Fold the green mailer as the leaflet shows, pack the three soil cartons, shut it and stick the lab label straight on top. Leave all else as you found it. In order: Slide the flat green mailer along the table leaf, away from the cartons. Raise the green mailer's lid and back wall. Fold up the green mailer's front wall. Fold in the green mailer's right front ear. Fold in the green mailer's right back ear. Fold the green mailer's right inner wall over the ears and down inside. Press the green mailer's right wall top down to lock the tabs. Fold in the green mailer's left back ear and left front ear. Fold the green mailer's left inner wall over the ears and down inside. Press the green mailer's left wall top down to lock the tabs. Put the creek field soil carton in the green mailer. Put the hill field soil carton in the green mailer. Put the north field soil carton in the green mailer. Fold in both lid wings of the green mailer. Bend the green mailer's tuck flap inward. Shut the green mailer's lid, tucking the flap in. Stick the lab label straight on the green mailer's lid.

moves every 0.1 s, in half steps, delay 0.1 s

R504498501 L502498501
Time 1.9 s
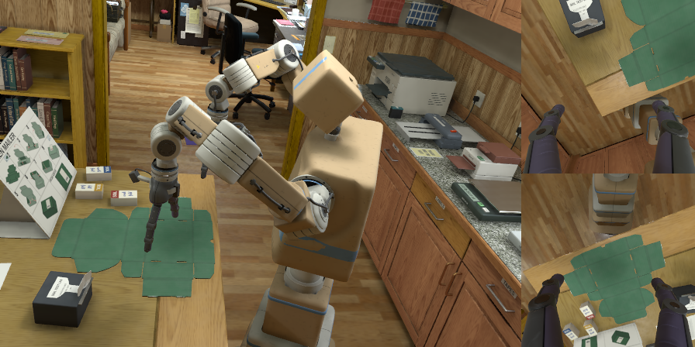C529 R489668567500600500474500403126t500426646i500574647e530593605 L467672485500600500526500597126t500575646i500426647e503593444

Lt500502499i500498499
L504496501t500510494i500490495
Lt500519488i500480489
Lt500523483i500476484
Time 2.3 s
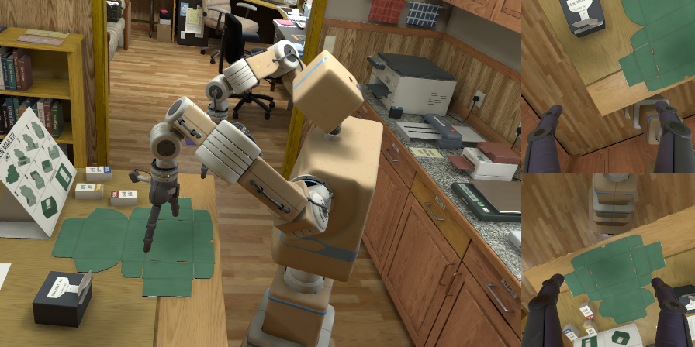C529 R489668567500600500474500403126t500426646i500574647e530593605 L467672485500600500526500597126t500581643i500421644e503594444

R503498503 Lt500518485i500480486
Lt500509491
Li500495496
hold
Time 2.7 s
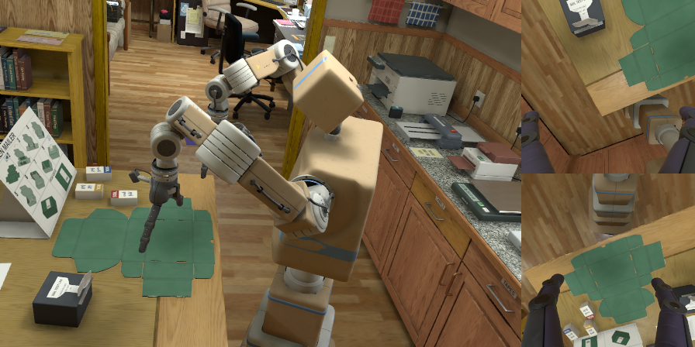C529 R489668568500600500474500403126t500426646i500574647e530593605 L467672485500600500526500597126t500601627i500398629e503593444

R504498501
Rt500498499i500503499
Rt500490494i500510495
Rt500481488i500520489
Rt500477483i500524484
Rt500482486i500520486
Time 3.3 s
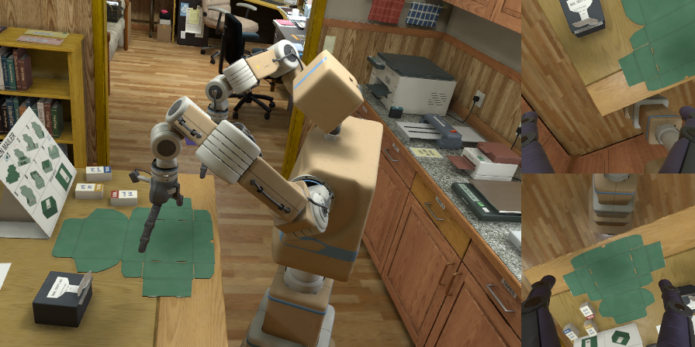C529 R489668567500600500474500403126t500412638i500587640e530593605 L467672485500600500526500597126t500601627i500398629e503593444

Rt500491491
hold
hold
hold
B499496504
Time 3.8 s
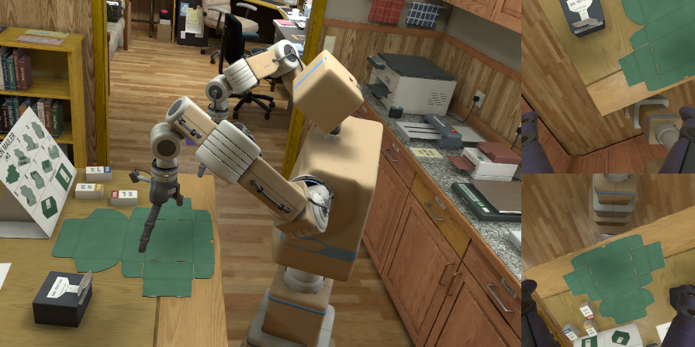C529 R489668567500600500474500403126t500399627i500602629e530593605 L467672485500600500526500597126t500601627i500398629e503593444

B495487515
L505496505 B491475531
B488463545
B485454554
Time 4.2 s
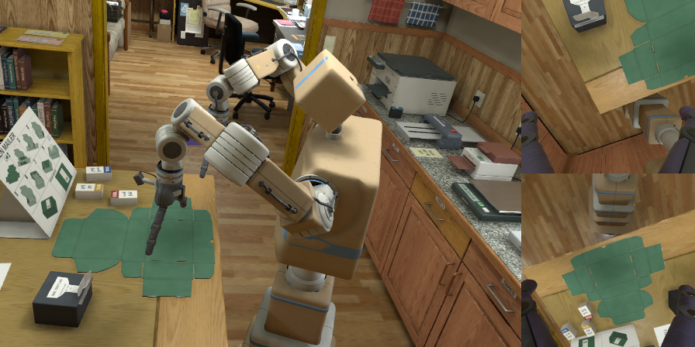C529 R490668568500600501479501402126t500399627i500602629e531593609 L472672484500600501521499598126t500601627i500398629e511593446

B483447563
B483445566
B483444566
B484449560
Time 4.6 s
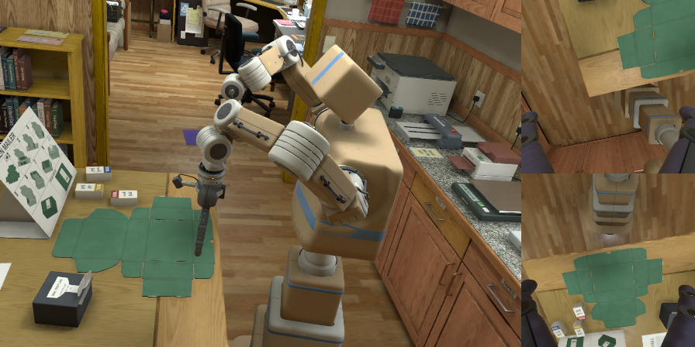C529 R499668573500600500496500400126t500399627i500602629e531593620 L495672488500600500504500600126t500601627i500398629e539593456

B486457551
B489468539
B493480524
hold
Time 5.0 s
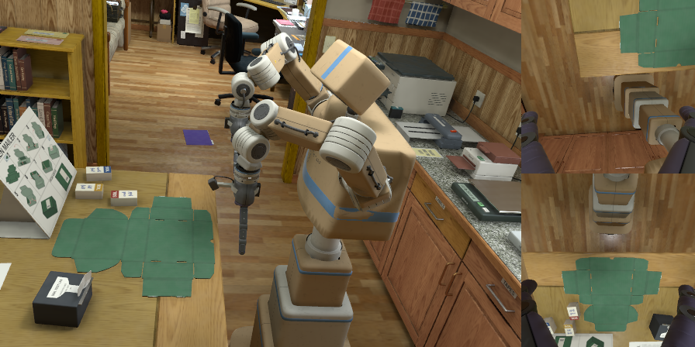C529 R505668579500600500511500401126t500399627i500602629e529593628 L514672494500600500489500599126t500601627i500398629e562594468

hold
hold
hold
hold
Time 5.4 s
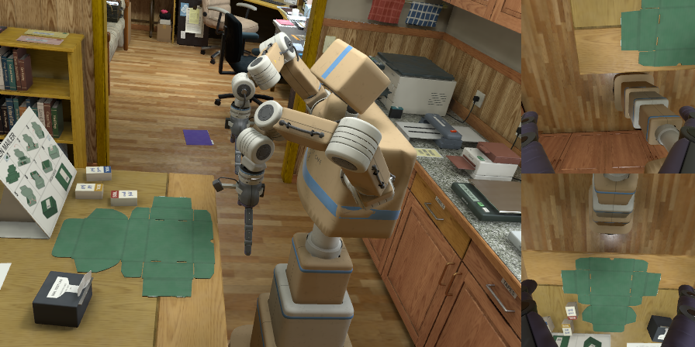C529 R505668578500600500513500401126t500399627i500602629e529593629 L515672494500600501487499599126t500601627i500398629e565594470

hold
hold
hold
hold
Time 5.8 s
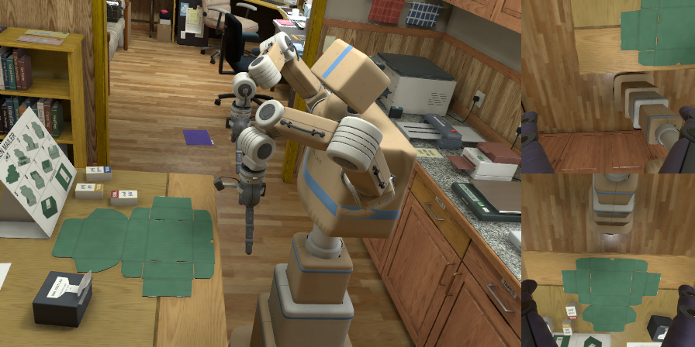C529 R505668579500600500513500401126t500399627i500602629e529593630 L516672494500600500487500599126t500601627i500398629e565593470

hold
R477516514495498505500t500503503i500497502 L475512515504466501500t500497503i500503502
R450536523490498509500t500512511i500487508e468518537 L447526526511434501500t500488510i500513508
R437546528488498511500i500487508 L432532532513420501500
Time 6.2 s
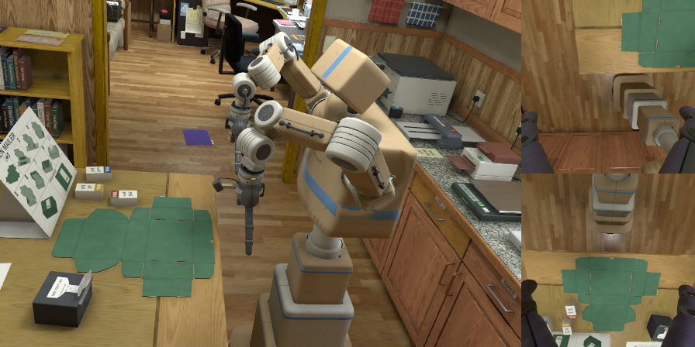C529 R503669579499600499513499401126t500400627i500602629e527594631 L514673495499600502478498598126t500600627i500399629e563594470

R436544526486496512500t500513510i500489507 L431534530513418503500t500488510i500512508
R440542525486496512500t500514509i500491506 L435532529514420505500t500489508i500510507
R442544525488496511500t500514508i500486509 L437532528516418504500t500489507i500513508
R442542525489496513500t500511506i500487508 L437532528513420503500t500488506i500514508
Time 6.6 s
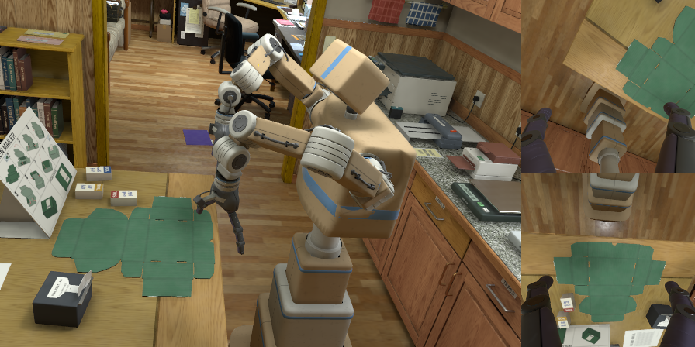C529 R489679584492599490516491402126t500416640i500588638e520599641 L499681501495599510427490568126t500585640i500413639e552602472

R440544525487496514500t500508503i500487506 L435534531513418503500t500490504i500513505
R440542525486498512500t500506501i500487503 L436534532515420502500i500511503
R438544526488498511500t500505500i500489501 L436536534521420501500t500496501i500512501
R440544525489496513500t500504500i500488500 L440538533524424498500t500496500i500513500
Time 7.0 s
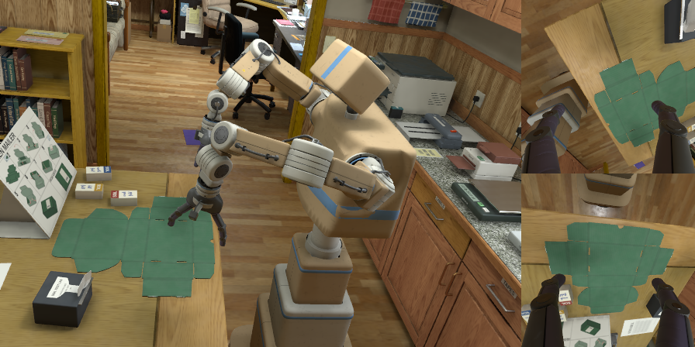C529 R475689589484597481520484403126t500429646i500572646e513607649 L484688507487598515402485514126t500572646i500429646e543610474

R438544526487496514500t500506500i500491500e481538530 L441544535530422495500t500494500i500506500e465552515
R438544526486496512500t500509500i500495500 L441546537533424494500t500490500i500505500
R438542526486496512500t500504501i500495501 L442546539533424494500t500494500
R440544525489498513500t500510502i500478501 L442546539533424494500t500495502i500516501
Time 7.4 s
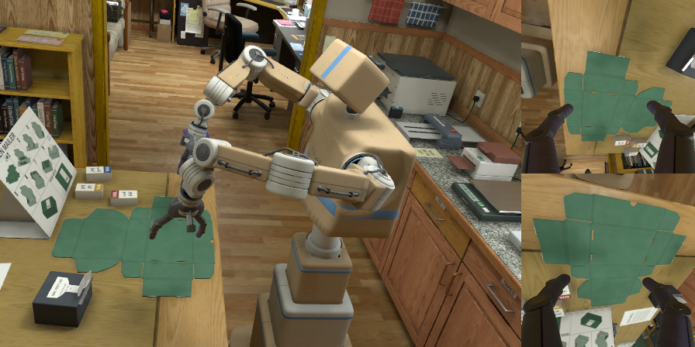C529 R462699593477593472524478405106t500437647i500560647e509614655 L471698514480595526410492457109t500565646i500439647e536621477

R438544526489498513500t500501500i500499500 L442546539534424496500t500501500i500501500
R440544523486496512500t500501499 L443546537534426496500t500498500
R440544523486496512500t500499498 L444548539533424494500t500498499
R440542523487498514500t500500499 L444546541533424494500t500497499
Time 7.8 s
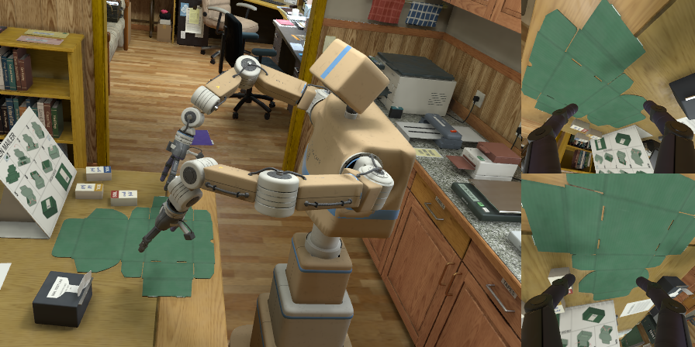C529 R448709598470588464528472408095t500441647i500553648e506625660 L457708522468588534446512417100t500561647i500445647e531635480

R446540522489498513500 L450542537530430495500i500499500
R467524515 L468524522520456499500
hold
R504494499499500502500 L504496501500498502500
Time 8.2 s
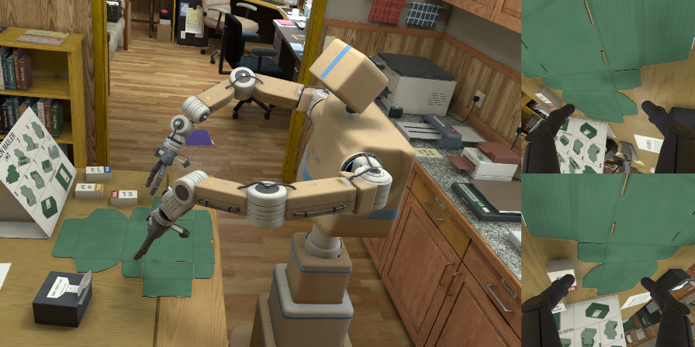C529 R436717602465583457532468411100t500442646i500558647e505635662 L446717529456583533490532406100t500558646i500442647e528646486

hold
hold
hold
hold
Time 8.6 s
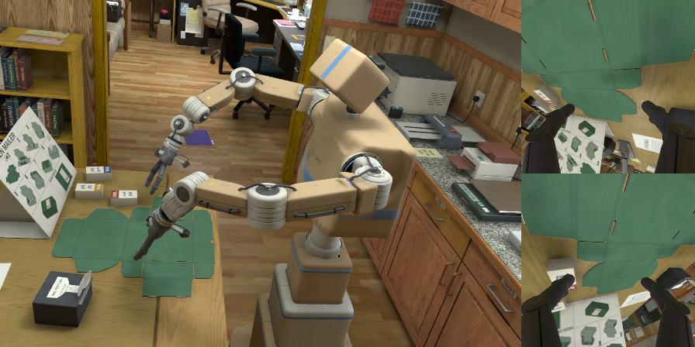C529 R436717602464583457533467411100t500442646i500558647e505636662 L446717529455583533490533406100t500558646i500442647e528647485

R506496499 L504494501
L506492500
R506494500
hold
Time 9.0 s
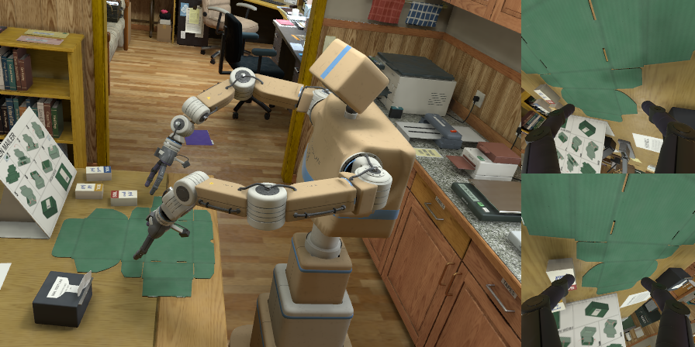C529 R436717601464583457532467411100t500442646i500558647e505635662 L446716529455583533490532406100t500558646i500442647e528646485

hold
hold
R500522502499500502500 L503524497500500502500
R500548500497500505500 L503550495501498504500
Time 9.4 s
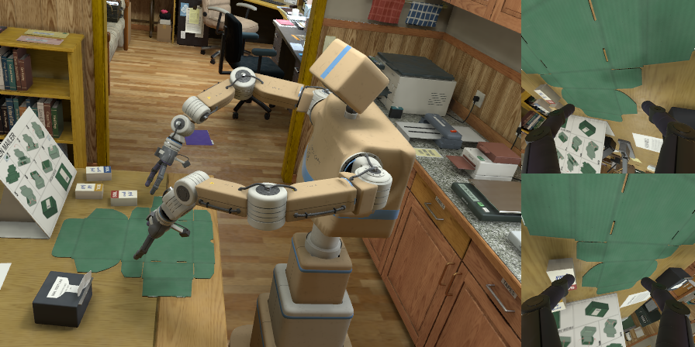C529 R436717602464583456533467411100t500442646i500558647e505635663 L446717529455583533490533406100t500558646i500442647e528646485

R500562500496500507500 L500562494501498504500
R500560502496502509500 L500558492501500506500
R501560504495502512500 L503558495502498510500
R505556503495502514500 L505556497501496514500
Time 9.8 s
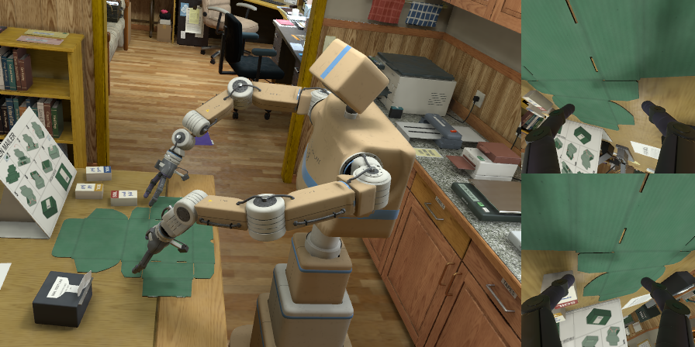C529 R436730602460579455534467412100t500442646i500558647e504645663 L446730528452581534490533406100t500558646i500442647e529654485

R508540500497502511500 L509542502501498512500
R514520497499502502500 L512522507501500504500e501512506
R531510490505498486500 L527510518500502490500
R550508487508496475500 L548510527499504478500
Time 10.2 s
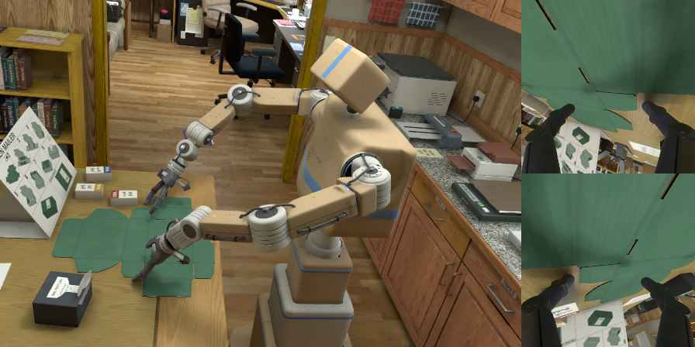C529 R436736601455576454535467412100t500441646i500558647e505652664 L447737528447578533489532406101t500559645i500442647e532660483

R571508495507496478500 L568508526t500500501
R584508506 L583510518502500491500
R598508513 L595510516
R605508515 L603510516
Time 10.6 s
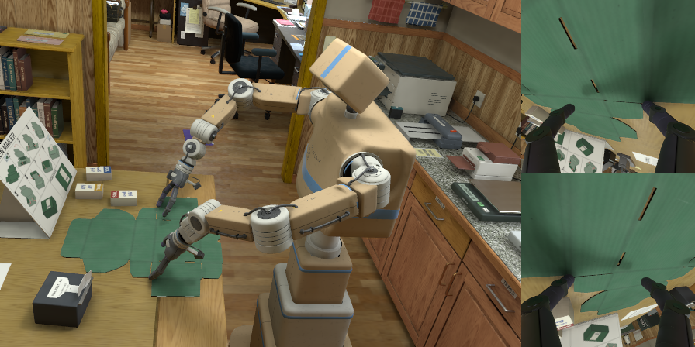C529 R450737601463583457534469411100t500441646i500558647e505647666 L459737532453582532490530405101t500559646i500442647e533658480

R600508514 L600510514
R590508513 L590510513
R568508510 L568510510e517504479
R547508507496502493500 L547510507e510502489
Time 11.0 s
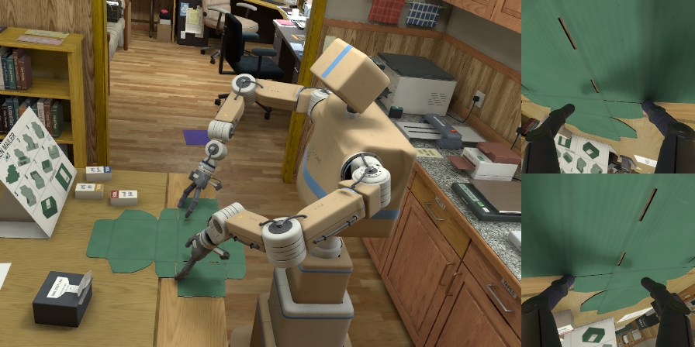C529 R468737604463582457534469411100t500442646i500558647e507646677 L477737535453582532490530405100t500559646i500442647e540660470

R530508505 L530510505
Lt500499500
hold
hold
R517508502 L517508502t500502501i500498500
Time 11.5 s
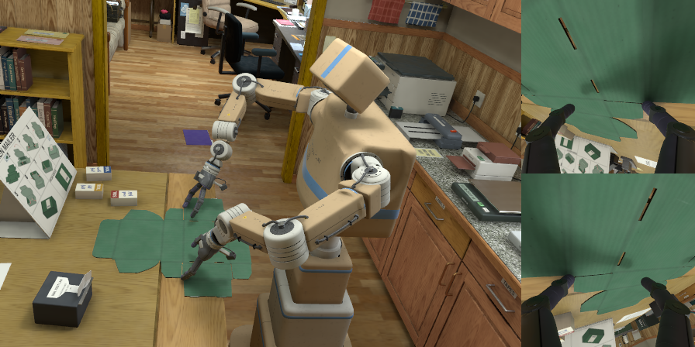C529 R471737604463582457534469411100t500441646i500558647e508646679 L480737536453582532489530405101t500559646i500442647e541659469

R521508503 L519508503
R521508503 L519510503t500503501
R519508503 L519510503
R515508502 Lt500502500
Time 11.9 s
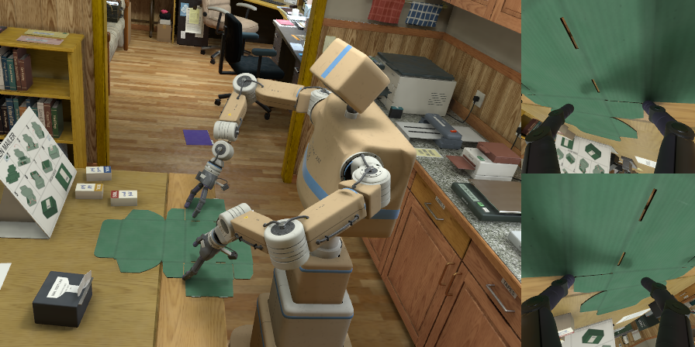C529 R472737604463582457534469411100t500442646i500558647e508646679 L482736536453582532489531405103t500560647i500440647e541659468

Lt500502499
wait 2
R507490502 L507494496t500495500i500504500
R497474505t500499500 L508478498503502497500
R467468502488502495500 L524478531497512513500i500505500
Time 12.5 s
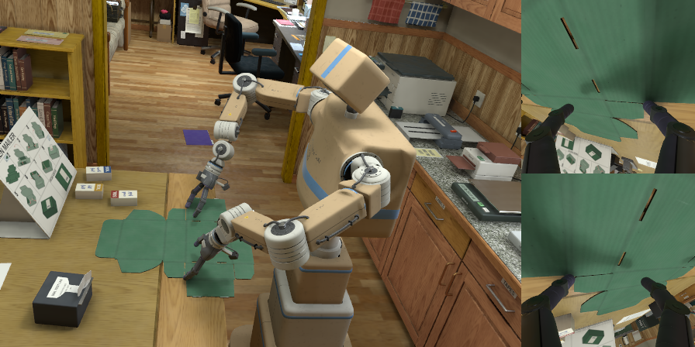C529 R473736605464583457534469411099t500442646i500558647e509645680 L483736536454583532489531405102t500560646i500441647e541659468

R444478500482502492500 L549494566489524530500t500498500
R430482499477502491500 L563504587485530539500i500505500
R430482499477502491500 L566504591484532543500t500490501i500519501e497552528
R433482496480502493500e493514481 L563502585484532541500t500498500i500505500
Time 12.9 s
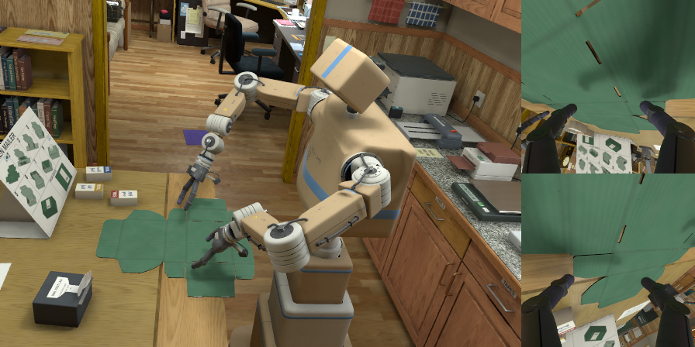C529 R463732604468580449531457415100t500441646i500558647e509646682 L490734547445576534470521407093t500555646i500446647e541663470

R437484495482500492500e491514473 L561502578485530539500t500501500i500496500e508564533
R435482496480500493500e489520466 L541516549490520527500i500490499e520566524
R433484496480502493500 L516532515e522550513
R431484495480502495500 L502532501
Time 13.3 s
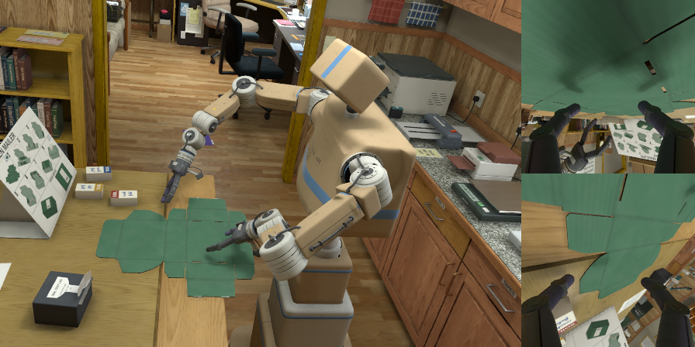C529 R448728603473573437527443422100t500441646i500558647e508649677 L501736563435565538450501414089t500554646i500449647e543676476

R433484494480502495500 L500526498
R457500500486502495500 L502514500495500503500
R484520504 L504506499487500507500
R499526502 L504506501482500511500
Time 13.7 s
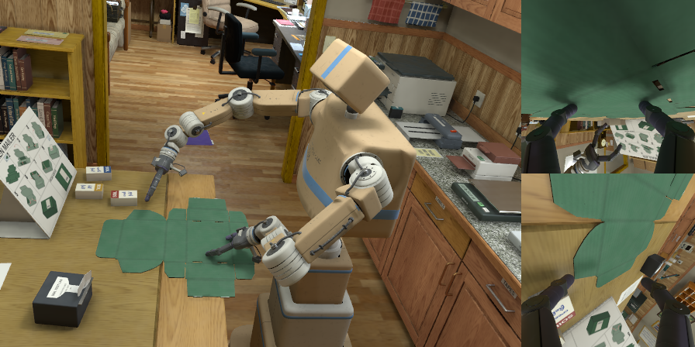C529 R435726602476565428524432430100t500441646i500558647e506656666 L501741563433564538449499414092t500554646i500446646e544680478

R503520495 L502506501482500511500
R505512486 L502506500487500505500
R505504480 L501506498492500502500i500500501
R508498465
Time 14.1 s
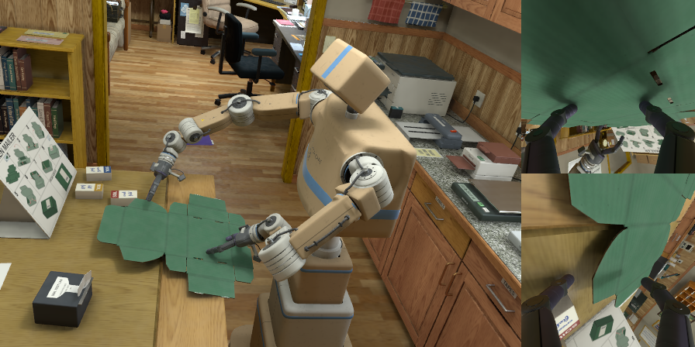C529 R435731601475565428523432431100t500441646i500558647e507661662 L502741564430563532450488414092t500555646i500446646e542681483

R512498448
R512496433
R514494422 Lt500500499
R512480433501496504500 L501510498503500497500
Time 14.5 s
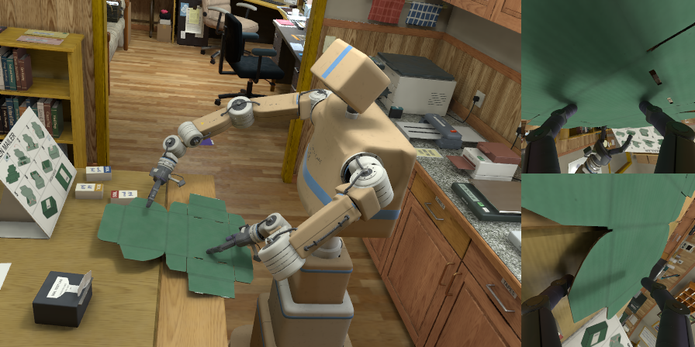C529 R436731591475565428523432430100t500441646i500558647e506661656 L502741563430564532450487414092t500555646i500446646e542681483

R516464447501486506500 L499514496511500493500i500501501
R532440471508466516500t500503501 L501516496512502491500i500499501
R556422494514446530500 L503518495512502491500t500496501
R579412517515430542500t500503501 L505518497508502492500i500498500
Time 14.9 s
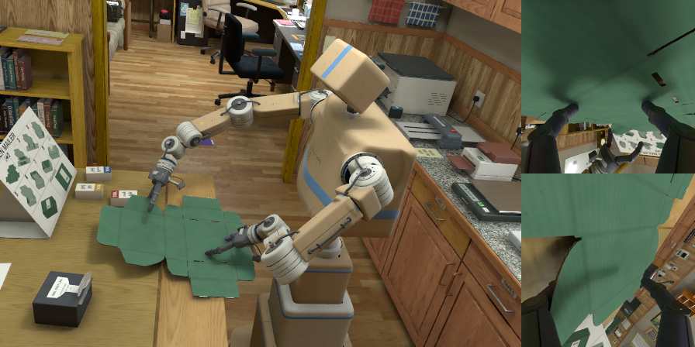C529 R440725581480566428535436432102t500440646i500558647e505656652 L501741563431563536450495413093t500558645i500448647e544681480

R597418532512422547500t500503501e502400574 Lt500495502
R609430541508418549500t500504501e514410573 Lt500495502i500498500
R621442546505416552500t500505501e524430581 Lt500494502i500497500
R625462547502418551500t500506501e528458580 Lt500494502
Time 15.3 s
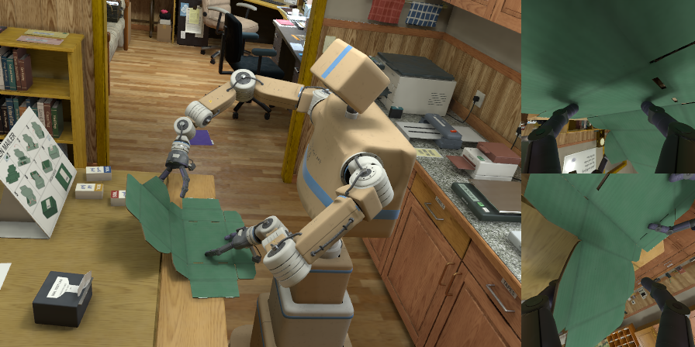C529 R459710587496569427583461459103t500438646i500558647e506636669 L501741563432563538450499413093t500557645i500447647e545681478

R629480546502424549500t500507501e531474575 Lt500493502i500497500
R629498538500442539500t500508501e532492570
R627514528498464525500e531506565 Lt500493501i500497500
R619526522499482513500t500505500e528522553
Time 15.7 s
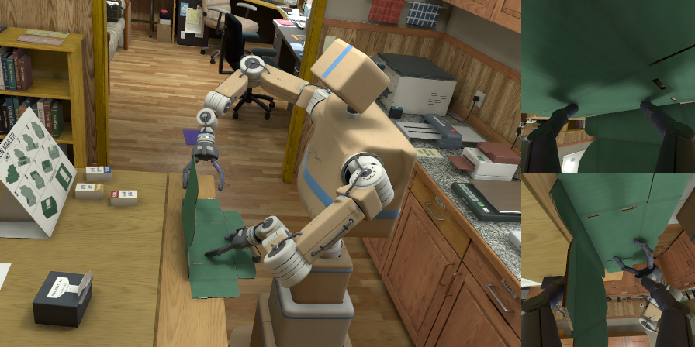C529 R484706596508570429600494505100t500442646i500558647e512630686 L501741563432563538451500413093t500556647i500447647e545681478

R607538517e521536544 Lt500493500i500497499
R592550512 Lt500492500
R575552510500498498500t500501500 Li500497499
R553546507 Li500497500
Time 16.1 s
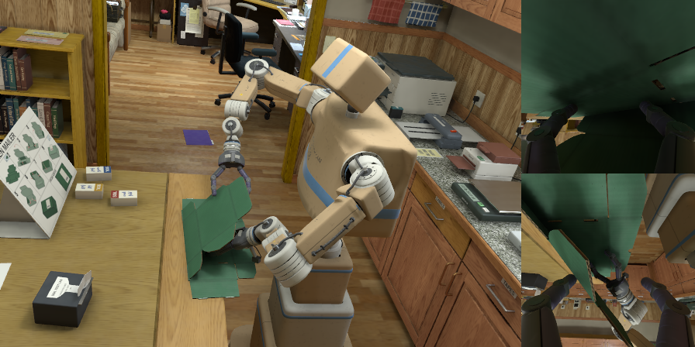C529 R507714600508570430599501512096t500445646i500558647e517636696 L501741563432563538451500413093t500556646i500446646e545681478

R532530504t500500499
R515516502t500503501e500522502 Lt500492501
R500500502t500507502e498510499
R470474497505500495500t500509503e493486489
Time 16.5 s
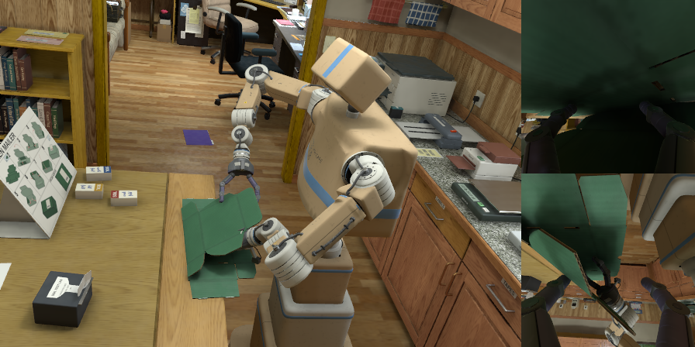C529 R514719601508570429599503513105t500436644i500558647e519642698 L501741563431562538451500413093t500555646i500445646e546682478

R436446493505500495500t500509502e486462477 Lt500492501i500498501
R400436496510500498500t500505501e478446462
R373438503516500500500 Li500498501
R364464524523500500500t500501500
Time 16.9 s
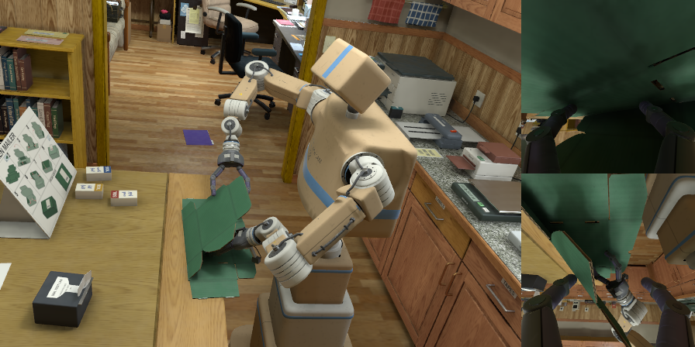C529 R501711600509573432599500513096t500445647i500558647e516636694 L501741563432563538451500413093t500555646i500446646e545681478

R357486546526500504500t500498500 Li500498500
R375504570525504502500t500496499
R402514584523506500500t500496499
R443512562515506500500
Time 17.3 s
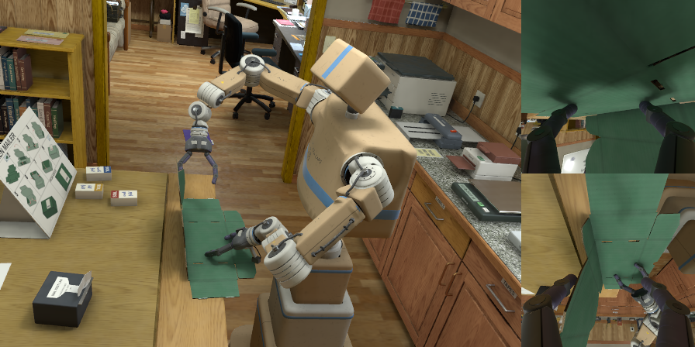C529 R472708609509583445599498513097t500444647i500558647e510628681 L501741563433563538451500413093t500555646i500446647e545681478

R478506528
hold
hold
Lt500491500
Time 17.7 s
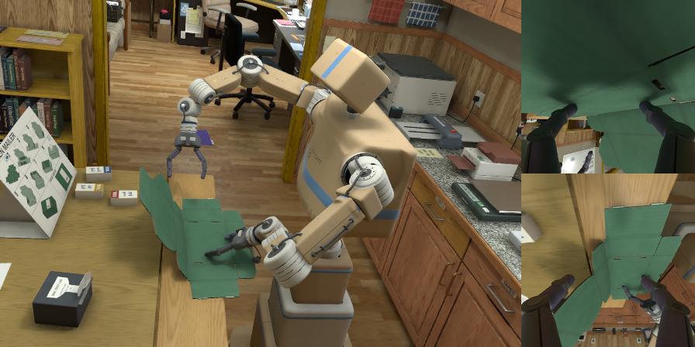C529 R464709617507586450599497510100t500442646i500558647e509628677 L501741563433563538451500413093t500555646i500446647e545681478

hold
Li500499500
R502498501
hold
Lt500491501
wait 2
R534518506500498506500t500511500i500491500 L509496502t500500502i500489500
R566536508501496512500t500513500i500489500e523504558 L509480502t500515502i500476499
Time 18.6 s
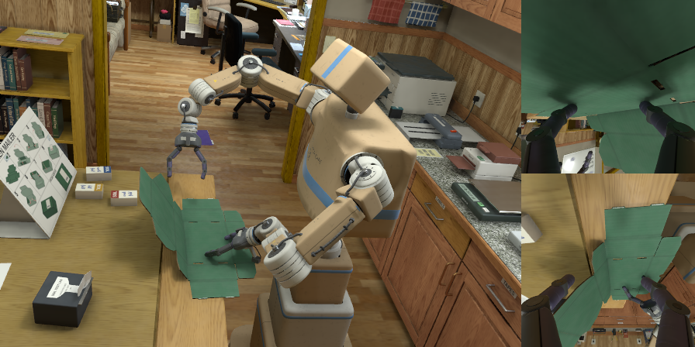C529 R464710617507586450599498510100t500442646i500558647e509628677 L501741563433563538451500413093t500555646i500446646e545681478

R573534511499496513500t500511500i500489500 L502478508499494488500t500525496i500466492
R560526508498496509500t500505500i500489500 L497486511497484480500t500520496i500482495
R549524504500496506500t500503500i500489500e512522532 L490492509495480479500t500513496i500496498
R549526504500496508500t500503500i500489500e514528530 L487494505495478479500t500507498e487532565
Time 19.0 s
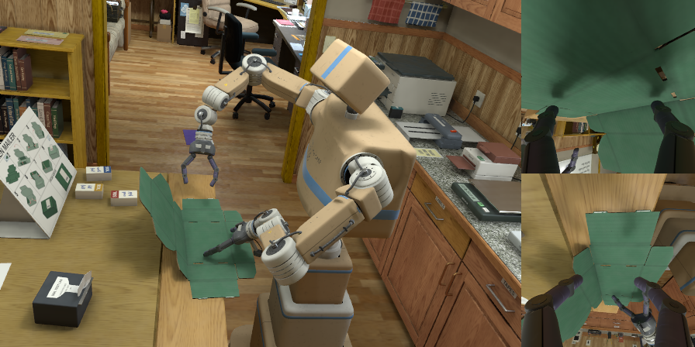C529 R477717619501587450599506513075t500455646i500546647e514630689 L501738565436569534455503411126t500575644i500416642e543680479

R551526506500496508500t500506500i500495500 L487496505496476474500e476528586
R555526507500496508500t500508500i500496500 L487496505495474472500t500500499e465508597
R560528500500498510500t500509499i500486497 L488494511495472470500i500501500e437454596
R569532489500500515500t500501500i500498500 L484494512491468465500e418400595
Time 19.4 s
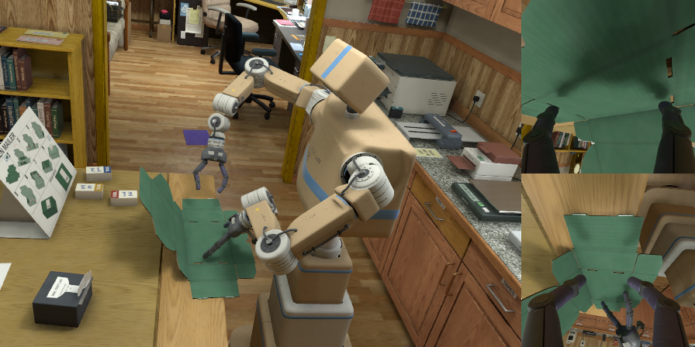C529 R487723621498587450598512516060t500461646i500537647e517634696 L498738566444580523471507405126t500582642i500419643e539685495

R577534477498502517500t500501500e511542518 L479494507488464462500e430386592
R582530465497502519500e504554509 L479492507490460459500e454400588
R580528457497504519500i500503500e497558495 L480492511492460459500e476424584
R582528455497506521500e489562482 L480490511492460459500e488432594
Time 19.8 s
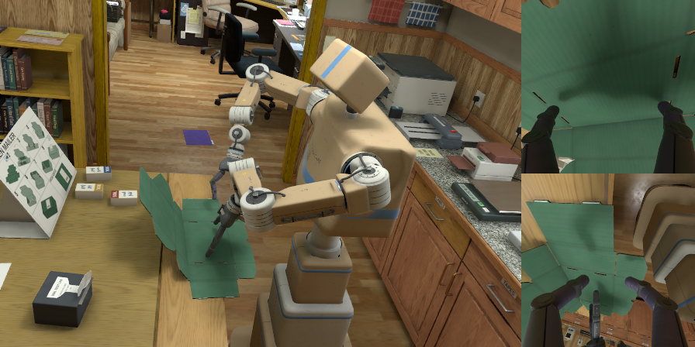C529 R502730617487585449596524515053t500464646i500534647e520642699 L494737568463593506498506400126t500581642i500420643e525665513

R571524453495506522500 L484498512494470468500e499452585
R559518446488506526500 L490512511498484484500e504480557
R546510443484506529500 L498526509e505500530
R532506463491506521500 L503530503
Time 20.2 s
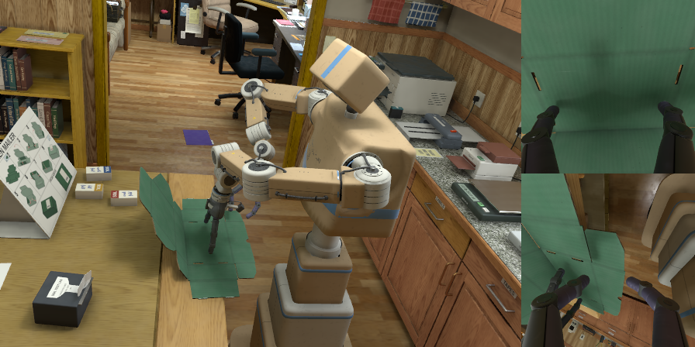C529 R517735606472579446592539509054t500464646i500535647e519658695 L491738571485599497521500402126t500581642i500420643e524655529

L502528500
L501518498
R498500499499500502500
hold
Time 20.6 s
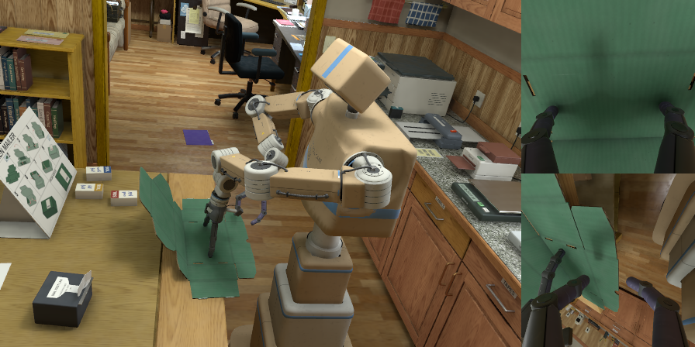C529 R521736602464574444588547505054t500464646i500535647e524671696 L491742572485599497521500402126t500582641i500419642e525656531

Lt500498501i500502501
Lt500494503i500508504
Lt500491504i500513505
Lt500489505i500517506
R501498496 Li500516506
Lt500488505i500517506
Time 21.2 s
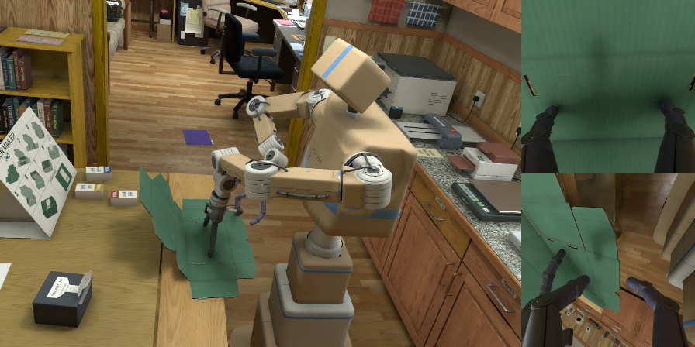C529 R520736602463574443588548505054t500464646i500535647e525672696 L490742572485599497521500402126t500583641i500419642e525657531

hold
hold
R500506498
R493516498 Li500518507
R484526496 Lt500487506
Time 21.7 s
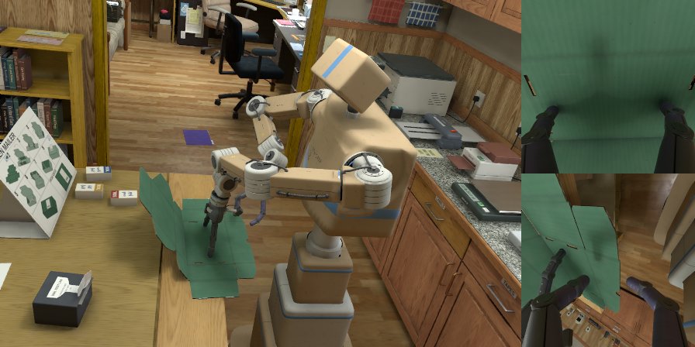C529 R520737601463574443588548505054t500464646i500535647e525672696 L490742572485599497521500402126t500583641i500419642e525656531

R478530493
R473522492 Lt500488505
R473508492 Lt500489505i500516506
R484490496 Lt500491504i500513505
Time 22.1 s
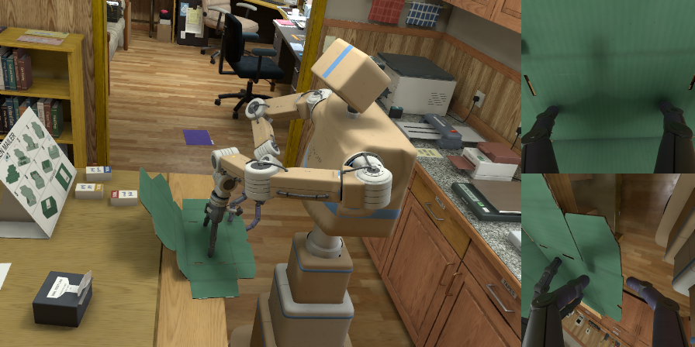C529 R515743600463574443588548505054t500464646i500535647e524673694 L490742572485599497521500402126t500582642i500419643e525656531

R496478499 Lt500492504i500511505
R500468498 Lt500493503i500510504
R497460497500502498500 Li500508504
R489454497500512492500 Lt500494502i500507503
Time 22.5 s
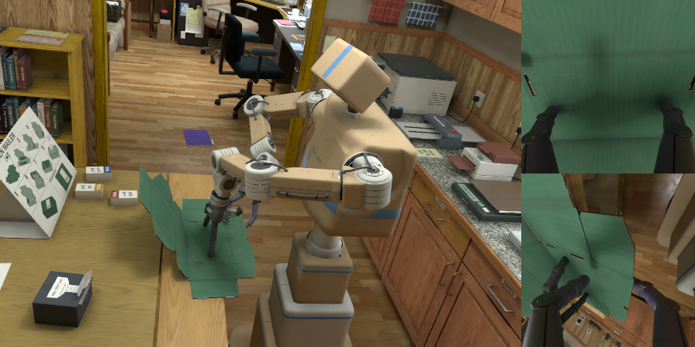C529 R513740600463573443587548505055t500464646i500536647e522670694 L490742572485599497521500402126t500582642i500419643e525656531

R479454497500522484500i500497500e446424458 Lt500495503i500506503
R468458498500532477500e439410439
R460464498501538473500i500493499e447412435 Lt500494503i500508503
R454470499501544473500i500491499e458418432 Li500507503
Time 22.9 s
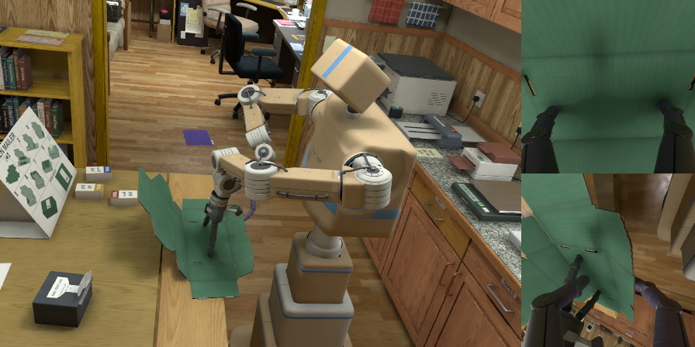C529 R509732600463577448592539493060t500464646i500541647e513657687 L490742572485599497521500402126t500582642i500419643e525657531

R451480500502546475500i500489499e472432437 Lt500495502i500505503
R450488498503544481500i500489499 Li500507503
R454494497503536489500i500488498 Lt500493503i500509504
R455502495501522496500i500488498 Lt500494502i500508503
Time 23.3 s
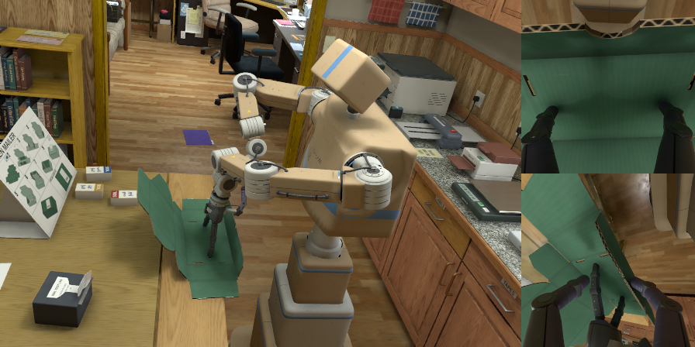C529 R500727600463584460591523465059t500464646i500540647e507644675 L490742572485599497521500402126t500582642i500419643e525657531

R459508494i500487499 Lt500495502i500507503
R466512494i500487499 Lt500494503i500508504
R472512495i500487499 Lt500491504i500513505
R483510496 Lt500488506i500518507
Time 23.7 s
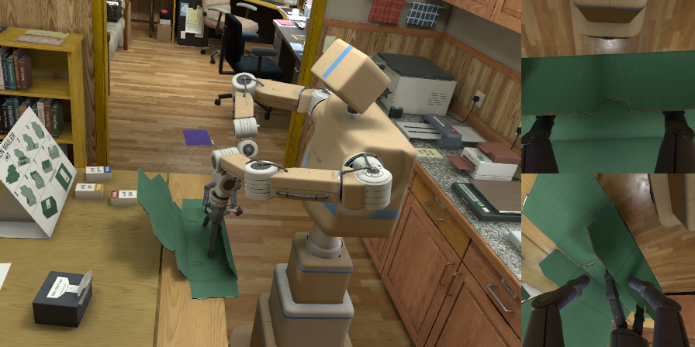C529 R492729599462585463588521457055t500464646i500536646e506644673 L490742572485599497521500402126t500582641i500419642e525657531

Lt500489505i500516506
L505514497i500515506
R498500499i500493499 Lt500491504i500513505
R500498500502500500500t500495500i500499500 Lt500492504i500511505
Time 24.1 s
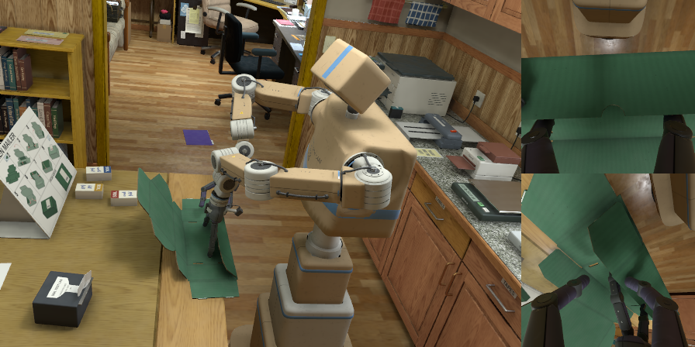C529 R490730599462585463588521457052t500464646i500532646e506645673 L490742572484599497521500402126t500582642i500419643e525657531

R508490506501500498500t500483500i500513501 Lt500494503i500508504
R520484514500502494500t500478500i500524501 Lt500498501i500503501
R536488522500512485500i500527500 Lt500500499i500499499
R547496530499526478500i500522498 Lt500501499i500498499
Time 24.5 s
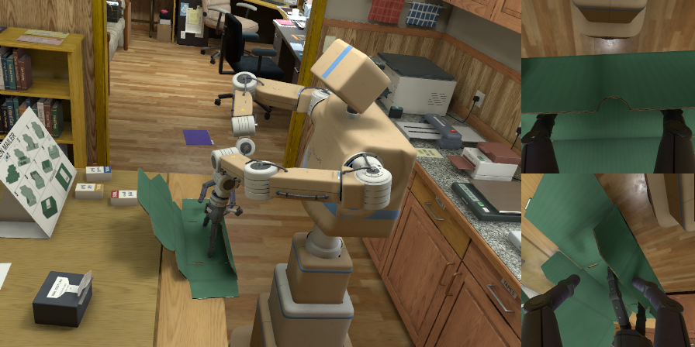C529 R492728601465586464588517455086t500446646i500549648e507643674 L490742572485599497521500402126t500582642i500419643e525657531

R554510542499544471500i500514497
R555520556498556467500i500504499e501496512
R553522573497564464500i500496500 L505510497
R547520587496568460500i500493501 L505508497t500499501
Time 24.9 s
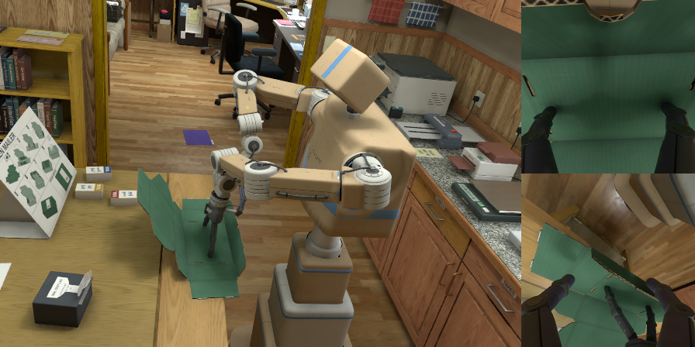C529 R503731612473592473569499428106t500442646i500565646e507642676 L490743572485599497521500402126t500584640i500417641e525657531

R535518590495572462500
R520516581496570466500 Lt500498501
R475510539499544478500
R432504492500516492500e492492485 Li500501501
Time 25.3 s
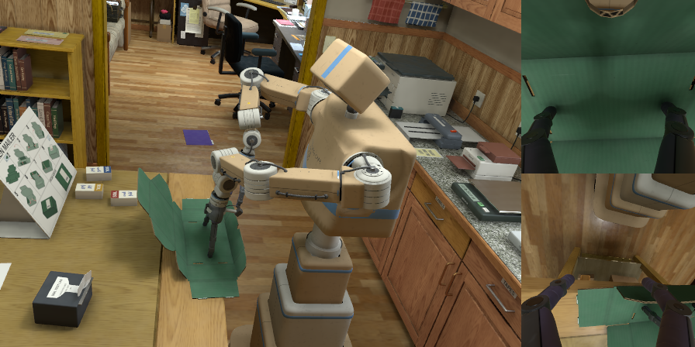C529 R508735630486597479524483405101t500442646i500558646e514643691 L490743572484599497521500402126t500584640i500416641e525657531

R427500456 Lt500497502i500502501
R443496438
R470496423
R490496428 Li500503501
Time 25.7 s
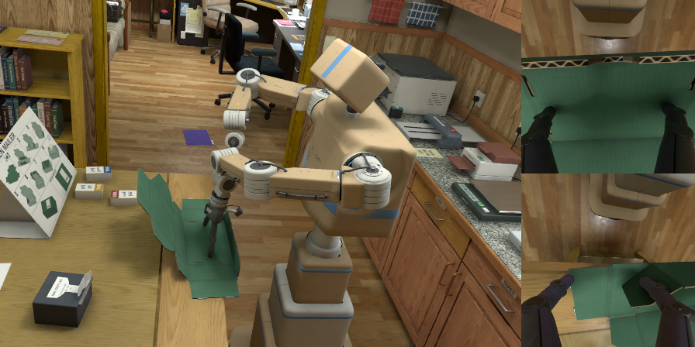C529 R495736621487597480522483404097t500442646i500555647e510642684 L490743572485599497521500402126t500584641i500416641e525657531

R488498493i500504500 Lt500496502
R469496559 Li500503502
R438496583i500508499
R408494570i500502499e513490528 Lt500496502i500504502
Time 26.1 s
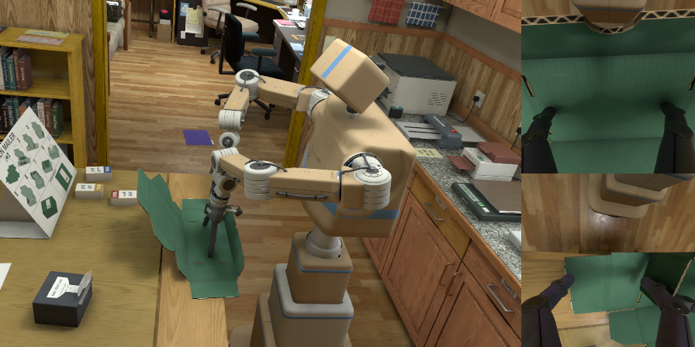C529 R489735623487597480522483404100t500442646i500558647e509642682 L490743572485599496521500402126t500584641i500416641e525657531

R390494546i500500499e495490489 Lt500493503i500510504
R381494526
R383496509i500499500 Lt500493503i500509504
R386500498 Lt500491504i500513505
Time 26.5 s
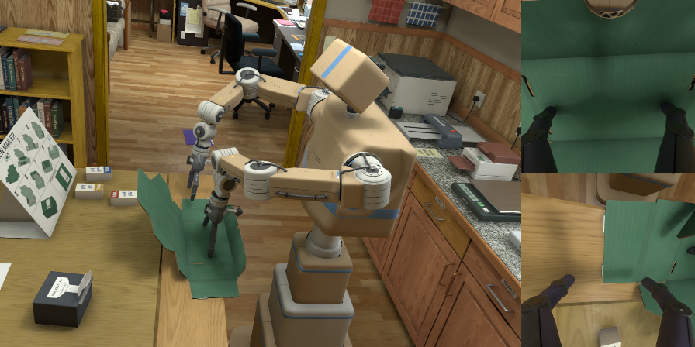C529 R465735632488597479522482404100t500442646i500558646e509641682 L490743572485599497521500402126t500584640i500417641e525657531

R404502481 Lt500488505i500517507
R433502461 Lt500487506i500519507
R481498439 Lt500486506i500520508
R521498427
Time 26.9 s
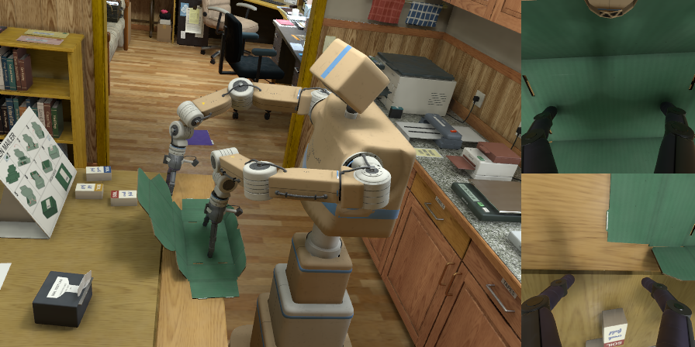C529 R447736627488597479522482404100t500442646i500558646e504645662 L490742572485599497521500402126t500583641i500418641e525657531

R561500454 Lt500487505i500518507
R585498487e508482564 Lt500489505i500515506
R587496486e507488552 Lt500491504i500512505
R578498466e500498516 Lt500493503i500509504
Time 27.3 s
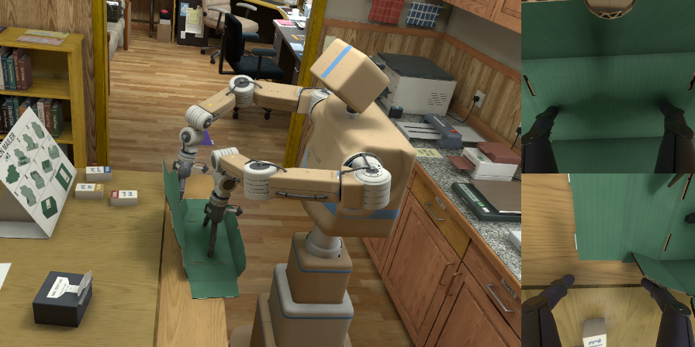C529 R460735619486597480521483404099t500442646i500557647e505644666 L490742572485599497521500402126t500582642i500419642e525656531

R560498442 Lt500495502i500506502
R541498440i500502500 Lt500496502i500504502
R526498498 Lt500497501i500502501
R514496571502500500500i500503500
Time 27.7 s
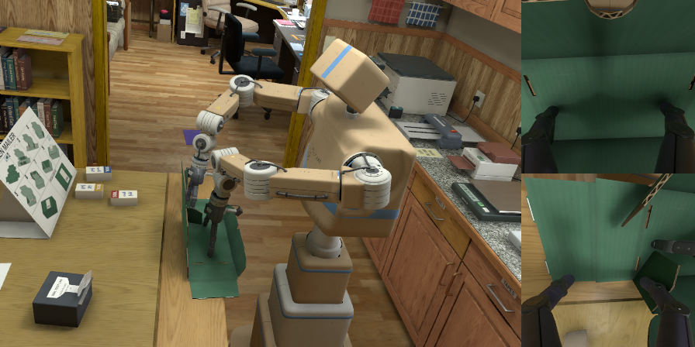C529 R471736609487597480522483404098t500442646i500556647e505643666 L490742572485599497521500402126t500582641i500419642e525657531

R494492615511500501500i500503500 Lt500498501
R470488613522502505500i500501500 Li500504502
R428494590534504506500 Lt500496503i500506503
R402504562541504506500i500499500e475496399 Lt500495503i500506503
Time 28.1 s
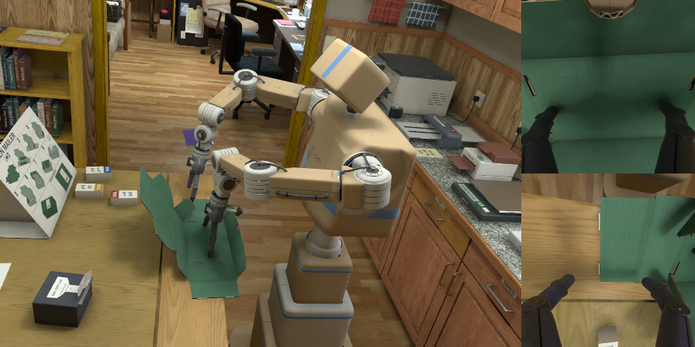C529 R466735632484598490521494402101t500442646i500559647e508641677 L490742572484599497521500402126t500583641i500419642e525657530

R427516529528502505500
R471526507 Lt500496502i500504502
R507522504 Lt500497501i500503501
R526508504 Lt500498501i500502501
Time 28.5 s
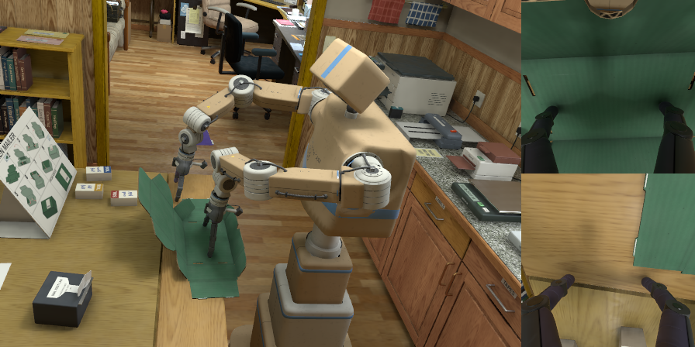C529 R454739639482598506520510402100t500442646i500558647e504643663 L490742572485599497521500402126t500582642i500419642e525656531

R549500506 Lt500499501i500501501
R565500511502500501500 Lt500497502i500503502
R551500508 Lt500496502i500505503
R528498503 Lt500496502i500505503
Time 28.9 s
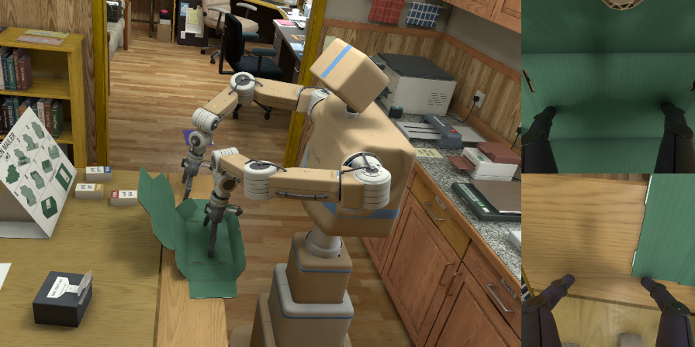C529 R462739640480598506518510402099t500442646i500557647e506642670 L490743572485599497520500402126t500584641i500416641e525657531

R512480499i500501499 Li500505502
R510462500497496497500 Lt500497502i500504502
R540456502479494491500i500502499 Lt500497501
R583466510459496485500
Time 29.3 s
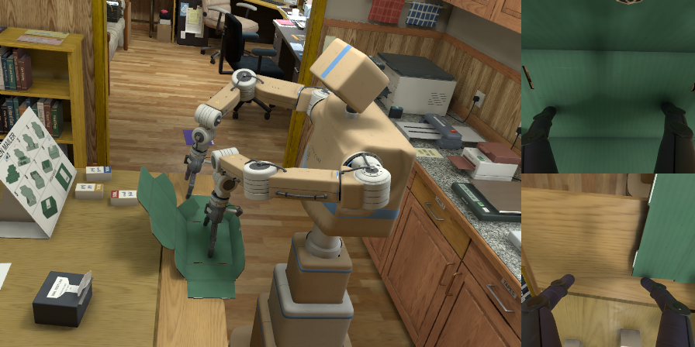C529 R464735641481598504518507402098t500442646i500556647e506640673 L490743572485599497520500402126t500584641i500416641e525657531

R636484524452510481500e579504649
R662498536456526480500 Lt500495503i500508504
R631510556457526478500 Lt500491505i500513506
R576524572455518476500i500500501 Lt500490505i500515506
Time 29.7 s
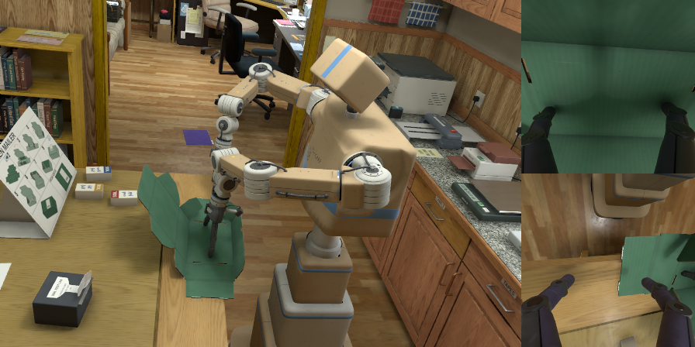C529 R492733647491596474507475403100t500442646i500558646e522640702 L491743572485599497520500402126t500584640i500416641e525657531

R524552564451508475500 Lt500491504i500513506
R495570545451502479500i500499500 Lt500493503i500510504
R489550523468500489500 Lt500495502i500508503
Li500507503
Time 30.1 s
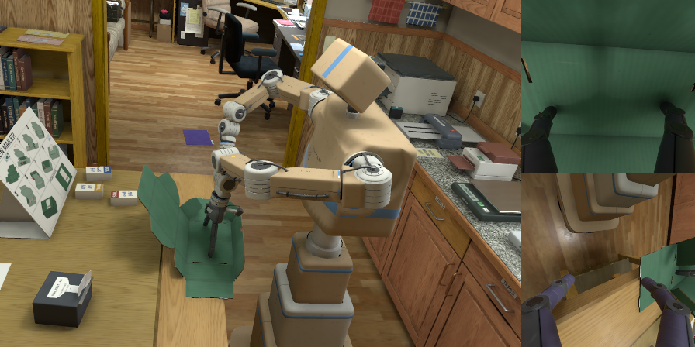C529 R496744658503583444495445417100t500442646i500558647e536649714 L491742572485599497520500402126t500584641i500417641e525657531

Lt500494503i500509504
Lt500491505i500513506
R505504497 Lt500489505i500517507
R521534495501506504500 Lt500491504i500514506
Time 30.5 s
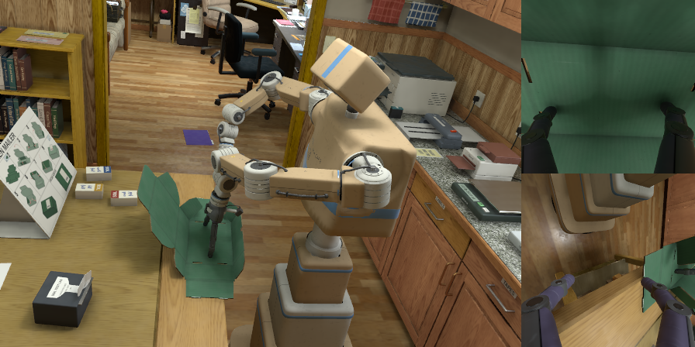C529 R496745658503582442495442418099t500442646i500558646e536651714 L490742572485599497520500402126t500583641i500417641e525657531

R539562490500510508500 Lt500494503i500510505
R532568488500508508500 Lt500495502i500507503
R512552483 Lt500497502i500506503
R503532464e476520479 Lt500497501i500504502
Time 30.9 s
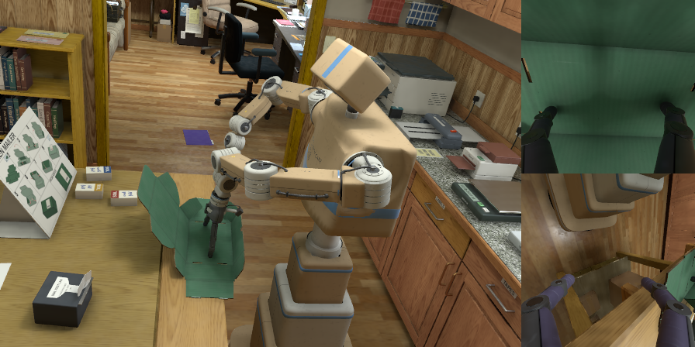C529 R501757656498582442494442419100t500442646i500558646e538656714 L490742572485599497520500402126t500583641i500417641e525657531

R501510448 Lt500498501i500503502
R502492452 Li500502501
R506478466502500500500 Lt500498501
R505450480511500501500
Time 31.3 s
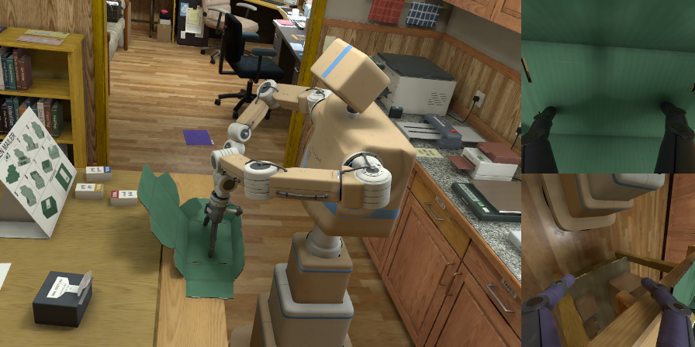C529 R502759648497582442493442418099t500442646i500557646e534659711 L490743572485599497521500402126t500584641i500417641e525657531

R503424489519502501500 Lt500499501i500502501
R504414491521502503500i500501500 Lt500497501i500504502
R503412487519500503500 Lt500496502i500506503
R502412477520496505500
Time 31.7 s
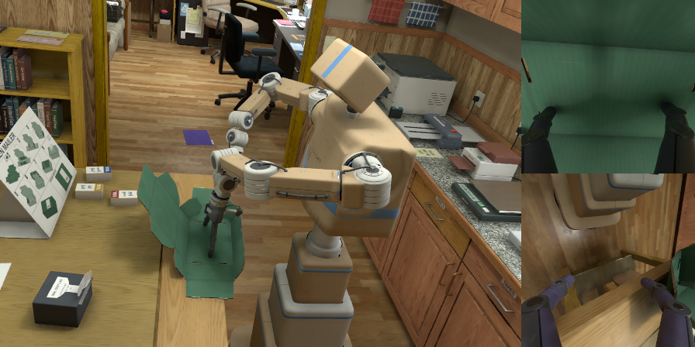C529 R502744646495588453493453412099t500442646i500557647e535652713 L490743572485599497521500402126t500584640i500417641e525657531

R500412467523494509500i500502500e463450476 L503506495504502501500t500494503i500509504
R493414454525492510500 L504494491519512503500t500493504i500511505
R488420443525490510500 L504482484538520505500
R486424427527488510500i500502500 L502470477555518507500t500493503i500504501
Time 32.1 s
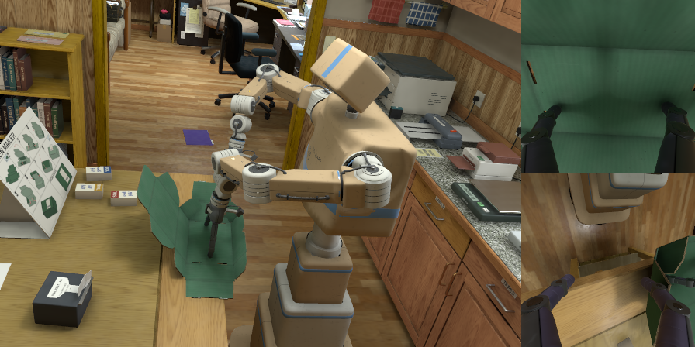C529 R501727639490594467500467406099t500442646i500557647e529642709 L491741572484599504516507401126t500584640i500424644e524657526

R485434417525488510500 L501466473566508508500t500499500i500491496
R486456421516490506500i500503500 L501470471566504508500t500499500i500490496
R492478451506494500500 L503484481547502505500
R498492484 L502500491523502502500
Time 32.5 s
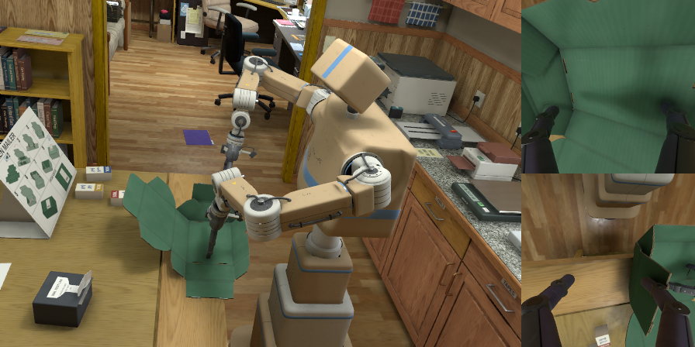C529 R498716623487597480509481402100t500442646i500558647e514631689 L491733568480589541510544411126t500582641i500418642e527661494

Lt500502500
Ri500501499
hold
hold
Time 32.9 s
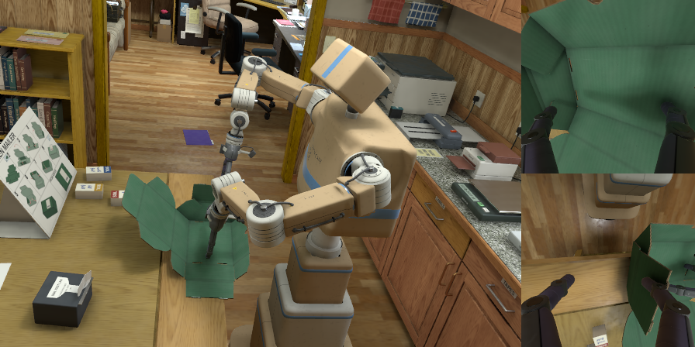C529 R497716623488597480509481402100t500442646i500558647e513630687 L491732568480587544510547412126t500584640i500417642e529663490

L501498498500500500500
hold
hold
hold
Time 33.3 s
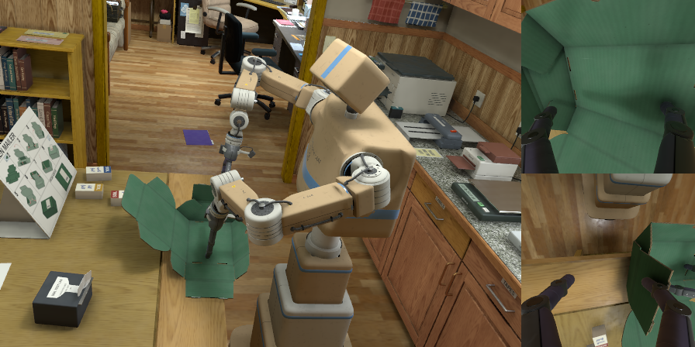C529 R497716623488597480509481402100t500442646i500558646e513630687 L491732568481588543511545412126t500584641i500417641e529662491

hold
R502494485500498500500i500501500 L506496490519502503500
R500490469502496500500 L506494482537502507500
R503490448 L507490469549502508500t500499500
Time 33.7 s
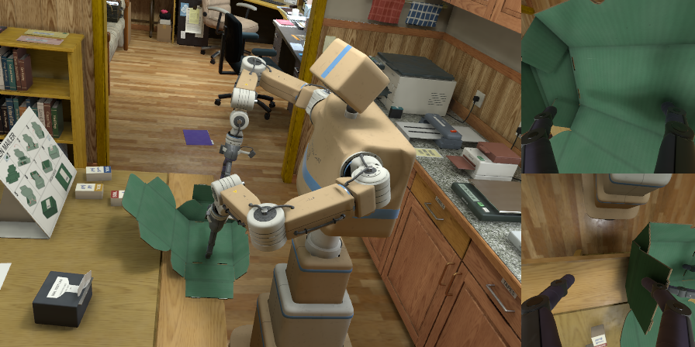C529 R497715621488597480510481402100t500442646i500558647e512630686 L491731567480584550509553416126t500584640i500417641e531663487

R506494435504500501500 L506490466557502506500
R507506430i500501499 L504492468555502505500
R506516433 L504498474545500505500
R506522449 L501502489530500503500t500503499
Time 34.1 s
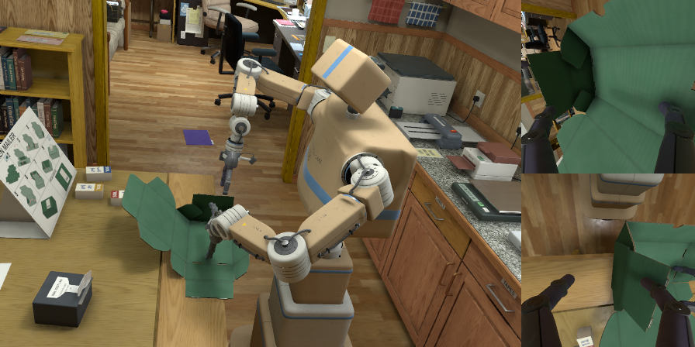C529 R499716608488598482511483402098t500442646i500556646e507629672 L492726561477563574506577436126t500580642i500417641e544671471

R505524464i500503500 L500508502513502501500t500505499
R503516481i500504500 L500514518492502500500t500506498
Ri500505500 L500522531473500499500t500507497
L497530538462502497500t500508496
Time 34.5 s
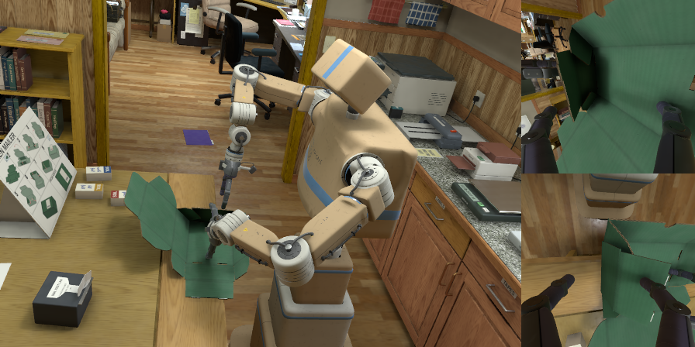C529 R499719601488598482510483402098t500442646i500556646e505633664 L492726561477564573507576435126t500580643i500417641e546672469

Ri500506500 L499534535460502498500t500508496
L500528523473500500500t500507496
hold
Lt500505497
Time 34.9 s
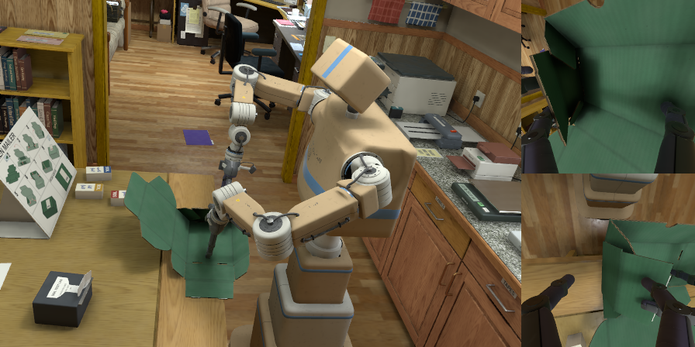C529 R499720602488598481511483402100t500442646i500558647e505633663 L491730567479582554509556418126t500584640i500416641e534666482

Li500501500
hold
R501496504t500494500i500510499
R500484531t500486500i500524496
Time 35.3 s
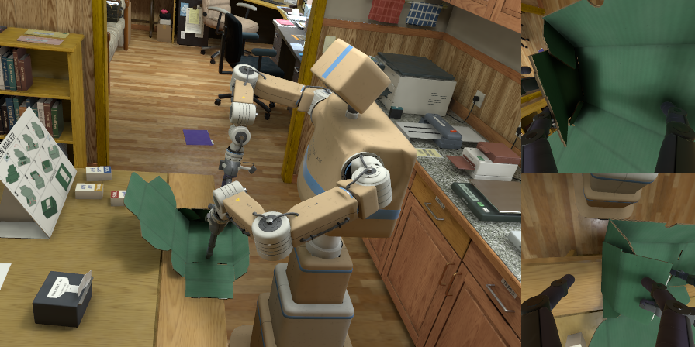C529 R499720601488598482511483402101t500441646i500559647e505633664 L491730567478582554509556418126t500584640i500416641e534666483

R496472559499494502500t500474493i500538485e517480568 Li500502501
R491478556493472512500t500466483i500538479e523488585 Lt500504498
R488492534486448520500t500472482i500523485 Li500504502
R487500522482438525500i500510493
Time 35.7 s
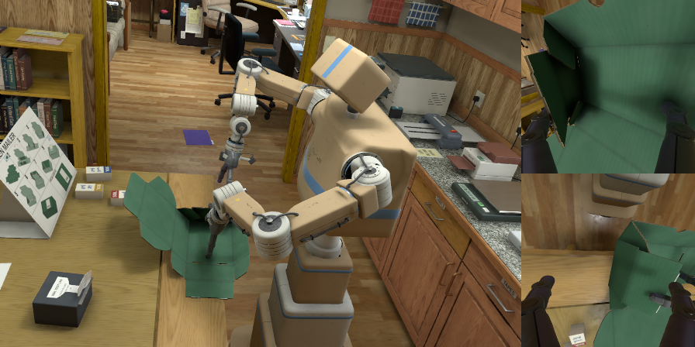C529 R497716611485596476525480405126t500409636i500598632e508630676 L491730567478582554509556418126t500584640i500415640e534666483

R486500520480434528500t500494494i500501499 Lt500504499i500505503
R487500522480432528500
R486500520480434528500
R484500518480434528500 Li500506503
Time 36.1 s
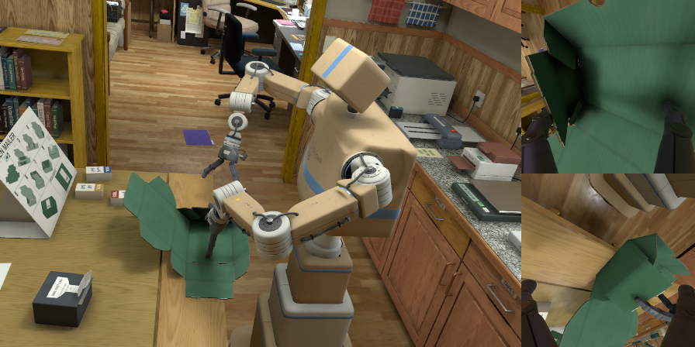C529 R494716615485588455570477432126t500399627i500602629e516637695 L491730567478582554509556418126t500584641i500415640e534666483

R482500519480434528500 Lt500503498
R482500519480434528500e526512529
R484500518480434528500 Li500506503
R485502516480436528500
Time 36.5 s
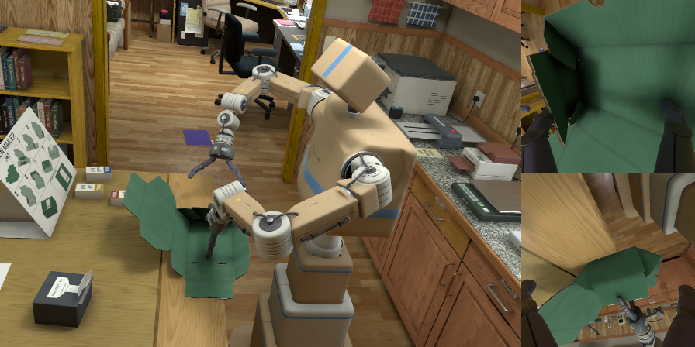C529 R490716619495578437596487476126t500399626i500602629e524642705 L491730567478581554509556418126t500584641i500416641e534666483

R488514509484442525500
R493546489489464515500 Lt500503498i500506503
R500580469
R507594455500500502500
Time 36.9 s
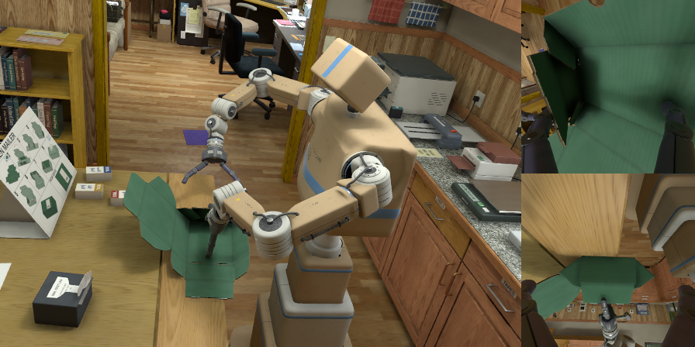C529 R488723619508571430599500510126t500399626i500602629e522646702 L491730567478581554509556418126t500584640i500416641e534666483

R508592449 Lt500502499i500506503
R507572445
R508550442
R508528440e482522459 Li500506503
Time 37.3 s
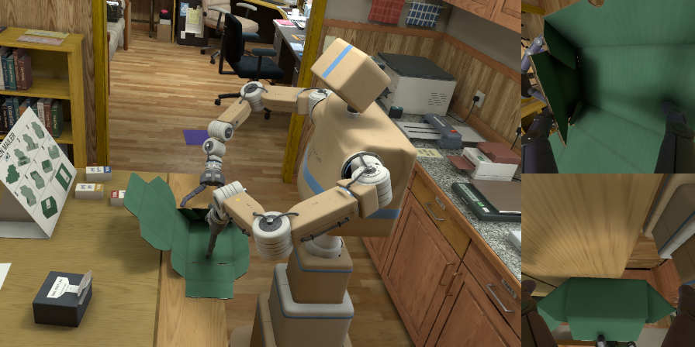C529 R489741609507571430599500510126t500399626i500602629e517657693 L491730567478582554509556418126t500584640i500417641e534666483

R508510440e480510460
R507502447e483508465
R505498455 Le505506495
R504498474
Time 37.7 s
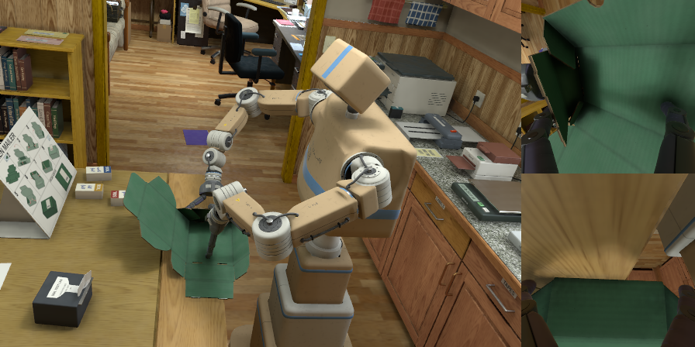C529 R491744597507571430600500510126t500399626i500602629e513661685 L491730566478581554509556418126t500584640i500417641e534666482

R503496487 Li500506502
hold
R504494491i500497502 Lt500501500
hold
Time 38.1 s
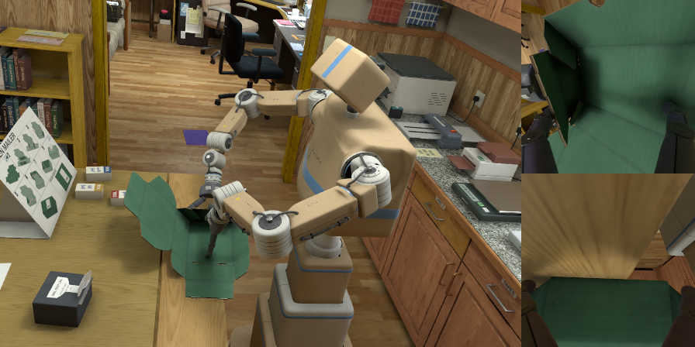C529 R490744596507571430600500509126t500398626i500604627e513661683 L491730567478581554509557418126t500585640i500418641e534665482

R504492491t500506505i500491506 Lt500503499i500502501
R504486491t500512511i500486509
R502480491t500512510 Li500501500
R501476489t500500499i500499501 Lt500503498i500502501
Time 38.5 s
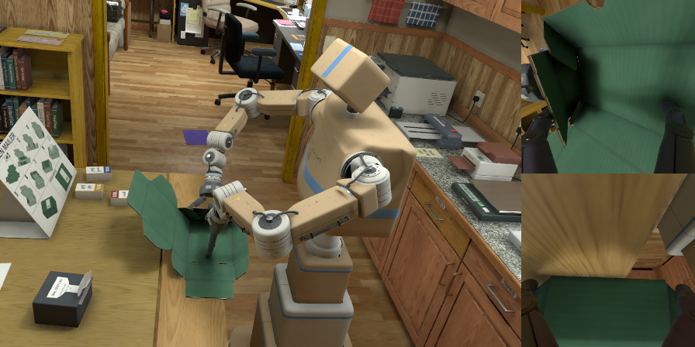C529 R491743597507571430600500509126t500401630i500598631e513661684 L491730567478582554509556418126t500585640i500416641e534665482

R503476487t500501499i500493505 Lt500503498
R501480487t500507504i500483511
R500484490t500513508i500475514 L501516498504502501500t500504498
R500488492 L502522501496502499500
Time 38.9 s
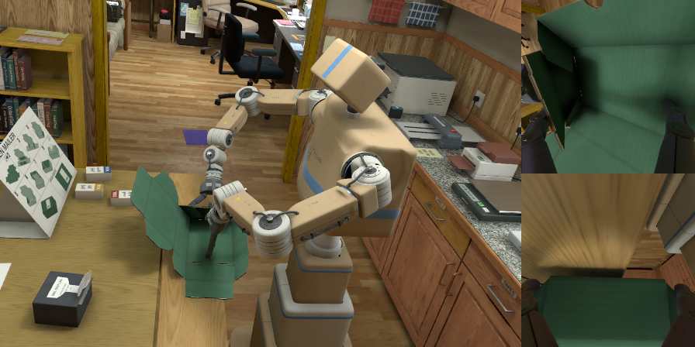C529 R491741596507571430600500510126t500403629i500597632e513659684 L491730567478581554509557418126t500584640i500414639e534665482

R500492492t500512507i500476512 L501528506485502500500t500504498i500506503
L503532512477502498500
L505536513470502497500i500507504
L507540511467502498500t500501499i500506503
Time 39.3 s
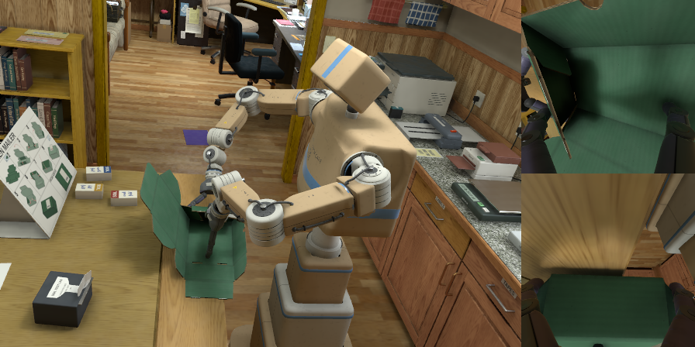C529 R491741597507571430599499510126t500406631i500593635e513659684 L491732569480589541509544411126t500586639i500411637e529663490

L510540508463502499500t500495502i500511506
L515538502462502497500t500493504i500517510
Rt500510506i500479510 L516534500462500497500i500520512
Rt500514508i500474510 L514528490464500497500i500520512e493482588
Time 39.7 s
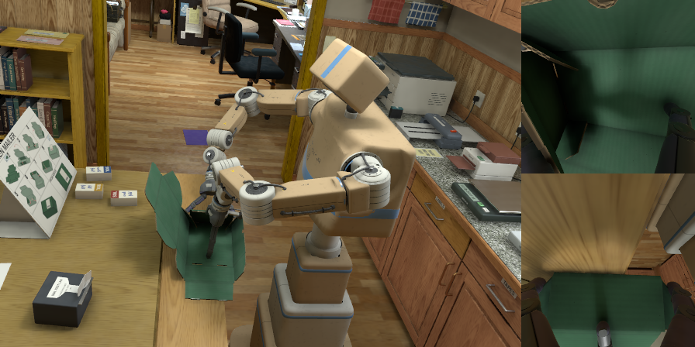C529 R491742596507571430600499510126t500408633i500590636e513660684 L492738571482596521509522403126t500586639i500401630e524659507

Rt500514508 L509520487468500498500e497474577
L506516492e500480560
L505516503488500501500t500499500e501484547
L502512510494500501500
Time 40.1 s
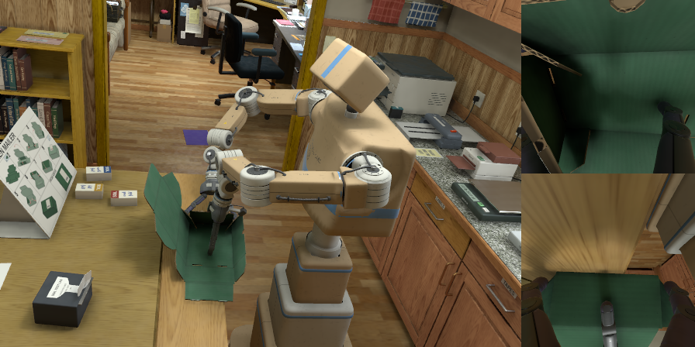C529 R491741596507571430600500510126t500413636i500583640e513660684 L493739572484598509510510401126t500580642i500406634e523654519

Rt500500502i500508499 L500496523500502502500i500511506
Rt500497501 L502496524502500501500
Rt500496500i500514496 L502496518502500501500
Ri500505498 L502498508t500506497i500498499
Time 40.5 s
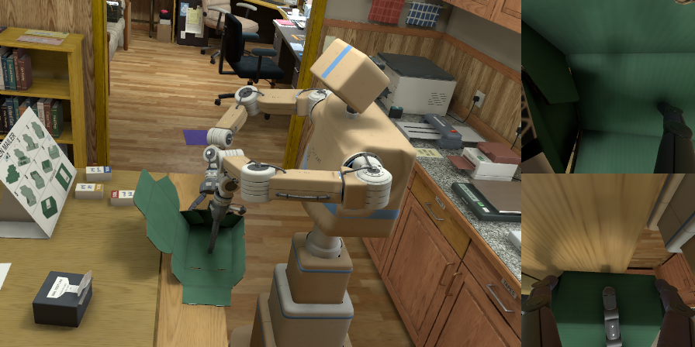C529 R491740595507571430600500510126t500418642i500580643e513659684 L492739577483598512509513401126t500580642i500418641e523653522

Li500496499
Ri500499500
Ri500499500 L503496497500500500500
hold
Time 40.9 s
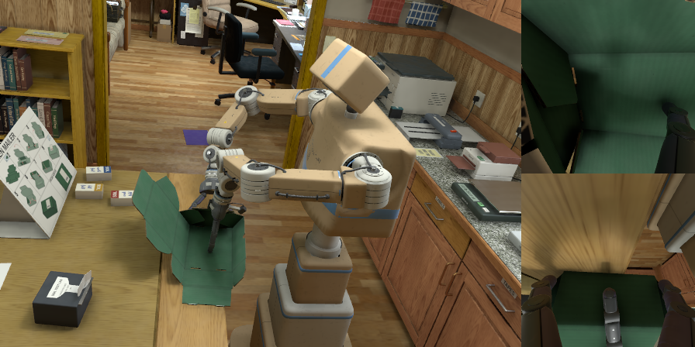C529 R491740596507571430600500510126t500417641i500582642e513659685 L492739577483598512509513401126t500585639i500413639e523653523

Ri500501500
Ri500501500
Li500502500
Li500502501
L502500500i500502501
R502498501 L500502500498498500500
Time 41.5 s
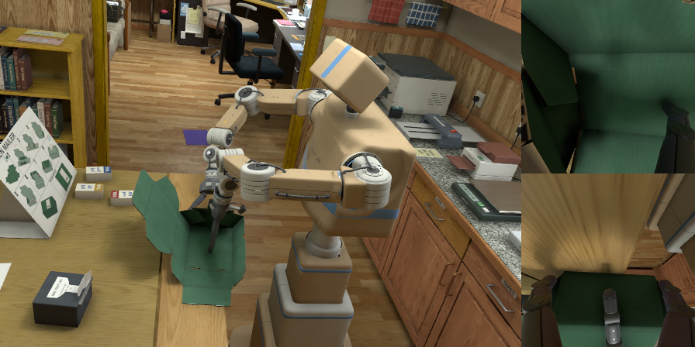C529 R491740596507571430600500510126t500417641i500582642e513659685 L492739577484598512508513401126t500586639i500414640e523653522

L500500502i500502501
L501496504500498502500
L501494504
R503496497
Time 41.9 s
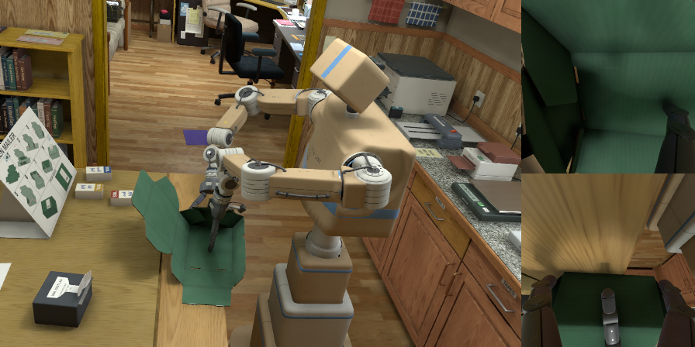C529 R491740596507571430600500510126t500417641i500582642e513659685 L492738578483598512509514401126t500586639i500415640e523653524

hold
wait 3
L503498497
L503500495
hold
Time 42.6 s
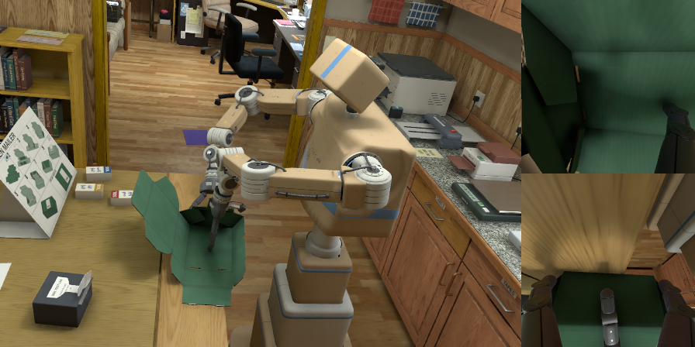C529 R491740596507571430600500510126t500417641i500582642e513659685 L492738578483598512510513401126t500586639i500416640e523653524

Li500500499
hold
Li500499499
Rt500493494i500508494 L503498497504500501500
R506500499500504500500t500481485i500520486 L507500494511504501500i500499500
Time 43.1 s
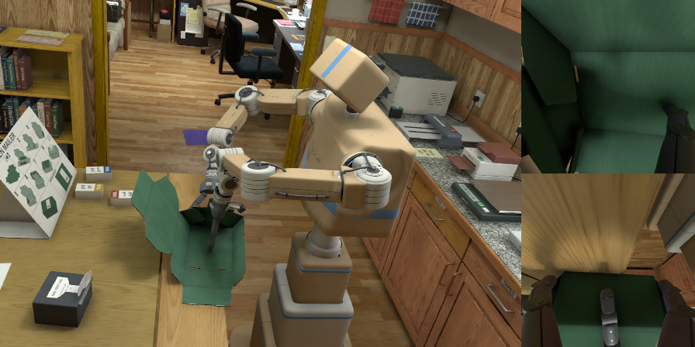C529 R491740596507571430600500510126t500417641i500582642e513659685 L492738578483598512509514401126t500586639i500416640e523653524

R508502498500506500500t500483486i500519487 L508500492517506502500
R505506497 L506498490523504500500
R503508495498502500500 L505498488525502500500
R502508491 L505500486525500500500t500498501
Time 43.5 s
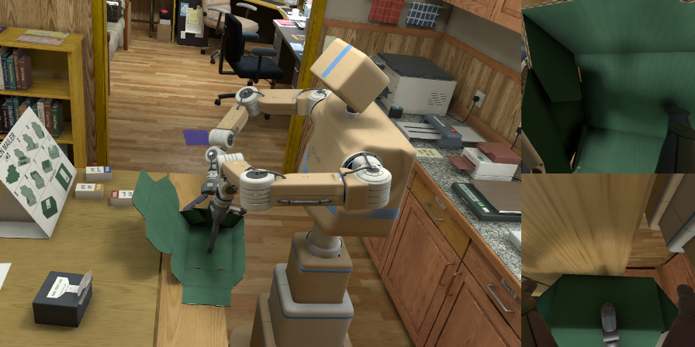C529 R491741596505571430600500507126t500399627i500601629e513660685 L492737578482596523507525403126t500587639i500415640e523655515

R501508489i500501499 L503504487523500500500
R503506487 L504508491516500500500i500500501
R502506485 L503512495513500501500
R502504483 Lt500499501
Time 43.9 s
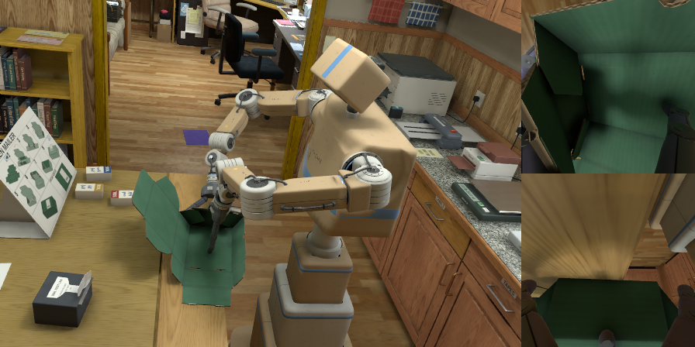C529 R492743594505570429600500506126t500399627i500601629e513662684 L493735577482594530506532405126t500585639i500414640e524656507

R501502481 L503514495
R501500481 Lt500499502i500501500
R504498483
hold
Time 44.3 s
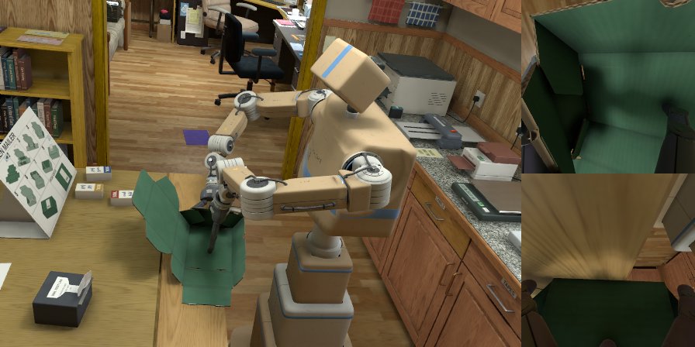C529 R492744590505570429600500506126t500399627i500601629e512663681 L493735577482593530507532405126t500585640i500415640e524656507

hold
hold
R501494496502500500500t500509508i500490506
R500490494t500512511i500487509
R500482494t500512510i500494504 Lt500499500
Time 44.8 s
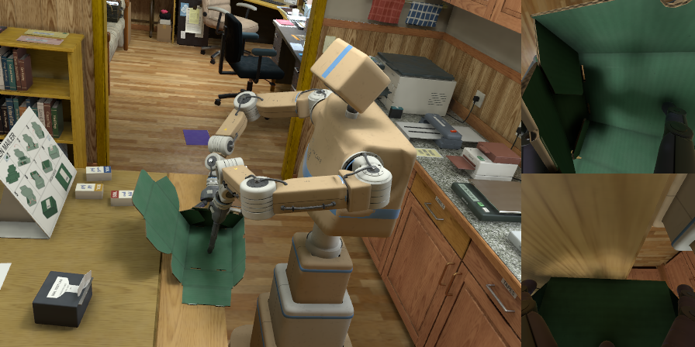C529 R492744589505571429600500506126t500401628i500599631e512663680 L493735577482594530507532405126t500585640i500415640e524656507

R502476493t500502500i500495503
R504476491t500504501i500488507 Lt500499500
R502474491t500508503i500479511
R500478494t500509505
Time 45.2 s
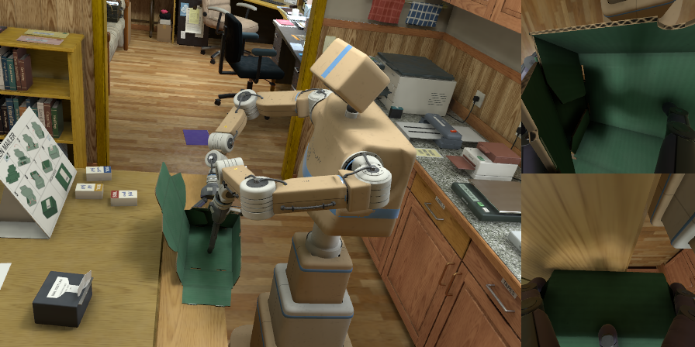C529 R492741590505571430600500506126t500407633i500593634e512661681 L492735577482594530507532405126t500585639i500415640e524656506

Rt500515508i500476509
Rt500513508i500479508
R498492490t500512507
R500496490t500511506i500483507
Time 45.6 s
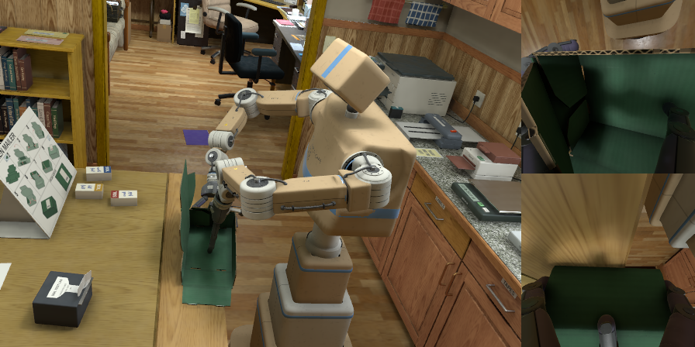C529 R492740590505571430600500507126t500415638i500582640e512661681 L492735577482594530507532405126t500586639i500415640e524656506

Li500500499
R500498490
Rt500510505i500482507
Li500499500
hold
L505512495512500499500
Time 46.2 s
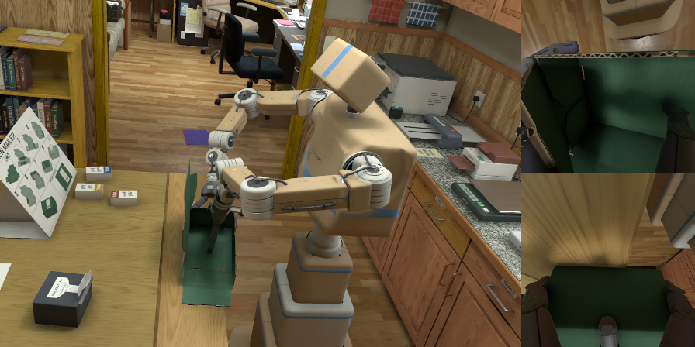C529 R492740590504571430600500506126t500415638i500582640e512661681 L492735577482593530506532405126t500586639i500415639e524656506

L503504489525500500500
R500496492 L504492484537500501500
R500496494 L505482478544500503500t500498502i500501501
R501498496 L506474476544500503500
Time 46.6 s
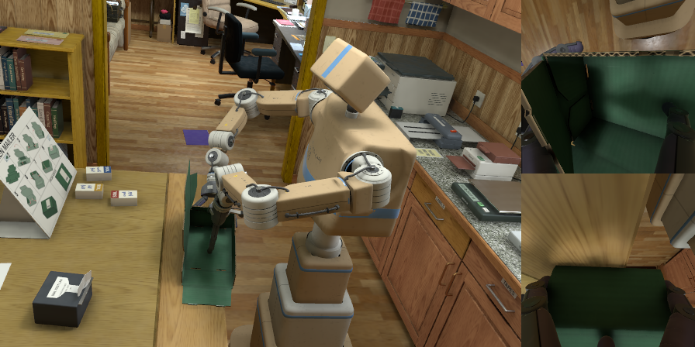C529 R492740590504571430600500506126t500415639i500582640e512661681 L492733575481589542506544410126t500585640i500414639e525657499

L504476468t500500501
Rt500511505i500479507 L503482464508502500500
L504496460489502499500t500501499
R502498501 L504508458475500498500e488472511
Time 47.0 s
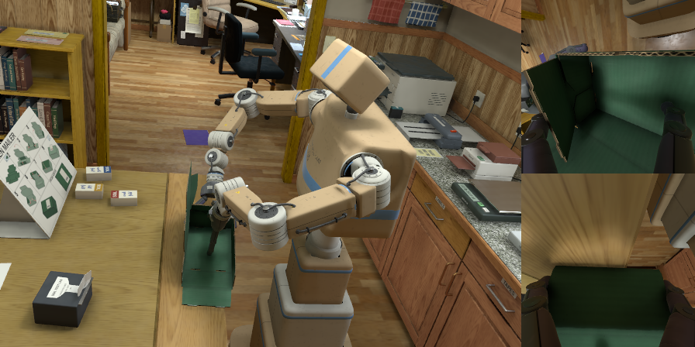C529 R492740589505571429600500507126t500415639i500581641e512661682 L493729568481583553505554416126t500585641i500414640e531660484

L503516464468500498500i500502501e479468532
L503520472467500498500
L503524487465500499500i500505503
L502524500462500497500i500507503
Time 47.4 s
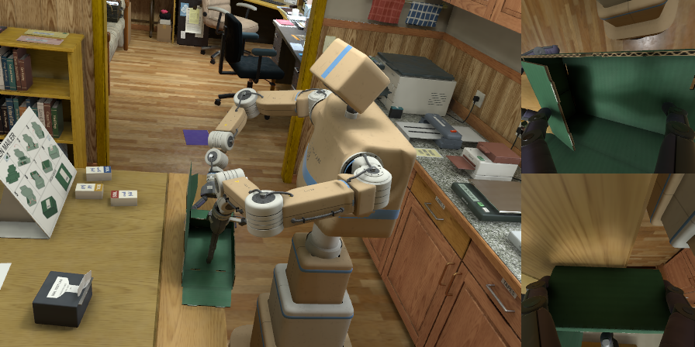C529 R492740589505571430600500507126t500415639i500580641e512661682 L493733561482593533506535406126t500585640i500411638e528654489

L501524506465498499500i500507504
L502528510467498498500i500507504
L502530510471500499500i500509505
L501524514477500500500i500507503
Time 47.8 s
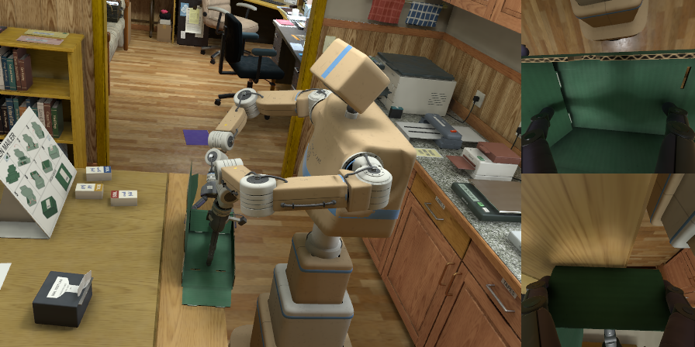C529 R492740590505571430600500507126t500415639i500580641e512661682 L493739561484598511507512401126t500585640i500416641e523652505

L503512520490500500500i500503501
L503498528500500500500i500500499
L501492531506500500500i500496499
L502490533508500500500i500492497
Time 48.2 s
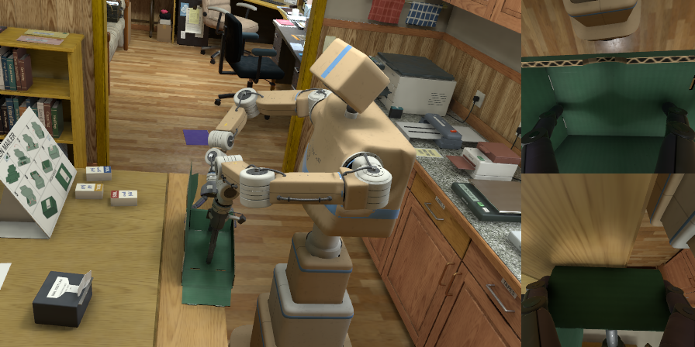C529 R492740590505571430600500506126t500415639i500580641e512661682 L493741565484599505507506400126t500585640i500427645e523653516

L501490531509500502500i500485494
L501488529511500501500i500477491
L502488524511500501500i500471488
L503488520i500466485
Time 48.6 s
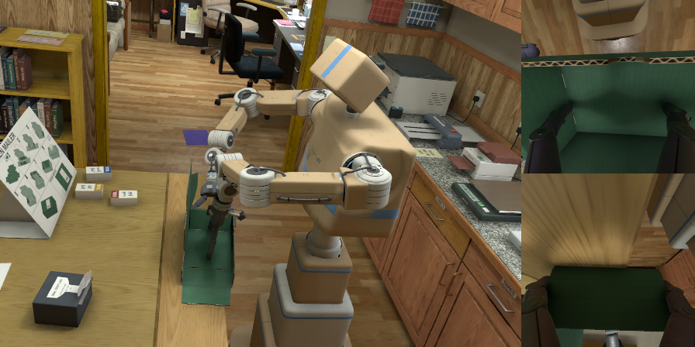C529 R491740591505571430600500506126t500415638i500580641e512660682 L492739569484598510507511401126t500585640i500438649e523653516

L504490516506502500500i500461481
Li500458478
Li500455474
L504494516506500500500i500453471
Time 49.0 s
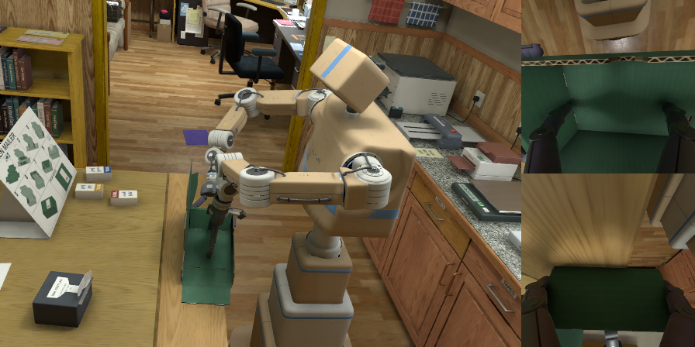C529 R491740591504571430600500506126t500415638i500580641e512660683 L492739570483598511507512401126t500585640i500435648e523653516

Li500452469
Rt500514507i500479508 Li500452466
Li500456463
L503492514
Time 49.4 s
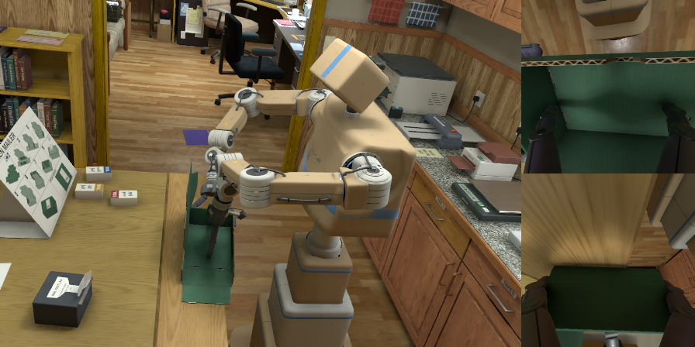C529 R491740592504571430600500506126t500415638i500580640e512660683 L492739570483598511507512401126t500585640i500418644e523653516

Li500467469
Li500469471
Li500471472
Li500472474
Li500473475
Li500474476
Li500476477
Li500478478
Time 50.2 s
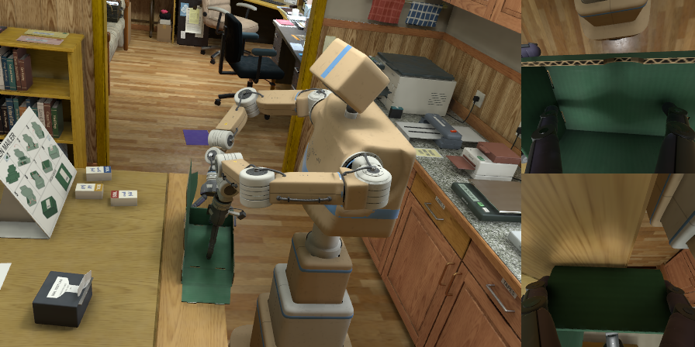C529 R491740592504571430600500506126t500415639i500581640e512660683 L492739570483598511507512401126t500585640i500418644e523653516

Li500480479
Li500481480
Li500480479
Li500480479
Li500479479
Li500479479
Li500479479
Li500479479
Li500479479
Li500479479
Li500479479
Li500479479
Li500479479
Li500479479
Li500479479
Li500479479
Li500479479
Li500479479
Li500479479
Li500479479
Li500479479
Li500479479
Li500479479
Li500479479
Li500479479
Li500479479
Li500479479
Li500479479
Li500479479
Li500479479
Li500479479
Li500479479
Li500479479
Li500479479
Li500479479
Li500479479
Li500479479
Li500479479
Li500479479
Li500479479
Li500479479
Li500479479
Li500479479
Li500479479
Li500479479
Li500479479
Li500479479
Li500479479
Li500479479
Li500479479
Li500479479
Li500479479
Li500479479
Li500479479
Li500479479
Li500479479
Li500479479
Li500479479
Li500479479
Li500479479
Li500479479
Li500479479
Li500479479
Li500479479
Rt500511505i500483507 Lt500493504i500501494
Rt500504502i500494503 L503488503t500486506i500515499
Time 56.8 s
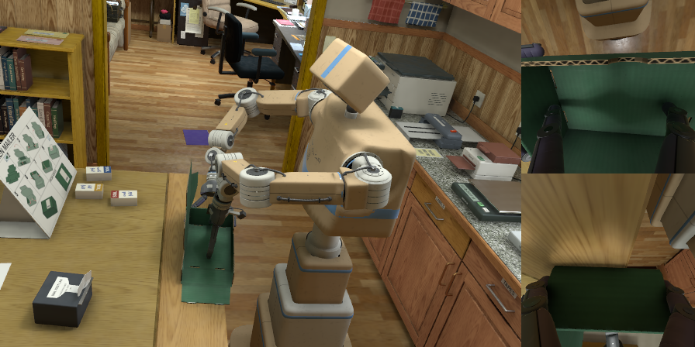C529 R491740592504571430600500506126t500415639i500581640e512660683 L492739570483598511507513401126t500585640i500421646e523653516

Rt500499499i500501499 L501484489i500515500
R501500496t500497498i500503498 L501472473498498500500t500491503i500514501
R498500507500498500500t500496497i500504498 L503456470494498500500t500495501i500516501
R498496515 L503436479489500499500t500496500i500513501e496444507
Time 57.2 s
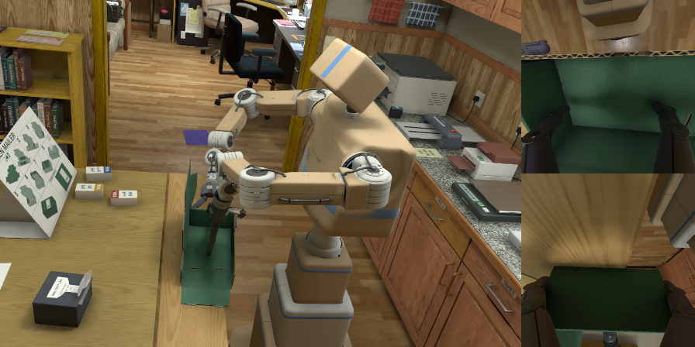C529 R491740590505571429600500506126t500412637i500583639e512661682 L492736568483598512507514401118t500571646i500437646e522651513

R499490521i500502499 L504428491488504501500t500490500i500506501e498434517
R499474544t500498498i500504498 L504448493501520514500t500489500i500504500
R499458568502500500500t500497498i500506497 L506478490519542526500t500489500i500502500
R502452565507510494500t500496498i500506497 L507496486527554534500t500491500
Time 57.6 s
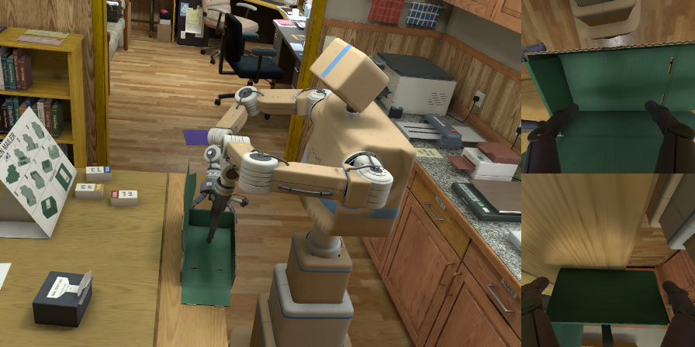C529 R490738596505571429600500507126t500410635i500586638e513658686 L492723565480598509501509400096t500561646i500448647e522641511

R506448550512524489500i500505497 L507496486532556537500t500500501i500505500
R510450533518538483500 L508496490532556537500t500491501i500520499
R514450523523546478500i500502499e500454510 L508496490532556537500t500498499i500499500
R515450519525548477500 L505498497532556537500t500496499
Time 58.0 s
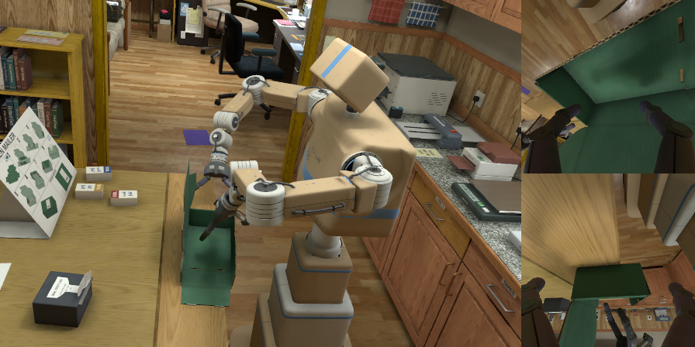C529 R491728608499576435599493490126t500406633i500593634e518650697 L493723564465585540458524412082t500554647i500456647e529648485

R515450517525550477500 L503498505532556537500i500490500e557550430
R513450517525550477500 L501494522532556539500
R513450517525550475500 L502494541533556541500
R513452517525548475500 L503496553530554538500i500499500
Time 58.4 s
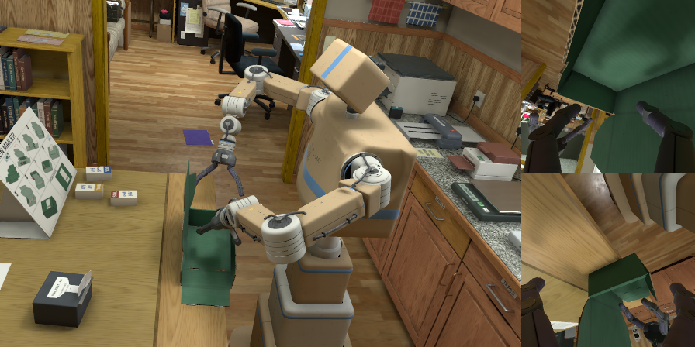C529 R493718612491587451586482453126t500406633i500594634e517640696 L494722567468564570421523443083t500550646i500451647e540659470

R512454516525546477500 L501496564530554536500
R509470510517532485500 L498496581527548533500
R505486503 L495500594524542529500
R504496501 L498504581515526519500
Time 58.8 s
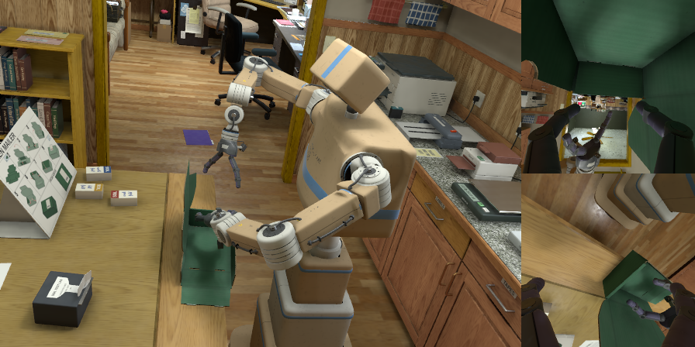C529 R495710616492594468564481426126t500406633i500594634e514631689 L494721580485541590402507481083t500550646i500450647e537667478

L500508549506508507500
L501504522
hold
hold
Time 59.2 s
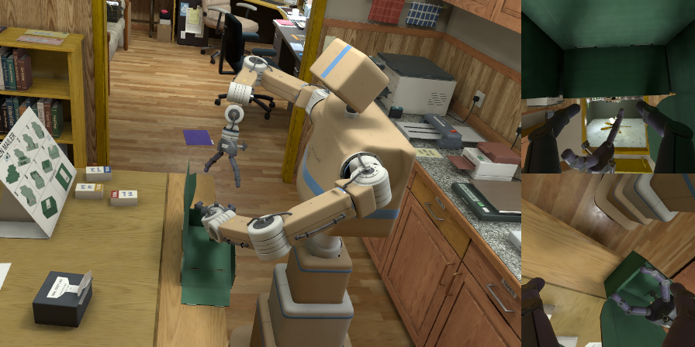C529 R495710616492595469564480425126t500406633i500594634e514630689 L493722593493534594400500493083t500550646i500450647e533672489

hold
Rt500505504i500496503 L501510487t500503500i500498500
Rt500512509i500488508 L501522479
Rt500512509 L502526483i500498500
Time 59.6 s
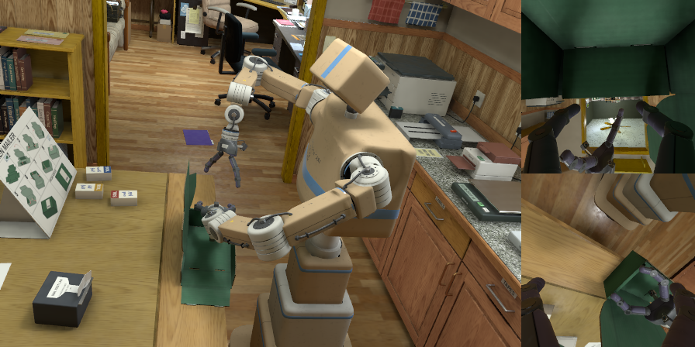C529 R495710616492595469564480425126t500407633i500593634e514630689 L493723592493534594400500492084t500551646i500450647e534672489

Rt500512508i500486509 L504522491
Rt500511506i500488507 L504524493498500499500i500499500
Rt500510504i500488505 L504528493
Rt500508502i500488503
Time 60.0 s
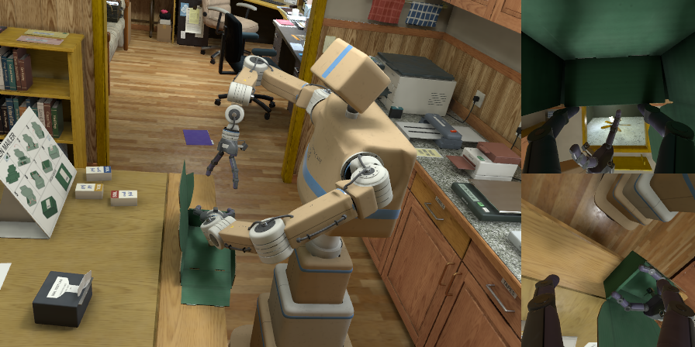C529 R496710616492595469564481425126t500422644i500579644e514630689 L493725591493532594400499493087t500552646i500449647e534674489

Rt500506501i500489501 Li500499500
Rt500504500i500488500 L504514493
Rt500505500i500489500 L505500495t500502500i500499500
Rt500509500i500489500 L506484492
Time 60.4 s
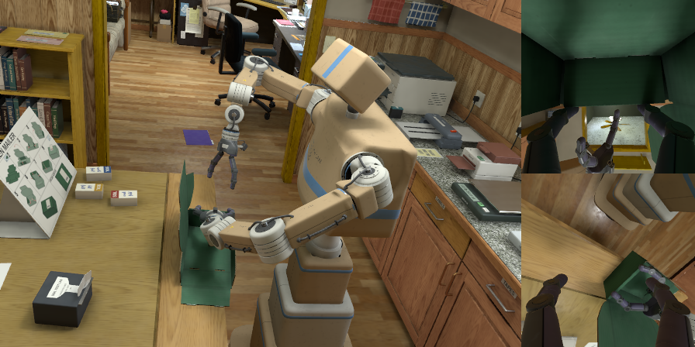C529 R495710616492595469564480425116t500431647i500564647e514630688 L493725591493532594400499493087t500552646i500448646e534674489

Rt500509500i500489500 L508470490
Rt500509500i500496500 L508470492
Rt500507500i500496500 L505484497
Rt500507500i500497500 Lt500499500
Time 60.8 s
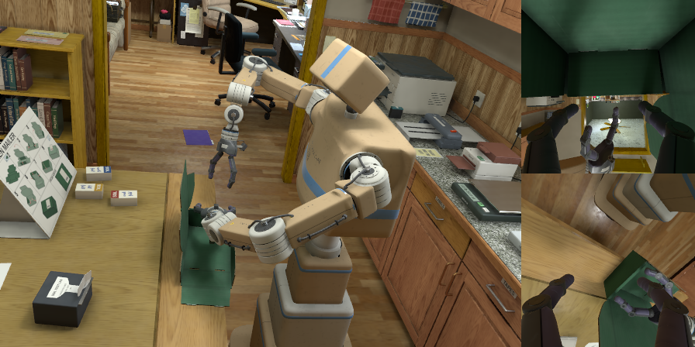C529 R495710616492595469564480425093t500442647i500551647e514630689 L493721589493534594400500493090t500554646i500448646e534671486

Rt500505500i500500499
Rt500504500i500487499
Rt500501500i500498500
Rt500502499
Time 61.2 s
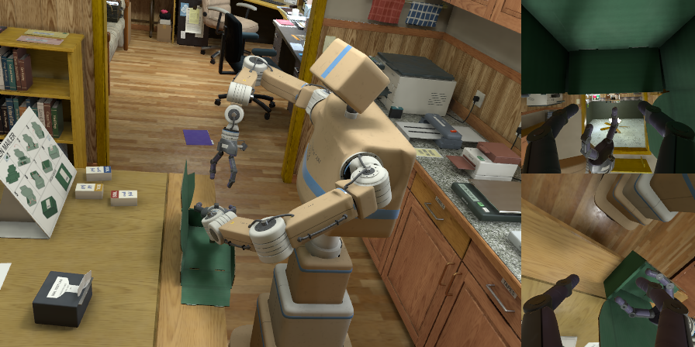C529 R495710616492595469564481425083t500449647i500548646e514630689 L493721589493534594400500493089t500553646i500448646e534671486

L502496500
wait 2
Ri500501500
hold
R501498481504508499500 L506496484494500501500t500512500i500488500
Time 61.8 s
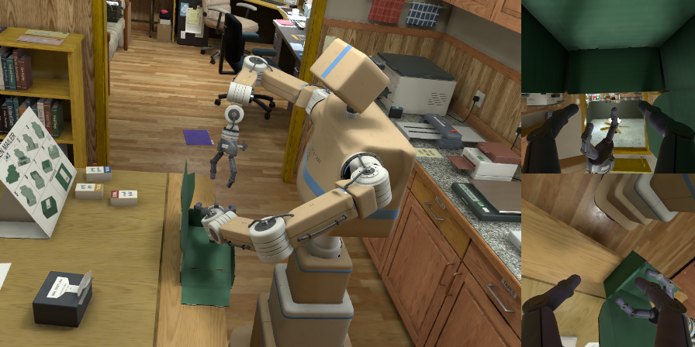C529 R495710616492595469564480425080t500451646i500547647e514630689 L493721589493534594400500493089t500553646i500448646e534671486

R499500453510522498500 L512492458485500500500t500521500i500476499e500462469
R495502429514534499500 L515490436479498499500t500532492i500467491
R495502421514536499500 L517490430477498500500t500529487i500471487
R495502423514536499500 L518490432476500502500t500519489
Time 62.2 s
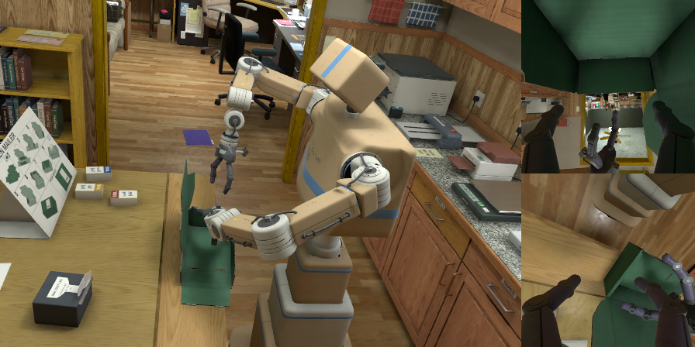C529 R494711606489597477549486414080t500451646i500548647e508629676 L495720580492544589400499491126t500580643i500421643e535664480

R496502425514538499500e489482375 L518488434476500502500t500510494
R494502427514538499500e502476378 L517488436475500500500t500504497
R494502427512536499500e514480375 L517488436475500500500t500501499
R494506427512532499500e523488379 L515488435475500500500
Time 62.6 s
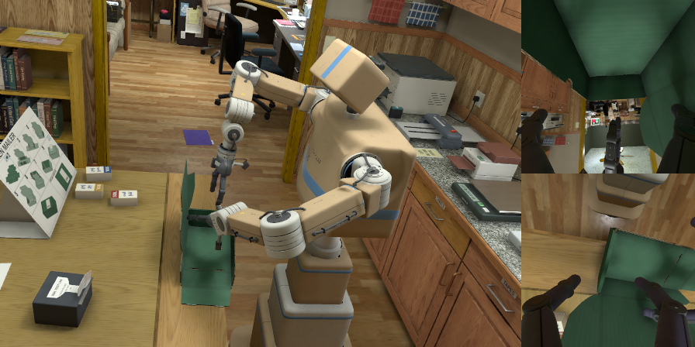C529 R492712590487599491524494403080t500451646i500548647e506625649 L498718565491559580400497491126t500594633i500408634e538654470

R495514429508526500500e528504388 L517490434475500500500t500499500
R494526435504518501500e526522407 L517492434481500499500
R494536444 L515496436489500499500
R494556458 L515500435
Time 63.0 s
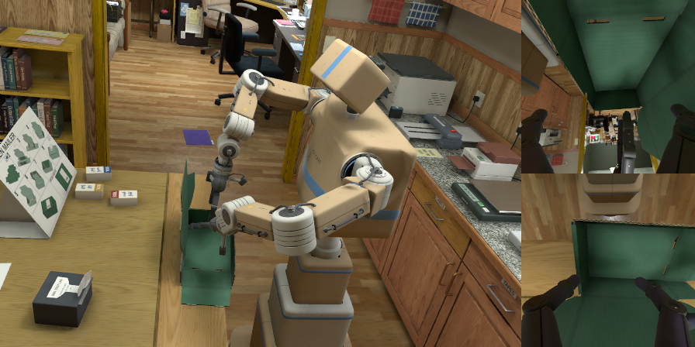C529 R491716575487599500507500400080t500451646i500548647e511625626 L502717550491570571401496491126t500593633i500407634e543646464

R500578482 L517502436
R502588500 L517502434
R501576506e497570495 L515502436
R503558503e501562496 L515502435
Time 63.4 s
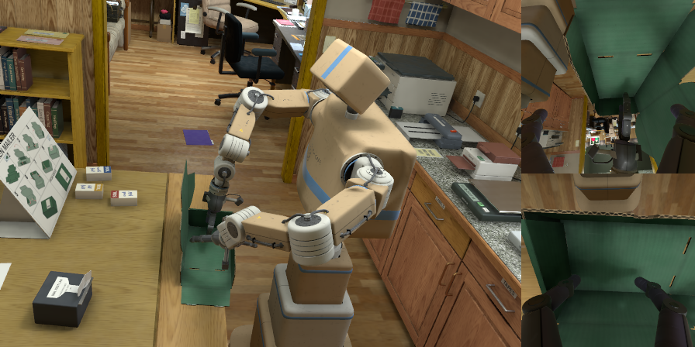C529 R490733571486599499507500400080t500451646i500548647e513637618 L505718536491571570400496491126t500593633i500407634e551644456

R503544503e502552493 L515500435
R503528503e503536495 L509508438500498500500
R503516503500500500500e504528499 L498522443500496500500
R501514506502498500500 L487534450500494500500
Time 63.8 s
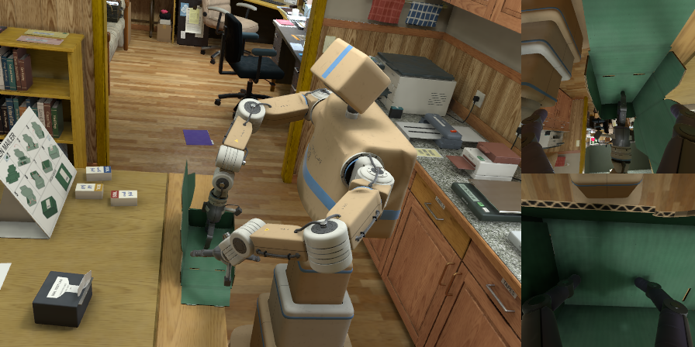C529 R490741571486599498507499400080t500451646i500547646e513647618 L507720522490571570401496490126t500593633i500407634e559643451

R501514506502496500500 L482540451500494500500
R503512505502492500500t500500501i500501501 L474548469500494500500
R503512505502490500500t500501501 L467560498
R504512507502490500500 L470552514e458526529
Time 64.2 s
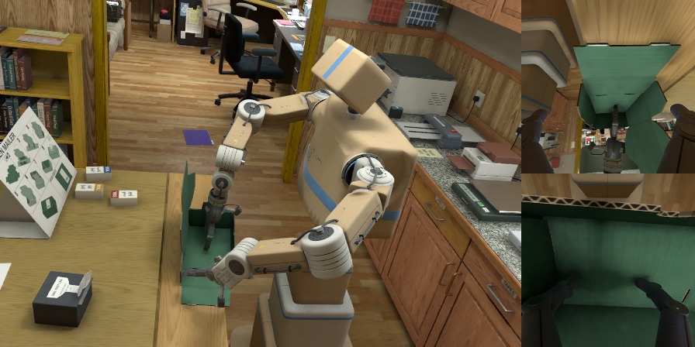C529 R490741571486599498510499401081t500451645i500548646e513648619 L502730513488570570401496486126t500593633i500407634e559648451

R504512507i500501502 L486526512
Rt500501501 L499504504
hold
hold
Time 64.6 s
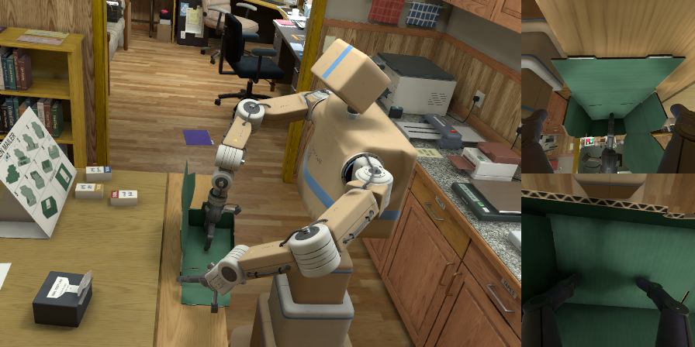C529 R490741571486599498513499401081t500451646i500549646e513648619 L499736515487570570401496486126t500593633i500407634e554651455

Ri500499502
R505514505
L499496504
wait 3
R505510505t500498500i500502501 L494514500499508496500
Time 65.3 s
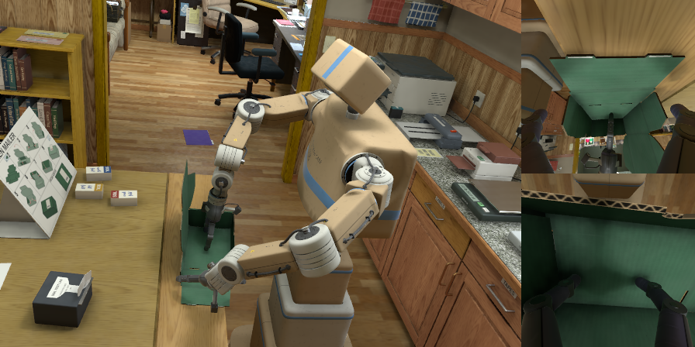C529 R490740571486599497513499401081t500451646i500548647e513648619 L499736515487570570401496486126t500593633i500407634e554651455

R505508505 L484532496500516492500
R505506505i500503501 L488536501
Rt500498501 L500530506500504498500
Rt500498501i500504501 L514518507
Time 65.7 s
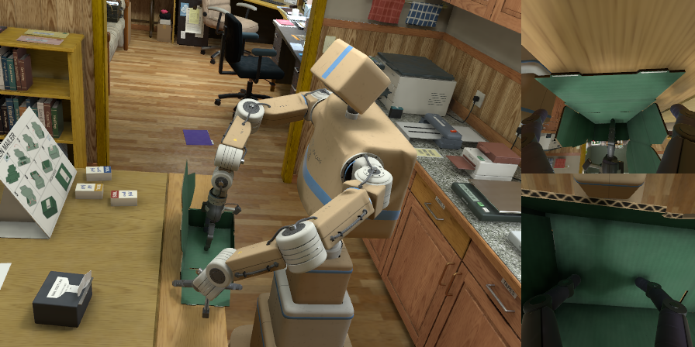C529 R490740571487599497513499401081t500451646i500548647e513648620 L497741514495570571400500493126t500593633i500407634e547654461

L522506507
Rt500497500 L532498504
Ri500505500 L536496505
L528498503
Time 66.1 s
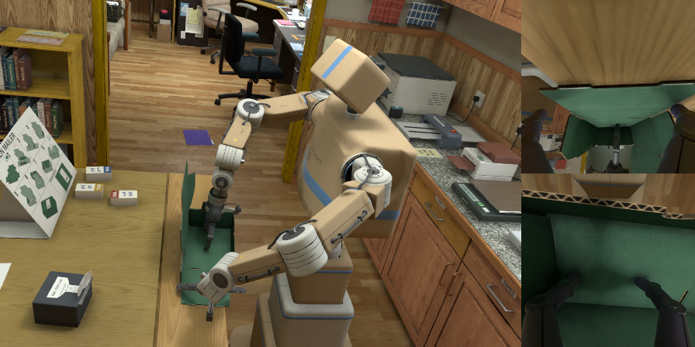C529 R490740571486599497513499401081t500450647i500548647e513648619 L501744515495571571400500493126t500594633i500407634e549655459

R505508505t500497499i500506500 L513496503
R505510505 L495482503
R505512505 L484466502500498500500t500498502
Ri500506500 L477460506499492502500t500499501
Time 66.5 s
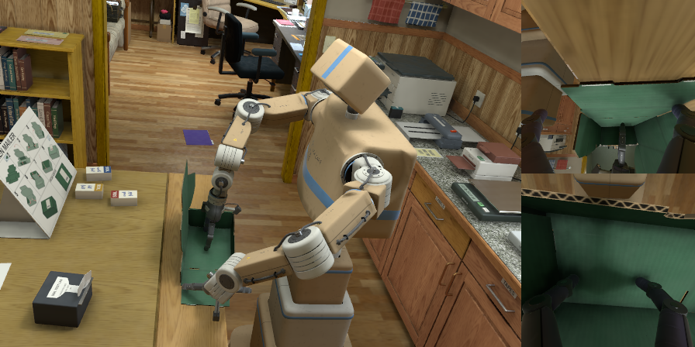C529 R490740571486599497513499401085t500448646i500549647e513648620 L503743515495571571400500493126t500594633i500407634e551654458

Rt500499500 L479466507500488506500
L487478505500490506500
Rt500500501i500507500 L495490503
Rt500500501i500507501
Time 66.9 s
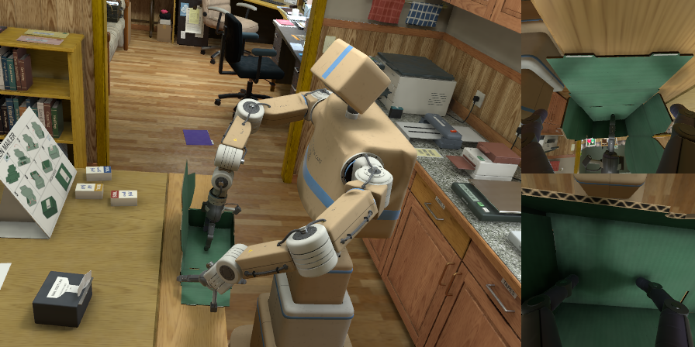C529 R490741571486599497513499401085t500448646i500549646e513648620 L499737516488571570401496487126t500593634i500407634e553652456

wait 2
Rt500501500
R507512502 L502498501
L504500501
Ri500507501
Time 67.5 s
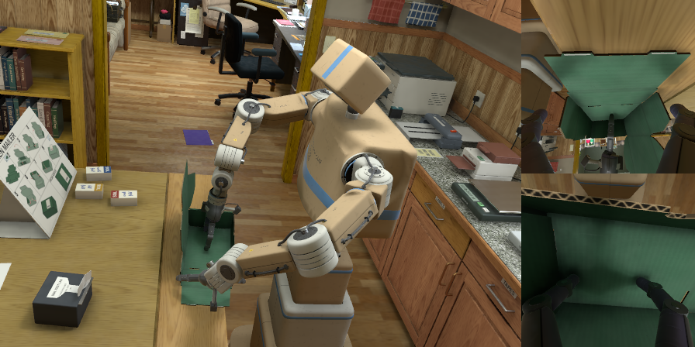C529 R490740571486599497513499401085t500448646i500550646e513648619 L499737516488571570401496486126t500593634i500407634e553652456

Rt500501500
hold
Ri500508501
L493498512500504500500t500487509i500512509
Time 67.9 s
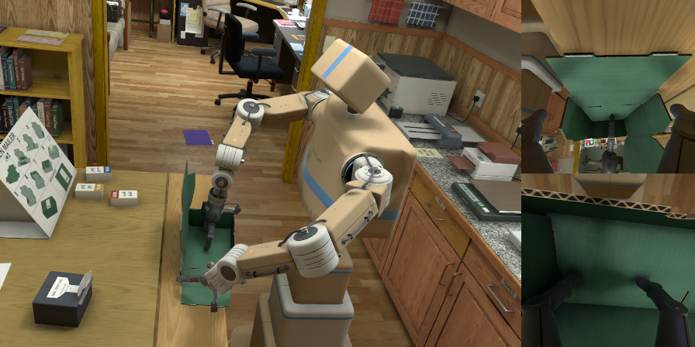C529 R490740571486599497513499401085t500448646i500550647e513648620 L499737516488571570401496486126t500593634i500407634e553652456

L474498529500508500500
Rt500502500i500508500 L471496534500508500500t500488508i500513508
L489494532500508500500t500487508i500514507
Ri500509500 L505492530t500485508i500501500
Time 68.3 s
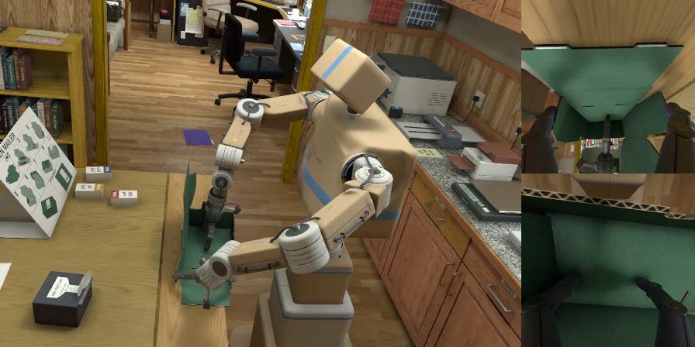C529 R490741571487599497514499401085t500448646i500549647e512648620 L494737518489571569401497488126t500589638i500419642e549653459

Ri500510500 L512490530t500483508
Rt500504500 L512490532t500481508
Ri500511500 L508490533t500482508
Rt500504501 L506490533t500484508i500499500
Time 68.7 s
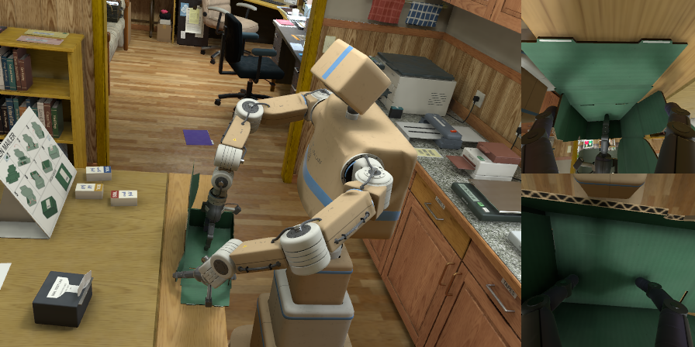C529 R489741571487599497514499401084t500448646i500549646e512648621 L495737519487572569401497485126t500588638i500418642e550652459

Ri500511500 Li500499500
Rt500504501 L508490531
L505492530t500488505
Ri500506501 L502494533
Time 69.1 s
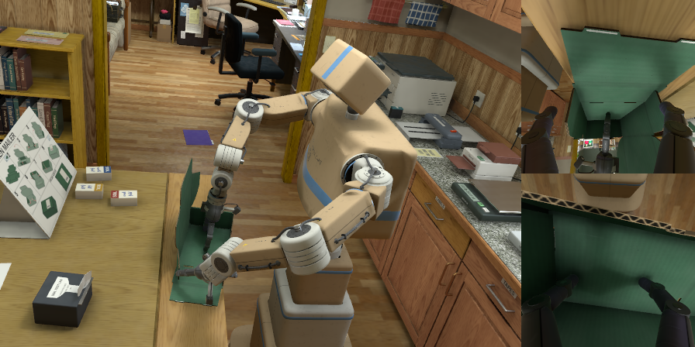C529 R489741571486599498513499401091t500448646i500555646e512648620 L495736521488571569401497486126t500581642i500417642e549652459

Rt500506500i500495501 L501498522t500501500i500503501
Rt500510500i500483501 L504498516t500496502i500521508
Rt500518499i500469499 L503498514t500481505i500541510
Rt500528497i500456494 L503496520t500469506i500554506
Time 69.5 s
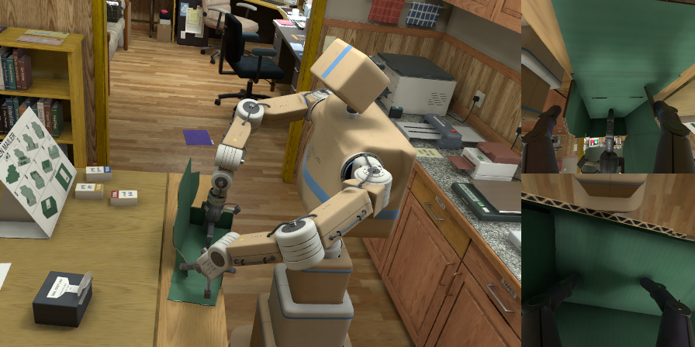C529 R489741571486599498513500401088t500450646i500554646e513648619 L495735526491571570400496491126t500574645i500428646e547652461

Rt500523498i500463496 L501496529t500474504i500543501
Rt500507500i500482498 L499496535t500471500i500540494
Rt500494502i500515503 L494496543t500480497i500528493
Rt500478502i500531504 L494496551t500481493i500520490
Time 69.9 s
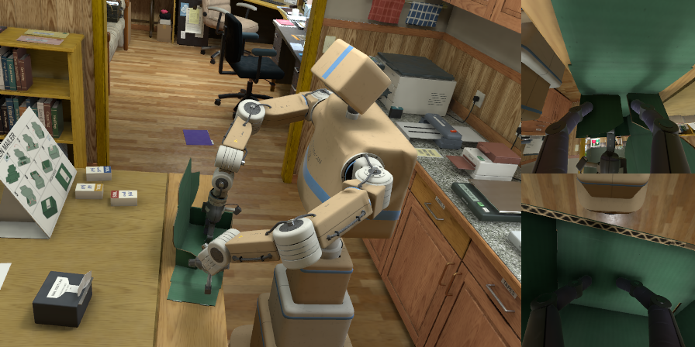C529 R490741572486599499514501401036t500468644i500520643e513648619 L495735531492571570400496492045t500539650i500477649e545653462

Rt500475501i500530502 L498496556t500498496i500494498
Rt500473500i500531501 L499496560t500510499i500479503
Rt500482499i500530501 L499498562t500516501i500473505e476504529
Rt500494499i500532500 L503498553t500515501i500475503
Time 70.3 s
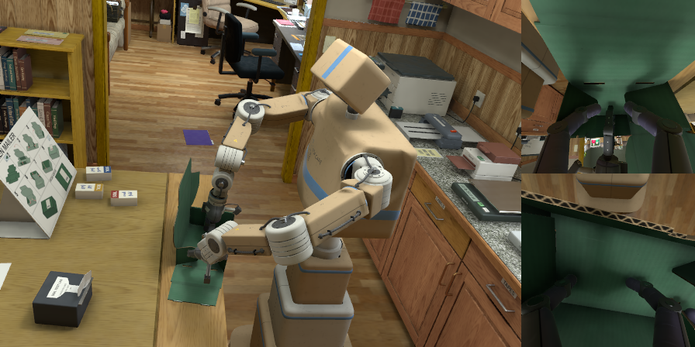C529 R490741571487599498514500401077t500442646i500535644e513648619 L493735542492571570400496492040t500535646i500478646e541654467

Rt500506501i500532500 L505498530t500511500i500480501
Rt500510501i500531499 Lt500508500i500483500
Rt500510501i500526499 Lt500506500i500486499
Rt500511501 Lt500505500i500488499
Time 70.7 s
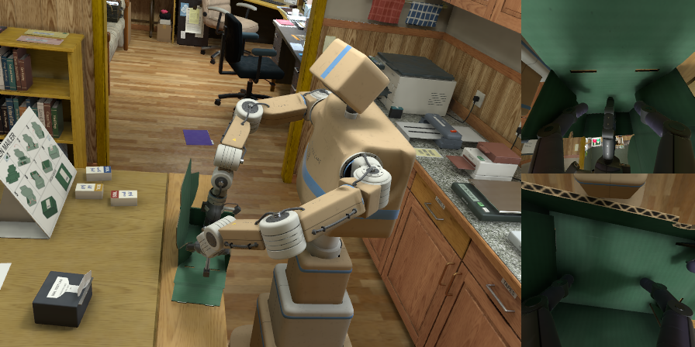C529 R489741572486599497514499401104t500440645i500561645e512648620 L493735547493571570400497493071t500548646i500460648e538654470

Rt500512501i500505500
Rt500513501i500498501 Li500491499
Rt500515501i500493502 L506498500500498500500t500503500i500491499
Rt500516501i500489502
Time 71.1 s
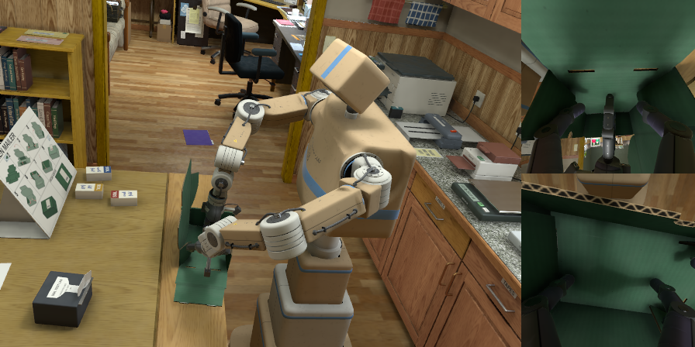C529 R489741572486599499514501401111t500442645i500570644e513648618 L493735547492571570400496492077t500551647i500457648e539655470

Rt500517501i500485503 L501498487500502500500i500491499
Rt500517500i500482502 L493498463500510500500t500503500i500489499
Rt500516500i500480502 L488498437500510500500t500504499i500488498
Rt500514500i500479502 L490496420t500504499i500492499
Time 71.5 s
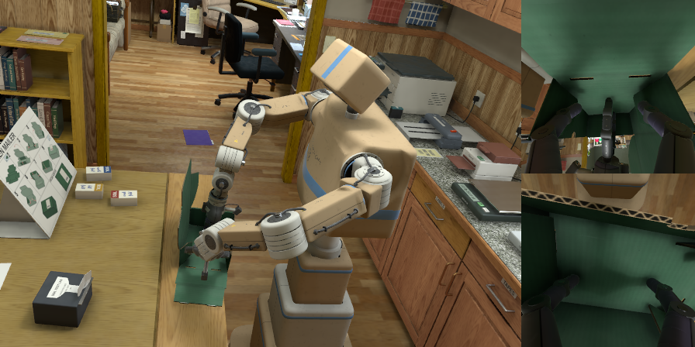C529 R490741571486599499514501401097t500450645i500563645e514648618 L492735542495571571400497496086t500553647i500450648e539654470

R503502503i500480502 L501492407496490493500t500504499i500494499
R503488503t500511500i500480502 L510482399488470478500
R520480489487500497500i500484501 L521474402484454467500t500501500i500499500
R552478462467500490500t500493500i500496500 L532470403482444461500
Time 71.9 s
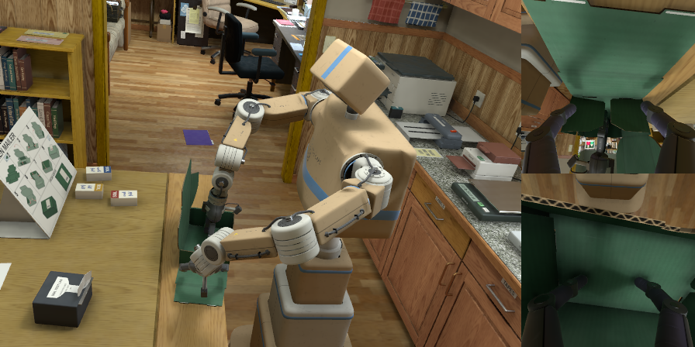C529 R490739571487599498514499401066t500462645i500544647e513648619 L493733521493575566402507483097t500557646i500444647e544651463

R573478447451500487500t500488501i500506500 L544474411484440461500
R575478438444496489500t500489501i500509500 L550480413488436462500
R564482449453496493500t500494500 L556488418493434463500e562484458
R551488473474498496500 L562496425499434461500
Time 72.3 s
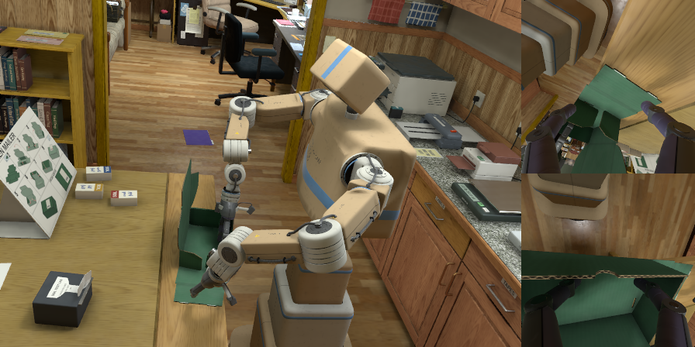C529 R504736558494593465514466407080t500451646i500548647e508651633 L502729502488583555424528441097t500557646i500444647e557645452

R537494493 L565502436505434462500
R531496500t500499500i500502500 L563508445509434461500
R521498503 L557518455511434460500
R512498505 L551532465513436460500
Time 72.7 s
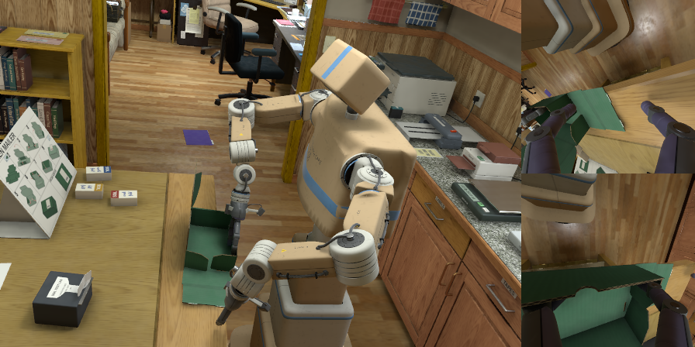C529 R512735556495591459514460409083t500449646i500549647e507654636 L514731488485584552471547416097t500557646i500444647e573645445

R484502518511500501500 L538550472517440461500
R447508544530502505500 L521568484524450465500
R420514561547506505500e514458441 L510562491523464476500
R412516567555506505500 L503530497512484489500
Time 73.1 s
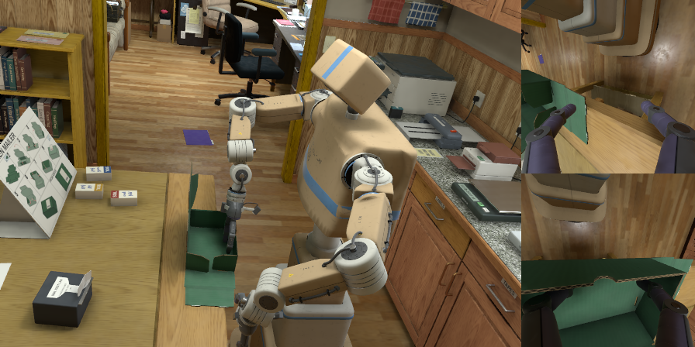C529 R505736562493596472514473405085t500449646i500551647e507652634 L521743483486580558520560423097t500557646i500444647e577650444

R427514555545506507500 L502504501
R459514533525504510500
R485514516511502510500
R498512507
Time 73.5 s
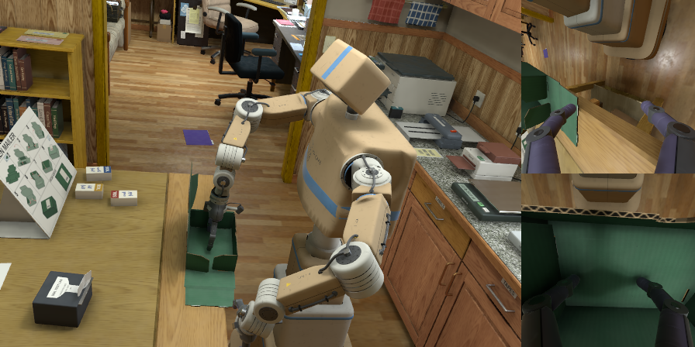C529 R492740572488599498511499401085t500449646i500551647e512648621 L521745482486579560524562425097t500557646i500444647e576652445

R501510504
Ri500499500
Ri500499501
hold
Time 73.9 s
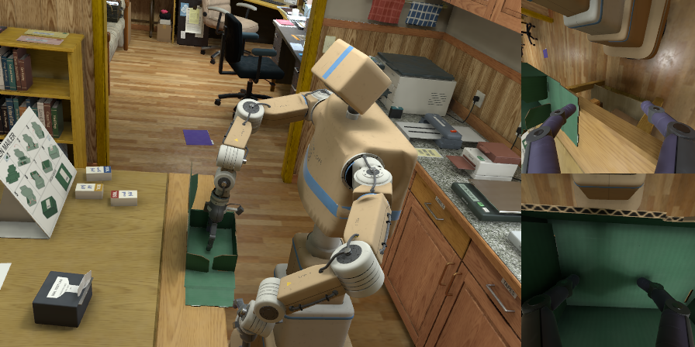C529 R492741572487599498511500401086t500449646i500551646e512648620 L521745483486579560524562425097t500557646i500444647e576652445

hold
hold
hold
Rt500501501i500499502 L499496502
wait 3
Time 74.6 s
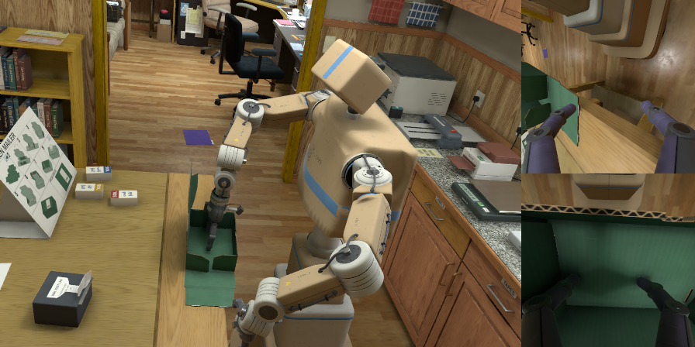C529 R492740572487599498511499401086t500449646i500551647e512648620 L521745483486579560524562425097t500557646i500444647e575652445

Ri500498501
L500502502502498500500t500493500i500506500
L496534501510498500500t500487500i500512500
Rt500502500 L490566502516500500500i500512500
L490568509513500501500t500493500i500510500
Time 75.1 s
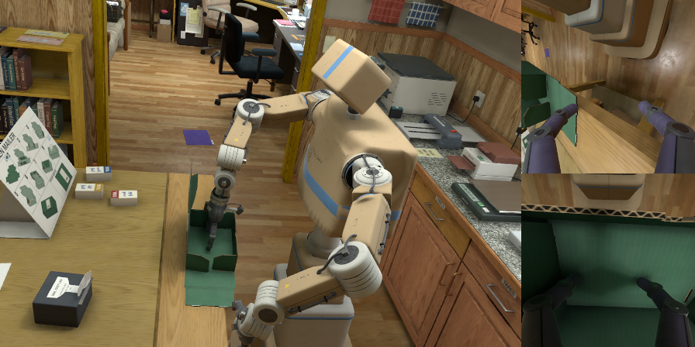C529 R492740572487599498511499401086t500449646i500551647e512648620 L521748483485577563525564427086t500551646i500449647e573654446

L493550520t500496500i500505500
L494524541t500497500i500503500
Rt500502500 L491502556t500499500i500512499
L492484551t500498500i500501500e494492500
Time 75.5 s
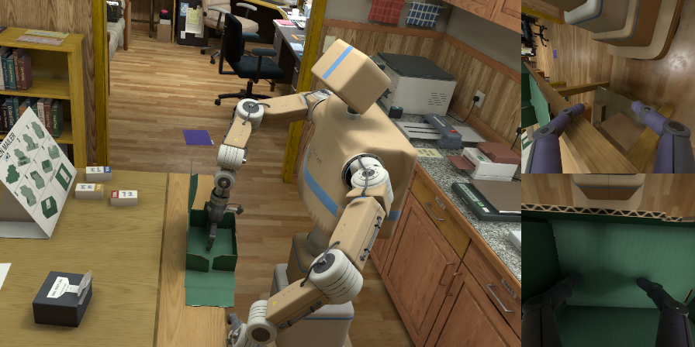C529 R492740572487599498511499401086t500449646i500551647e512648620 L518759487486573567525568431069t500543646i500458647e567663451

L495472538t500499500i500499500
Rt500502500 L498448523492498500500
L501428512481498499500i500496500
L502418510479500499500
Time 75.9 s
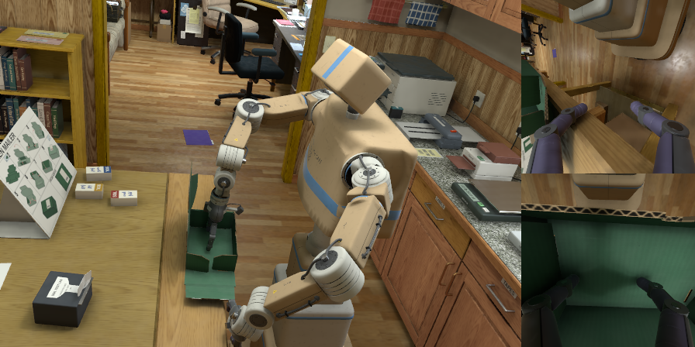C529 R492741572487599498511499401086t500449646i500551646e512648620 L517754495485574565525566430064t500542646i500461647e568659449

Rt500503500 L501416514479500499500i500497500
L498416523478504501500
L492416533477508506500
L482418542473510509500
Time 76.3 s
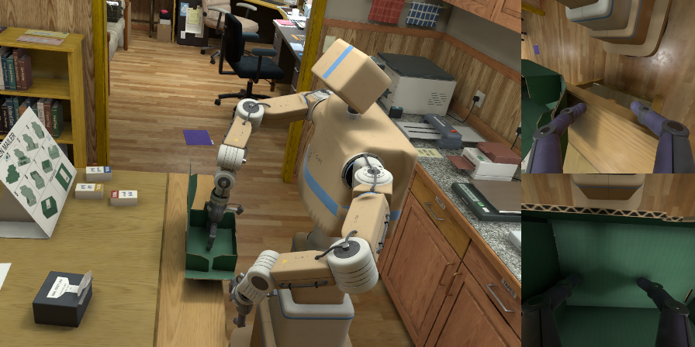C529 R492741572487599498511499401086t500449646i500551646e512648620 L517737497485584552525555420066t500542646i500460647e573649446

L472422552473512509500e445458518
L463432565473512507500i500497500
Rt500503501 L455438575473512507500
Ri500497501 L457456577480512503500
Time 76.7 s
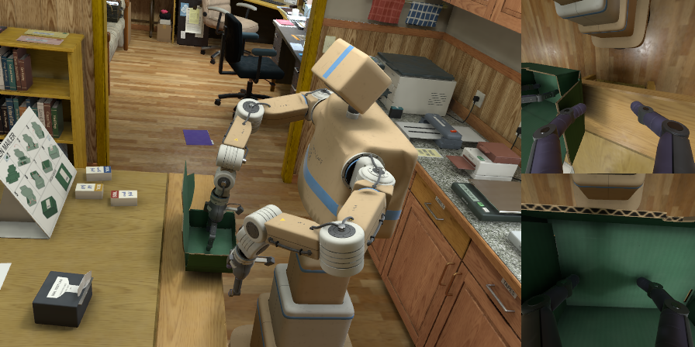C529 R492741572487599498511499401086t500449646i500551646e512648620 L511721507482592536516539409066t500542646i500459647e563641449

L465472573485512500500
R501510504 L476482578485506500500
L487490581483502498500i500499500
L495502578479500499500e426480593
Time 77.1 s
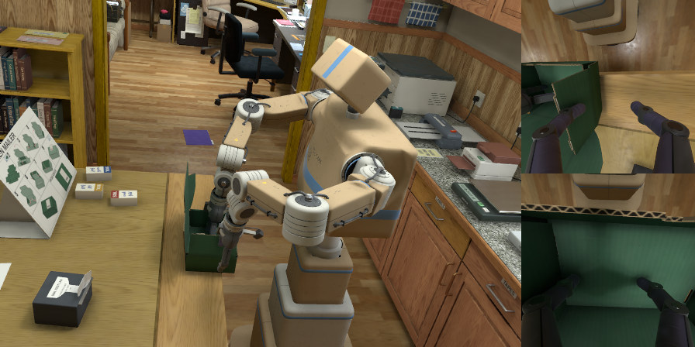C529 R492740572487599498511499401085t500449646i500551646e512648620 L503715522484595525509527404067t500542646i500458647e544635463

L498514565477498500500e437484594
L498526550479498499500
L499534537481498499500
L500536523481498499500i500494500e470504569
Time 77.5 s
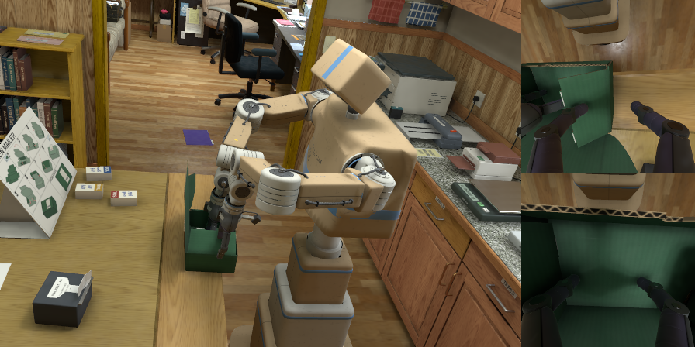C529 R492740572487599498511499401085t500449646i500551646e512648620 L502718535485598510509512401063t500542646i500462646e531632482

L503532512483498498500i500494501e479492563
Ri500496501 L501518506489500499500i500494501
L500506502
L502500500498500500500
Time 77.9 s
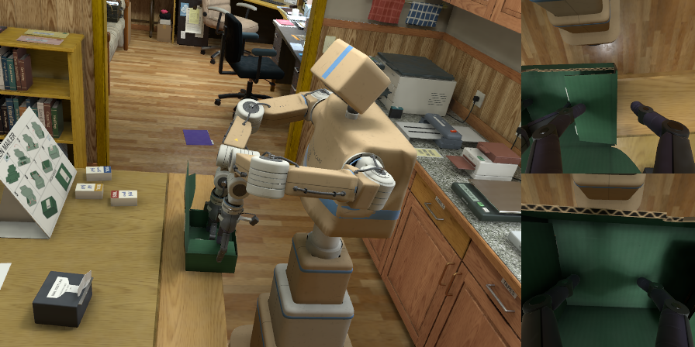C529 R491740572487599498511499401085t500449646i500551646e513648620 L502724538486599499510501401067t500542646i500458647e526632494

hold
Ri500495502 Li500499500
R500498502500500500500 Li500501500
hold
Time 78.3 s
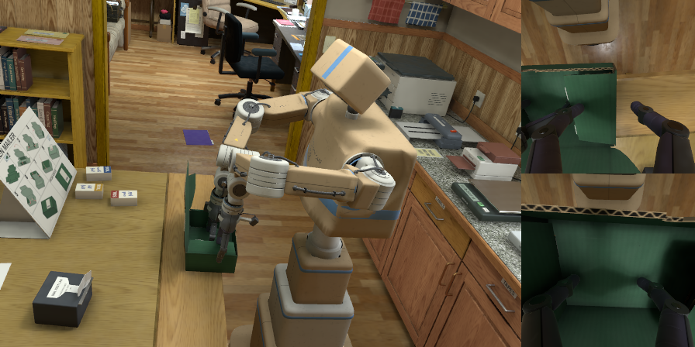C529 R492740572487599498511499401085t500449646i500551646e513648620 L502724538486599498510500401069t500542646i500456647e526632494

Rt500500499
R505500503t500498499i500497500 Li500502500
Ri500498500
R502496501500500500500 Li500503500
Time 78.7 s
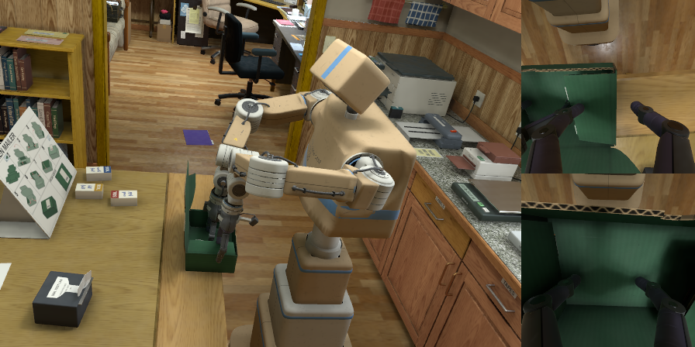C529 R491740572487599498511499401082t500451646i500549648e512648620 L501725538486599499510500401069t500542646i500456647e526632494

Ri500498499 Li500503500
Ri500500499 Li500503500
Ri500503499
R503498503 L502502501t500495500i500506500
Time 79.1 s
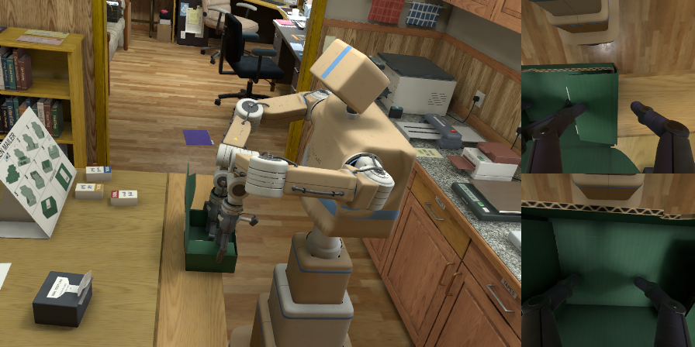C529 R491740572487599498511499401081t500450646i500547647e512648620 L501724538486599499511500401067t500542646i500458647e526632494

L505520503i500505500
L505538505500502500500t500495500i500505500
R502498501 L504548501t500495500i500505500
L503550497t500495500i500505500
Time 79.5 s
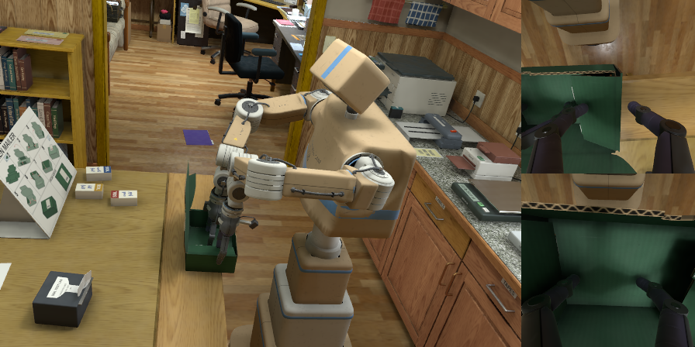C529 R491740572487599498511499401084t500449646i500550647e512648620 L502728538486599499510500401057t500537646i500463646e525635495

L503542497t500495500i500500501
L502534500t500495500i500499500
L502526500t500495500
L502516500t500495500
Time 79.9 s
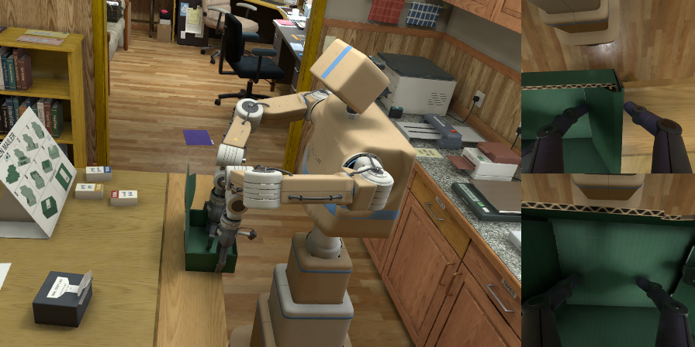C529 R491740572487599498511499401084t500449646i500550647e512648620 L502738538486599499510500400051t500531646i500464647e525641495

L502510500t500495500i500501500
L502504500500500500500t500495500i500501500
L503502497506500500500t500495500
L503502495515500500500t500495500
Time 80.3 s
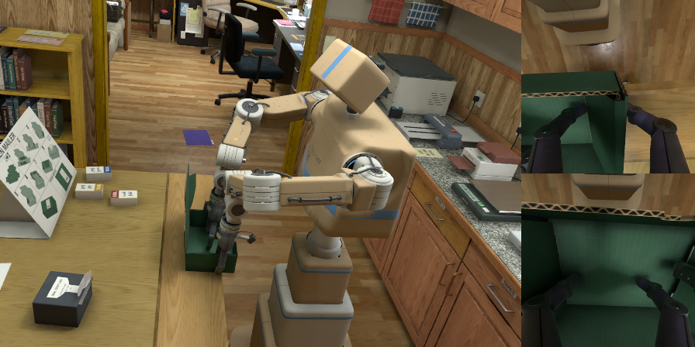C529 R491740572487599498511499401084t500449646i500550647e512648620 L502740538486599499510501400046t500525646i500462646e525643495

L505500495517502502500t500495500
L503496495519502501500t500496500i500500501
L503496497519502501500t500501500i500502500
Rt500500501 L503494497519502501500t500490496i500522496
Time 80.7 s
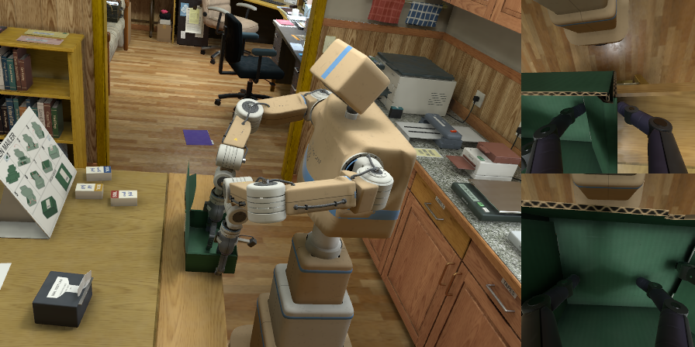C529 R491740571487599498511499401084t500450646i500550647e512648620 L502740536485598510509512401044t500520646i500459647e528645486

L503494497519500501500t500480491i500540488
R503496503 L501494498517500502500t500472485i500548481
R502488501502500501500 Li500532487
R504478501501496504500 Lt500471485i500534485
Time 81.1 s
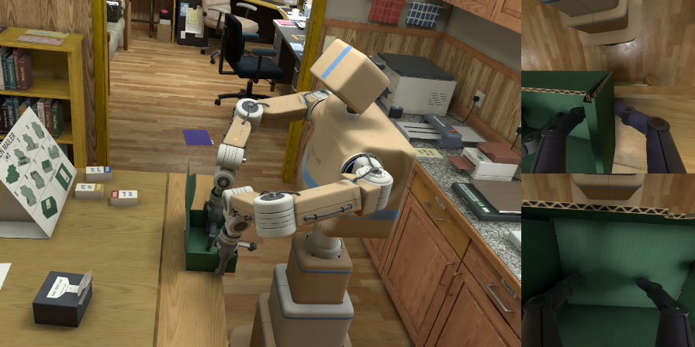C529 R491740572487599498511499401084t500449647i500550646e512648620 L502740535484596523508524403022t500514643i500476644e533647477

R506468499487478514500 Lt500472486
R509462496471456524500 Li500536484
R511460493462444528500 Lt500475486i500537482
R512458491460442531500t500500499
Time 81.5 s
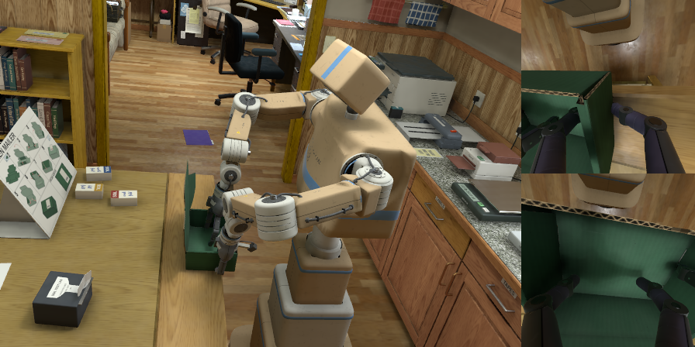C529 R492734570479597486527492404084t500449647i500550647e508644629 L502740536484596524508526404021t500511643i500474645e533647476

R512460491462442530500
R512462489462444528500e490510608
R511466485462444528500
R512472481460442531500
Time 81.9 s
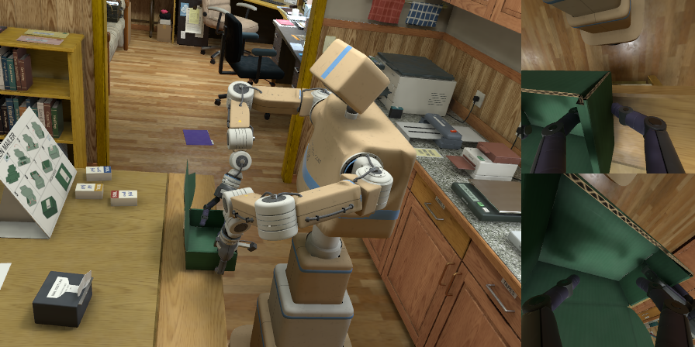C529 R493726567473582450567479428084t500450646i500550647e504644651 L502740536484596524508526404021t500511643i500474645e533647476

R513482468460442531500 L502498501496500499500e491492515
R514490457460444531500 L502500500494500500500
R514494447460444531500 L501502498494500500500
R514498439462446530500 L504504499494500500500
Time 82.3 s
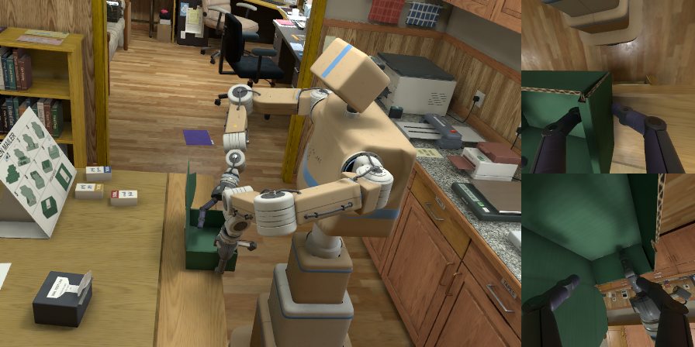C529 R496721559484559421593482468084t500449646i500550647e506653665 L502740536484596522508523403021t500511644i500474645e532645477

R512498417464448528500
R511502404470456522500 L502498500
R510506423483474513500
R509510452
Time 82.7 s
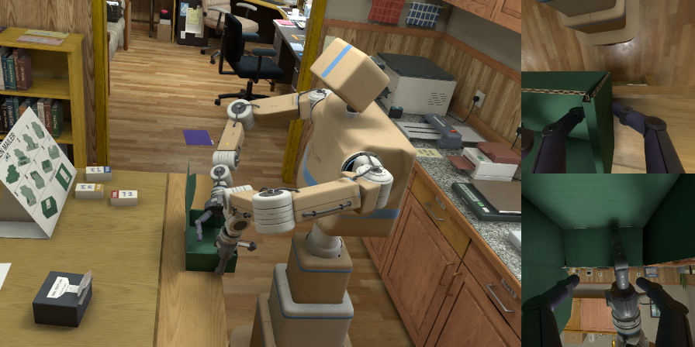C529 R499721543507537407600497506084t500449646i500550647e507665654 L502741536485597519508521403021t500511644i500474645e532646479

R507516480
R503518495
R503514503
R503510503
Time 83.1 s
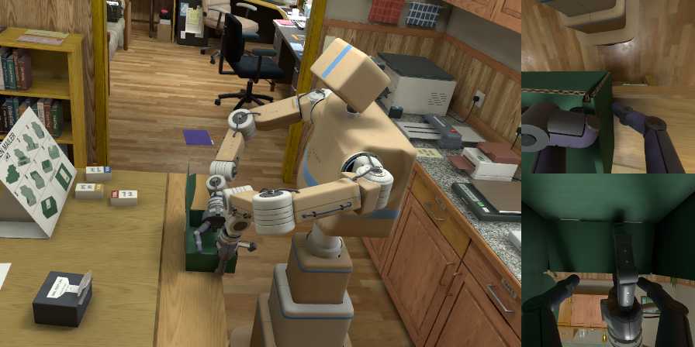C529 R499724536510534407599499510084t500449646i500550647e509669647 L502741535485597520508521403020t500511644i500474645e532646479

hold
Rt500500501
hold
hold
R500488516t500504500i500494500
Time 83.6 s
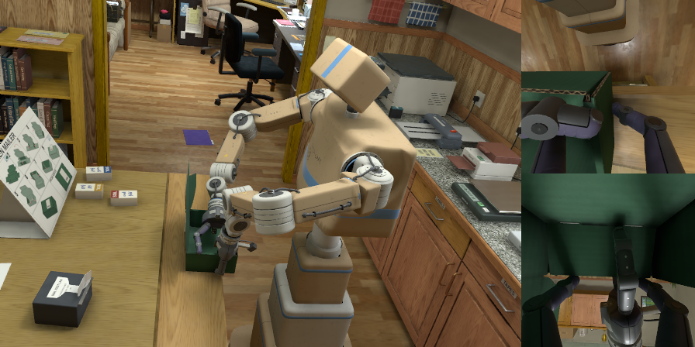C529 R500725536510534406599500510084t500449646i500550647e510670647 L502741535485597520508521403020t500511644i500474645e532646479

R499472535504504499500t500510500i500485500e484470533
R498470566512518491500t500516499i500476498e481456565
R496482592522532480500t500498500i500503500e488452583
R495490586527542477500i500511500e494454567
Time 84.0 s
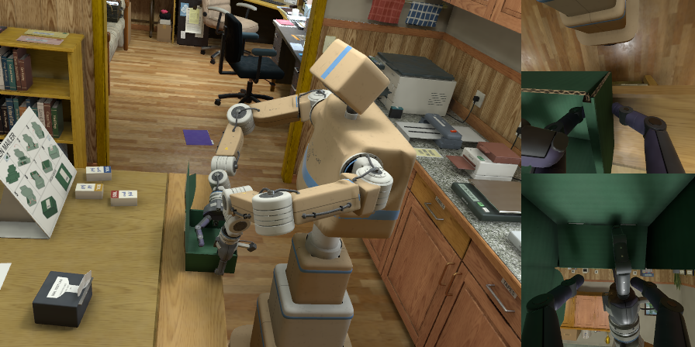C529 R499722544505538408600497504062t500459646i500537646e507664655 L502741535485597520508521403020t500511644i500474645e532646479

R496494550519530485500
R500498515509512494500
R500500500
hold
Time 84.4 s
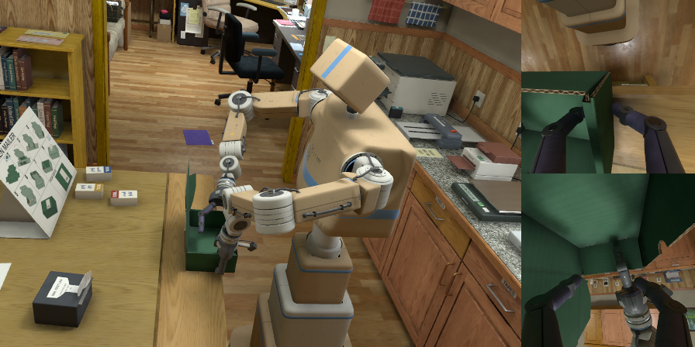C529 R497721555491550414598487483079t500452646i500547646e506658665 L502741536485597520508521403020t500511644i500474645e532646479

hold
R500496515505510495500
R497496530514524488500
R496498540526538479500
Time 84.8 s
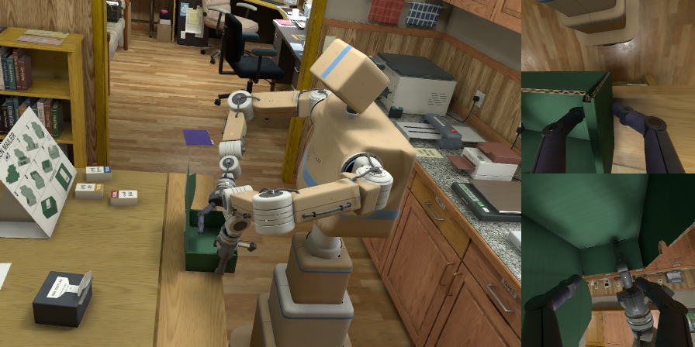C529 R497721556490551415597485480080t500452646i500548646e506657665 L502741535485597520508521403020t500511644i500475645e532646479

R494500543533548473500
R493506537538556470500
R492510527537558468500e488440419
R492514518540558469500
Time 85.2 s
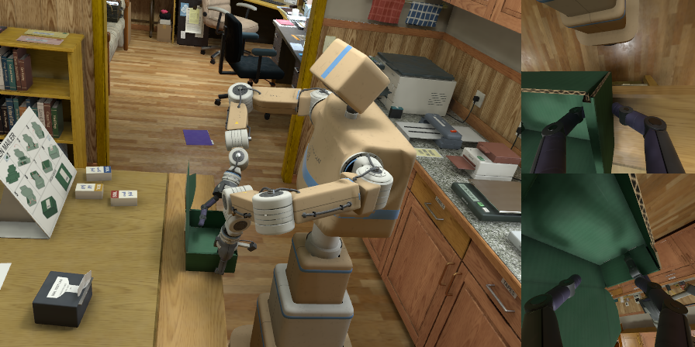C529 R495722565476571434581477446080t500451646i500548646e505649662 L502741536485597519508521403020t500511644i500475645e532646479

R493518514540556469500
R495518512540558469500
R495518512540560469500
R497520511542560469500
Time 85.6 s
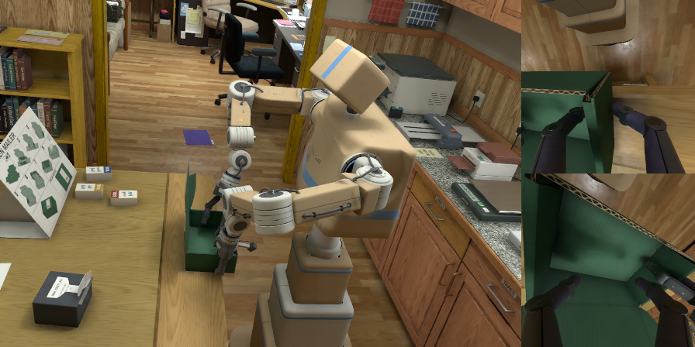C529 R492727569473590467547482413080t500451646i500548646e505641641 L502741535485597520508521403020t500511644i500475645e532646479

R499522511536554470500 L502498501
R502534508522534480500
R503548505
R503546503502502500500
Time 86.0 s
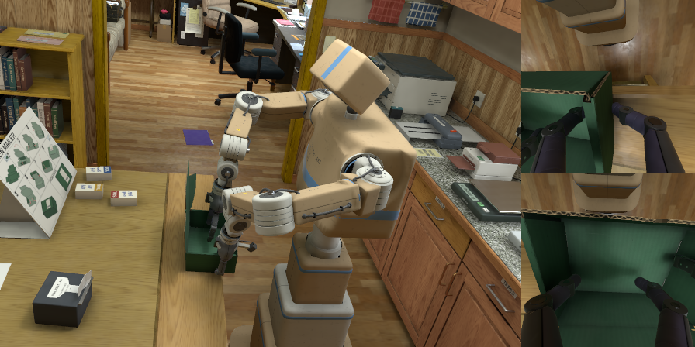C529 R492733571486599498510499401080t500451646i500548646e511643622 L502741535485597520508521403020t500511644i500475645e532646479

R503534503
R502522501
R502512501 L502498501500500500500
L502496501506500500500
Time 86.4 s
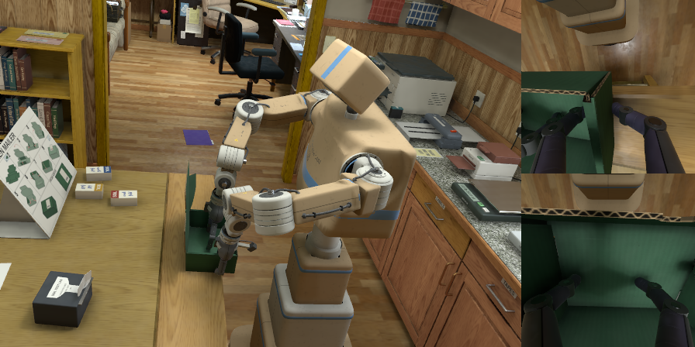C529 R492741572486599498509500400080t500451646i500548646e513649620 L502741535484597520508521403020t500511644i500475645e532646479

Rt500501500i500501501 L502494500511500501500
L502494500513500501500
L502492500515500500500
Rt500502500i500502502 L502490501517500502500
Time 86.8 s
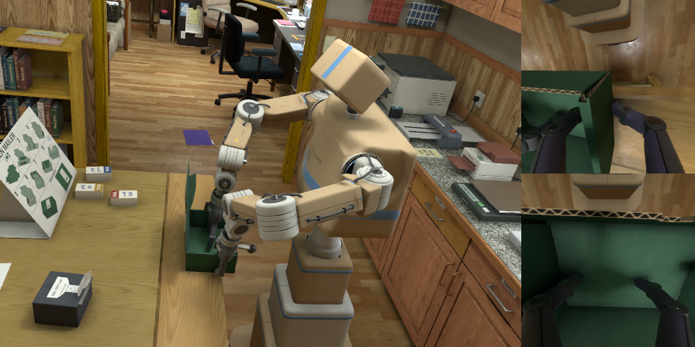C529 R492741571486599498509500400080t500450646i500547646e513649619 L502741535484595525508527404020t500511644i500474645e534647475

L502490500515500502500
L502488501513500501500
L502486501511500501500
Rt500503500i500503502 L500486502509500502500
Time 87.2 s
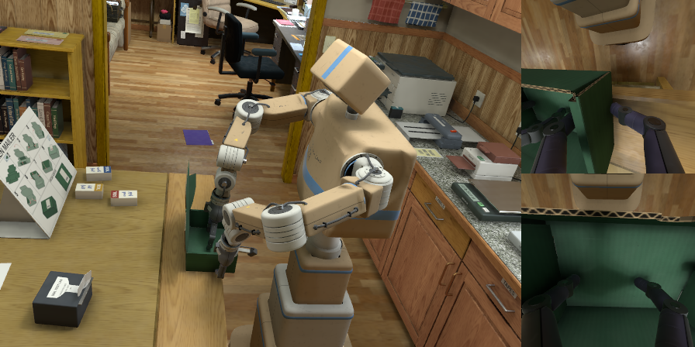C529 R492740571486599497509499400080t500450646i500547646e512649620 L502741535483593534508536407017t500510643i500476645e538649470

hold
hold
Rt500503501i500504503
L503490503500502500500
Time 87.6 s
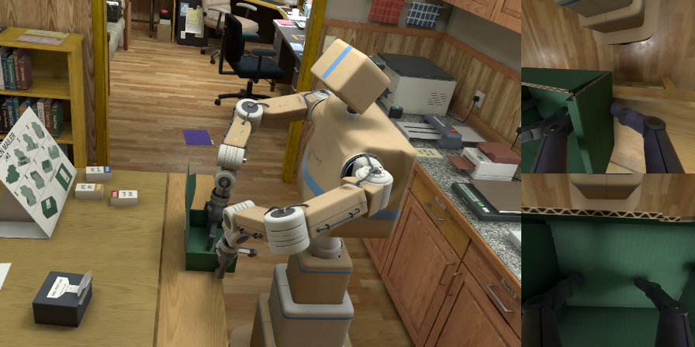C529 R492740571486599497510498400080t500451646i500547646e512649621 L502740535483591537508538408017t500510643i500477645e539650468

L503492505487502499500
Rt500503500i500505501 L501494506475502498500
Rt500504500 L501494506467500498500
L501494506465498499500
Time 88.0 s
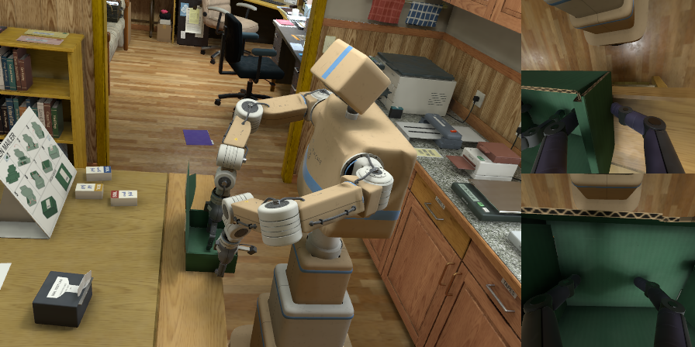C529 R492740571487599497510498400079t500451646i500547647e512648621 L502741535484595525507527404016t500510644i500478645e535648473

Ri500505500 L501492506464498497500t500475485i500532484
L503494503464498497500
R502512501 L503494503467498498500t500473484i500530487e468482588
Rt500502500i500505501 L502494501471498499500
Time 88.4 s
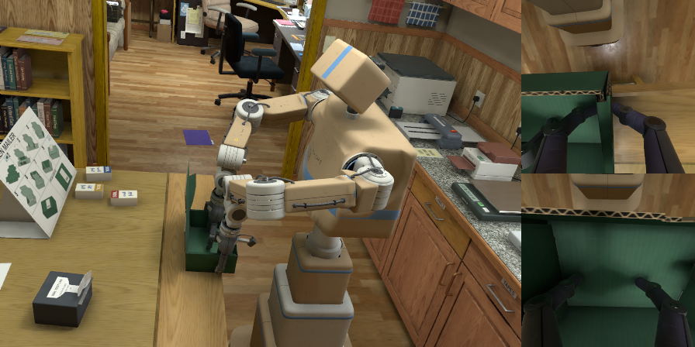C529 R492740572486599498510499400080t500452646i500548647e512649620 L502740536486599502509503400016t500512645i500480643e527644489

L502496500487498499500
L503496497504500501500
L503496495515502502500t500472482i500528488
Rt500501501 L503494495517502502500
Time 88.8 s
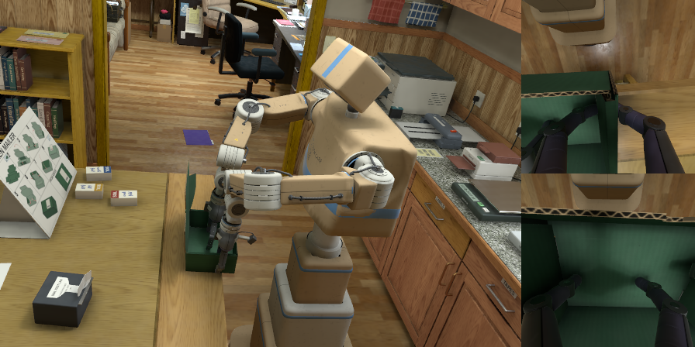C529 R492740572486599498510499400080t500452646i500548647e513648620 L502740536486599498509499400015t500511645i500480643e525643495

L503492497517502502500
L502492500517502502500
L502490500519502501500t500474484i500530487
Rt500501500 L502490500517502502500t500471483i500534484
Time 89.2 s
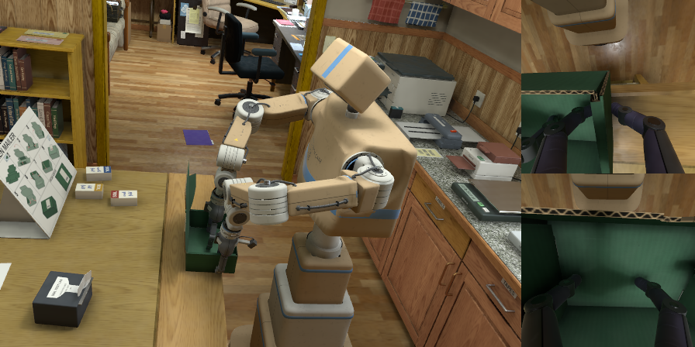C529 R492740572486599498510499400079t500452646i500548647e513648620 L502740535485598511508512401015t500510644i500478644e528644485

L502490501511500501500
hold
L501490504502500500500
Ri500506500
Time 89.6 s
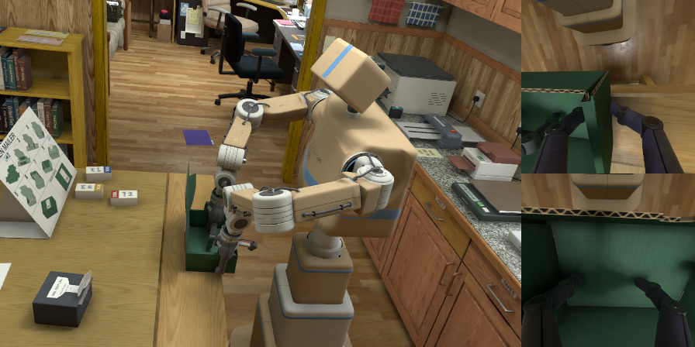C529 R492740571486599497510499400080t500451646i500547647e512648620 L502740535484597517508518402013t500508644i500479645e531645480

hold
Ri500506500
L503490503506500500500
Ri500507501 L502488501513502501500
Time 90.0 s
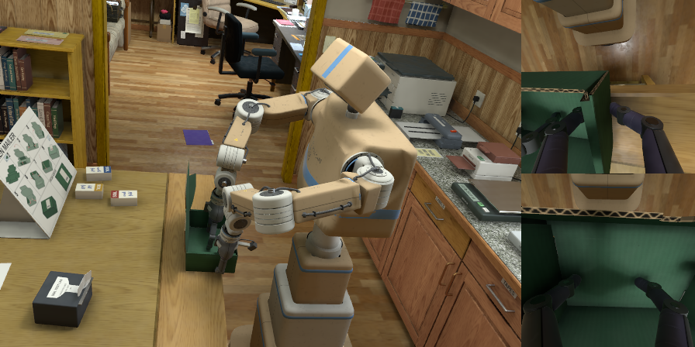C529 R492740571486599498510499400080t500451646i500548646e512648620 L502740535485597518508519402013t500508644i500479645e531645479

L502488501517502502500
L502486501519502501500
L501486504519502501500
Ri500507502 L501486504517502502500t500473483i500535481
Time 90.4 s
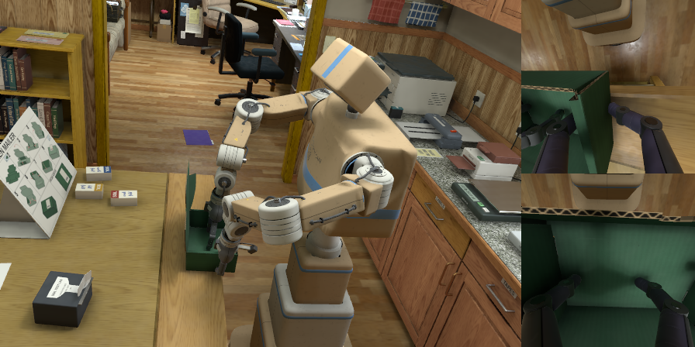C529 R492740571486599497510498400080t500451646i500548646e512648620 L503739534484595528507530405004t500505643i500485644e535647473

L501486506517500502500t500472483i500530484
L501486506515500502500
Ri500508502 L501486506511502501500
hold
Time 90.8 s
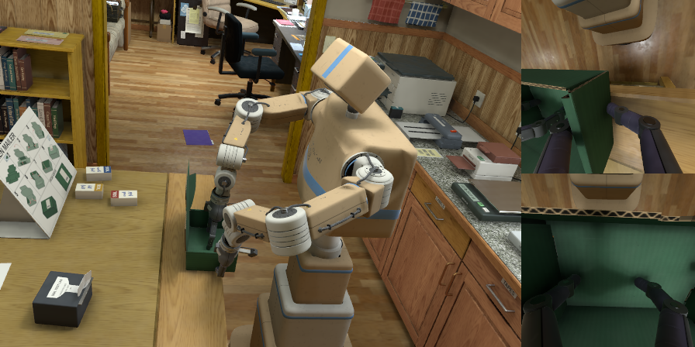C529 R492740571487599496510498401080t500451646i500547646e512648621 L503739534483591537506539408004t500505644i500484645e540649467

Ri500509502 Li500532481
hold
Rt500501500i500512502 L500488508
Rt500501500i500512501 L501496504498500500500
R503512503t500499500i500513501 L501502504494500500500
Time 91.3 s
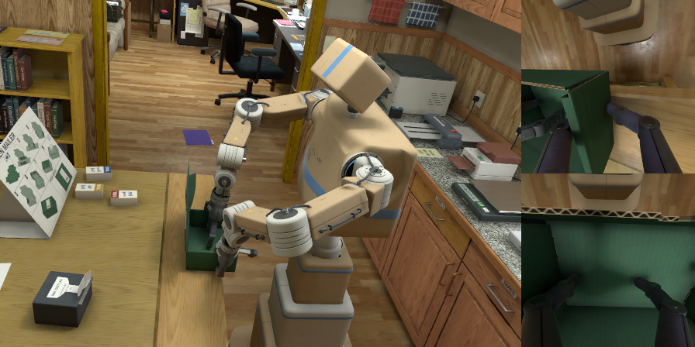C529 R492740571487599496510497401079t500451646i500547647e512648621 L503739534484591538506539408004t500505644i500484645e540649467

R502496501t500499500i500513500 L501502504489500499500
R504478499501496504500i500512500 L501500506485498500500
R505464497487476514500t500499500i500504499 L503500503484498500500e475486531
R509458496473456525500i500494499e466468579 L505498505485498500500t500480488i500527486
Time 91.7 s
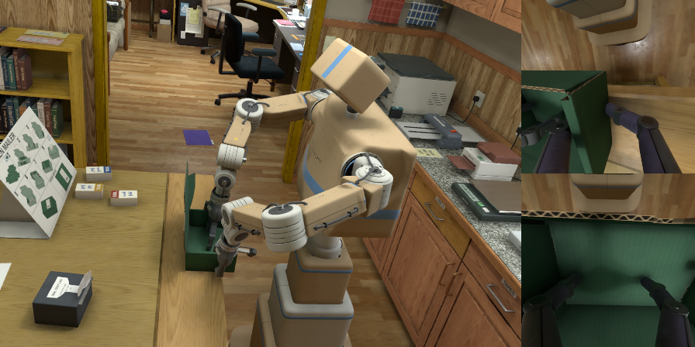C529 R492739571486599497511498401092t500451646i500559648e512647621 L502740534484594531507532406003t500502643i500483645e537649471

R511456495465446532500t500499500i500491499 L503498503485498500500t500486492i500519491
R513456493462444530500 L503500503485500500500t500488493i500517493
R512460491462444530500i500496500 Lt500490495i500512496
R510460491462442530500 L502500501496500499500t500487493i500517494
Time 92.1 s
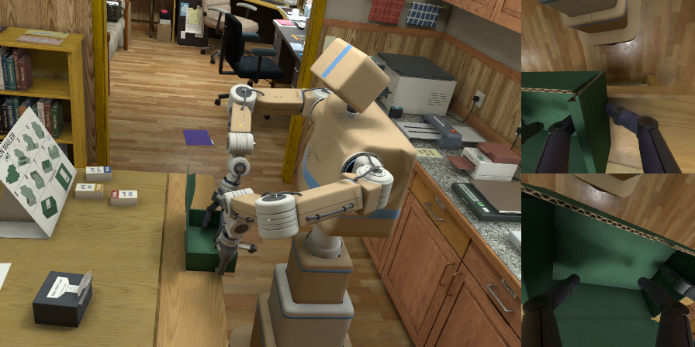C529 R493730569473591467547483413086t500450646i500552646e505642640 L502740534484596521507522403004t500503644i500482645e533646476

R509466487462442530500 Lt500485491i500521491
R508470482462444530500 Lt500482489i500526488
R511480468460442531500e510550565 Lt500480487i500530485
R512490456460444531500 Lt500477485i500533483
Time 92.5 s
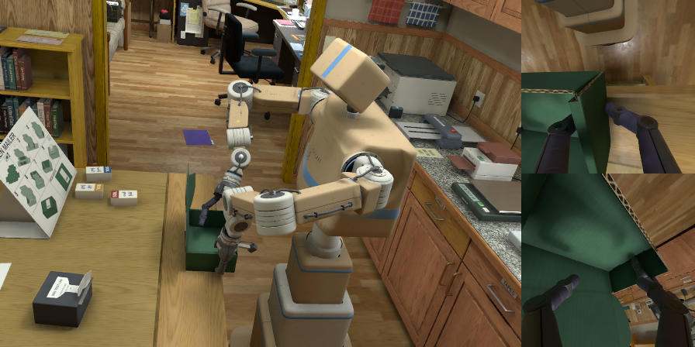C529 R495723564476571434581478446085t500449646i500550647e504647661 L502740534484597519508521402004t500502644i500482645e532645477

R511494446461444532500 Lt500476484i500534481
R512496439463444532500 Lt500475483i500536480
R511498419466448527500
R509500405470458522500 L502498501
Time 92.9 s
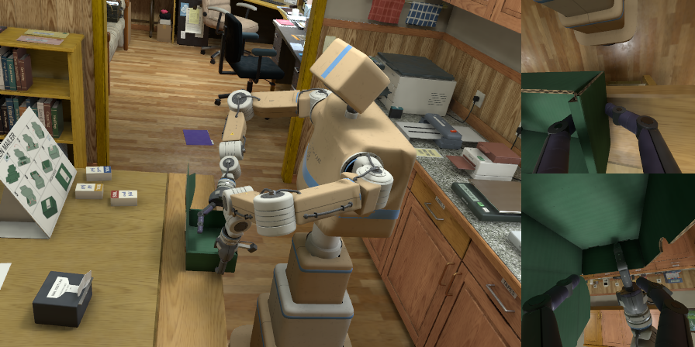C529 R498721553494547412599490488085t500449646i500550647e506658663 L502741534484597519508521402003t500502643i500482644e532646477

R508504424481476515500
R507510453 Lt500478486i500533483
R503514481 Lt500483490i500525489
R505516495 Lt500489494i500517494
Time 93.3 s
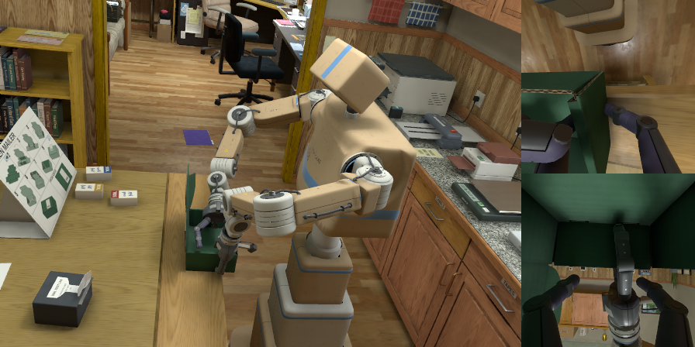C529 R499722537509534406600501509085t500449646i500550647e508667649 L502740534484597519508521402003t500501643i500482644e532646477

R502516501
R503512503 Lt500485492i500521491
R501504504 Lt500482490i500526489
Rt500501500i500496500 Lt500480488i500530486
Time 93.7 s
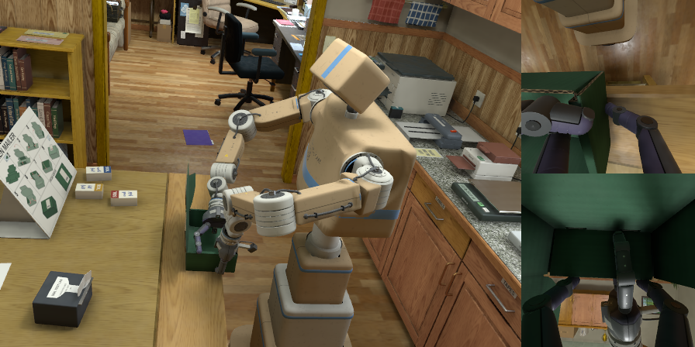C529 R499725536508534406600501509084t500449646i500550647e509670647 L502740534484597519508521402004t500502644i500482645e532646477

Rt500505500i500490500 Lt500478485i500533482
Rt500509500i500485500 Lt500476483i500537479
R501504504t500506500i500492500 Lt500481488i500529486
R503510505t500502500i500499500 Lt500494497i500511497
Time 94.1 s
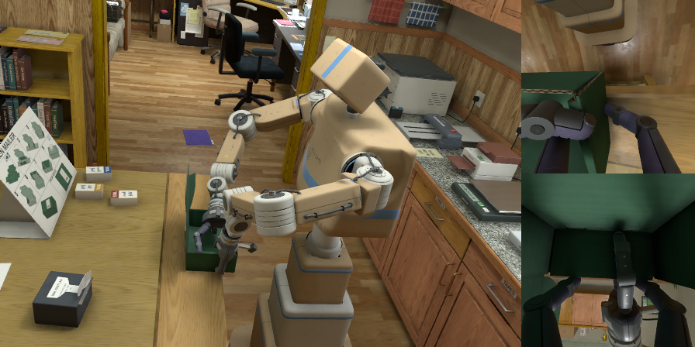C529 R499725536508534406600501509075t500452646i500543647e509670647 L502740534484597519508521402003t500501643i500482645e532646477

R504518507t500499500i500504500 Lt500501500i500499500
R504522507t500498500i500504500 Lt500503500i500497500
R504526507i500505500 Lt500505500i500495500
R504528509t500498500i500505500 Lt500517501i500493501
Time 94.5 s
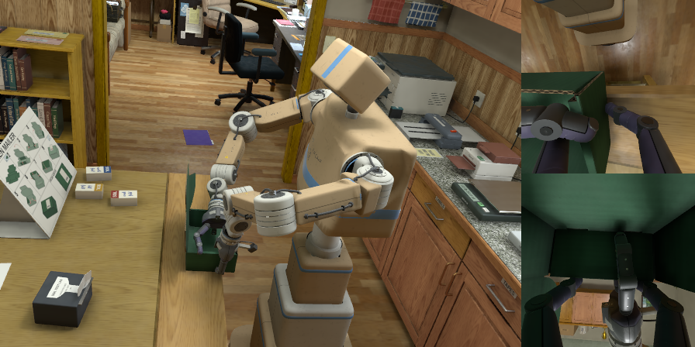C529 R499725536508532406600501509072t500454646i500542647e510671647 L503740534484597519508521402008t500503644i500480645e532646477

R502528510i500506500 Lt500518501i500493501
Rt500498500 Lt500512501i500499501
Rt500497500i500506500 Lt500506502i500504501
Lt500504502i500507500
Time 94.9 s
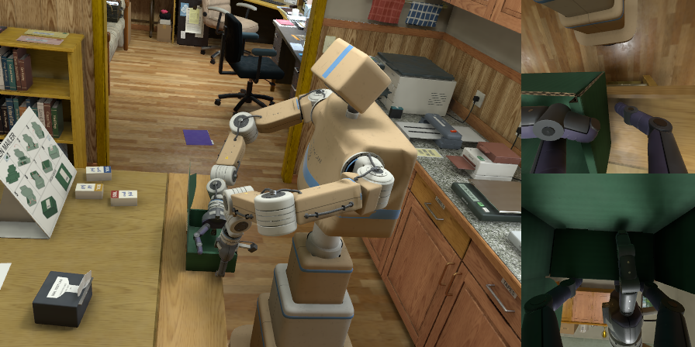C529 R499726536508531405600501509072t500454646i500542646e510671647 L503740534484597519507521402029t500519644i500473646e532646478

Ri500506500
R504526509 Lt500509502i500499500
R504512509506498499500t500494500i500509500 L500496500t500510502
R503494512t500489500i500515500 L501490504t500511502
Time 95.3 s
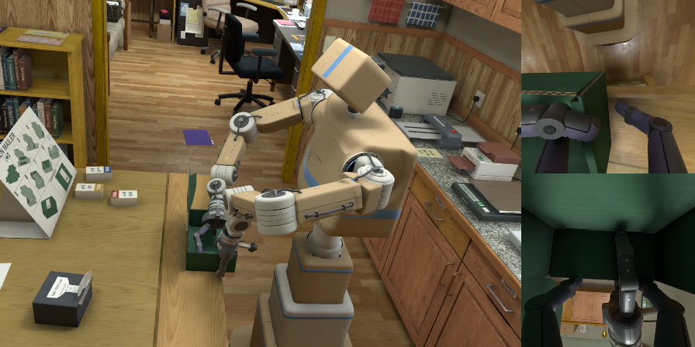C529 R499726536508532405600501509073t500453646i500542646e510671647 L503740534484597519508521402024t500519645i500479646e532646478

R502480516t500487500i500518500e486470512 L500486510496498501500t500509502
R500468525t500486500i500516500e484466520 L500480516492498500500t500506501
R500466548 L501458514491498498500t500498500
R496474575504502499500t500497500 L502432508491498498500t500495499
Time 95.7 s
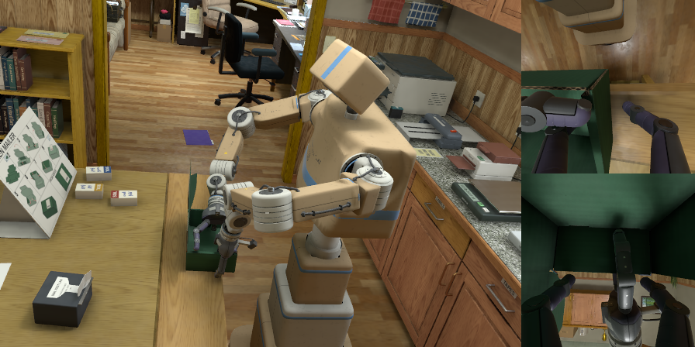C529 R499722539509534406600500510102t500441646i500559647e508666650 L502738536484597516508518402038t500530647i500476647e531644480

R499474593523514492500i500501500 L502412501
R503472602542530485500t500501500 L503408495t500497499
R507472601551538483500 L503442495498500500500
R505472602553538483500e501386537 L504478499e500490502
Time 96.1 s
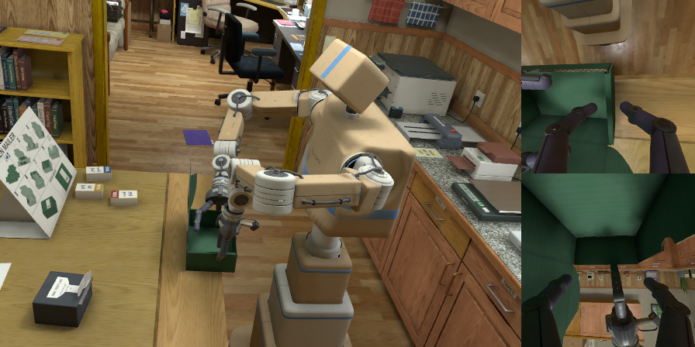C529 R498717557501548412600494498108t500438646i500562647e506654666 L502722536485598513509514401033t500526646i500476647e531633481

R504472606549536484500e508386523 Le498494507
R504476608546534486500i500499500 L500498500
R504478608542530487500
R505480610538528488500
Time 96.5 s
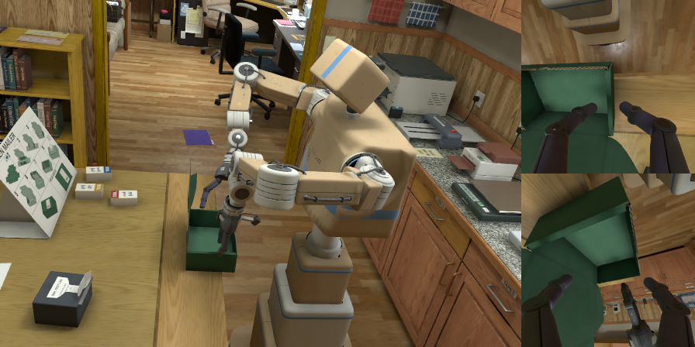C529 R498713580487575435594489469107t500438646i500562647e507631674 L502719536485598512509514401032t500525646i500476647e531630482

R507480610536526487500e527430516
R505480612538526486500
R505480612538528488500
R501484611536526489500
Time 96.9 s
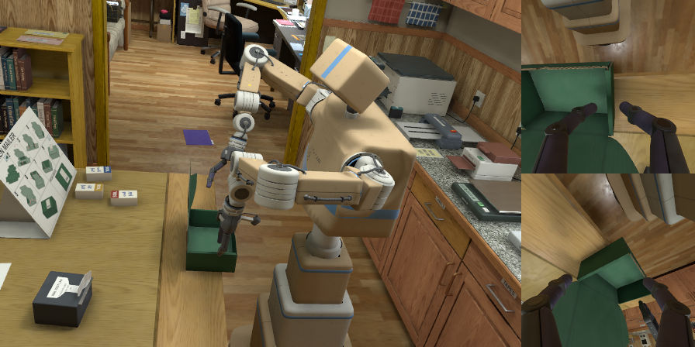C529 R499709604484590460585492448106t500438646i500561647e513617679 L502719536485598512509514401032t500525646i500476647e531630482

R477502598525516492500e516498531
R452520590515508494500e508534548
R446530590509504496500e508552556
R455530592507502496500e514548554
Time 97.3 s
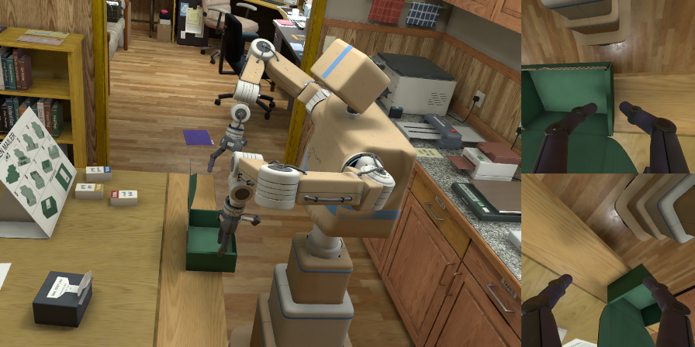C529 R494710626486597478578497437106t500438646i500561647e517615687 L502719535485598512509514401032t500525646i500476647e531630481

R473528597506502499500e525544558
R490524599506502499500e531542556
R499522603508502498500e537542559
R503524602508502498500
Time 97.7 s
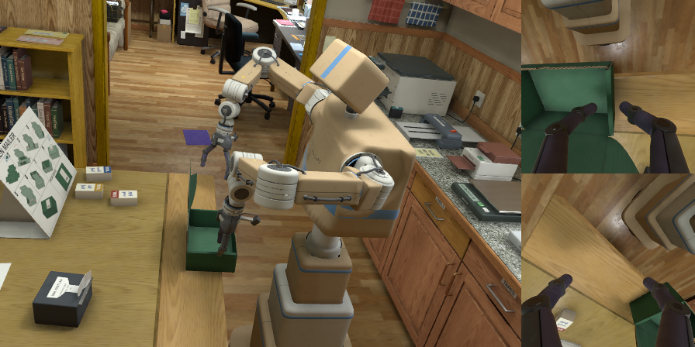C529 R487717647488598482577498436106t500438646i500561647e523625700 L502719536485598512509513401032t500525646i500476647e531630481

R501524605506502499500
R501524603506502499500e539530540
R501524603508502498500e535532534
R500522599508502498500e526524522
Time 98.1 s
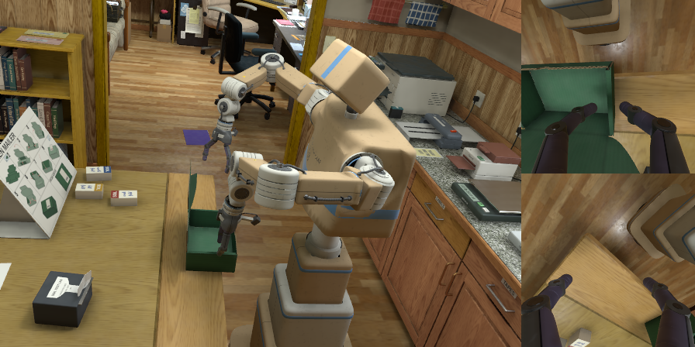C529 R487722669490598486576499435106t500438646i500561647e532632711 L502719536485598512509513401032t500525646i500476647e531630481

R500512560e513508509
R501502520
hold
hold
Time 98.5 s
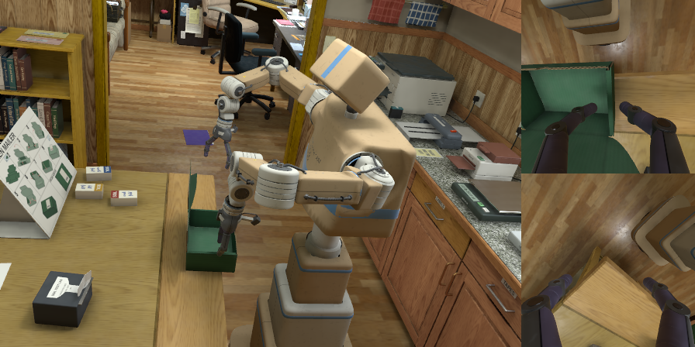C529 R487726683491599489576500435106t500438646i500561647e537635715 L502719536485598512509513401032t500525646i500476647e531631481

hold
hold
L503500497
L505500497
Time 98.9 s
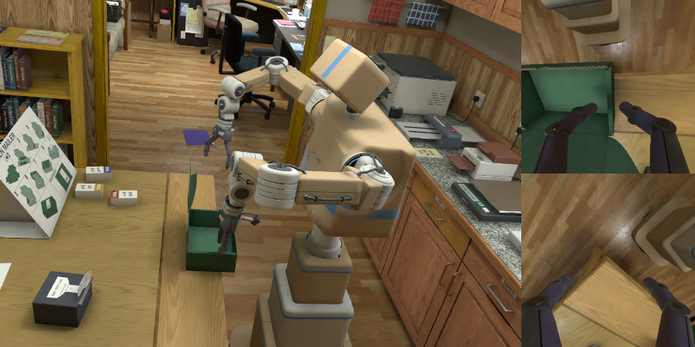C529 R487726683491599489576500434106t500438646i500561647e537635715 L502719536485598512509513401032t500525646i500476647e531630481

hold
hold
hold
B500499502
B500495509
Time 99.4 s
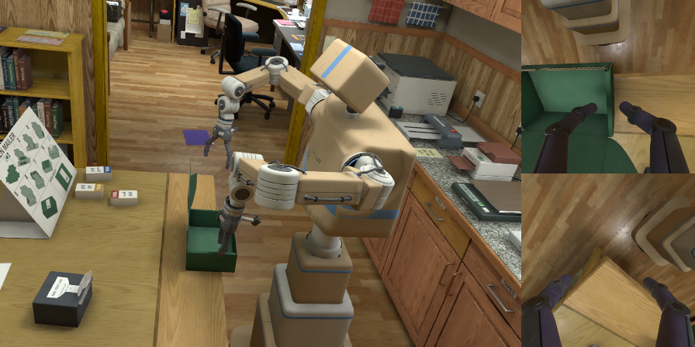C529 R487726683491599489576500434106t500438646i500561647e537635715 L502719536485598512509513401032t500525646i500476647e531631481

B501490519
B501485529
B501479539
B502474549
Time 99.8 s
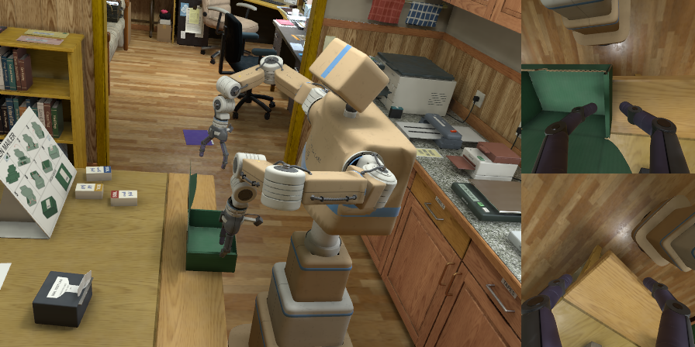C529 R481726681491599489579500438106t500438646i500561647e530635715 L504719535484598511514514402032t500525646i500476647e536631482

B503470556
B503467562
B503464568
B504460575
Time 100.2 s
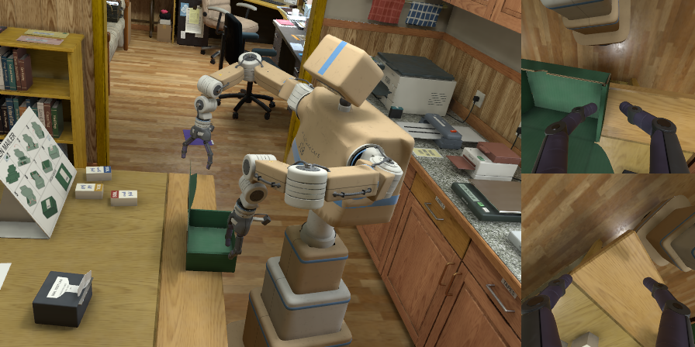C529 R464726674493599488588500452106t500438646i500561647e506635716 L510719534483598509530513406032t500525646i500476647e550631486

B504458579
B504457582
B505457583
B505456584
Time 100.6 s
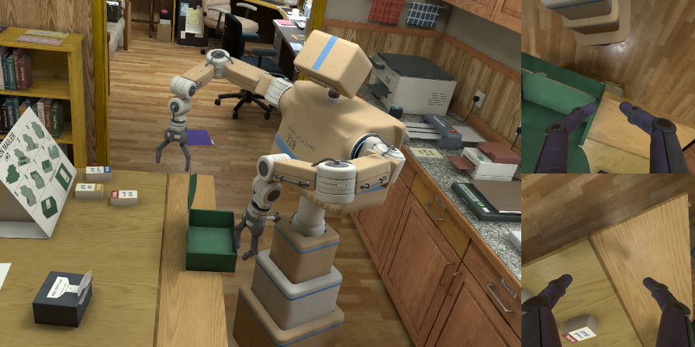C529 R443726660496599486596500473106t500438646i500561647e474635710 L520719533481598504550513415032t500525646i500476647e569631496

B504458579
B504458579
B504461573
B504463570
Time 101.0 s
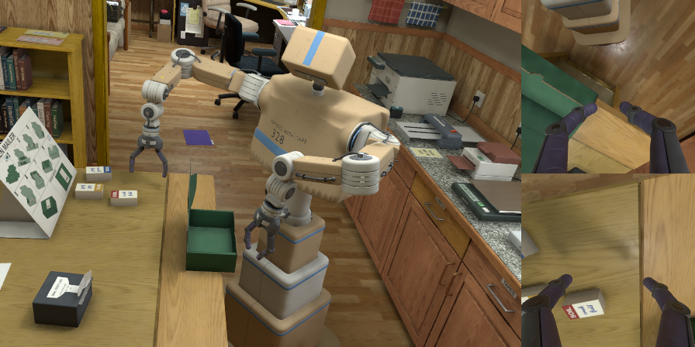C529 R424726640500599486600500497106t500438646i500561647e443635696 L529719535481598500569513429032t500525646i500476647e586631511

B503467562
B503470556
B502475547
B501480538
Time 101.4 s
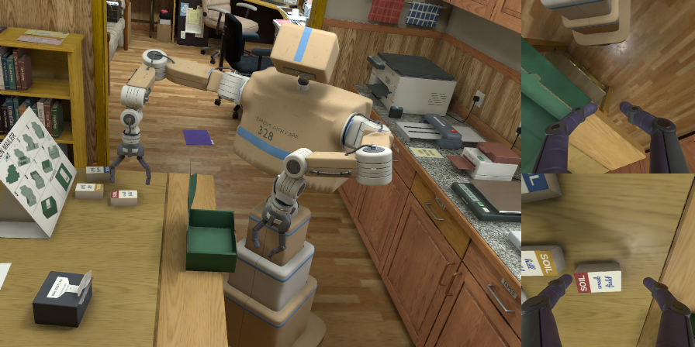C529 R413726621502599486599500516106t500438646i500561647e421635680 L536720538481598496582513444032t500525646i500476647e596631525

B501485528
B501490519
hold
hold
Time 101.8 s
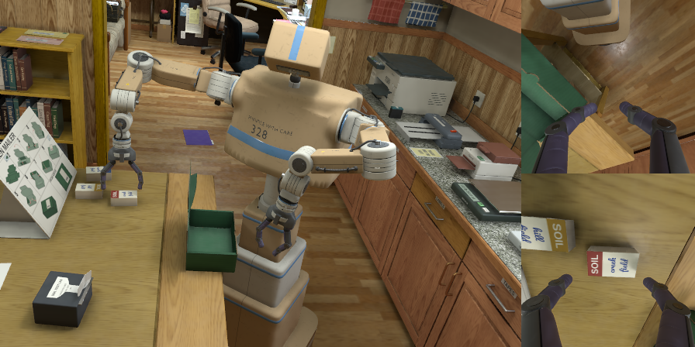C529 R409726611503599486597500524106t500438646i500561647e412635671 L539719540482598494586513451032t500525646i500476647e600631533

hold
hold
hold
R512506516495500514500t500503500i500497500
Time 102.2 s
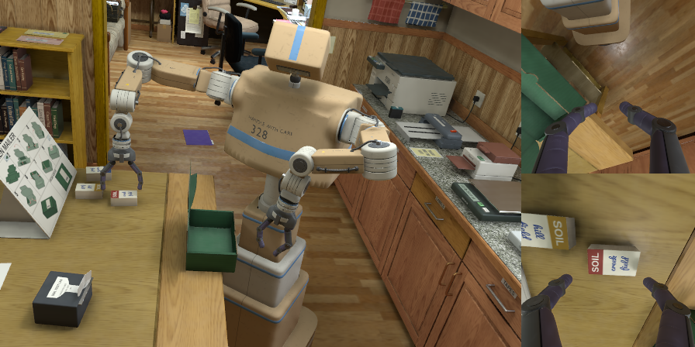C529 R409726611503599486597500525106t500438646i500561647e411635671 L539720540481598494586514451032t500525646i500476647e600631533

R521516528491500523500t500507501i500491501e500526535
R518522522492500518500t500502500i500498500
R507530511t500509501i500487501
R502536501t500497499i500501499
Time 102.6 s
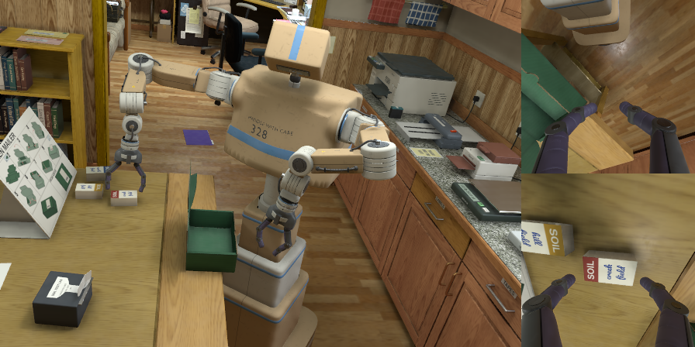C529 R411729615493598482596512524096t500443647i500556647e412639676 L539719540482598494586513451032t500525646i500476647e600631533

R502536500t500498499i500504499
R502526501i500507499
R504514501
R504504501
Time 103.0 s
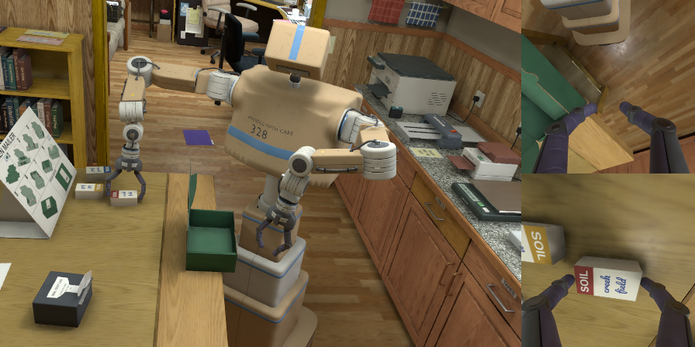C529 R411737615492598482596512524099t500442646i500557647e411641674 L539720540482598494586513451032t500525646i500476647e600631533

R502500501
hold
hold
Rt500509500i500495500
hold
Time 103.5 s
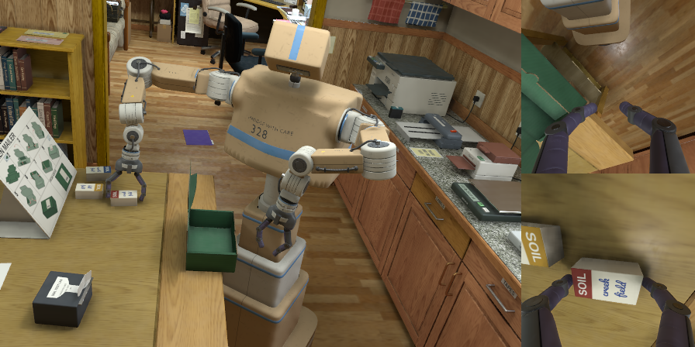C529 R411738615492598482596512524100t500442646i500558647e411642674 L539719540482598494586513451032t500525646i500476647e600631533

Rt500505500
Rt500497500i500495500
Rt500499501
Rt500504501i500490501
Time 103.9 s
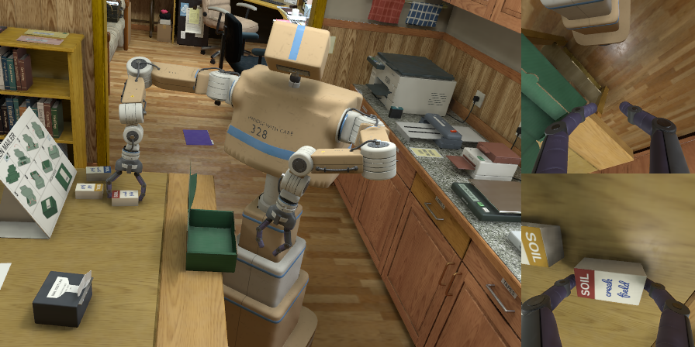C529 R411738615492598482596512524091t500447646i500554647e411642674 L539719540482598494586513451032t500525646i500476647e600631533

Rt500509501i500486501
hold
R502494501t500510500i500486500
R504482501
R504466499
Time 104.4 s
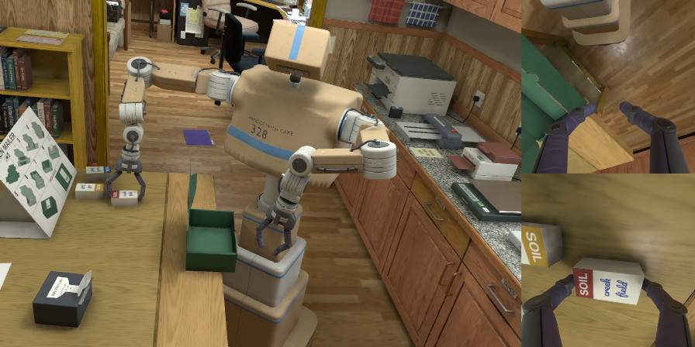C529 R411738615492598482596512524087t500447647i500551647e411642674 L539720540482598494586513451032t500525646i500476647e600631533

R504444499
R507422496502500501500
R525410475509502502500
R544402452515502502500e504436410
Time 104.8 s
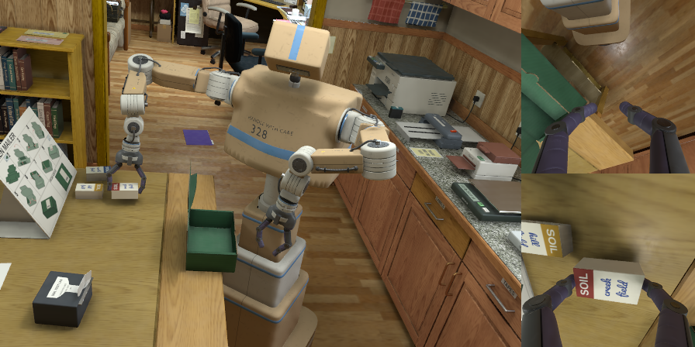C529 R412728614492598482596512524087t500448646i500551647e412639676 L539719540482598494586513451032t500525646i500476647e600631533

R558402444519502501500e517412388
R566400451519504503500e535394392
R575402461519504503500e551392401
R581406469519504503500e568392411
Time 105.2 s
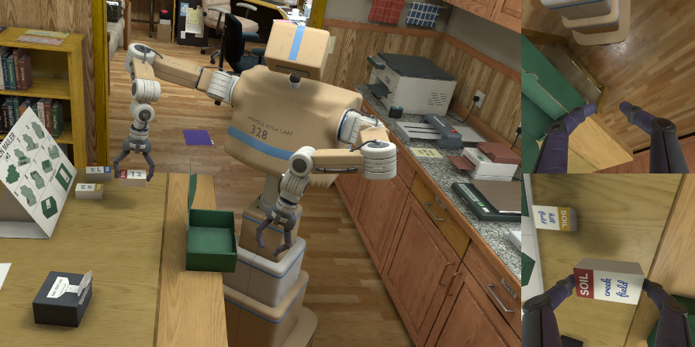C529 R422708604490599493596511524087t500448646i500551647e415622657 L539720540482598494586513451032t500525646i500476647e600631533

R589414478519504501500e580400424
R597418484519504501500e588410433
R605424490519502501500e595420441
R607434498519502501500e590440447
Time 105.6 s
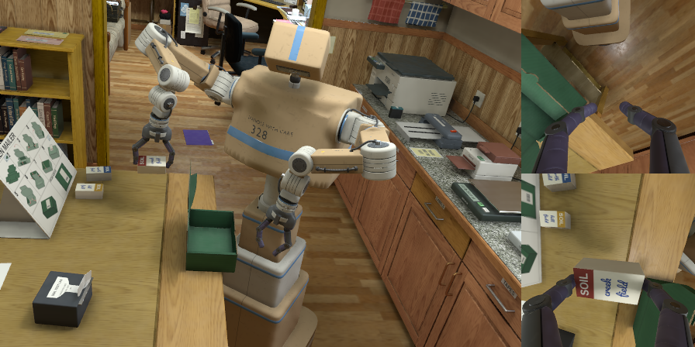C529 R440690599487599507597511522087t500448646i500551647e431601642 L539720540482598494586513451032t500525646i500476647e600631533

R612446503519504501500e593450452
R619456505517504502500e594460454
R621470507512502499500e579476460
R623484504506502499500e563492462
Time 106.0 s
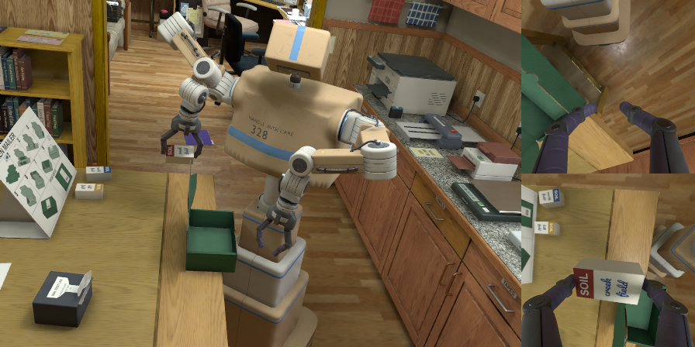C529 R463678600485597520597511521087t500448646i500551647e450589633 L539720540482598494586513451032t500525646i500476647e600631533

R623506496495502497500e551506458
R613526482487502497500e544516454
R597546459483502496500e544530444
R578560439482502494500e540546436
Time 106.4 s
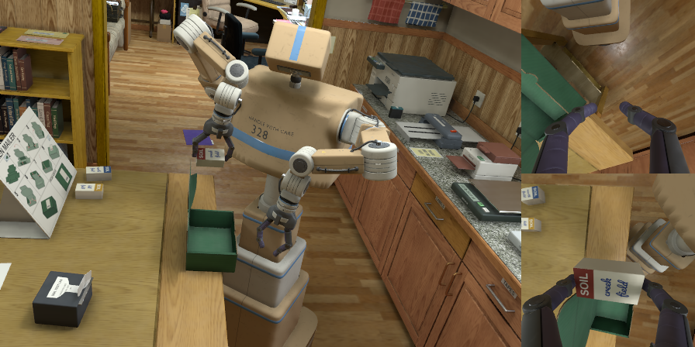C529 R488679598485597517597512520087t500448646i500551647e463589624 L539720540481598494586513451032t500525646i500476647e600631533

R553568425480502495500e534556438
R532572414481502497500e530556445
R514572408481502497500e525556451
R503570406479502497500e520556458
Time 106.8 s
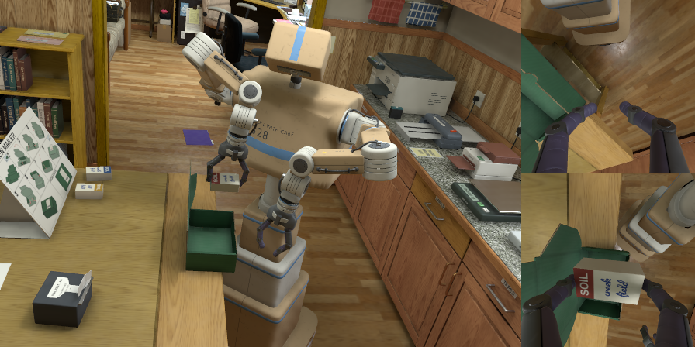C529 R500693582487599505598512517087t500448646i500551647e471599612 L539720540481598494586514451032t500525646i500476647e600631533

R492568403479502497500e516558463
R486564402479502497500e512564464
R483562399479502497500e503576464
R481558406479502497500e498584467
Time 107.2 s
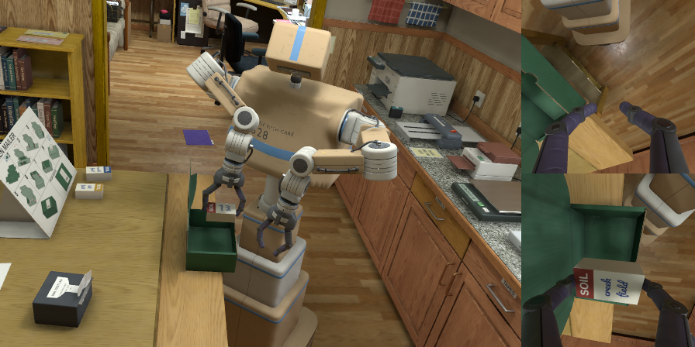C529 R499708561489599493598512513087t500448646i500551647e476611603 L539720540481598494586514451032t500525646i500476647e600631533

R484538442485500500500e495560481
R493512481
hold
hold
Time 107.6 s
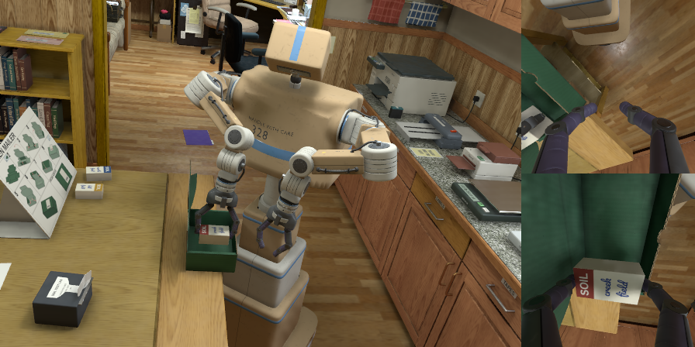C529 R496717548489598484599512512087t500448646i500551647e475623599 L539720540481598494586514451032t500525646i500476647e600631533

hold
hold
R497498503
R495498505
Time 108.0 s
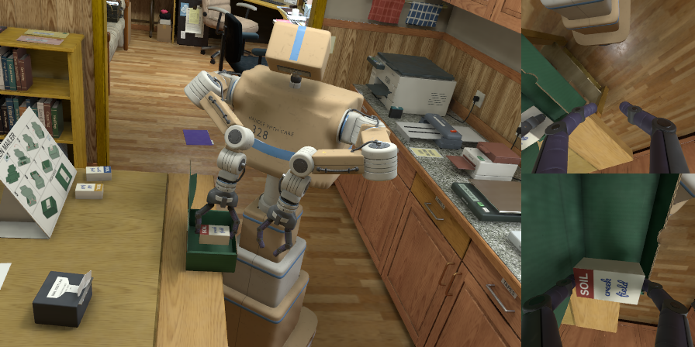C529 R497717548489598483598513512087t500448646i500551647e475623599 L539720540481598494586514451032t500525646i500476647e600631533

hold
R499496504
hold
hold
R497516505500504498500
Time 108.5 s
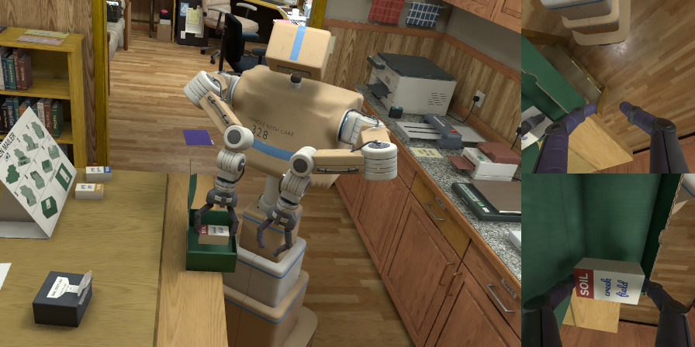C529 R496717548489598483598513512087t500448646i500551647e475623599 L539720540481598494586514451032t500525646i500476647e600631533

R497538505498506499500
R495558505e491554490
R497566503e497566488
R497560503e500556492
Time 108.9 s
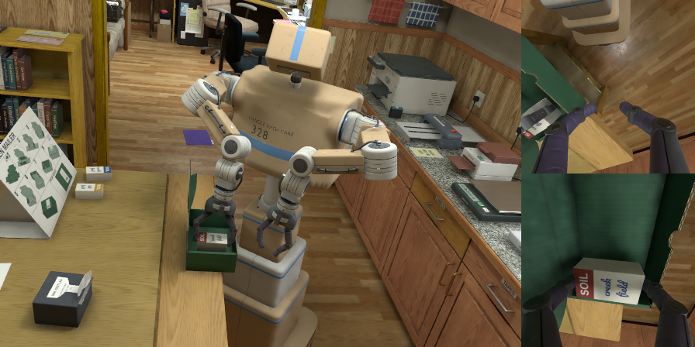C529 R496726548490598483599512509087t500448646i500551647e474629598 L539720540481598494586514451032t500525646i500476647e600631533

R497546503e503544495
R499530504e499534496
R499518504e500524498
R499508504
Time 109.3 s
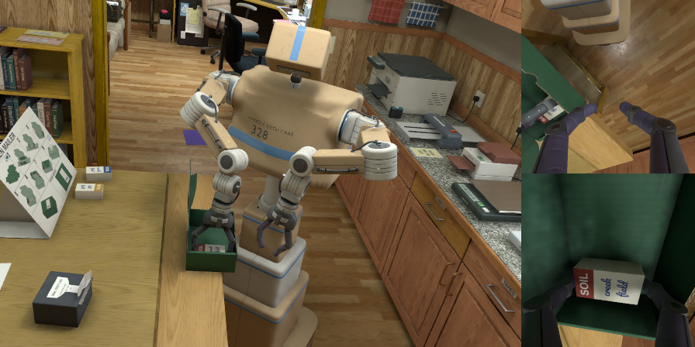C529 R495736548490598483599512509087t500448646i500551647e474639597 L539719540481598494586514451032t500525646i500476647e600631533

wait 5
R499496504
hold
hold
R499494504t500507500i500489500
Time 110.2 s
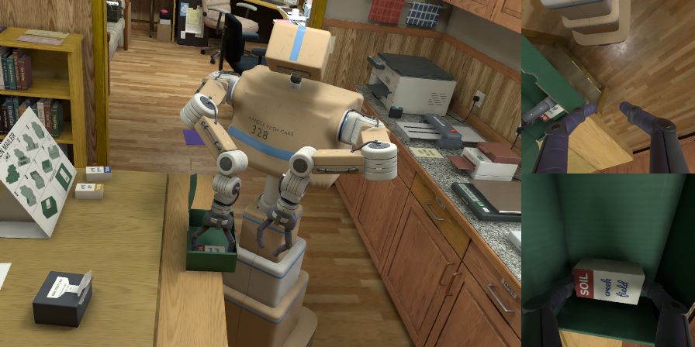C529 R495737548490598483599512509087t500448646i500551647e473640597 L539720540481598494586514451032t500525646i500476647e600631533

R499486504502500500500t500502500i500496500
R499456502t500499500i500501500
R500424502t500497500i500503500
R503406503t500495500i500505500
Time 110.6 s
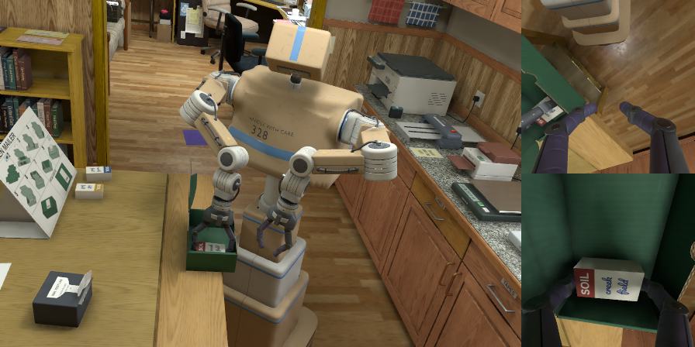C529 R495731548490598484599512509089t500447646i500552647e473638597 L539720540481598494586514451032t500525646i500476647e600631533

R508400508t500493500i500506500
R520394524502498501500t500495500i500505500
R533390541e509424520
R534390553e512412530
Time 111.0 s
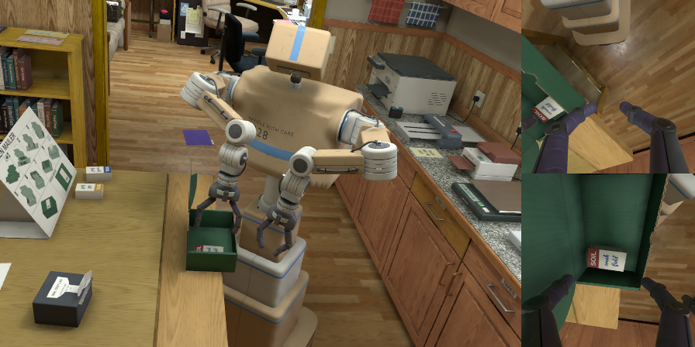C529 R498710551489598484599512510101t500440646i500558647e472624599 L539720540481598494586514451032t500525646i500476647e600631533

R527392557504498499500e512404540
R516390562e507402552
R502390565504498501500e499408560
R480398569504498501500e479424563
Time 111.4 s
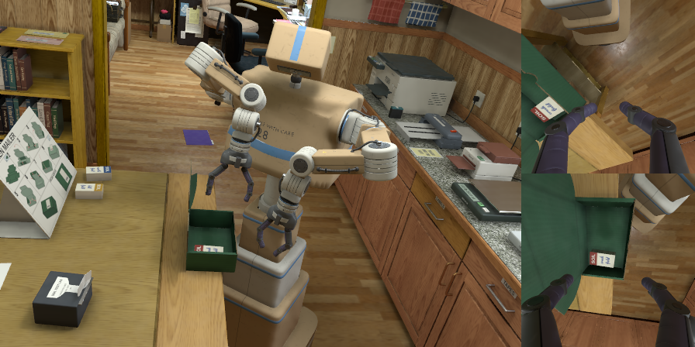C529 R503687563490598484599512512102t500440646i500559647e473603608 L539720540481598494586514451032t500525646i500476647e600631533

R460408570e463430575
R434428572504498499500e444444580
R413450571506498500500
R395476567
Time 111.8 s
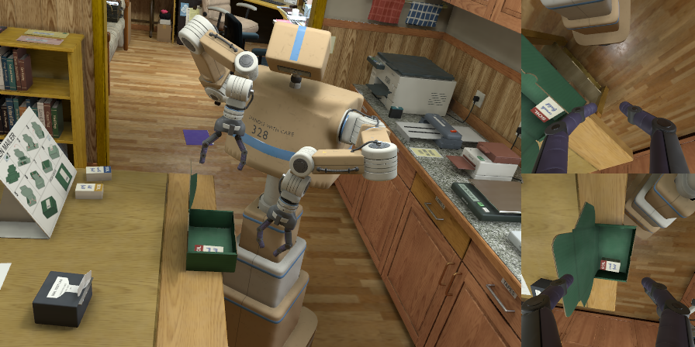C529 R493669577489598485598513513102t500440646i500559647e465588624 L539720540481598494586514451032t500525646i500476647e600631533

R389496561504498501500
R386514555504498501500
R388526548504498501500e421524557
R389536544504498501500e429530553
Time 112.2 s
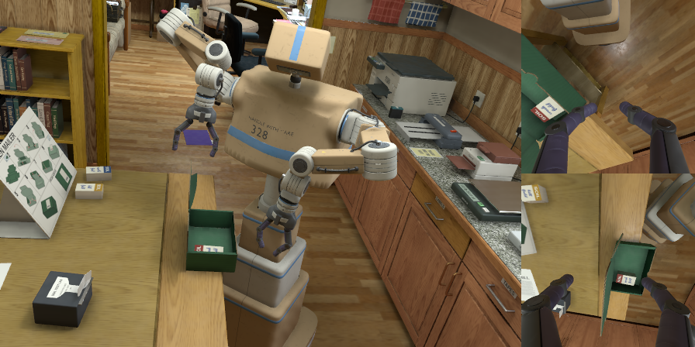C529 R469670589490599487598512515102t500440646i500559647e446588639 L539720540481598494586514451032t500525646i500476647e600631533

R391540542e434536549
R393546541502498501500e437544547
R394552539502498501500e443550545
R396554536502498501500e450552539
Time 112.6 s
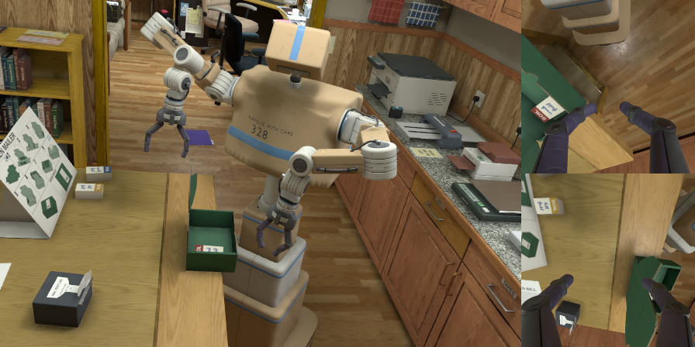C529 R446679597490599489598511517102t500440646i500559647e431596651 L539720540481598494586514451032t500525646i500476647e600631533

R396558536503498503500e454554538
R397560534e461554534
R401562531503498503500e464558530
R401562531
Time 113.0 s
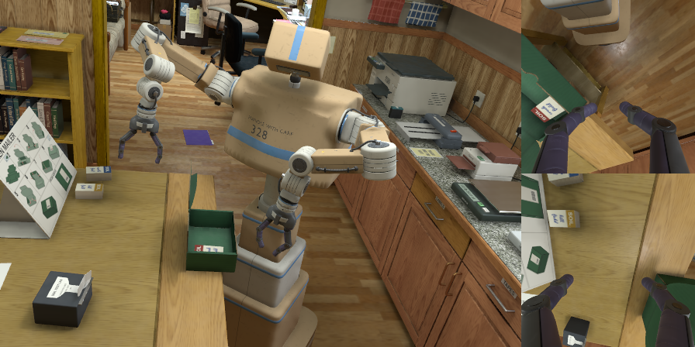C529 R424692604490599491598511519102t500440646i500559647e421607660 L539720540481598494586513451032t500525646i500476647e600631533

R401566531
R402566531501498504500
R402568529503498503500e482556509
R402570529e484560500
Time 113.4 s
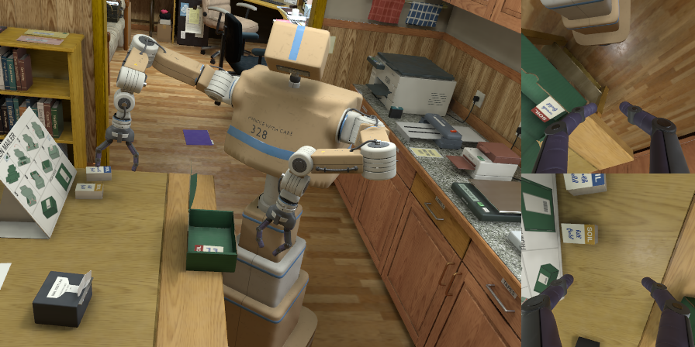C529 R403707610490599493597511521102t500440646i500559647e415619666 L539719540481598494586513451032t500525646i500476647e600631533

R404572528501498504500e486560495
R406570528501498504500e489562488
R414566526e493554479
R449540517e498530482
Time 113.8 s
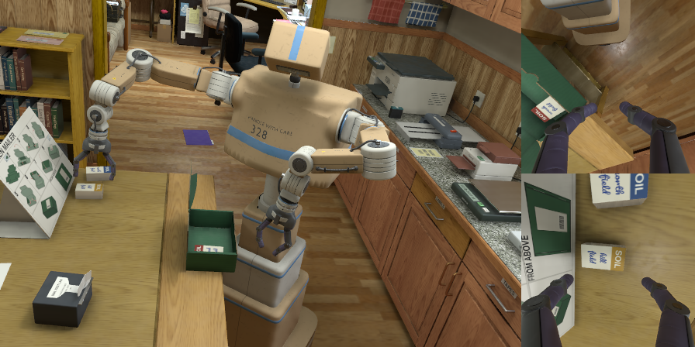C529 R382722616490599494597511522102t500440646i500559647e412632666 L539719540481598494586513451032t500525646i500476647e600631533

R483512504e500510490
Re500506492
hold
hold
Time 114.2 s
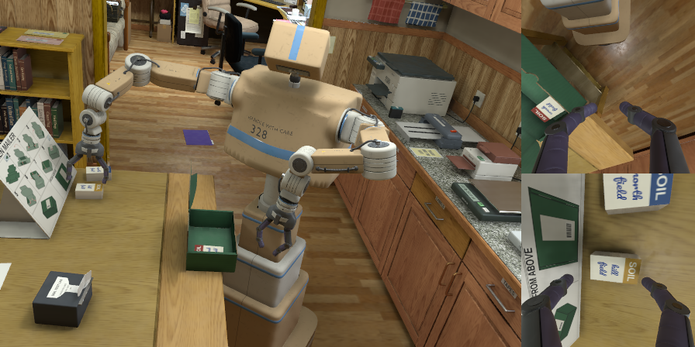C529 R377726618489599494597512522102t500440646i500559647e412636665 L539719540482598494586513451032t500525646i500476647e600631533

R509506504
R515516509500502500500
R513524509
R507530504500502502500
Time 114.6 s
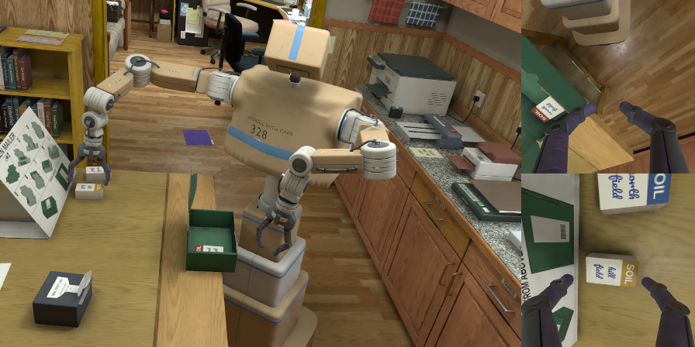C529 R379729619489599494597512521102t500440646i500559647e411637666 L539720540482598494586513451032t500525646i500476647e600631533

R504536501
R504534499
R502526501
R502516501
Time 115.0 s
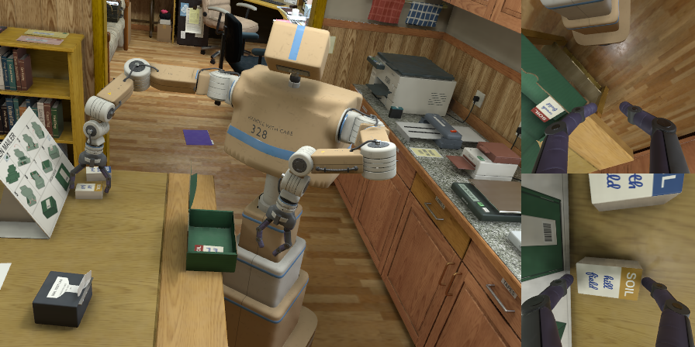C529 R379737619488599495597512521102t500440646i500559647e411641664 L539720540482598494586513451032t500525646i500476647e600631533

hold
hold
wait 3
R506496499
hold
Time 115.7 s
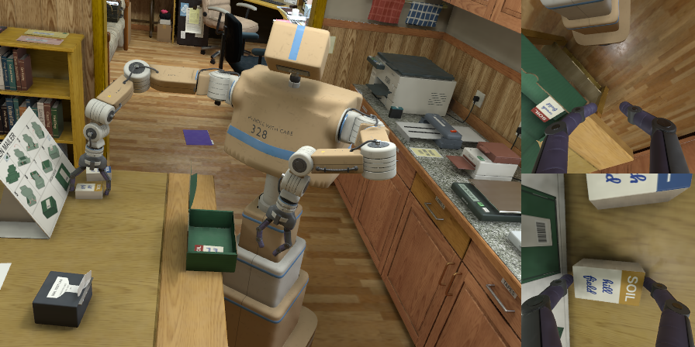C529 R379739619488599494597513521102t500440646i500559647e411642664 L539719540482598494586513451032t500525646i500476647e600631533

hold
R504494501
hold
Rt500506500i500497500
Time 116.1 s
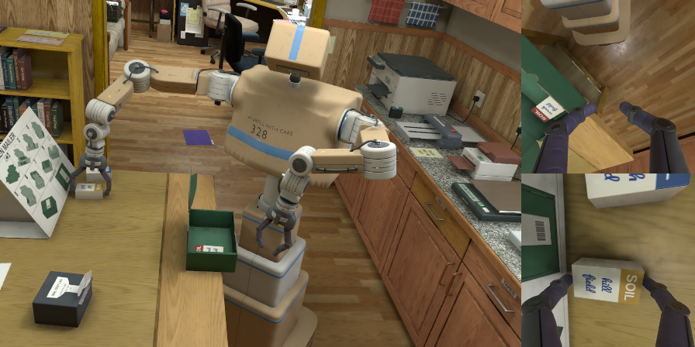C529 R379738618488599494597513521102t500440646i500559647e411642664 L539720540482598494586513451032t500525646i500476647e600631533

hold
Ri500496500
Ri500496500
Rt500497500
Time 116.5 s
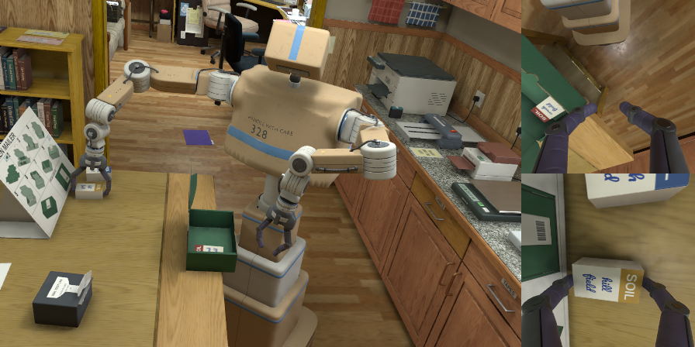C529 R379738618488599494597513521094t500445646i500555647e411642664 L539720540482598494586513451032t500525646i500476647e600631533

Ri500496500
Ri500496500
Ri500496500
Rt500503500i500499500
Rt500507500i500494500
Rt500510500i500489500
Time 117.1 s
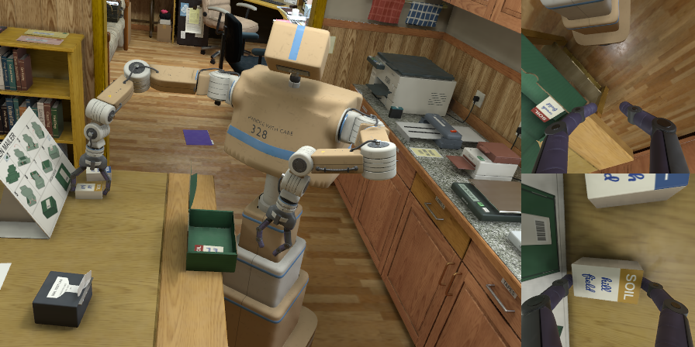C529 R379738618488599494597513521091t500443646i500551647e411642664 L539719540482598494586513451032t500525646i500476647e600631533

Rt500511500i500486500
Rt500511500i500485499
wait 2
R503484503i500485500
R501468506498500499500
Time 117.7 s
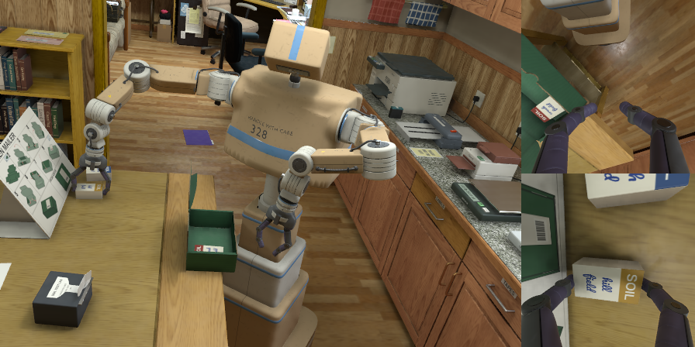C529 R379738618489599495597512521087t500447646i500550647e411642664 L539720540482598494586513451032t500525646i500476647e600631533

R501444504
R507426502500500500500
R547428490509502502500
R594444481515502502500
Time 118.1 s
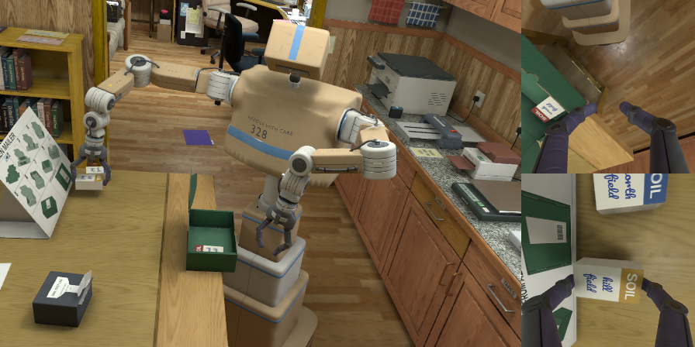C529 R380727619489599494597512520087t500447646i500550647e411638667 L539719540482598494586513451032t500525646i500476647e600631533

R620454476519502501500e506468457
R625458479519502501500e513452437
R624460485519504501500e521440427
R623460490519504501500e531438416
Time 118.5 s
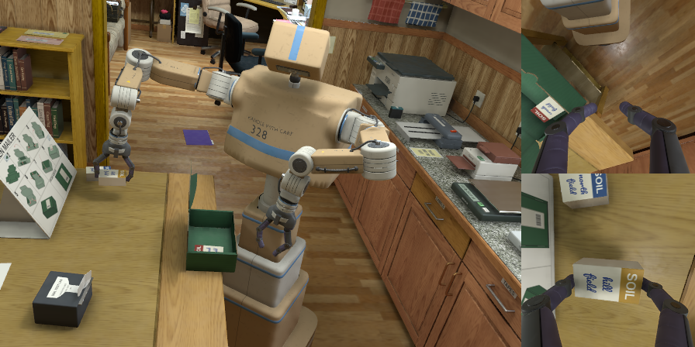C529 R404718614486599506597512520087t500447646i500550647e413630660 L539720540482598494586513451032t500525646i500476647e600631533

R626462493520504499500e543432409
R630464494520504499500e552438404
R628466499520504499500e562444408
R629468503518502500500e567456413
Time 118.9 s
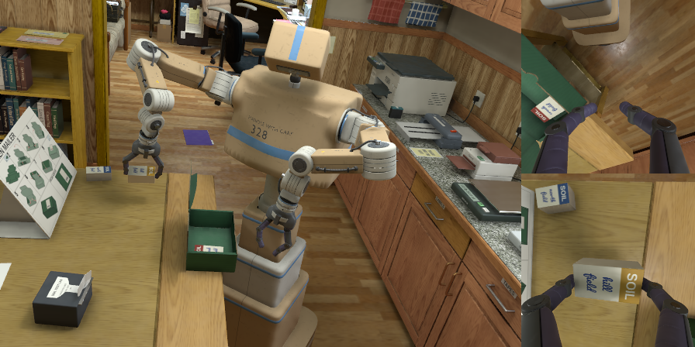C529 R430710613485597520598511519087t500447646i500550647e421617643 L539719540482598494586513451032t500525646i500476647e600631533

R630470507519502501500e576460415
R628472509518504500500e582468422
R629476511514504499500e574478434
R629480513e566490444
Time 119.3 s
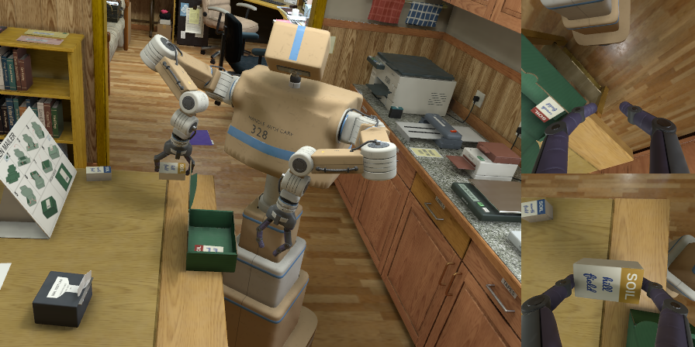C529 R456705614484593532598511519087t500447646i500550647e436607626 L539720540482598494586513451032t500525646i500476647e600631533

R631482515498502499500e561492454
R630488511489504497500e560494460
R628496499484504496500e570498458
R624506484483502496500e579506453
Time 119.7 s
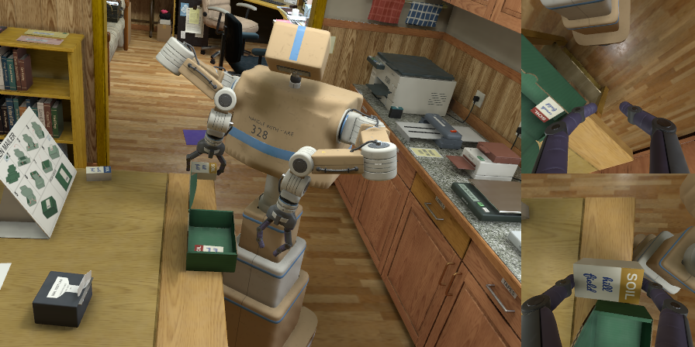C529 R483702616484595528598511517087t500447646i500550647e450605616 L539719540482598494586513451032t500525646i500476647e600631533

R598520449483502496500e576518456
R567530415483502496500e556532461
R533532393482502494500
R507532387481502497500
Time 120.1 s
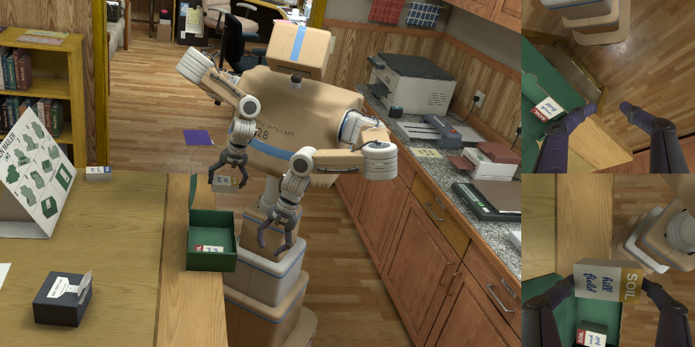C529 R501707602486598516598512514087t500447646i500550647e466608607 L539720540481598494586514451032t500525646i500476647e600631533

R487530382479502497500
R479526384479502497500
R473524385479502497500
R472522387481502499500
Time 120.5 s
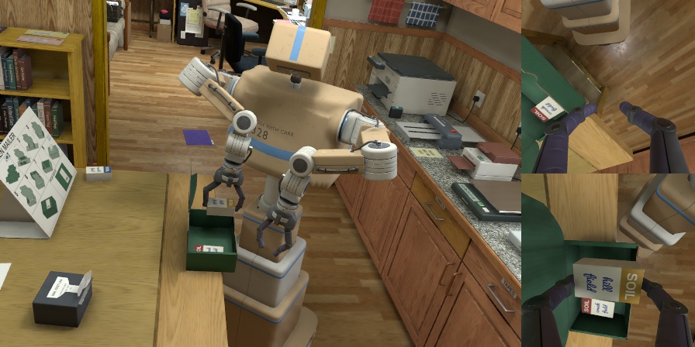C529 R498713576488599503599512511087t500447646i500550647e470614603 L539720540481598494586514451032t500525646i500476647e600631533

R480512429487500499500
R491504473492500500500
hold
hold
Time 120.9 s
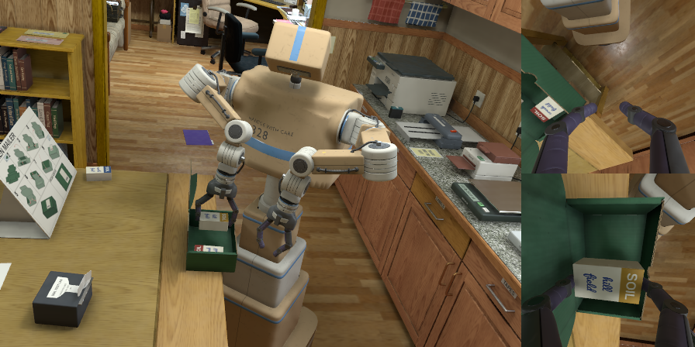C529 R495716563488599496599512509087t500447646i500550647e471618601 L539720540481598494586514451032t500525646i500476647e600631533

R500496502
hold
R498508500e505504497
R496532499500498500500e506520492
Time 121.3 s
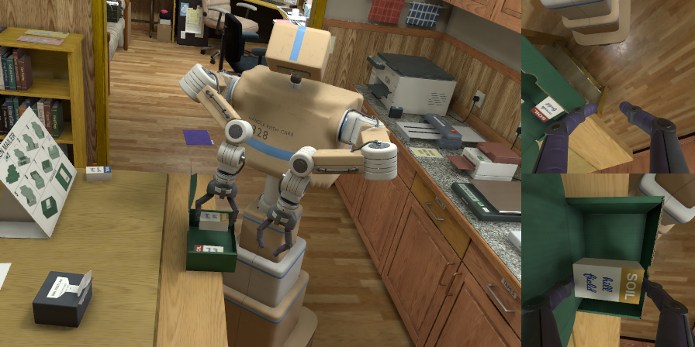C529 R495716563488599495599512509087t500447646i500550647e471618601 L539720540481598494586514451032t500525646i500476647e600631533

R494552500e500546485
R494564501e494566483
R495564503e497562486
R497556503
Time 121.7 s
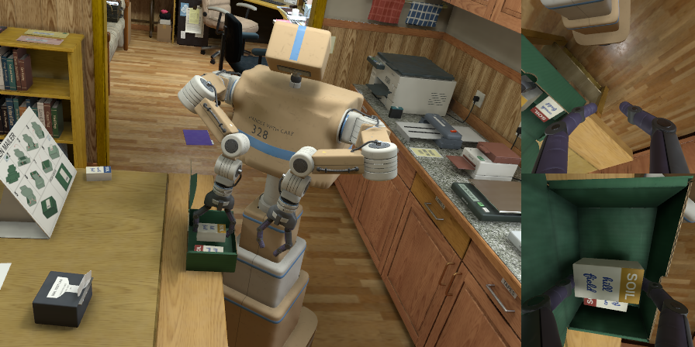C529 R494728562488599496599512510087t500447646i500550647e471627599 L539720540481598494586514451032t500525646i500476647e600631533

R499542502
R499526504e497534497
R499514504e491526498
hold
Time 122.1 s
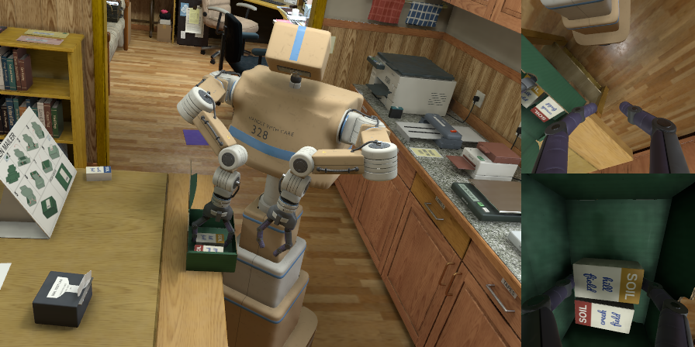C529 R493737563488599495599512510087t500447646i500550647e471635597 L539720540481598494586514451032t500525646i500476647e600631533

hold
R499498502
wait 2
R497496505t500505500i500492500
R497488505500498500500t500501500i500499500
R499458504t500498500i500502500
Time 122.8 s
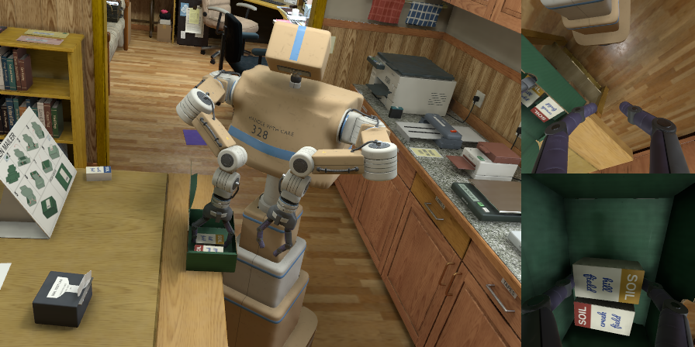C529 R493738563488599495599512510087t500447646i500551647e470637597 L539720540481598494586514451032t500525646i500476647e600631533

R503424503t500496500i500504500
R505404505t500492500i500508500
R509404512t500494500i500507500
R523440552t500497500
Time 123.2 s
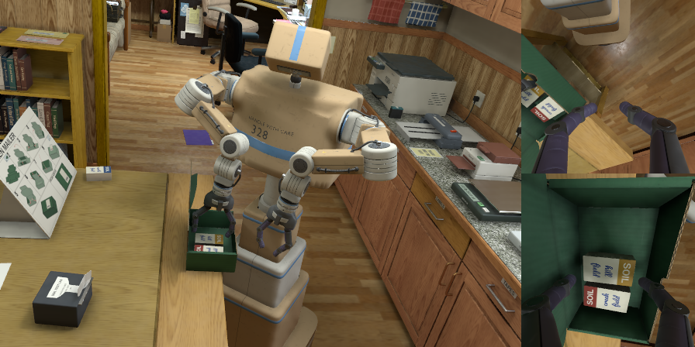C529 R494724563488599495599512511096t500443646i500555647e468628599 L539720540481598494586514451032t500525646i500476647e600631533

R538484594500498500500e490480509
R544504617500496500500e495492503
R541510624500494500500e502500500
R528516627500494500500e507508496
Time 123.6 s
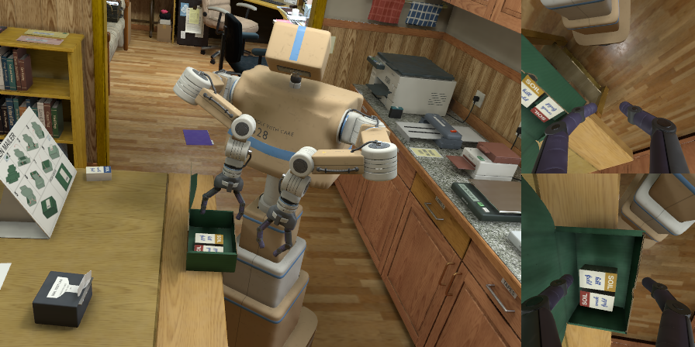C529 R501717578488599494598512512103t500440646i500559647e467621601 L539720540481598494586514451032t500525646i500476647e600631533

R510522623500496498500
R475528615500496498500
R439534594500496498500e467510506
R407536564502496500500e431508519
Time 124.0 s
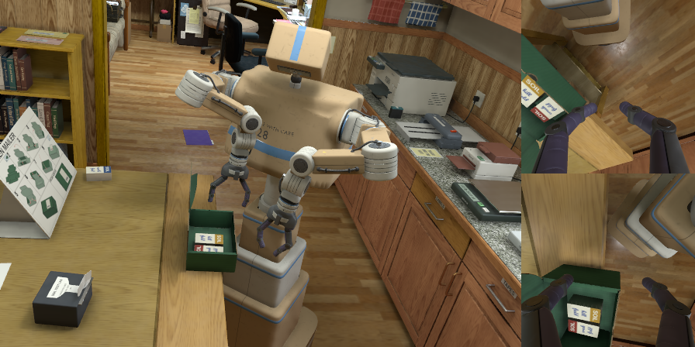C529 R502722603489599491598512516103t500440646i500559647e467624600 L539720540481598494586514451032t500525646i500476647e600631533

R387530536500496500500e384522539
R377526518500494500500
R376522508500494500500
R375518504498496500500
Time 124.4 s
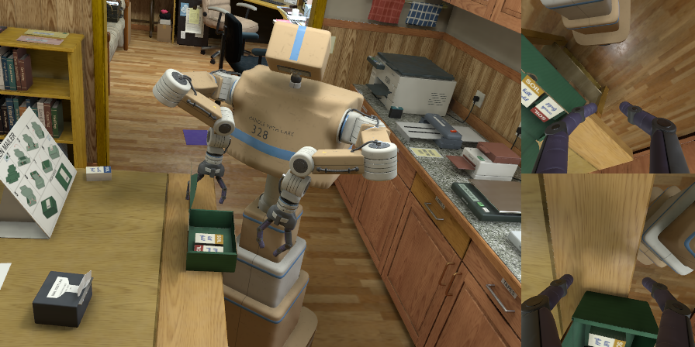C529 R480729612490599491597511519103t500440646i500559647e446628608 L539720540481598494586514451032t500525646i500476647e600631533

R375514504496496501500
R373510505496494501500e397536656
R376508508e423538655
R375504513498496500500
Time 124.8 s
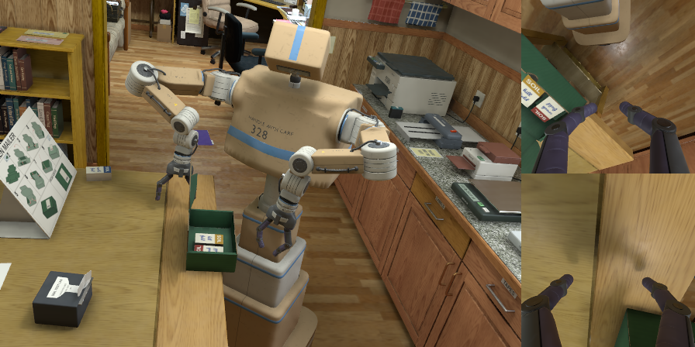C529 R453733612491599489597511523103t500440646i500559647e419634637 L539720540481598494586514451032t500525646i500476647e600631533

R374502517498494500500e469528633
R381498526497494503500
R379496536497496503500
R383492544496496501500
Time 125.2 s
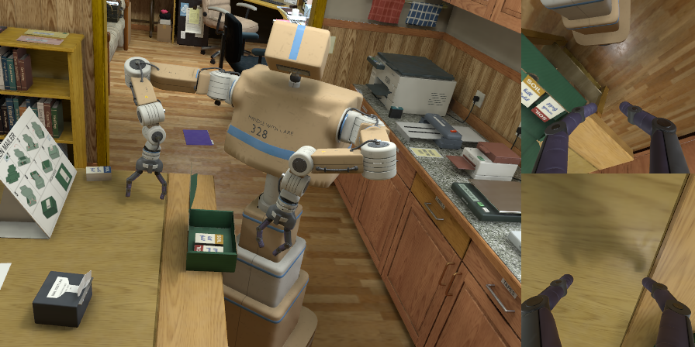C529 R426734616492599488596511526103t500440646i500559647e411639667 L539719540482598494586513451032t500525646i500476647e600630533

R389488550498494500500
R393484560499494502500
R402482568499494502500
R406480579499496502500
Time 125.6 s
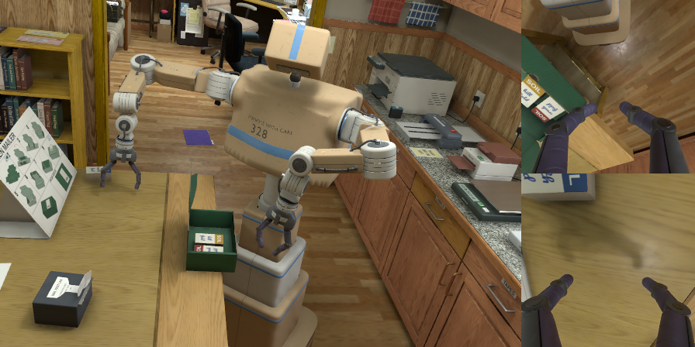C529 R402732626493599485595511529103t500440646i500559647e413642685 L539720540482598494586513451032t500525646i500476647e600631533

R412478586499496502500
R422476592499494502500
R432476589499494502500
R461484557
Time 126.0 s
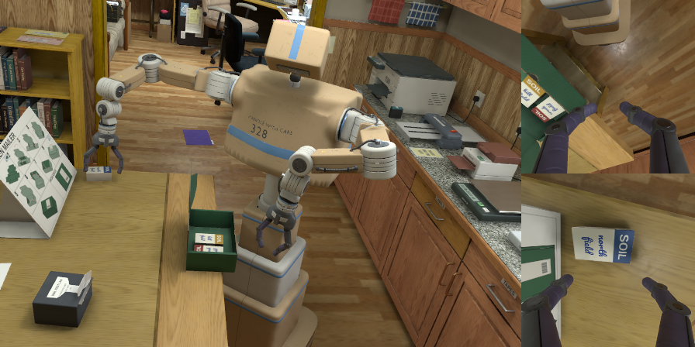C529 R382729644494598483594511532103t500440646i500559647e417644697 L539719540482598494586513451032t500525646i500476647e600631533

R489492521
hold
hold
hold
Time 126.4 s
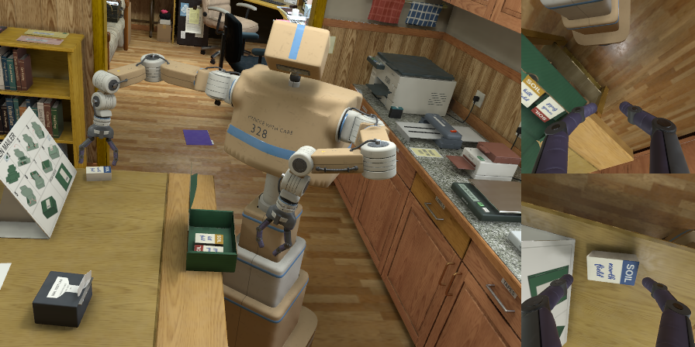C529 R377727651493598483594512533103t500440646i500559647e418644700 L539720540482598494586513451032t500525646i500476647e600631533

R502496500500500500500
R504498501
R508504500500502500500
R508514500500504500500
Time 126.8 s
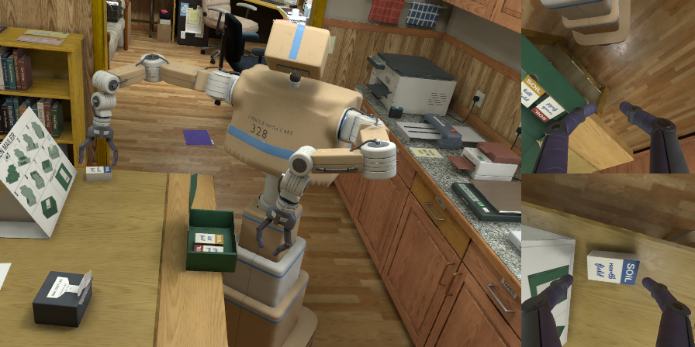C529 R377727651493598483594512533103t500440646i500559647e418644700 L539719540482598494586513451032t500525646i500476647e600631533

R506524500
R502532501
R502536501
R504532501
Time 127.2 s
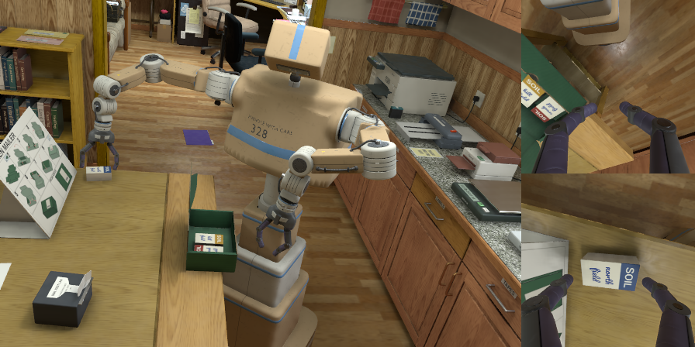C529 R377733651493598483594512531103t500440646i500559647e418644699 L539719540482598494586513451032t500525646i500476647e600631533

R504520501
R502510501
hold
hold
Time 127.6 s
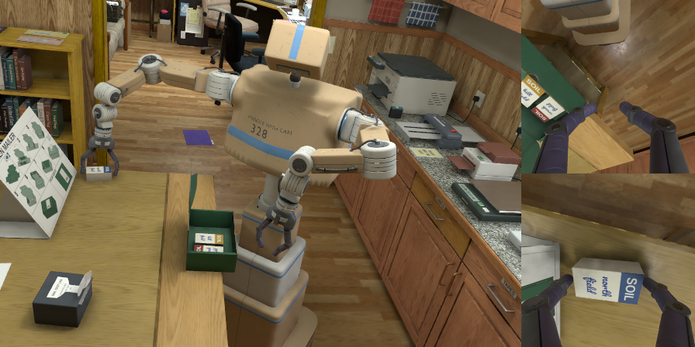C529 R377738651493598483594512532103t500440646i500559647e417645697 L539719540482598494586513451032t500525646i500476647e600631533

hold
Rt500508500i500496500
hold
Ri500495500
Rt500501500i500495500
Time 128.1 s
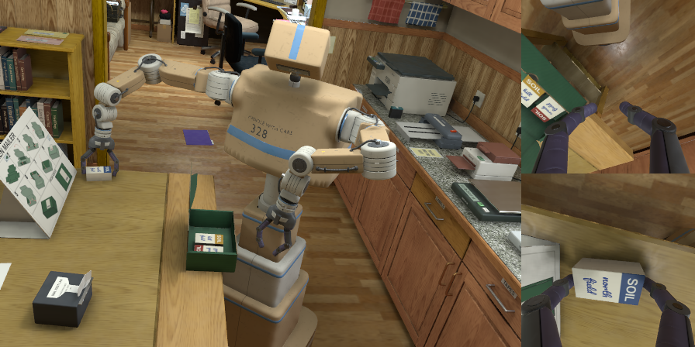C529 R377738651493598483594512532094t500446646i500556647e417645697 L539719540482598494586513451032t500525646i500476647e600631533

Rt500495500i500495500
Rt500495500i500495500
Rt500500501i500497500
Rt500507501i500492501
Rt500511500i500487500
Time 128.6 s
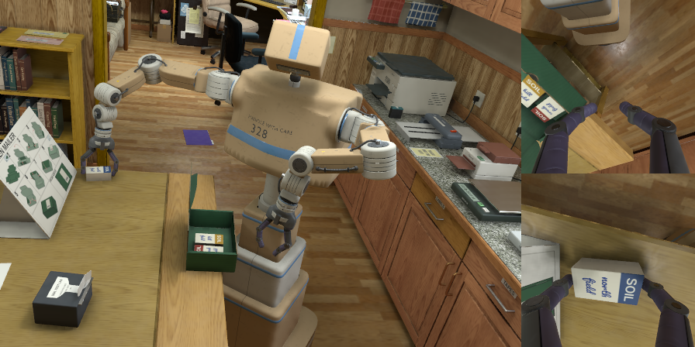C529 R377738651493598483594512531092t500443646i500551647e417645698 L539719540482598494586513451032t500525646i500476647e600631533

Rt500509500
Rt500510500i500485500
Rt500510500
R504488501
R505476503
R503454503499500502500
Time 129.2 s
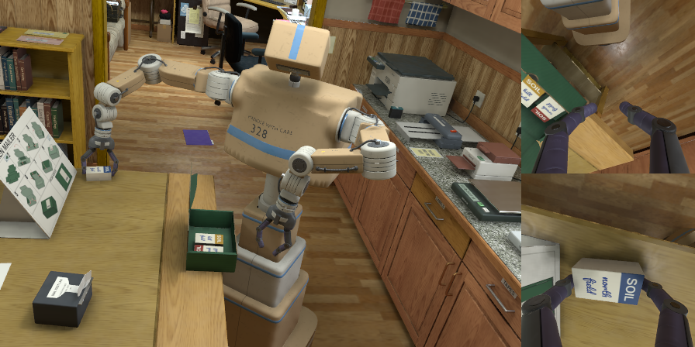C529 R378738651493598483594512532087t500447646i500550647e417645698 L539720540482598494586513451032t500525646i500476647e600631533

R502432501
R516434475502500501500
R538458429511504501500
R564478400517506502500
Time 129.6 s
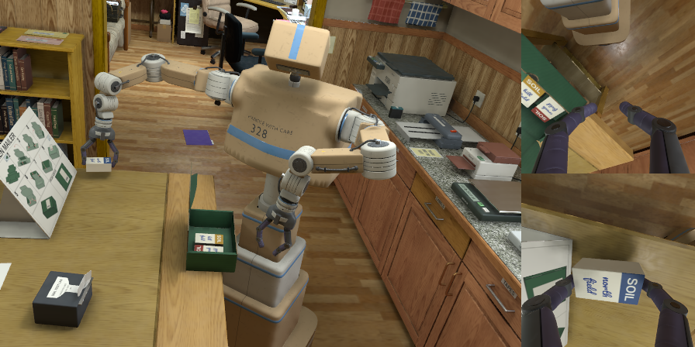C529 R378727650492598483594513531087t500447646i500551647e418644700 L539719540482598494586513451032t500525646i500476647e600631533

R585484403519504501500
R599480419517504502500e477476409 Le496502501
R610480437517506502500e486466402
R618478452517506502500e493452397
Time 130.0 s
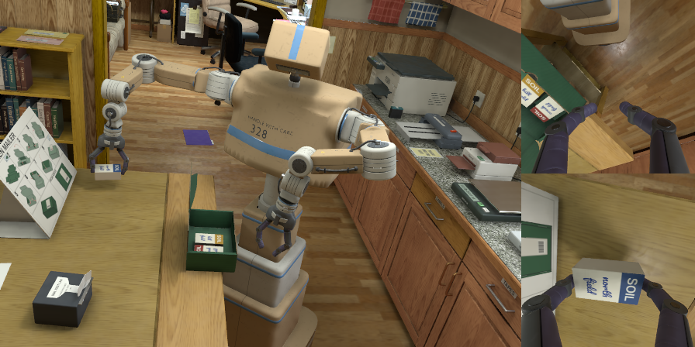C529 R395724631490599496595511529087t500447646i500551647e413640683 L539720540482598494586513451032t500525646i500476647e600631533

R622478461517506502500e503440388
R624478469519506501500e515432379
R626478477519506501500e532436370
R627480481518506500500e546442371
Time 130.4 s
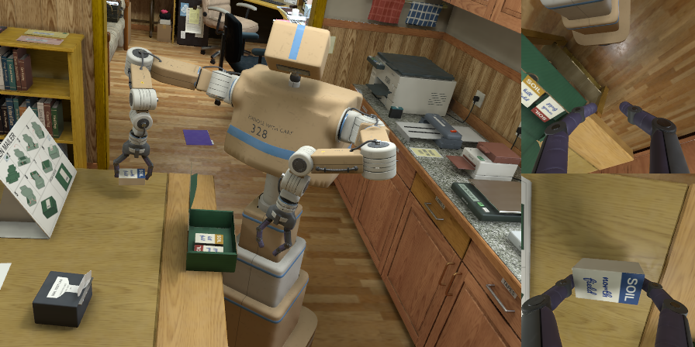C529 R419720622487599509596510527087t500447646i500551647e413628660 L539719540482598494586513451032t500525646i500476647e600631533

R630480484518506500500e561452371
R627480489515506500500e565470387
R632480492510506500500e569482398
R632480494501506498500e566486418
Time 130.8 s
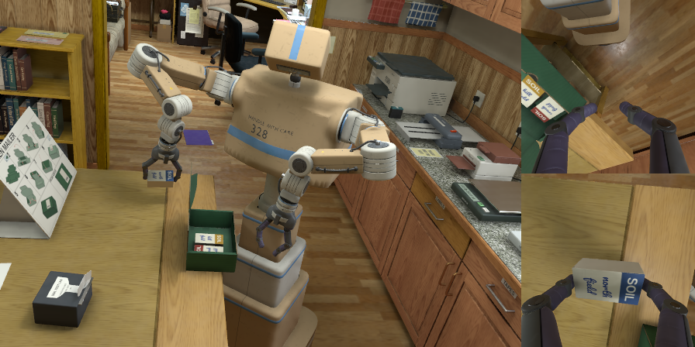C529 R445716618485597521597510524087t500447646i500551647e425618634 L539720540482598494586513451032t500525646i500476647e600631533

R630482494491504496500e564486433
R629484495484504496500e569488437
R630482492482504494500e584484440
R627484487483504496500e595486441
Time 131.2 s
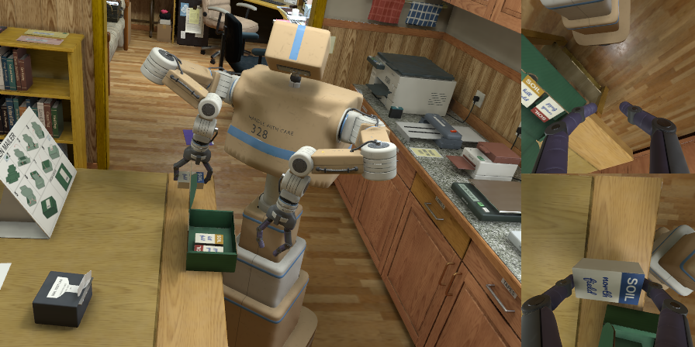C529 R472713617485598517597511521087t500447646i500551647e440615617 L539719540482598494586513451032t500525646i500476647e600631533

R629486478483504496500e608488446
R615492459483504496500e599494459
R592500432481504497500e577502470
R549508409481504497500e537512483
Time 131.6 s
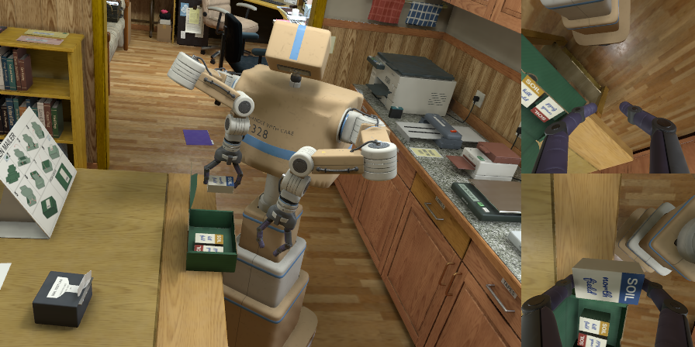C529 R498711611487599504598512517087t500447646i500551647e463612606 L539720540482598494586514451032t500525646i500476647e600631533

R498514393481504497500e492518494
R454520392481504497500e460518504
R429522398481504497500
R438514425483502498500
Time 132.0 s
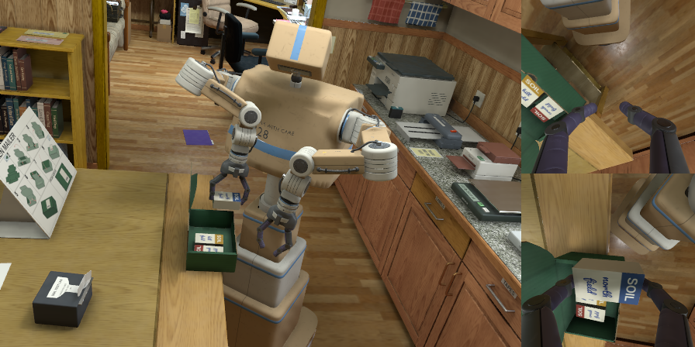C529 R501714589489599492598512513087t500448646i500551647e466615604 L539720540481598494586514451032t500525646i500476647e600631533

R464504464
hold
hold
R498496500498502500500
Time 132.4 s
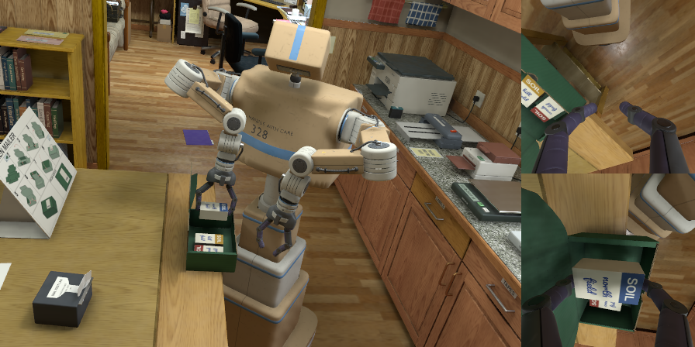C529 R493717579489598485599512511087t500447646i500551647e460617605 L539720540481598494586514451032t500525646i500476647e600631533

hold
hold
R495520503
R492544502
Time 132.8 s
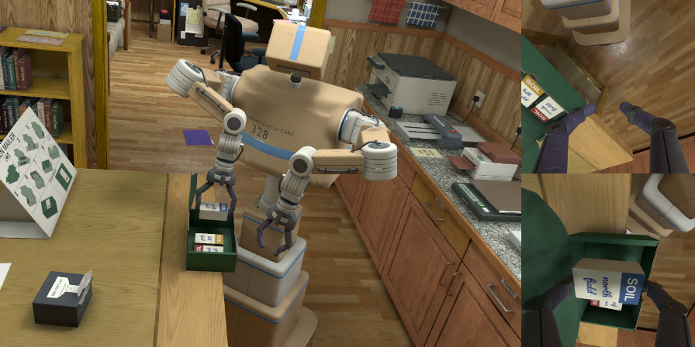C529 R493717579489598485599512510087t500447646i500551647e460617605 L539720540481598494586514451032t500525646i500476647e600631533

R492560502
R495566503
R497560503
R499548502e504538491
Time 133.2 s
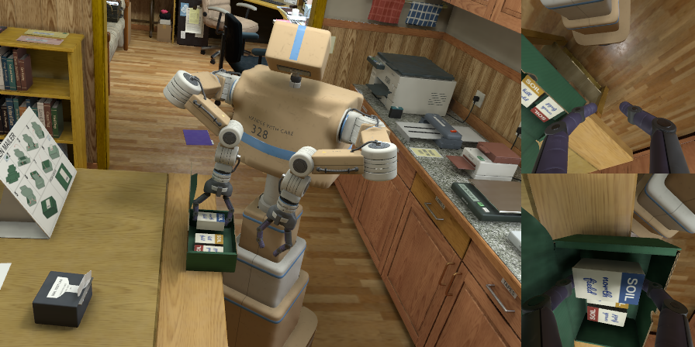C529 R491729579489598485599513510087t500447646i500551647e459627602 L539720540481598494586514451032t500525646i500476647e600631533

R499532502e505522495
R499518502
R499508504
hold
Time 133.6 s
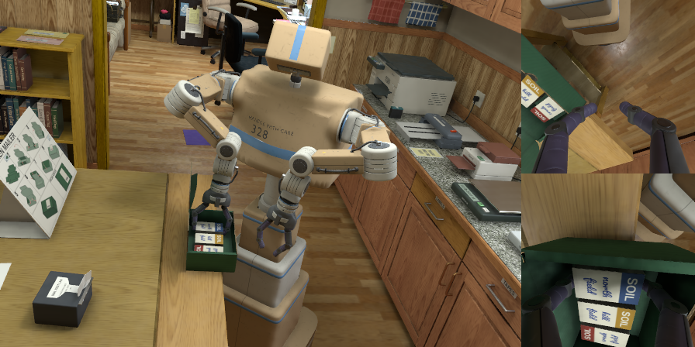C529 R491737579489598485599513510087t500447646i500551647e460633600 L539720540481598494586514451032t500525646i500476647e600631533

hold
R501496504t500507501i500488500 L494466501498512500500t500506500i500494500
R503488503502500500500t500502500i500496500 L488432501494524501500t500516500i500483500
R503458505t500499500i500501500 L486420501494528501500
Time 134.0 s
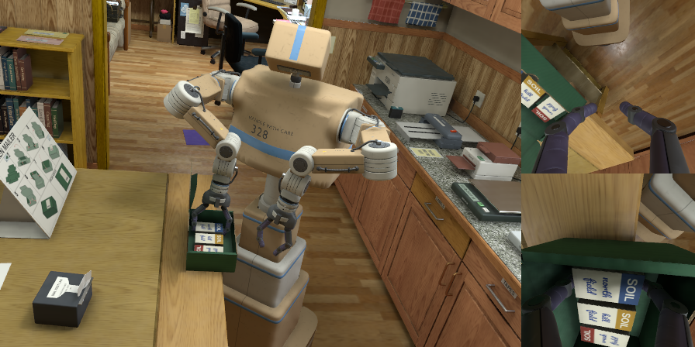C529 R491737579489598485599512510087t500447646i500551647e460633601 L539717540481598494585513448035t500526646i500475647e600629533

R503426503t500497500i500503500 L486418501494528500500t500510500
R505406503t500495500i500505500 L486420501494528500500e498446517
R508398506t500494500i500507500 L484420502492528500500
R514394521t500496500 L484420502492528502500
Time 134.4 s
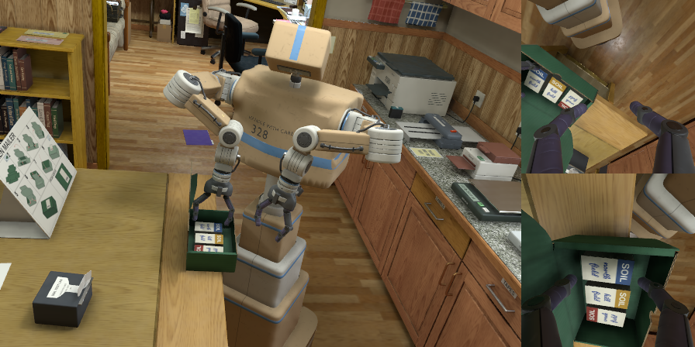C529 R492724579490598485599512510093t500444646i500553647e459623603 L536700539479598494572511431064t500541646i500460647e601618536

R521396534e506422532 L485424500494526501500
R516434529 L492454502498516500500
L497480503
hold
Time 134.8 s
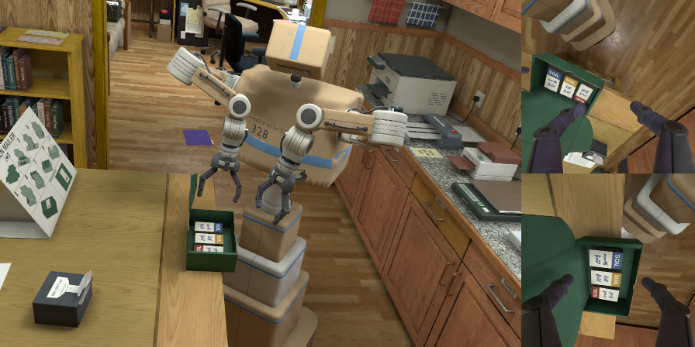C529 R495705584489598485599512510102t500440646i500558647e460608609 L533686539477597494559509420065t500541646i500459647e601610539

hold
R500498502
L501498504
hold
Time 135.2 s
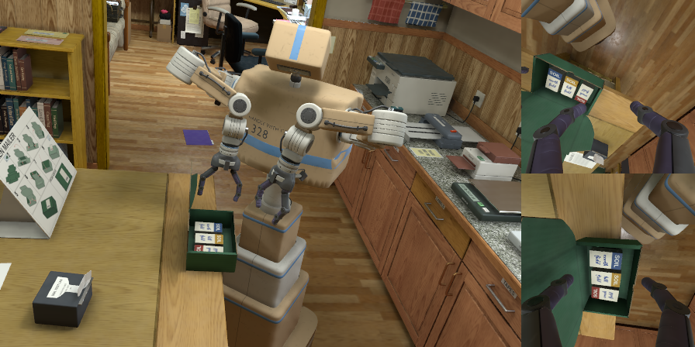C529 R495705584490598485599512510102t500440646i500559647e460608609 L533686539477597494559509419065t500541646i500459647e601610539

R499498504
hold
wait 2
B500501498
B500505491
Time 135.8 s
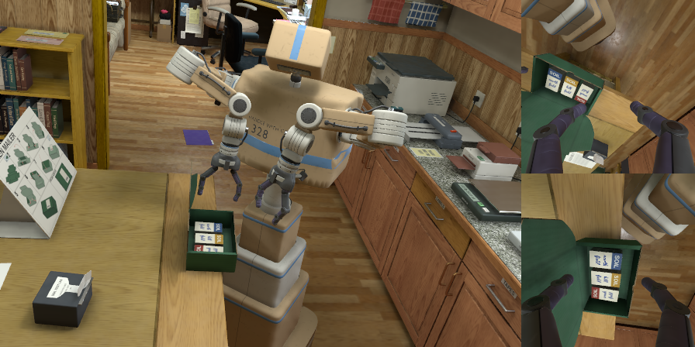C529 R495705584490598485599512510102t500440646i500559647e460608609 L533686539477597494559509420065t500541646i500459647e601610539

B500511482
B501518472
B501524462
B501529452
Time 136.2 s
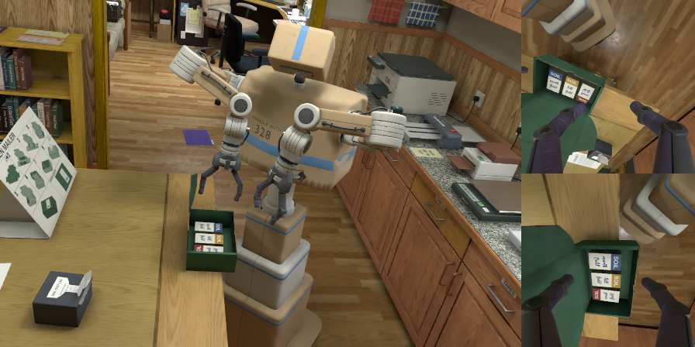C529 R496705585489598486599512504102t500440646i500559647e462608611 L531686538477597495553509416065t500541646i500459647e600610535

B502533445
B502538438
B503542432
R502498501 B503545426
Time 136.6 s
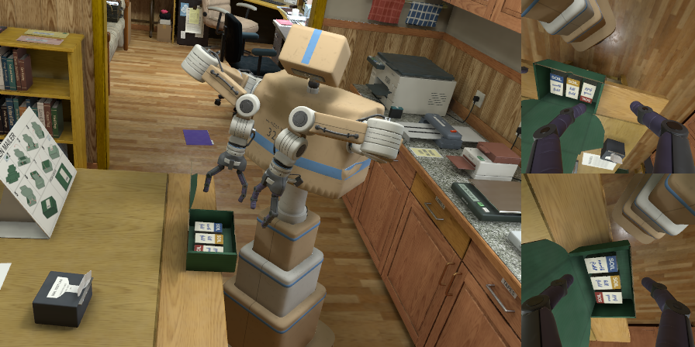C529 R500705587487598488598512487102t500440646i500559647e470608618 L526686534477597499538509408065t500541646i500459647e594610521

B504547423
B504549420
B504550418
B503549418
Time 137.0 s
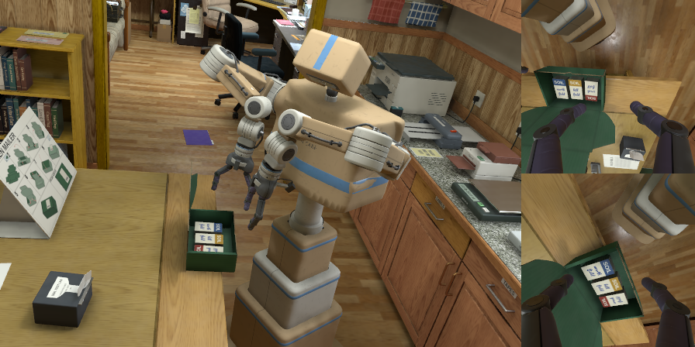C529 R506705588484598492593512465102t500440646i500559647e483608625 L519686530477597505516509402065t500541646i500459647e582610502

B504550417
B504549420
B504547424
B503544429
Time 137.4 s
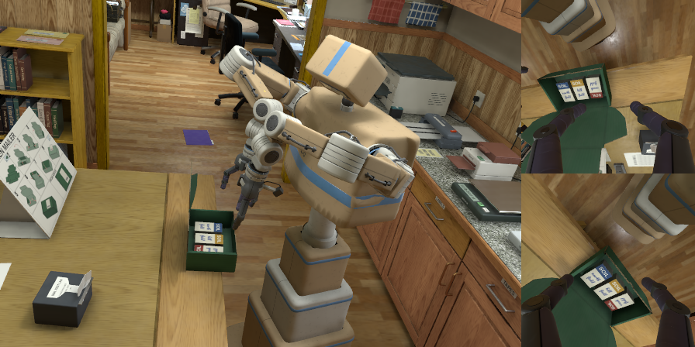C529 R512705588483598496581512443102t500440646i500559647e499608630 L511686529479597510492509401065t500541646i500459647e565610486

B502539436
B502536441
B502531450
B501526457
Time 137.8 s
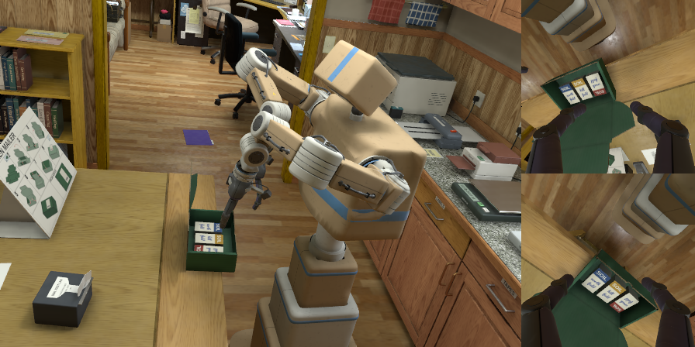C529 R516705587482598499570512429102t500440646i500559647e512608630 L504686529481597514474509404065t500541646i500459647e549610477

B501520466
B500515476
B500509486
hold
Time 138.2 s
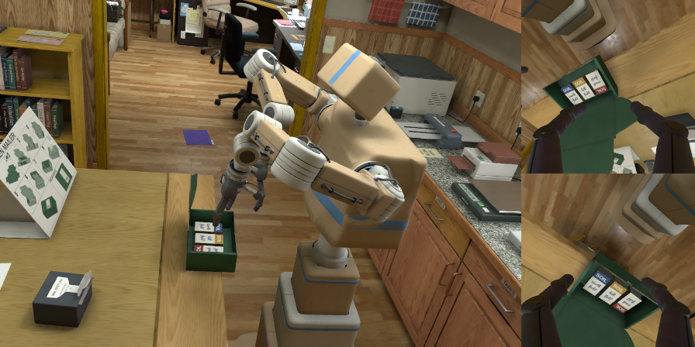C529 R518705586482598501563512423102t500440646i500559647e519608630 L501686530482597516465509407065t500541646i500459647e539610473

hold
hold
hold
hold
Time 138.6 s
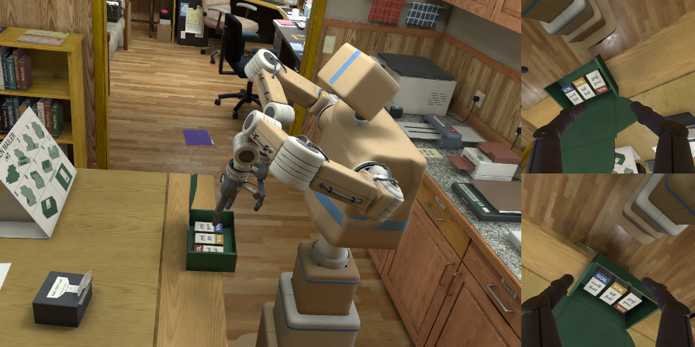C529 R518705586482598501563512423102t500440646i500559647e519608629 L501686530482597516465509407065t500541646i500459647e539610473

R467478508494504500500t500512500i500492500 L490498502
R430460517487506497500t500514500i500489500 L477496506
R413454524484506496500i500489500 L470496512
R411454524485508498500i500489500 L470498512
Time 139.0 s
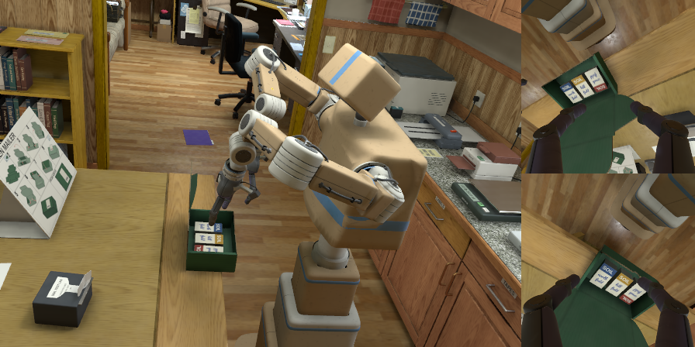C529 R508700588484599495561506421083t500452646i500551647e519608637 L497686530483597516465509407065t500541646i500459647e538610474

R417454521485508498500t500502500i500496500 L473498507500498502500
R416452519485508498500t500503500i500496500 L472496505
R416452519485508498500t500497500i500496500e505496528 L472496505
R415458515487506499500t500508499i500479497e503498512 L468498506
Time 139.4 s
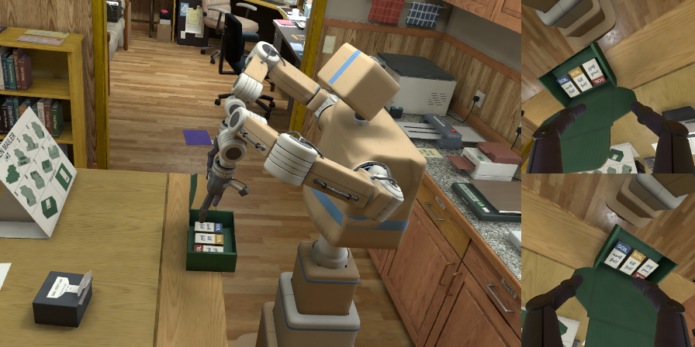C529 R490691592486598485556496417072t500455646i500544647e519608650 L491686532482597516466509407065t500541646i500459647e536611478

R414474501489496499500t500503500i500498500e494508483 L448500507502508500500
R425494488492486500500t500504500e486516460 L433502504504516499500
R453500487496488501500i500508501 L453500501504512501500
R484498494 L484498500
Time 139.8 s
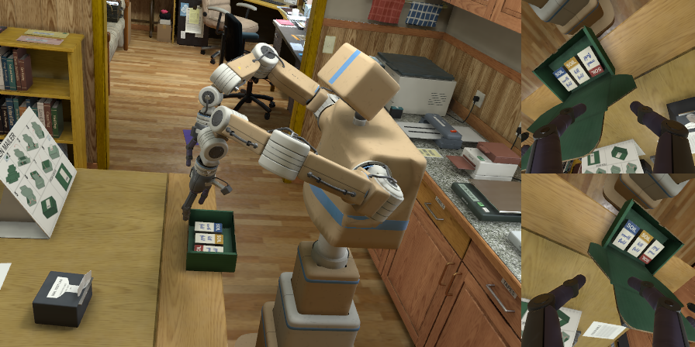C529 R472687591489597478559489420064t500459646i500539647e518608648 L479687533485597519459511409065t500541646i500459647e533612485

hold
hold
hold
hold
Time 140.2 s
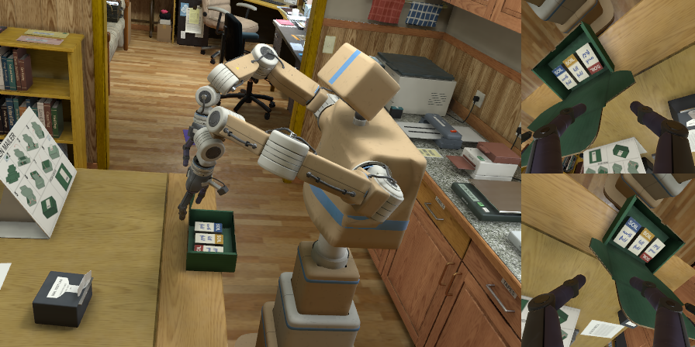C529 R472686591489597478560489421065t500459646i500540647e518609647 L478687533484597519459511410065t500541646i500459647e532612486

R502500500 L500500500
R502500500
R504500499
hold
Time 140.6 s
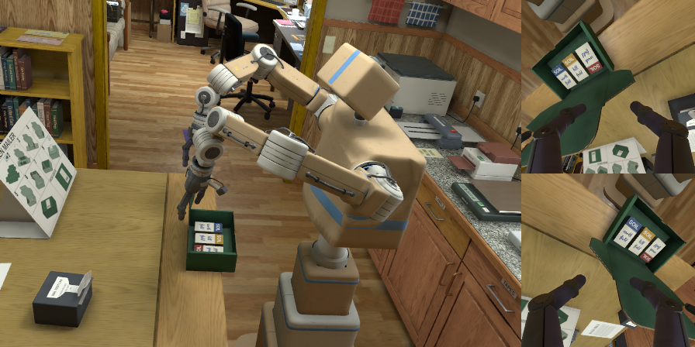C529 R471687591489597478560489421065t500459646i500540647e518609646 L478687533484597519459511410065t500541646i500459647e532612486

hold
hold
R503534497500508500500t500498500i500503500 L503536503502494500500t500502500i500498500
R504568493500518498500 L502570508501484498500
R503566487499530494500 L500568510500472494500t500502500i500498500
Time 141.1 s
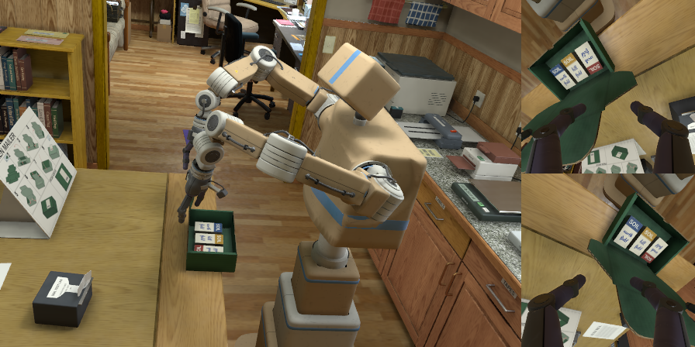C529 R472692590488597478557489418067t500458646i500541647e517610646 L478692533484597519462512408067t500542646i500459647e532614485

R505538486500538492500 L501538512500462492500
R511516493500540494500 L509516510500460494500
R514502499501538496500 L514502505501462498500
R515498500500538498500 L515498502501462498500
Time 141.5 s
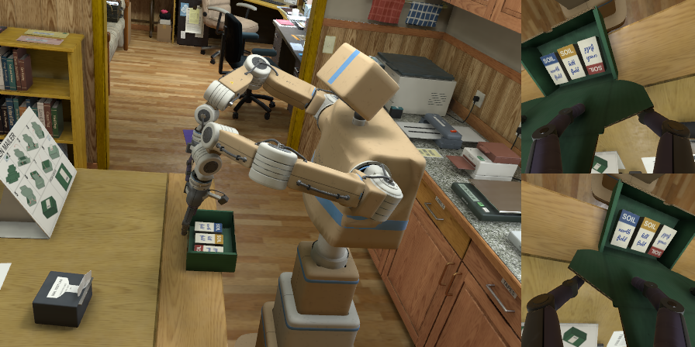C529 R472700588487597481533486407070t500457646i500543647e514617644 L478700535484597515487514402069t500543646i500458647e528621488

R514498499500540498500 L516498504501460498500
R519496493496548499500 L517496510504452499500e500500502
R523494486489554499500 L523494517510446500500e504490499
R526492479484554496500 L523492525516446498500i500499500e503494495
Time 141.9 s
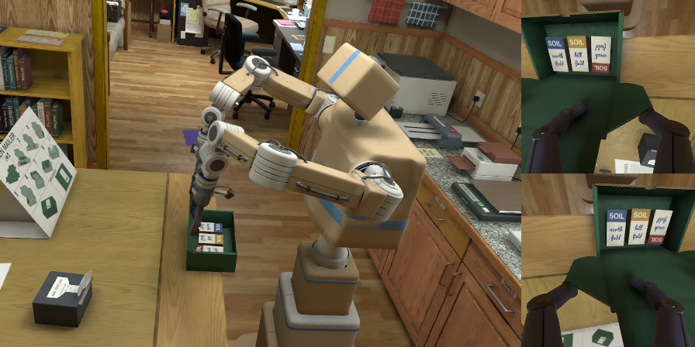C529 R475700588483597484501484401068t500457646i500541647e514618644 L481700537481597512519516403069t500544646i500458647e528622488

R524490471482544492500 L518492533520454497500i500498500
R518490465479528491500i500504500 L511492536522472497500
R514492466480514493500i500505500 L509492535522486497500
R509494477486506495500 L506492523
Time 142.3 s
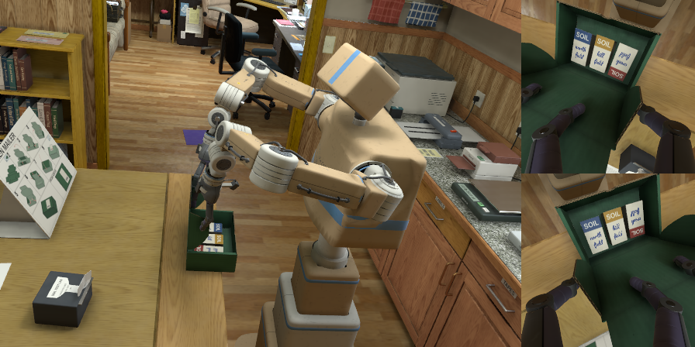C529 R479699581483596476474472408069t500455646i500540647e513621646 L483699544478595520545528415071t500545646i500457647e529622487

R506496490i500505499 L504496509506500499500
L502498501t500497500
Rt500503499
Rt500503500i500496500 Lt500496500
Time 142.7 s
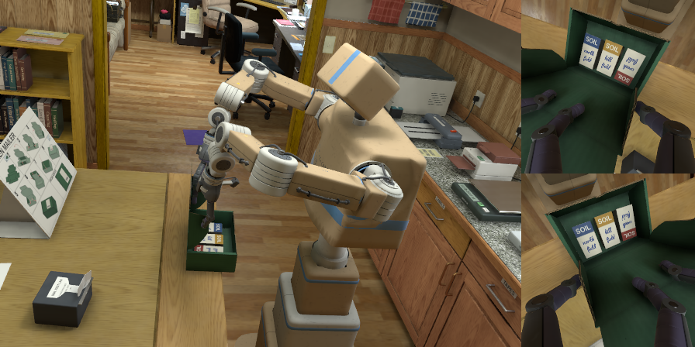C529 R480698579484595472472469409073t500455646i500544646e513622647 L483698546479595524546531417072t500545646i500457647e529623485

R503496503500496500500t500505500i500493500 L503498497498502500500t500498500i500498500
R500496518505486503500t500504500i500494500 L504498483495512503500
R499496535508476508500t500501500i500501500e506486517 L505494464491528506500
R500496543508478523500t500498500i500505500 L506480449500546515500
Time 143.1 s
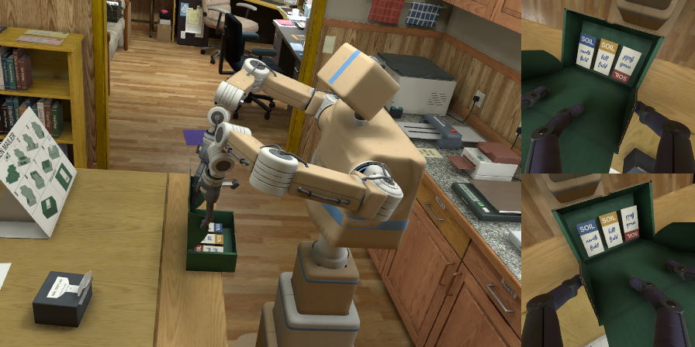C529 R479698582484595473479470407066t500457646i500539646e513622648 L484698543479595523539530413073t500545646i500455647e529623485

R502496543507484537500 L508462449511552518500t500499500
R504494540505488544500t500498500 L520440474523514502500t500501500
R502494543503488547500 L532422502534468479500
R503496547503488547500 L527416526539442466500e516490475
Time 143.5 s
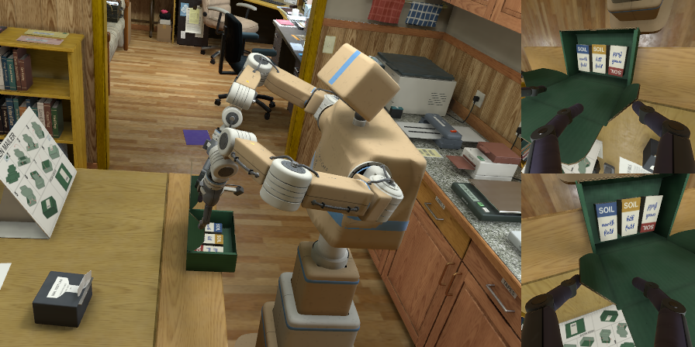C529 R479697591462589474499471404073t500455646i500544646e515619658 L486689536479591537522541412073t500544646i500455647e535621470

R502496541502488543500 L516426533537442466500
R502496526502492526500 L508454523523462478500
R502496510500498510500 L504482507
hold
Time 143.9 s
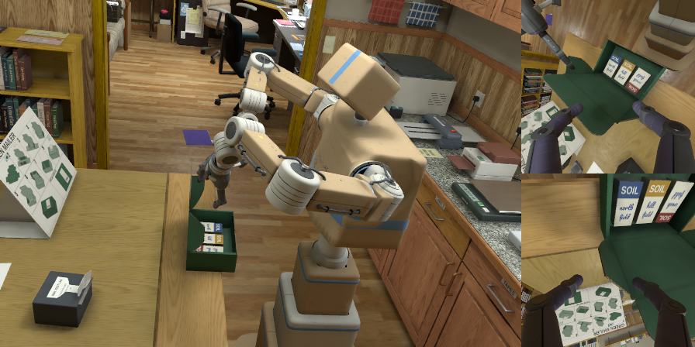C529 R478697598444578472512474404073t500454646i500544646e518621667 L489676541482585549557550434073t500545646i500455647e538620466

R501498498
hold
hold
R504496501 L504498501
L504496501
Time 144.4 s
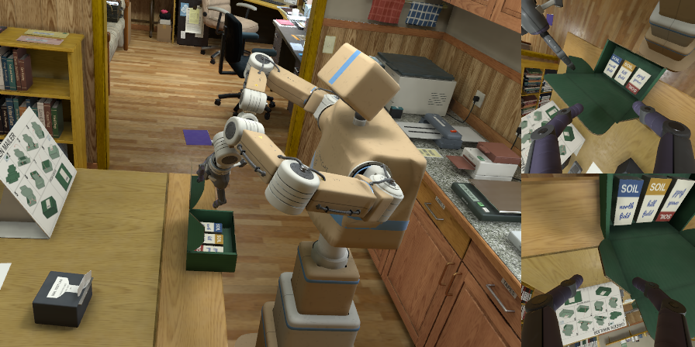C529 R478697598444578472512474404073t500454646i500544646e518621667 L489676541482585549556550434073t500545646i500455647e538620466

L504496501
hold
hold
R500482527496512474500 L491474521517474485500t500494500i500506500
R496470550488524445500 L478454543534448471500t500488500i500512500
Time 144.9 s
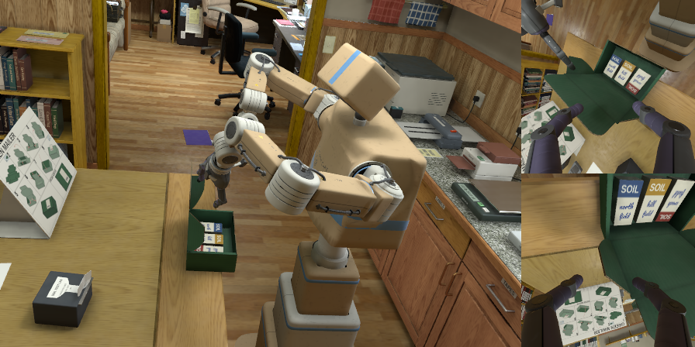C529 R478697598444578472512474404073t500454646i500544646e518621667 L489676541482585549556550434073t500545646i500455647e538620466

R482476550484532426500e514488521 L465462556539438466500t500488500i500512500
R467492533482534420500e489498474 L457484560539440466500t500488500i500512500
R464504511484532428500e472506439 L459494551534448471500t500488500i500512500
R468514496487528439500e465516416 L467498541529456476500t500499500i500502500
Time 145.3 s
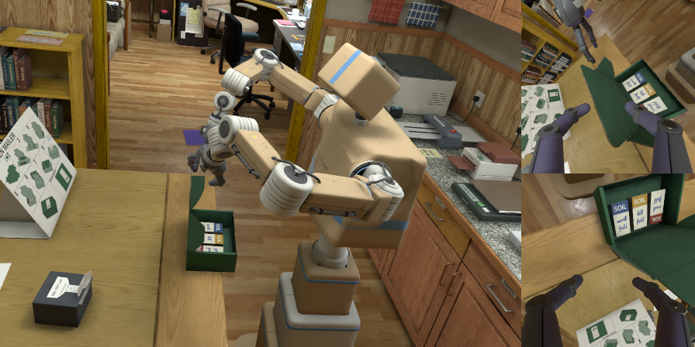C529 R475694607480594472477467408073t500454646i500544646e520619670 L482669553478575562587545477048t500532646i500467647e534625469

R473516490489524447500e464522396 L472498538526460479500t500491497i500514496
R483510490492516467500 L484498527517474485500t500498500i500504500
R493500496495508489500 L497498511507488494500t500486496i500518494
R502496501 L505496503502498501500t500501501i500499501
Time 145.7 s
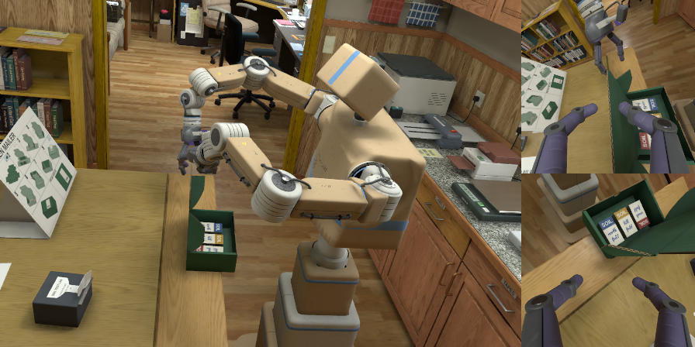C529 R469697605511593465451474417073t500454646i500544646e514622653 L475669560471568568595531509028t500523645i500478645e531631473

R504496501500500500500 Lt500494499i500509498
Lt500505502i500494503
R504498499
Li500494502
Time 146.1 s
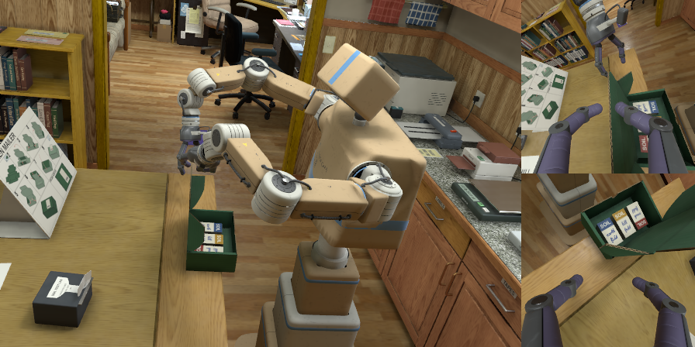C529 R469697605511593464450474417073t500454646i500544646e513622652 L475669561470567568594532510018t500518645i500484644e531632472

Lt500498501i500502501
L502512500t500496500
L499528496499500502500t500495500i500505500
L499534496497500505500t500495500i500505500
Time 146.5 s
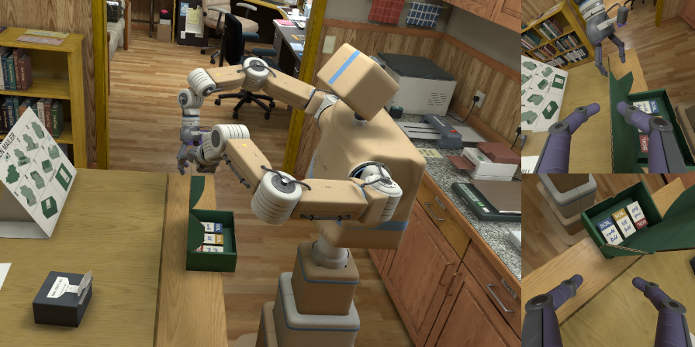C529 R469697605511593464450474417073t500454646i500544646e513622652 L475670561470567568594532510022t500520646i500481647e531632472

L504532499498500509500t500495500i500505500
L504524501500500510500t500495500i500505500
L506514499499500513500t500495500i500505500
L506504499498500515500t500495500i500505500
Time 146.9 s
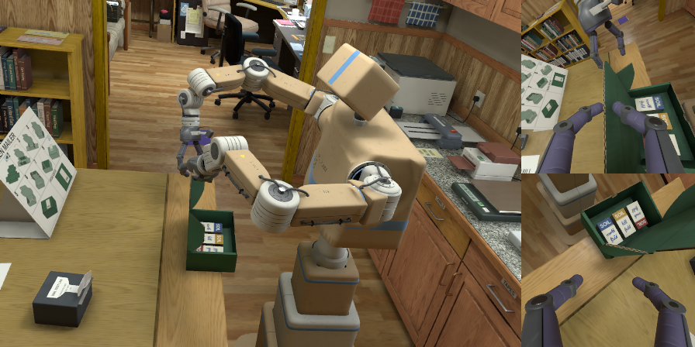C529 R469697605511593464450474417073t500454646i500544646e513622652 L474678560467566567593537510010t500514646i500487647e531637471

L504500499499500519500t500495500i500505500
L504498501499500519500t500495500i500505500e505506486
L504500501499500519500t500498499i500504498
L504500501499500519500t500492496i500514493
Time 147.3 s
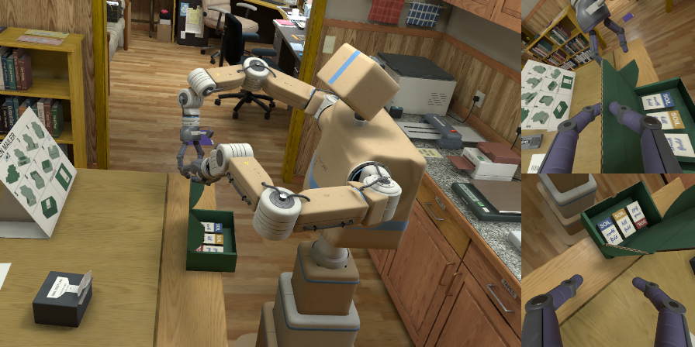C529 R469697605511593464450474417073t500454646i500544646e513622652 L475678560459562567587548509002t500509646i500490648e533639468

L504502501499500519500t500486492i500523487
L508506500498500523500t500484491i500526485
L513508501497500528500
L517510502497500538500t500486493
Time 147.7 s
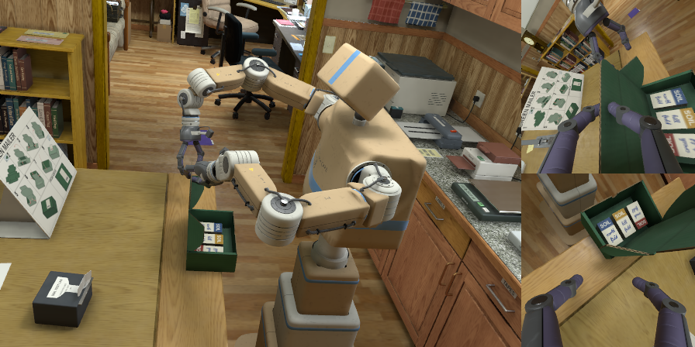C529 R469697605511593464450474417073t500454646i500544646e513622652 L475679561450556566579560508000t500507645i500491647e534642465

L519512501496500549500
L521514501495500553500i500526486e523564476
L521518503494500551500e525572484
L524522504495500547500
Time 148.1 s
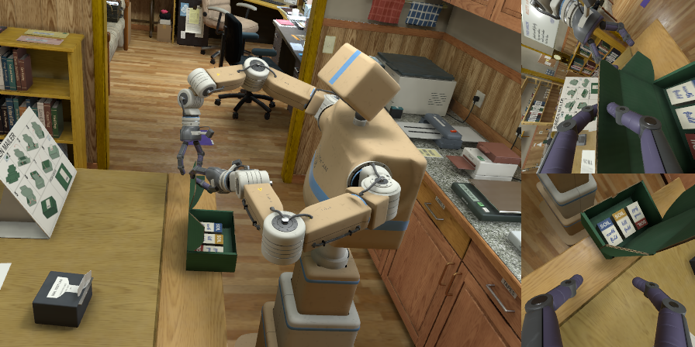C529 R469697605511593464450474417073t500454646i500544646e513622652 L478680561435540565556582507000t500506644i500489647e538652461

L528526503494500541500t500488495i500528485
L528532503495500536500
L523542502496500532500t500491496i500529484
L515550500497498528500
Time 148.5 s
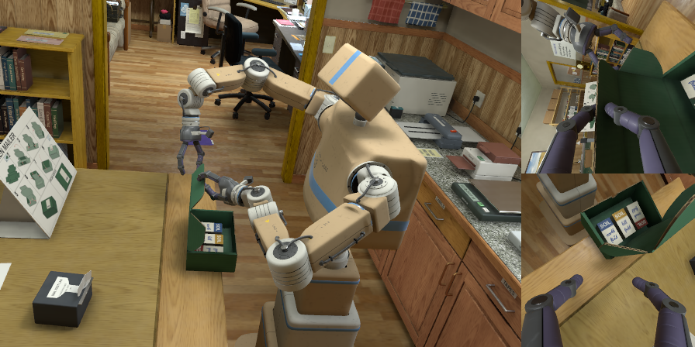C529 R469697605511593464450474417073t500454646i500544646e513622652 L483683562426521564530595504000t500503643i500488647e544669459

L506552499498498523500
L500548498496498517500
L495538497497498513500
L495530497
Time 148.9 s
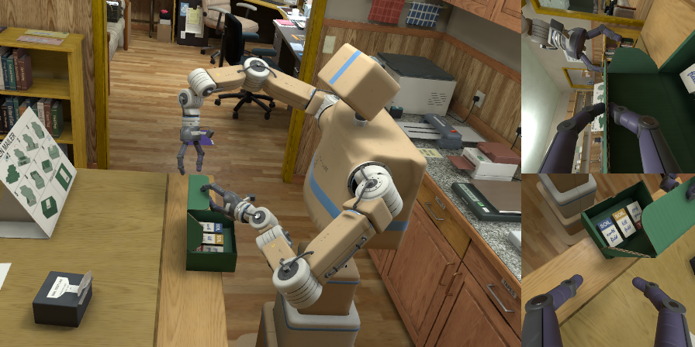C529 R469697605511593464450474417073t500454646i500544646e513623652 L485693562423510563514599501000t500505645i500491646e551682462

L495524497e500504506
hold
L500512498
hold
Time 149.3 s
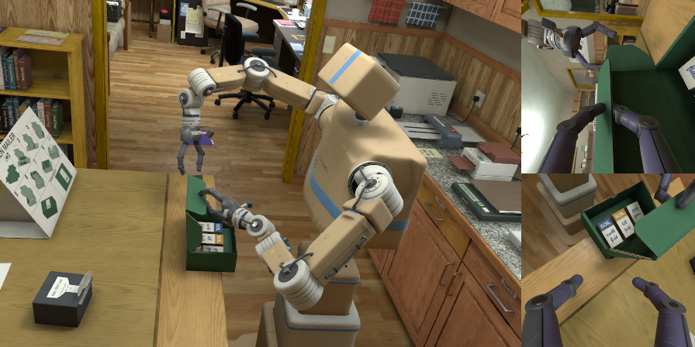C529 R469697605511593464450474417073t500454646i500544646e513622652 L484696561422506563510600502000t500506645i500490647e552684464

hold
L511498501499500486500t500490494i500524487
L519486501501502473500t500496498i500511496
L530472497504502458500t500501500i500499500
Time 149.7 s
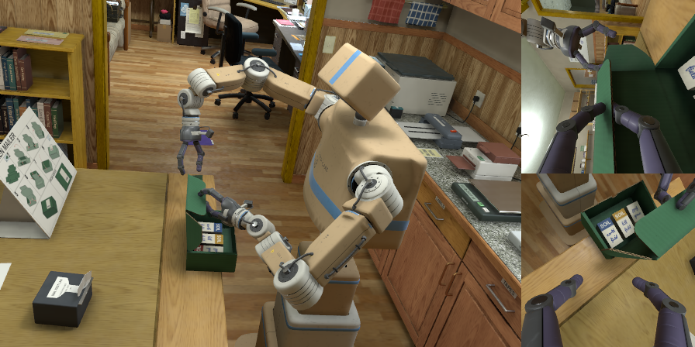C529 R469697605511593464450474417073t500454646i500544646e513622652 L484696561423509563512599502000t500506645i500490647e551683463

L537458491503502446500t500503500i500497500
L532448480502500444500t500504500i500495500
L521446470503500448500t500515500i500486499e462348472
L511444462505500445500t500526500i500475499e477344481
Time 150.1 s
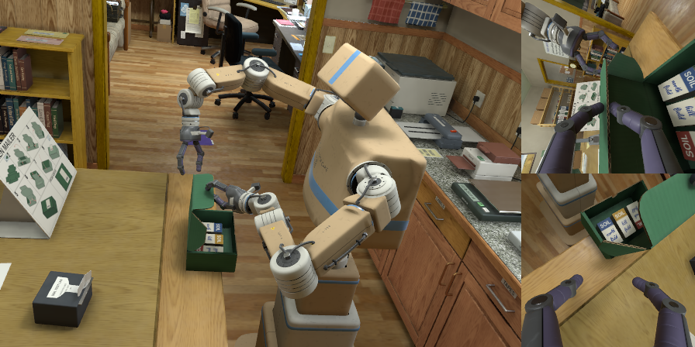C529 R469697605511593464450474417073t500454646i500544646e513622652 L490689560430531565544589505006t500509645i500486647e546666456

L500442451503500437500t500530501i500472500
L492454434491506440500t500521500i500481500
L490478418475522457500t500511500
L487498406464536472500
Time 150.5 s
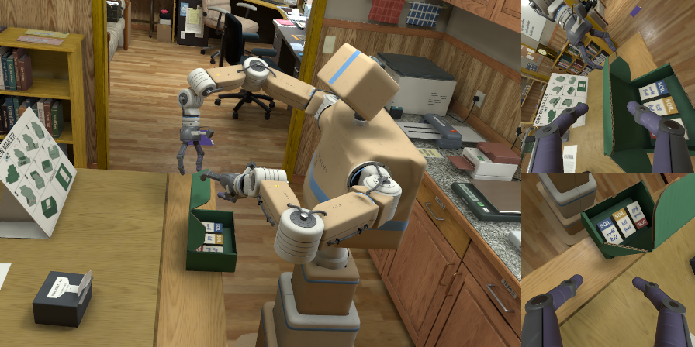C529 R469697605511593464450474417073t500454646i500544646e513622652 L491679550448555566575565505063t500540646i500460647e545639451

L486506402460544479500
L480514412460546481500
L466530428458548480500
R505500495502500500500 L455540445458548480500e428438625
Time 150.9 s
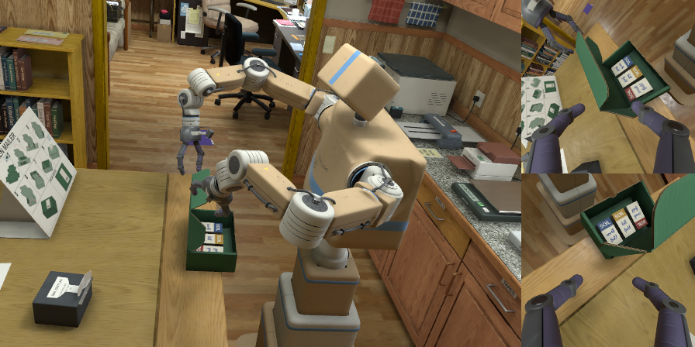C529 R469697605511593464450474417073t500454646i500544646e513622652 L488682530478578559581548466069t500543646i500457647e545629453

R505502480506498499500 L452544456458546482500
R508504467507498496500 L458542480464536486500
R511506460509498496500 L475546523476522494500
R516504449508496498500 L491542564485512500500
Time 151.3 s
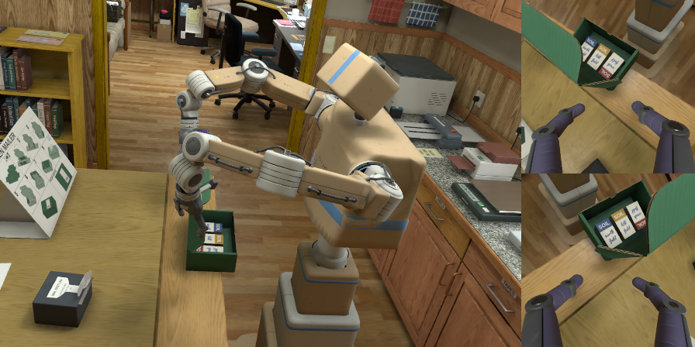C529 R469698601513594467450478416073t500454646i500544646e513622646 L479692521506592538569523431070t500543646i500457647e531620482

R526500423506492500500 L506526591492510502500
R534498415501492504500 L516506595495510505500
R537500433497494505500 L524500572501506506500
R541504465492496508500t500501500 L533504543506502509500
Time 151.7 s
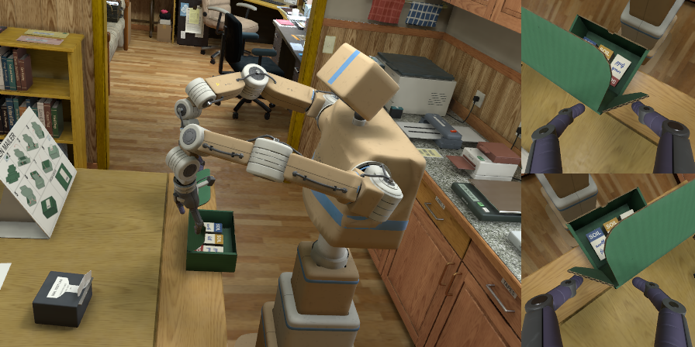C529 R473698587514595472454481413074t500454646i500544646e513623634 L478699537509595530562518424070t500544646i500457647e527623499

R549510482486496518500 L544508526511504520500
R554510493482494525500 L551510516513506528500
R556514500481490530500t500503500 L556514511514510532500t500498500
R555520505480488528500 L555520507512512532500
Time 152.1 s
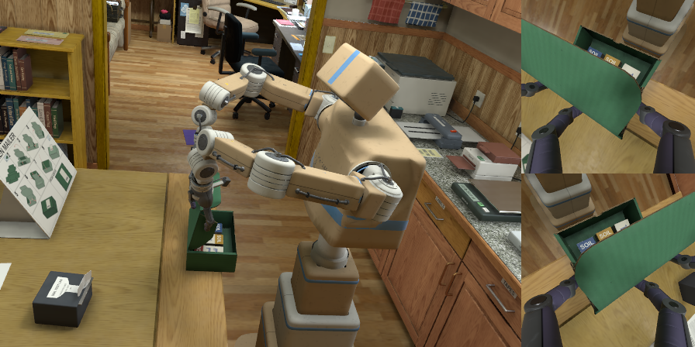C529 R482701582504593465461469413075t500453646i500544646e512627650 L486701544497593536556531423071t500545646i500457647e529626483

R553528507482486527500 L553528505512514530500t500497500
R549532506484484525500 L549532504511516528500
R543536506486480520500 L544536501510520524500
R534536506487478516500t500503500 L537536501509522518500t500497500e518534465
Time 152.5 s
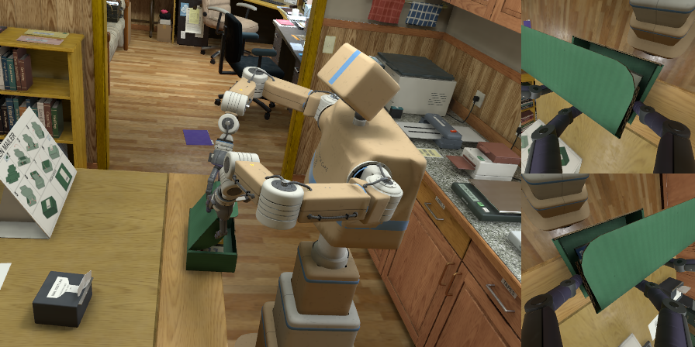C529 R492706583489587453478451415074t500454646i500544646e515635667 L496706545480588544540548422071t500544646i500457646e534634467

R528534505491480515500 L529534499508520515500
R521530509490482509500i500501501 L523530494509520510500
R513524517482482500500e526536547 L515526484517520504500
R504522524474484496500i500500501e532534552 L509522479525516500500i500502500
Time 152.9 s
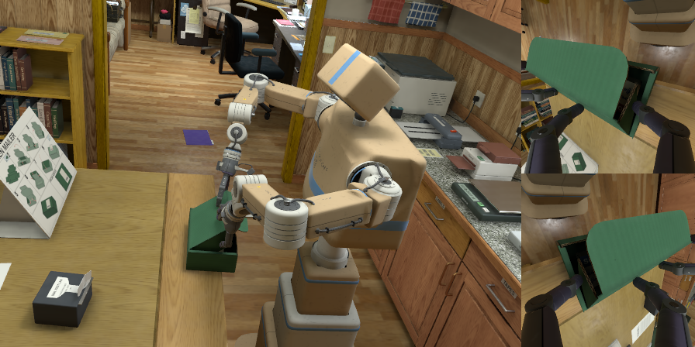C529 R498713584488582445495444417074t500455646i500545646e518643674 L501713545477582552522556420071t500543646i500456647e538641460

R502516518473490499500i500499500e532534546 L506516482527510501500
R503510512480496501500t500499500e524532531 L506510490522504505500i500503500
R503504505490498500500i500497499 L505504495t500501500i500505500
R502504500t500495501 Lt500503500i500505500
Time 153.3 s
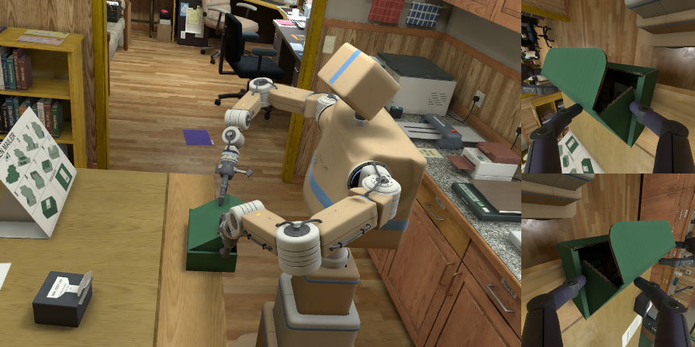C529 R498716587494572431501431428071t500459646i500546647e524649684 L503716542481572567514570430069t500540646i500454647e546649451

Rt500494501 Lt500504500i500505500
Rt500493501i500498500 Lt500505500i500505500
R504502501494498501500t500492501 Lt500508500i500503500
R508502506481490507500t500491501i500498500 L504504501t500509501i500503500
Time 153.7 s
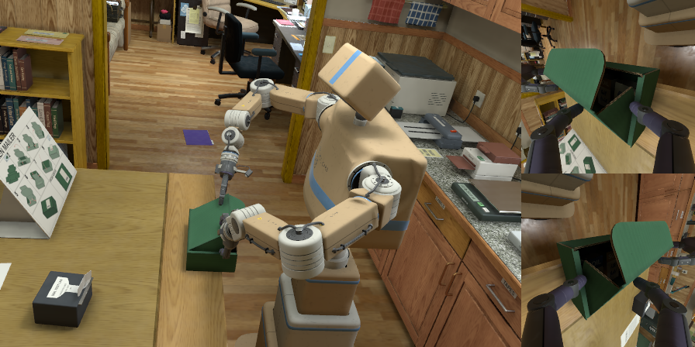C529 R498717587495571430501430429070t500460646i500546646e524650685 L503716542480571568514571431069t500540645i500455647e546649450

R511502510469482510500t500490500i500498500 L506504500t500509501
R512502514464480511500t500489500i500499500 Lt500510501
R511502512467476515500i500501500 L506504500t500511501
R515506511477464522500t500488500 Lt500512500
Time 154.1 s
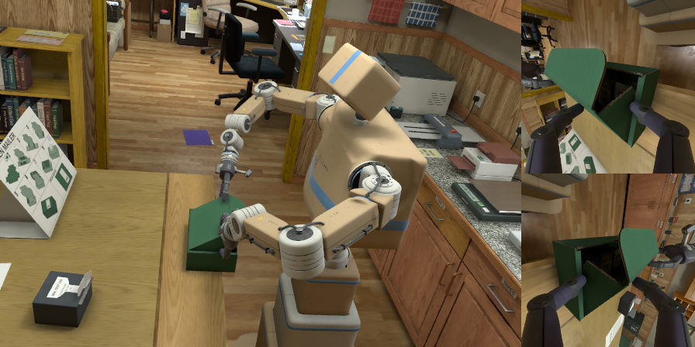C529 R499716589498557418512419443069t500459646i500544646e530654691 L503716542480571568514571431069t500541646i500456647e547649450

R516508508484454529500t500487500 Lt500512500
R518508506489450532500 Lt500512500i500501500
R516508506491454531500t500486500 Lt500513500i500499500
R516510504496462532500t500485500 Li500498500
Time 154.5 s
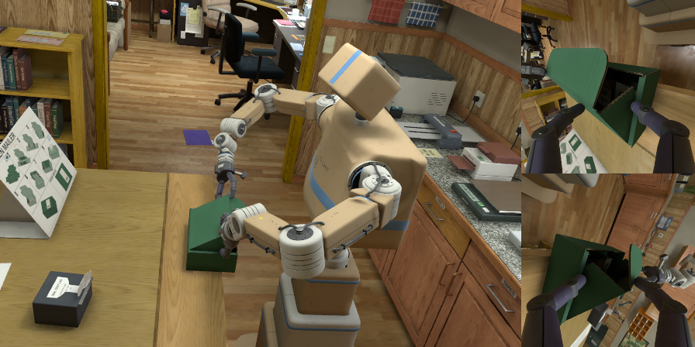C529 R502716592515546413543418463071t500459646i500546646e529656690 L503716542480571568514571431068t500542646i500457647e546649450

R517512504500468531500t500484500 Lt500514500
R516512504502472533500t500483500e482480484 L508506500500498498500t500515500
R515514500507482529500t500483500
R512514489520508524500t500482500 Lt500516499
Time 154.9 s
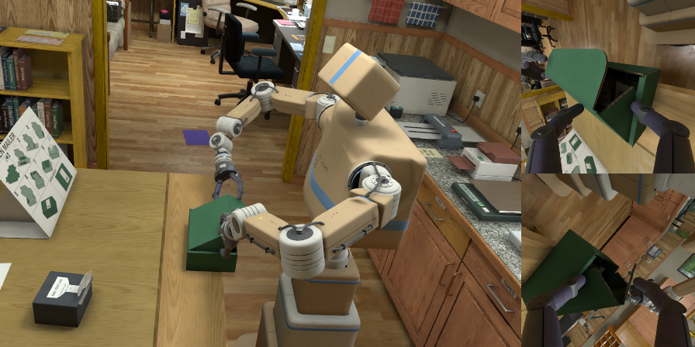C529 R505717593524549416569431479071t500458646i500546646e527652687 L503716542479571568514571431071t500543646i500456647e547649450

R510514481529532517500 L506508499t500508500i500504500
R507514480532540515500t500490500i500493500 Lt500499500i500511499
R505516478535546516500t500497500i500490500 Lt500493500i500519498
R502520475535552516500t500498500 Lt500498500i500511499
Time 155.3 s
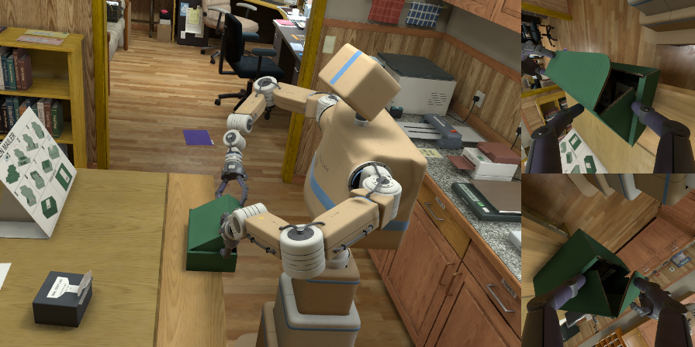C529 R506718590502565424575448458071t500458646i500546646e528649689 L503716542479571568514571431070t500543646i500457646e547650450

R500518477531558515500t500502500i500488499 Lt500502500i500505500
R497516480525558510500t500503500i500488499
R496514483520550507500 Lt500497500i500507500
R494508485512530505500t500502501 L505502503496502499500t500498500i500505500
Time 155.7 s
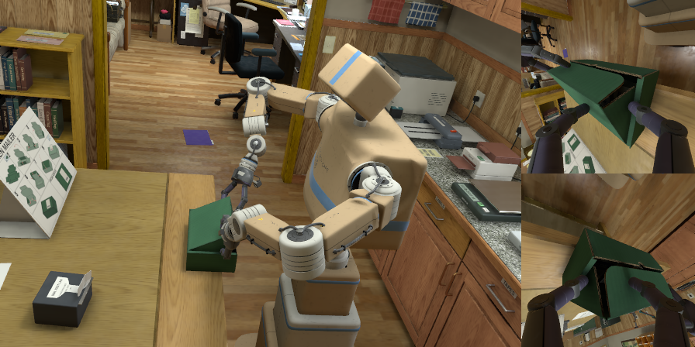C529 R505721587468578446556469423058t500462645i500537646e519647677 L503717541480571568515571431057t500538645i500465646e547650450

R498506490509512504500t500500501i500496500 L506502507488504501500i500504500
R500508494510502508500t500499501i500499501 L507504513476508504500t500500501i500503500
R503510495514496513500t500498501i500501501e483486440 L508508515468512504500t500501500
R505510495512492516500e489492447 L508510515466512504500i500502500
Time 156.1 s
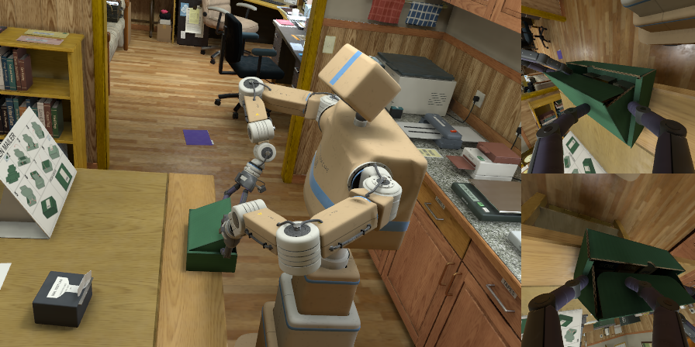C529 R504722586457580458547480414053t500463645i500532646e513643661 L504717542480576562512565425055t500538646i500466646e544648453

R506508499505488511500t500497501i500502500e500514498 L507510513468510504500i500501500
R507504504492478502500 L507510511474508502500
R507500511482468494500i500501500 L505508511478506501500i500500501
R506498515475462492500t500498501 L505508511478506503500
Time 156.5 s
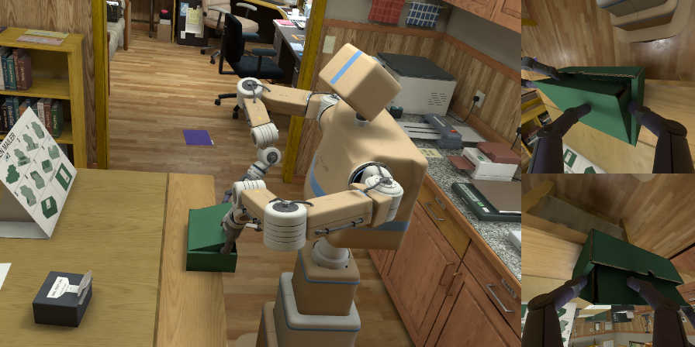C529 R506723586455579458557489419059t500461645i500536646e512643660 L504719543482586547504549413053t500537645i500467645e536641462

R503492514475468492500 L507510511474506504500t500502501
R502482508484482494500t500492501i500508500 L507516513462510503500
R502464510t500491501 L507520513453512503500
R508442525496498499500t500494500 L507520511454512505500i500498501
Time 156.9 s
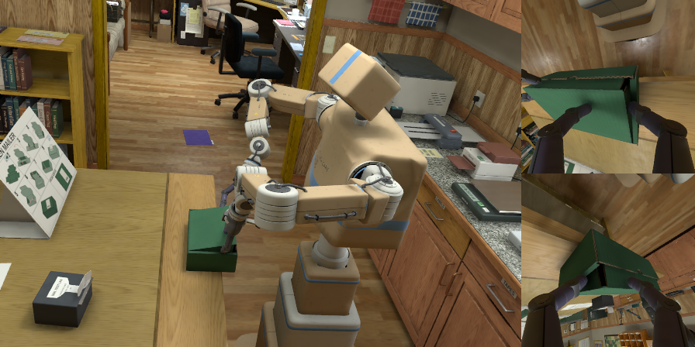C529 R507721588469574440572477434062t500459646i500537647e523650683 L505720545482593531498531405052t500537645i500468646e530636474

R515434542t500499500 L508520508460508506500
R515444550 L506518507466504504500
R510458547t500501500 L505514503476502504500t500508501i500488501
R504480524 L504510499488500503500i500487501
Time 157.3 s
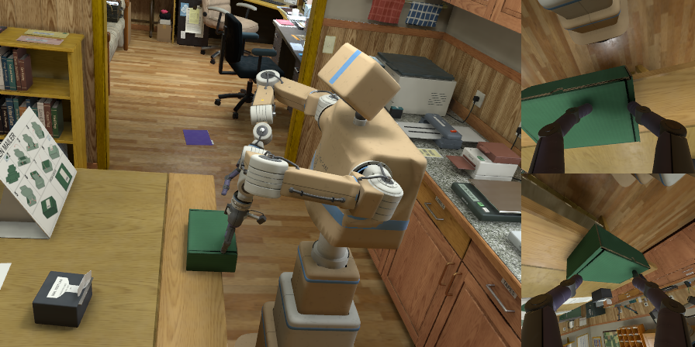C529 R509709596469573438572476435074t500454646i500544646e531642693 L506723546481598504492502400051t500537645i500469646e525632496

R503492503 L503504495
L501488496e502488508
L501470498e505468505
L502442500e512442505
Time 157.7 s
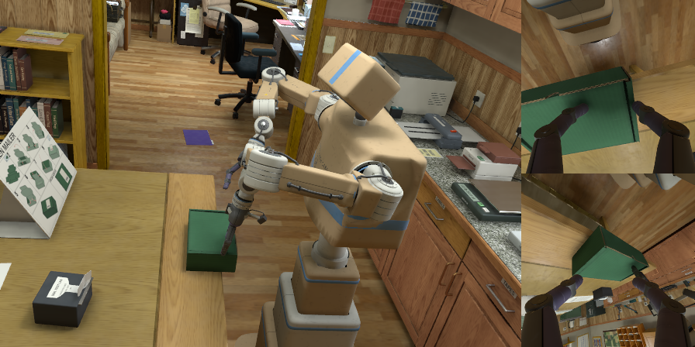C529 R509707599470573438572475435074t500454646i500544646e534641696 L506723546480598499492497400068t500544646i500460646e525631500

L502436500t500501500i500498500e513444503
L504462499i500498500e508470500
hold
hold
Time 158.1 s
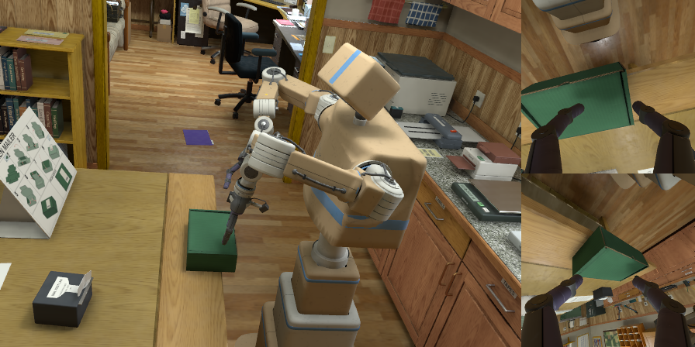C529 R509707600470573438572475435074t500454646i500544646e534641696 L506713547479598499492497400072t500545646i500456647e527621500

hold
hold
hold
L501498496
hold
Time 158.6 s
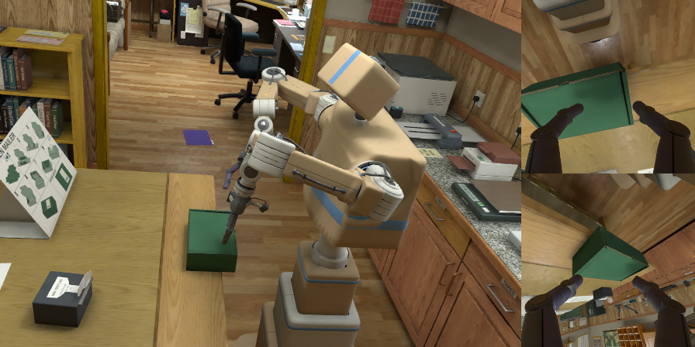C529 R509707600470573438572475435074t500454646i500544646e534641696 L506713546479598499492497400073t500545646i500455647e527621501

hold
hold
R474492513516484500500t500509500i500490500e486470485 L486494452503514497500t500491500i500509500
R447486526531470500500t500512500i500488500e474446469 L470490406507528494500t500488500i500512500
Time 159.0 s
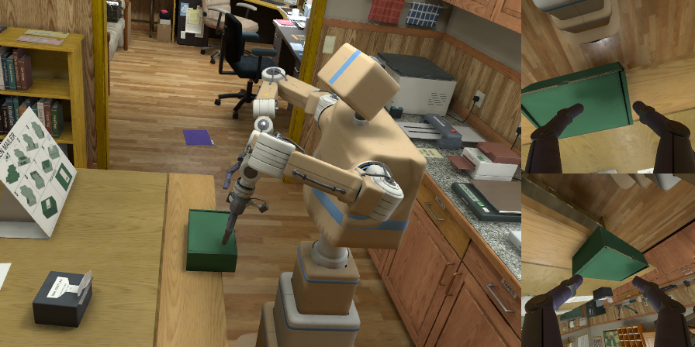C529 R509707599470573438572475435074t500454646i500544646e534641696 L506714546479598499492497400073t500545646i500455647e527621500

R431480530539462499500t500512500i500488500e467440457 L462490380512540497500t500488500i500512500
R434480531539462499500t500512500i500488500e464448447 L465490383515548500500t500497500i500503500
R438480532537464499500t500512500i500488500e465448443 L472490404514556507500t500494499i500509499
R442482533535466500500t500512500i500488500 L476490419514562515500t500496500i500505500
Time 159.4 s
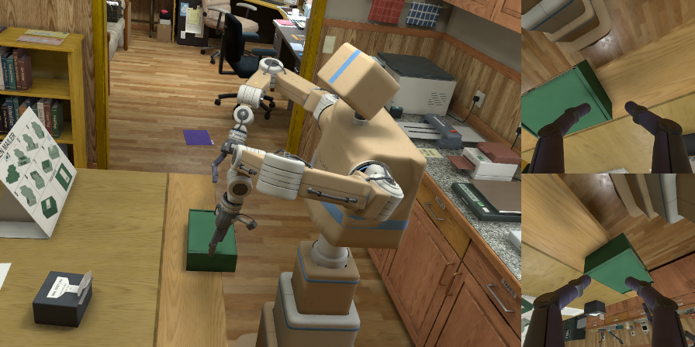C529 R496704606484586452587489451047t500468646i500532647e528629688 L498712525483598511466505406050t500533646i500466647e533621473

R464488521523478500500t500504499i500494499 L477490423512564524500t500496500i500505500
R491494504t500514495i500480493 L479492423507562529500t500493498i500509498
Rt500504499i500494499 L474492412502558534500t500499500i500501500
Rt500512496i500484494 L469490402499548537500
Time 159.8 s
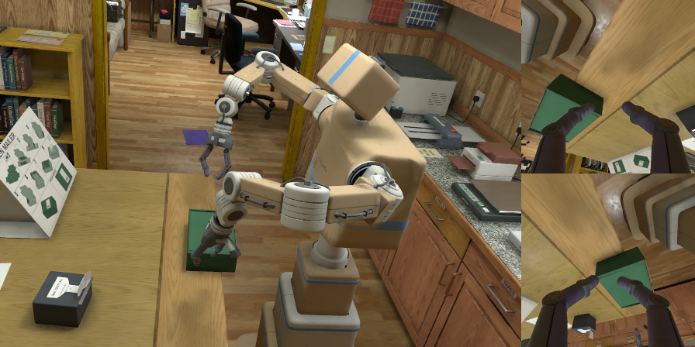C529 R488702611491593465594495465022t500480645i500518645e524623680 L493710508477593528427503431039t500528646i500473646e546625453

Rt500498502i500501502 L467490393494538534500e556516451
Rt500495502i500508503 L467490391491530531500e547514464
Rt500493503 L465490391490526527500e533518475
L466490395489520523500e521516484
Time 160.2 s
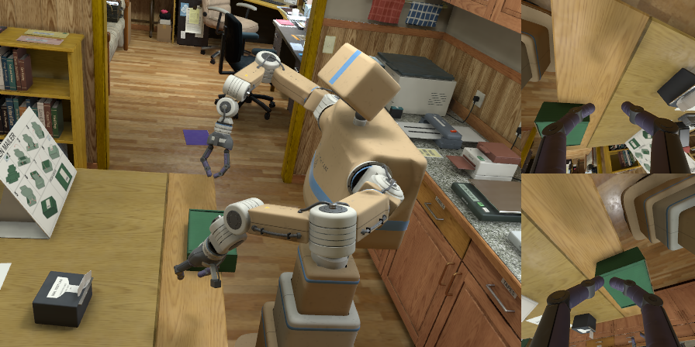C529 R488702610491593465593496465011t500484645i500512644e524623680 L485709486464587534412481456039t500528646i500473646e559628441

Ri500503501 L466488395488516519500e507512494
L463488394488516517500e498514499
L464488396488514517500
L468488403489510515500
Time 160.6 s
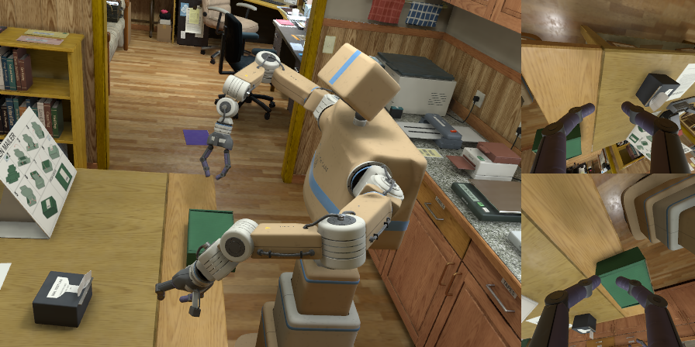C529 R488702610491593465593496465022t500481646i500519647e524623680 L477707462457584533411466470039t500528646i500473646e562632439

L481490439492506510500
L493494481
hold
L503496503
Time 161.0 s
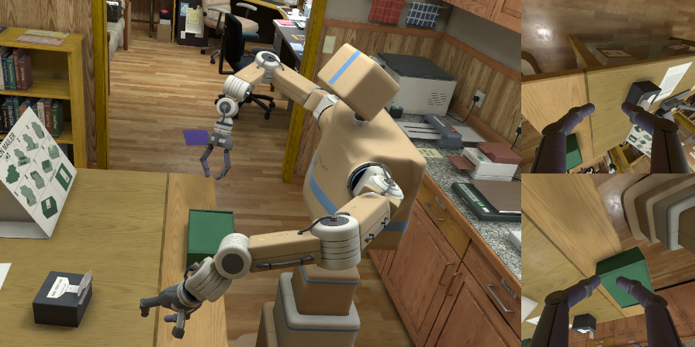C529 R488702610491593465593496465022t500481646i500519647e524623680 L472706448452582532412458477039t500528646i500473646e560632440

hold
hold
R500498502 L501496506
R501498504
hold
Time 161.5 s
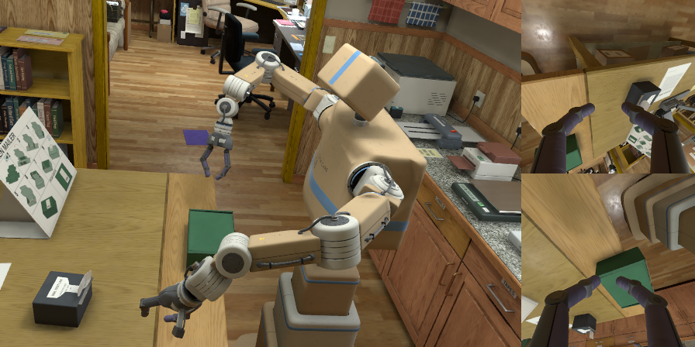C529 R488702610491593465593496465022t500481646i500519647e524623680 L472706448452582531412458477039t500528646i500473646e560632440

hold
L503496503
hold
B503501495
B510504483
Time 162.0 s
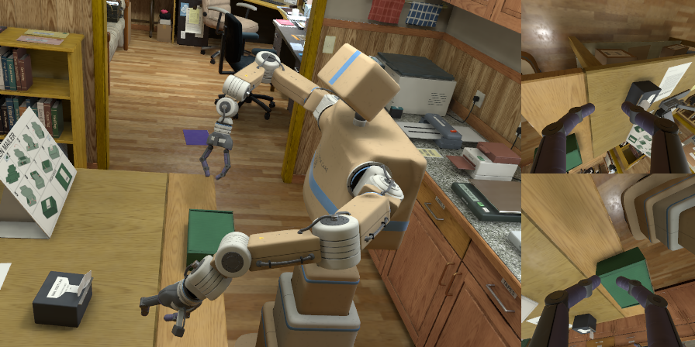C529 R488702611491593465593496464022t500481646i500519647e524623680 L472706449452582531412458477039t500528646i500473646e560632440

B520507466
B528509452
B533510444
B532511445
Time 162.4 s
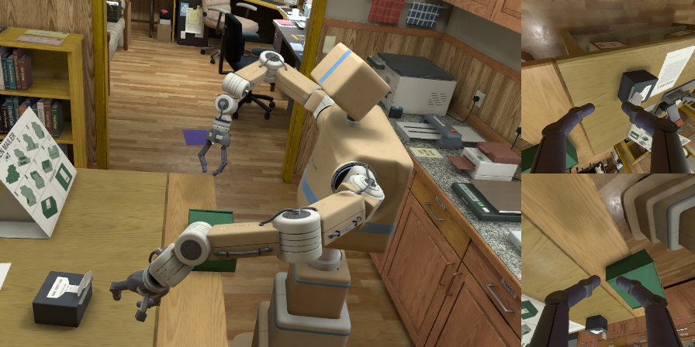C529 R484702618487593466589496454022t500481646i500519647e526623682 L450706460456582537410458487039t500528646i500473646e540633441

B528510452
L511492501 B520507465
B510503482
hold
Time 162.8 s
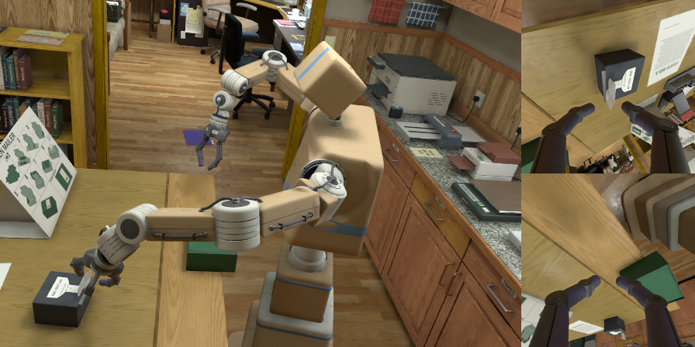C529 R480703628483593468582496444022t500481646i500519647e532623687 L426706474461582542409458498039t500528646i500473646e512632444

hold
hold
hold
hold
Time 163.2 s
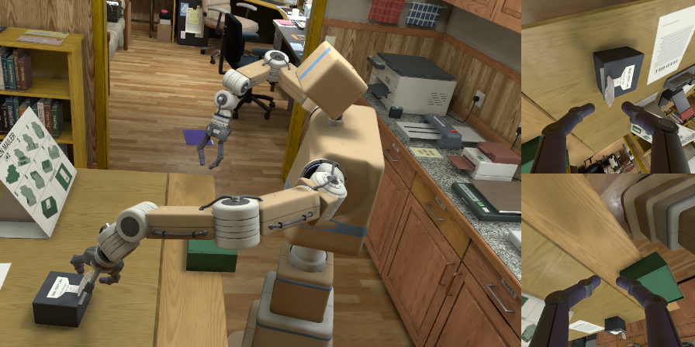C529 R481702628483593468582496443022t500481646i500519647e532623687 L427705474461582542409458498039t500528646i500473646e510632445

hold
hold
L486526520500502498500
L472554538
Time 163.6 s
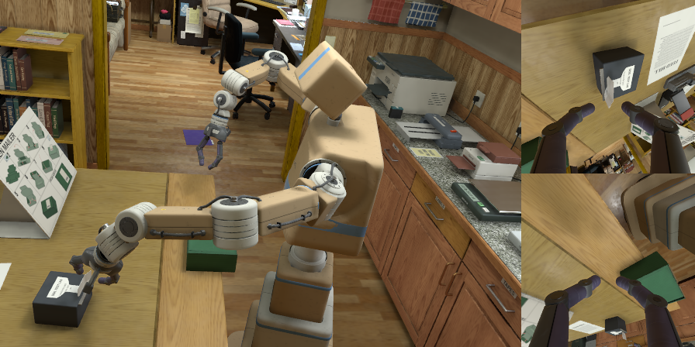C529 R480702628483593468582496443022t500481646i500519647e532623687 L426706475461582542409458498039t500528646i500473646e510632445

L474556537
L488542526500500500500
L498524515
L502512508
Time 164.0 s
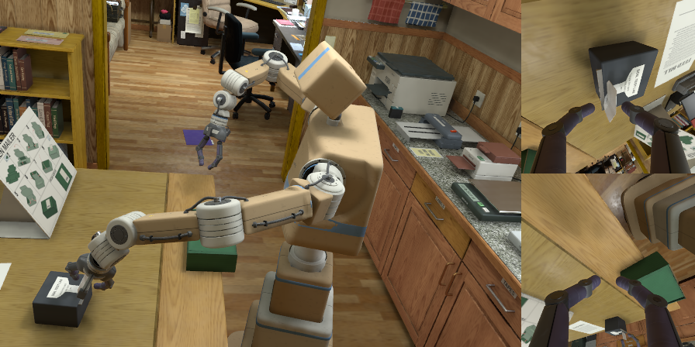C529 R480703628483593468582496443022t500481646i500519647e532623687 L422718481463583542408460499039t500528646i500473646e503638452

hold
L502498501
hold
hold
Lt500495500i500505500
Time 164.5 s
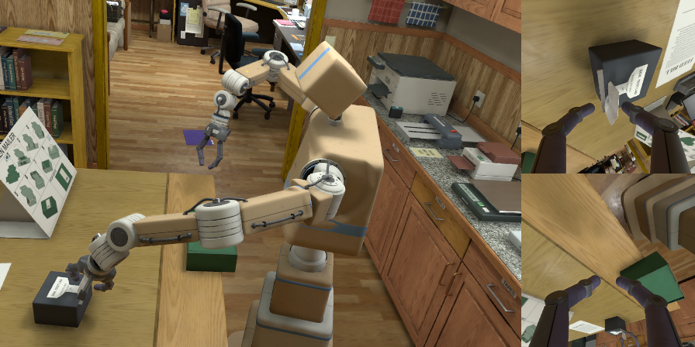C529 R480702628483593468582496443022t500481646i500519647e532623687 L421719482463583542409459499039t500528646i500473646e502640453

hold
Lt500495500
Lt500495500i500505500
Lt500495500i500505500
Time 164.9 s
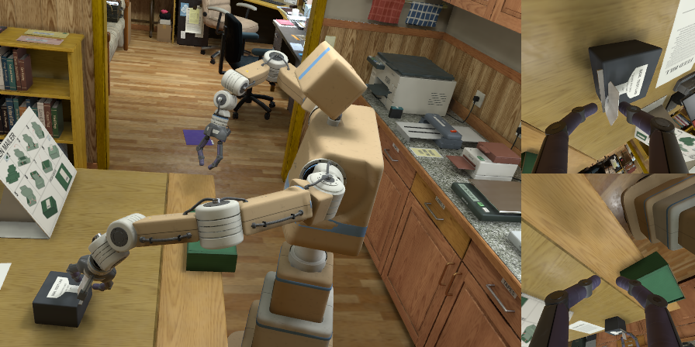C529 R480702628483593468582496443022t500481646i500519647e532623687 L421719482463583542409459499029t500523646i500477646e502640453

Lt500495500
Lt500495500i500505500
Lt500499500i500505500
Lt500501500i500505500
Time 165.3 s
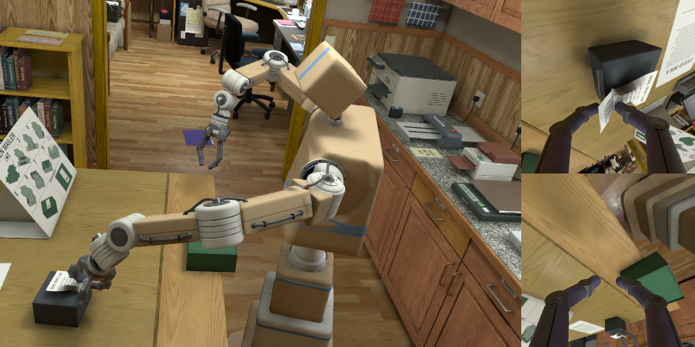C529 R480702628483593468582496443022t500481646i500519647e532623687 L421718482463583542409459499018t500517646i500482646e502640453

Li500505500
Li500505500
Li500505500
Li500505500
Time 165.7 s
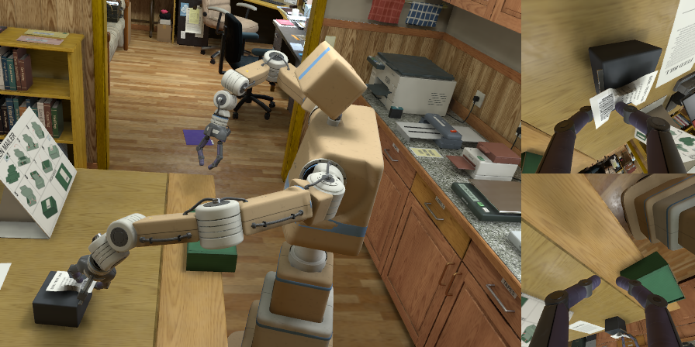C529 R480702628483593468582496443022t500481646i500519647e532623687 L421719482463583542409459499014t500519646i500488647e502640453

Li500505500
Li500505500
Lt500496499i500504498
Lt500489496i500512494
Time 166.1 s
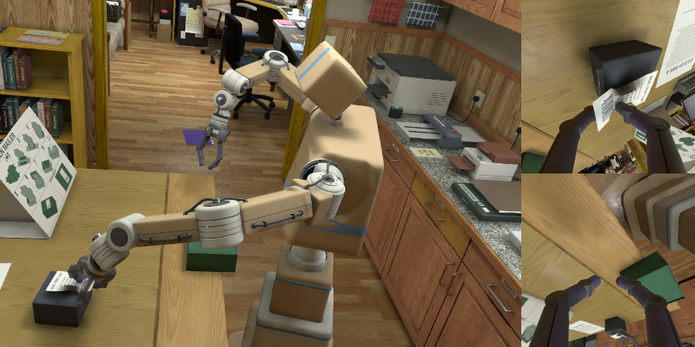C529 R480702628483593468582496443022t500481646i500519647e532623687 L421719482463583542409459499008t500519646i500494647e502640453

Lt500484494i500519490
Lt500491497i500509496
Lt500492497i500508496
Lt500491496i500510494
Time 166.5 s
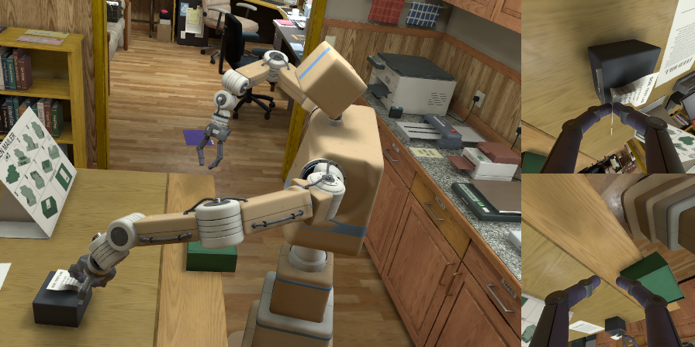C529 R480702628483593468582496443022t500481646i500519647e532623687 L421718482462583542409459499000t500513645i500500644e502640453

Lt500489496i500512493
L504500501t500488495i500514492
Lt500487494i500515491
Li500516491
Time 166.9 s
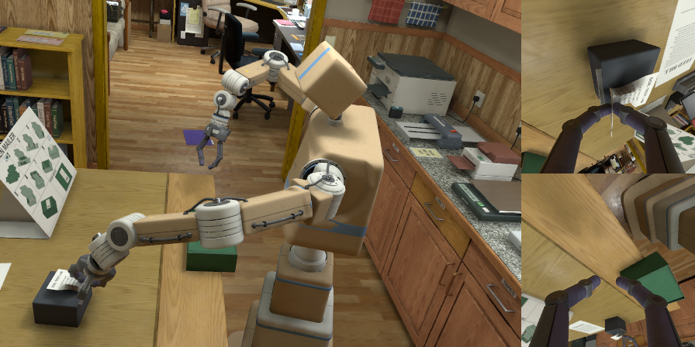C529 R480702628483593468582496443022t500481646i500519647e532623687 L421718482462582542409459499000t500512644i500500643e502640453

hold
hold
hold
L506502500499500502500
L510504500500500516500
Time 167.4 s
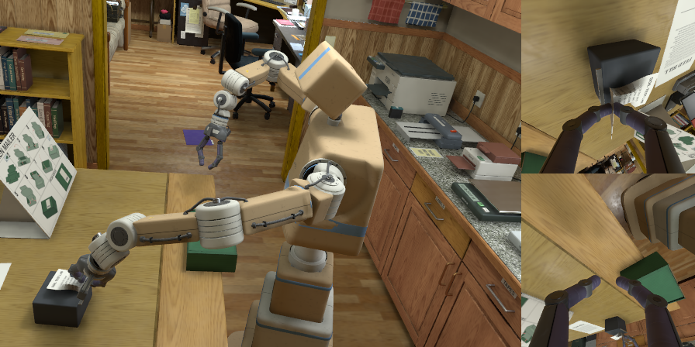C529 R480702628483593468582496443022t500481646i500519647e532623687 L421718482462582542409459499000t500512644i500501643e502640453

L515508500500500531500
L518508500500500539500
L516508500500500543500
L515506500500500541500
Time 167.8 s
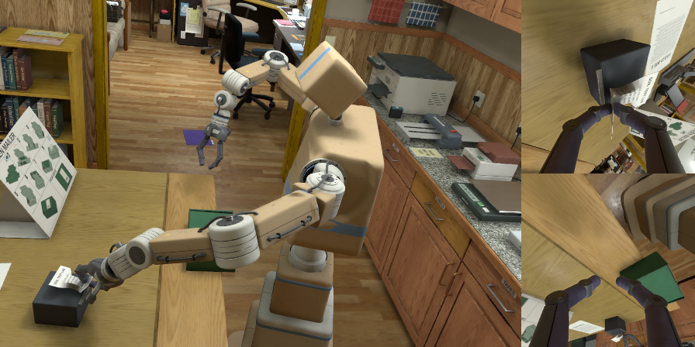C529 R481702628483593468582496443022t500481646i500519647e532623687 L423719482444572542421439499000t500512644i500501643e511643443

L513504503500500539500
L511502503500500535500
L509500502501500529500
L506496500500500518500
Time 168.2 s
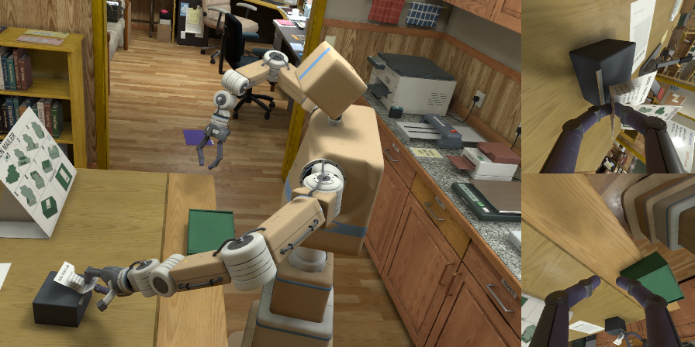C529 R480702628483593468582496443022t500481646i500519647e532623687 L424720482427555541440420500000t500512644i500501643e519649437

R502498501 Lt500489496i500512494
Lt500494498i500506497
Lt500496499i500503499
L502496501500500502500i500504498
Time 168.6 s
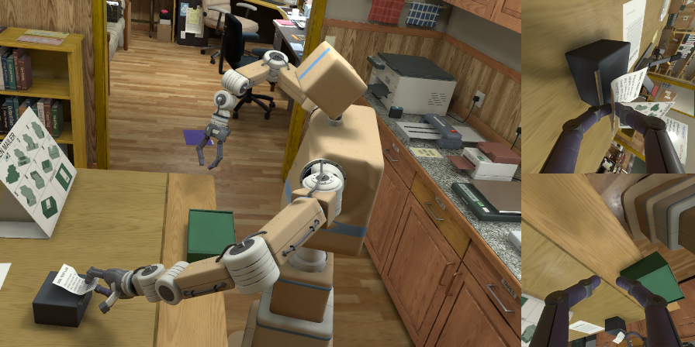C529 R480702628483593468582496443022t500481646i500519647e532623687 L424720482424551541444417500000t500512645i500500644e521651436

L504492501500500510500
L504488501501500520500
L505484503501500531500
L507480502502500541500t500494498i500507497
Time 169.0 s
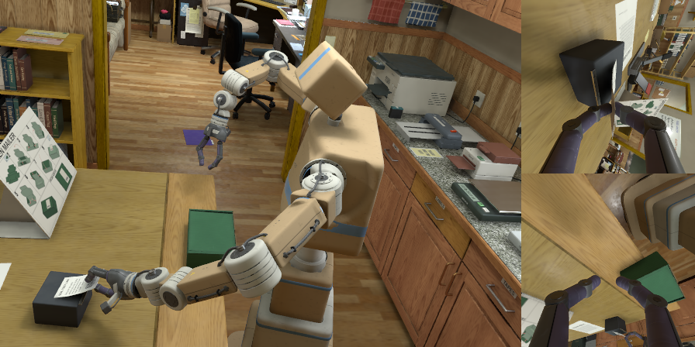C529 R480702628483593468582496443022t500481646i500519647e532623687 L425718482420543542453412499000t500513645i500500644e522652436

L509474502500500549500
L511468501500500556500t500492497i500509496e489550521
L513462503500498560500t500491496i500511494
L516460504500500560500t500489495i500514492
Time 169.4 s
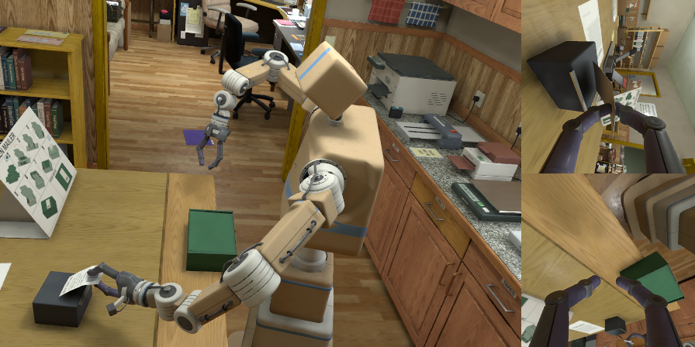C529 R480702628483593468582496443022t500481646i500519647e532623687 L426712482410513541486401500000t500512645i500500644e522660437

L513474503501500539500t500488494i500516491
Lt500486494i500517490
Lt500489495i500514492
Lt500494497i500507496
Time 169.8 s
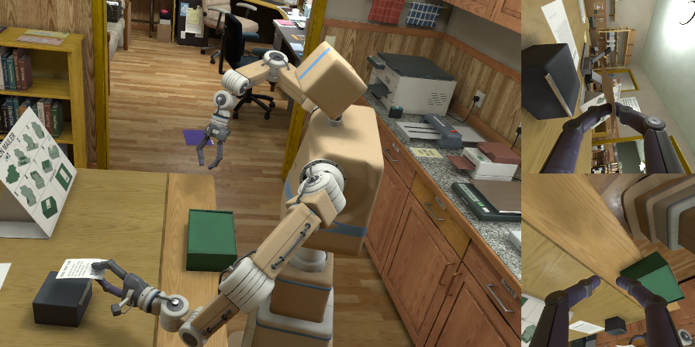C529 R480702628483593468582496443022t500481646i500519647e532623687 L427708482409492541508400500000t500512645i500500644e520670442

Lt500496498i500505497
hold
R492498485t500504500i500495500 L512496524
R474500455 L526496564499502496500i500506498
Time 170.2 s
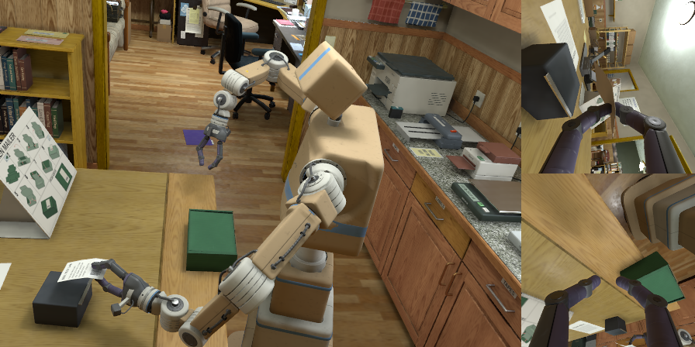C529 R480702628483593468582496443022t500481646i500519647e532623687 L427708482409492541508400500000t500512645i500499644e520670442

R459502434t500505500i500495500 L537498590500504492500
R454502425t500504500i500495500 L541498597500506492500
R456502424500502500500t500501500i500498499 L541498599500506492500e482502517
R454502425t500507497i500488495 L542496603500506492500e475506525
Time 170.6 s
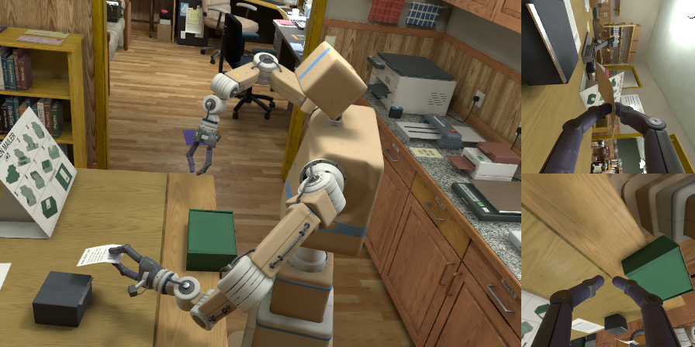C529 R471703613483593468582495443010t500487646i500513647e522623676 L435709501410497543503400499000t500513645i500500644e519669443

R455500429t500502500i500498500 L541496599500506492500t500494498
R457500428499502502500t500506498i500491497 L541498599500506492500
R455500427t500511495i500484492 L542498601502508491500i500506497
R457502428t500501500i500498500 L539496599502508491500
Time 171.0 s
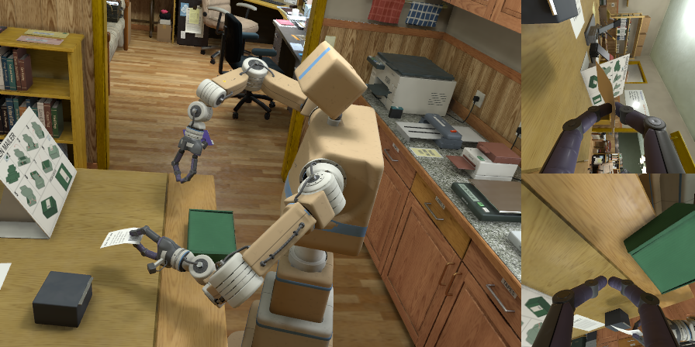C529 R461704597483593468582495442000t500492644i500506644e513624659 L443709522412503547496400499000t500512645i500500644e515672448

R455502427t500497502i500506503 L542498601500506492500e472528554
R455502427 L542498601500506492500e472530561
R468500444t500498501 L541498599500506492500e475532566
R485498473 L542498601500504492500e481534571
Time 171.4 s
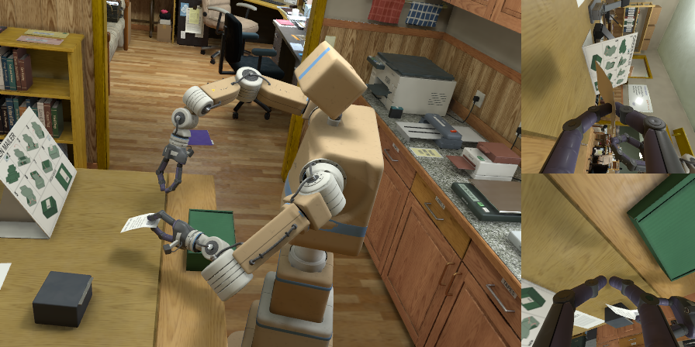C529 R451705581483593468582495443003t500490646i500509646e508627638 L451709543414508551490401499000t500512645i500500644e510678459

L542496601500504492500e485534574
L542496601500506492500e490532575
L542498601500506492500e493530578
L541498599500506492500e496526583
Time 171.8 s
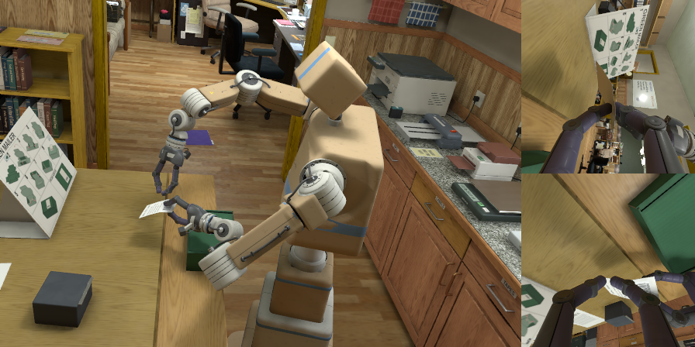C529 R450705580483593468582496442005t500489646i500510647e508628633 L459710565417514554483401499000t500512645i500500644e507686475

L533498574500504494500e500516564
L520498538
hold
hold
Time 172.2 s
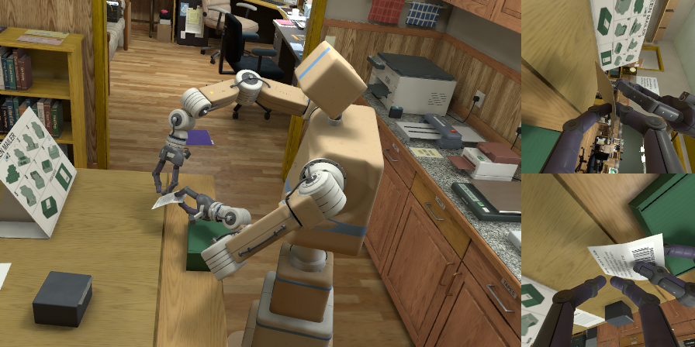C529 R450705580482593468582496442005t500489646i500510647e508628633 L464710578419517556480402499000t500512645i500500644e507691488

hold
hold
hold
R505498503
hold
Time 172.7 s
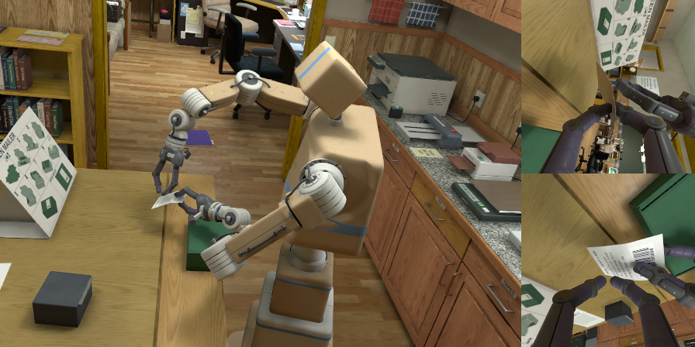C529 R450705580482593468582496442005t500489646i500510647e508628633 L464710577419516556480402499000t500512645i500500644e507691488

hold
hold
B497498503
B488492513
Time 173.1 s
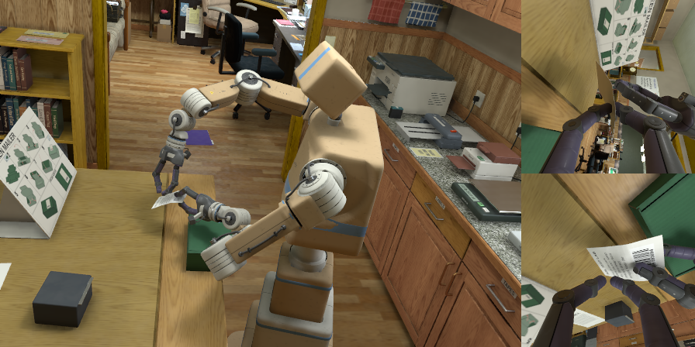C529 R450705580482593468582496442005t500489646i500510647e508628633 L464710577419516556480402499000t500512645i500500644e507691488

L506496500500500500500 B475485526
B464478537
B456472546
L505496503 B451468551
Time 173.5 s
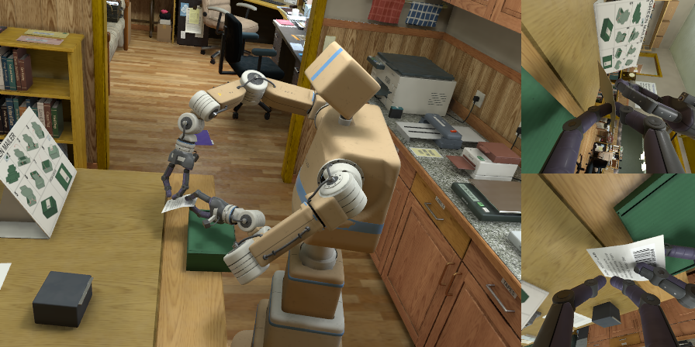C529 R462705575485593467586496449005t500489646i500510647e514628634 L476710573414517549480402497000t500512645i500500644e522691488

B451469551
B457472545
B466478536
B476485525
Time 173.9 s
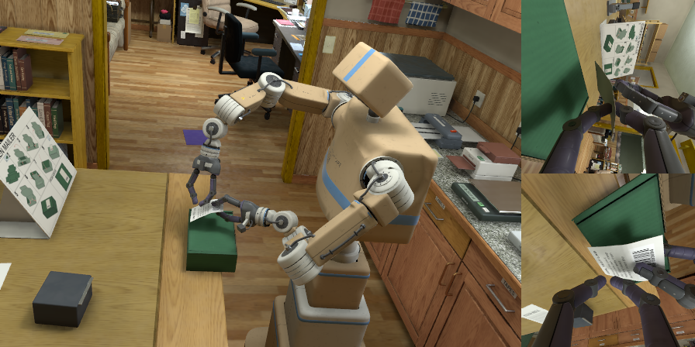C529 R483705569490593465592496462005t500489646i500510647e526628634 L497710570408516536480402495000t500512645i500500644e555691491

B490494510
hold
hold
hold
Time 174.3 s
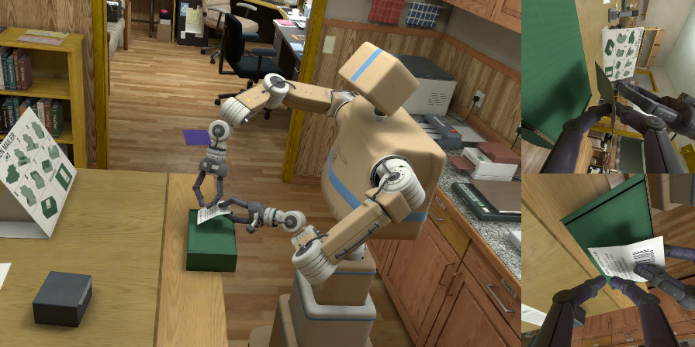C529 R486706568491593465593496465005t500489646i500510647e530629634 L500710569407517533480402494000t500512645i500500644e565690493

hold
hold
hold
hold
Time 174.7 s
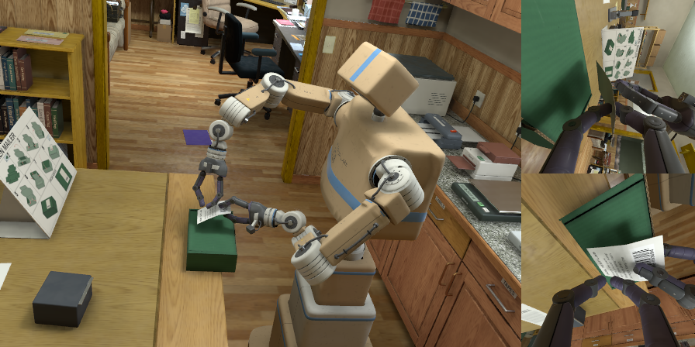C529 R487705568491593465593496465005t500489646i500510647e529628635 L501710569407517533480402494000t500512645i500500644e565691493

hold
hold
hold
R495506503492486502500 L493508498501498489500
R486516503487472505500 L484520494502496477500
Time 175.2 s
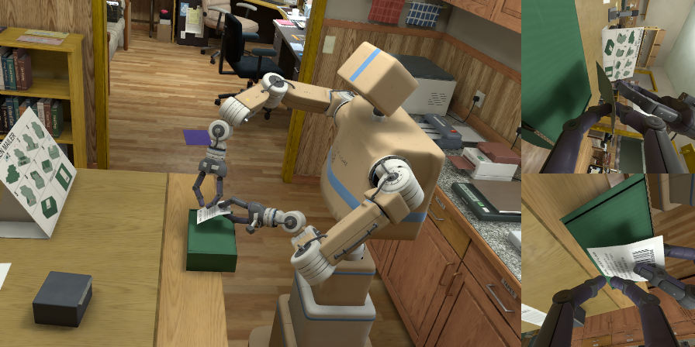C529 R486705568491593465593496465005t500489646i500510647e529628635 L500710569407517533480402494000t500512645i500500644e565691493

R489522505485468506500 L488524495502498475500t500493498i500508496
R497522503484468504500 L500524498502500475500
R501520504484468504500 L511522501503500472500t500494498i500507497
R503520503483466506500 L517520502503500472500t500494497i500508496
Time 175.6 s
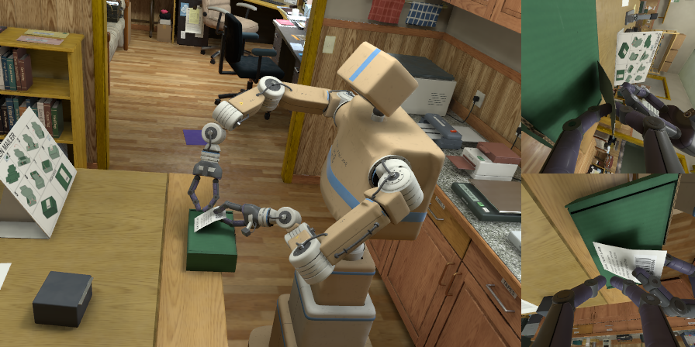C529 R484710568497589454599496486005t500489646i500510647e527633638 L498715568411531532464407491000t500512646i500500644e563687490

R503522503483466506500 L517516504503500472500t500492496i500511494
R503520503484468504500 L511514503503500472500t500491496i500513493
R503520503484468504500 L509510504503502470500t500489495i500515491
R502518501484470504500 L508510500501502471500t500487494i500517490
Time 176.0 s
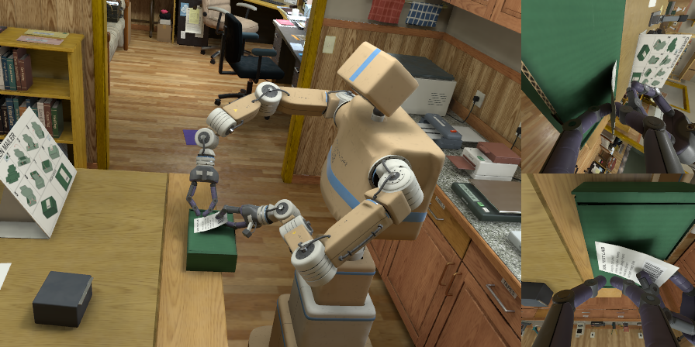C529 R484714568507583445599499511005t500489646i500510647e527639640 L500720569418547533447416488000t500512645i500500644e564685485

R502514501490482502500 L506510499501502473500t500486494i500519489
R504514501 L504510499502502475500
R505512503 L502508501500502477500
R505508503 L502504501501500479500
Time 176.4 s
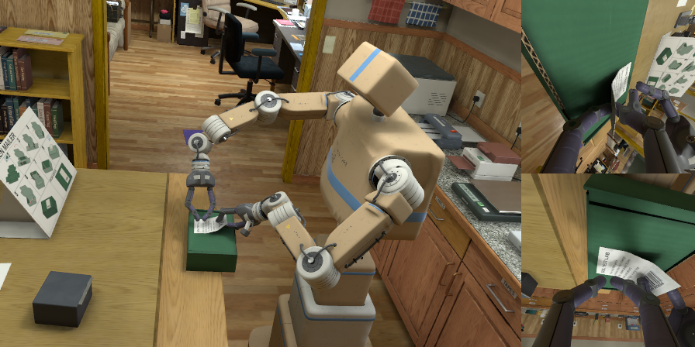C529 R484719568514579440597502526005t500489646i500510647e527645637 L501722568429561535432428487000t500512645i500500644e567690487

R505506503 L502502501501500481500
R505504503 L502500501500500485500t500488495i500516491
L502498501500502490500t500493497i500509495
L502498501t500495498i500507497
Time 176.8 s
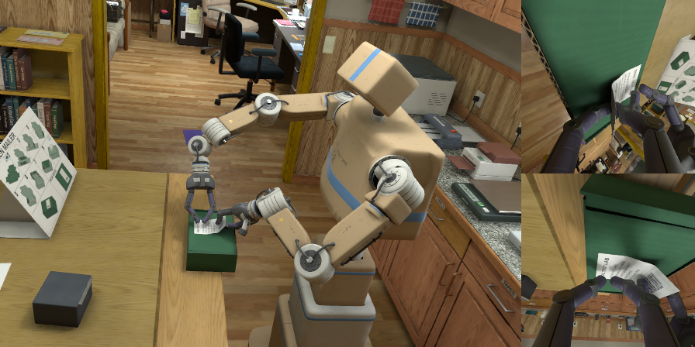C529 R484721568514579440597502525005t500489646i500510647e528647636 L501723568437569536423438486000t500512645i500500644e565691493

hold
hold
R505498503
hold
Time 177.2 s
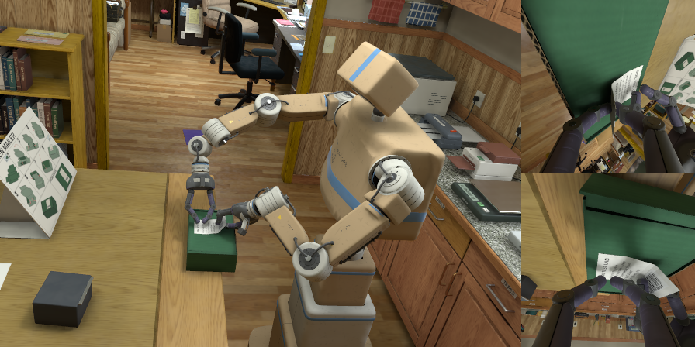C529 R484721568514579440597502525005t500489646i500510647e528647636 L501724568439571536421440486000t500512646i500500645e564690493

R507502502
R506508500499500502500
R506512500
R504512501
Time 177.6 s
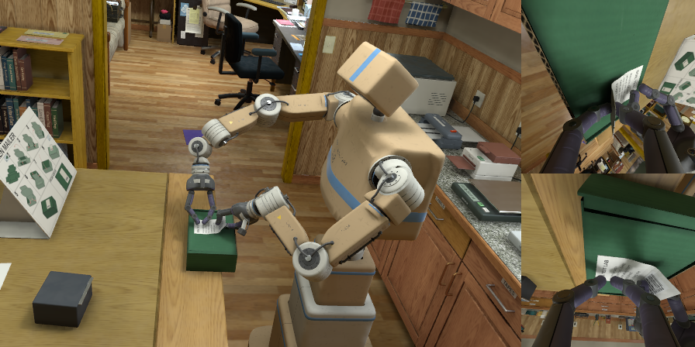C529 R484722568513579440597503525005t500489646i500510647e528648636 L501724568439571536421440486000t500512646i500500645e564690494

R505508503
R507508502
hold
hold
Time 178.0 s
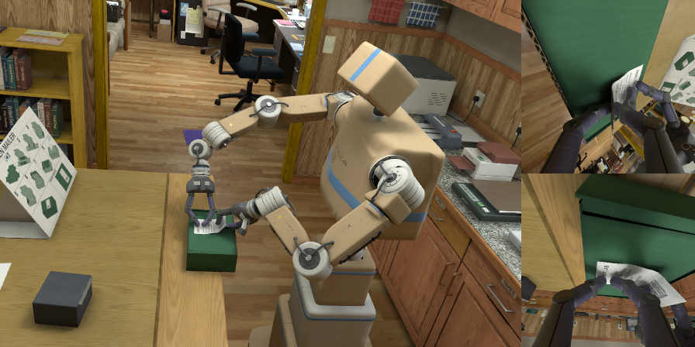C529 R484723568513579440597504525005t500490646i500511646e528649636 L501724568439571536422440486000t500512646i500500645e564690494

Rt500499501 L502494500t500497499i500504498
L502490500t500499500i500501500
L500488500t500502500i500498500
L500486500t500503500i500497500
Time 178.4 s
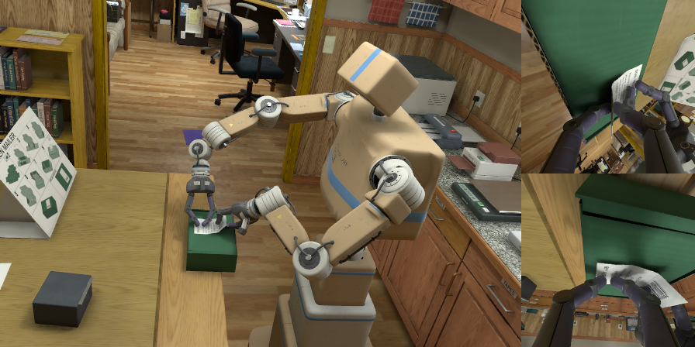C529 R484723568513579439597504525005t500490646i500511646e528649636 L501723568439571536422439487000t500513646i500499645e564690494

Rt500498501 L500486500
L502488500
Lt500498500
R507508502502500500500i500499501 L504494501t500496499i500499499
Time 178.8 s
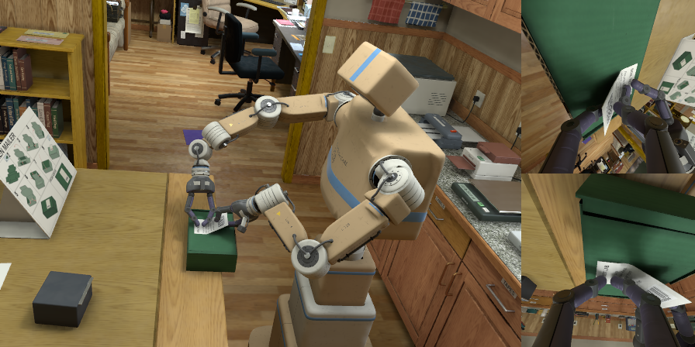C529 R484723568513578439597504525005t500490646i500511646e528649636 L500721568439571536421440486003t500516646i500496645e563689494

Rt500497502 Lt500496500
L504494501t500498500
hold
R507510502 Li500501499
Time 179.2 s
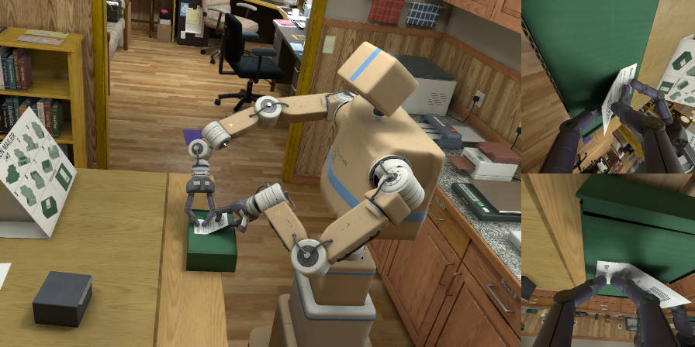C529 R484723568513579440597504526004t500490646i500511647e528649636 L501721568439571536421440486000t500512646i500495645e563689494

L506494500
hold
Rt500496501
Li500502498
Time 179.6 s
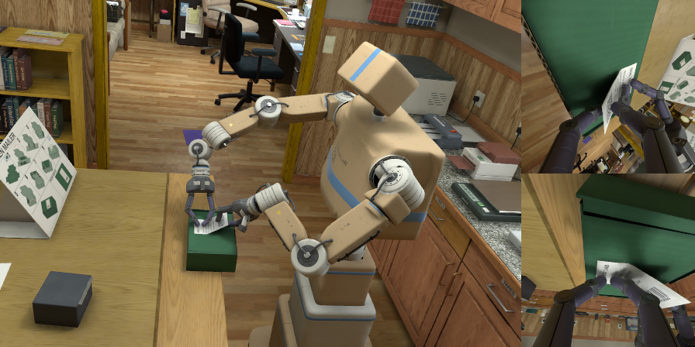C529 R484723568513578439597504526004t500490646i500511647e528649636 L501721568439571536421440486001t500512646i500495645e563689494

L504496501
Li500503498
hold
hold
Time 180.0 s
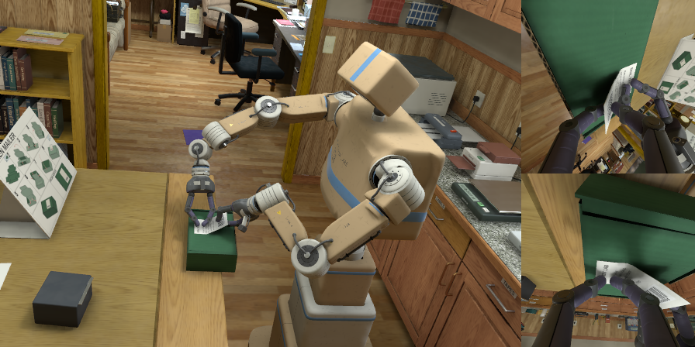C529 R484723568513578439597504526004t500489646i500510647e528649636 L501720568439571536422440486000t500512646i500495645e563689494

Ri500501500
Lt500503500i500493500
Li500490500
Rt500496502 L504496501t500503500i500488501
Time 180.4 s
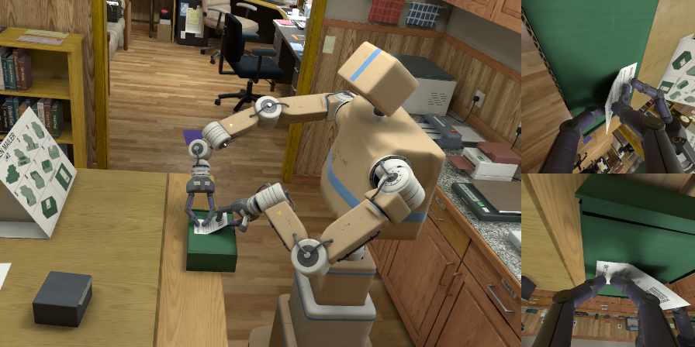C529 R484723568513579439597504526005t500489646i500510646e528649636 L501720568439571536421440486001t500513646i500495645e563689494

Li500490501
Li500492501
Li500493501
hold
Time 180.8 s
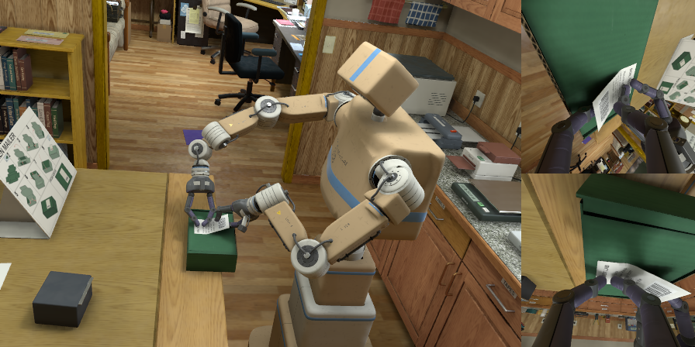C529 R484723568513579439597504526005t500490645i500511646e528649636 L501720568439571536422439486014t500516646i500485646e563689494

Rt500495503i500500501 Li500501501
Li500504500
hold
Li500503500
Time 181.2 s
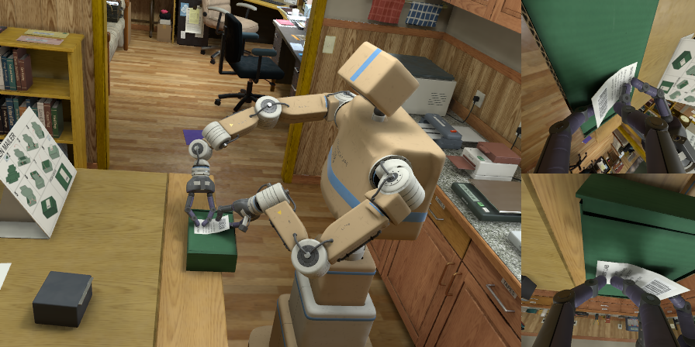C529 R484723568513579439597504526004t500490646i500511647e528649636 L501720568439571536422440486017t500516646i500482647e563689494

Rt500494502
hold
L502496501
L504496501
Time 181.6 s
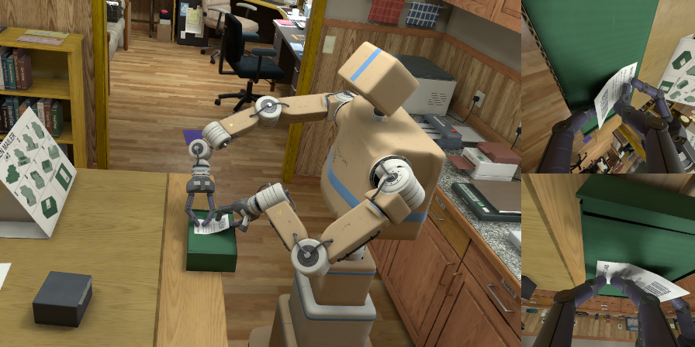C529 R484723568513579439597504526004t500490646i500510647e528649636 L501720568439571536422440486015t500516646i500485647e563689494

Rt500494502 L508496500
L513496501
L521494501e506508507
L531490499e503506505
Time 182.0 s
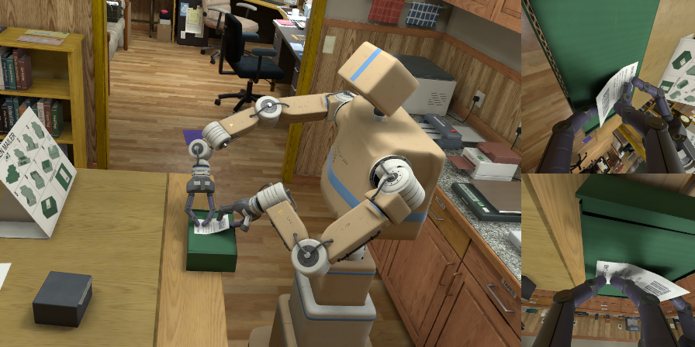C529 R484723568513579439597504526005t500489646i500510647e528649636 L503720568439571536422440486015t500516646i500485647e563689495

Rt500494502 L537482493e491490498
L536476487e479472491
L522482488e484476492
hold
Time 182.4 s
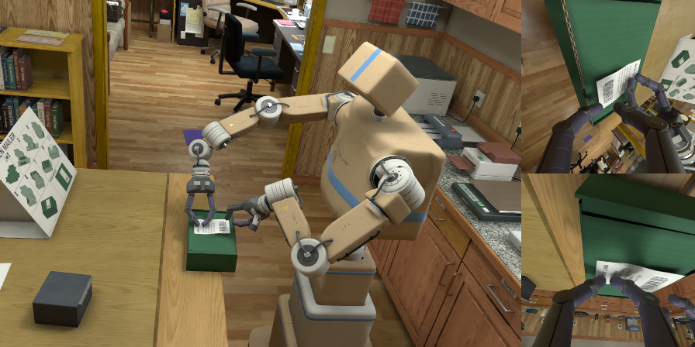C529 R484723568513579439597504526005t500489646i500510647e528649636 L510717567439570536422439486015t500516646i500485647e562688494

hold
Ri500502500
hold
hold
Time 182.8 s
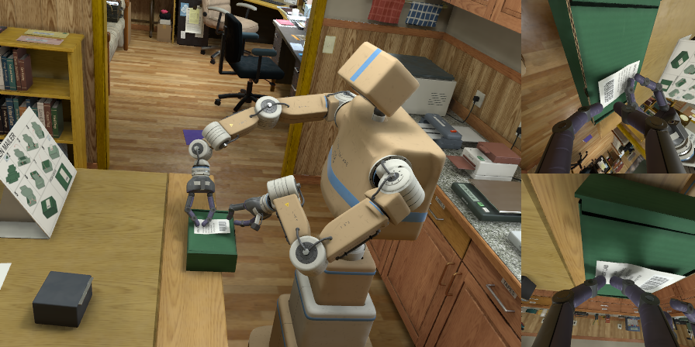C529 R484723568513579439597504526005t500489646i500510646e528649636 L510716566439571536422439486015t500516646i500485647e561686494

Rt500494503 L504496499
Rt500496502
Rt500502499i500495498
Rt500506498i500490496 L500498500
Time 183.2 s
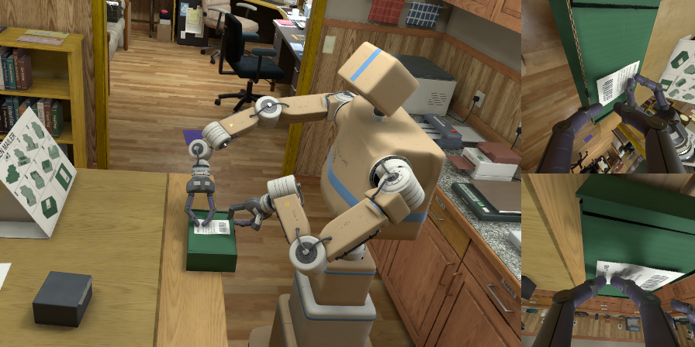C529 R484724568513579439597504526005t500490646i500511646e528649636 L510716566439571536422439486015t500516646i500485647e561686494

Rt500506498i500490496
Rt500506498i500492497
R510500506t500485502i500516503 L512484489t500512500i500488500e485470481
R511490503t500482502 L524464465499500502500t500523500i500477500e468420448
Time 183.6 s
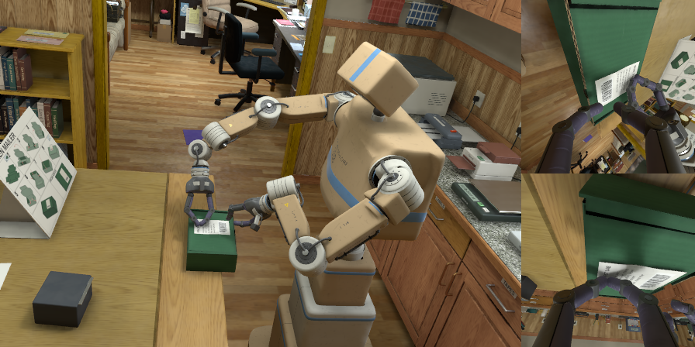C529 R483724568512579439597504525000t500492644i500505644e528649636 L510716566439571536421440486015t500516646i500485647e561686493

R521484503506504499500t500481501 L530450437498500500500e472388420
R546482503512508499500t500492501 L530446414e501388403
R564486507517514502500t500501500 L527448403e534402388
R568494508517516502500t500505500i500501500 L523454403e560414392
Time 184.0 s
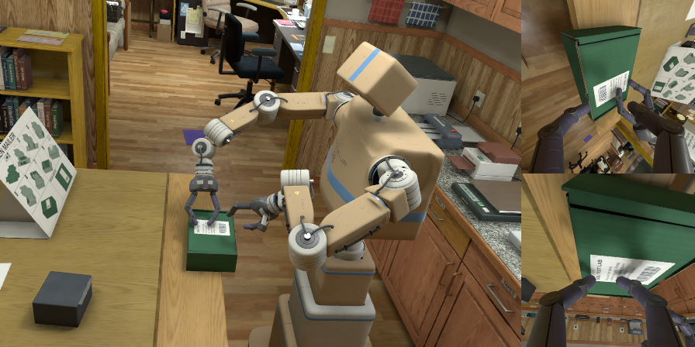C529 R488722568512581443597502523031t500473646i500520647e526644641 L515708554438570535422439487058t500538646i500464647e557667478

R555506507513512501500 L515466426e560438417
R532520504508506500500 L507480463
R511520503t500501500
R503512503
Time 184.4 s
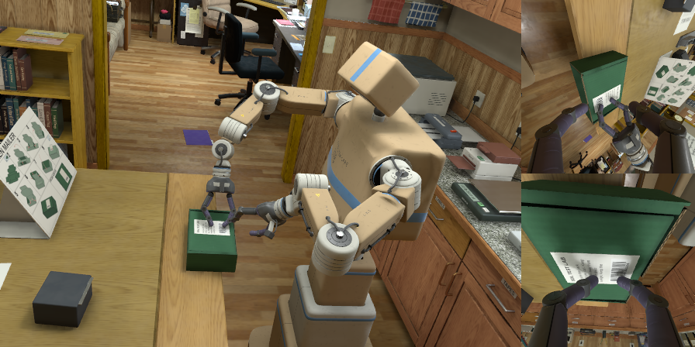C529 R498723569505586450599502514027t500478646i500521647e525640647 L518701538439571536422439487060t500539646i500462647e567654462

R504502501 L501498504
R505490497
R507484486
R507486471500500500500
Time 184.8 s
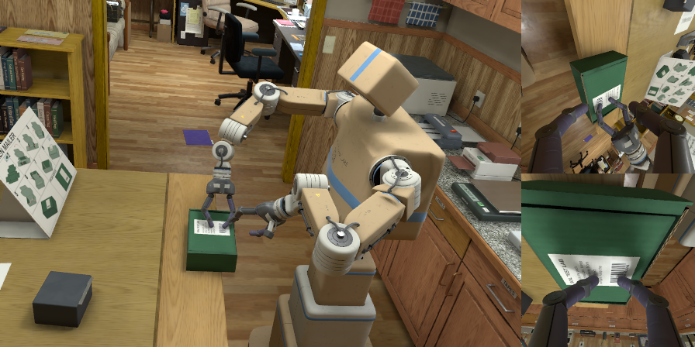C529 R498723569505587450599502514026t500478646i500521647e526640646 L518701538439571536422439487060t500539646i500462647e567654461

R507500471
R506514482
R503518495
R502510501
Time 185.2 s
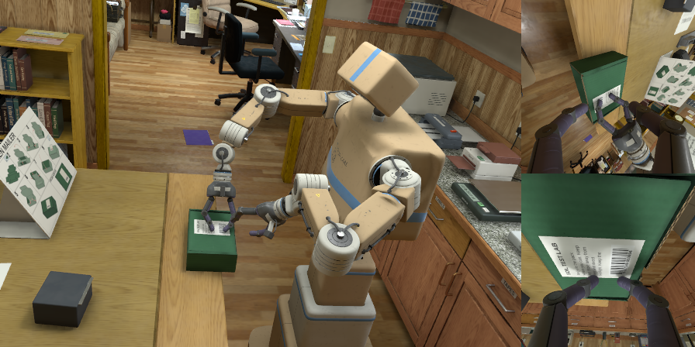C529 R499724563506587450599502514027t500478646i500521647e526641641 L518701538439571536422439487060t500539646i500462647e567654461

R501502504
R492490502
R475482500
R456484497
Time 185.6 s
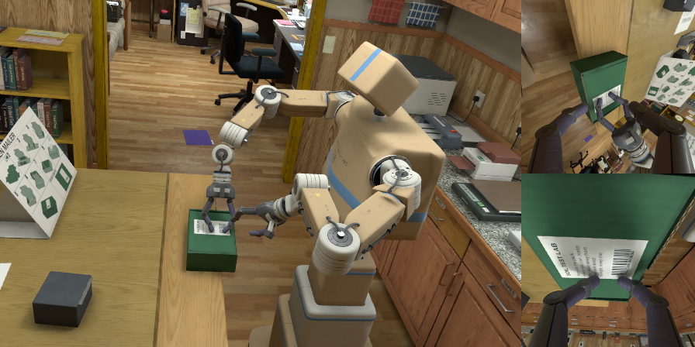C529 R498723563505587450599502514026t500479646i500521647e526641640 L518701538439571536422439487060t500539646i500462647e567654461

R458498496
R477514500
R492516502
R501510504
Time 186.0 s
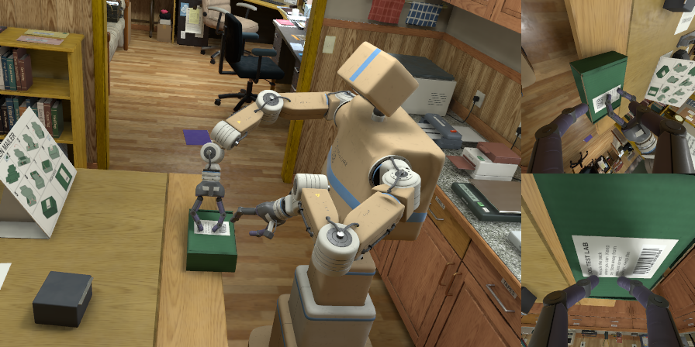C529 R490723561506587450599502514026t500479646i500521647e529643633 L518701538439571536422439487060t500539646i500462647e567654461

R502502510
R501490520t500498501
R498484540t500498501
R498486565
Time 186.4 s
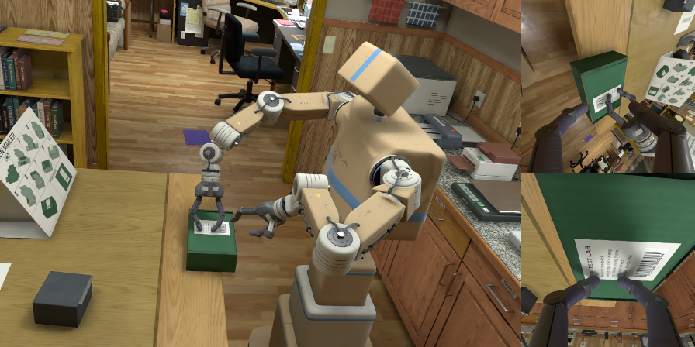C529 R489723563505587450599502514026t500479646i500521647e528643634 L518701538439571536422439487060t500539646i500462647e567654461

R496498567
R500514541
R502518516
R503510505
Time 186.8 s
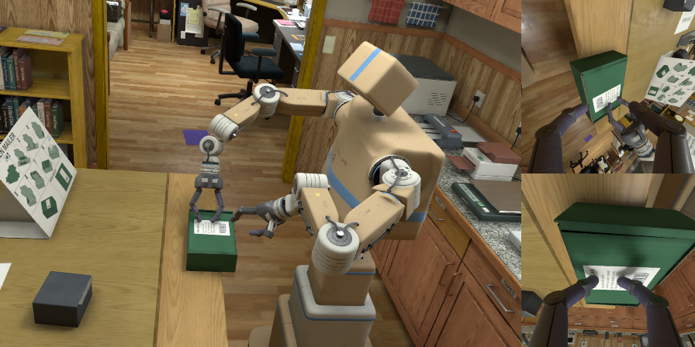C529 R488723574505586450599502514027t500478646i500521647e526642644 L518701539439571536422439487060t500539646i500462647e567654461

R508502506
R516490506
R531486509t500501500
R549488508
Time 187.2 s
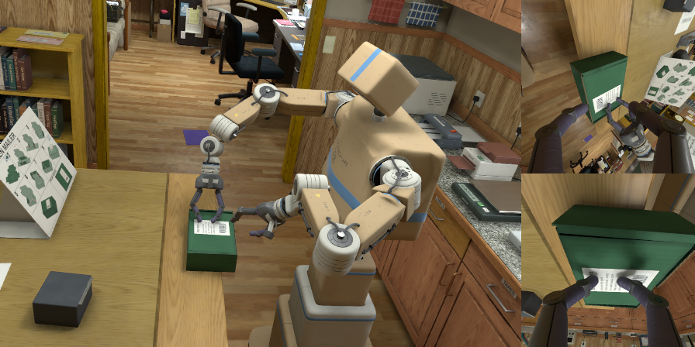C529 R489723574505587450599502514027t500477646i500521647e526641646 L518701538439571536422439487060t500539646i500462647e567654461

R549500508
R532514506
R515518502
R505510503
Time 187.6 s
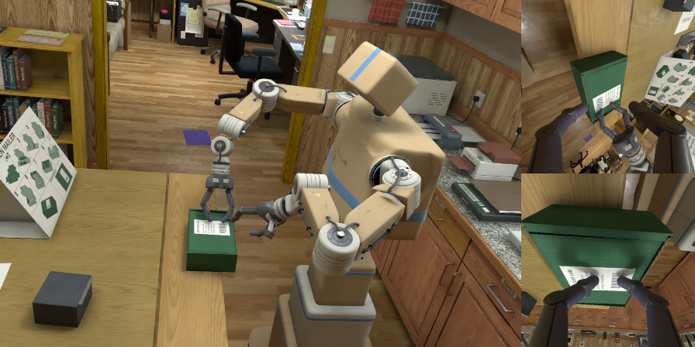C529 R497723576505587450599502514026t500478646i500521647e525640653 L518701538439571536422439487060t500539646i500462647e567654461

R505510503
hold
hold
R505496503t500486500i500514500
R505480503501502498500t500478500i500522500
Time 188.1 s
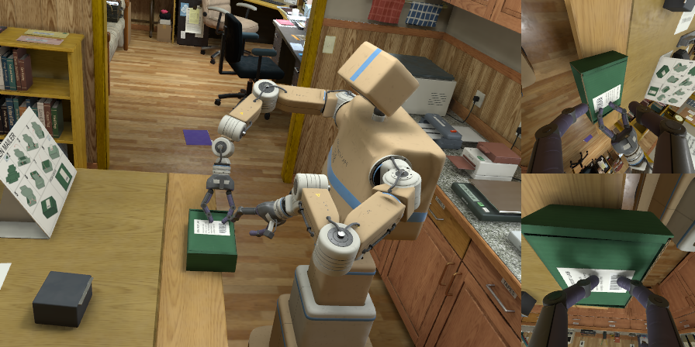C529 R497724575504586450599503514026t500479646i500521646e525641653 L518701538439571536422439487060t500539646i500462647e567654461

R499456511503514497500t500477499i500518499e503466505
R495440522507526496500t500492500i500508500
R495434528511532495500t500502500i500501500
R494432526511534493500i500499500
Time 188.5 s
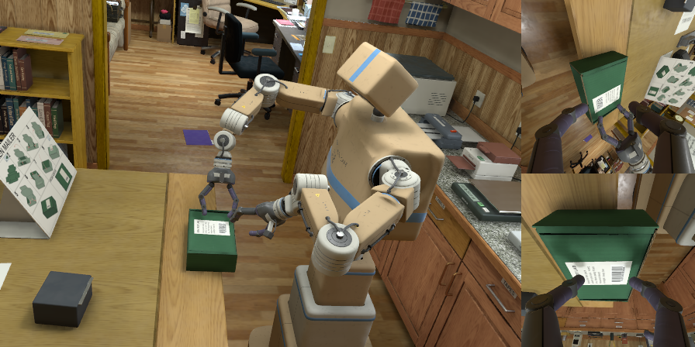C529 R496717578501588452600501504067t500456646i500539646e525635655 L518701538439571536422439487060t500539646i500462647e567654461

R494434526511534493500
R494436526509532494500i500499500
R494434524509532496500
R494438524509530496500
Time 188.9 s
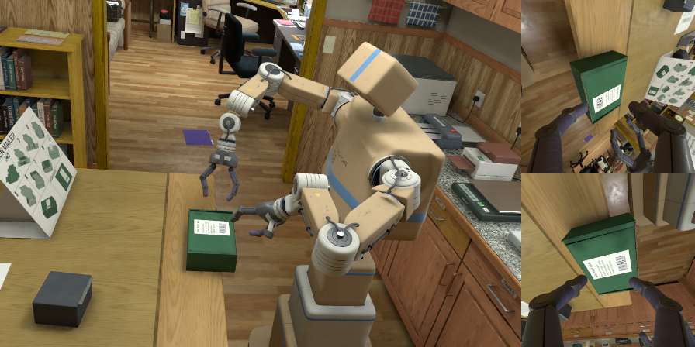C529 R494703583494591459598497479061t500461646i500539646e527625658 L518701538439571536422439487060t500539646i500462647e567654461

R498462515507520496500
R501486506
hold
hold
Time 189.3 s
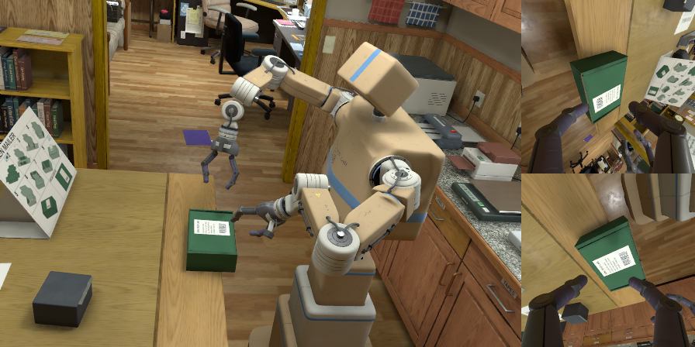C529 R493695586491593465593496464061t500461646i500538647e529620657 L518701538439571536422439487060t500539646i500462647e567654461

hold
R503498503
hold
hold
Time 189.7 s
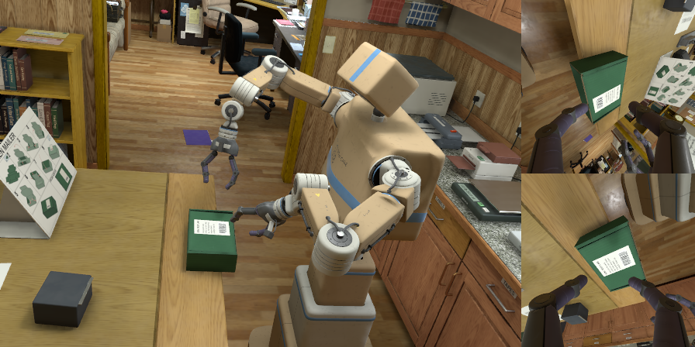C529 R493695586491593465593496465061t500461646i500538647e529620657 L518701538439571536422439487060t500539646i500462647e567654461

hold
hold
hold
hold
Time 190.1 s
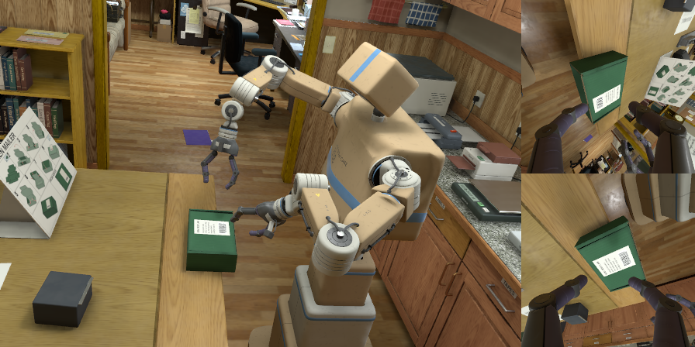C529 R493695586491593465593496465061t500461646i500538647e529620657 L518701538439571536422439487060t500539646i500462647e567654461

done
